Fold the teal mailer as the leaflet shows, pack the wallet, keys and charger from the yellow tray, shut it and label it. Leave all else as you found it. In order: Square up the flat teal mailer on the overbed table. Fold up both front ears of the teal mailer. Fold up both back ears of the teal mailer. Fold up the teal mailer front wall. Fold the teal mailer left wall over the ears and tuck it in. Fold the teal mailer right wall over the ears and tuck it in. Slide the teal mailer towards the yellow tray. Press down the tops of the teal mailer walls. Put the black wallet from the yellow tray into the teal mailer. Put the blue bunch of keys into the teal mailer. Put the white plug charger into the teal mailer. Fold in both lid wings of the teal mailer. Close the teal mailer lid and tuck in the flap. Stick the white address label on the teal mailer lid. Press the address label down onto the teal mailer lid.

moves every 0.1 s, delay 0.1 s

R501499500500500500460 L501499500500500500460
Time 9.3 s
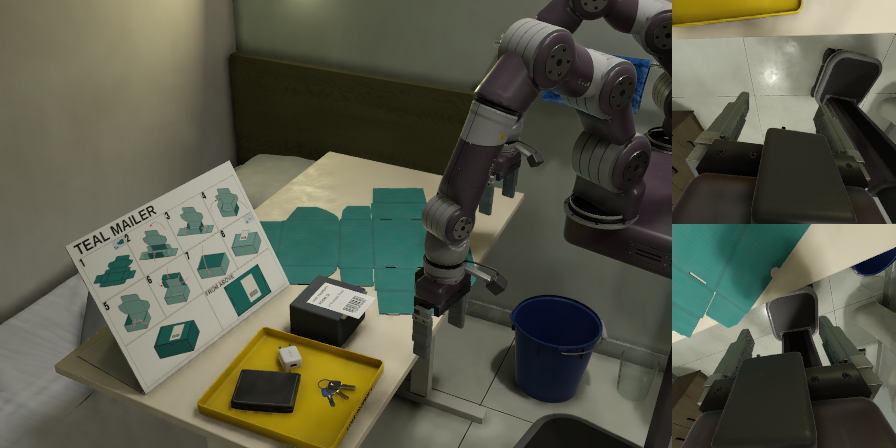C530 R588705628501600500564499577094e622586625 L540700501500600499564501577094e571584521

R499499507500498500460 L503499509500499500460
R496498519500496500460 L505499522500497500460
R493498533500494500460 L507499538500495500460
R491498543500491500460 L508499550500494500460
R489497548500490501485 L510500557500494500480
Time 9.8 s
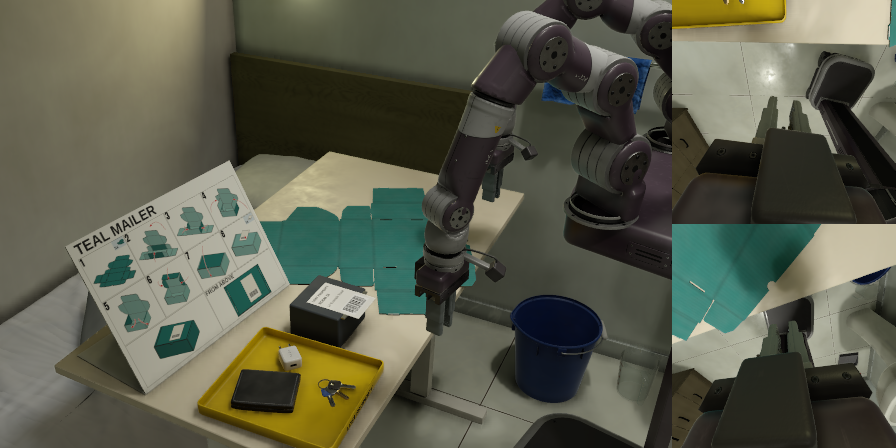C530 R585704640501600500557500582000e621587632 L541700515500600499560501580009e571581529

R489496549500490501500 L510500558500493500500
R488496549501490500500 L510500557501493500500
R488497549501489500500 L510500557501493500500
R488497549501489501500 L510500558501493500500
R489496549501489501500 L511500558501493500500
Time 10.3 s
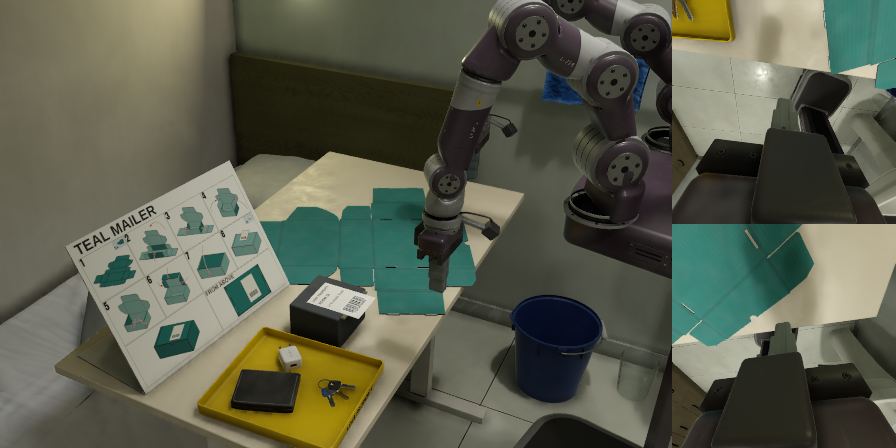C530 R577703665500600499541500591000e619593646 L544700545500600498549502587000e571579547

R489496549501490501500 L511500558501493500500
R489496549501490500500 L510500558501493500500
R490497542501491500500 L510501558502493500500
R493498532501493500500 L510501558502493500500
R496498518501496501500 L509500558501493500500
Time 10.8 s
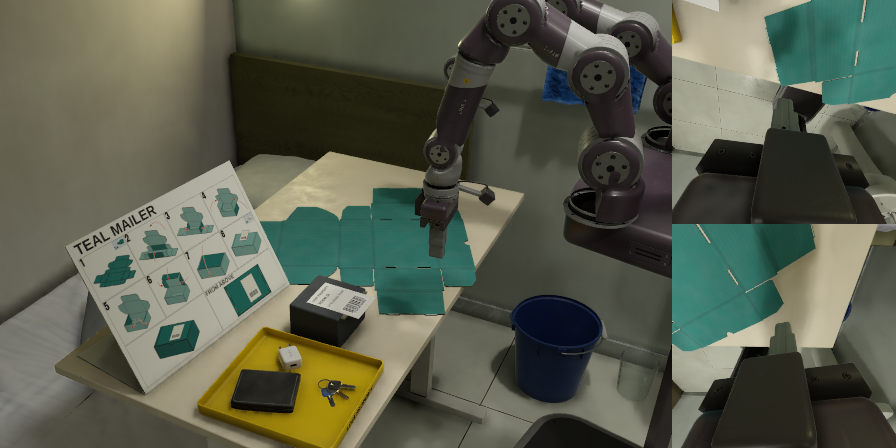C530 R571702687501600500525500597000e618602657 L547701576499600499538501593000e573580566

R499498507 L510500558501493500500
L510500558501493500500
L510500558502493500500
L508500551502494499500
L506501538501495499500
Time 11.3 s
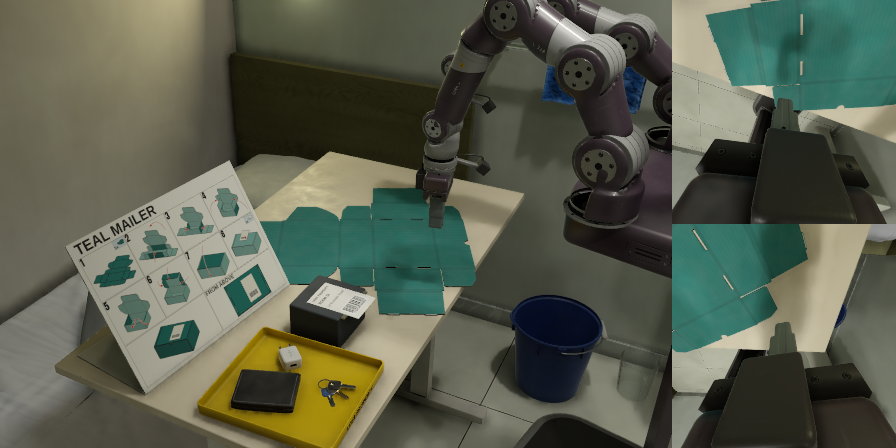C530 R571702689500600500524500597000e618602658 L550701605500600499526501596000e576584583

L504500523501497500500
hold
L501499502
hold
hold
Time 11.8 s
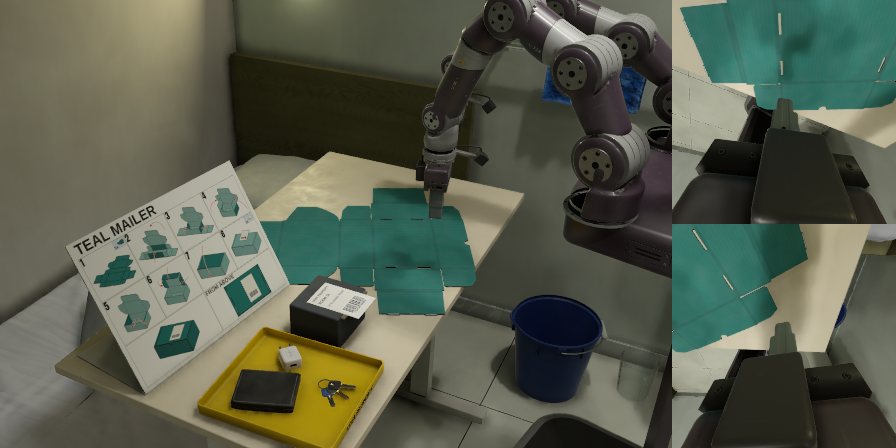C530 R571702689500600500524500597000e618602658 L551702611500600500524500597000e577585586

hold
hold
L501498499
hold
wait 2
B501498506
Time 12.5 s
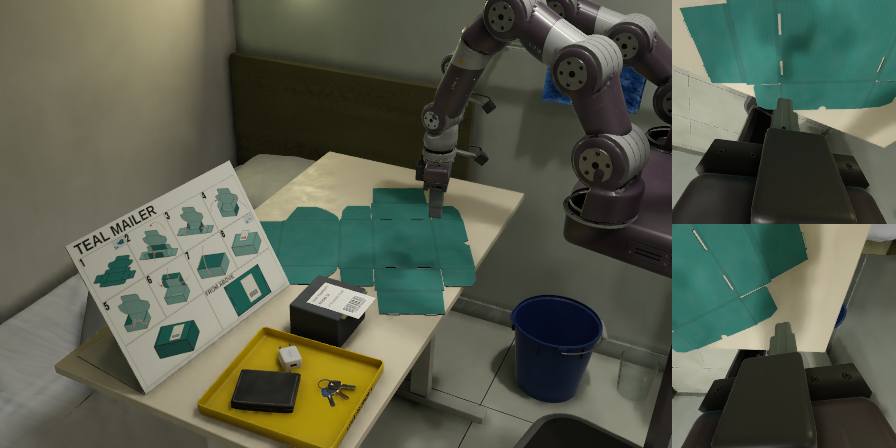C530 R571702689500600500524500597000e618602658 L551701611500600500524500597000e577585586

B504494520
B507488539
B510484553
R501499501 B511482559
B511483555
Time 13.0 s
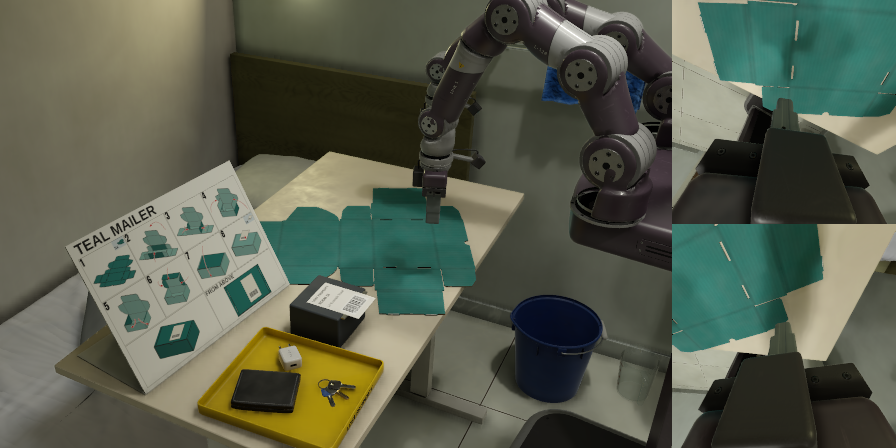C530 R556702683500600500510500599000e607602658 L547701602500600500510500599000e577585582

B508486544
B505492526
hold
hold
hold
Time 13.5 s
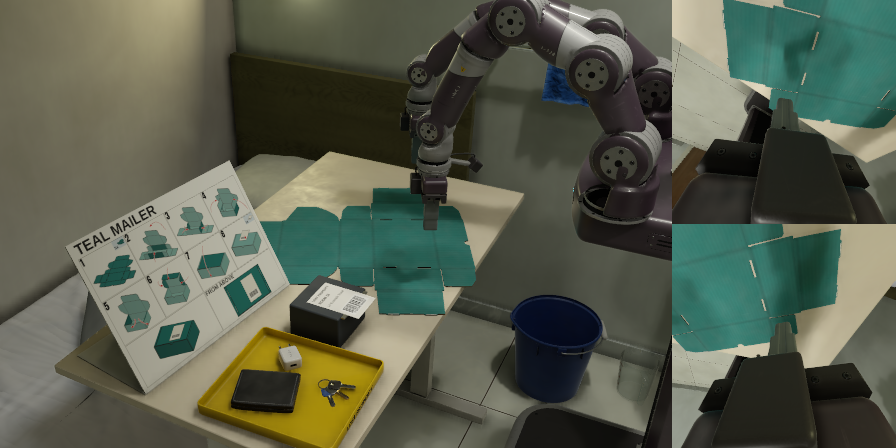C530 R548701678500600500502500600000e601602658 L546701597500600500501500600000e578585579

hold
hold
hold
R501504500e499506500 L501504500e499506500
R501512499e499515500 L501512499e499514500
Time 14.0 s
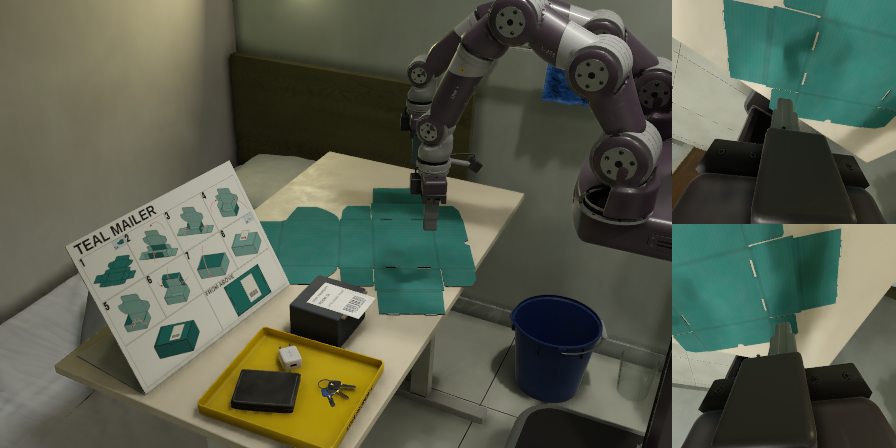C530 R548702678500600500502500600000e601603658 L546702597500600500502500600000e578586579

R501520499e499522500 L501520499e499521500
R501522500e499524500 L501522500e499523501
R501519500e500521500 L501519500e500521500
R501512500e500515500 L501512500e501515500
L501504499
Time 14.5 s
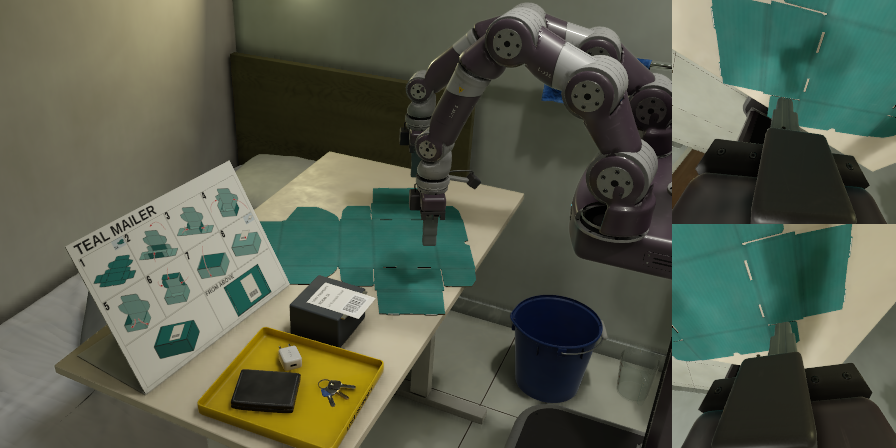C530 R548712678500600500502500600000e601613658 L546712597500600500502500600000e578596579

hold
hold
hold
hold
R502518500 L501517499
R503537500 L501535498
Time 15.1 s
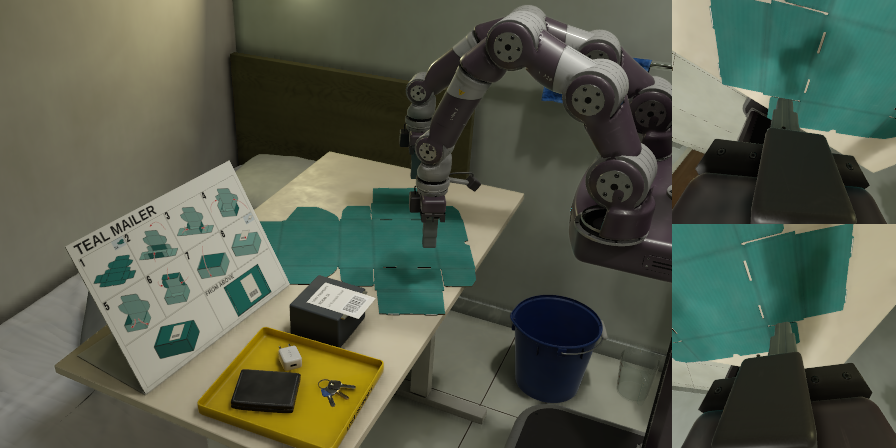C530 R548712678500600500502500600000e601614658 L546712597500600500502500600000e577597580

R503549501 L500545497
R502546501500500500500 L499543497
R503534500 L501532497
R502519499 L502519498
R501507500 L502508499
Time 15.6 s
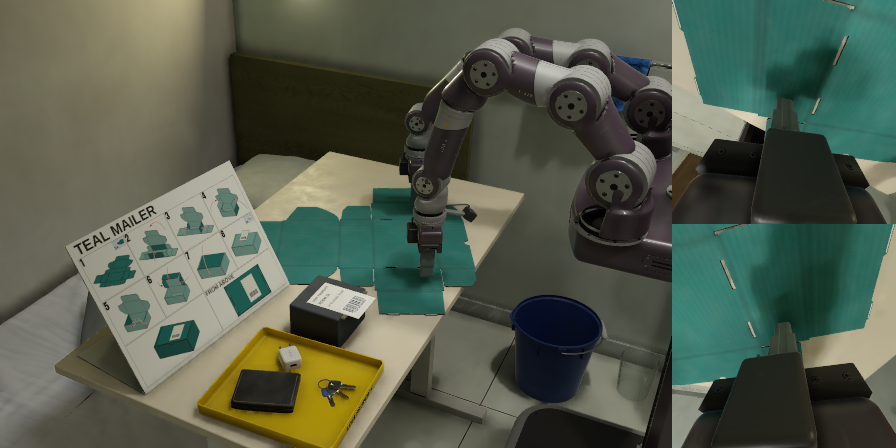C530 R549734678501600500502500600000e596628660 L546732596500600500502500600000e569611583

hold
hold
L500499500500501500500
R501499499
hold
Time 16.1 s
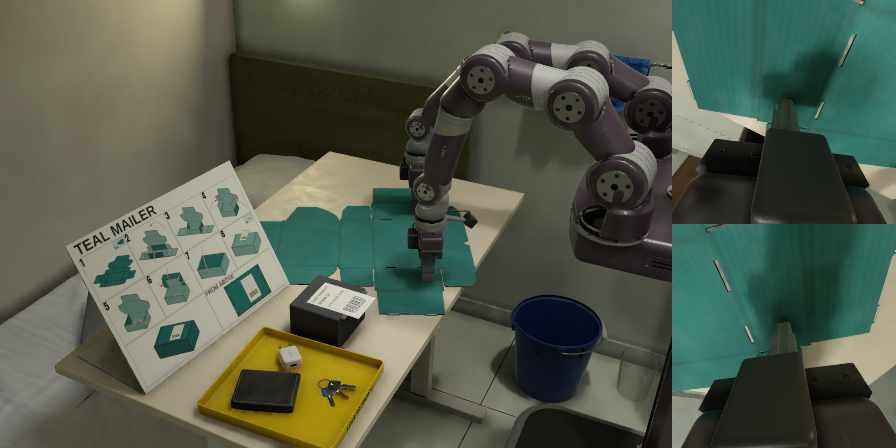C530 R549735678500600500502500600000e596628660 L546734596500600500503500600000e568612584

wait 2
R501501500 L501500500
R501504500 L501503500
R501505500 L501505500
R501506500 L501506499
R503507500500501500500
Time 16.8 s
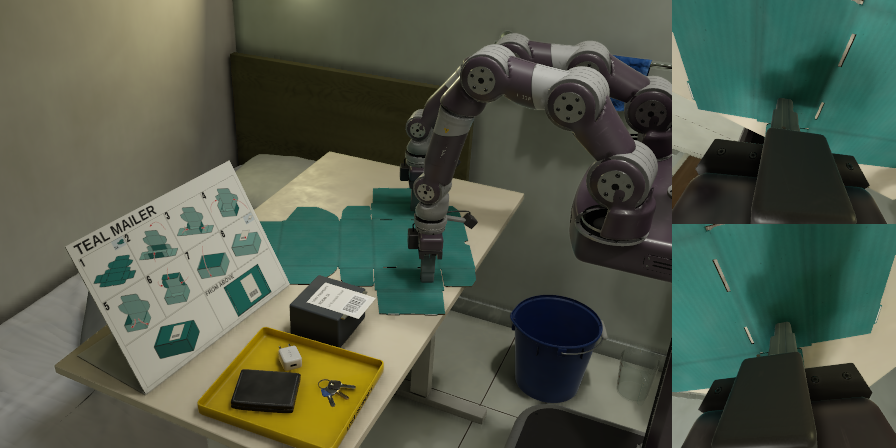C530 R549736678500600500502500600000e596629660 L546734596499600500502500600000e568612584

R507507499500503500500 L501506499500502499500
R516507498500505499500 L501505499500505499500
R527507497499508499500 L500505500500509500500
R536507495499511499500 L500505500500511500500
R542508493500513498500 L500505501500513500500
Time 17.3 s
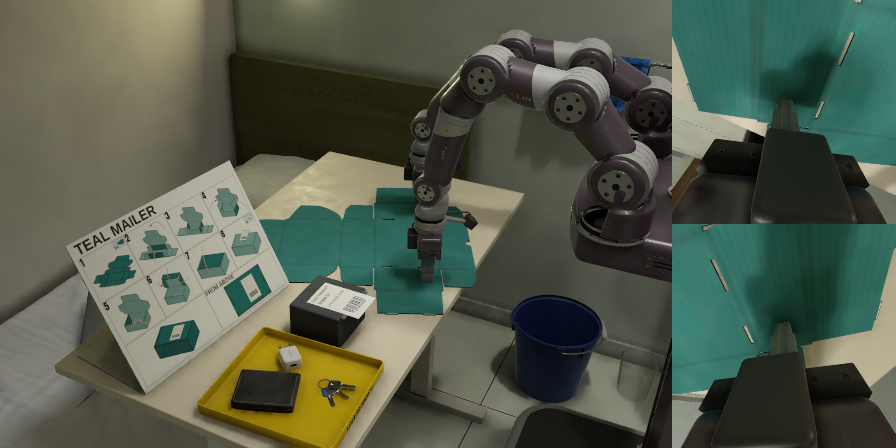C530 R555735678498600500511500599000e598624661 L546734596499600500511500599000e568612584

R545508492500515498500 L500504502499515500500
R548507490499516498500 L500505504499516500500
R548508489499516498500 L500505505500516499500
R545508488499515498500 L500505507500516499500
R542508488499514498500 L500504507500514500500
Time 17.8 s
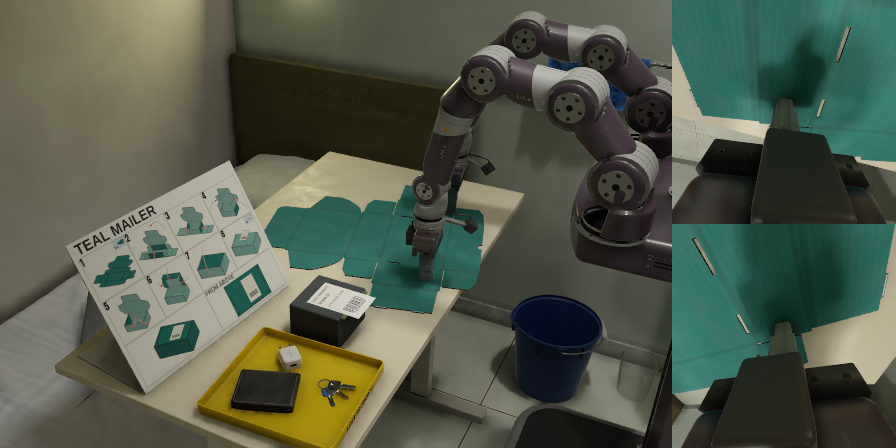C530 R574735675498600501536500593000e605615661 L545734598500600500536500593000e568613585

R538508489499513498500 L500505508500513500500
R531507490499510498500 L501504507500510500500
R525507492499507498500 L502504506500507499500
R516507495499504499500 L502504504500505499500
R511507496
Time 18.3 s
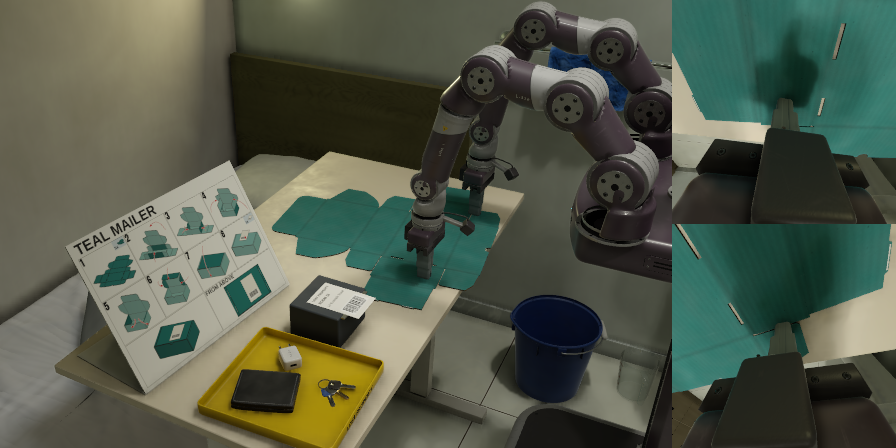C530 R587735671499600501552500585000e608612661 L545734601500600500552500585000e568613586

hold
hold
hold
R509506495500502498500 L501505500500501500500
R513506491500503498500 L501505499500503500500
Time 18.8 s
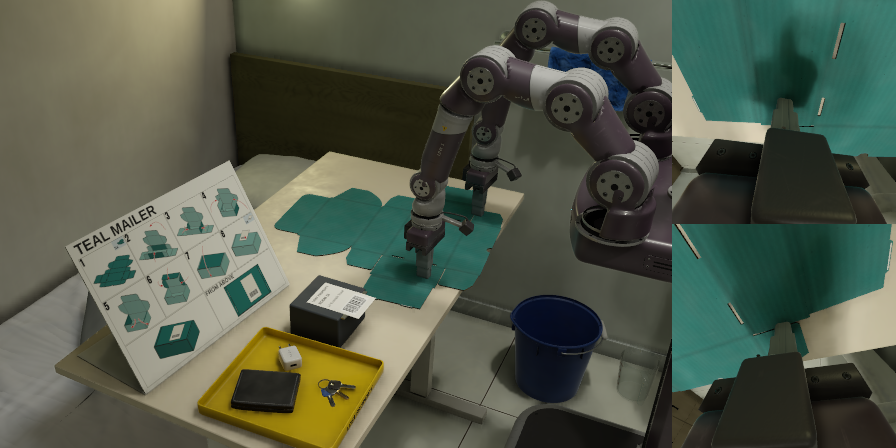C530 R588735671499600501554500584000e608611661 L545734601500600500554500584000e568613586

R517506487499504499500 L501504498500505500500
R517506485499505499500 L501504497500506499500
R517506485499506498500 L501505496500505499500
R514506487 L502505496500503500500
R510506491499502499500 L502505497500502500500
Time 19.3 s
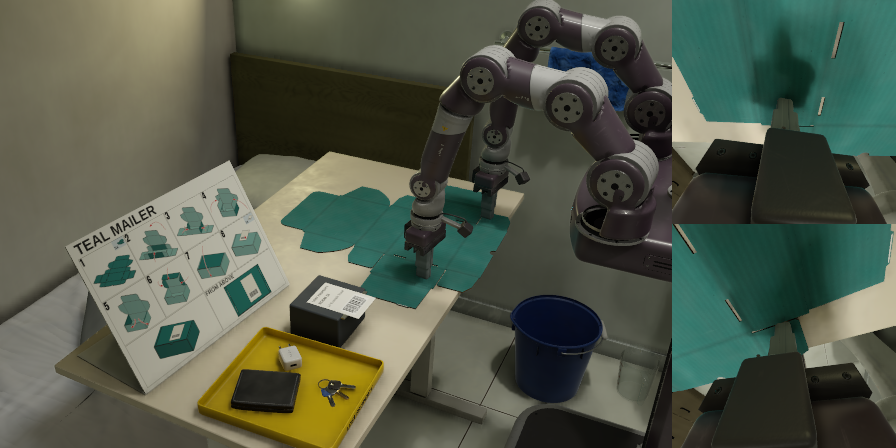C530 R594735666499600500560500580000e609610659 L544734600499600501560500580000e568613586

hold
hold
hold
L502497497500496499540
R505507496 L505489496501492499540
L513485491502489499540
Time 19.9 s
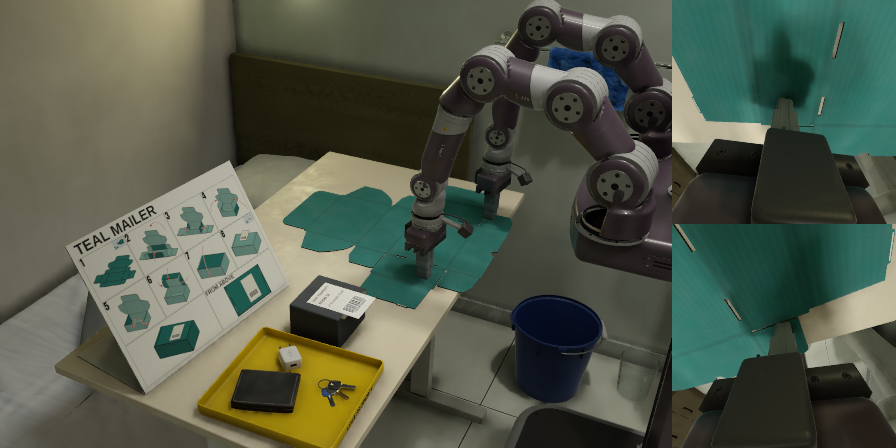C530 R595736666499600500561500580000e609610659 L545733600500600501558499581024e569611585

L523487485502487498516
L527493482502485498500
L527499483502486498500
L518506488502488498500
L508512494502492498500
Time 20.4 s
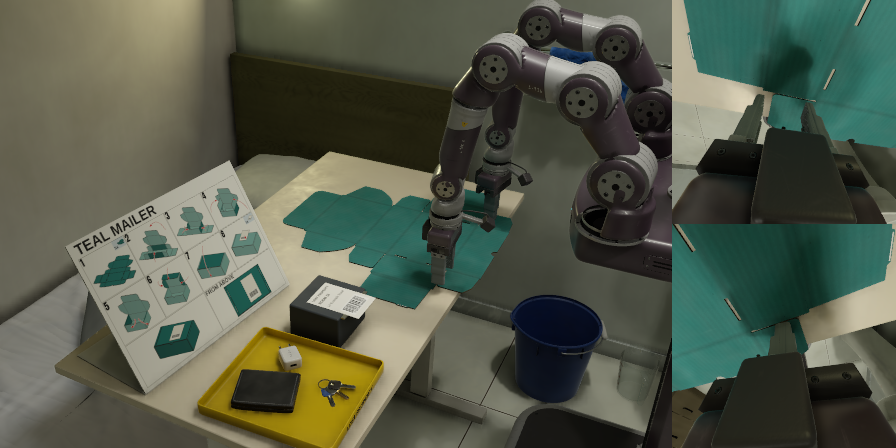C530 R595736666499600500561500580000e609610659 L557729593502600505537494593055e573607580

L502513499501496499500
L501511500
hold
hold
hold
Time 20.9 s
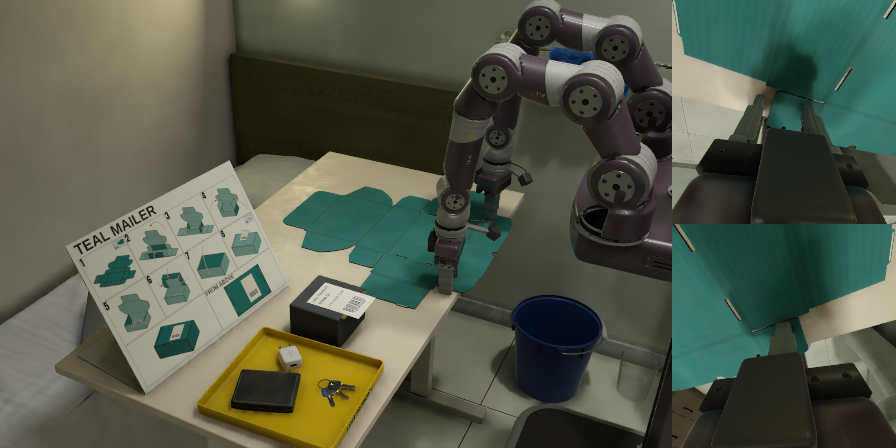C530 R595736666499600500561500580000e609610659 L557734593502600507532493594055e572610580

L504502505
L506502511
R504507497 L506502511
L504501508500501497500
L502498506499501491500
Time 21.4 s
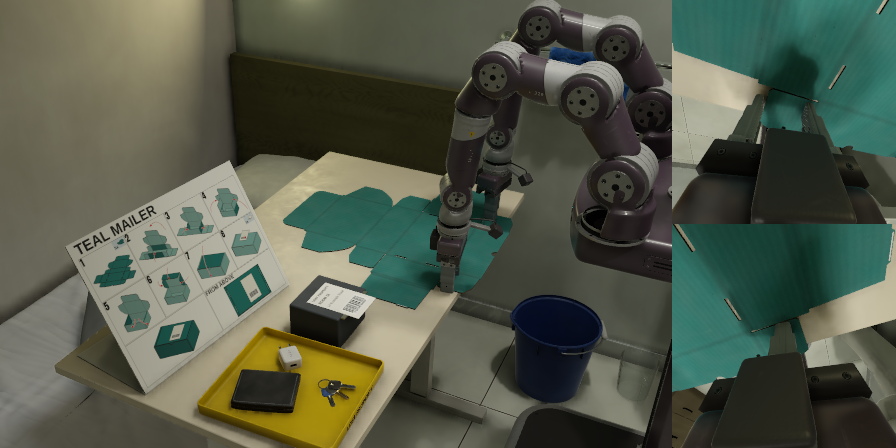C530 R595736665499600500561500580000e609610659 L558734595502600506532494595058e572610583

L503494506497502485507
L504488507497508487500
L507482509500514491500
L510477512507511493500
L511474517513505493490
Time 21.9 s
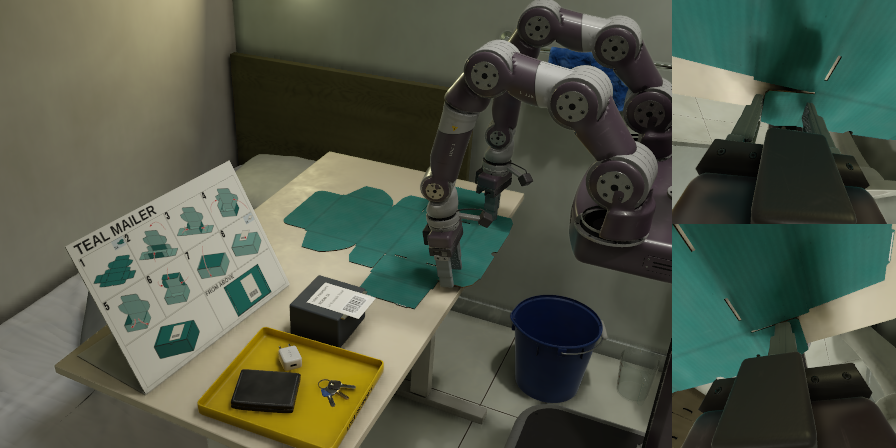C530 R595736666500600501561500579000e609610659 L560730595519598499542493590058e570609584

L512478522515501497500
L513484524514498502486
L514491524511497507500
L515497524508497508490
L515506524504498506500
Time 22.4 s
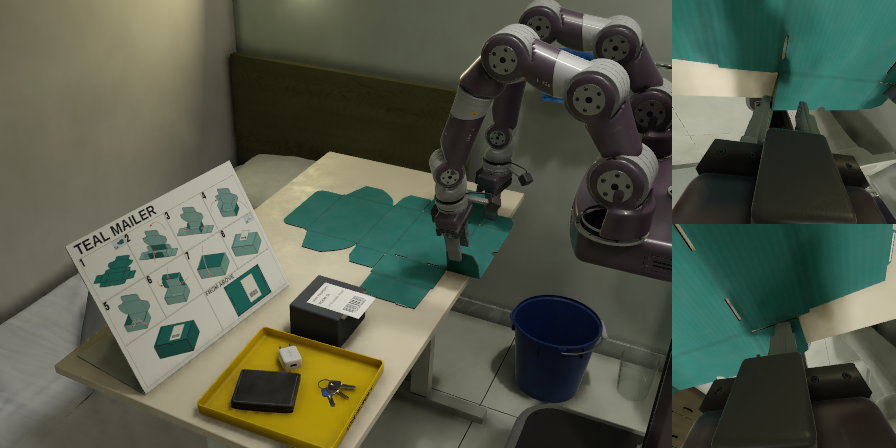C530 R595736666500600500561500579000e609610659 L566721607516597519546475586029e580601582

L514513523502499502500e507511517
L512521519e500518520
Re496506501 L510524515e499522516
L507521509
L503515504
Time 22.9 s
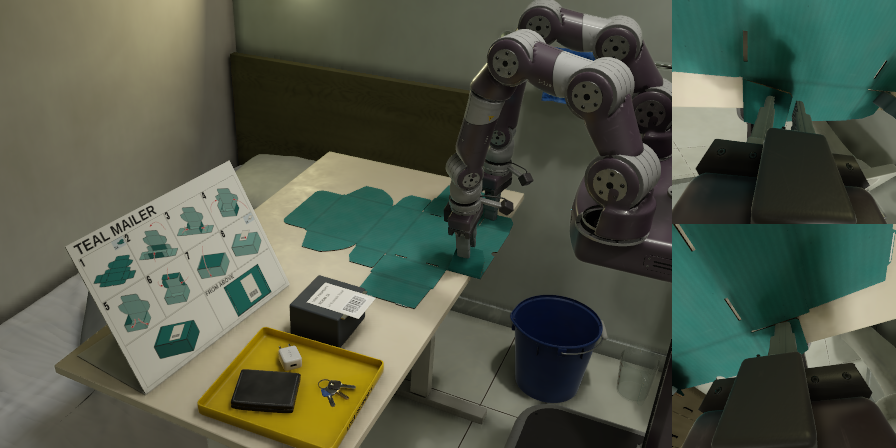C530 R595736666500600500561500579000e609610659 L571730618512597522545475586028e581610590

L501508501
hold
hold
R503496497498500500540 L501505500
R505487498496500501540 L501506500
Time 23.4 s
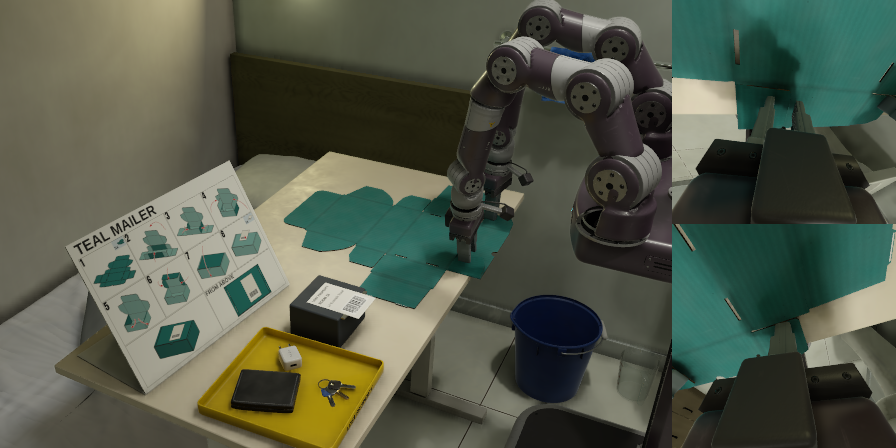C530 R595735666500600500561500579000e609609659 L572731618512597522545475586028e581611590

R504490501495500503540
R505501503496499503524
R503510502497499502500
R502510501
R500506500
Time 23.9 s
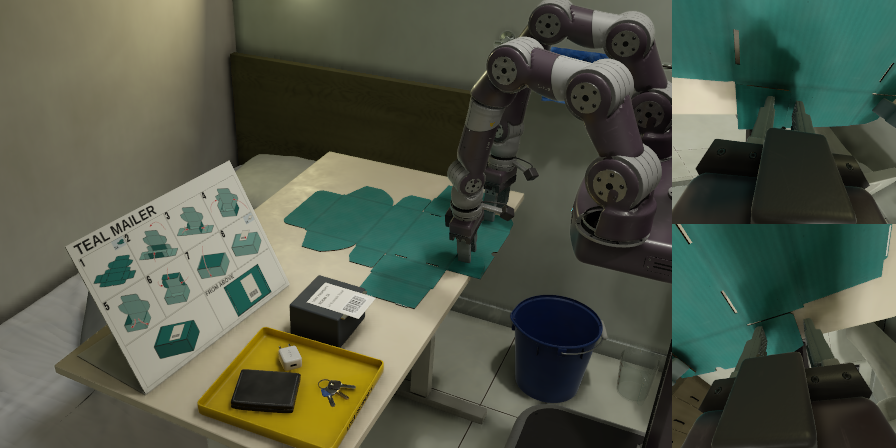C530 R597735666496600493560508580054e616611661 L572731618512597522545475586028e581611590

hold
R500502500500500500500
hold
R500502499
R498502494
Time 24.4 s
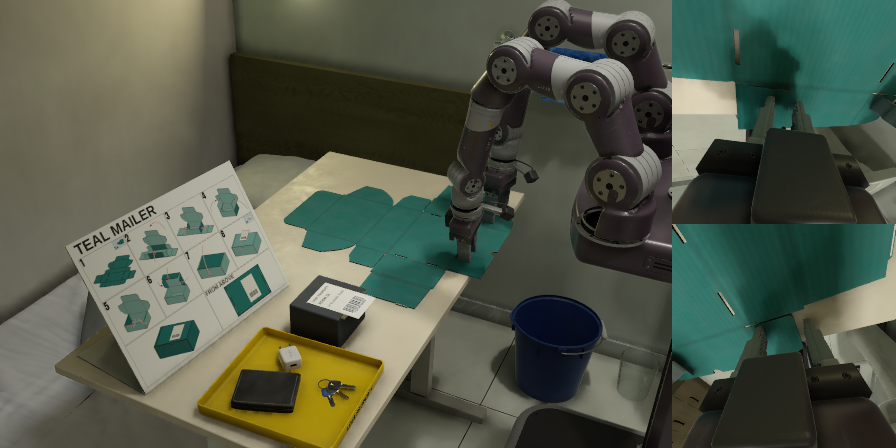C530 R598736666496600494560507580054e615611661 L572731618512597522545475586027e581611591

R496502489
R496502489
R496501492498500499500
R496498494493500494500
R496494493488499490500
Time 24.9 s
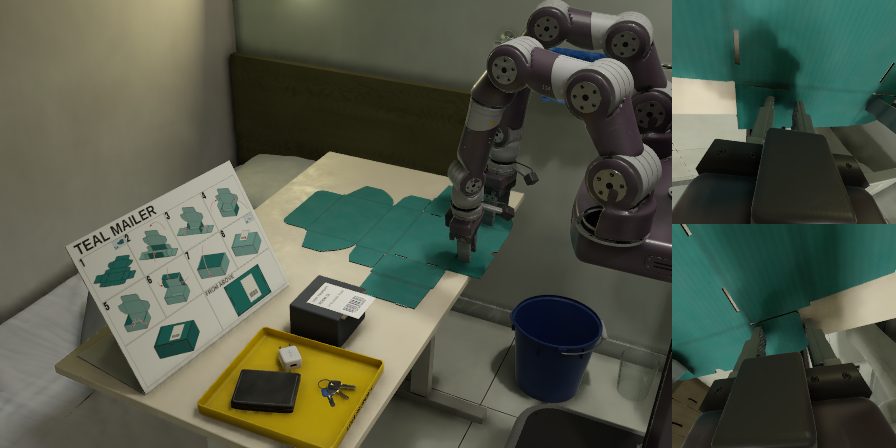C530 R597736664498600494560506580058e612610660 L572731618511597521546476586029e581611591

R496488493490492491500e491496506 Le498507500
R496482490493486496507
R494478486491489502500
R491476484488495507490
R487478480489499512500
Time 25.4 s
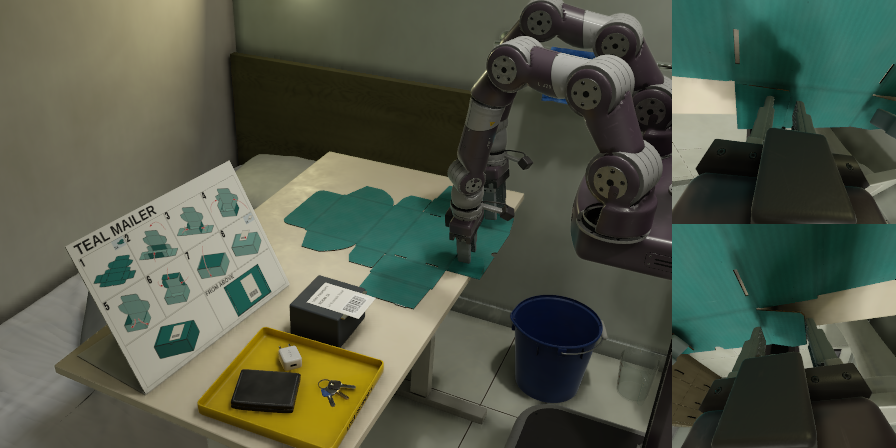C530 R597727660511598481548512587059e612605661 L571731618511597521545476586029e581610591

R485484476494502515481
R484492475500503514500
R485498475503503511490
R486506476503502506500
R487513477
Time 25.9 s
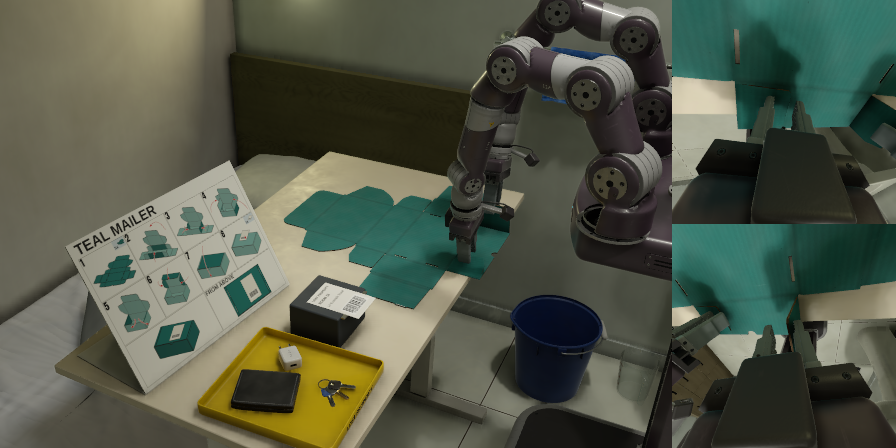C530 R589723648490597477546525585028e617602652 L571731618511597522545476586028e581611591

R488521480
R491524484
R494521490
R498515495499500501500
R500508499
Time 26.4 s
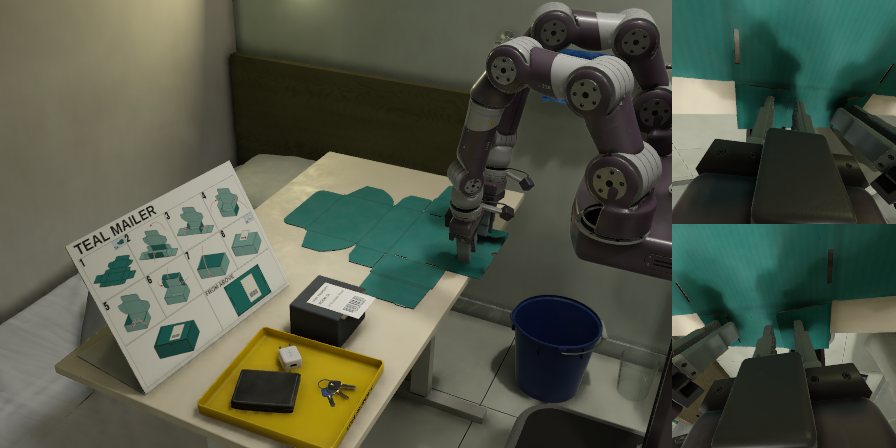C530 R585733639489597478546525585028e612611647 L571731618511597522545476586028e581610591

hold
hold
R502489503 L500489499
R505473508 L498472496
R508459514500500500500 L493459490500500500500
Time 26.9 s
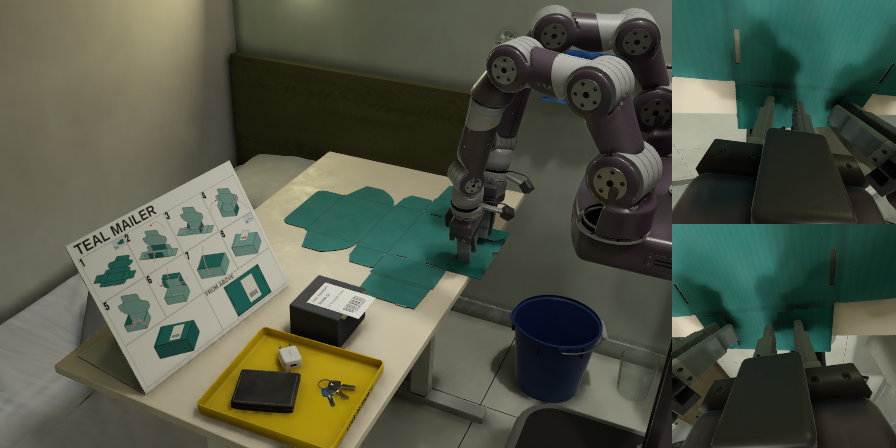C530 R585730640489597477546525585028e614606648 L571729618512597522545475586028e582606589

R512459518501500499500 L490459483
R509473524502499499500 L483472481498500501500
R503490529502498498527 L475489484496500501472
R496500538503497498500 L465501487495500502500
R490503544504497498500 L457506491494500503500
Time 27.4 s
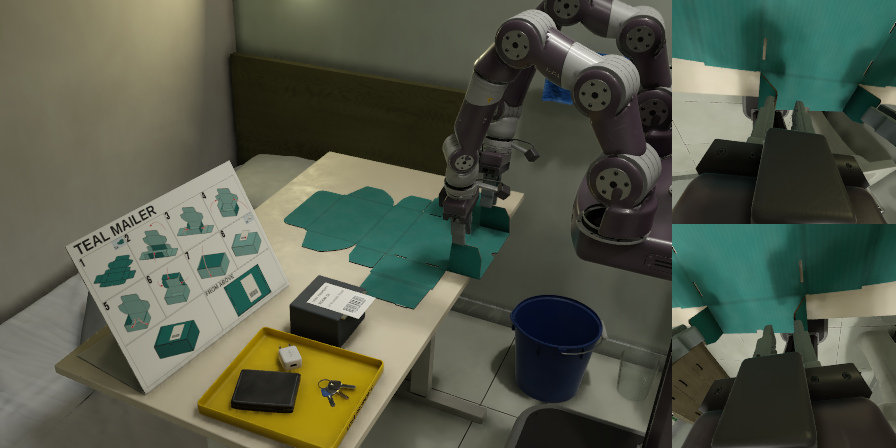C530 R588717652490597479544523587048e618597655 L563715609511598518546479586004e579597582

R481507542504497498500 L454510498494500504500
R473510537504497498500 L455514506494500504500
R467513534504497499500 L456517511494500504500
R465513534504496499500 L456518514494500504500
R465514533504496499500 L457520514494500504500
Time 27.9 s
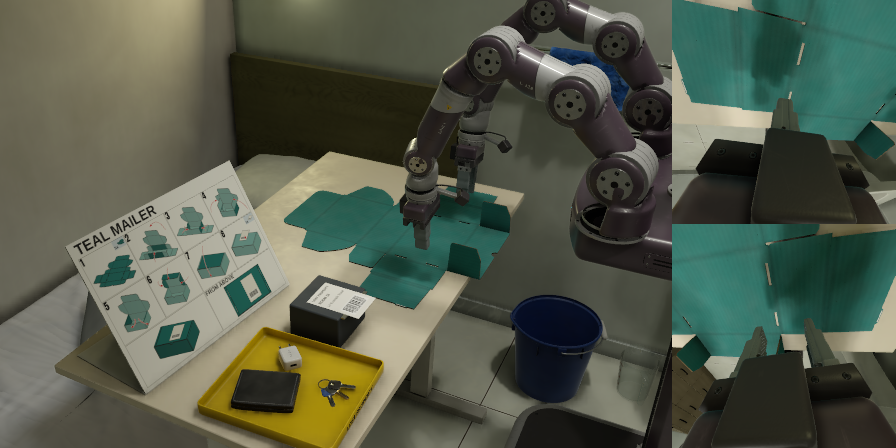C530 R574722672494599485540516590055e609607664 L540722610506599508547490588000e568609587

R466513533505497499500 L460521513494500505500
R466514533505497499500 L473522508495500504500
R468515531504497499500 L487520503497500503500
R479517522503497499500 L497515500
R490518511503498499500 L500510499
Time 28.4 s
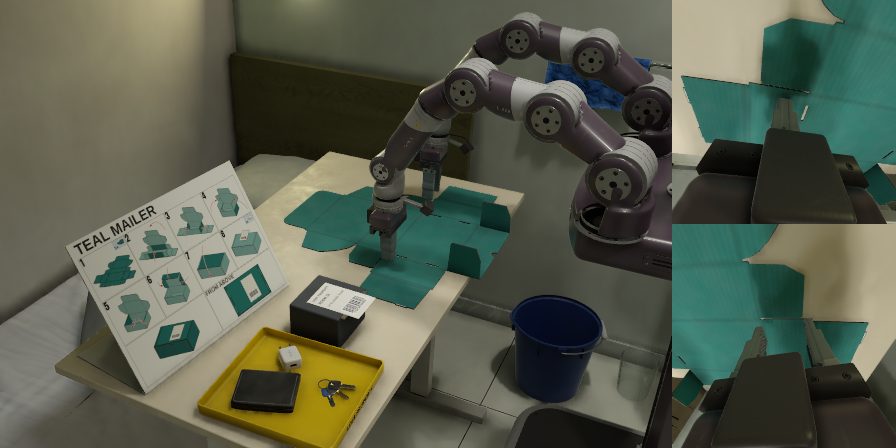C530 R556730687498600490534510594055e601625669 L525733615502600500547500588000e562622591

R498515504 L501507499500500501500
R500512501 L500509499
hold
R499503500
hold
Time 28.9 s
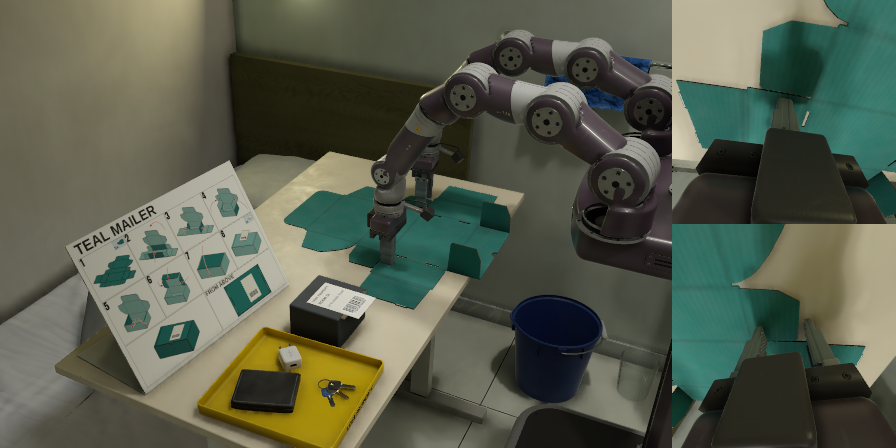C530 R555736689499600493533507594055e600630669 L525734615500600500547500588000e562623591

hold
R497502495
R495502490
R495502490
R496502493500500501500
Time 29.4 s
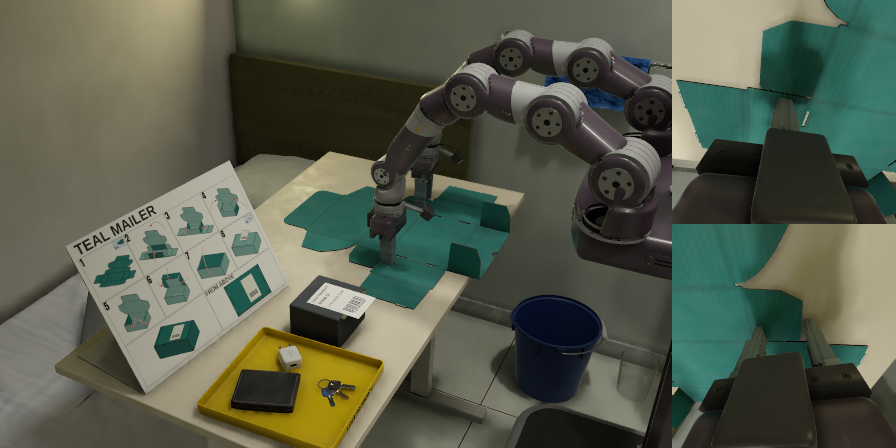C530 R554736687499600494533506594057e599630668 L525734615500600500547500588000e562624591

R497498494501501508500
R497494494503502514500
R495488493503508512500
R492483491501514508507
R490478486494511506500
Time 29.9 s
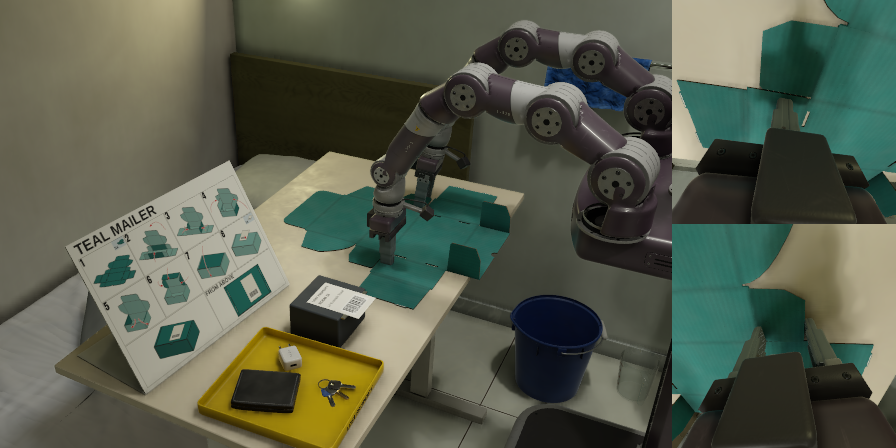C530 R553732687484599500541507591058e602621666 L525734615500600499547501588000e562624591

R489476482487505507490
R488479477484500503500
R486485475485498498482
R483490475488497494500
R484497474491497492490
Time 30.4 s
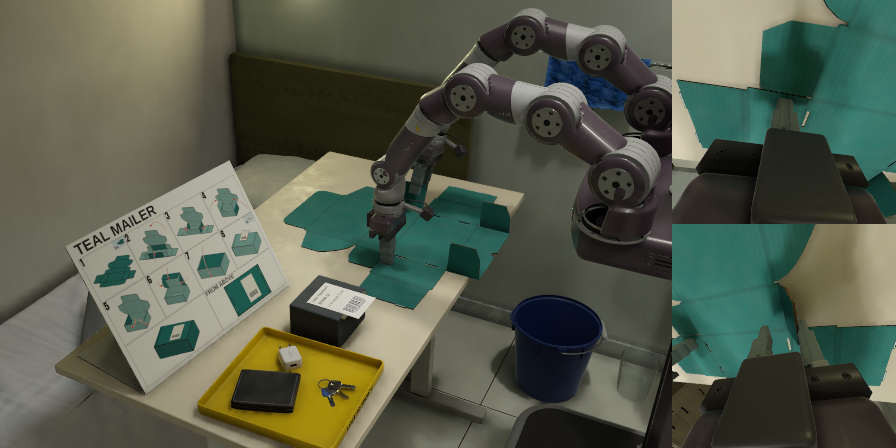C530 R548722677482597483546524586038e602618665 L525734615500600500547500588000e562623591

R485506474495498494500
R486514476
R488521480
R490525484
R494522490
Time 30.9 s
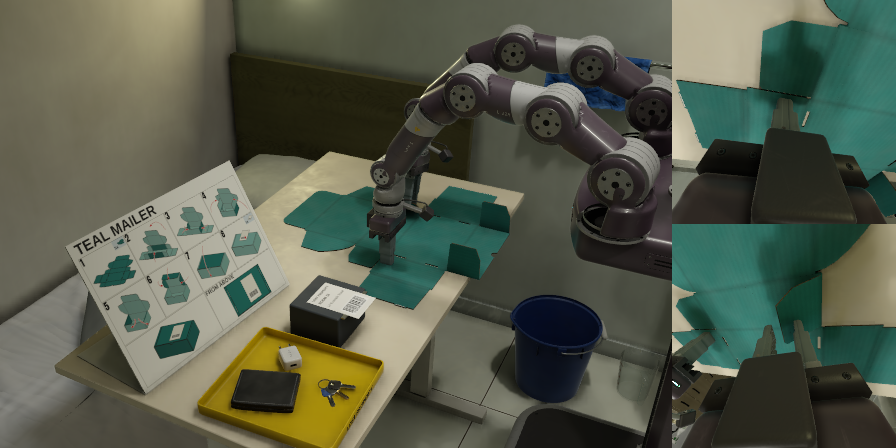C530 R542728665489597477546525585028e596628660 L525734615500600500547500588000e562623591

R497516496
R499508499
hold
hold
R500506500 L492496501501505498540
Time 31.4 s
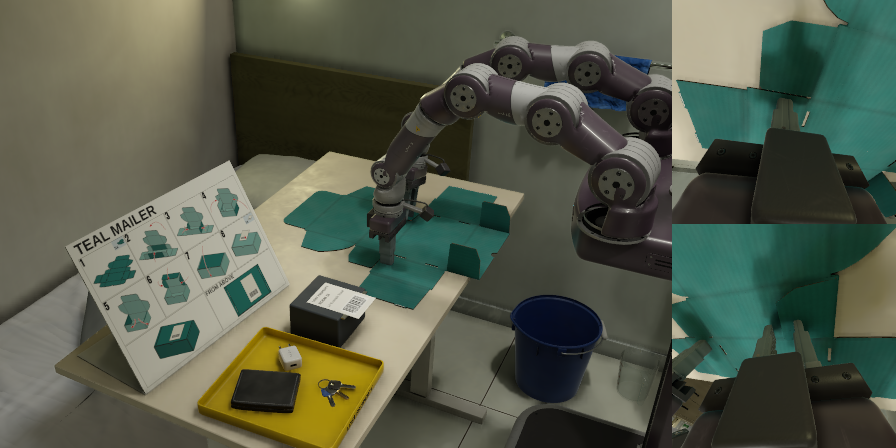C530 R541733664489597478546525585028e595630659 L525734615500600500547500588000e562624591

R500508500 L482486503503509496540
L473491505505511496540
L473503505505510497500
L482512503503507498500
L492511501
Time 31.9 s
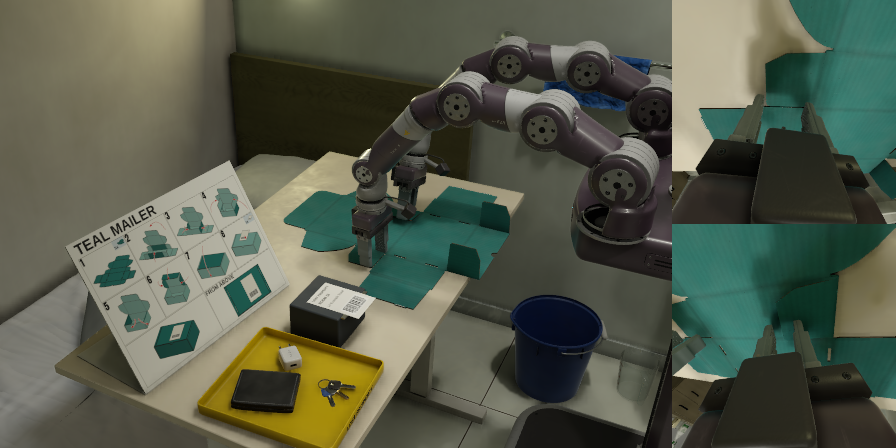C530 R541733664489597478546525585028e595630659 L515732616505600505560493580055e557631588

L499507500
L500504501
hold
hold
L502503505
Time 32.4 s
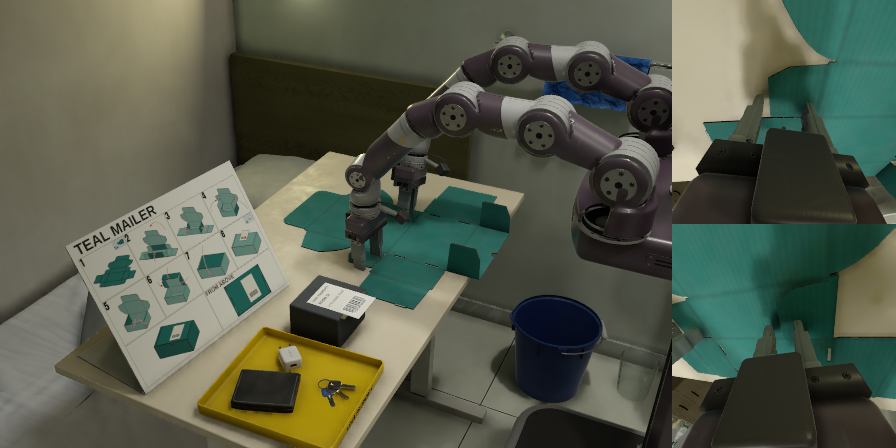C530 R541733664489597478546525585028e595631659 L514734616505600505560493579055e556632588

L504502509
L504502510
L503502507502500501500
L502499505507500506500
L502496506510499510500
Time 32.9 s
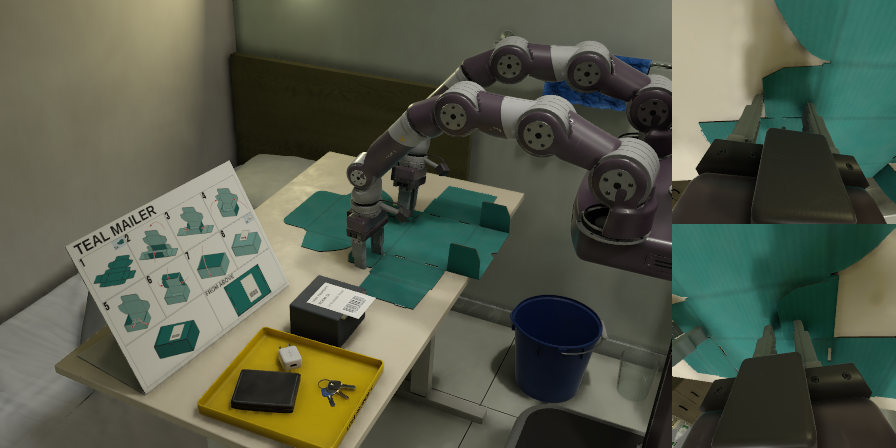C530 R541733663489597478546524585028e595630659 L515734617503600506560494580058e558629589

L502489507509492509500
L503483510507486504500
L506477513509488497500
L510476516511494492490
L513479520509499488500
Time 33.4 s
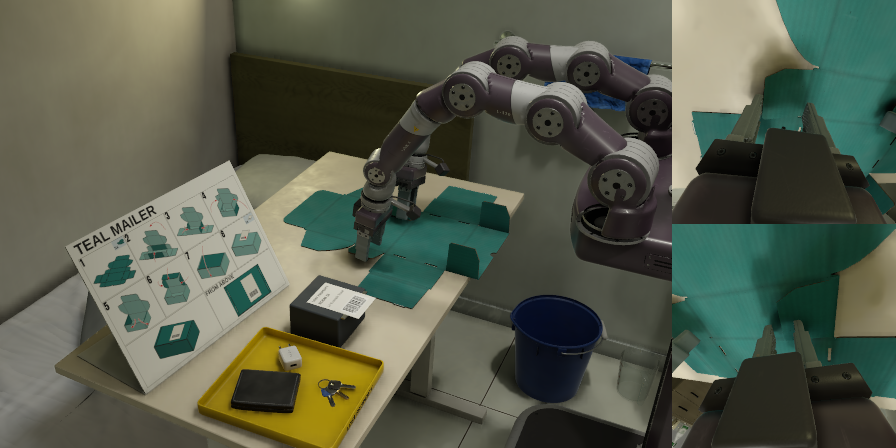C530 R541733664489597478546524585029e595630659 L515726621491598520548487587058e561619586

L515485524505502486484
L515491526500503487500
L516498526497503489490
L516507525497502493500
L515515523
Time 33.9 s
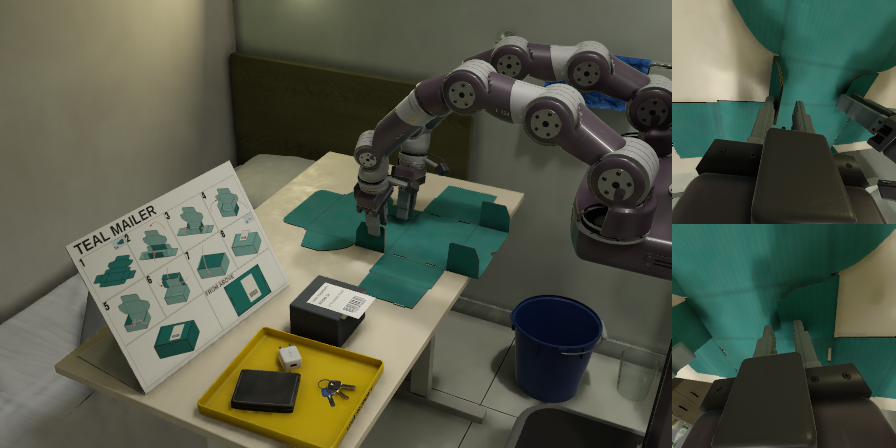C530 R541733664489597478546524585028e595630659 L522721633512597522546475585028e561624592

L513521520
L510525516
L506522509
L503515504
L501508501
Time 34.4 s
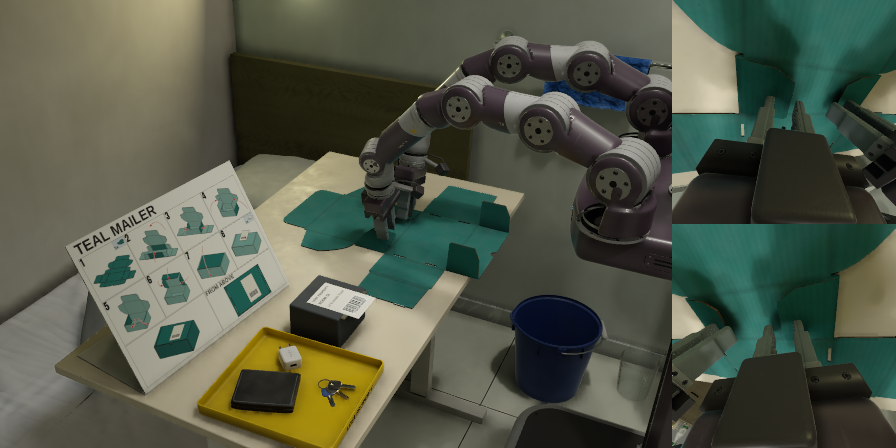C530 R541733664489597478546525585028e595630659 L526731641513597522546475585028e562632597

hold
hold
R503490501 L499490498
R505473506 L497474495
R509458513500501500500 L492459488500500500500
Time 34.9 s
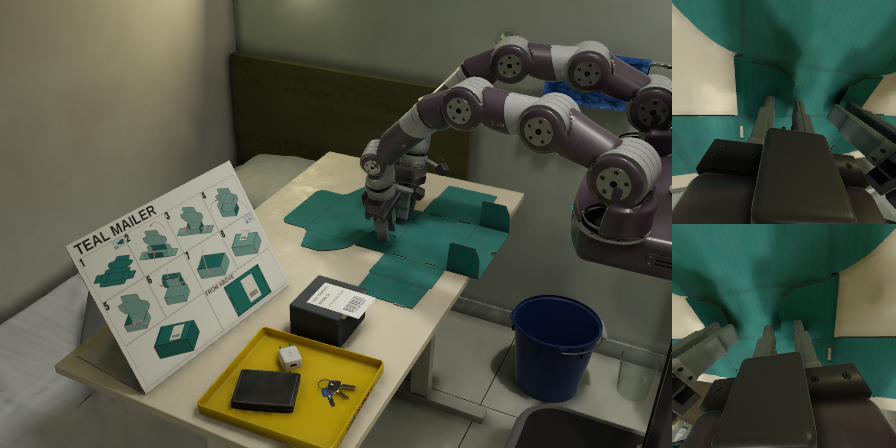C530 R541731665489597478546525585028e597626660 L526729641513597522546475585028e562628596

R514456516501499500500 L493457482499501501500
R512470511503491501500 L501471483499505503500
R507488504504482503500 L511489486499510504500
R504498500504477503500 L518499487499514505500
R504500500504476504500 L522499486499517506500
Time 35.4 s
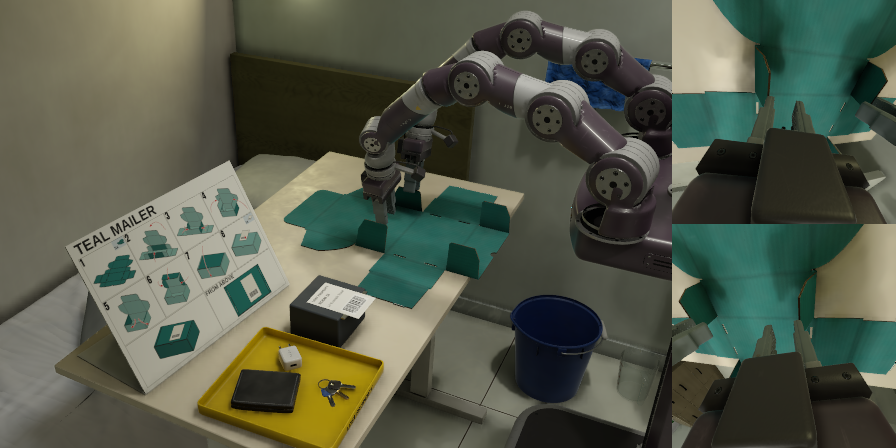C530 R545717670490597480531523592028e601616661 L527715634510598520555478581028e566615592

R505499499505476504500 L526499484498519507500
R506499498505477504472 L527498484498519507500
R505499498504477504500 L527498484498519506500
R504499498504476503500 L526499484498519506500
R504499499504476503500 L526499485497520506500
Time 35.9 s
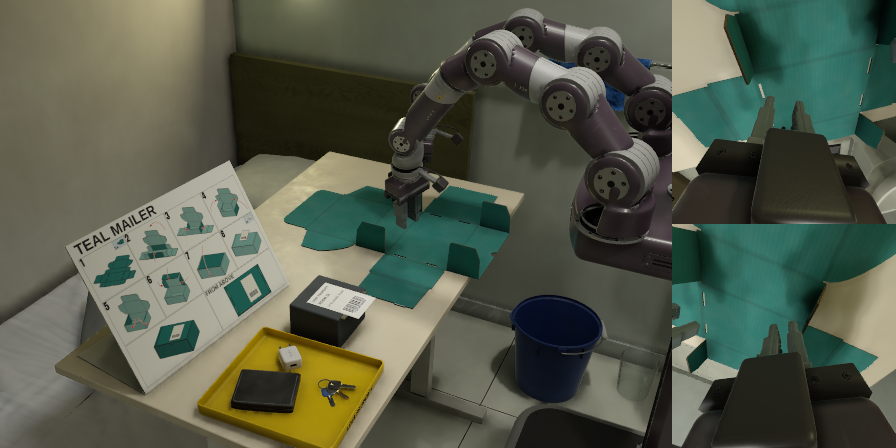C530 R547717669491598482488516598000e601615660 L540715627504599514580488558028e574605591

R504499498504477503500 L526499485497520506500
R504499498504477503500 L526500485497519506500
R504499498504477503500 L527501486497519505500
R504499499504476503500 L528502488497519505500
R504499499504476503500 L528502489496519505540
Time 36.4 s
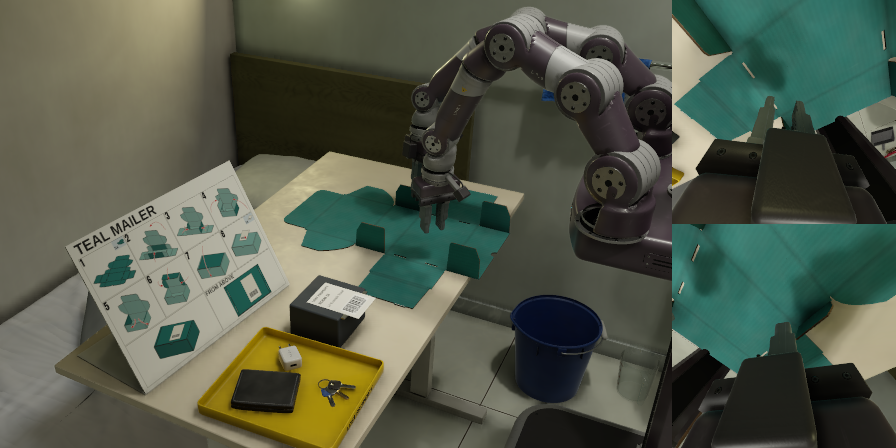C530 R548717669492599486448508585000e602614658 L554716621497600508596500527028e583599592

R504499498503477503500 L528503491496519504540
R504499498503477502500 L528504492496519504540
R504500498504476502500 L529506493496520504531
R503500497504478502500 L529507493495520504500
R500505491502486502500 L527510493495519504500
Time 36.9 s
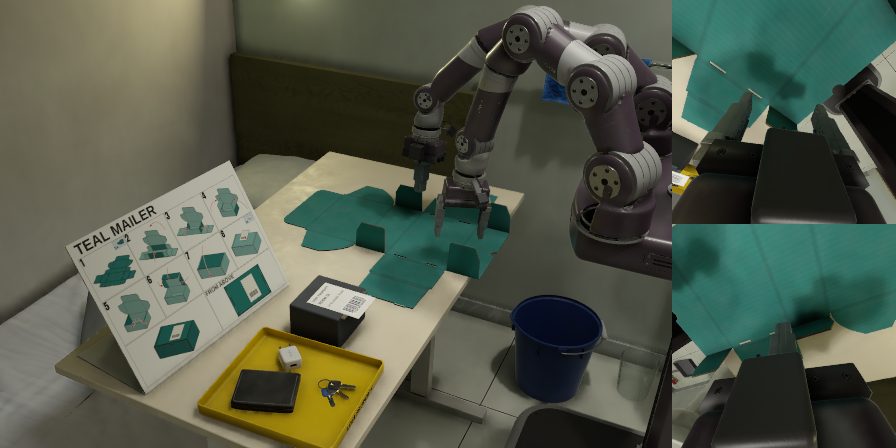C530 R550717668494599488417501555000e602613657 L568718617491600503599509491094e591598595

R496510484 L524514494495519504500
R492517477 L516521496495519503500
R489522472 L508525498495519503500
R487526472 L502522499496515502500
R488526474 L500516500497510502500
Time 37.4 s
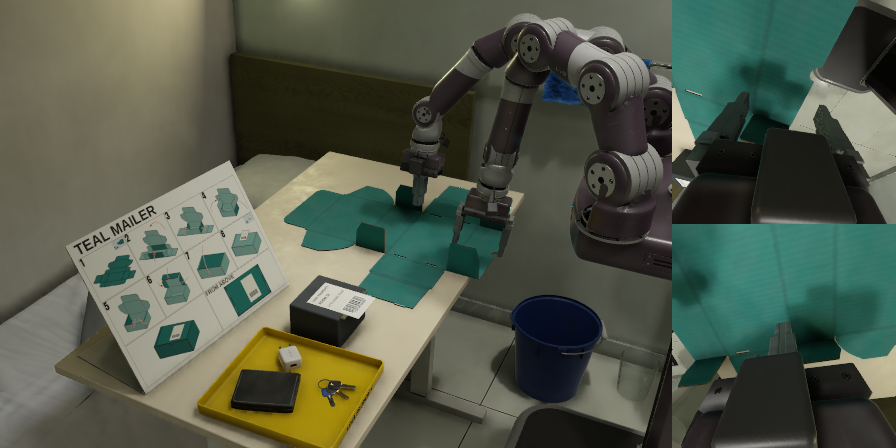C530 R547725658494599489412500548000e598620651 L577728616485599497590512458094e597607599

R491522480 L498515501499505501500
R495517487 L497515502
R498514494 L498510501
R500514498 L499503501500500500500
R500509499 L493500504
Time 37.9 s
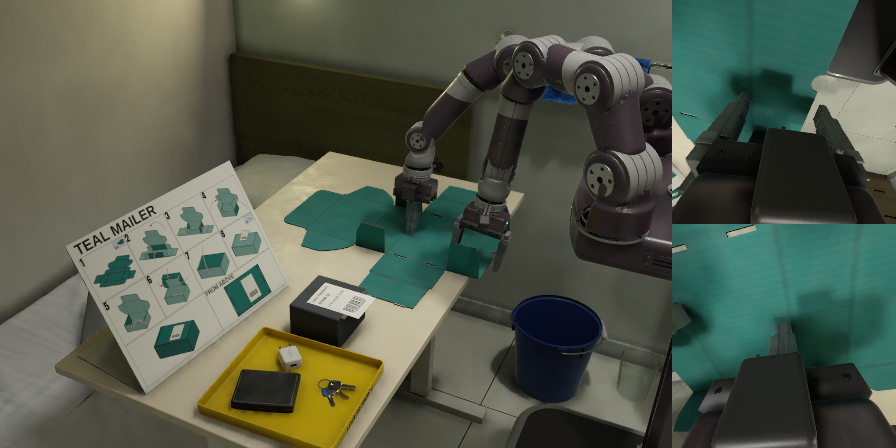C530 R543735651494599489413500548000e594627648 L575735617484599496587512452094e596613601

L486501508
L487499508
L493496504
L494490504
L494483506
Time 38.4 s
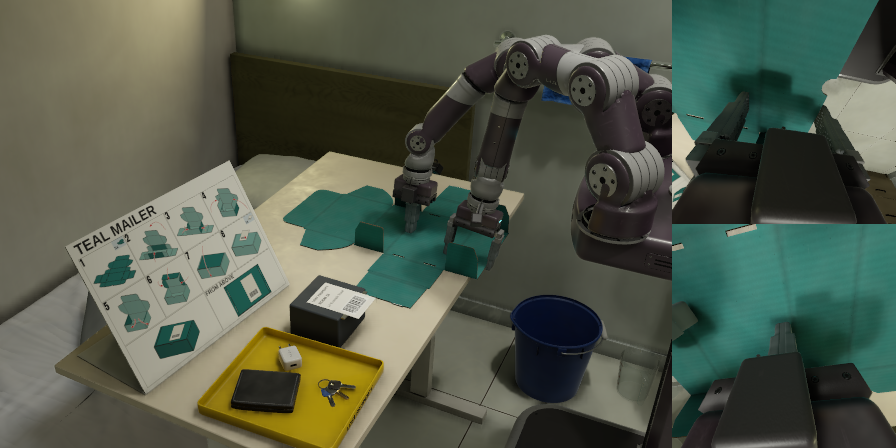C530 R543735651493599490413499549000e594628647 L572735618484599496587512452094e593613602

L492479508501500500500
L489477510500500499500
L485478512499499498500
L484479513500499498500
L489482510500499498500
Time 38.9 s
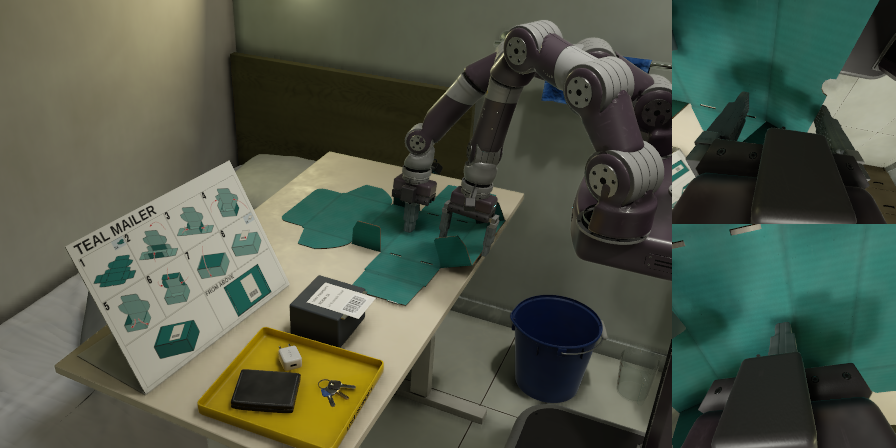C530 R542735651492599490412498548000e594628647 L568725620488599493587507451094e590604602

L495486506500499499460
L498491503501499500460
L499495503501499501460
L498499502501500501460
L498500501501500500460
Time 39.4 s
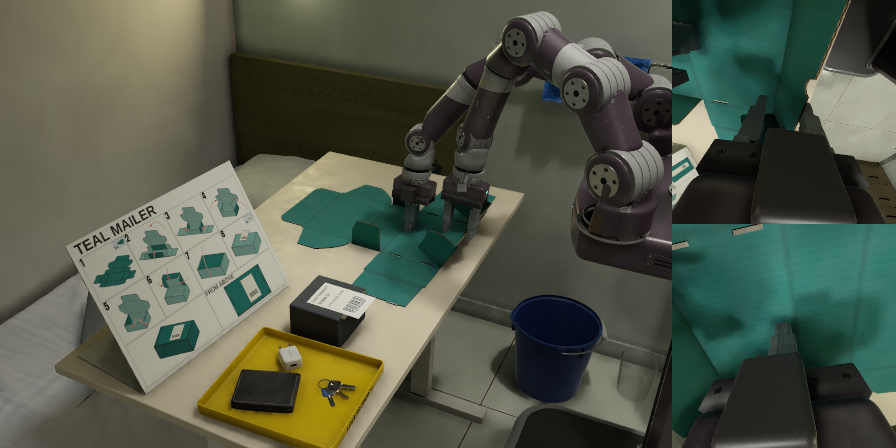C530 R542735651492599490412498548000e594628647 L566720622490599492587505452033e590602601

L499499500501500500481
L500499500
L502502498
L502504498
R504507498 L502505498499499499500
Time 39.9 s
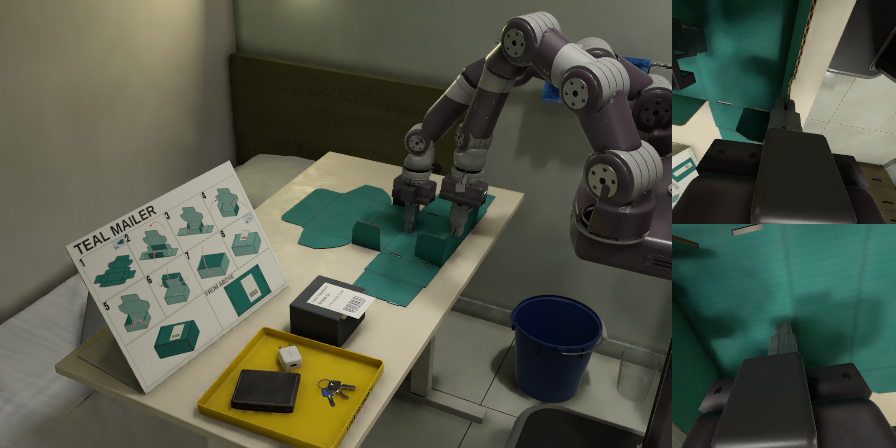C530 R542735651492599490412498548000e594628647 L565720623489599494587507451003e589602601

hold
hold
L500505499499500499500
R504505498 L498504500499501499500
R504494498500500499500
R504480498
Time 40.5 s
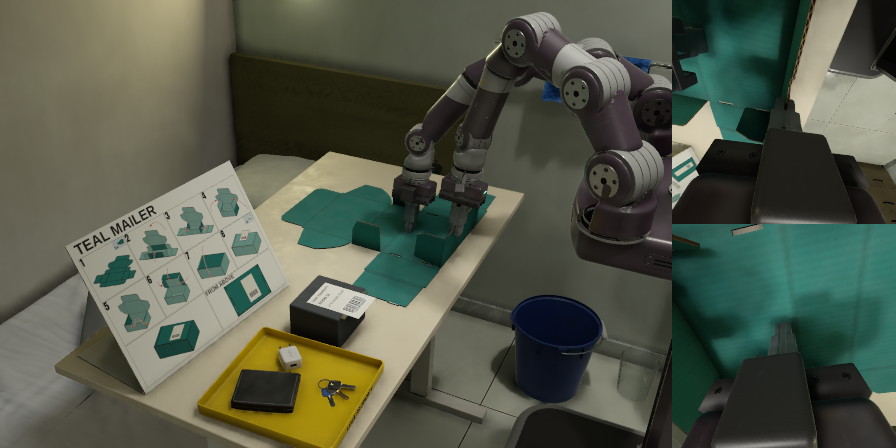C530 R542735651492599490412498548000e594627647 L564720623489599494587506451003e589602601

R501460499502500499500
R502451502503501499540
R502453514504501499540
R503462529503501499540
R504475542503500499540
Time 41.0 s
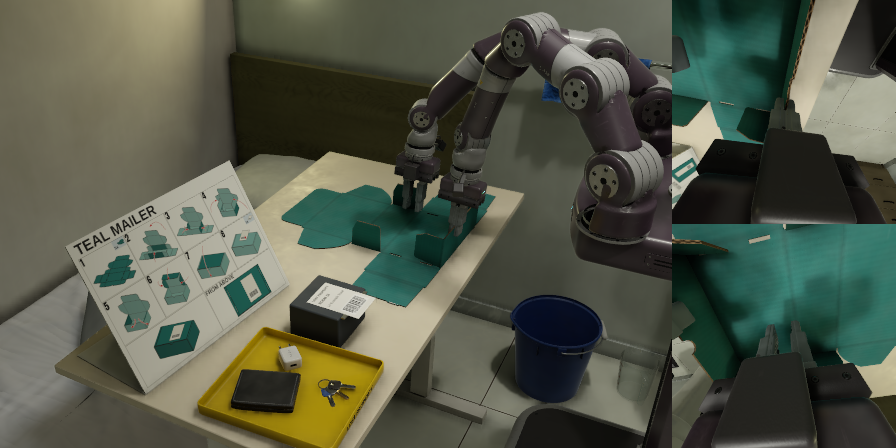C530 R544716654493600494413497549046e600612648 L564720623489599494587506450003e589602601

R505487550504500499540
R505497552504501500519
R505507548504501500500
R503525532504501499500
R501540515504501499500
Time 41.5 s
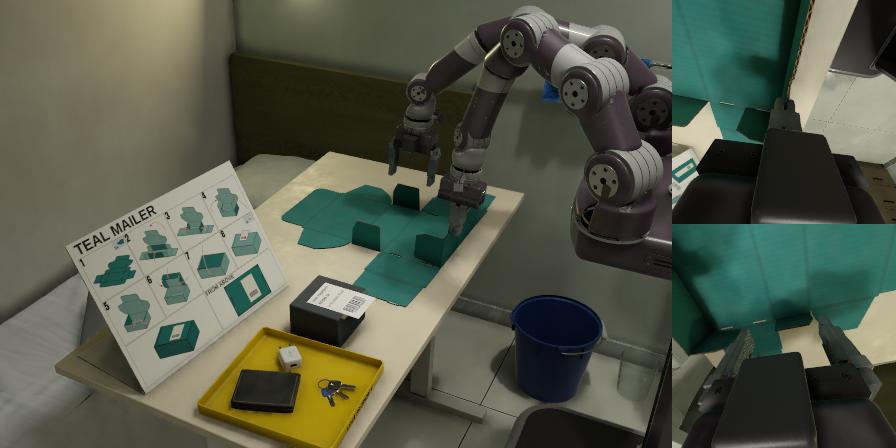C530 R545713679494600500413494550094e600616659 L564720623489599494587506450003e589602601

R500540504504500500500
R501529500
R504515497
R508503495501501500500
R510491493
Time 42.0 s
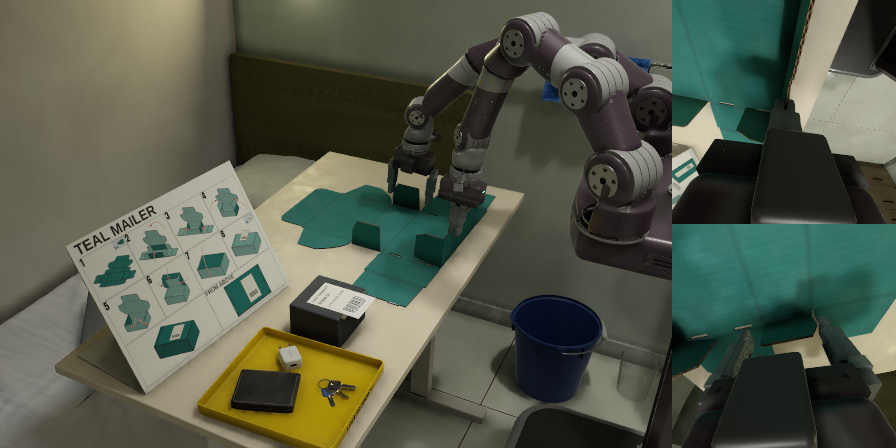C530 R546728680494600504413493549094e598623659 L564720623490599494587506450003e589602601

R513484491499500498500
R516480489497500495500
R520479487496500493500
R524481485496500493500
R526484483496499493500
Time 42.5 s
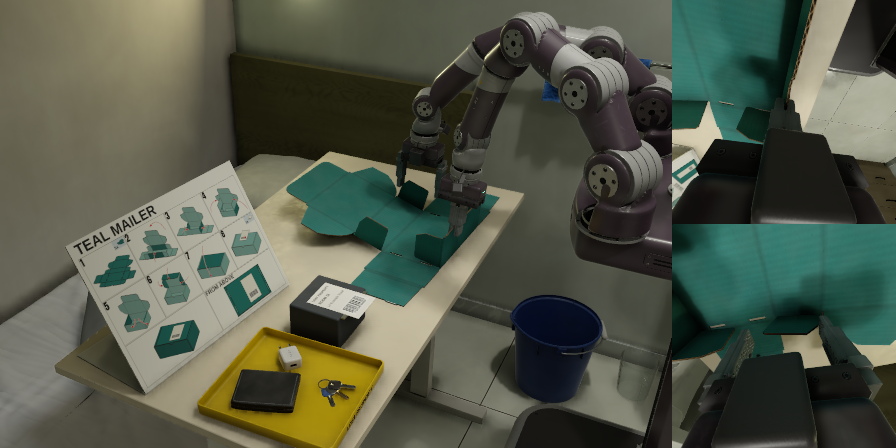C530 R552719676499600502414498550094e602613657 L564720623490599493586505449003e589602601

R528490483
R528495483498500497500
R526501484
R522504486499500499500
R518506489
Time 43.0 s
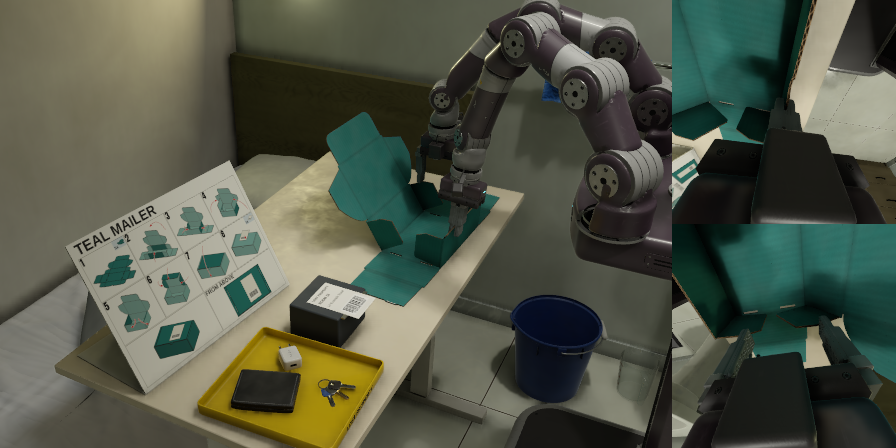C530 R563714670502600500413502550094e607605655 L564720623489599493586506449003e589602601

R513507492
R509510495499501498500
R505512497
R504512498499500497500
R503512499
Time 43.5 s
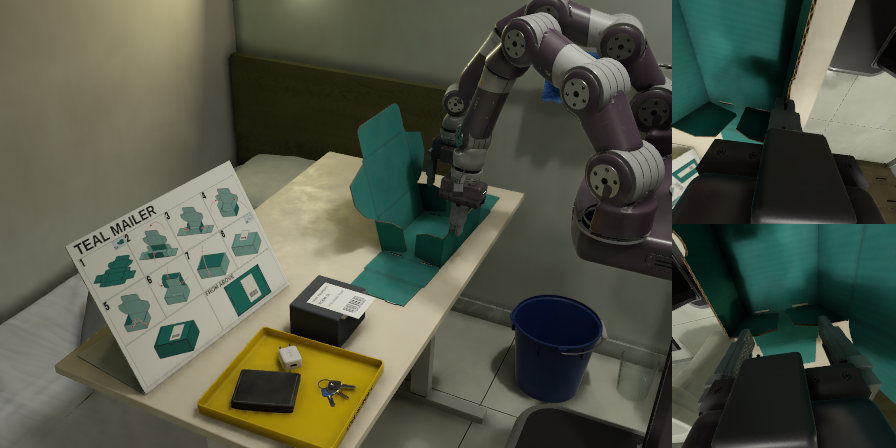C530 R568715667499600501413499550093e609603653 L565720623489599494586506449003e589602601

hold
hold
R505512498498500496484 L499500501499498499527
R507513496 L499494501
R507512496 L498479501
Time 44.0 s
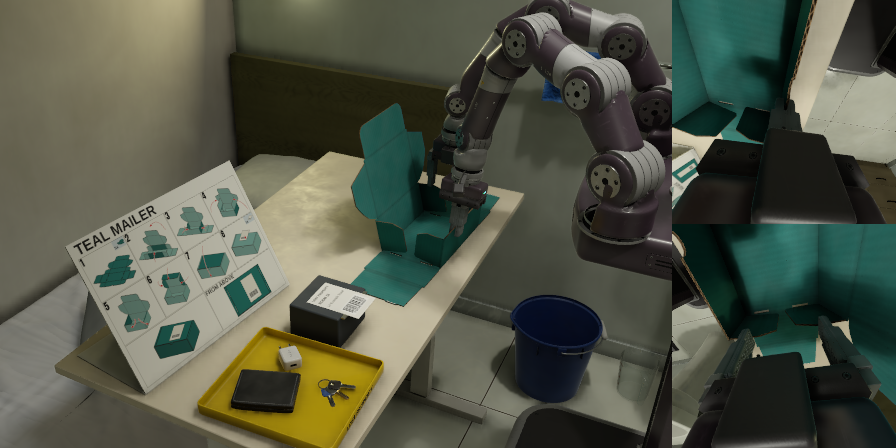C530 R569716667499600502413499550077e609603653 L564720623490599493586506449028e589602601

R505510497 L499467499
L496473493501495500500
L491485486501490500500
L486492478502485499500
L482492474502483500470
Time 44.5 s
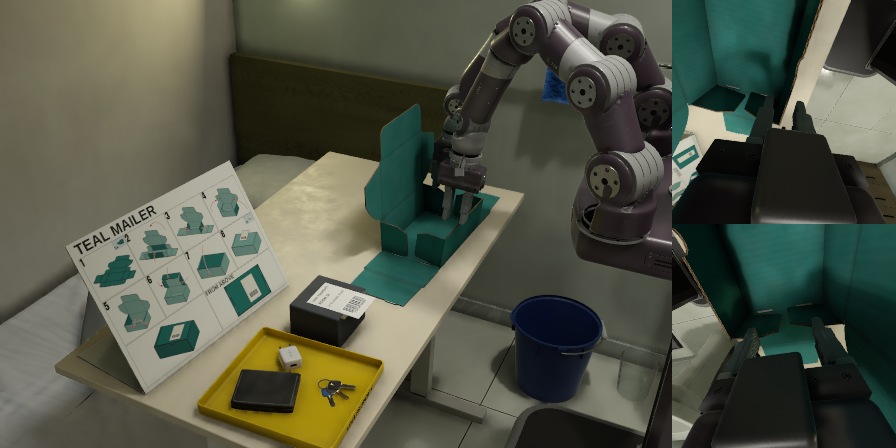C530 R570716666501600501413501550076e609603653 L562709620490599494590506456030e591594595

L480493472502481500500
L479495472502481500500
L477498473502481499500
L476501474502480499500
L475504475501480500500
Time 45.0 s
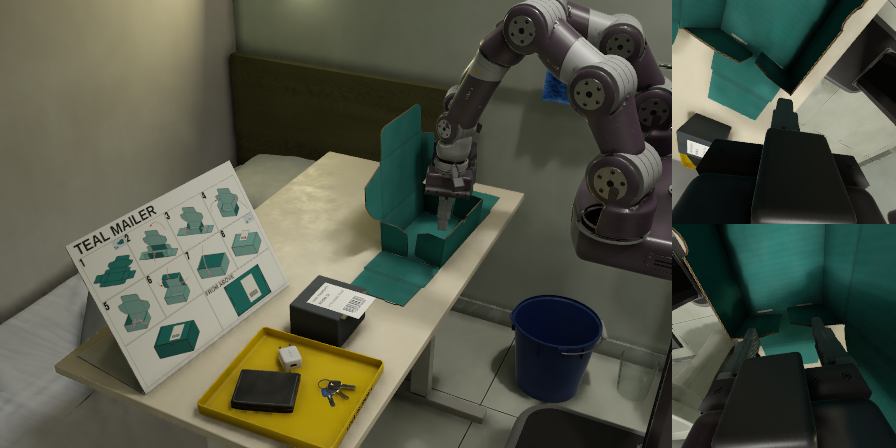C530 R570716666501600501413501550076e609603653 L552707604494600496599506491000e583591583

L475506475501481500500
L475507476501481500500
L475507476502481500500
L475507477501481500500
L474507476501481499500
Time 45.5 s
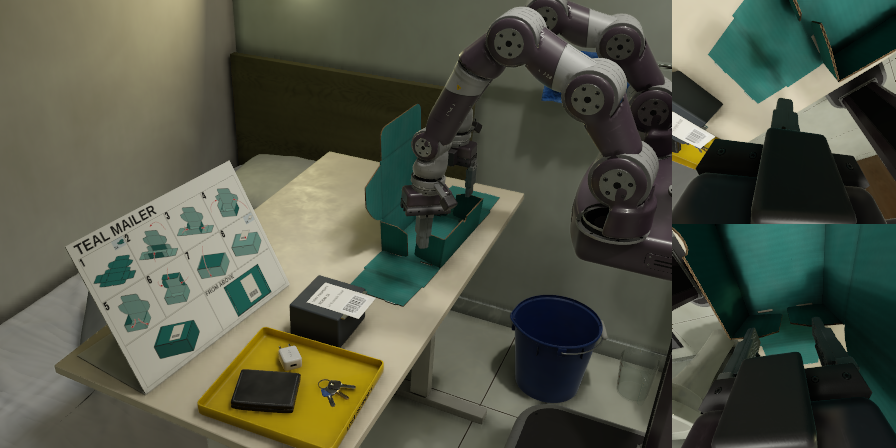C530 R570716666501600501413501550076e609603653 L539710590496600497596505526000e574595575

L475508476501481499500
L475508476501481499500
L476510477501480500500
L477513478501481500500
L481519482501481499500
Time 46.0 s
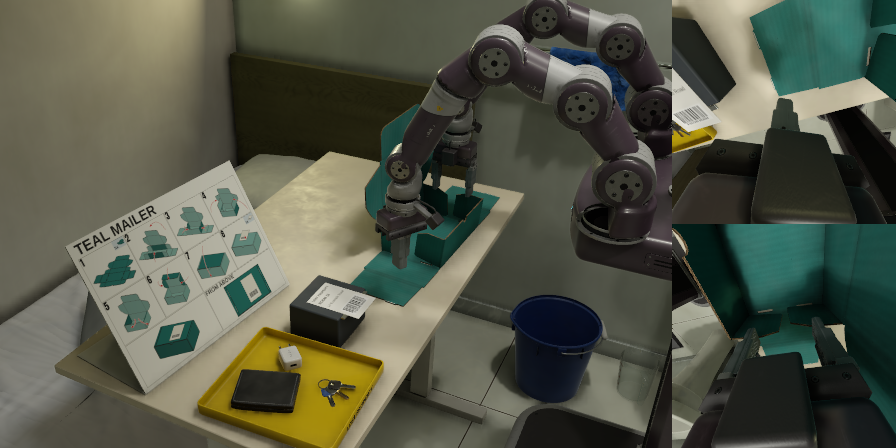C530 R570716666502600501413501550076e609603653 L527715577499600499582502558000e565602567

L486526487500481499500
L493532493500481499500
L498533498500481499500
L501527500500485500500
L501518500500490500500
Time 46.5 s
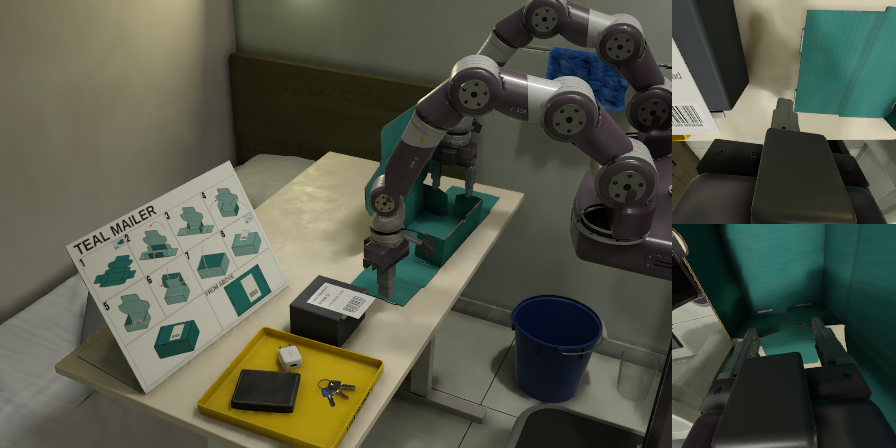C530 R570716666502600501413501550076e609603653 L522729572502600500558499582000e556615565

L501509501501495500500
hold
hold
hold
hold
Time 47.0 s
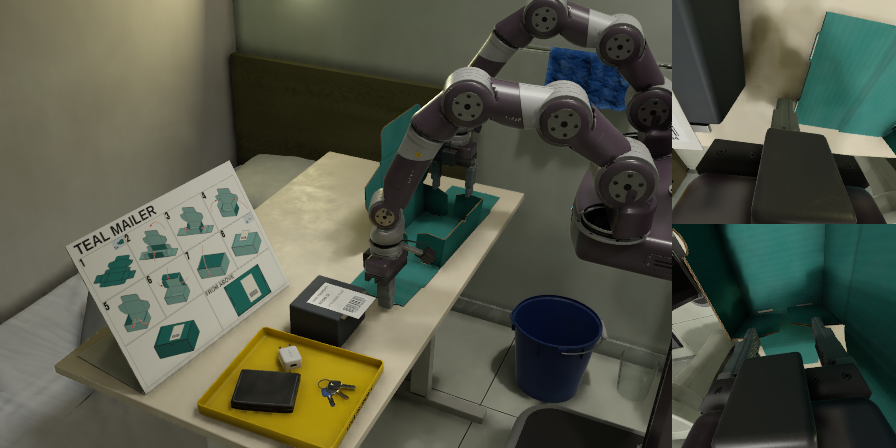C530 R570716666502600501413501550076e609603653 L522733572502600501552498585000e556617565

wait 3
L501503502499499501500
L501507504
L504506508
L507502511
L507502510
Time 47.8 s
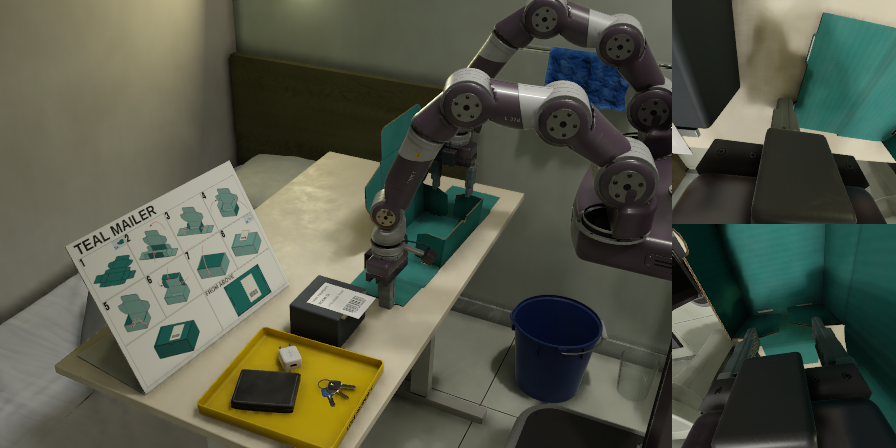C530 R569716666502600501413501550076e609603653 L523735574500600500551500586000e556617567

L506501507501500499500
L505497506506500496500
L505491506511500493500
L503484506514500491500
L503481506515500490500
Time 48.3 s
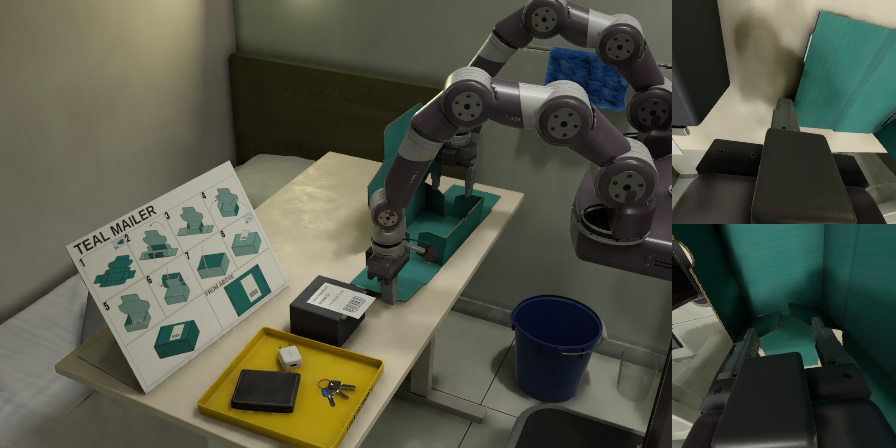C530 R569716666501600501413501550076e609603653 L524731576507599512551486585000e556616563

L505479508516500489500
L507478511516500490500
L509480514515500490500
L511482516514500490500
L512485518512500492500
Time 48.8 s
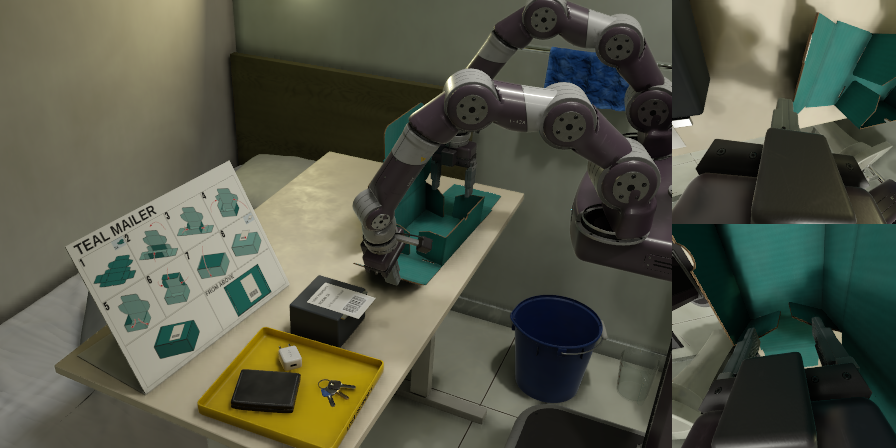C530 R569716666502600501413501550076e609604653 L527721581523589538547455576000e555615556

L513489519509499494500
L514497519
L514506519500500499500
L512515517498500500500
L508512512498500501519
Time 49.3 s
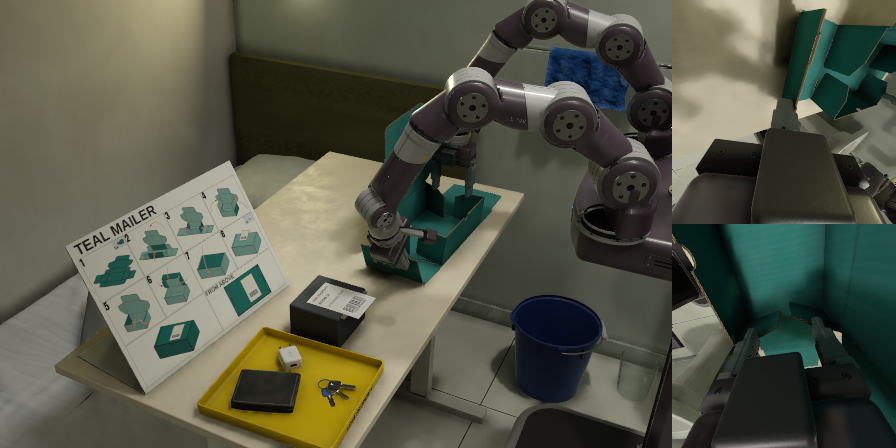C530 R569716666502600500413501550076e609604653 L532720590527585544544448573000e555615560

L507498511
L508483514499500501530
L509476519498499502500
L512478523497500502524
L514485526495500503500
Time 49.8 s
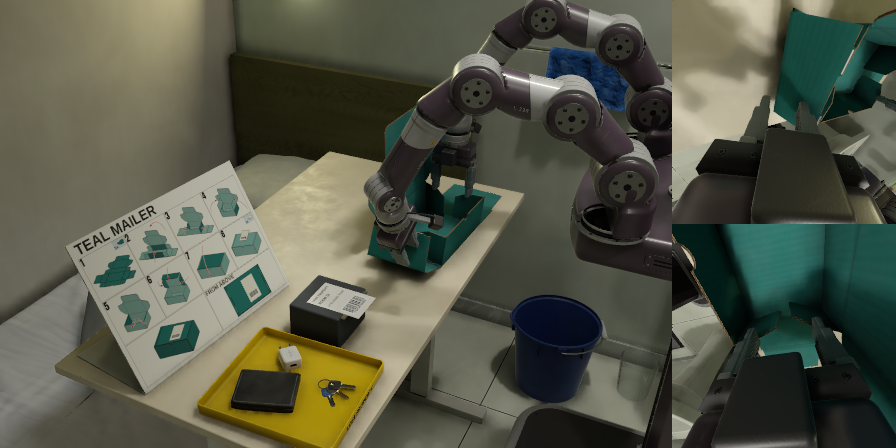C530 R569716666502600500413501550076e609604653 L536714598525587542545451575062e560608566

L515492527494500504516
L515498526493500505500
L514501525493500505500
L513503523492500505500
L511504520493500505500
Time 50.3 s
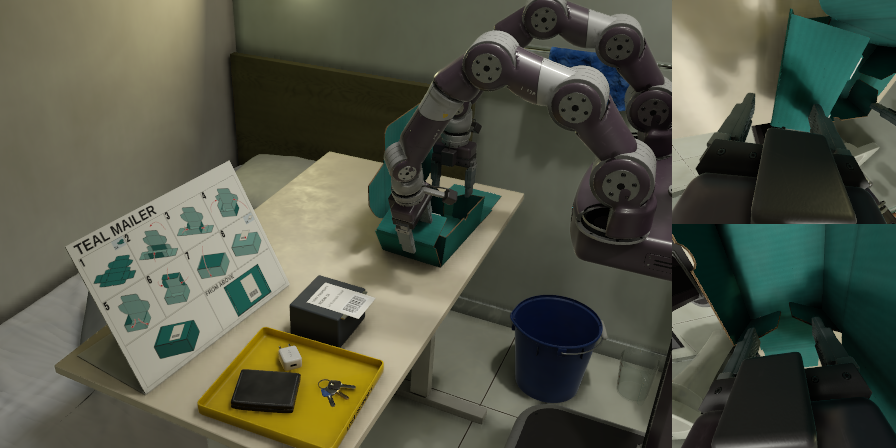C530 R569716666502600500413501550076e609604653 L542713610519593531548463579078e567603575

L506503512496500504500
L502501505
hold
hold
R506509502 L507503511499500500481
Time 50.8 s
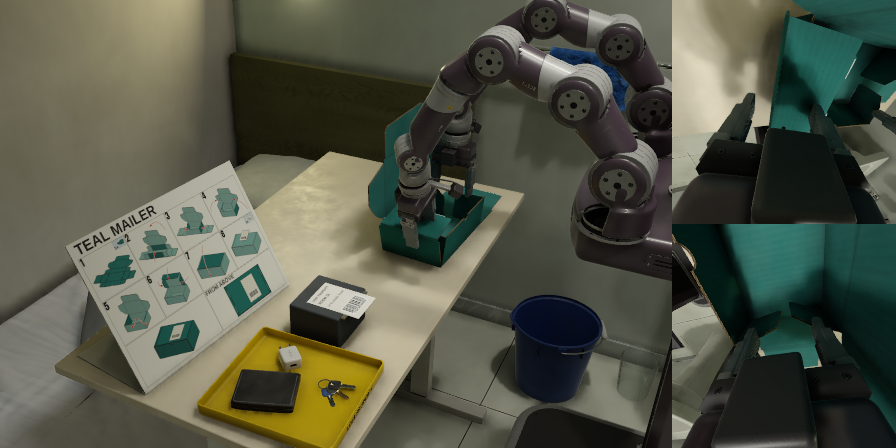C530 R569716666502600500413501550076e609604653 L544714614516595527550469581078e570603581

R508509505 L513507521499501500483
R510510507 L511509518496501501500
R509510507 L504511508494501501500
R507510504 L500515501491501500497
L500520498489501497500
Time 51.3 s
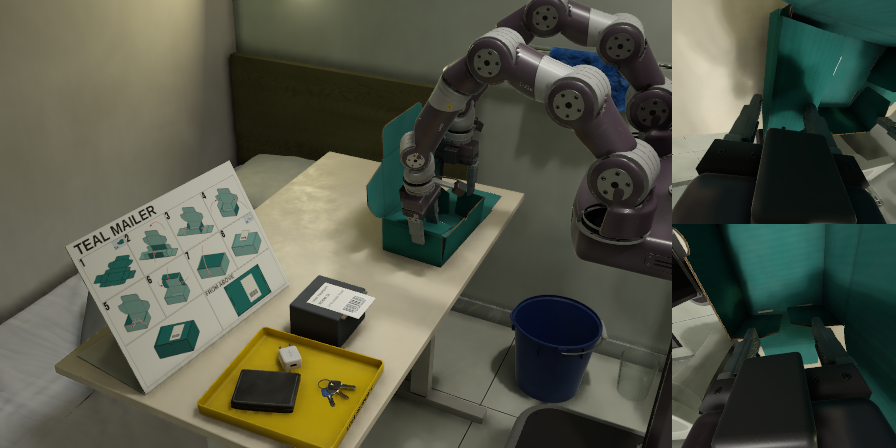C530 R571716669501600500413501549076e610603654 L547719620516597518551476583058e570607588

R504509500 L501523498486501496500
R504508499 L501528497483502495491
R503507499 L500523497483502494500
R503506499 L500514497485502494486
L500506496490501496500
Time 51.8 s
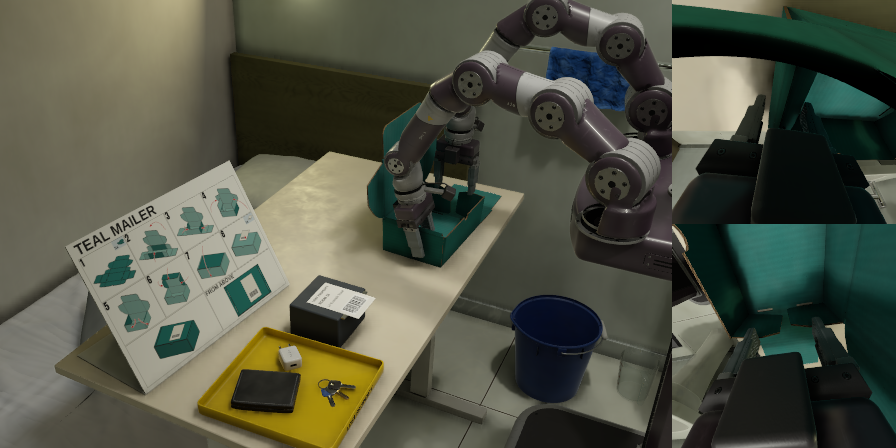C530 R571716669501600501413501549076e610603654 L547729619527596493552492585038e566621597

L499502495494501499486
L498500493494501502500
R503506499 L496499493493501504490
L496499493493501505490
L497499495495501504490
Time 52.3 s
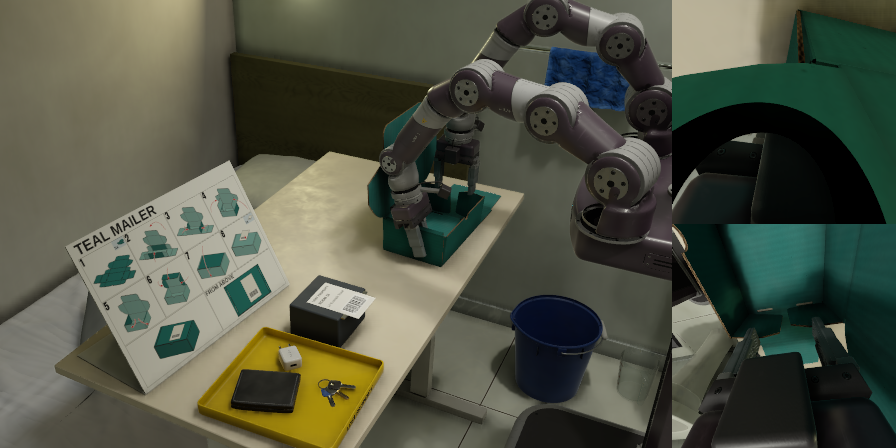C530 R571716669501600500413501549076e610603654 L546730617525595481553503585018e567624599

L499499497497501503491
L499499498498501502492
L500500498498501501492
L500500498499501501493
hold
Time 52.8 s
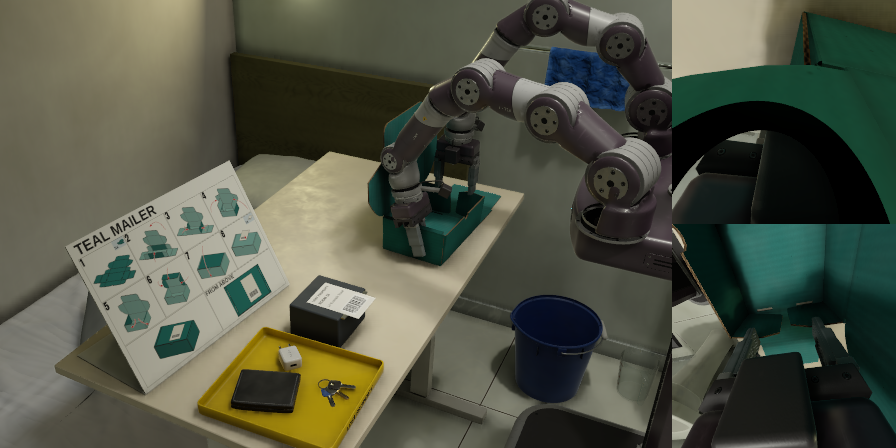C530 R572716669501600501413501550076e610603654 L545729617524595480553505585014e567624599

hold
hold
hold
hold
hold
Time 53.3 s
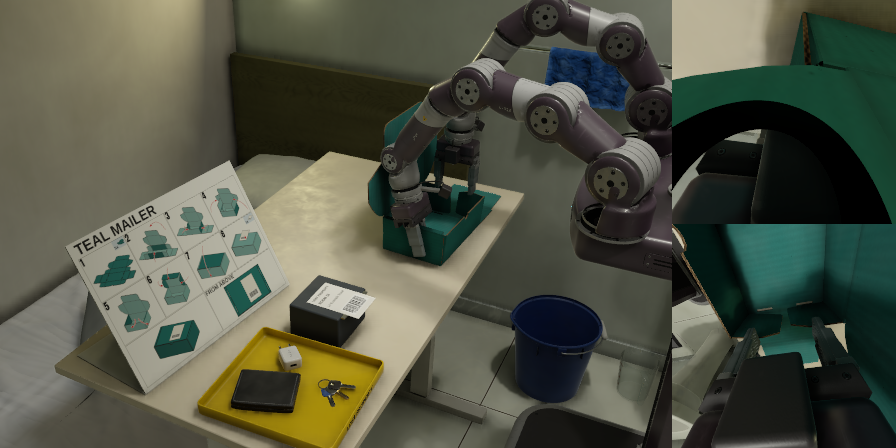C530 R572716669501600501413501550076e610603654 L545729617524595480553505585013e567623599

L500500498498501501500
hold
L501501499498501501507
L502505499
L502509500
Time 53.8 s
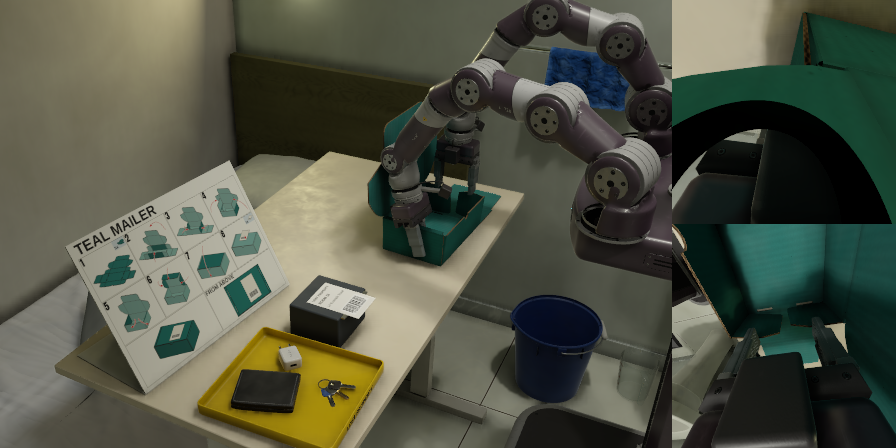C530 R571716669501600501413501550076e610603654 L545730616523595479553505585015e567624599

L502510500499500500507
L502512501
L503513500498500500507
L503513500
L504514499
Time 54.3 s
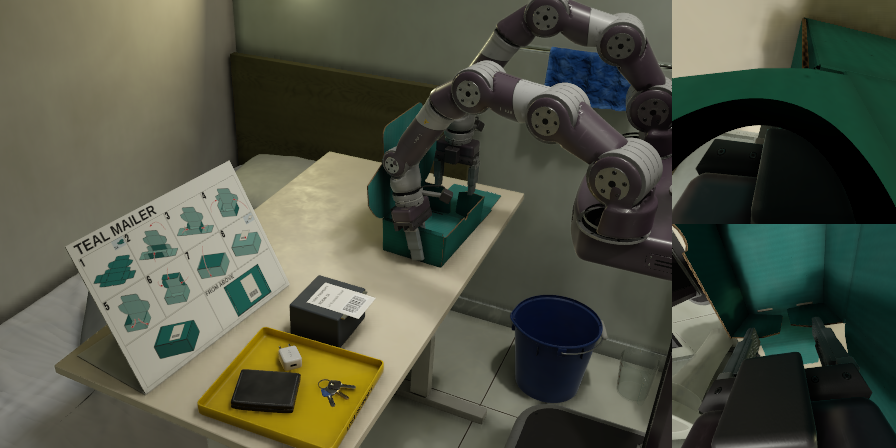C530 R571716669501600501413501550077e610603654 L544732617520596481553506584016e567625599

L505514499496500497507
hold
hold
hold
hold
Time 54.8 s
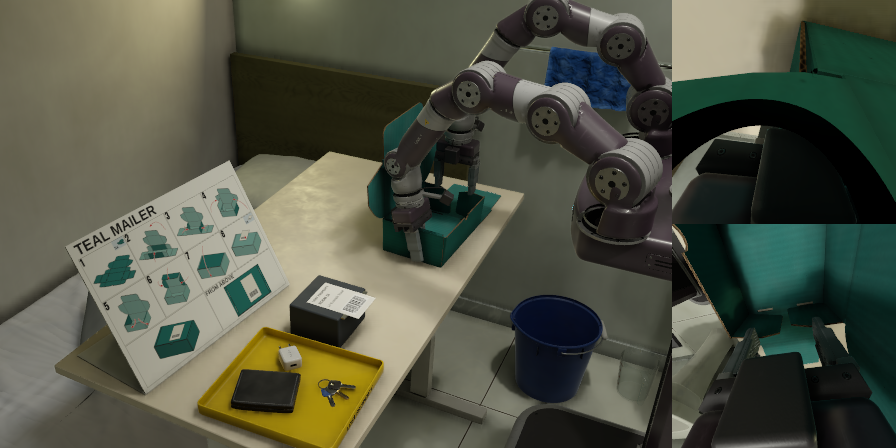C530 R571716669501600501413501550077e610603655 L544733617519596481553506584016e567625600

hold
hold
R503499499 L506509499
R503493500499501499500 L506507499
R506487505499505500500 L505506498
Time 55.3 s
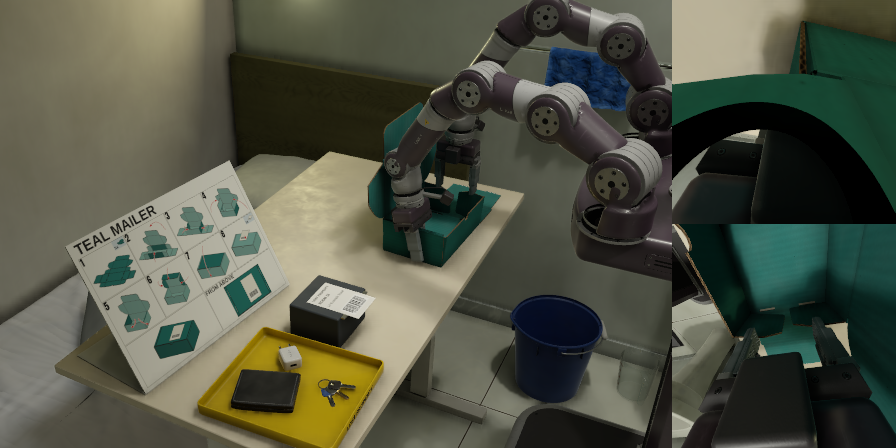C530 R572715669502600500413502550077e611602654 L544733617519596482553506585016e567625600

R511484509500511500460
R517489513500516500460
R520496515500518500460
R521500516500519499460
R521501516500520499465
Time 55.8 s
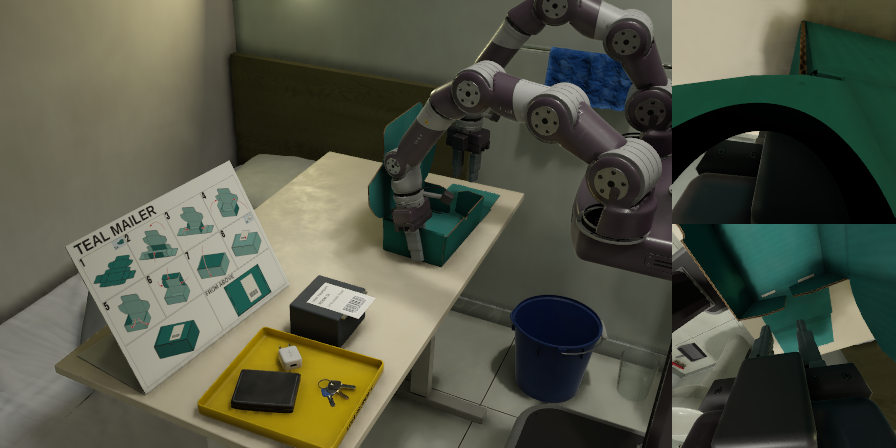C530 R580711676502600499430502571006e617597658 L544733617519596481553506585016e567625600

R521502517500521500500
R521503517501520500500
R519504518501520499500
R518505518500520499500
R517507519500520500500
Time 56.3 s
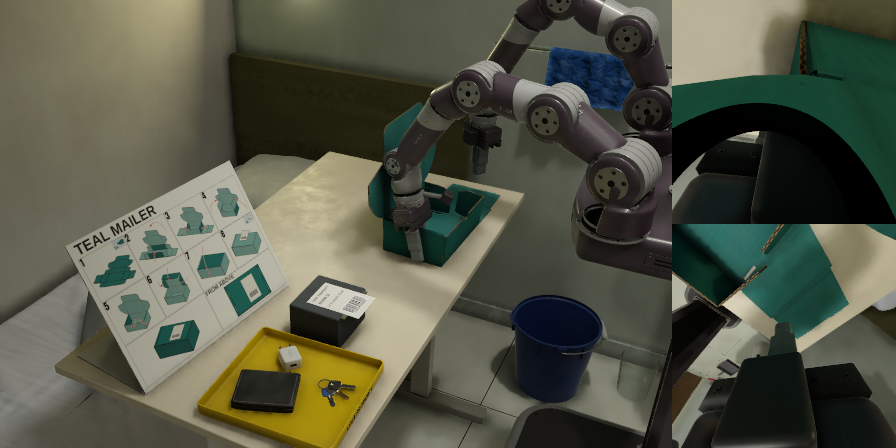C530 R590713685502600499460502592000e621597664 L544733617519596481553506585016e567625600

R516509520501520500500
R514510520501520500500
R513510520500520500500
R513509520500519500500
R514509520500519500500
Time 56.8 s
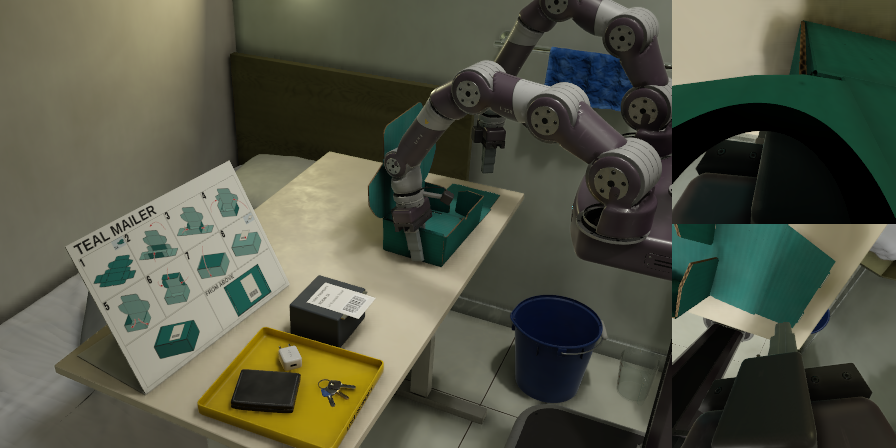C530 R598717696501600498495502600000e624600672 L544733617519596481553506585016e567625600

R514511520501520500500
R512513519501520500500
R510517515500520499500
R508521511500520500500
R504524506500520500500
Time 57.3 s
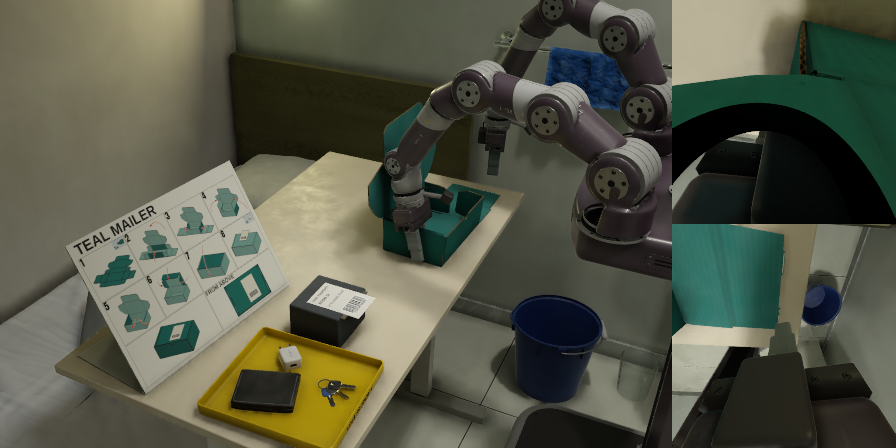C530 R603725704501600498531502595000e625607680 L544733617519596481553506585016e567625600

R502524502500519500500
R500520500500516500500
R500514500501511500500
R499507500501505500500
hold
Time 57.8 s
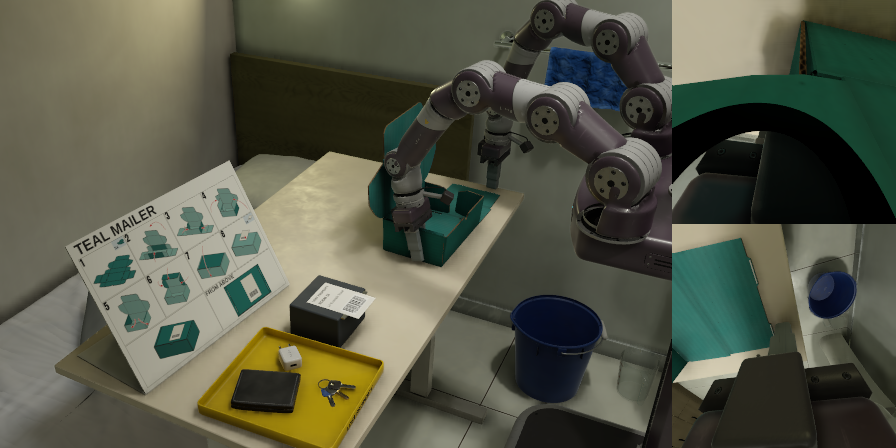C530 R604735705500600498553501585000e623614683 L544733617519596481553506585016e567625600

R500499500500500500500
R500499500
R499500500
R497504501500499501500
R495506502
R493505498500499501500
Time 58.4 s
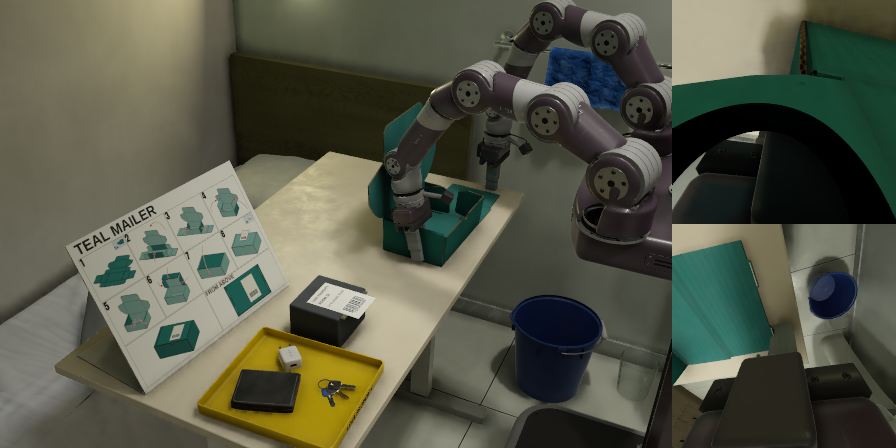C530 R603736705499600498552502585000e622615684 L544733617519596481553506585016e567625600

R492502491
R493501491
R496500494499500500500
R497496495495500503500
R497491494490500507500
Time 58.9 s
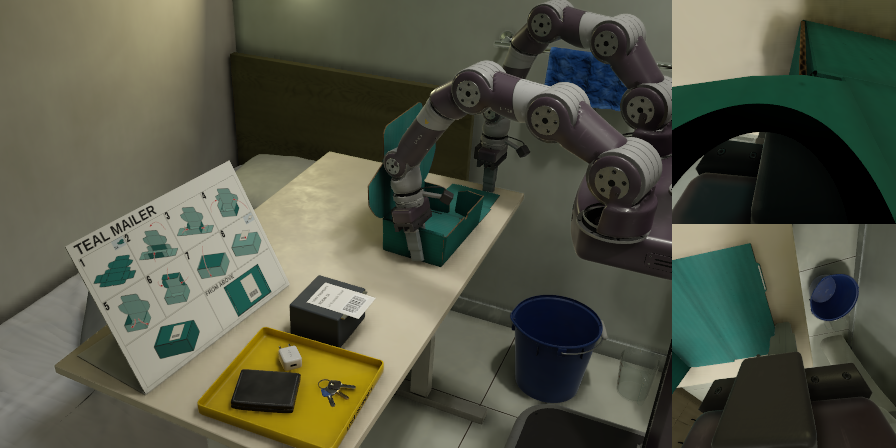C530 R601736704498600497552504585000e622615683 L544733617519596481553506585016e567625599

R496485493486500509500
R495481492484500510500
R493479490483500511500
R491479487483501511500
R489480484484501510500
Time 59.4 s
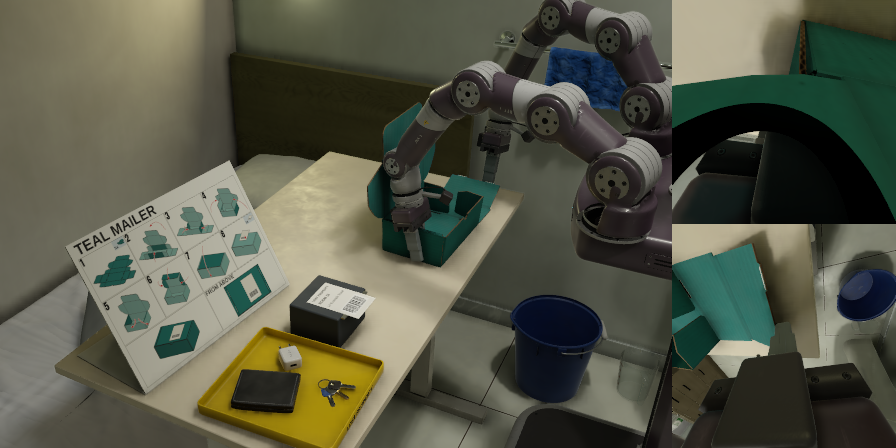C530 R600727702484595474549531582000e628613687 L544733617519596482553506585016e567625599

R488483482485500510500
R487487481487500509500
R487491480490500507500
R486498479
R487507480499500500500
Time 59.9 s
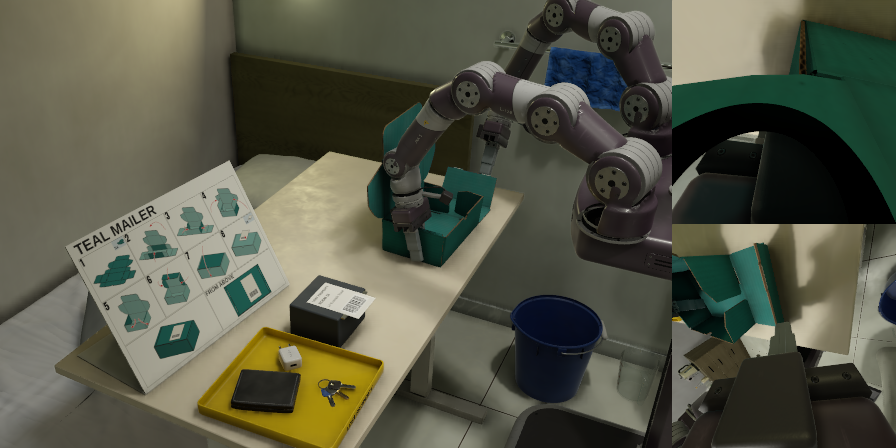C530 R594719692472584454544554572000e631612688 L544733617519596481553506585016e567625599

R489514483501500499500
R492511488502501499519
R493497489
R493482488501500500530
R490477483502500499500
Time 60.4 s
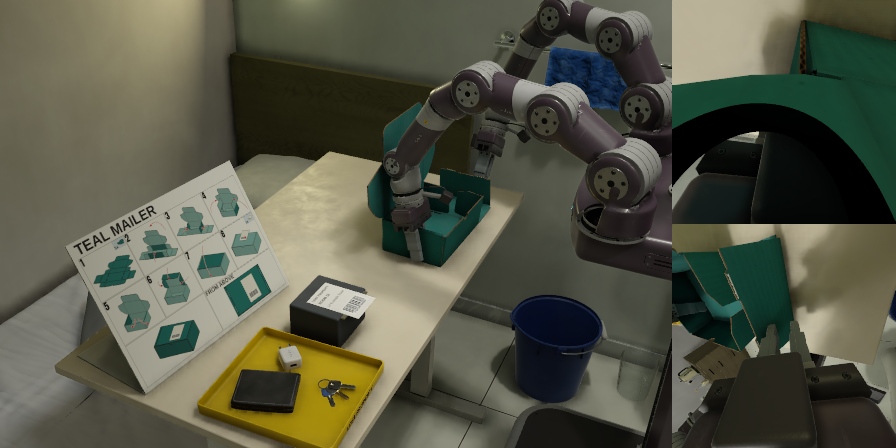C530 R590720685473586456545551573039e627610683 L544732617519596481553506585016e567625599

R486480478503500498524
R483486475504500497500
R483492475505500496516
R483498476506500496500
R483502478507500495500
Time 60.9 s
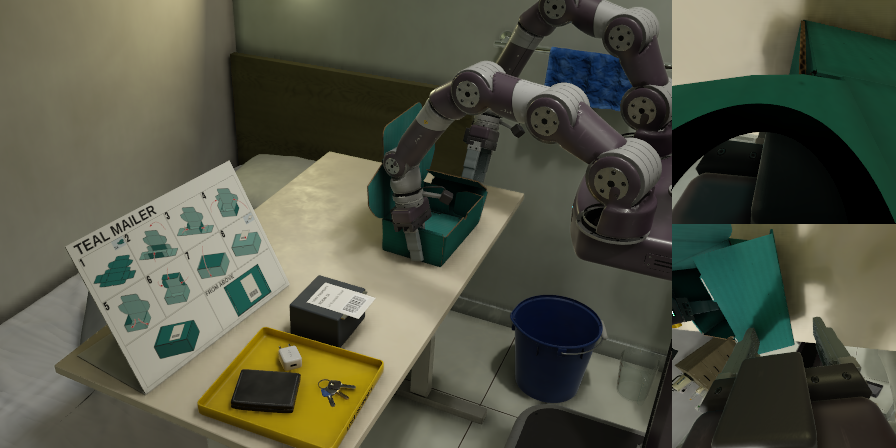C530 R582714673478591464547542577078e623602671 L544732617519596481553506585016e567625600

R484504480507500495500
R486504484507500495500
R491503490
R497501497502500499500
R500500500
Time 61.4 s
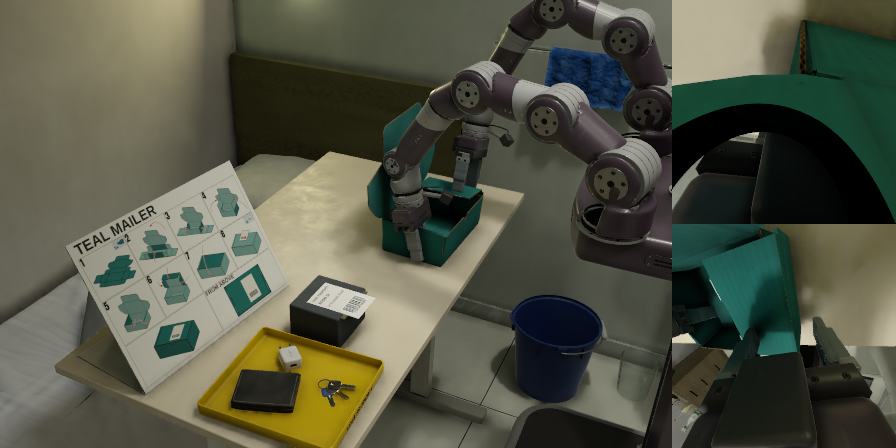C530 R577715666484595473550531581078e617601663 L544732617519596481553506585016e567625600

hold
R499501499500499500481
R494504495
R489507491500499500491
R490509493502499498500
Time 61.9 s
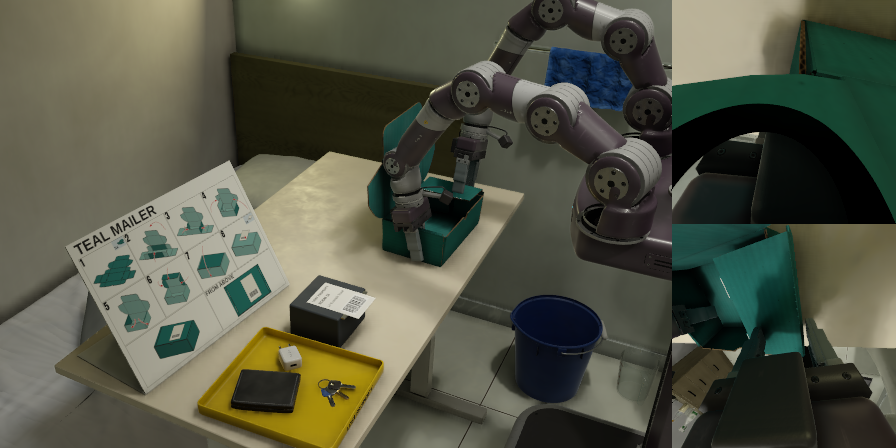C530 R574717664484595473549531582061e616602662 L544732617519596481553506585016e567625600

R495510498504499495497
R500515502503499492500
R502519502502499489500
R503523500501499486500
R503524499502498483493
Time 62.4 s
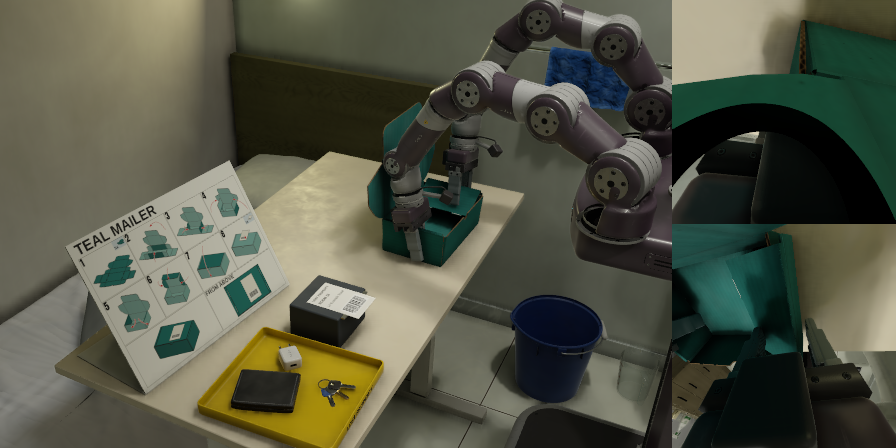C530 R574723664497597477551521584059e610607661 L544732617519596481553506585016e567625600

R503520500501498482500
R503514501500499484486
R503507503500499489500
R504503504501499494486
R505501506504499496500
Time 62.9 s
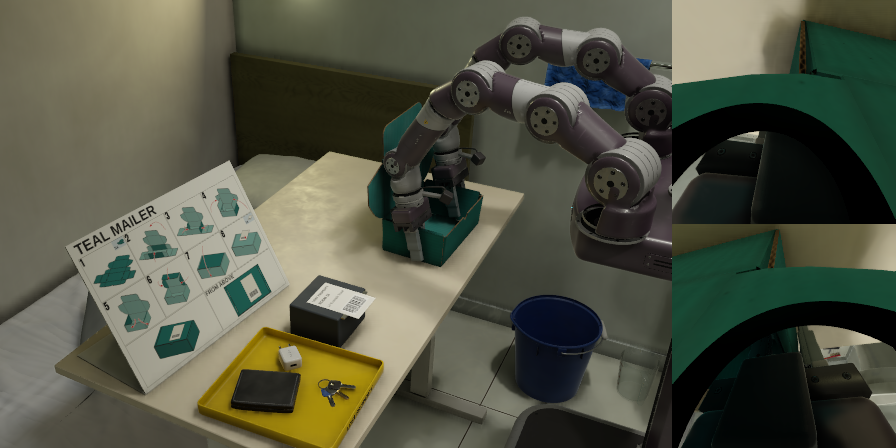C530 R575731665524595480552505585027e600621661 L544732617519596481553506585016e567625600

R505500506506499496490
R505499506507499495490
R504498504506499496490
R503498503504499497490
R502499501502500498492 L505507497496501496500
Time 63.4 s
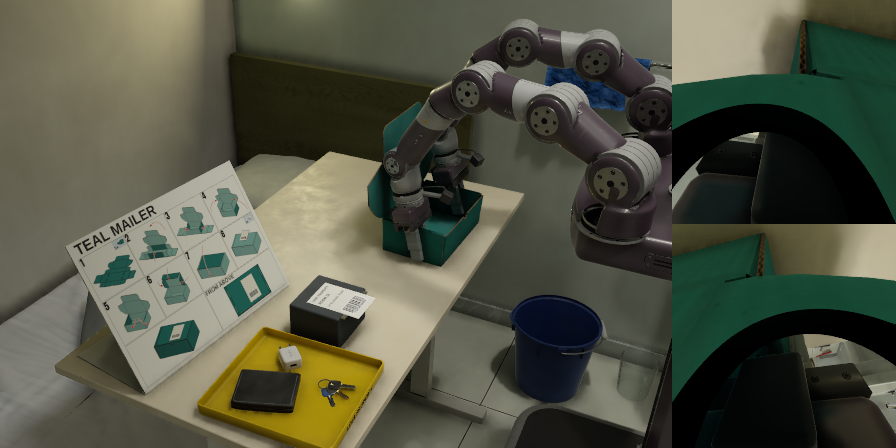C530 R576731667529595488550495586015e599621659 L544732617520596482553506585016e567625600

R501499501501500499492
R501499501501500499493
hold
hold
hold
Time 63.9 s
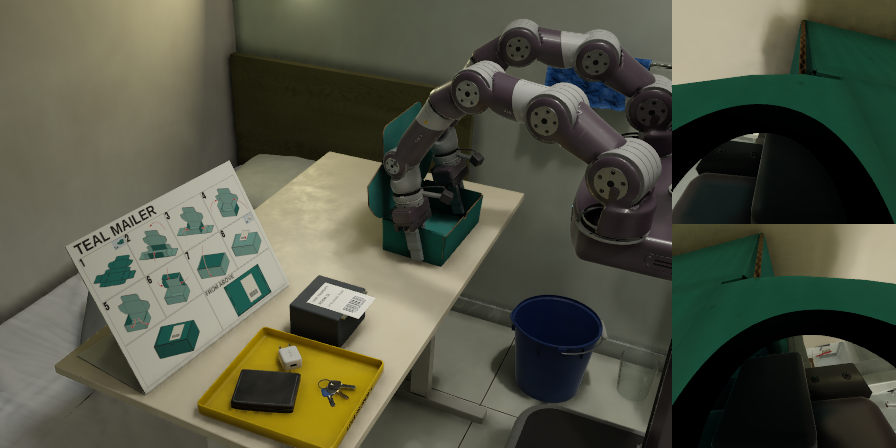C530 R576731667529595488551496586014e599621659 L544732617520596482552505585016e567625600

hold
hold
hold
hold
hold
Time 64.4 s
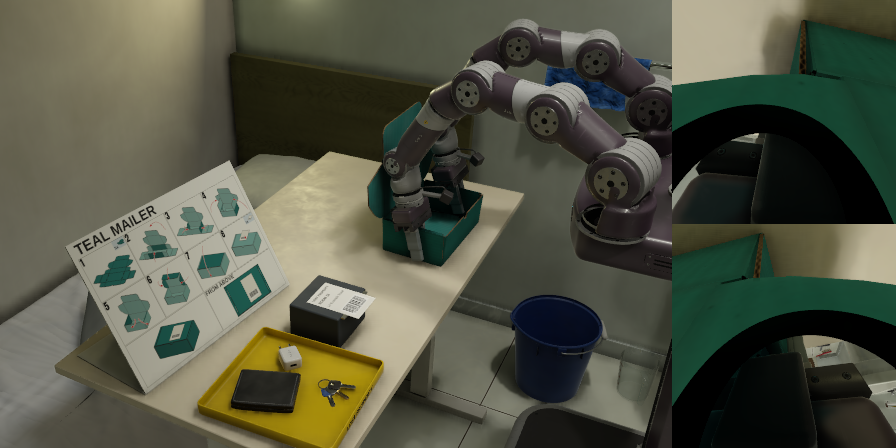C530 R576731667529595488551496586013e599621659 L544732617520596482552505585016e567625600

R501504500502500499507
R501508501
R501510501
R501513500501499499507
R501514500
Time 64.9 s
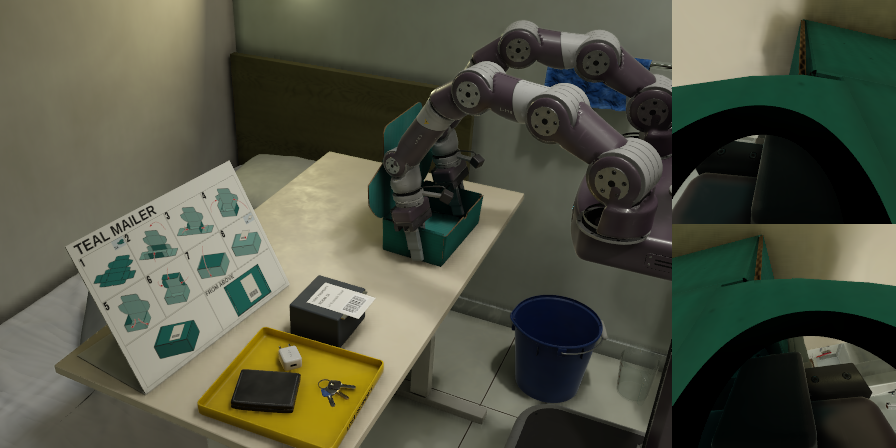C530 R576733667528595489550496586015e599622659 L544732617520596481553506585016e567625600

R501513500501500498507
R502513499
R503513499
R503513498
hold
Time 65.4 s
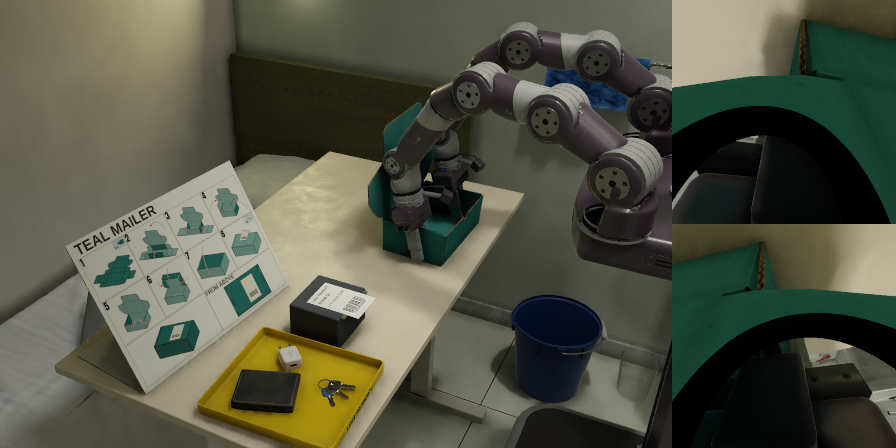C530 R576734668526596491549495587016e599623659 L544732617520596481553506585016e567626600

R503511498498501496507
hold
hold
R502501499499501497500 L502499499498500498500
R501493499500500499500 L502493500499500500500
R504492496500500500500 L505492496
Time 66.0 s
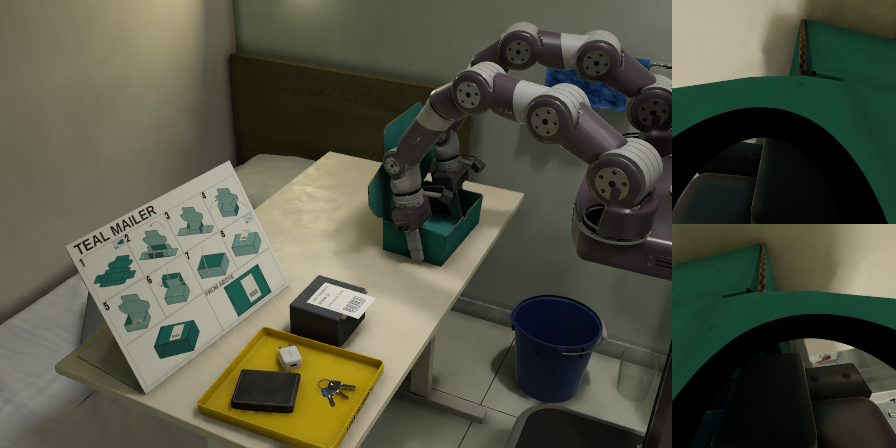C530 R576734668525596491550495587016e599622659 L545732617520596481553506585016e567625600

R510494491500499501500 L511494491500499501500
R516497485501498500500 L519496483500498501500
R520498481501498499500 L523498478499498501500
R521499480501497499500 L525499476499497501500
R520500481 L525499477
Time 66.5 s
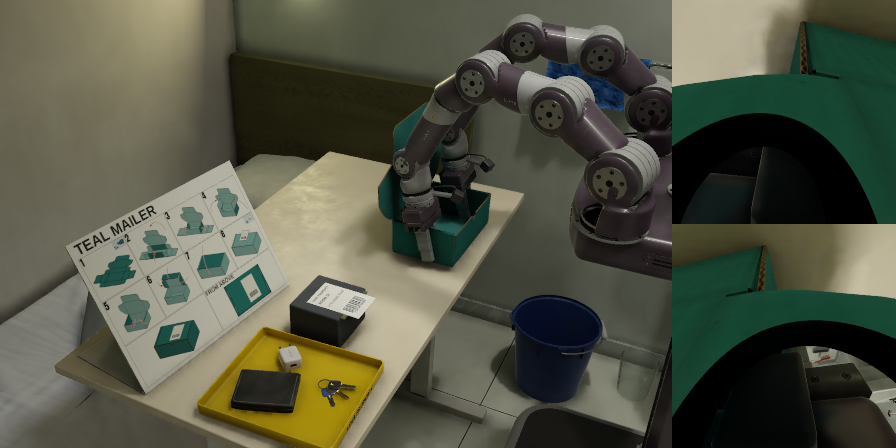C530 R582732662525596491548496588015e602616655 L552730611520596482550506586016e570617597

R517500484500498500500 L520499481499498500500
R512499489500498500500 L514499487
R507500495 L508499493
R503500499 L503500497
hold
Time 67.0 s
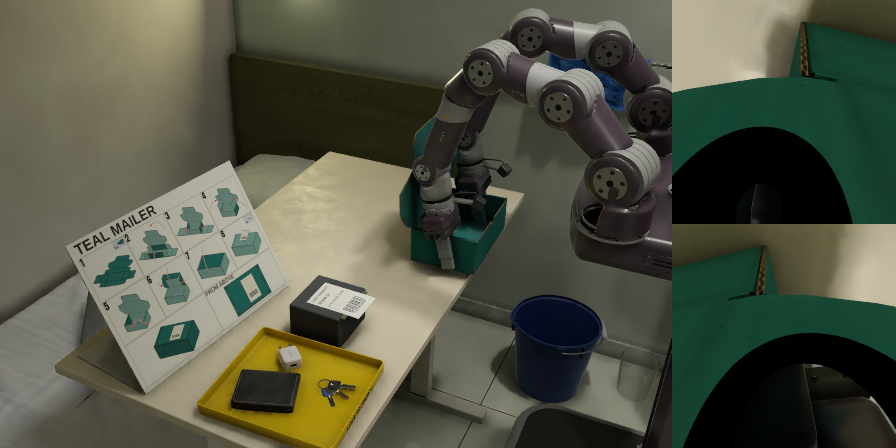C530 R588732656525596491545496589015e603613652 L560730604521596482548506588016e572613595

hold
B500501500
R501499500 B502508500
B506520500
B510535500
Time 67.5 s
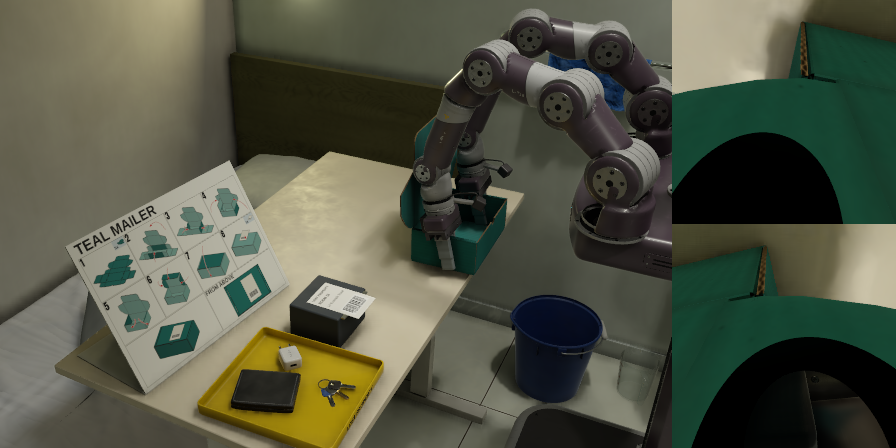C530 R588732655525596491545497589015e600613650 L560730604521596482548506588016e569613593

L497501496500500500500 B513547500
B515555500
B517559500
B517559500
B515555500
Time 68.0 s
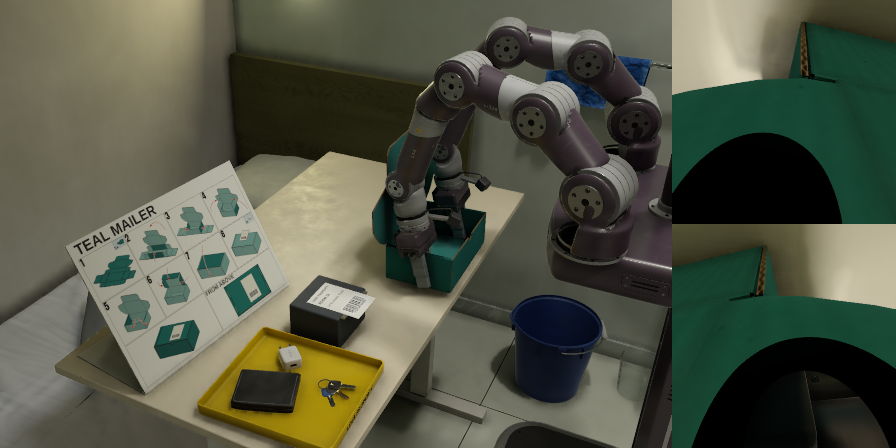C530 R568732635525596492545496589015e581613629 L540730583521596482547506588016e550613572

B512546500
R502499501501500500500 B509534500
B506520500
hold
R503500502
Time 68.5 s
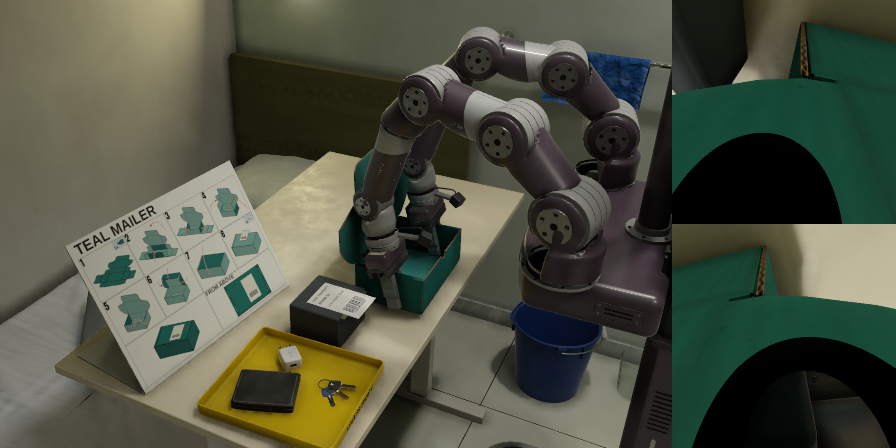C530 R555732620526596492545495589015e570613617 L527731569521596483547505588016e539613560

hold
hold
hold
hold
hold
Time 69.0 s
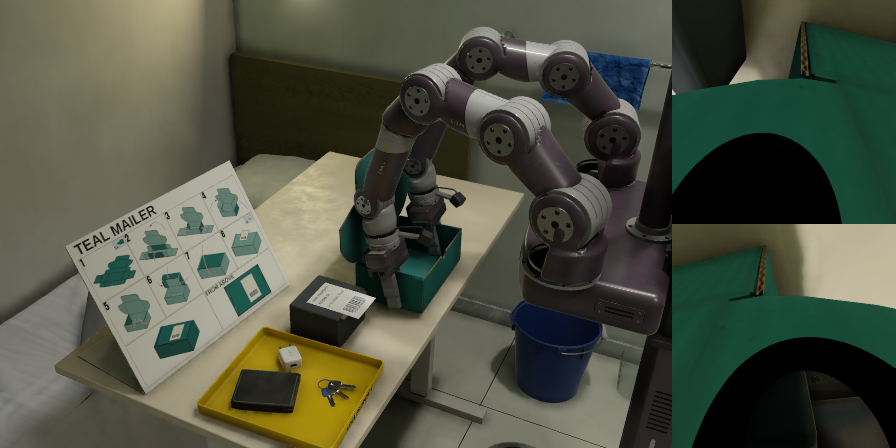C530 R556732621525596492545496589015e570613617 L527730569521596482548506588016e539613560

hold
R501503500500500500500 L501503500500500500500
R501506500500500500521 L501507499500500500520
L501506499
hold
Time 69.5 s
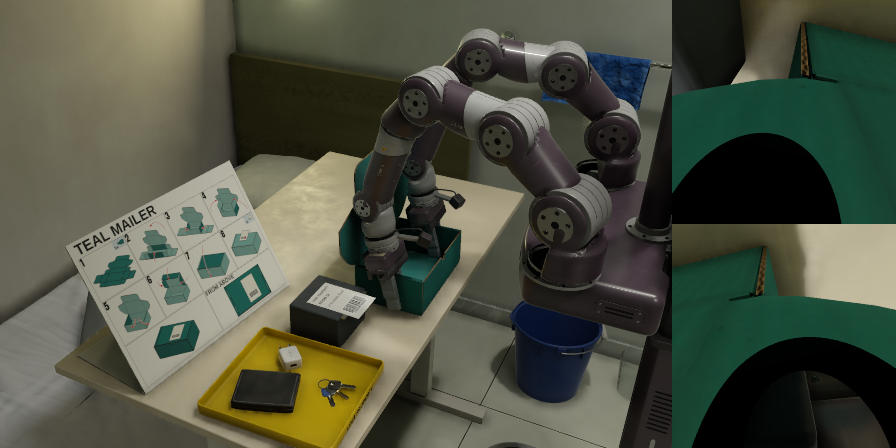C530 R556734621525596491545496589032e569615617 L527732569521596483547505588036e538615560

hold
R501500499500500501500 L501500499501500501500
R502497499501500506500 L503497498506499504500
R504492498503501512500 L504492497510498508500
R504480498506501516500 L504479497512499512500
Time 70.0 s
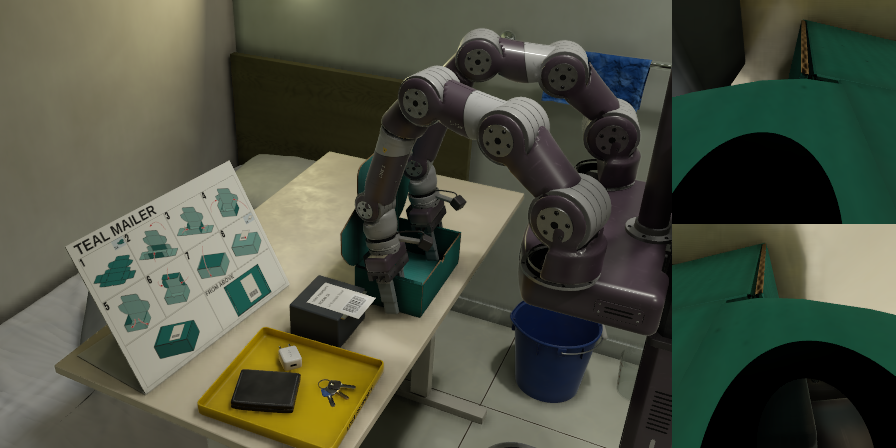C530 R556733621519598492545498589036e572611617 L528732569517598488546503589036e540611558

R504471498507500516497 L503468498510500514500
R502475498505500510500 L503464498506500510500
R501486500502500503497 L502465498
R499491501 L498461494499499500500
R499491501 L493458487498498499500
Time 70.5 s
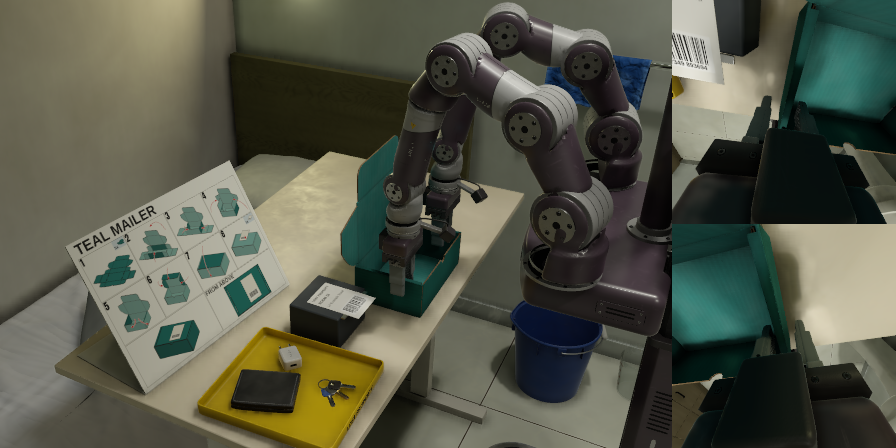C530 R557723620501600499546500589031e580600614 L529716568501600500546500589036e551593550

R500489500 L484469474497497500500
R501488499 L475486463496495501500
R500488499 L466498459496494501500
R500489500500499500500 L462501460496494501540
R500490500499494501500 L458502463496494501540
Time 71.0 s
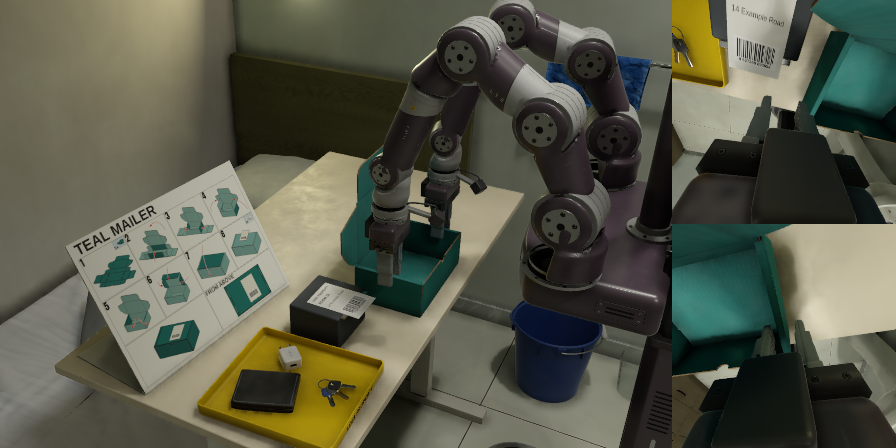C530 R556718620501600499546500589031e583596613 L518706552500600495539504592038e547589538

R500489501499488501500 L457501466495494501540
R501489501499483501500 L456501467495494502518
R501489501498481502500 L456501467495495502500
R501489502498481502500 L455501467496495502500
R501489503498481502500 L455501467496494502500
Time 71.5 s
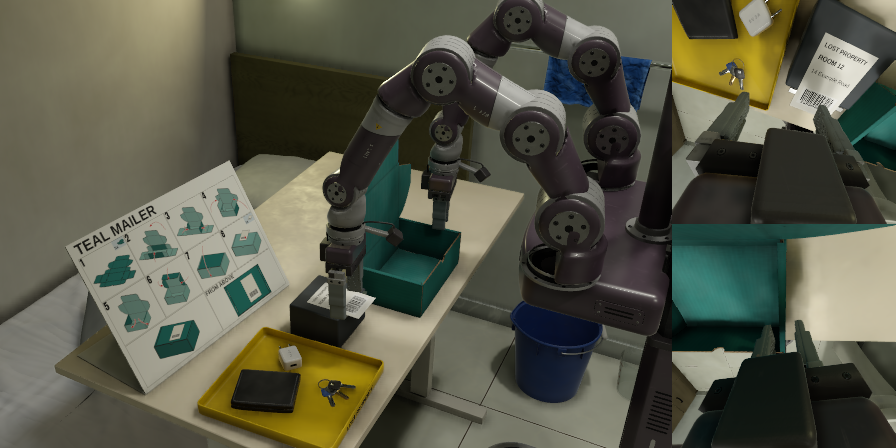C530 R556713621500600497522504598031e587592614 L496706534500599488529511595094e536595529

R501490504499481502500 L455501467496494503500
R502490504499481502500 L456501467495495503500
R503490505499481502500 L456501467495495503500
R502491506499481502500 L457504468496494503500
R503492506499481503500 L463516473496494503500
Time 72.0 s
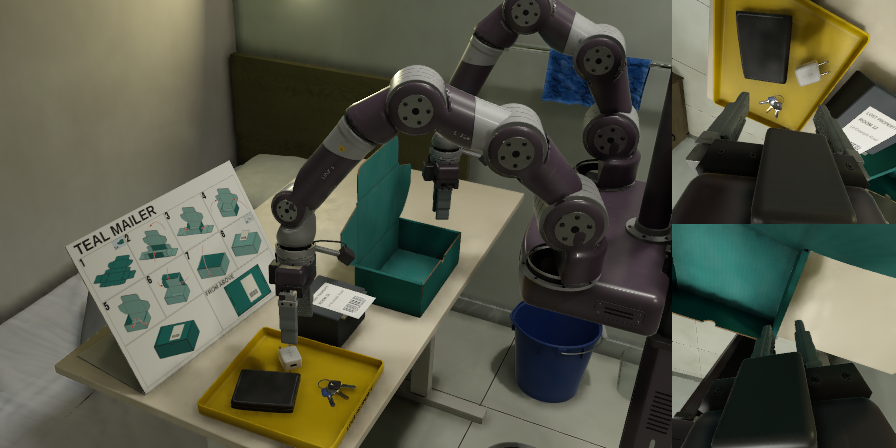C530 R556707623498600494487506599031e591589615 L474707516498598481519518596094e525606521

R503492507499481503500 L473529480496495502500
R503493509499481503500 L486532489496496502500
R503493509499481503500 L496526495497497502500
R504494509499481503500 L501515499
R504495509499481503500
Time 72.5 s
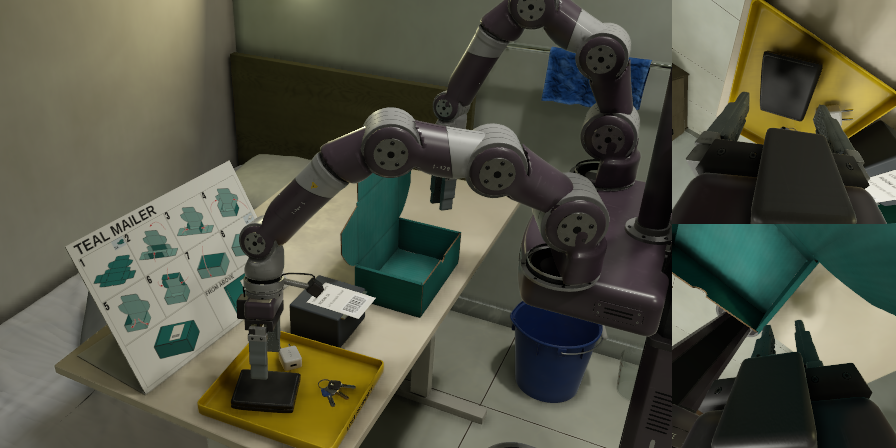C530 R557704627495599490454507589031e595588618 L465720508498597476512524596094e519619520

R504496510500481503500
R504496510500481503500
R504495510500481504500
R504495510500481504500
R504495510500481504500
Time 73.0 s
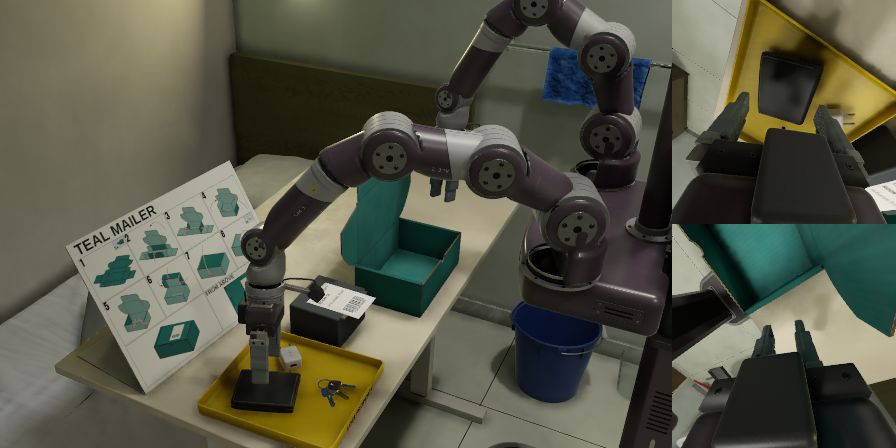C530 R558702632493599487427504568031e598587620 L465720508497597476511524596094e519619520

R504496509500482504500
R503497507500485503500
R502497505500489502500
hold
R501499501
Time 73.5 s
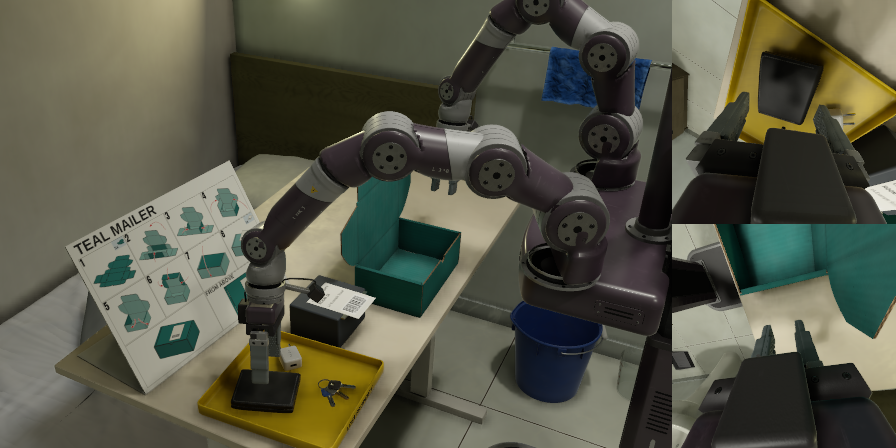C530 R559700636492598484412500547031e599587622 L465720508497597476511524596094e519619520

hold
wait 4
L501499499
hold
hold
hold
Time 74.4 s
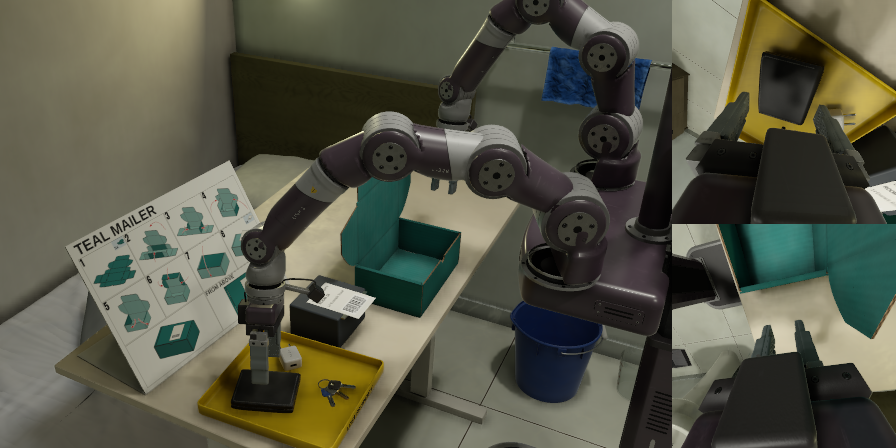C530 R559700636492598484411500546031e599587622 L465720508497597476511524596094e519619520

L501506499500499500500
L500514498
L500520498
L500519498
L501514498
L501507496
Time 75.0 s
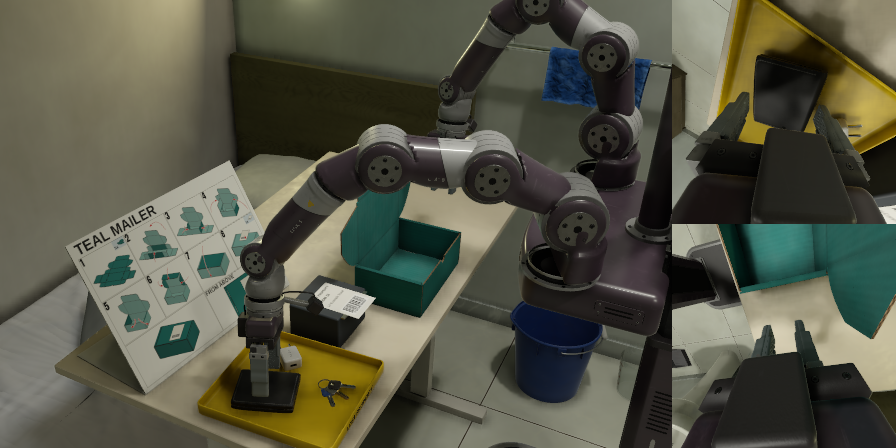C530 R559700636492598484411500546031e599587622 L464728507498597476511524596094e517625519

L501502494501499501500
L500500492503499500500
L500502493508500499500
L500505495512500498500
L501507498515500498500
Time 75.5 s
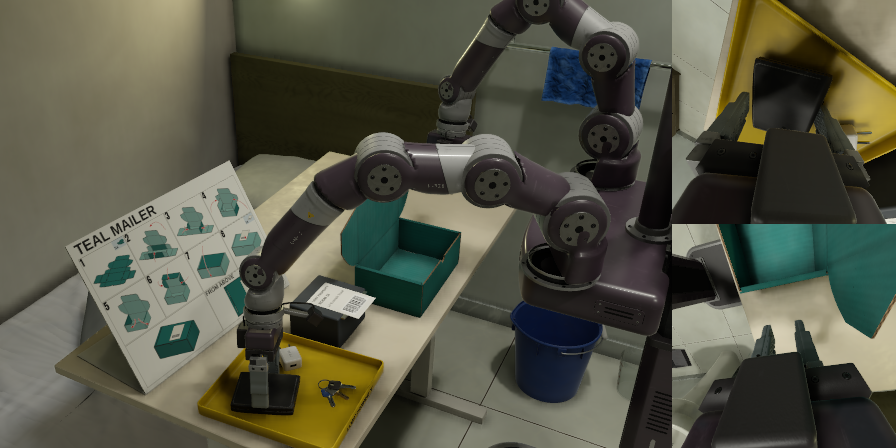C530 R559700636492598484411500546031e599587622 L464731504499599483510517598094e516628514

L500506499515500498500
L500503499510500500500
hold
L501499500500500500500
L501499501499500500492
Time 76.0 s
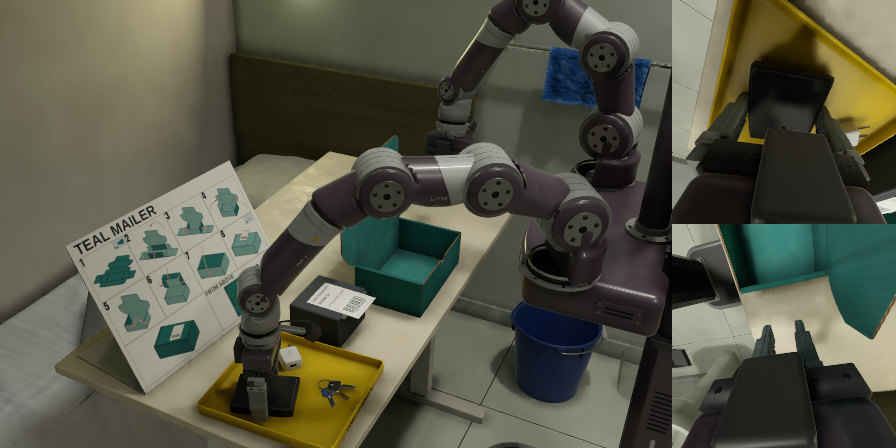C530 R559700636492598484411500546031e599587622 L464733503500600500510500599094e515630508

L501499501500500500500
hold
L501499500500500500492
hold
L501499500500500500492
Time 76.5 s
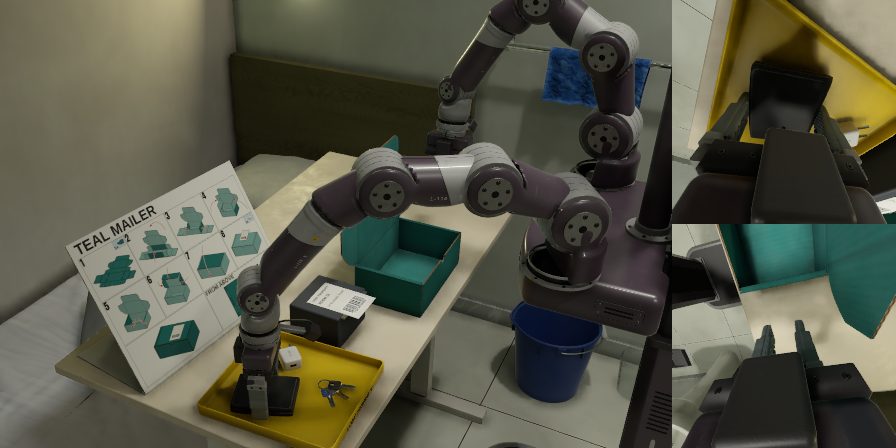C530 R559700636492598484411500546031e599587622 L464733503500600500510500599089e515630509

hold
hold
L501485500
L501470500
L501454500500501500500
L503447502500503500500
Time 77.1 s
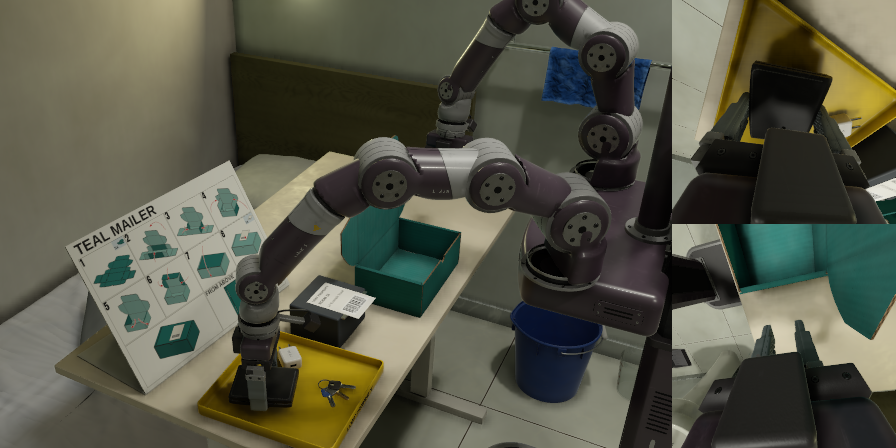C530 R559700636492598484411500546031e599587622 L464723503500600500511500599088e518622509

L512448509500504500500
L523457518500505499500
L535473527500505499500
L543487532500505499500
L546495534500505499500
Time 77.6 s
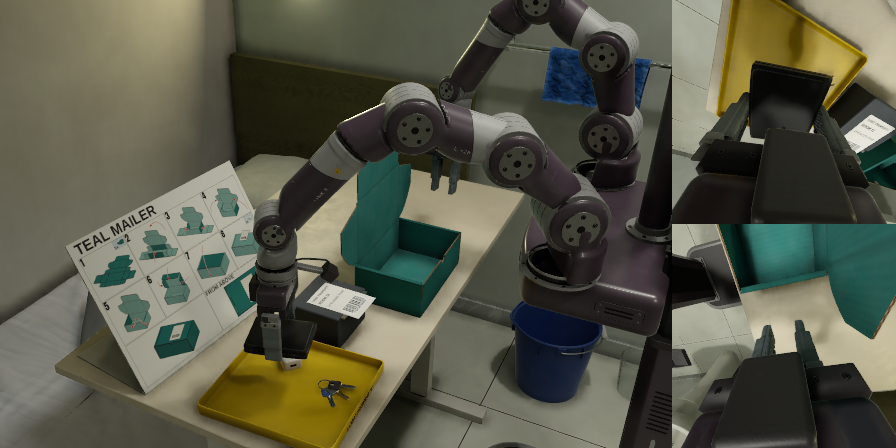C530 R559700636492598484411500546031e599587622 L476706514499600500519501598088e528602515

L547497535500505499500
L547498535500504499500
L547498535501505499500
L546497535501505500500
L547497535500505500500
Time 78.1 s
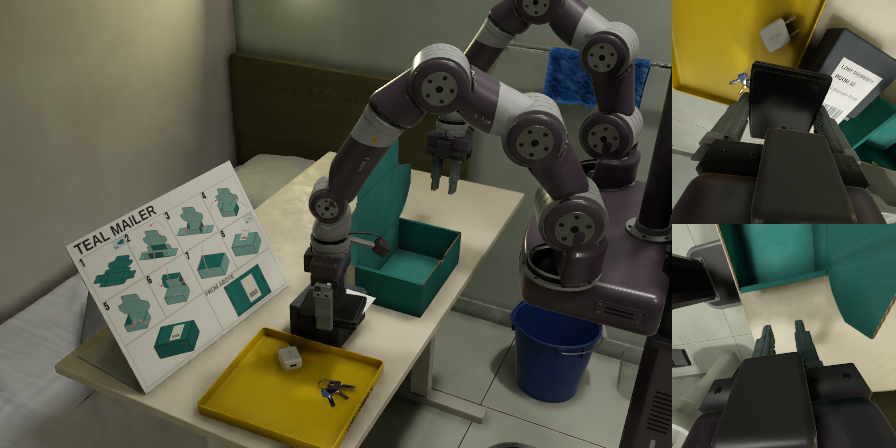C530 R559700636492598484411500546031e599588622 L498705533499600500527501596088e539592526

L547498535500505499500
L546498536501505499500
L543499538501504499500
L539499542500505499500
L533500546500505499500
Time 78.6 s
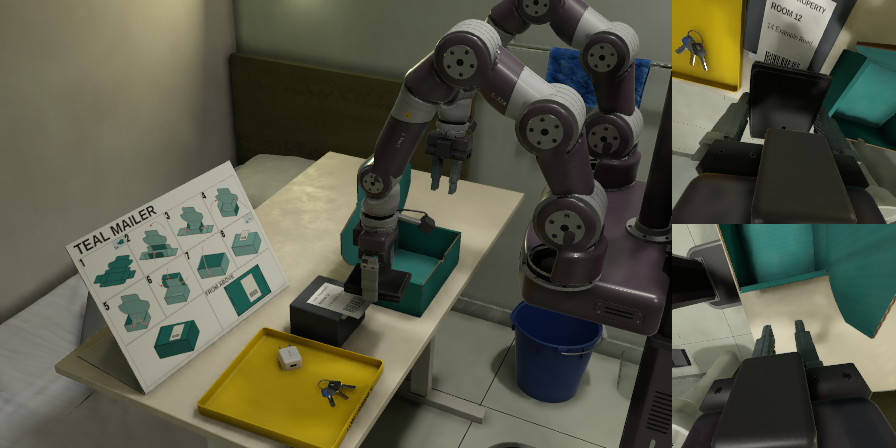C530 R559700636492598484411500546031e599588622 L519705554499600499535501594088e551588538

L529500549501505500500
L526500551501505500500
L525500552501505499500
L525500552501505499500
L525501552501504499500
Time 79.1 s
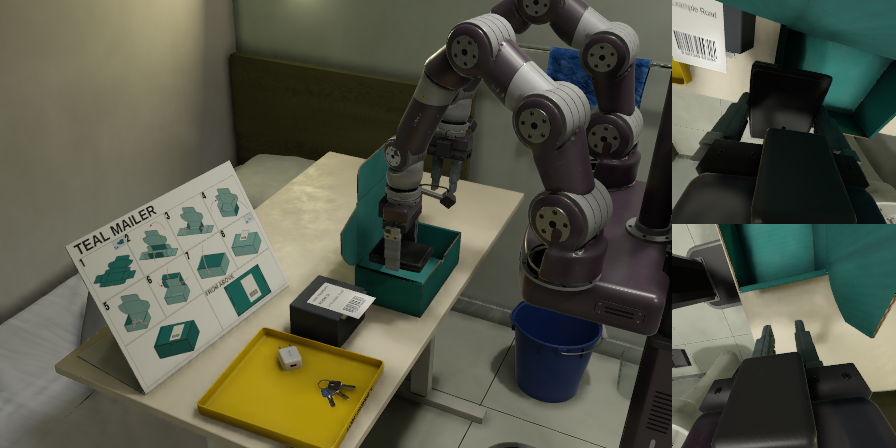C530 R559700636492598484411500546031e599588622 L531705580500600499543501590088e558590553

R501499499 L524504552501503500500
L523508549
L518511539
L513512526
L507508512
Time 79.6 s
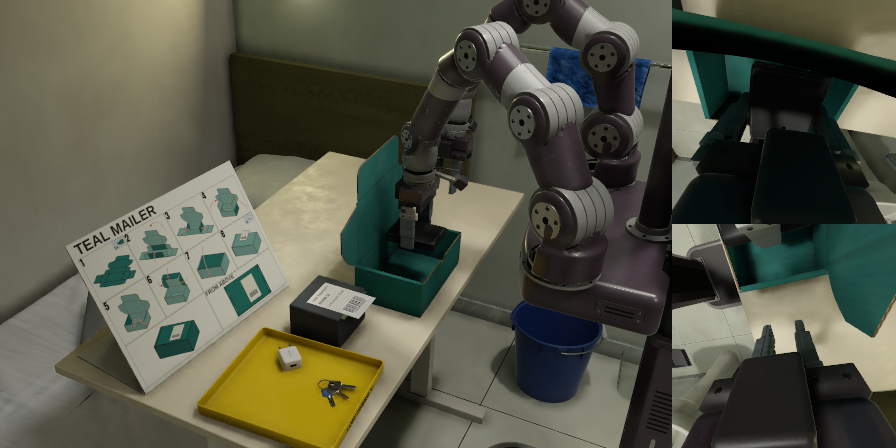C530 R559700636492598484411500546031e599587622 L540709603500600499546501589088e562598566

hold
hold
L500499499
L500501500
L499511502500501500500
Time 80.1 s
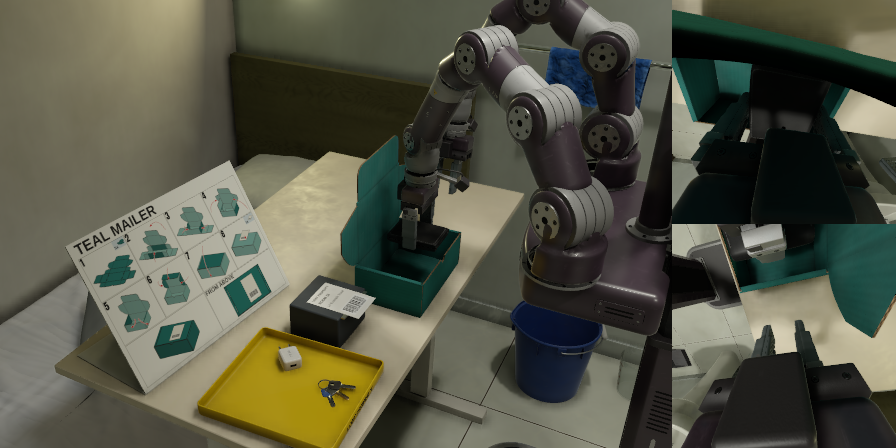C530 R559700636492598484411500546031e599587622 L541711604500600500546500589088e562599567

L499523503
L500536502
L500542500
L500537499
L501527498
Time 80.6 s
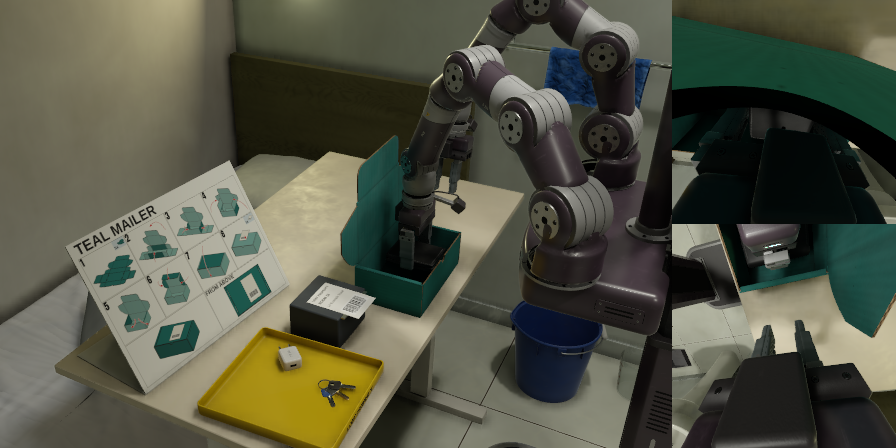C530 R559700636492598484411500546031e599587622 L540726605500600499546501589088e559609573

L501516499
L501509499
L500504499
hold
hold
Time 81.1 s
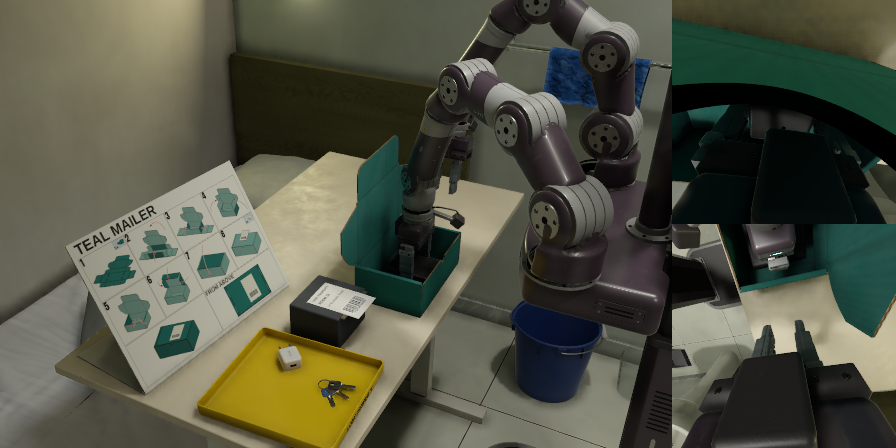C530 R559700636492598484411500546031e599587622 L540733605500600500546500589088e557616576

hold
hold
hold
L500499498
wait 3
L501499499500500500510
hold
hold
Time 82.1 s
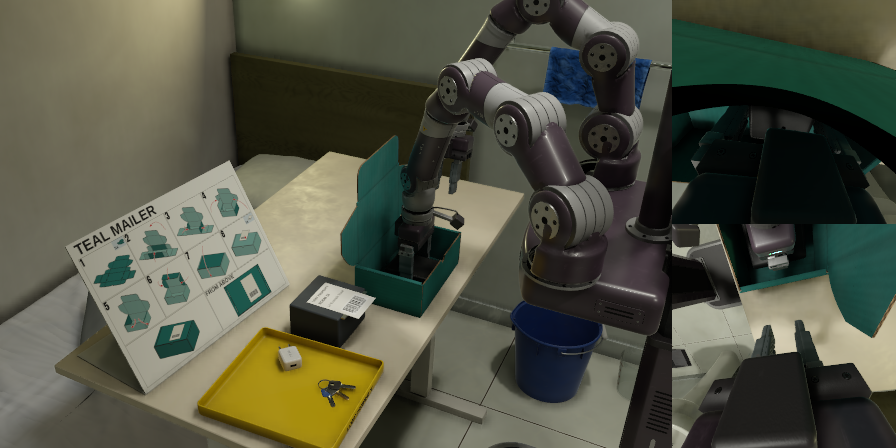C530 R559700636492598484411500546031e599587622 L540733605500600500546500589094e557616576

hold
L500492499
L501479499
L501463499
L502451498
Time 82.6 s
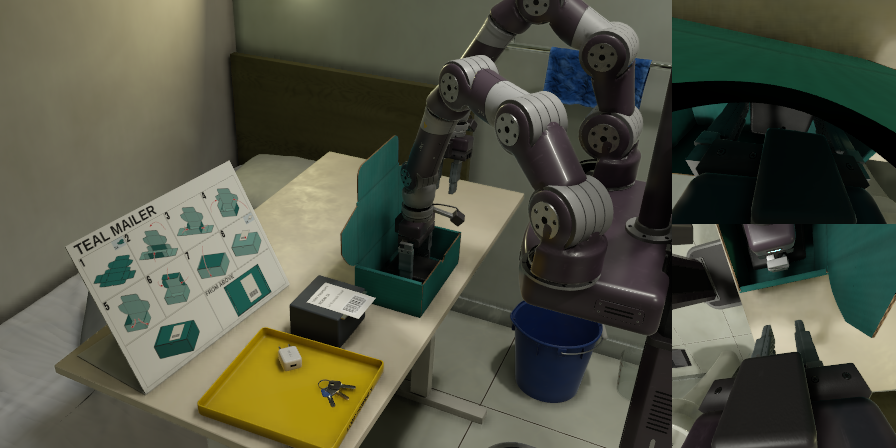C530 R559700636492598484411500546031e599587622 L540728605500600500546500589094e559609573

L500447493500501500500
L495450484
L488463471500502499500
Re500501500 L481481458500503499500e490478474
L477495450499504500500
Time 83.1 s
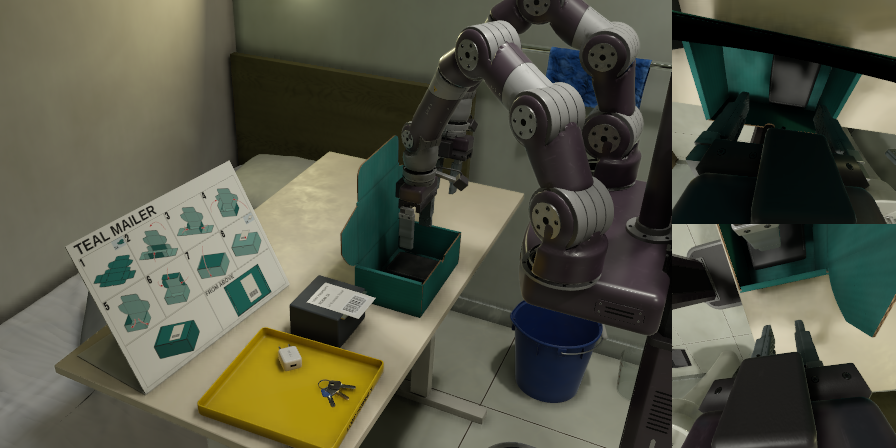C530 R559700636492598484411500546031e599588622 L538705596500600501548499587094e561592560

L476500448499504500500
L476501447500504500492
L476501447500504500500
L476501447499504501500
L475500447499503501492
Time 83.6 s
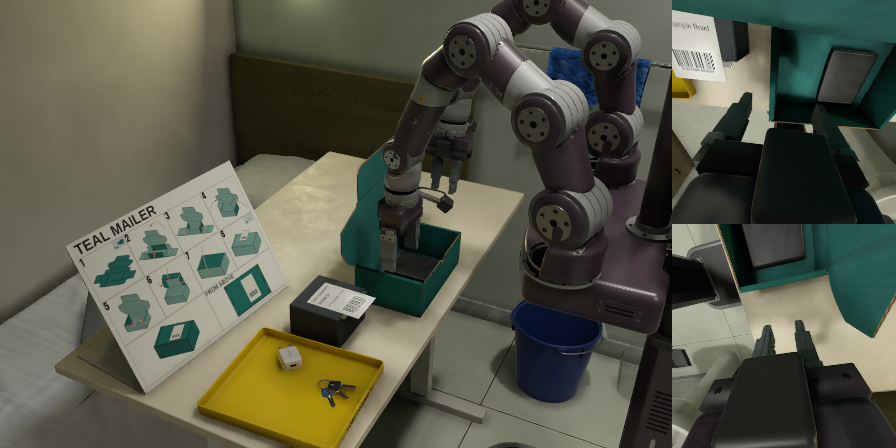C530 R559700636492598484411500546031e599588622 L526706569500600501555499584086e553588545

L474501448499503501500
L472501449499504500500
L471501450499504500500
L470501451499504501500
L469501451499504501500
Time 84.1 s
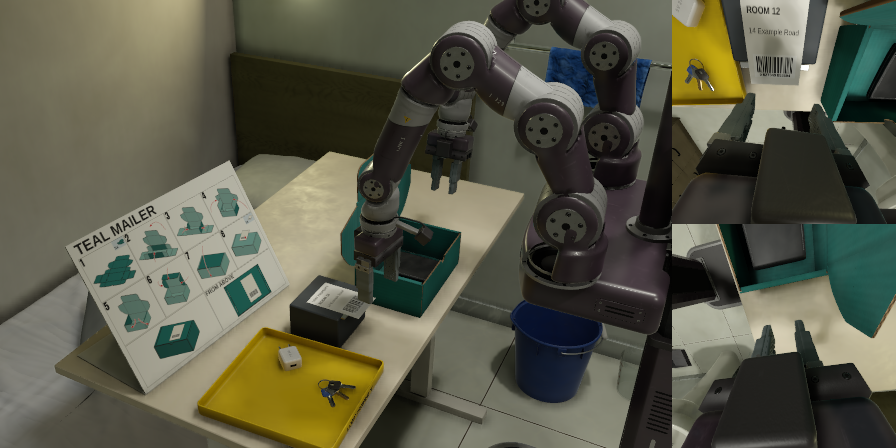C530 R559700636492598484411500546031e599588622 L513706543501600501560499580078e545589530

L468501451499504501497
L468502452499504501497
L468502452499503501500
L471511457499503501500
L478526465499504501500
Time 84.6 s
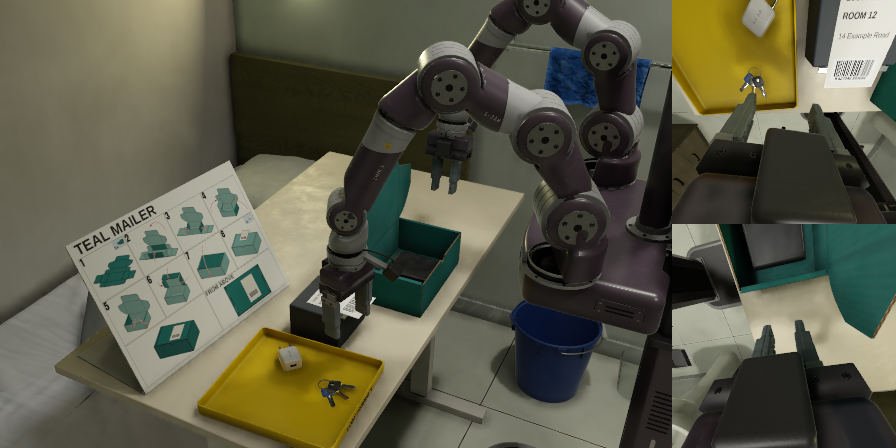C530 R559700636492598484411500546031e599588622 L498707517500600501565499576075e536594515

L487535478499504500500
L495532490
L499522497499502501500
hold
L501501500500500501500
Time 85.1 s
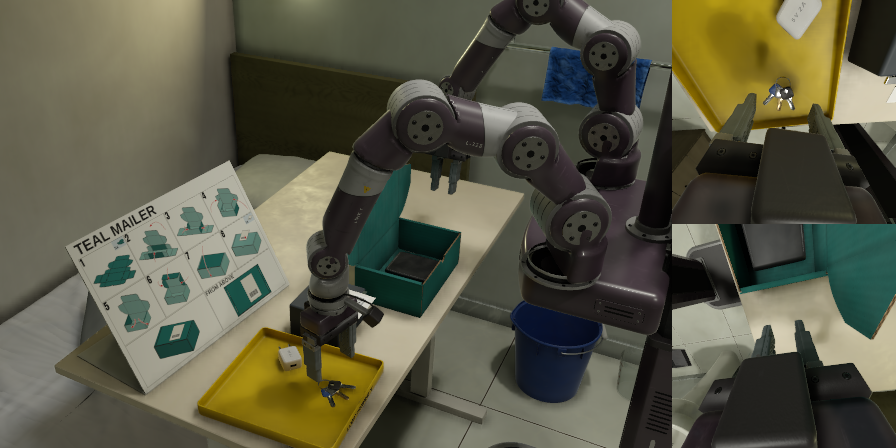C530 R559700636492598484411500546031e599588622 L493721509501600500569500573075e529605512

hold
hold
Re503503498 L501509499500497500492
L501517497500495500500
L502519497500496500493
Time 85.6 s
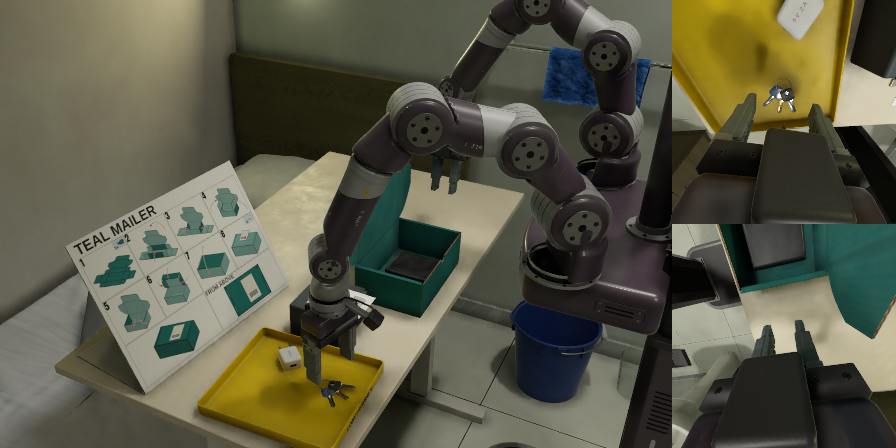C530 R559700636492598484411500546031e600588622 L493723509500600500568500574071e528606512

L500514499
L501515500
L501514500
L501512500
L501507500
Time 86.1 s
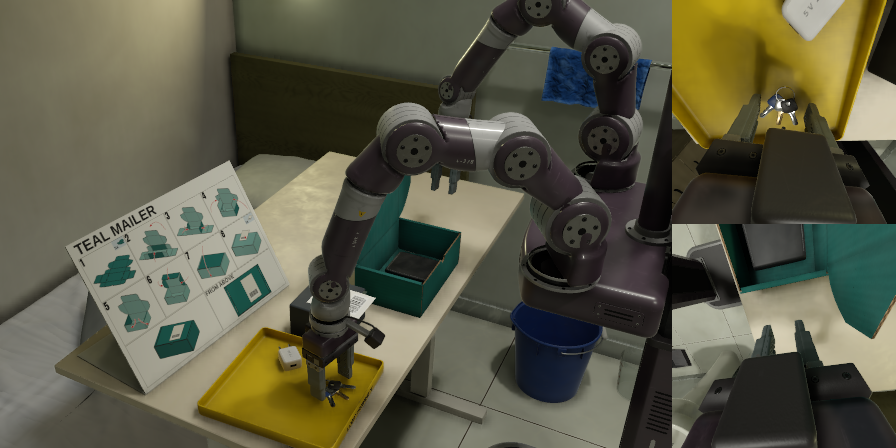C530 R559700636492598484411500546031e600588622 L493733509500600500565500576064e524614511

L501503500
hold
L501502500500500500500
L502501500500500500492
hold
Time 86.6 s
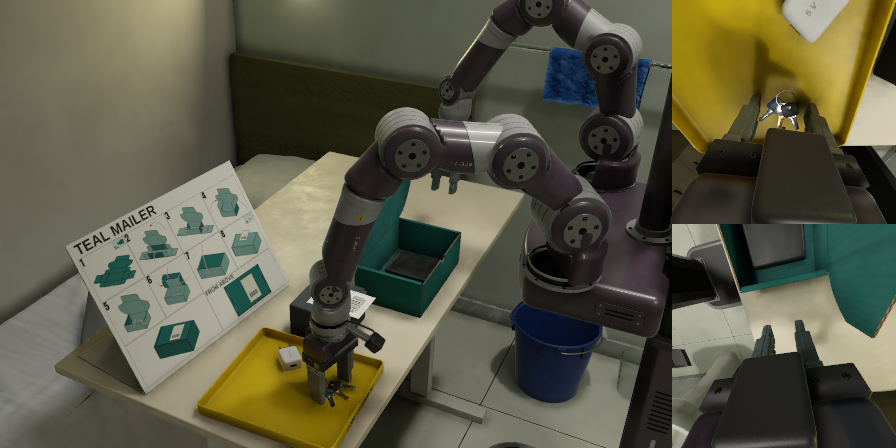C530 R559700636492598484411500546031e600588622 L493734509499600500565501576061e524614511

L501501500500500500492
hold
L501501500500500500492
hold
L501501500500500500492
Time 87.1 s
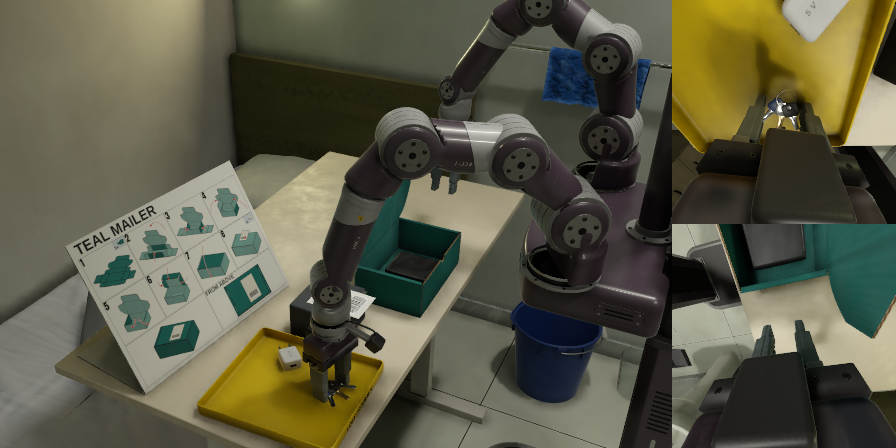C530 R559700636492598484411500546031e600588622 L493734509499600500565501576050e524614511

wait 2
L501487500
L501471500
L500454500500499500500
L502446502500498499500
L508447510500497499500
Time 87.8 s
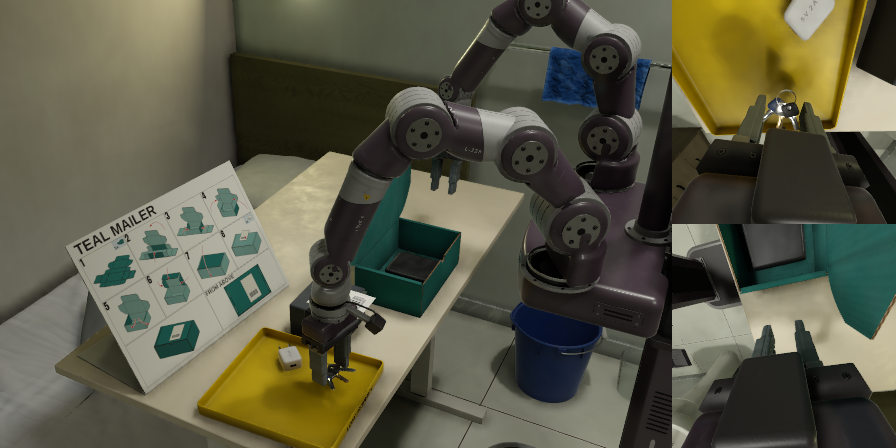C530 R559700636492598484411500546031e600588622 L493721509499600500564501577050e529606511

L515455521500496499500
L523473534500496499500
L530488544500496499500
L534496549501496500500
L534497550501496500500
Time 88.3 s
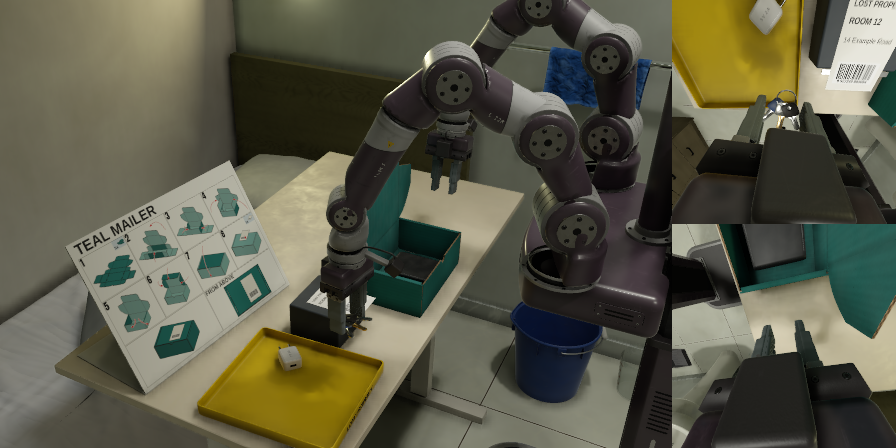C530 R559700636492598484411500546031e600588622 L504706527499600499558501581050e543591523

L534498550501496499500
L534498550501496499500
L533498550501495500500
L531498551501495500500
L528499553501496499500
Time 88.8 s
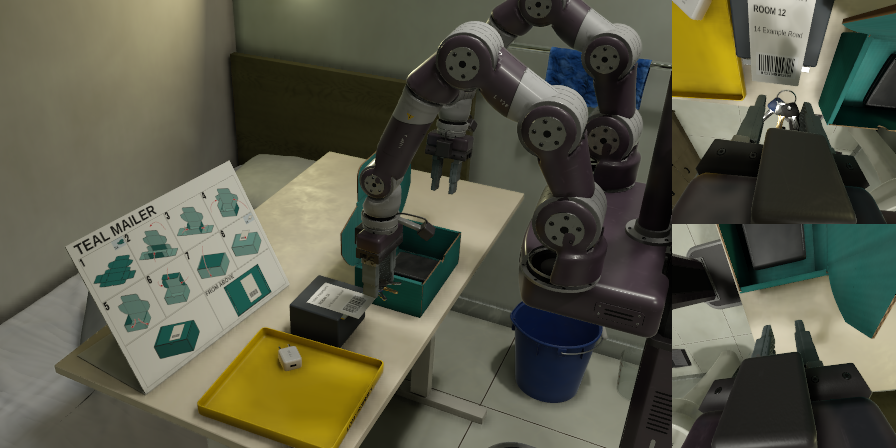C530 R559700636492598484411500546031e600588622 L519705554499600499551501586050e551588538

L525499554501496499500
L523499555501497499500
L522502554501497500500
L518518543
L512536530
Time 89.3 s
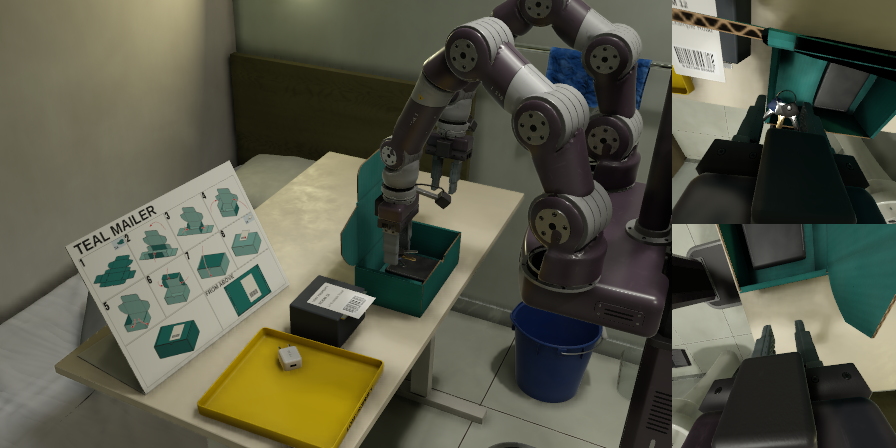C530 R559700636492598484411500546031e600588622 L529708581499600499547501588050e556593554

L505549515
L501553506
L500545500501500500500
L500532500
L500520499
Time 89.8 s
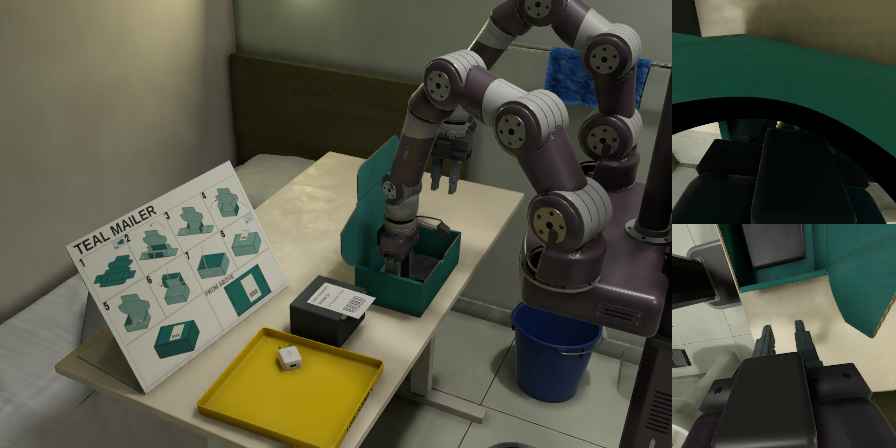C530 R559700636492598484411500546031e600588622 L529731585500600500546500589050e549610564

L501511499
L501504499
hold
hold
L500500499500500500510
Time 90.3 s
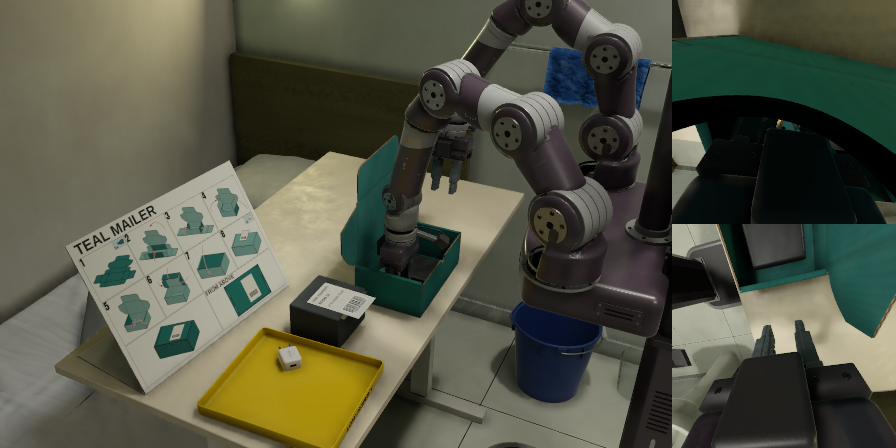C530 R559700636492598484411500546031e600588622 L529734585500600500547500589050e548613565

L500500499500500500509
L500497499
L501486499
L502471499
L502456499
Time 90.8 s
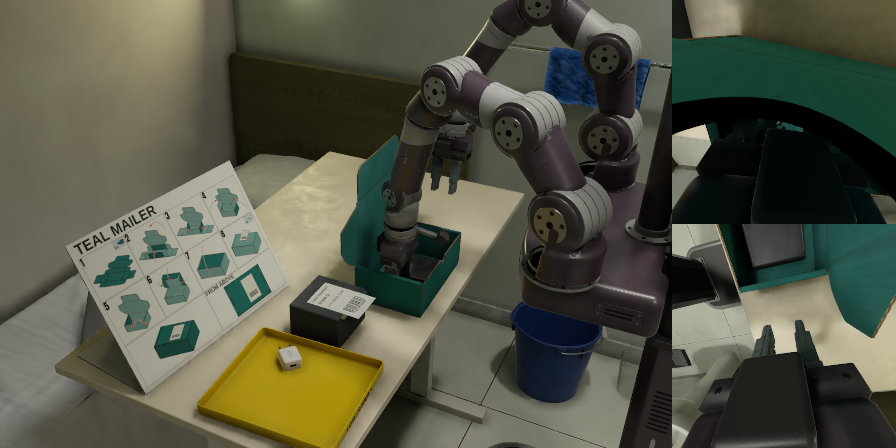C530 R559700636492598484411500546031e600588622 L529730585500600500546500589059e548611564

L502448497500501500500
L499448489500504500500
L494455478500508499500
L487472464499511499500
L482489453499512500491
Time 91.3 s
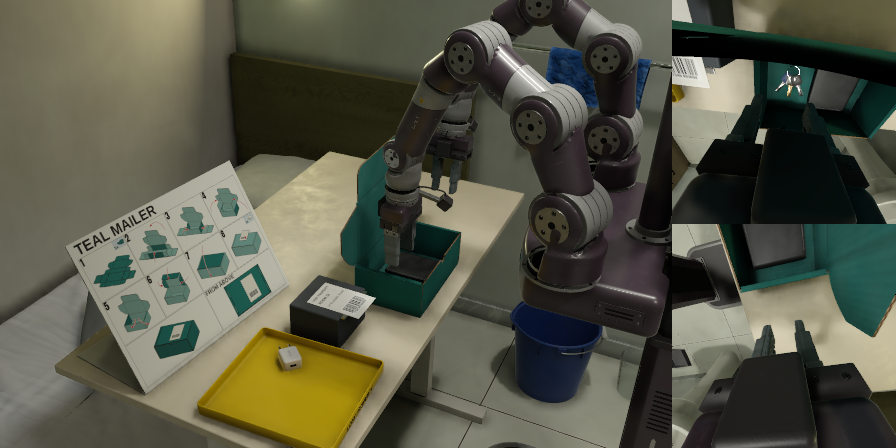C530 R559700636492598484411500546031e600588622 L528706577500600501555500583059e556591550

L479499447499512500500
L477502447500512500500
L470502452500512500500
L462501458499512500500
L455502466499512500500
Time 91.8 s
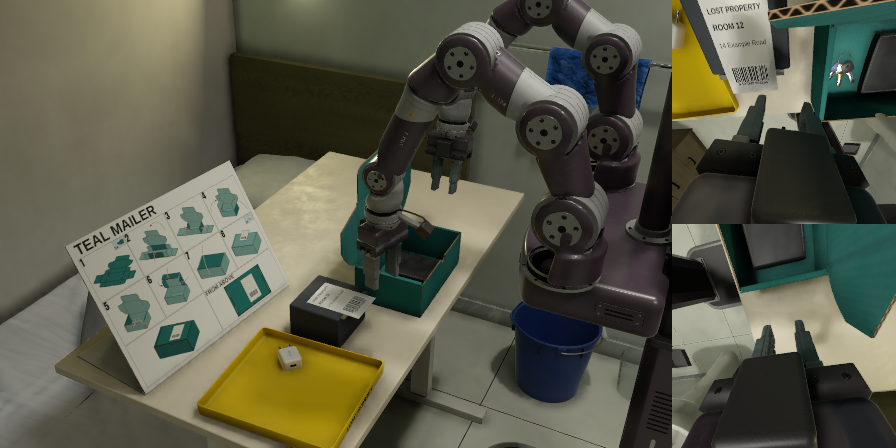C530 R559700636492598484411500546031e600588622 L514706552500600501572499570050e548590536

L450502471499512501500
L448502474499512501500
L448501475499512501500
L448501475500512501500
L450504475500512501500
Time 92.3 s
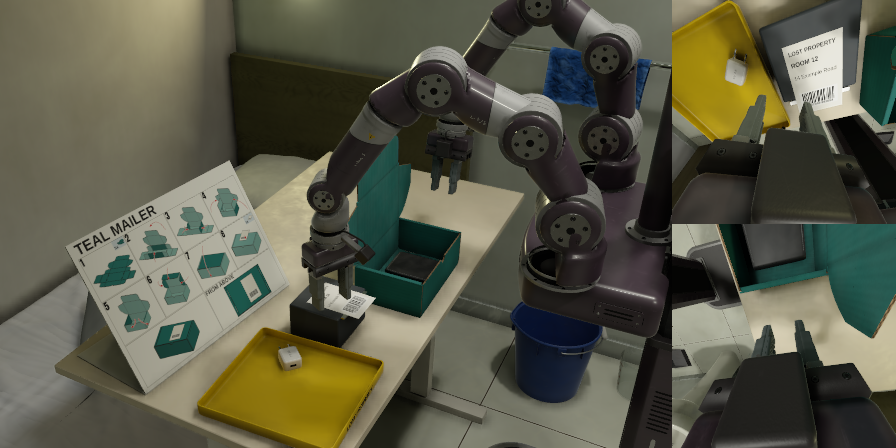C530 R559700636492598484411500546031e600588622 L491707538501600500584499555050e537597529

L456516478500512501500
L465527482500512501500
L480530489500510501500
L493526496499507502500
L500515499
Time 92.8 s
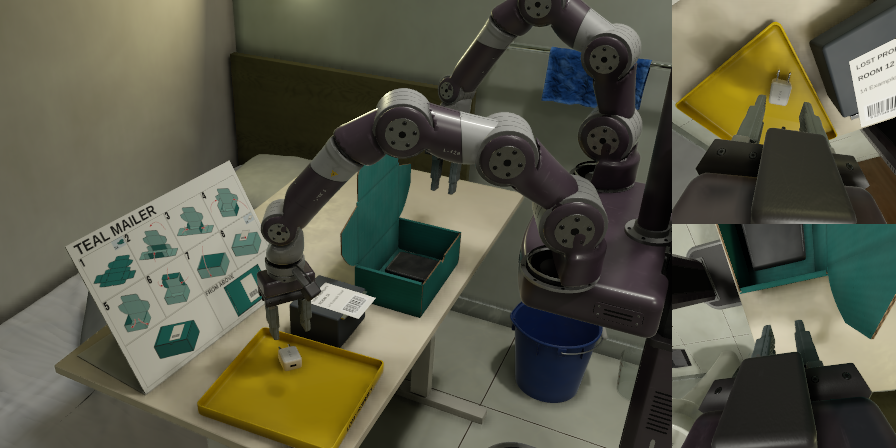C530 R559700636492598484411500546031e600588622 L474718529501600500593499537050e523613523

L502505500
hold
hold
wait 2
L501499501
hold
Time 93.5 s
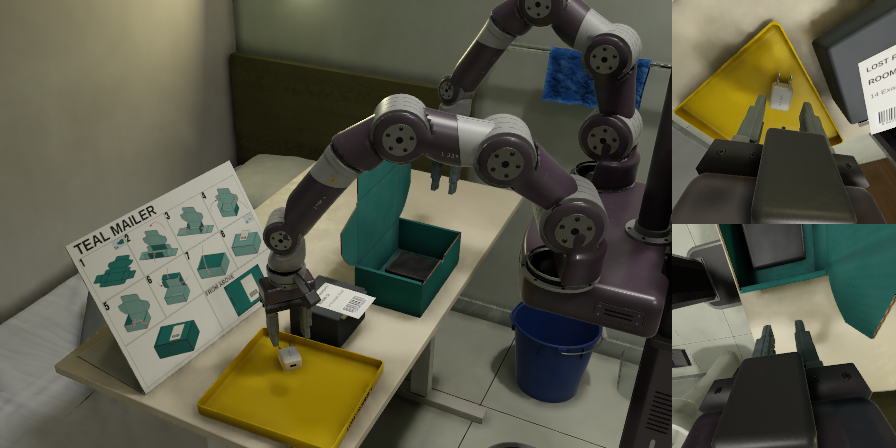C530 R559700636492598484411500546031e600588622 L474720529500600500593500536050e523614524

hold
hold
L501508498500501500500
L500516496500502500500
L500518496
L500515498
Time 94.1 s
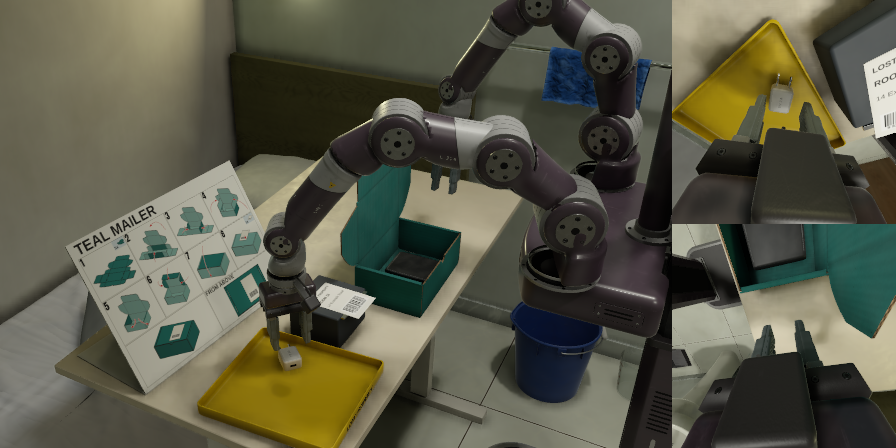C530 R559700636492598484411500546031e600588622 L474724528500600500594500534050e521618523

L502515500
L502514500
L501512500
L501508500
hold
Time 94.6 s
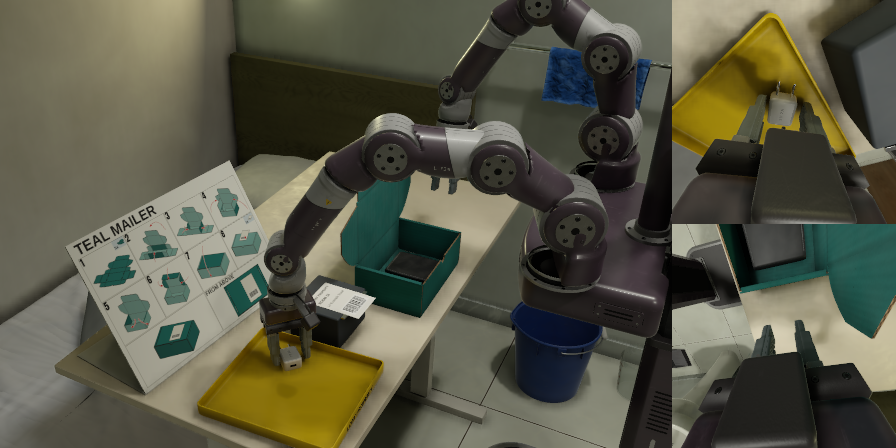C530 R559700636492598484411500546031e600588622 L474731528500600500594500534050e520622523

hold
hold
L501499500500500500492
hold
L501499500500500500492
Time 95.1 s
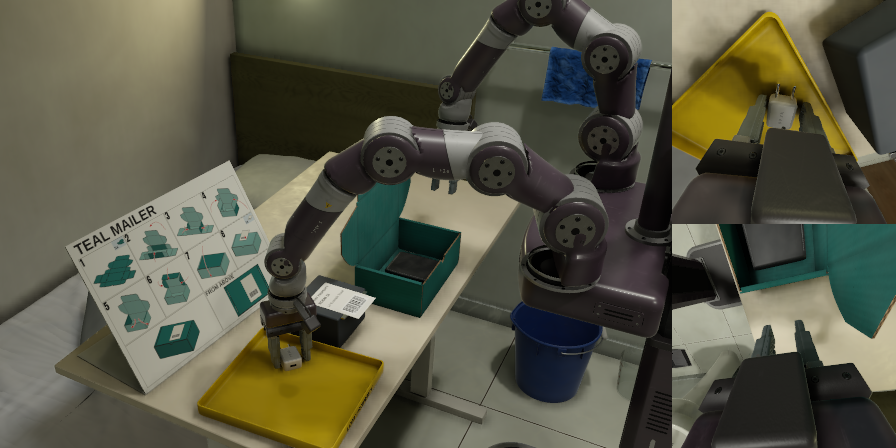C530 R559700636492598484411500546031e600588622 L474733528500600500594500534042e519623524

hold
L501499500500500500492
hold
hold
hold
L500485500
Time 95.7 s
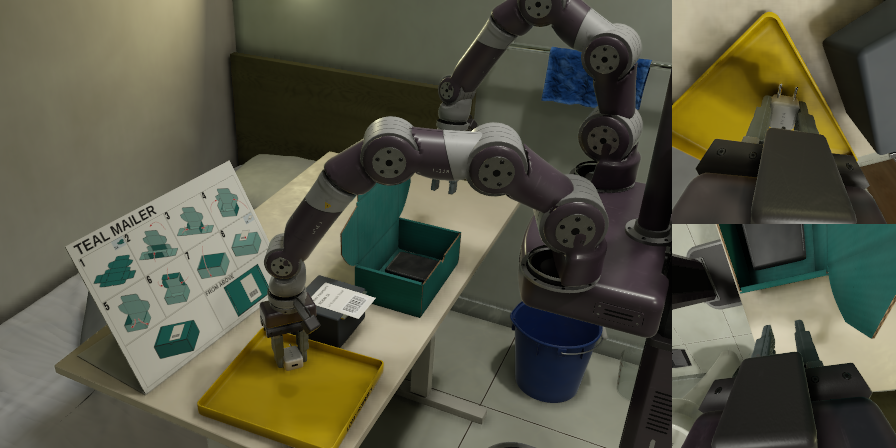C530 R559700636492598484411500546031e600588622 L474733528500600500594500534035e519623524

L500469500
L501453500500497500500
L504446502500494500500
L516449508500490500500
L531460514500488499500
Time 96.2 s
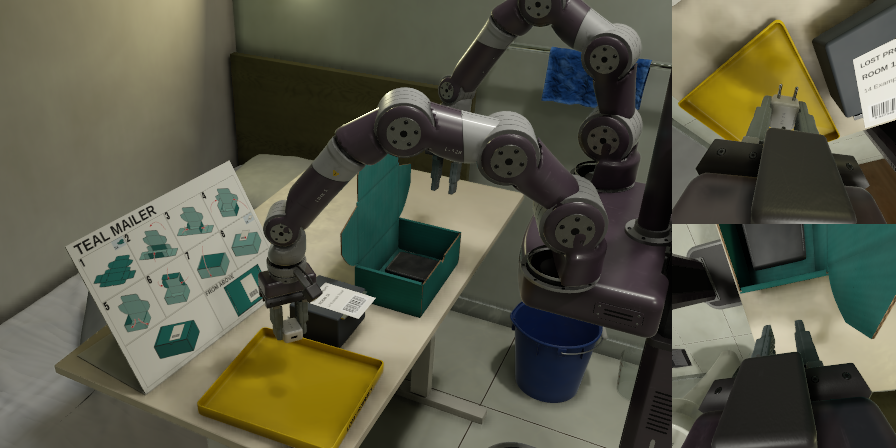C530 R559700636492598484411500546031e600588622 L476711529499600500591501542035e527607524

L544476520500487499500
L551489524500487499500
L554496525500487499500
L555498525500487499500
L555498526500487499500
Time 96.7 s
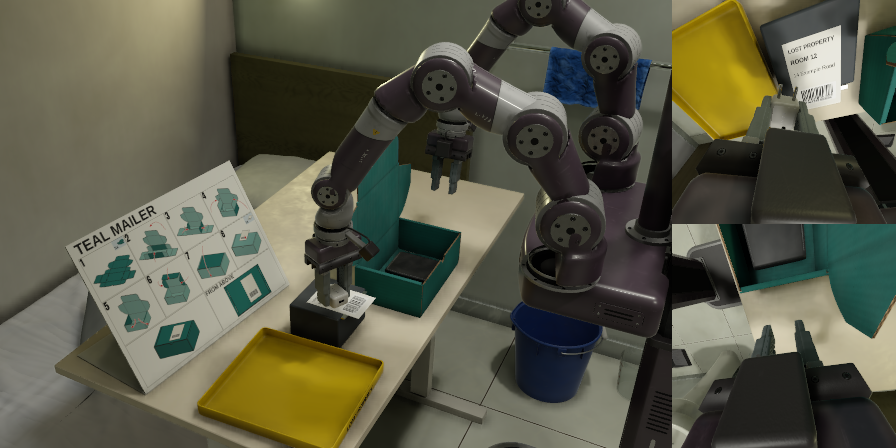C530 R559700636492598484411500546031e600588622 L500705542499600500579501561035e542593531

L554498527500488499500
L550498532500488499500
L545498538501487499500
L538499545501487499500
L532500549501487499500
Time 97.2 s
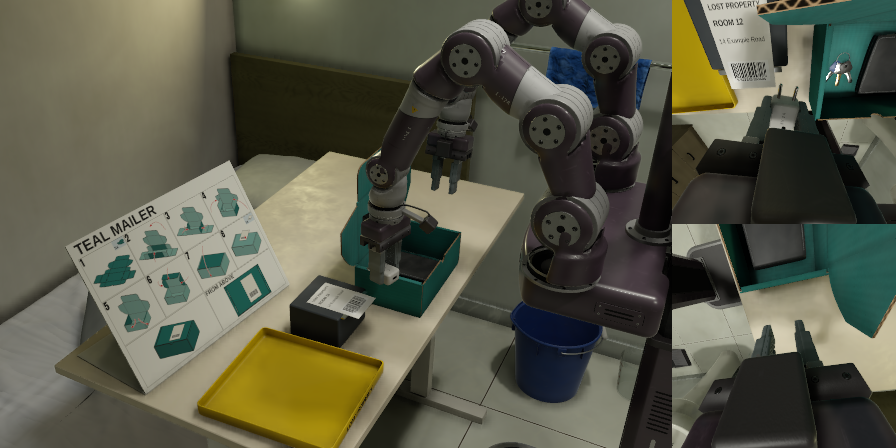C530 R559700636492598484411500546031e600588622 L523705562499600499563501578035e554589542

L529500552501487499500
L528499552501488500500
L527499553501490500500
L527501553501493499500
L526508551501496499500
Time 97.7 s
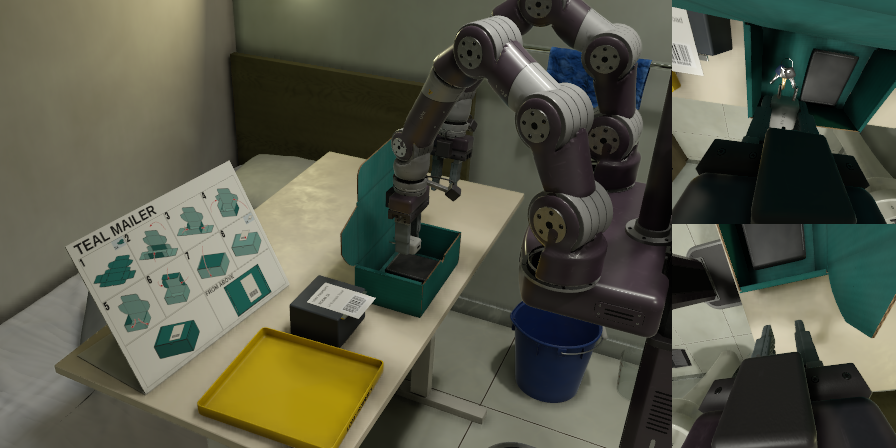C530 R559700636492598484411500546031e600588622 L535705589499600499547501588035e561592557

L523518545
L514535531501500500500
L506547515
L501544505
L500532501
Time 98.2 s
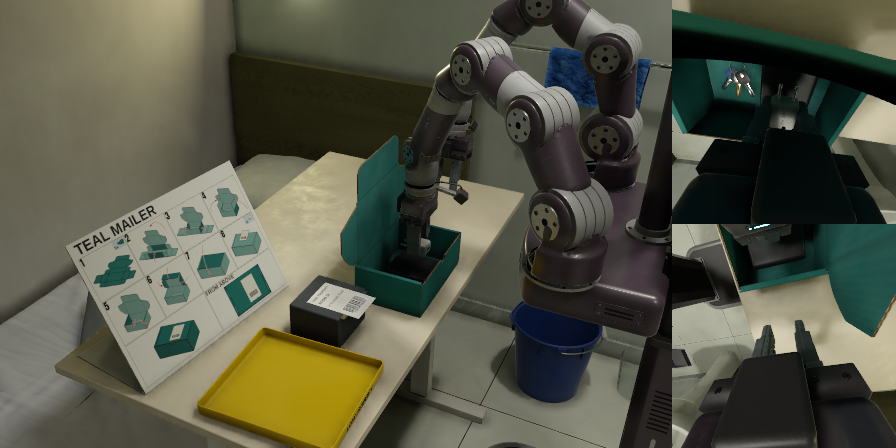C530 R559700637492598484411500546031e600588622 L541722604500600499546501589035e560607571

L500520499
L501512499
L500505499
hold
L500499499
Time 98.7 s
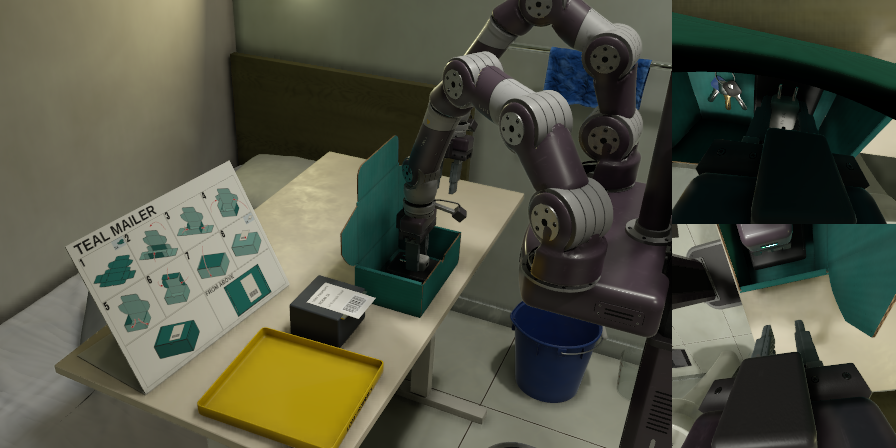C530 R559700636492598484411500546031e600588622 L540728604500600500547500589035e559612573

hold
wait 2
R500493499 L500499499500500500510
R500488498 L500497499500500500509
R500485497 L501484499500502500500
R499485496 L501471499501505500500
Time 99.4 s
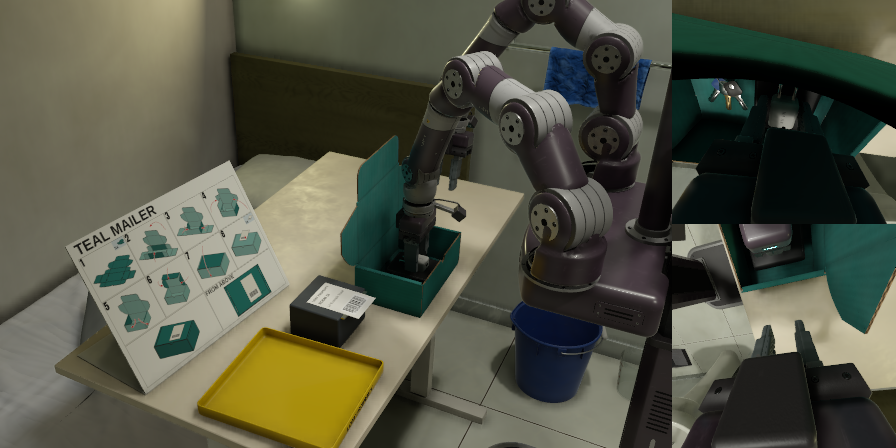C530 R559697636492598484411500546031e602586620 L541726604500600500547500588044e559610572

R499485496 L500464499501511499500
R498485496500500500503 L499464498502516499500
R498486496 L497465494502519499500
R498486497 L494466490502519499492
R497486498 L491469484502519499500
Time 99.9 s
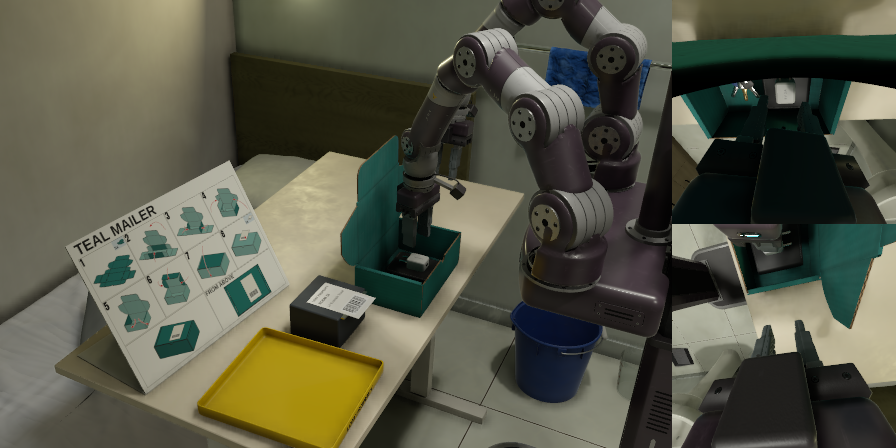C530 R558689635492598484411500546031e605583618 L539708602501600503569497572040e562597563

R494486499500500499500 L489473479502519499494
R493488500 L486477475502519499500
R491490502 L485480473502519499500
R490492504 L484482472502519500500
R489493505 L484483472502519500500
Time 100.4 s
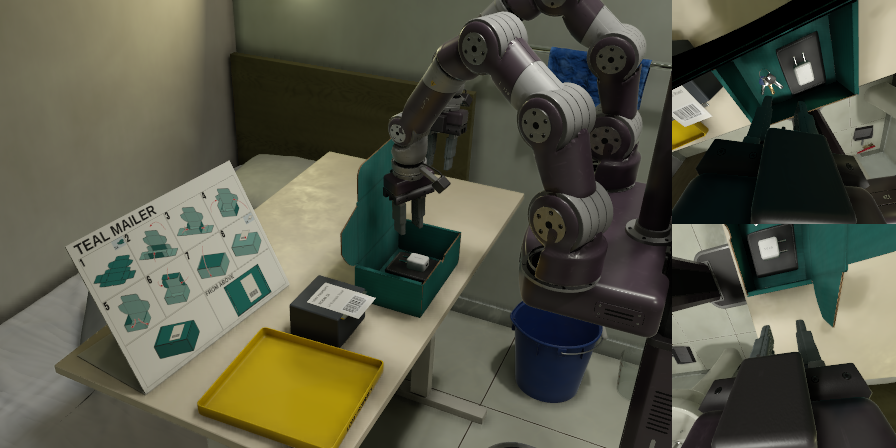C530 R554684636493599484411501546034e604582617 L533696589504600507590494544034e561588550

R489495506499500500500 L484483472502519500500
R489496507 L484483472502519500500
R489498507 L484484471502519500500
R489498507 L484484472502519501500
R489498507 L482484473503519501500
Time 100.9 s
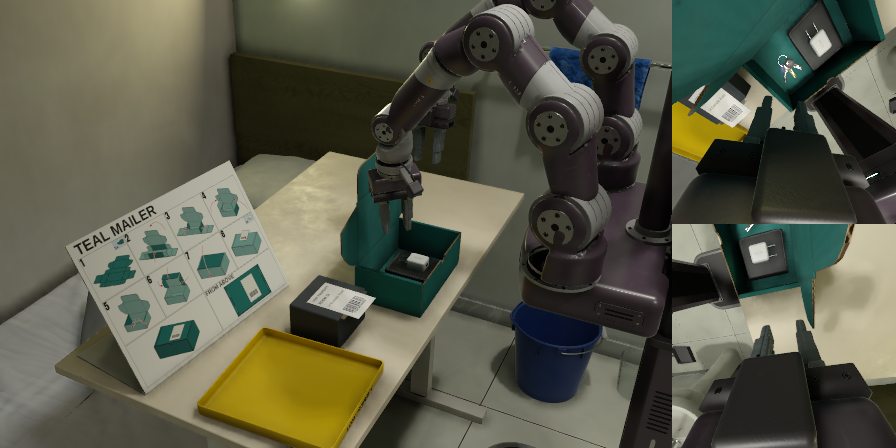C530 R548682639494598483411502546034e601584620 L526688576506599510599492514034e561584541

R489499508 L479484475503519501500
R489499508 L475486480503519501500
R489499508 L471487488503519501500
R489498508 L468491498503519501500
R490498507500500500500 L467495507503519501500
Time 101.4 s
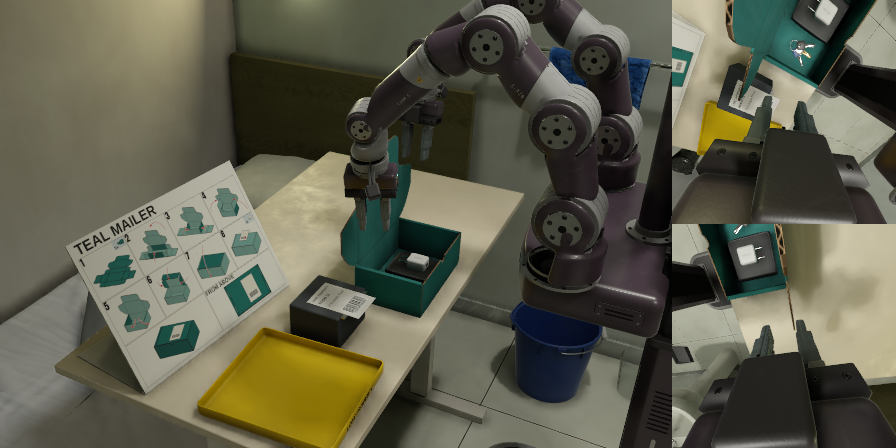C530 R541682643494598483411502546034e595588623 L512681566509599513597495476034e556583534

R494499504 L467497513503519502500
L470498514503518502500
L482499509502511502500
L494499503501504501500
hold
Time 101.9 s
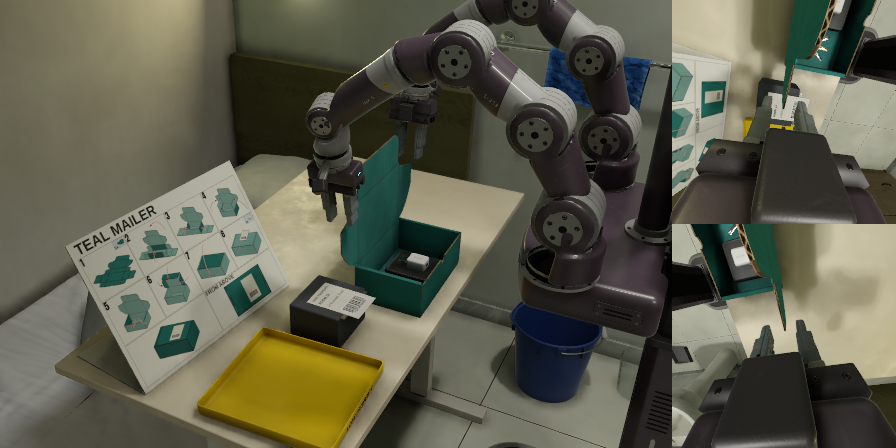C530 R539682645494598483411502546034e594588623 L499680570510598514588498453034e547588537

hold
R500508497 L504509501
R500517495 L505518503
R500522496 L504522502501500501500
R501521498501500501500 L502520500
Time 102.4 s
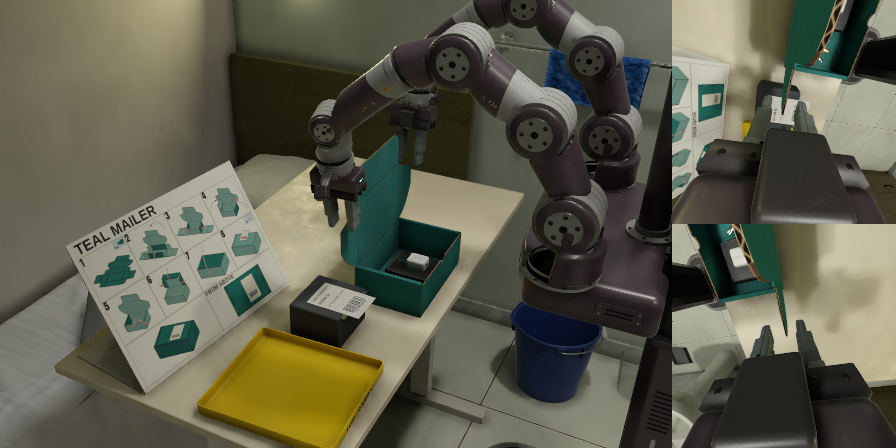C530 R539688643494598483411502546034e592591624 L501686571510598515588498453034e546590538

R501513499 L502512499
L502504499
hold
R501499500500500500495 L501499499500500500495
hold
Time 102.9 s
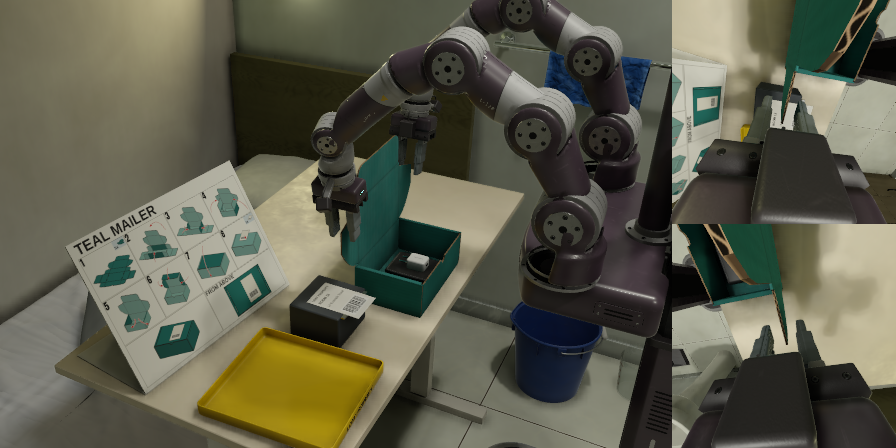C530 R539691643493598484411501546030e591592624 L501689571509598515588499453034e545592538

R501499500500500500495 L500500500500500500495
R501499499 L501499500500500500495
R501499499500500500495
L501499499500500500495
R501499500500500500495
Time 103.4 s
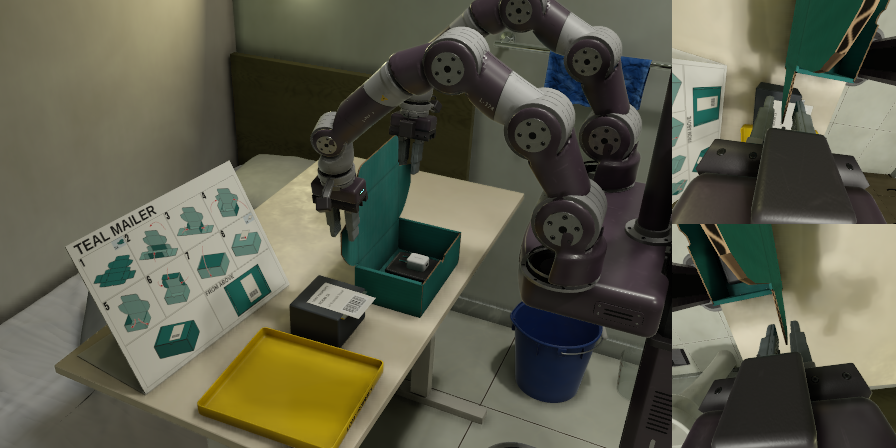C530 R539691643493598484411501546020e591592624 L501689571509598515588499453029e545592538

hold
R501499499500500500495 L501499500
R501499499 L501499500500500500495
R501499499500500500497
L501499499500500501495
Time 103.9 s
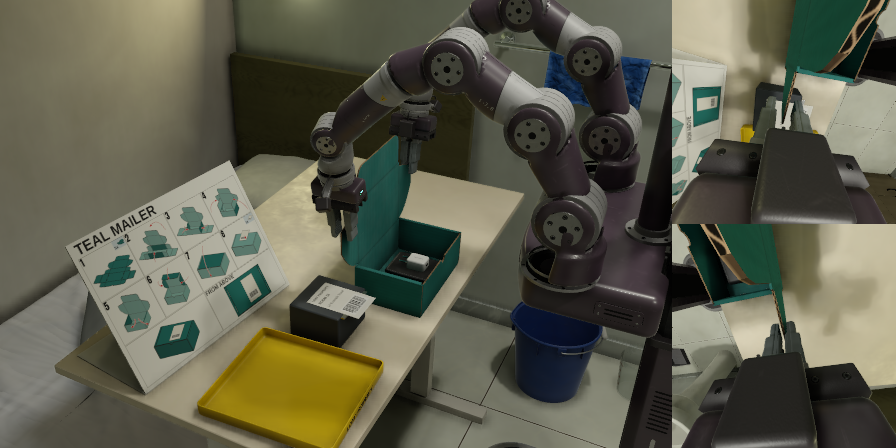C530 R539691643493598484411501546003e591592624 L501689571510598515588499453019e545592538

R501500500500500500497 L501499499500500501495
hold
L501499500500500500495
R501499500500500500504
L501499500500500500497
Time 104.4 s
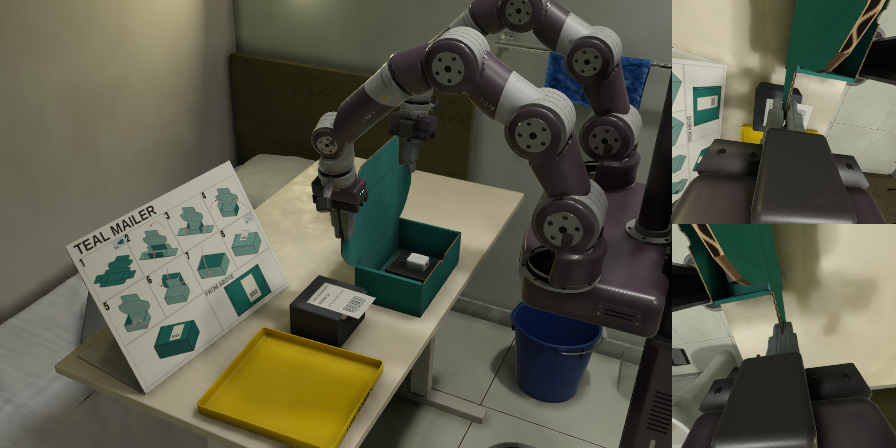C530 R539691643493598484411502546002e591592625 L501689571509598515588499453008e545592538

hold
R502500499500502501500 L501499499500499500497
R505500497501508501500 L504499497500492500500
R508500495501515501500 L508499495501485501500
R509500493500518501500 L510499495501481501504
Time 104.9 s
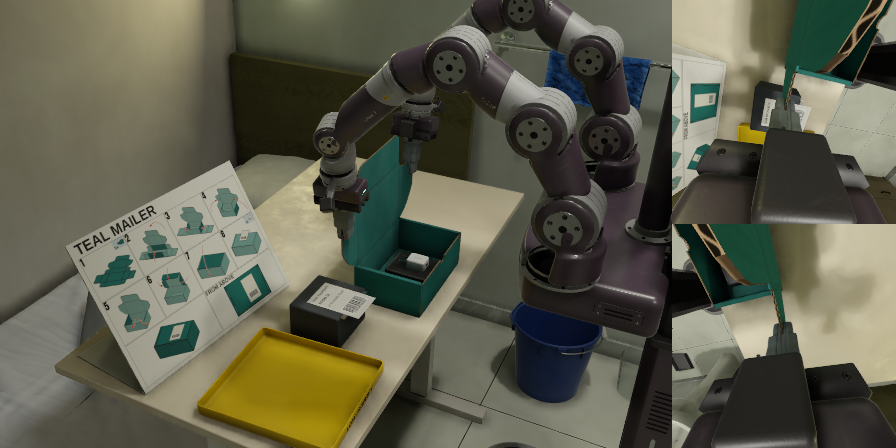C530 R541691642490598485417500556002e593590623 L502689570506598517593500463002e547590537

R509500493500519500500 L510499496500481500500
R508500493500520499500 L509499497500481499500
R507500493500520499500 L509499498499480499500
R507500492500519499500 L510499498499480500500
R506500492500519500500 L510499498499481500500
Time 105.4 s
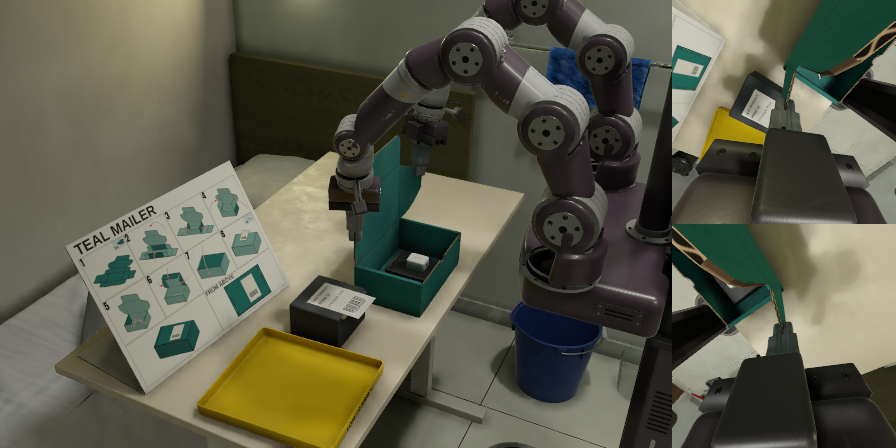C530 R544691639486598490441500581002e598587620 L507689569500598518600501497002e552587536

R506500492500519500500 L510499499499481500500
R505500491500520499500e502499496 L510499500499480500500e506493501
R505500491499520499500 L510499500499481499500
R504500491500519499500 L510499501500481499500
R504500490500519500500 L510500501500480500500
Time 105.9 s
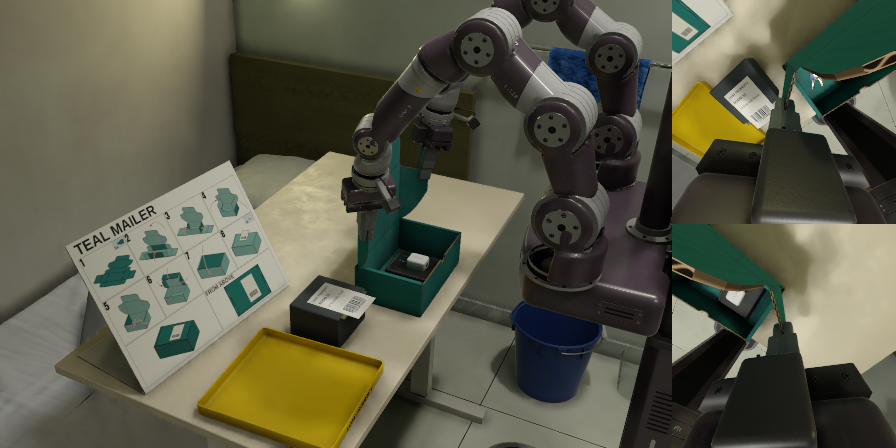C530 R547691634483598495472500596002e601584616 L512689570494598517595500531002e557583536

R503500490499520500500 L509499502499480500500
R502500490499520500500 L509499503499481499500
R501500490499519499512 L510499504500481499512
R500500485497518499500 L513500508501481497500
R497500480494517501511 L516499513503482495520
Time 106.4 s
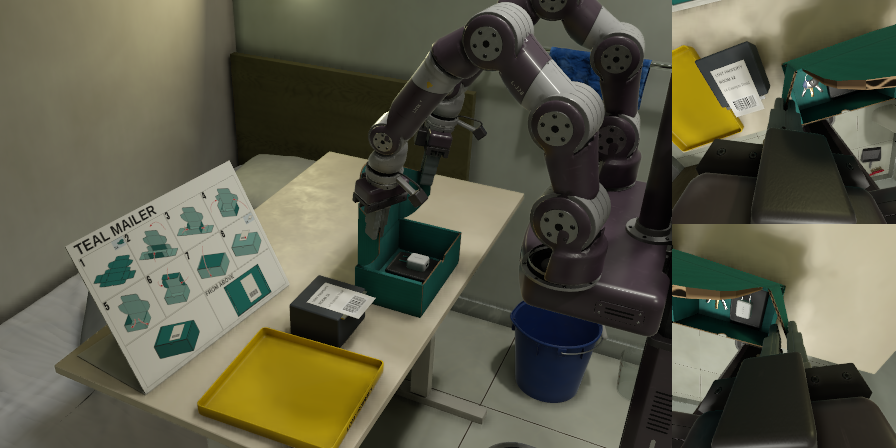C530 R547691629483599500506501600015e601583612 L516689573489598515579499562015e561582538

R493499477493517503500 L517499517505483494500
R490498476492517504506 L516499520506483495506
R487498478493517504500 L512499521507483496500
R485499482493517505500 L508500522508483497500
R484499487494516506500 L504500519508484498500
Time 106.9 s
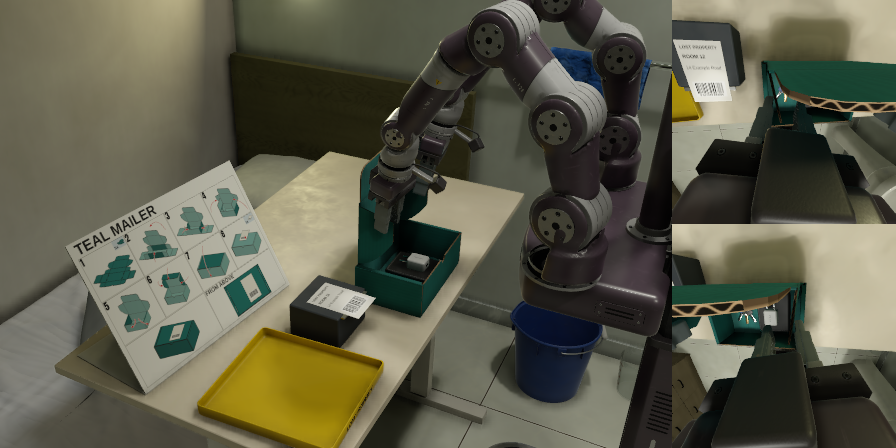C530 R542691618476597495536514592031e600583609 L522689583491597523556486582031e563582541

R487499492494514505500 L501500515507486498500
R492499495496508503500 L500499508505492498500
L501499503502497499500
R500499499500500501500 L501499501
hold
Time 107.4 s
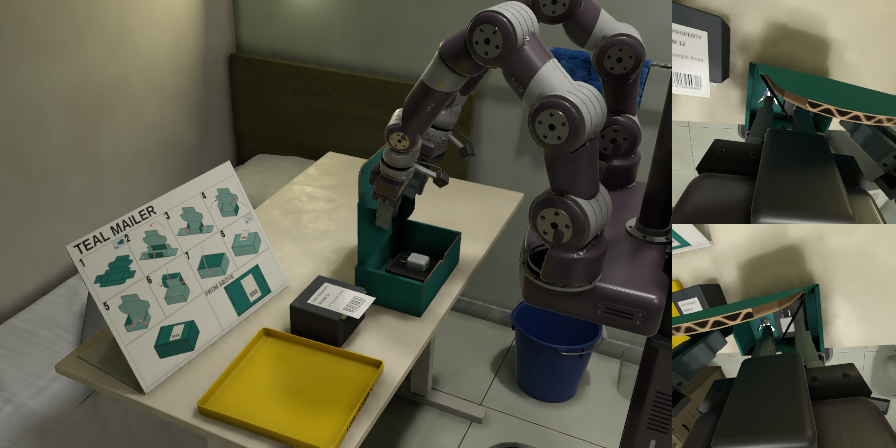C530 R538691616471596493547520586031e600583608 L522690587489596527544480588031e563582542

hold
hold
R509497503503494498503 L501499491497508501500
R517494508506488495500 L501499481494515501495
R520488513508484495500 L499499474492517502500
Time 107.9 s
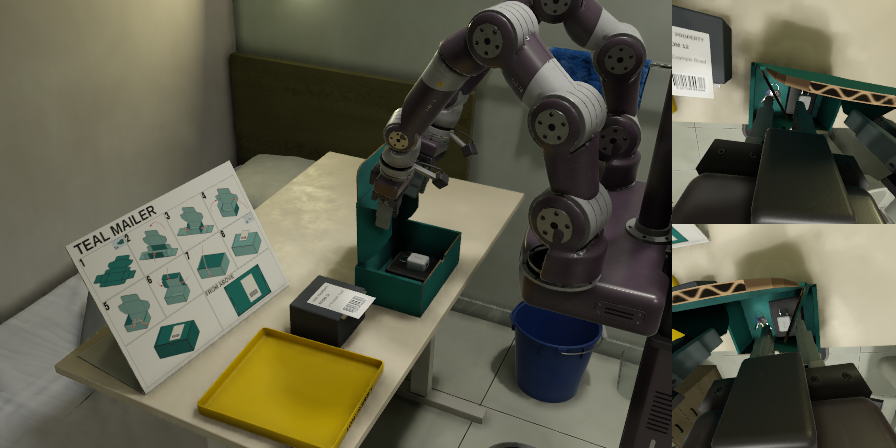C530 R541690617474596495541516590034e601582608 L522689584491596525553484583026e563582540

R518483517509483496500 L495500473492517502494
R514482517509481498500 L492500475492517502500
R510484514508478499500 L491500479492517502494
R508485513508477499500 L492500483492517503500
R508485512508477499500 L494500487492516503486
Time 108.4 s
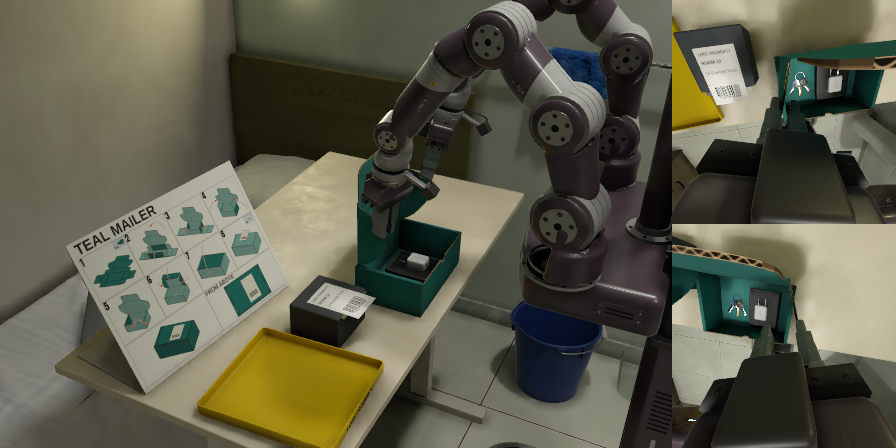C530 R547682625478597501506501600034e609578608 L519690572493599513576496565014e561582538

R506485512509477500500 L494500491494512501500
R504485512508477500500 L494500493496509499500
R501484512508478499500 L496501494498506500500
R498484512508478499540 L499503495499504502500
R495485511508478499540 L503505494501503506500
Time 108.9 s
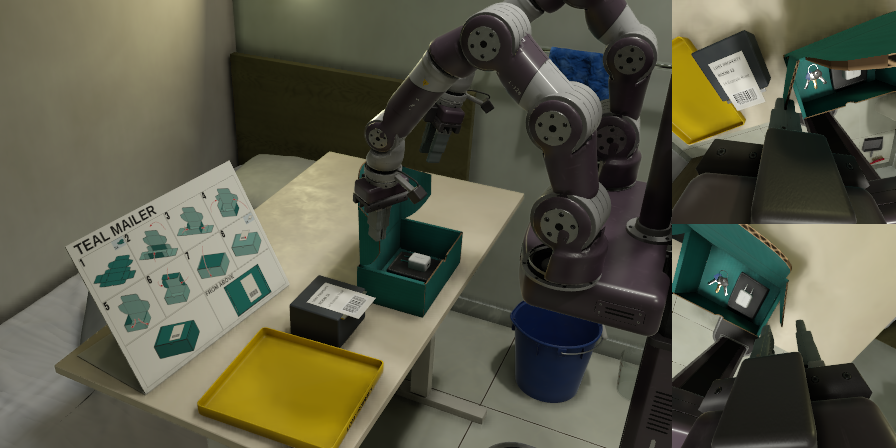C530 R548675631477597505470488595034e613576608 L516689569494599509585500553002e559582538

R493486510508477499535 L505507492503504508500
R491486510509477498500 L505508492503504509500
R490486509509478498500 L505508492503504509500
R488486508508478498500 L504508493503504508500
R487487506508478498500 L504507493502504508500
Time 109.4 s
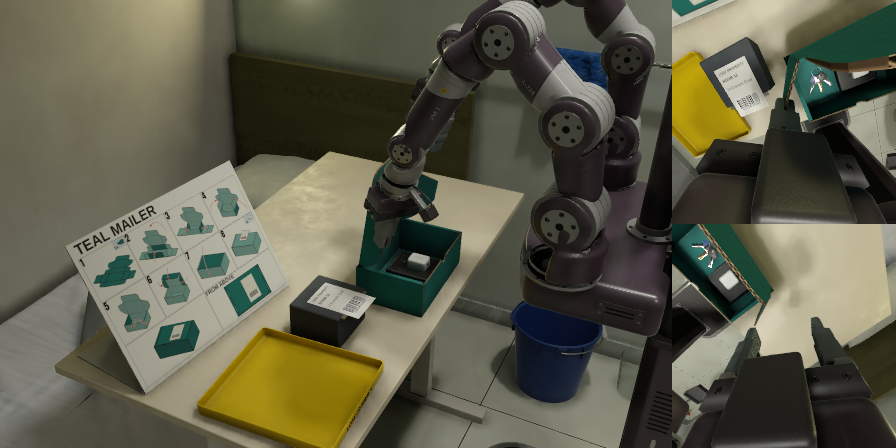C530 R543667637476597510432476569080e612576609 L519692567478596519588511546002e564581534

R487490499508479498500 L505508493503503510500
R487493493507480498500 L506510492504503512500
R486496482505486499500 L505509491503503510500
R484498472
R480499465
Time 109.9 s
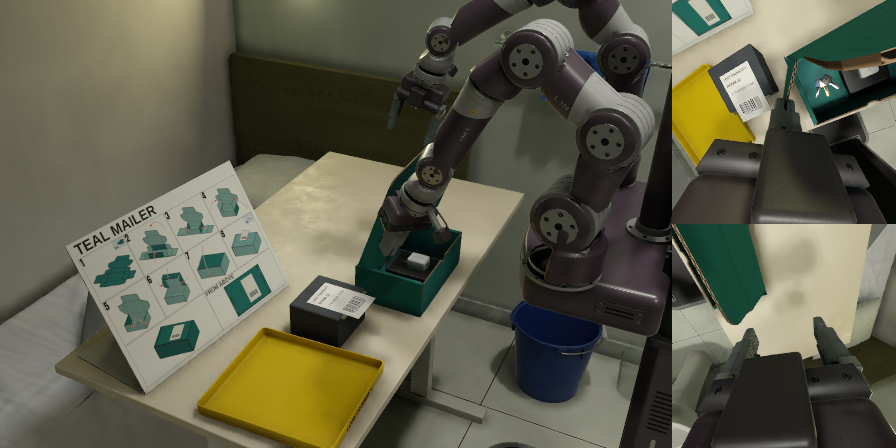C530 R536664631476596513415473544080e609576607 L521695565465590525587522543002e574587528

R479500464 L499504496
R485500473
R494500487
hold
hold
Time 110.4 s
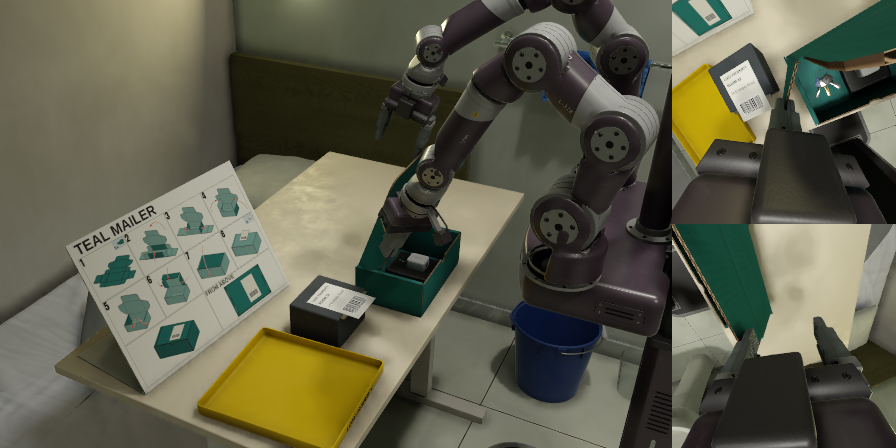C530 R530665620476596513415472545080e605577604 L521695565465590525588522543002e574587528

R495499485 L500504497
R492499471500499500500
R503505471 L500504497
R517513480
R522520487
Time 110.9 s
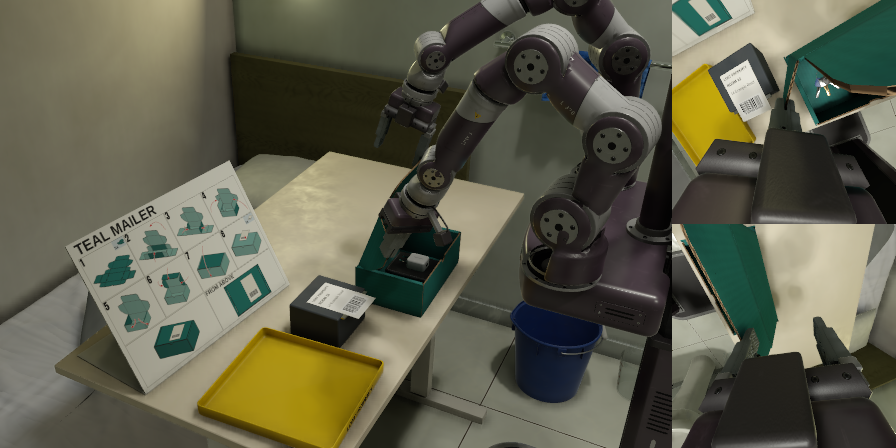C530 R531667610475596513415472544079e606577600 L521696565465590526588522543002e575588528

R519525490
R513529493
R508531496 L499502498
R504533499
R500532501
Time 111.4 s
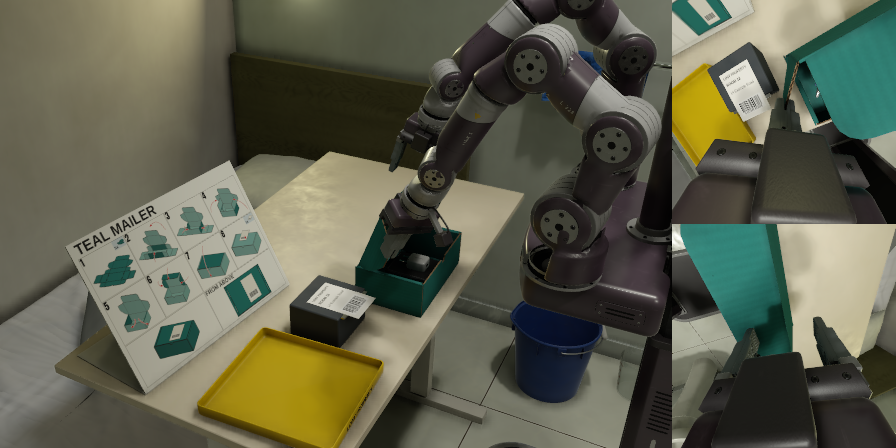C530 R537681607475596513415472544079e604580599 L521696565465590526588522543002e575588528

R495529504
R489524508
R486518509
R489510507
R503496499
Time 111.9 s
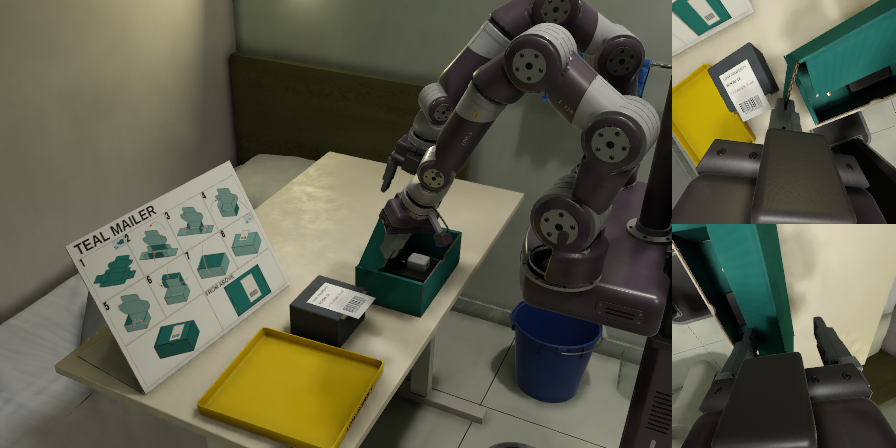C530 R532691609476596512414473544080e596585600 L521696565465590525588522543002e574587528

R517481492
R518466496
R512458505 L501502499499500499500
R505460516 L499498502498498495500
R503466523 L498494505496495490500
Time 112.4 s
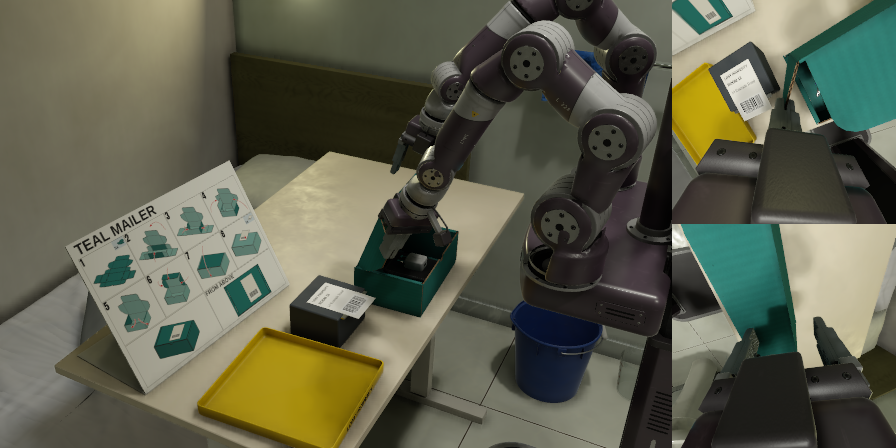C530 R538675610475596512415472544080e608578601 L521695564467591524588521544002e572586530

R504474526499502500460 L497493508495493488500
R509483526498506500460 L497493510495490487500
R513490526496513500460 L498492509495490488522
R513495526493524500460 L498492507495491489500
R511498527491531500468 L499489505497493492500
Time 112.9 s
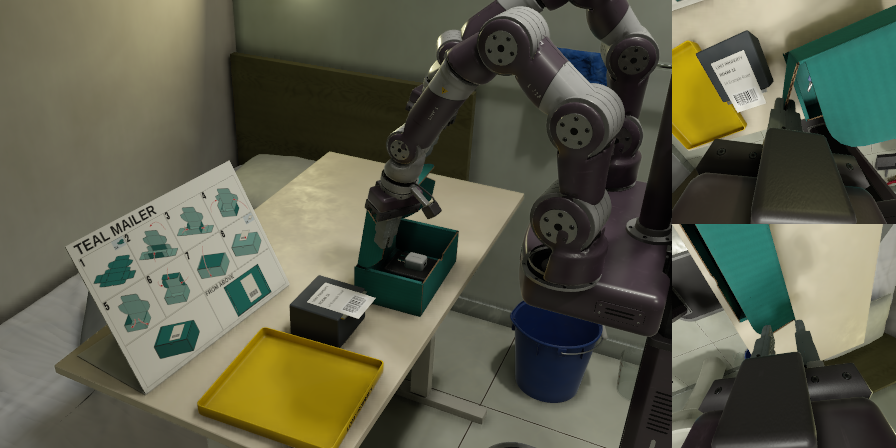C530 R542667624477597511425476561002e613575605 L519691568486598512583505556024e564583535

R508501528490534500500 L500485503498495496500
R505505526490535500500 L501480501498498498500
R503511523490535500500 L499474502498500498500
R500518516491535499500 L493475504498497497500
R497524508492535498500 L484485505500488497500
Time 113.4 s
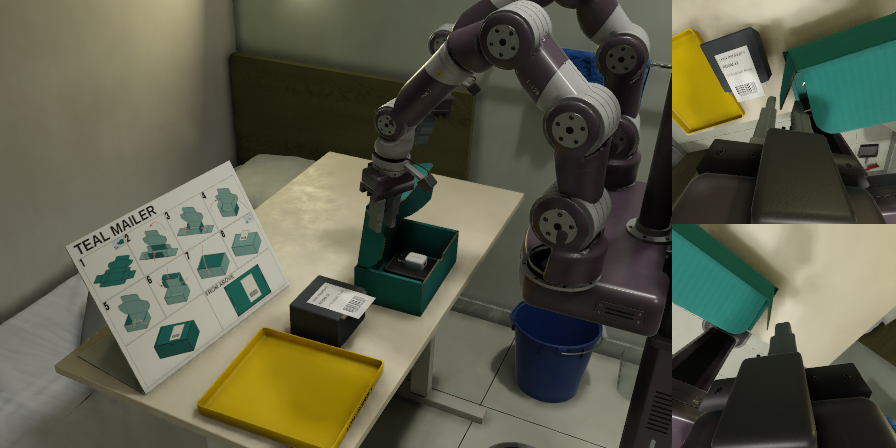C530 R544671636482598505469489595000e609577610 L518682569491599508580503559024e566581535

R495527501492535498500 L479498505501480496476
R494528496492535498500 L479508506502476497500
R495527495493535498500 L483515507502476497500
R496527494493535498500 L488520508502476497500
R496522496495529498500 L493517506502480498500
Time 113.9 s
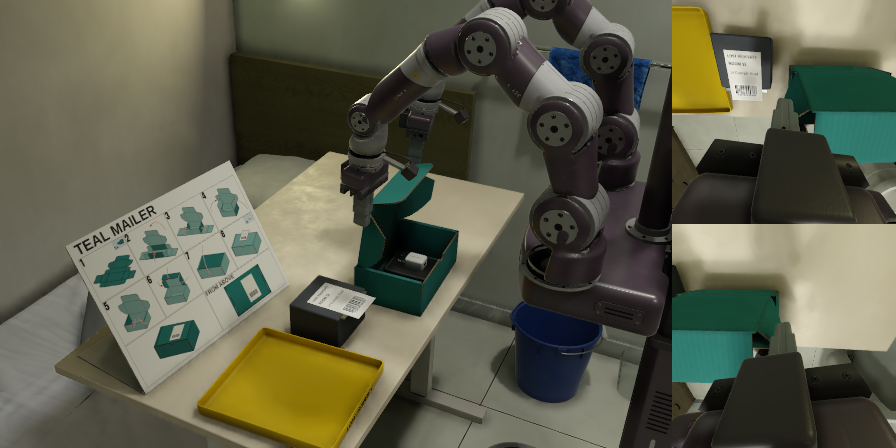C530 R540687636490599500537504593000e596585615 L508685573495600508550496587000e556586539

R498511498497516499500 L497509503501489499500
R500502499
hold
R502499499
L501500500
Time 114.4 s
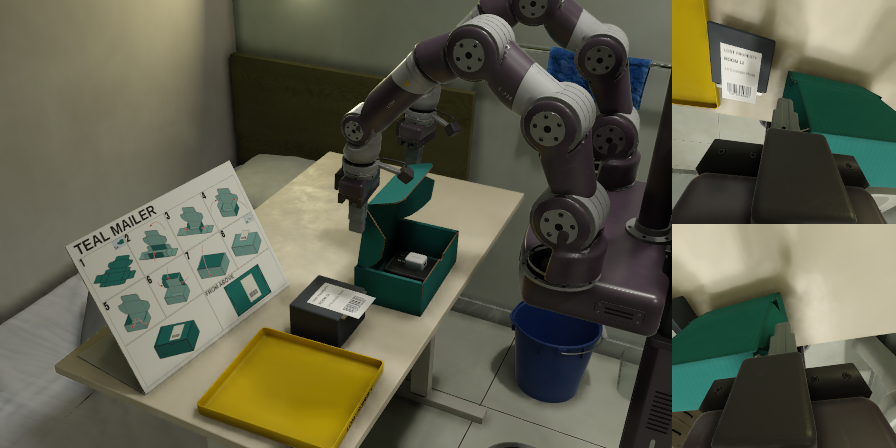C530 R540690635491600499550506586000e594586616 L507688574495600508541495591000e554587540

hold
L501500500
L501500500
hold
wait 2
R499500495500499500500 L507500504500499500500
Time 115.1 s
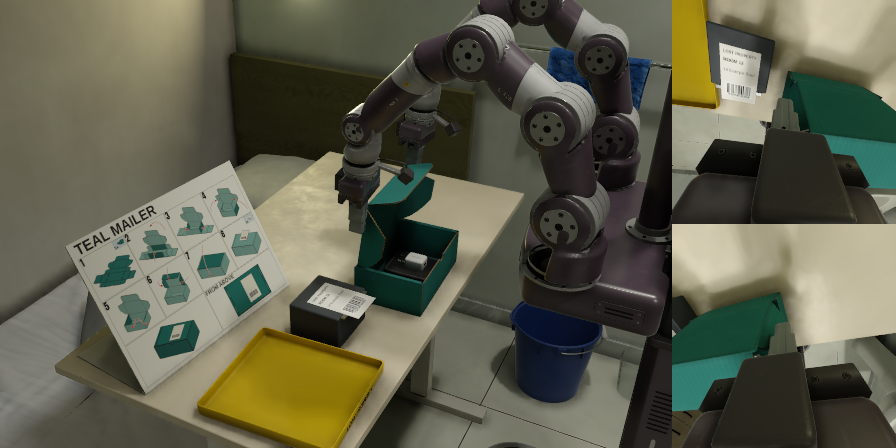C530 R540690635491600499550506586000e594586616 L507688574495600508541495591000e554587540

R496500491500498500500 L513500508500498500500
R495500489 L513500510
R496499490 L510499509
R500500492 L508500505
R506501493499500499500 L509501499499500499500
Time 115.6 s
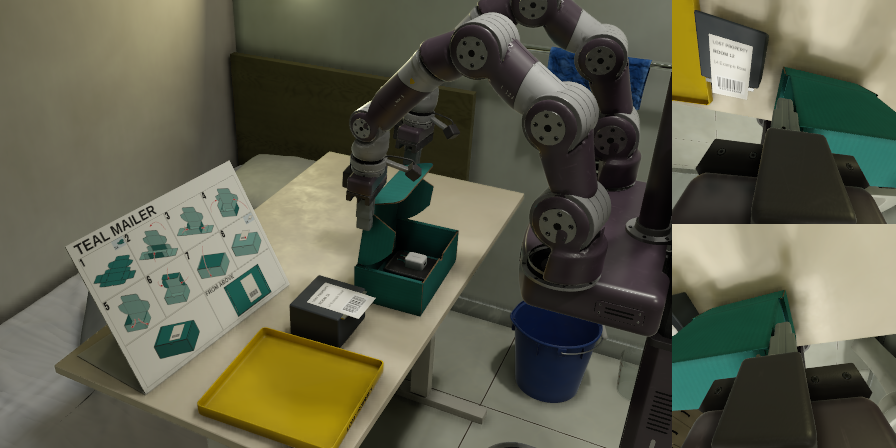C530 R538690631491600499549505587000e593586614 L511688578495600508540495592000e557587542

R514504489499500498500 L517504494499500498500
R522507485499500498500 L524508490499500498500
R528513482498499497500 L530513486499500497500
R531518480498499496500 L533518484498500496500
R530524480498500496500 L533524485498501496500
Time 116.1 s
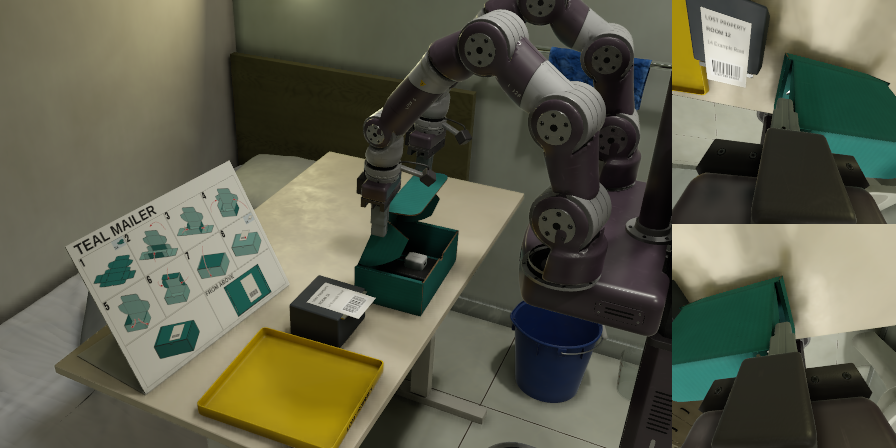C530 R548694626494600497549505587000e596585612 L521692573498600507539495592000e560586540

R529529482498500496500 L531528486498501496500
R525532484498499496500 L528531488498500496500
R520532486498499496500 L523531490497500497500
R515529489498500497500 L518529493498501497500
R511524492499500498500 L513524495498501497500
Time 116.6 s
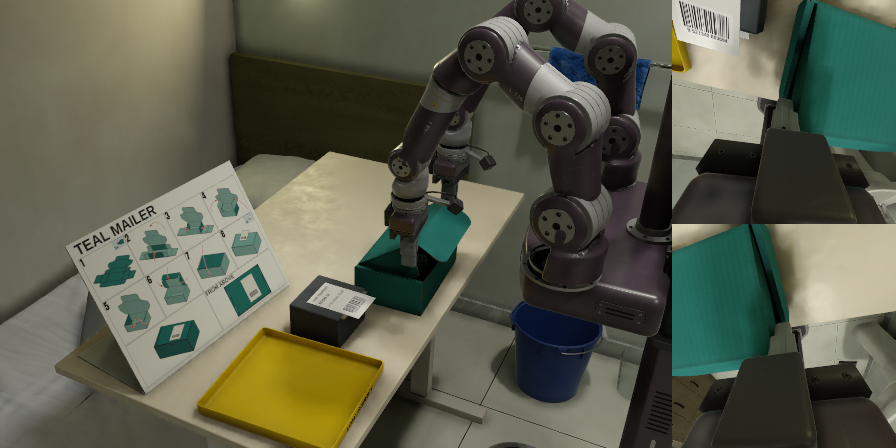C530 R562709620501600494549505587000e592591613 L534707566504600503539495592000e558591544

R506514495 L508515497
R503505497
hold
hold
hold
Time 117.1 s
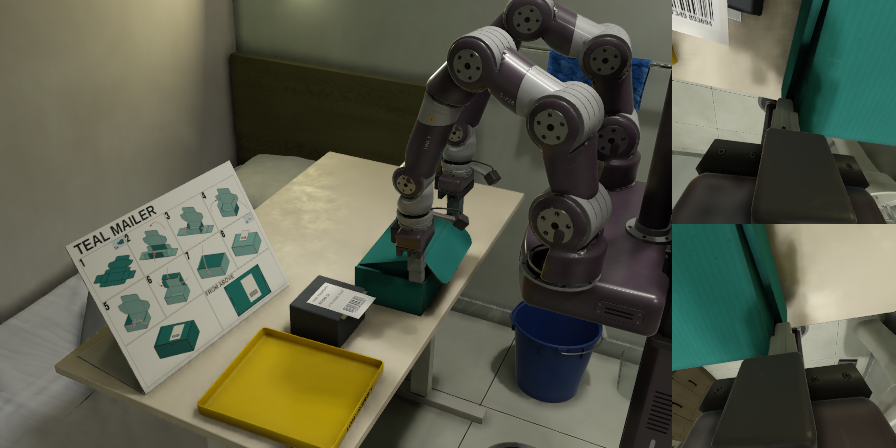C530 R564714618502600493549505587000e590593613 L537713565507600502539495592000e556593545

R499498499 L501498501
R496489501500499500500 L498490504501499501500
R492480504501499501500 L494481506501499502500
R488475506501499502500 L490475508501499503500
R488475507501499503500 L488475507501500503500
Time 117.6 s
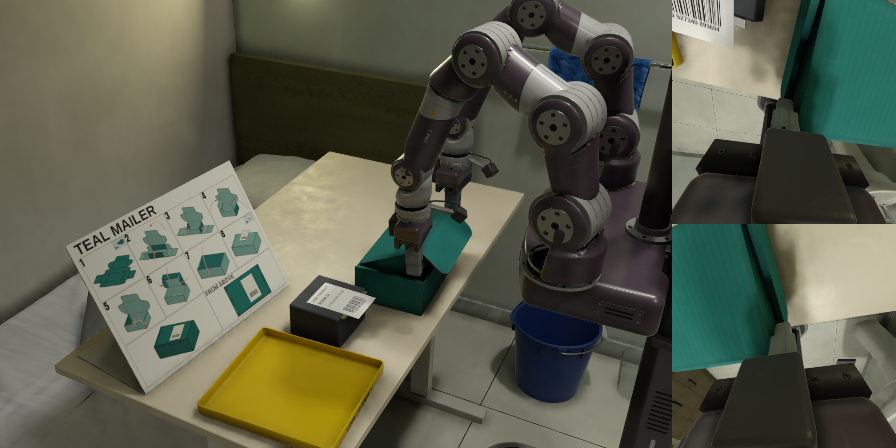C530 R561708620501600494548505588000e593589613 L534706567505600503538495592000e559590543

R492481511501500503500 L486480501
R496485516501498502500 L486487494502500501500
R494482520501486501500 L487496491508501497500
R490474521501472500500 L488503493514501493500
R490469518501465500500 L490508496517501491500
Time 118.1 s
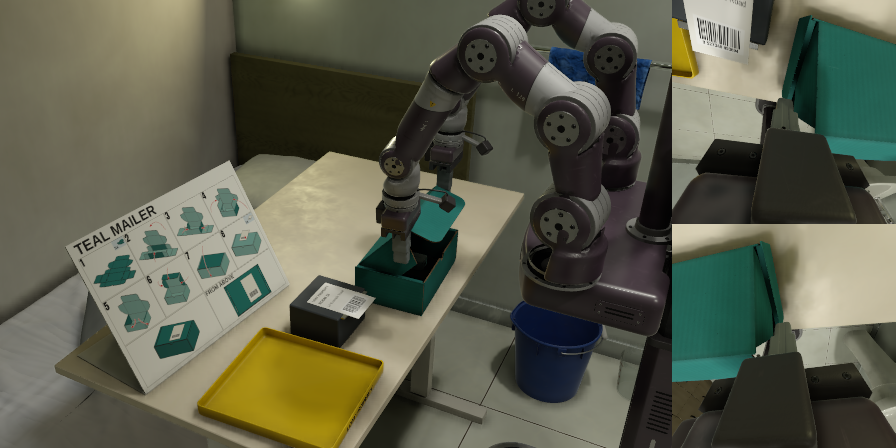C530 R556697629499600494530506595000e597585615 L527702565508599514539484591000e557588537

R492466514501464500540 L492509499518501492500
R497464505501465500540 L496511502518502492500
R500465495501465500540 L499511504519502493500
R497475481500464500540 L502511506519502493500
R492487470500464499540 L504510507517501493500
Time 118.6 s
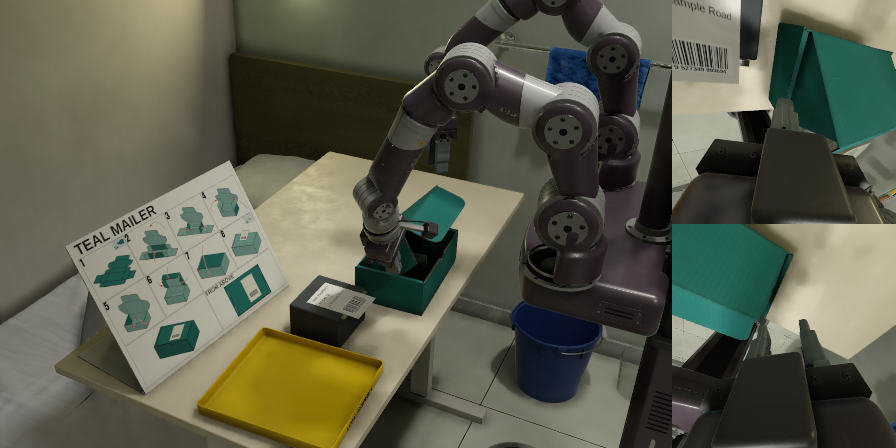C530 R553681629502600496467505594071e603580612 L525707566521587545537451579000e546598530

R488497465499464499522 L505509508511500495500
R487502464499465500500 L505509508
R486505464498465500500 L505510507
R485507465498466500500 L505511504
R481511468498474500500 L503511502
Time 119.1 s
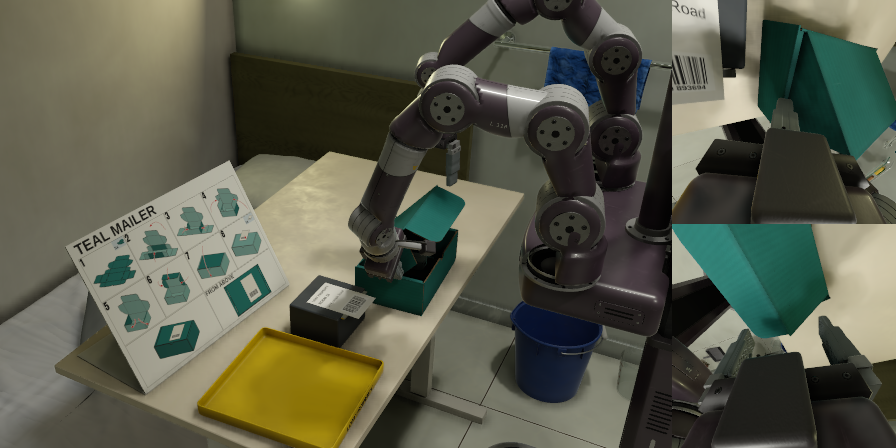C530 R547681613506600497421506560093e600581606 L527712569525581553535442573000e543604530

R479513473499485500500 L501510500
R486509484499493500500
R495504494 L501505500
R500501499
hold
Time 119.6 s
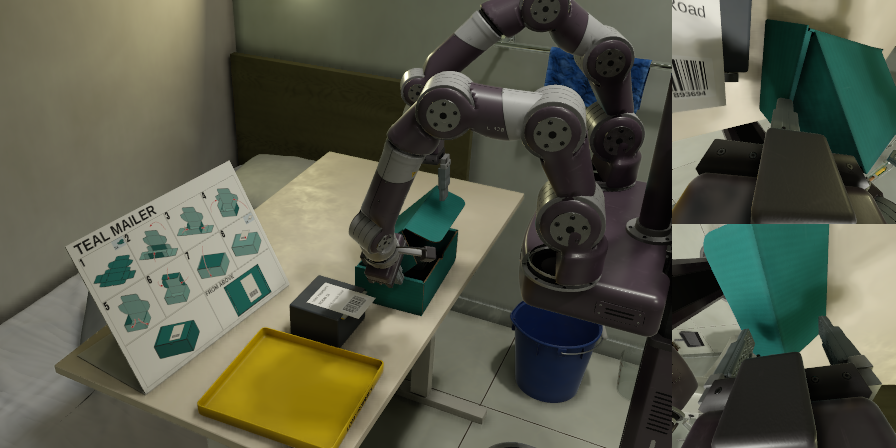C530 R541685603507600497410507542093e592585602 L527715570525581554535441573000e541607530

R501502500500501501500
R501514499500500501500 L502505501
R502527498501499501500 L502506501
R500527499501499501500
R497519501 L501506500
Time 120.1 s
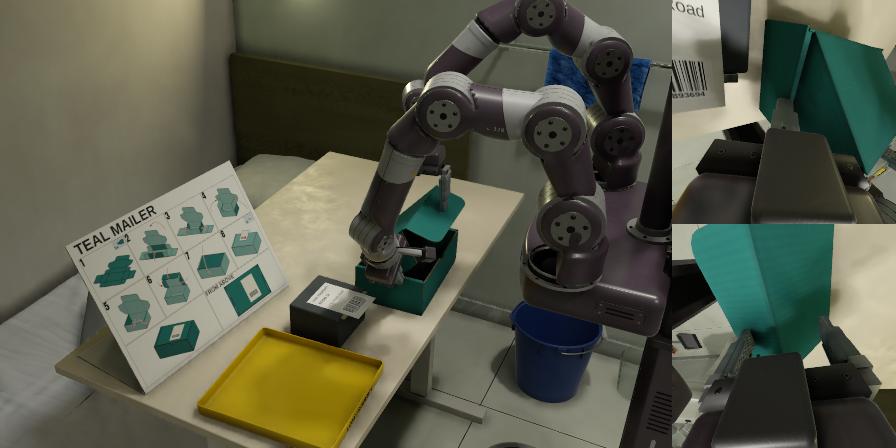C530 R542694602506600498409506542094e589588601 L527715570525580554535441573000e541607530

R493514503
R492512504500500501486
R493510504500500502500
R496508503501500502473
R505508498502501503500
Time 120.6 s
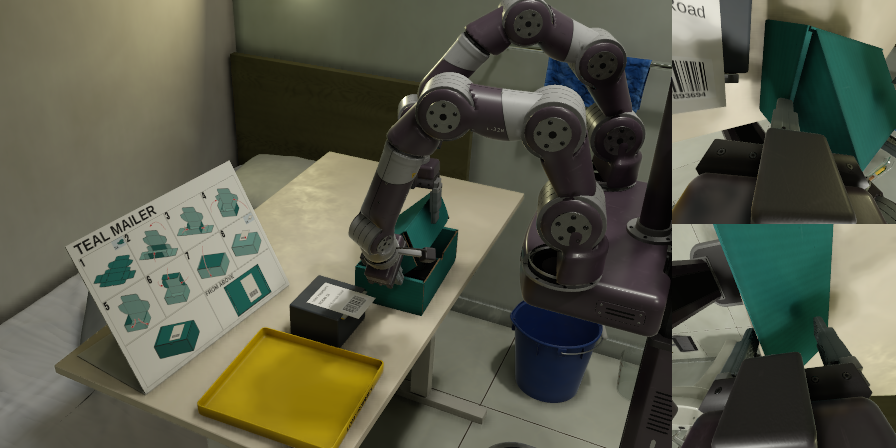C530 R539700604505600498409505542055e584592602 L527715570525580554535440572000e541607530

R512509495503500506500
R513512495504500509500
R510514497505500510507
R507514498505500509500
R506514499504500507519
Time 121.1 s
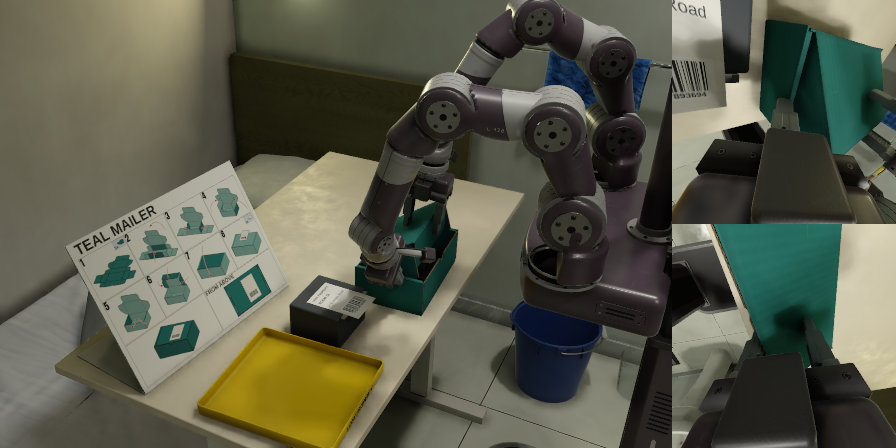C530 R543706601489599505410488542063e589591599 L527715569525580554535440572000e541607530

R503515499503500504500
R501514500501500503500
R500510500500500501500
hold
hold
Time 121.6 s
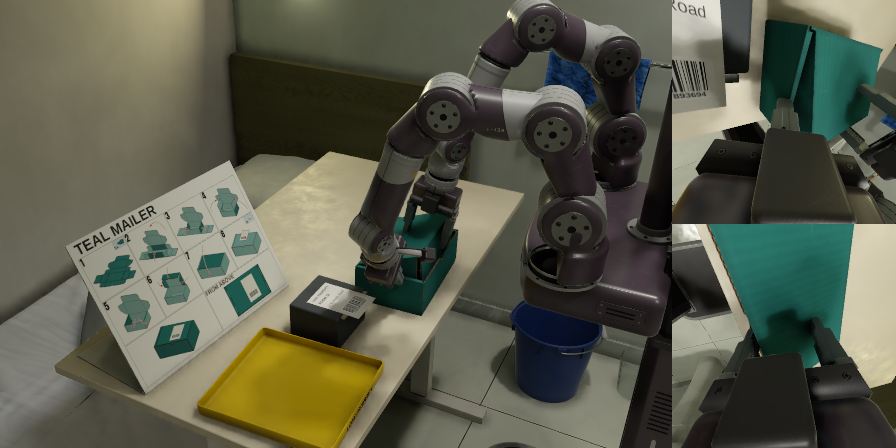C530 R545710601483598508411482541074e589593598 L527715570525580554535440573000e541607530

hold
R506502499499500498520 L502501501
R512502498498500496500 L501495500498502502500
R513503499497501493500 L497484493495508508500
R508503499496501491500 L493473485492515515500
R506506499495500491500 L488469481490520518500
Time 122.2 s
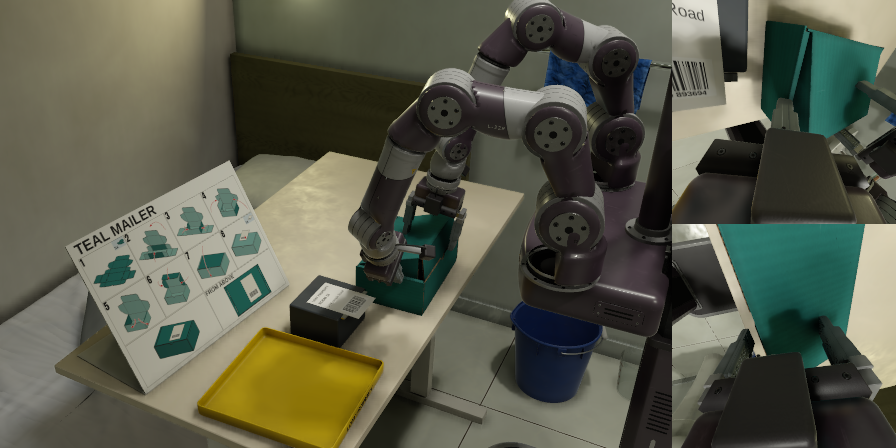C530 R547711601488599506410487542094e589593598 L526713568524583550540444573000e543604530

R504508499496500493500 L484470480489522518530
R503509499497500495500 L480474479489522516500
R502509499498500496500 L478476478488522515500
R502509500 L478477477487523514500
R502508500 L477478477486523513500
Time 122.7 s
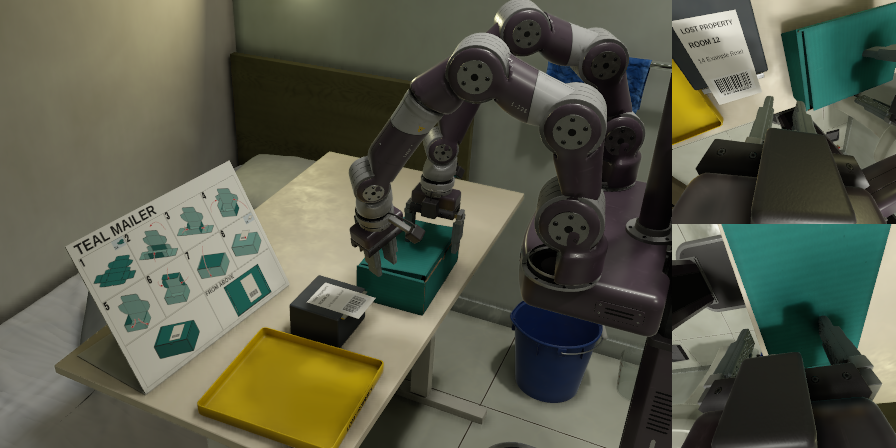C530 R549715600500600500409500542094e583597599 L517697556511597523580478556030e554589529

R501503500 L477478477486523511500
R502499500 L475479480486522512500
R501497500 L468487493493518517500
R501494500 L462495507502513522500
R501491500 L463499513507510525500
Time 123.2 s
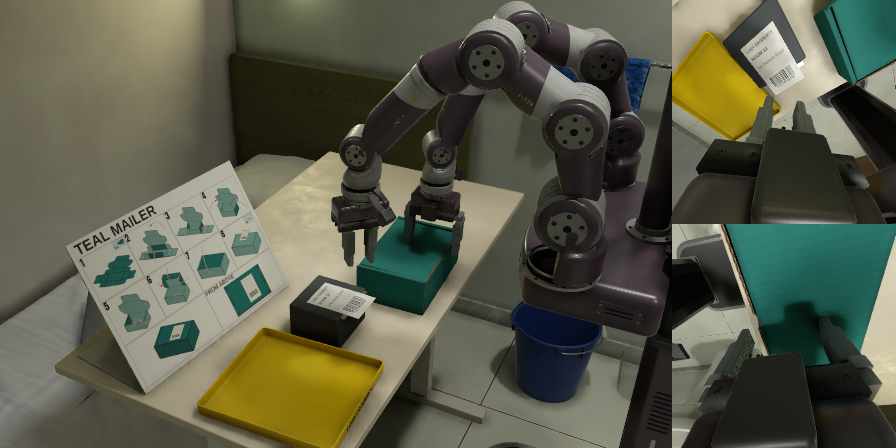C530 R549715600500600500409500542094e583596599 L503689548491600504596508526030e557586529

R502488500 L467501512507509526500
R502482500 L472502509507509527500
R501477500 L477503507506508527500
R500483500 L482503504505507528500e499509500
L486504502505507528500e494512501
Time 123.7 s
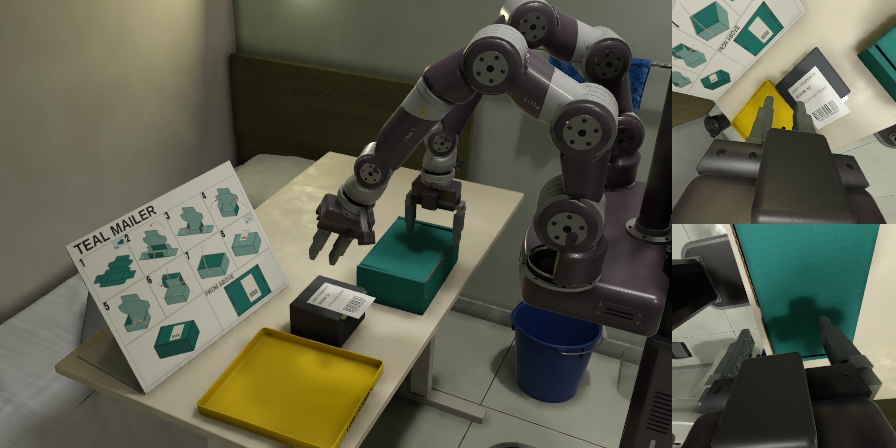C530 R549707600500600500409500542094e588591599 L487691553450585518587548514030e558589528

L490505499504507528500
R501500500 L494507498503506528500
L499507498502506529500
L504508499502507528500
L512510502500509523500
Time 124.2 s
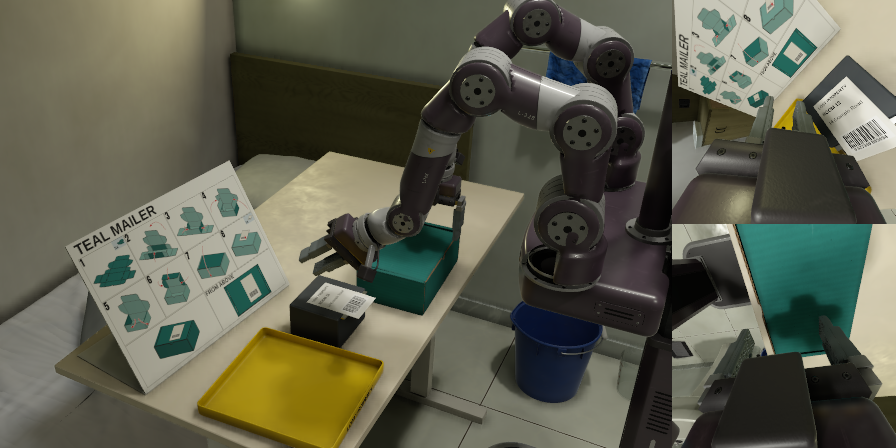C530 R549706600500600500409500542094e588591599 L483695553419551528555583507030e552602529

L518511505498511518500
L522512507496512512500
L523513506494512508500
L519514505492510505500
L513514504492508504500
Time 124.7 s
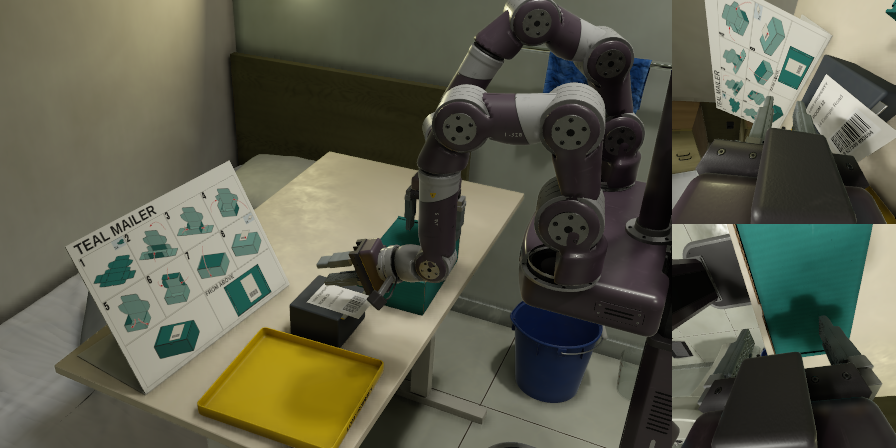C530 R549706600500600500409500542094e588591599 L492701556415534541533594491030e548614530

L507509502
L503503501499502501500
L502499500
hold
hold
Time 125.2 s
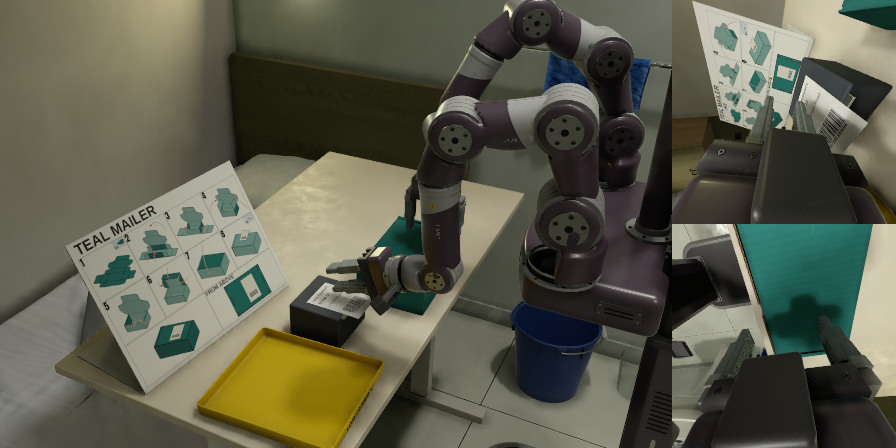C530 R549707600500600500409500542094e588591599 L494704557417534544530594484030e547617530

hold
hold
L501498500
L501498500
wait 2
B496500500
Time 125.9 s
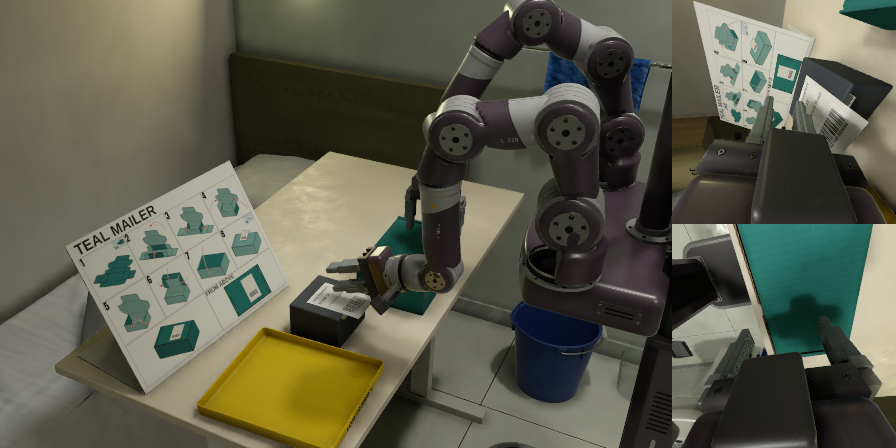C530 R549706600500600500409500542094e588591599 L494704557417534544530594484030e547617530

B483500500
B467500500
B454500500
B450500500
B454500500
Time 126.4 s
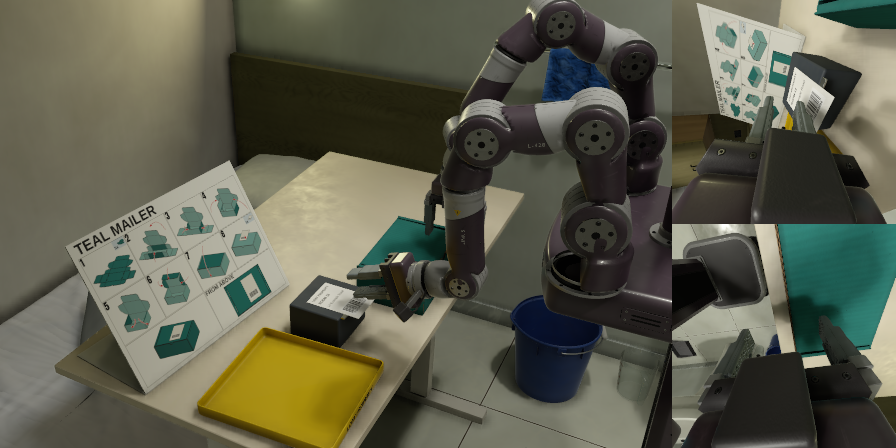C530 R565706592500600500409500542094e604590591 L510704548417534544530594484030e562616522

B466500500
B483500500
hold
hold
hold
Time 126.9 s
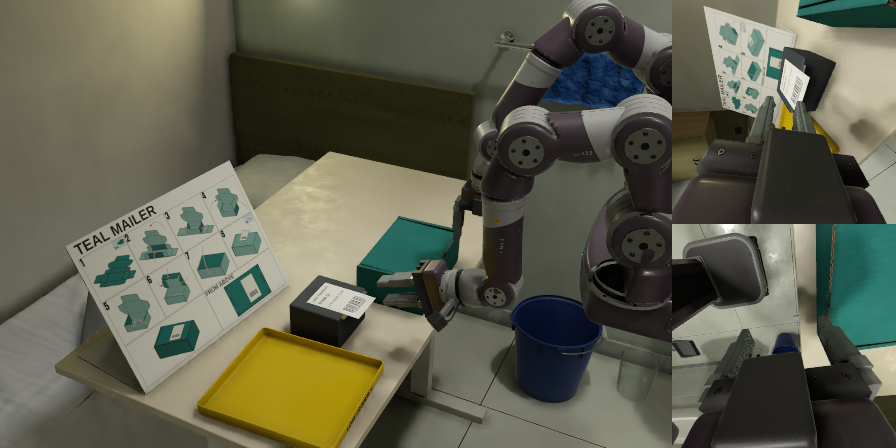C530 R572707588500600500409500542094e611591588 L517704545417534544530594484030e570617518

hold
hold
hold
hold
hold
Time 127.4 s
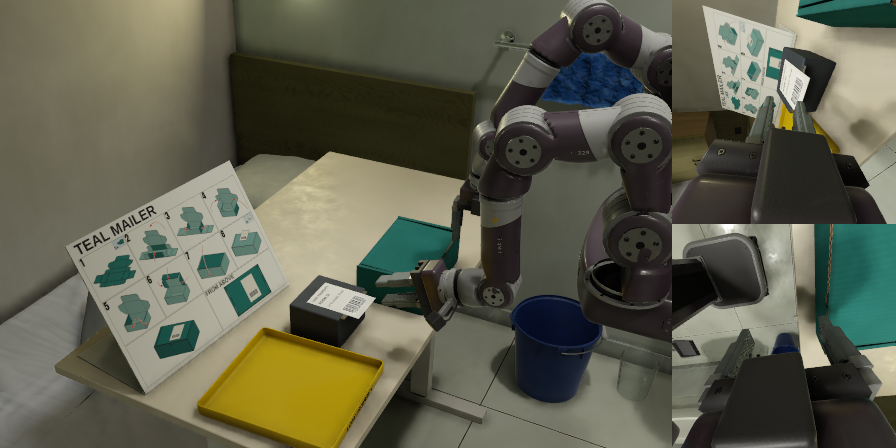C530 R572706588500600500409500542094e611591588 L517704545417534544530594484030e570617518

hold
hold
L500507500
L497516502
L489521507
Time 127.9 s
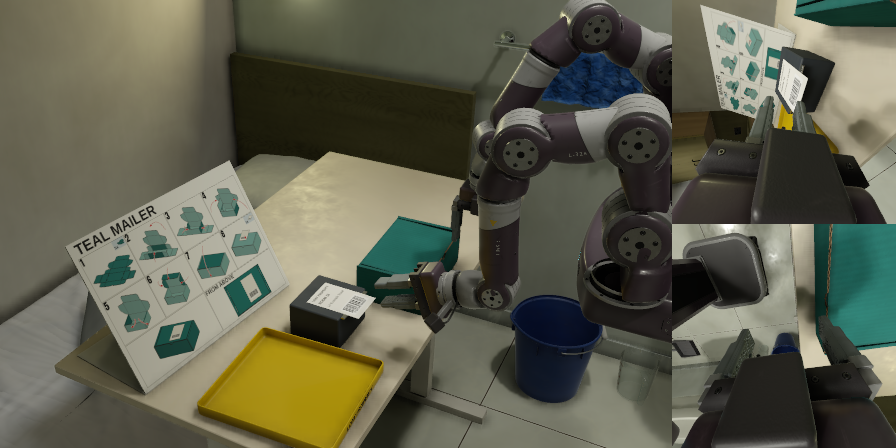C530 R572706588500600500409500542094e611591588 L516708545417534544530594484030e568620518

L482520510
L482513511
L487505509
L494500505
hold
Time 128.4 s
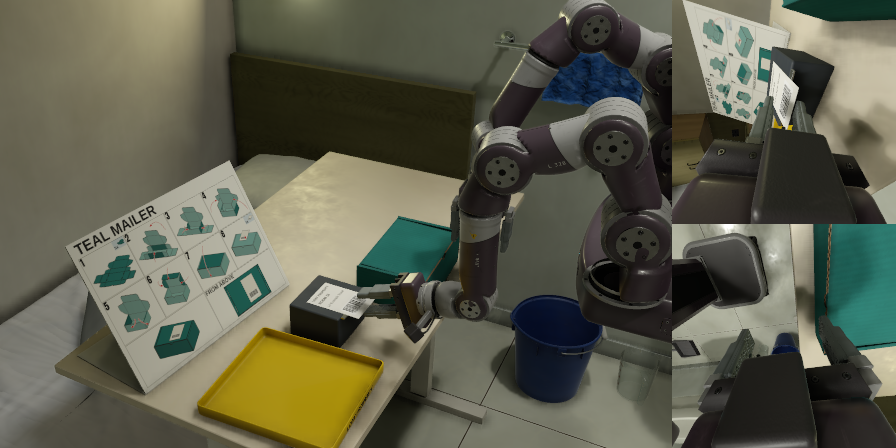C530 R572707588500600500409500542094e611591588 L508714549417534544530594484030e565626521

hold
L500499500499499500470
hold
L501499500500500500500
hold
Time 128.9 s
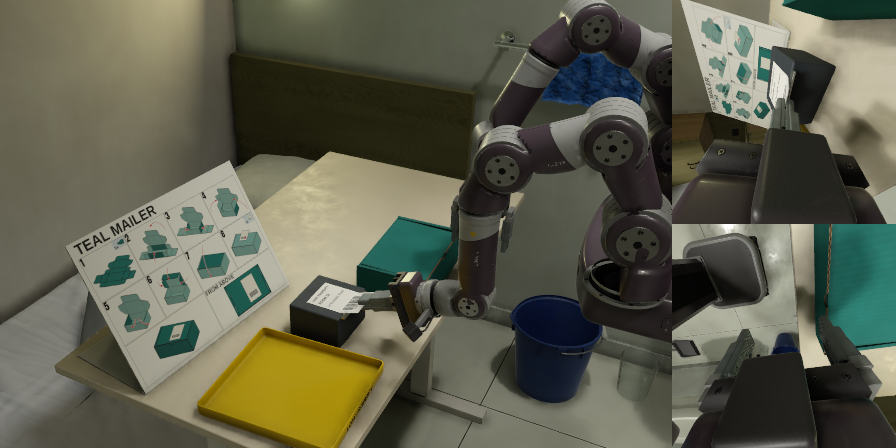C530 R572707588500600500409500542094e611591588 L508714549417534543530594484000e565626521

hold
hold
R498499507500500500480 L500486501
R495499516 L499471502
R493499524 L503455503
R491499528 L509452506
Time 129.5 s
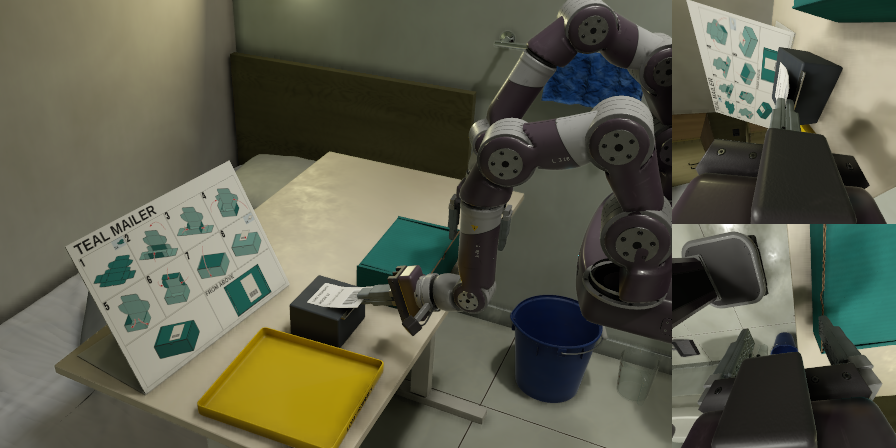C530 R570706592500600500409500542094e610592591 L508706549417534544531594484000e568617520

R489499531 L520462518
R489499532 L531478531500499501500
R489500532 L537490539
R489500532501501501500 L539495541
R489499531 L539498541
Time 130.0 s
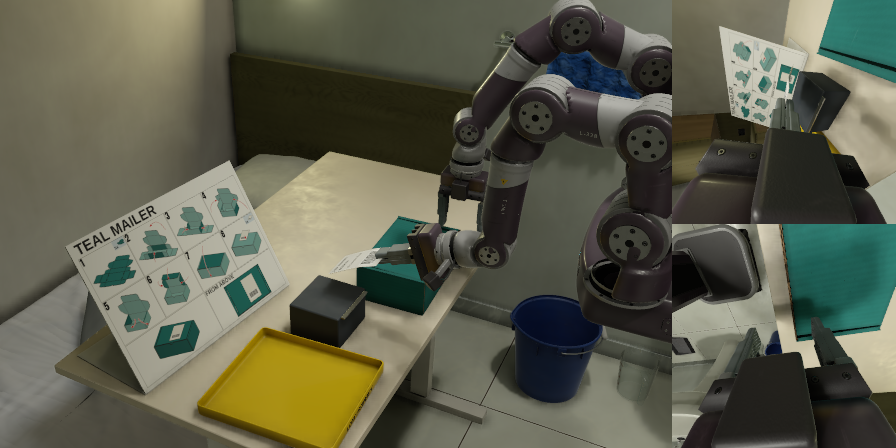C530 R563707608501600500409501542074e606595599 L521693563416534542530594484000e583607532

R489499530 L538498540500500500500
R489499530 L537500541500499500500
R489499530 L535501543
R489499531 L532503545
R489499529 L528505545500500500500
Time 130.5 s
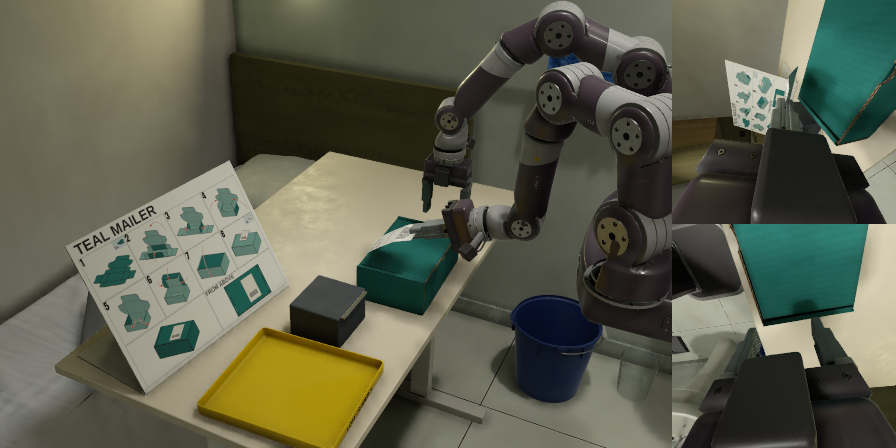C530 R557706624500600500410500543074e603600608 L539693586416534541531594485000e597608547

R491499523 L521506537
R494499516 L514504526500500500500
R498499508500501500500 L507501512
hold
R500499498 L501499499
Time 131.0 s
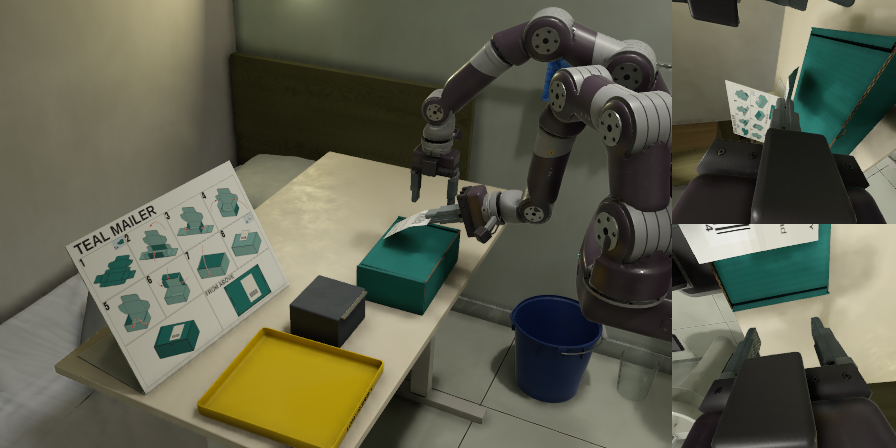C530 R553707633500600499410501544074e601603612 L546695601415534541531594485000e602612555

hold
hold
L500499499
L499499498
R501499498
hold
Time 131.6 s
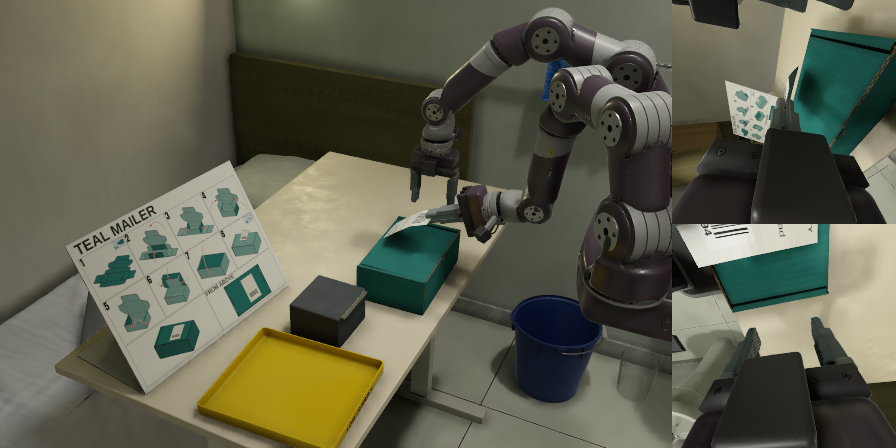C530 R553707633500600500410500544074e601603612 L546696601415534541531594485000e601612554

hold
hold
L501504500
L503509500
L504513499
L504515498
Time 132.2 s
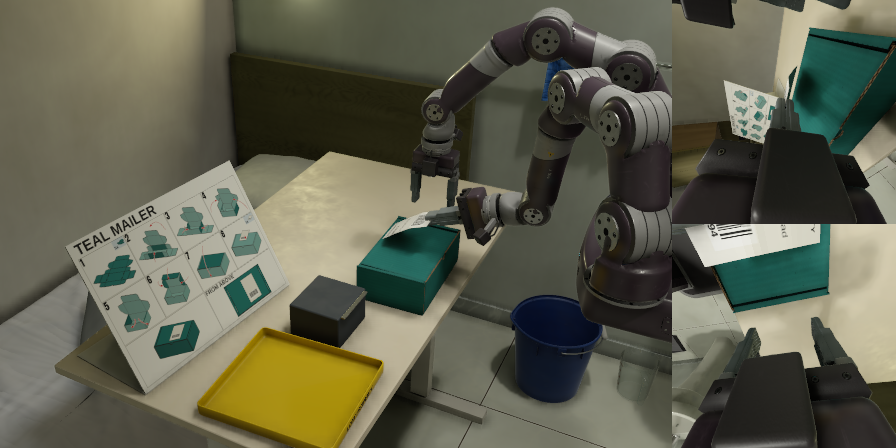C530 R553707633500600500410500544074e601603612 L546698601415534541531594485000e602615556

L504516497
L505516496
L506516496
L505515496
L503512498
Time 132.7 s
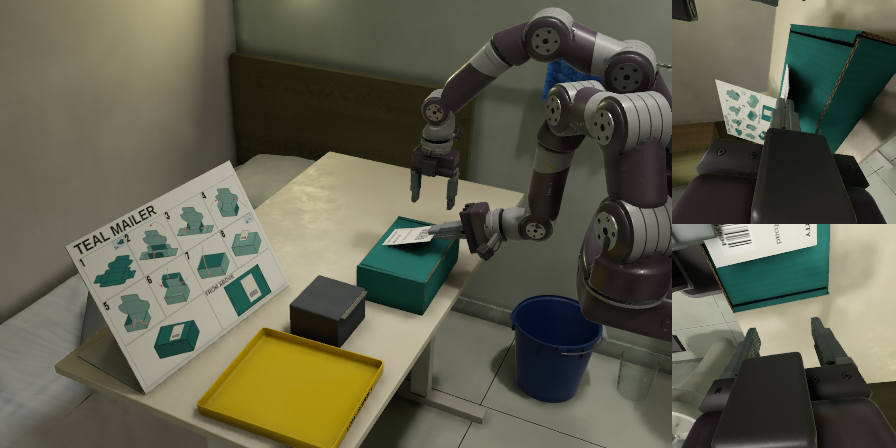C530 R553707633500600500410500544074e601603612 L548707600415534541531594485000e602622559

L501509498
L501506498
hold
hold
hold
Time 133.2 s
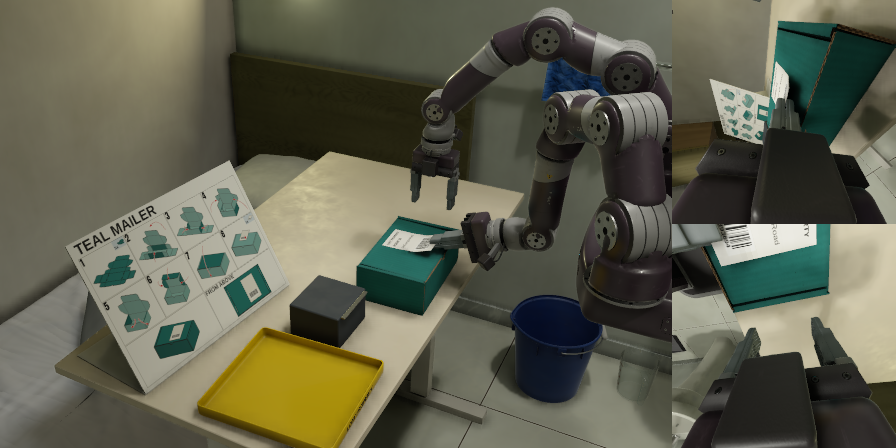C530 R553707633500600500410500544074e601603612 L549711600415534541531594485000e602625560

hold
hold
L501499499
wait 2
L501496499500500500513
L501494499
hold
L502497499
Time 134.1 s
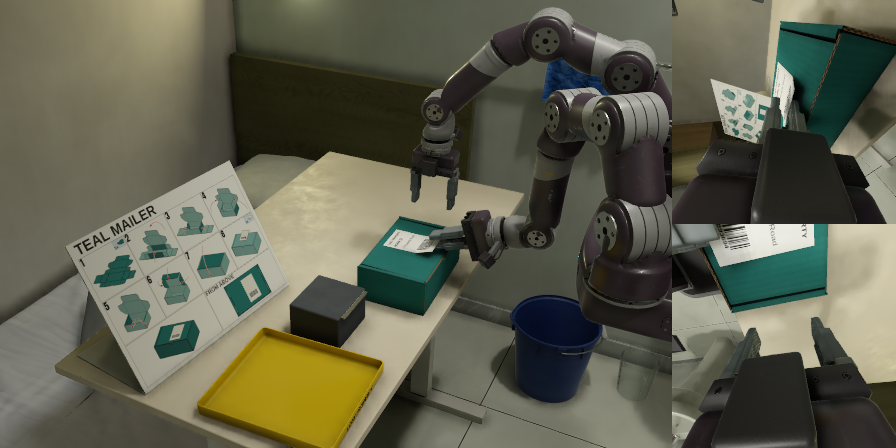C530 R553707633500600500410500544074e601603612 L549709600415534541531594485013e602624560

R500499499 L509496495
R499499498 L516493489
R496500490 L517489480
R492500480501500501500 L512486472e508486484
R487501471 L500485468
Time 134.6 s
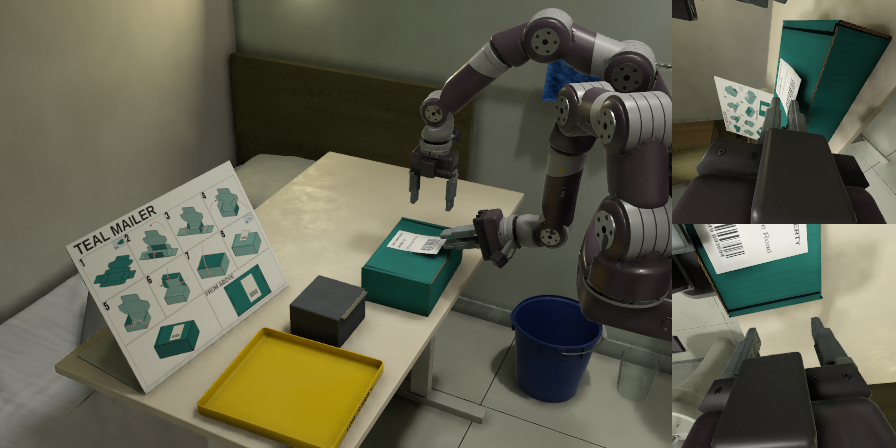C530 R552707631500600500410500544074e601603611 L555706595416535541531594485013e606620558

R483502465 L487485466500500501537
R481503463500500501500 L481485466
R481503463 L480486466500500500500
R482505464 L481486466
R484507466500500501500 L482486466
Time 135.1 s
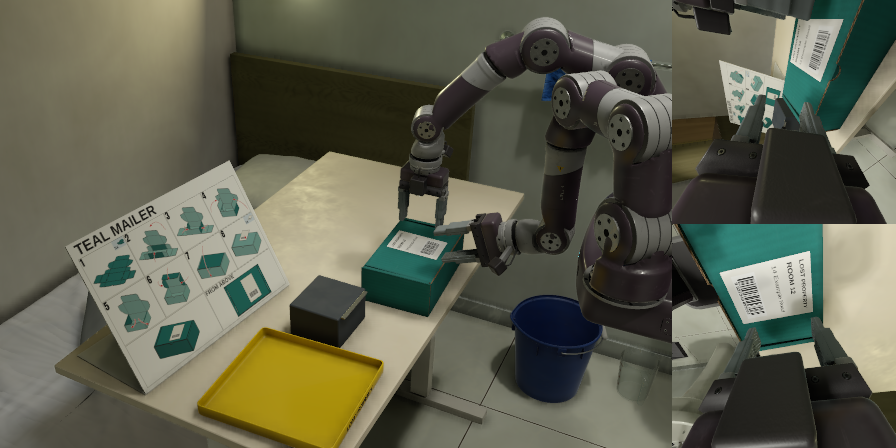C530 R543709613499600501410499544074e596605601 L549699577416535542531594485050e601612548

R490511478 L482485466
R496515490 L482486468
R500516498500500501500 L486489475
R501513500 L491492483
R501507501 L496495491
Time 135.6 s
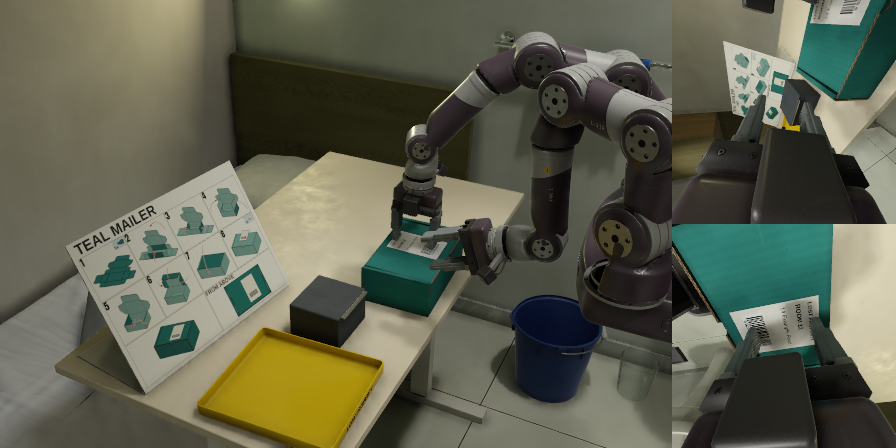C530 R540716605498600502410497544073e592611596 L540692561416534542531594485050e591605534

hold
R502501500
R502498500
R502494500 L500499500
R502491500499500500460
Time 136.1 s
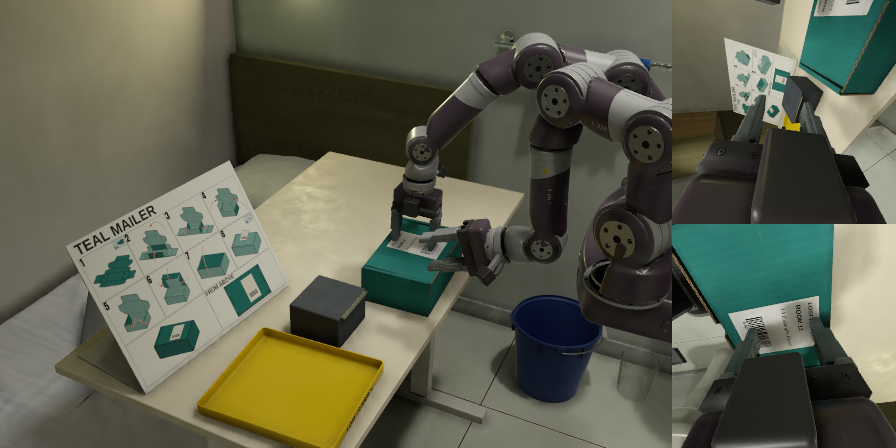C530 R540715605498600501410497544074e592610596 L539692560416534541530594485050e591604534

R502491500500500500460
R501494500500500500465
R500499500
R500504500
R501509500
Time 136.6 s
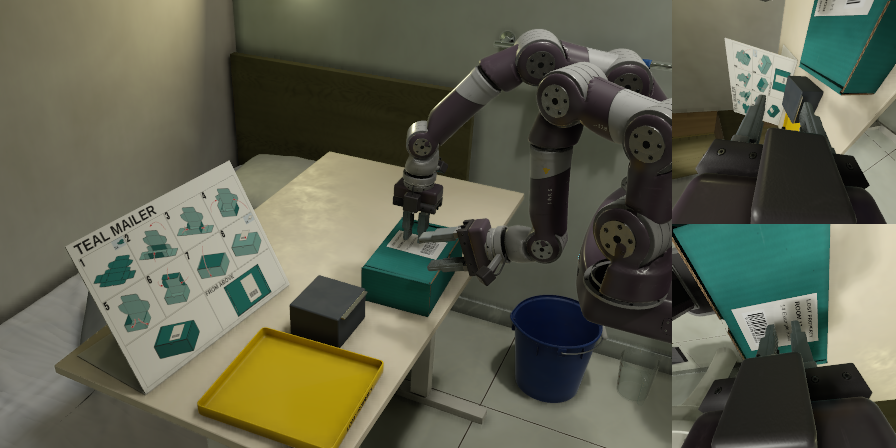C530 R540714605498600501410498544022e592609596 L540692560416534541530594485050e591604534

R501511500
R502507500
hold
R502502499
R502500500
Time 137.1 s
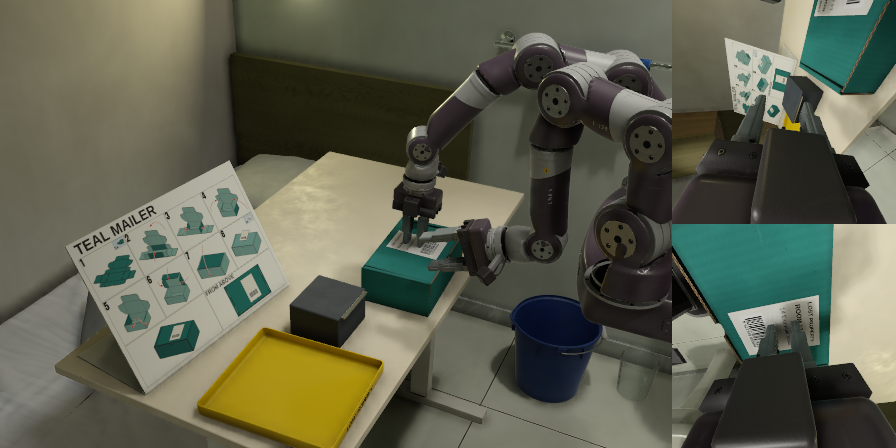C530 R540716605497600501410497544021e592611596 L540692560415534541530594485050e591604534

R502498500
R502495500
R501491499
R502487500
R503482502
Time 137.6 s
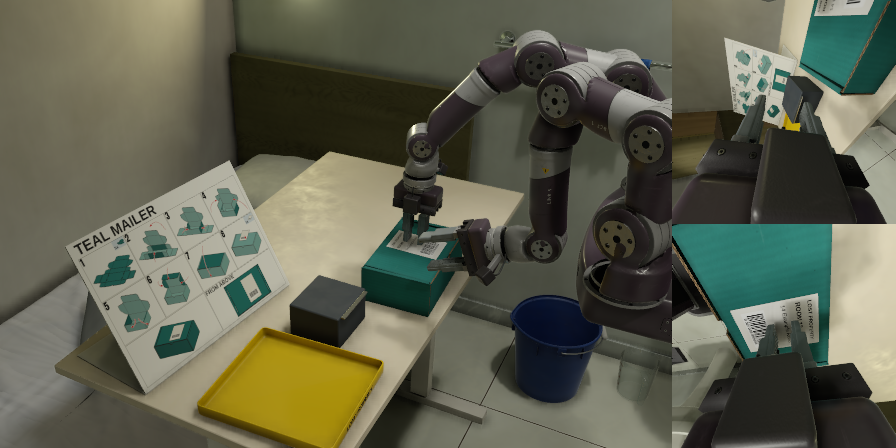C530 R540713605498600501410498544022e593609596 L540692560416534541530594485050e591604534

R507478506500500500528
R515475514
R522473521
R526473526
R527474527500500500500
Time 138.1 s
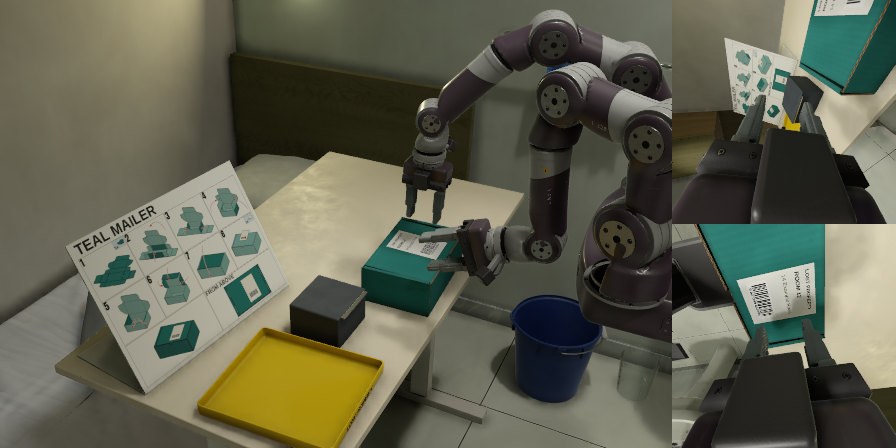C530 R547700613497600501410497544050e601598600 L540692560416534541530594485050e591604534

R527475527
R526476526
R521480521
R515485515
R508492508
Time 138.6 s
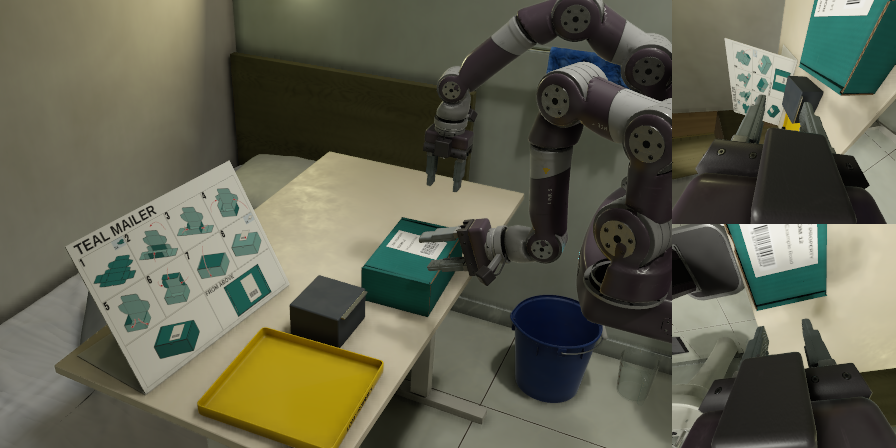C530 R558690625497600501410497544050e612590605 L540692560416534541530594485050e591604534

hold
R501499500
hold
hold
hold
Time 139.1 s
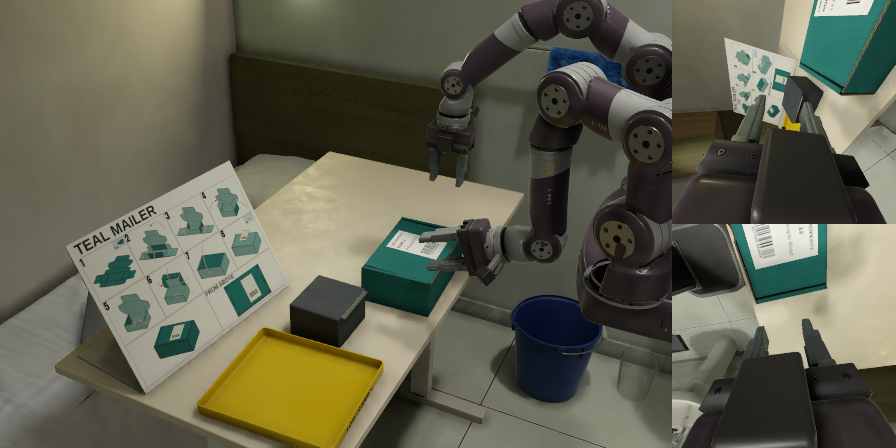C530 R559689626498600501410498544050e612589605 L540692560416534541530594485050e591604534

hold
hold
hold
hold
hold
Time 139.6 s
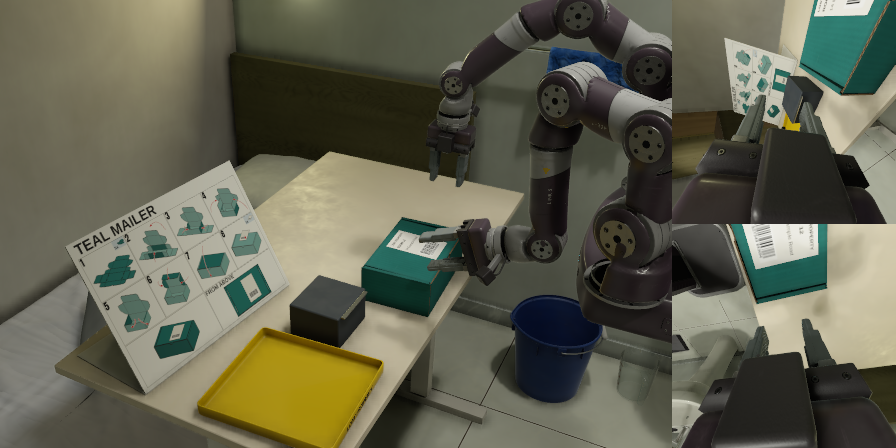C530 R559689626498600501410498544050e612589605 L540692560416534541530594485050e591604534

done
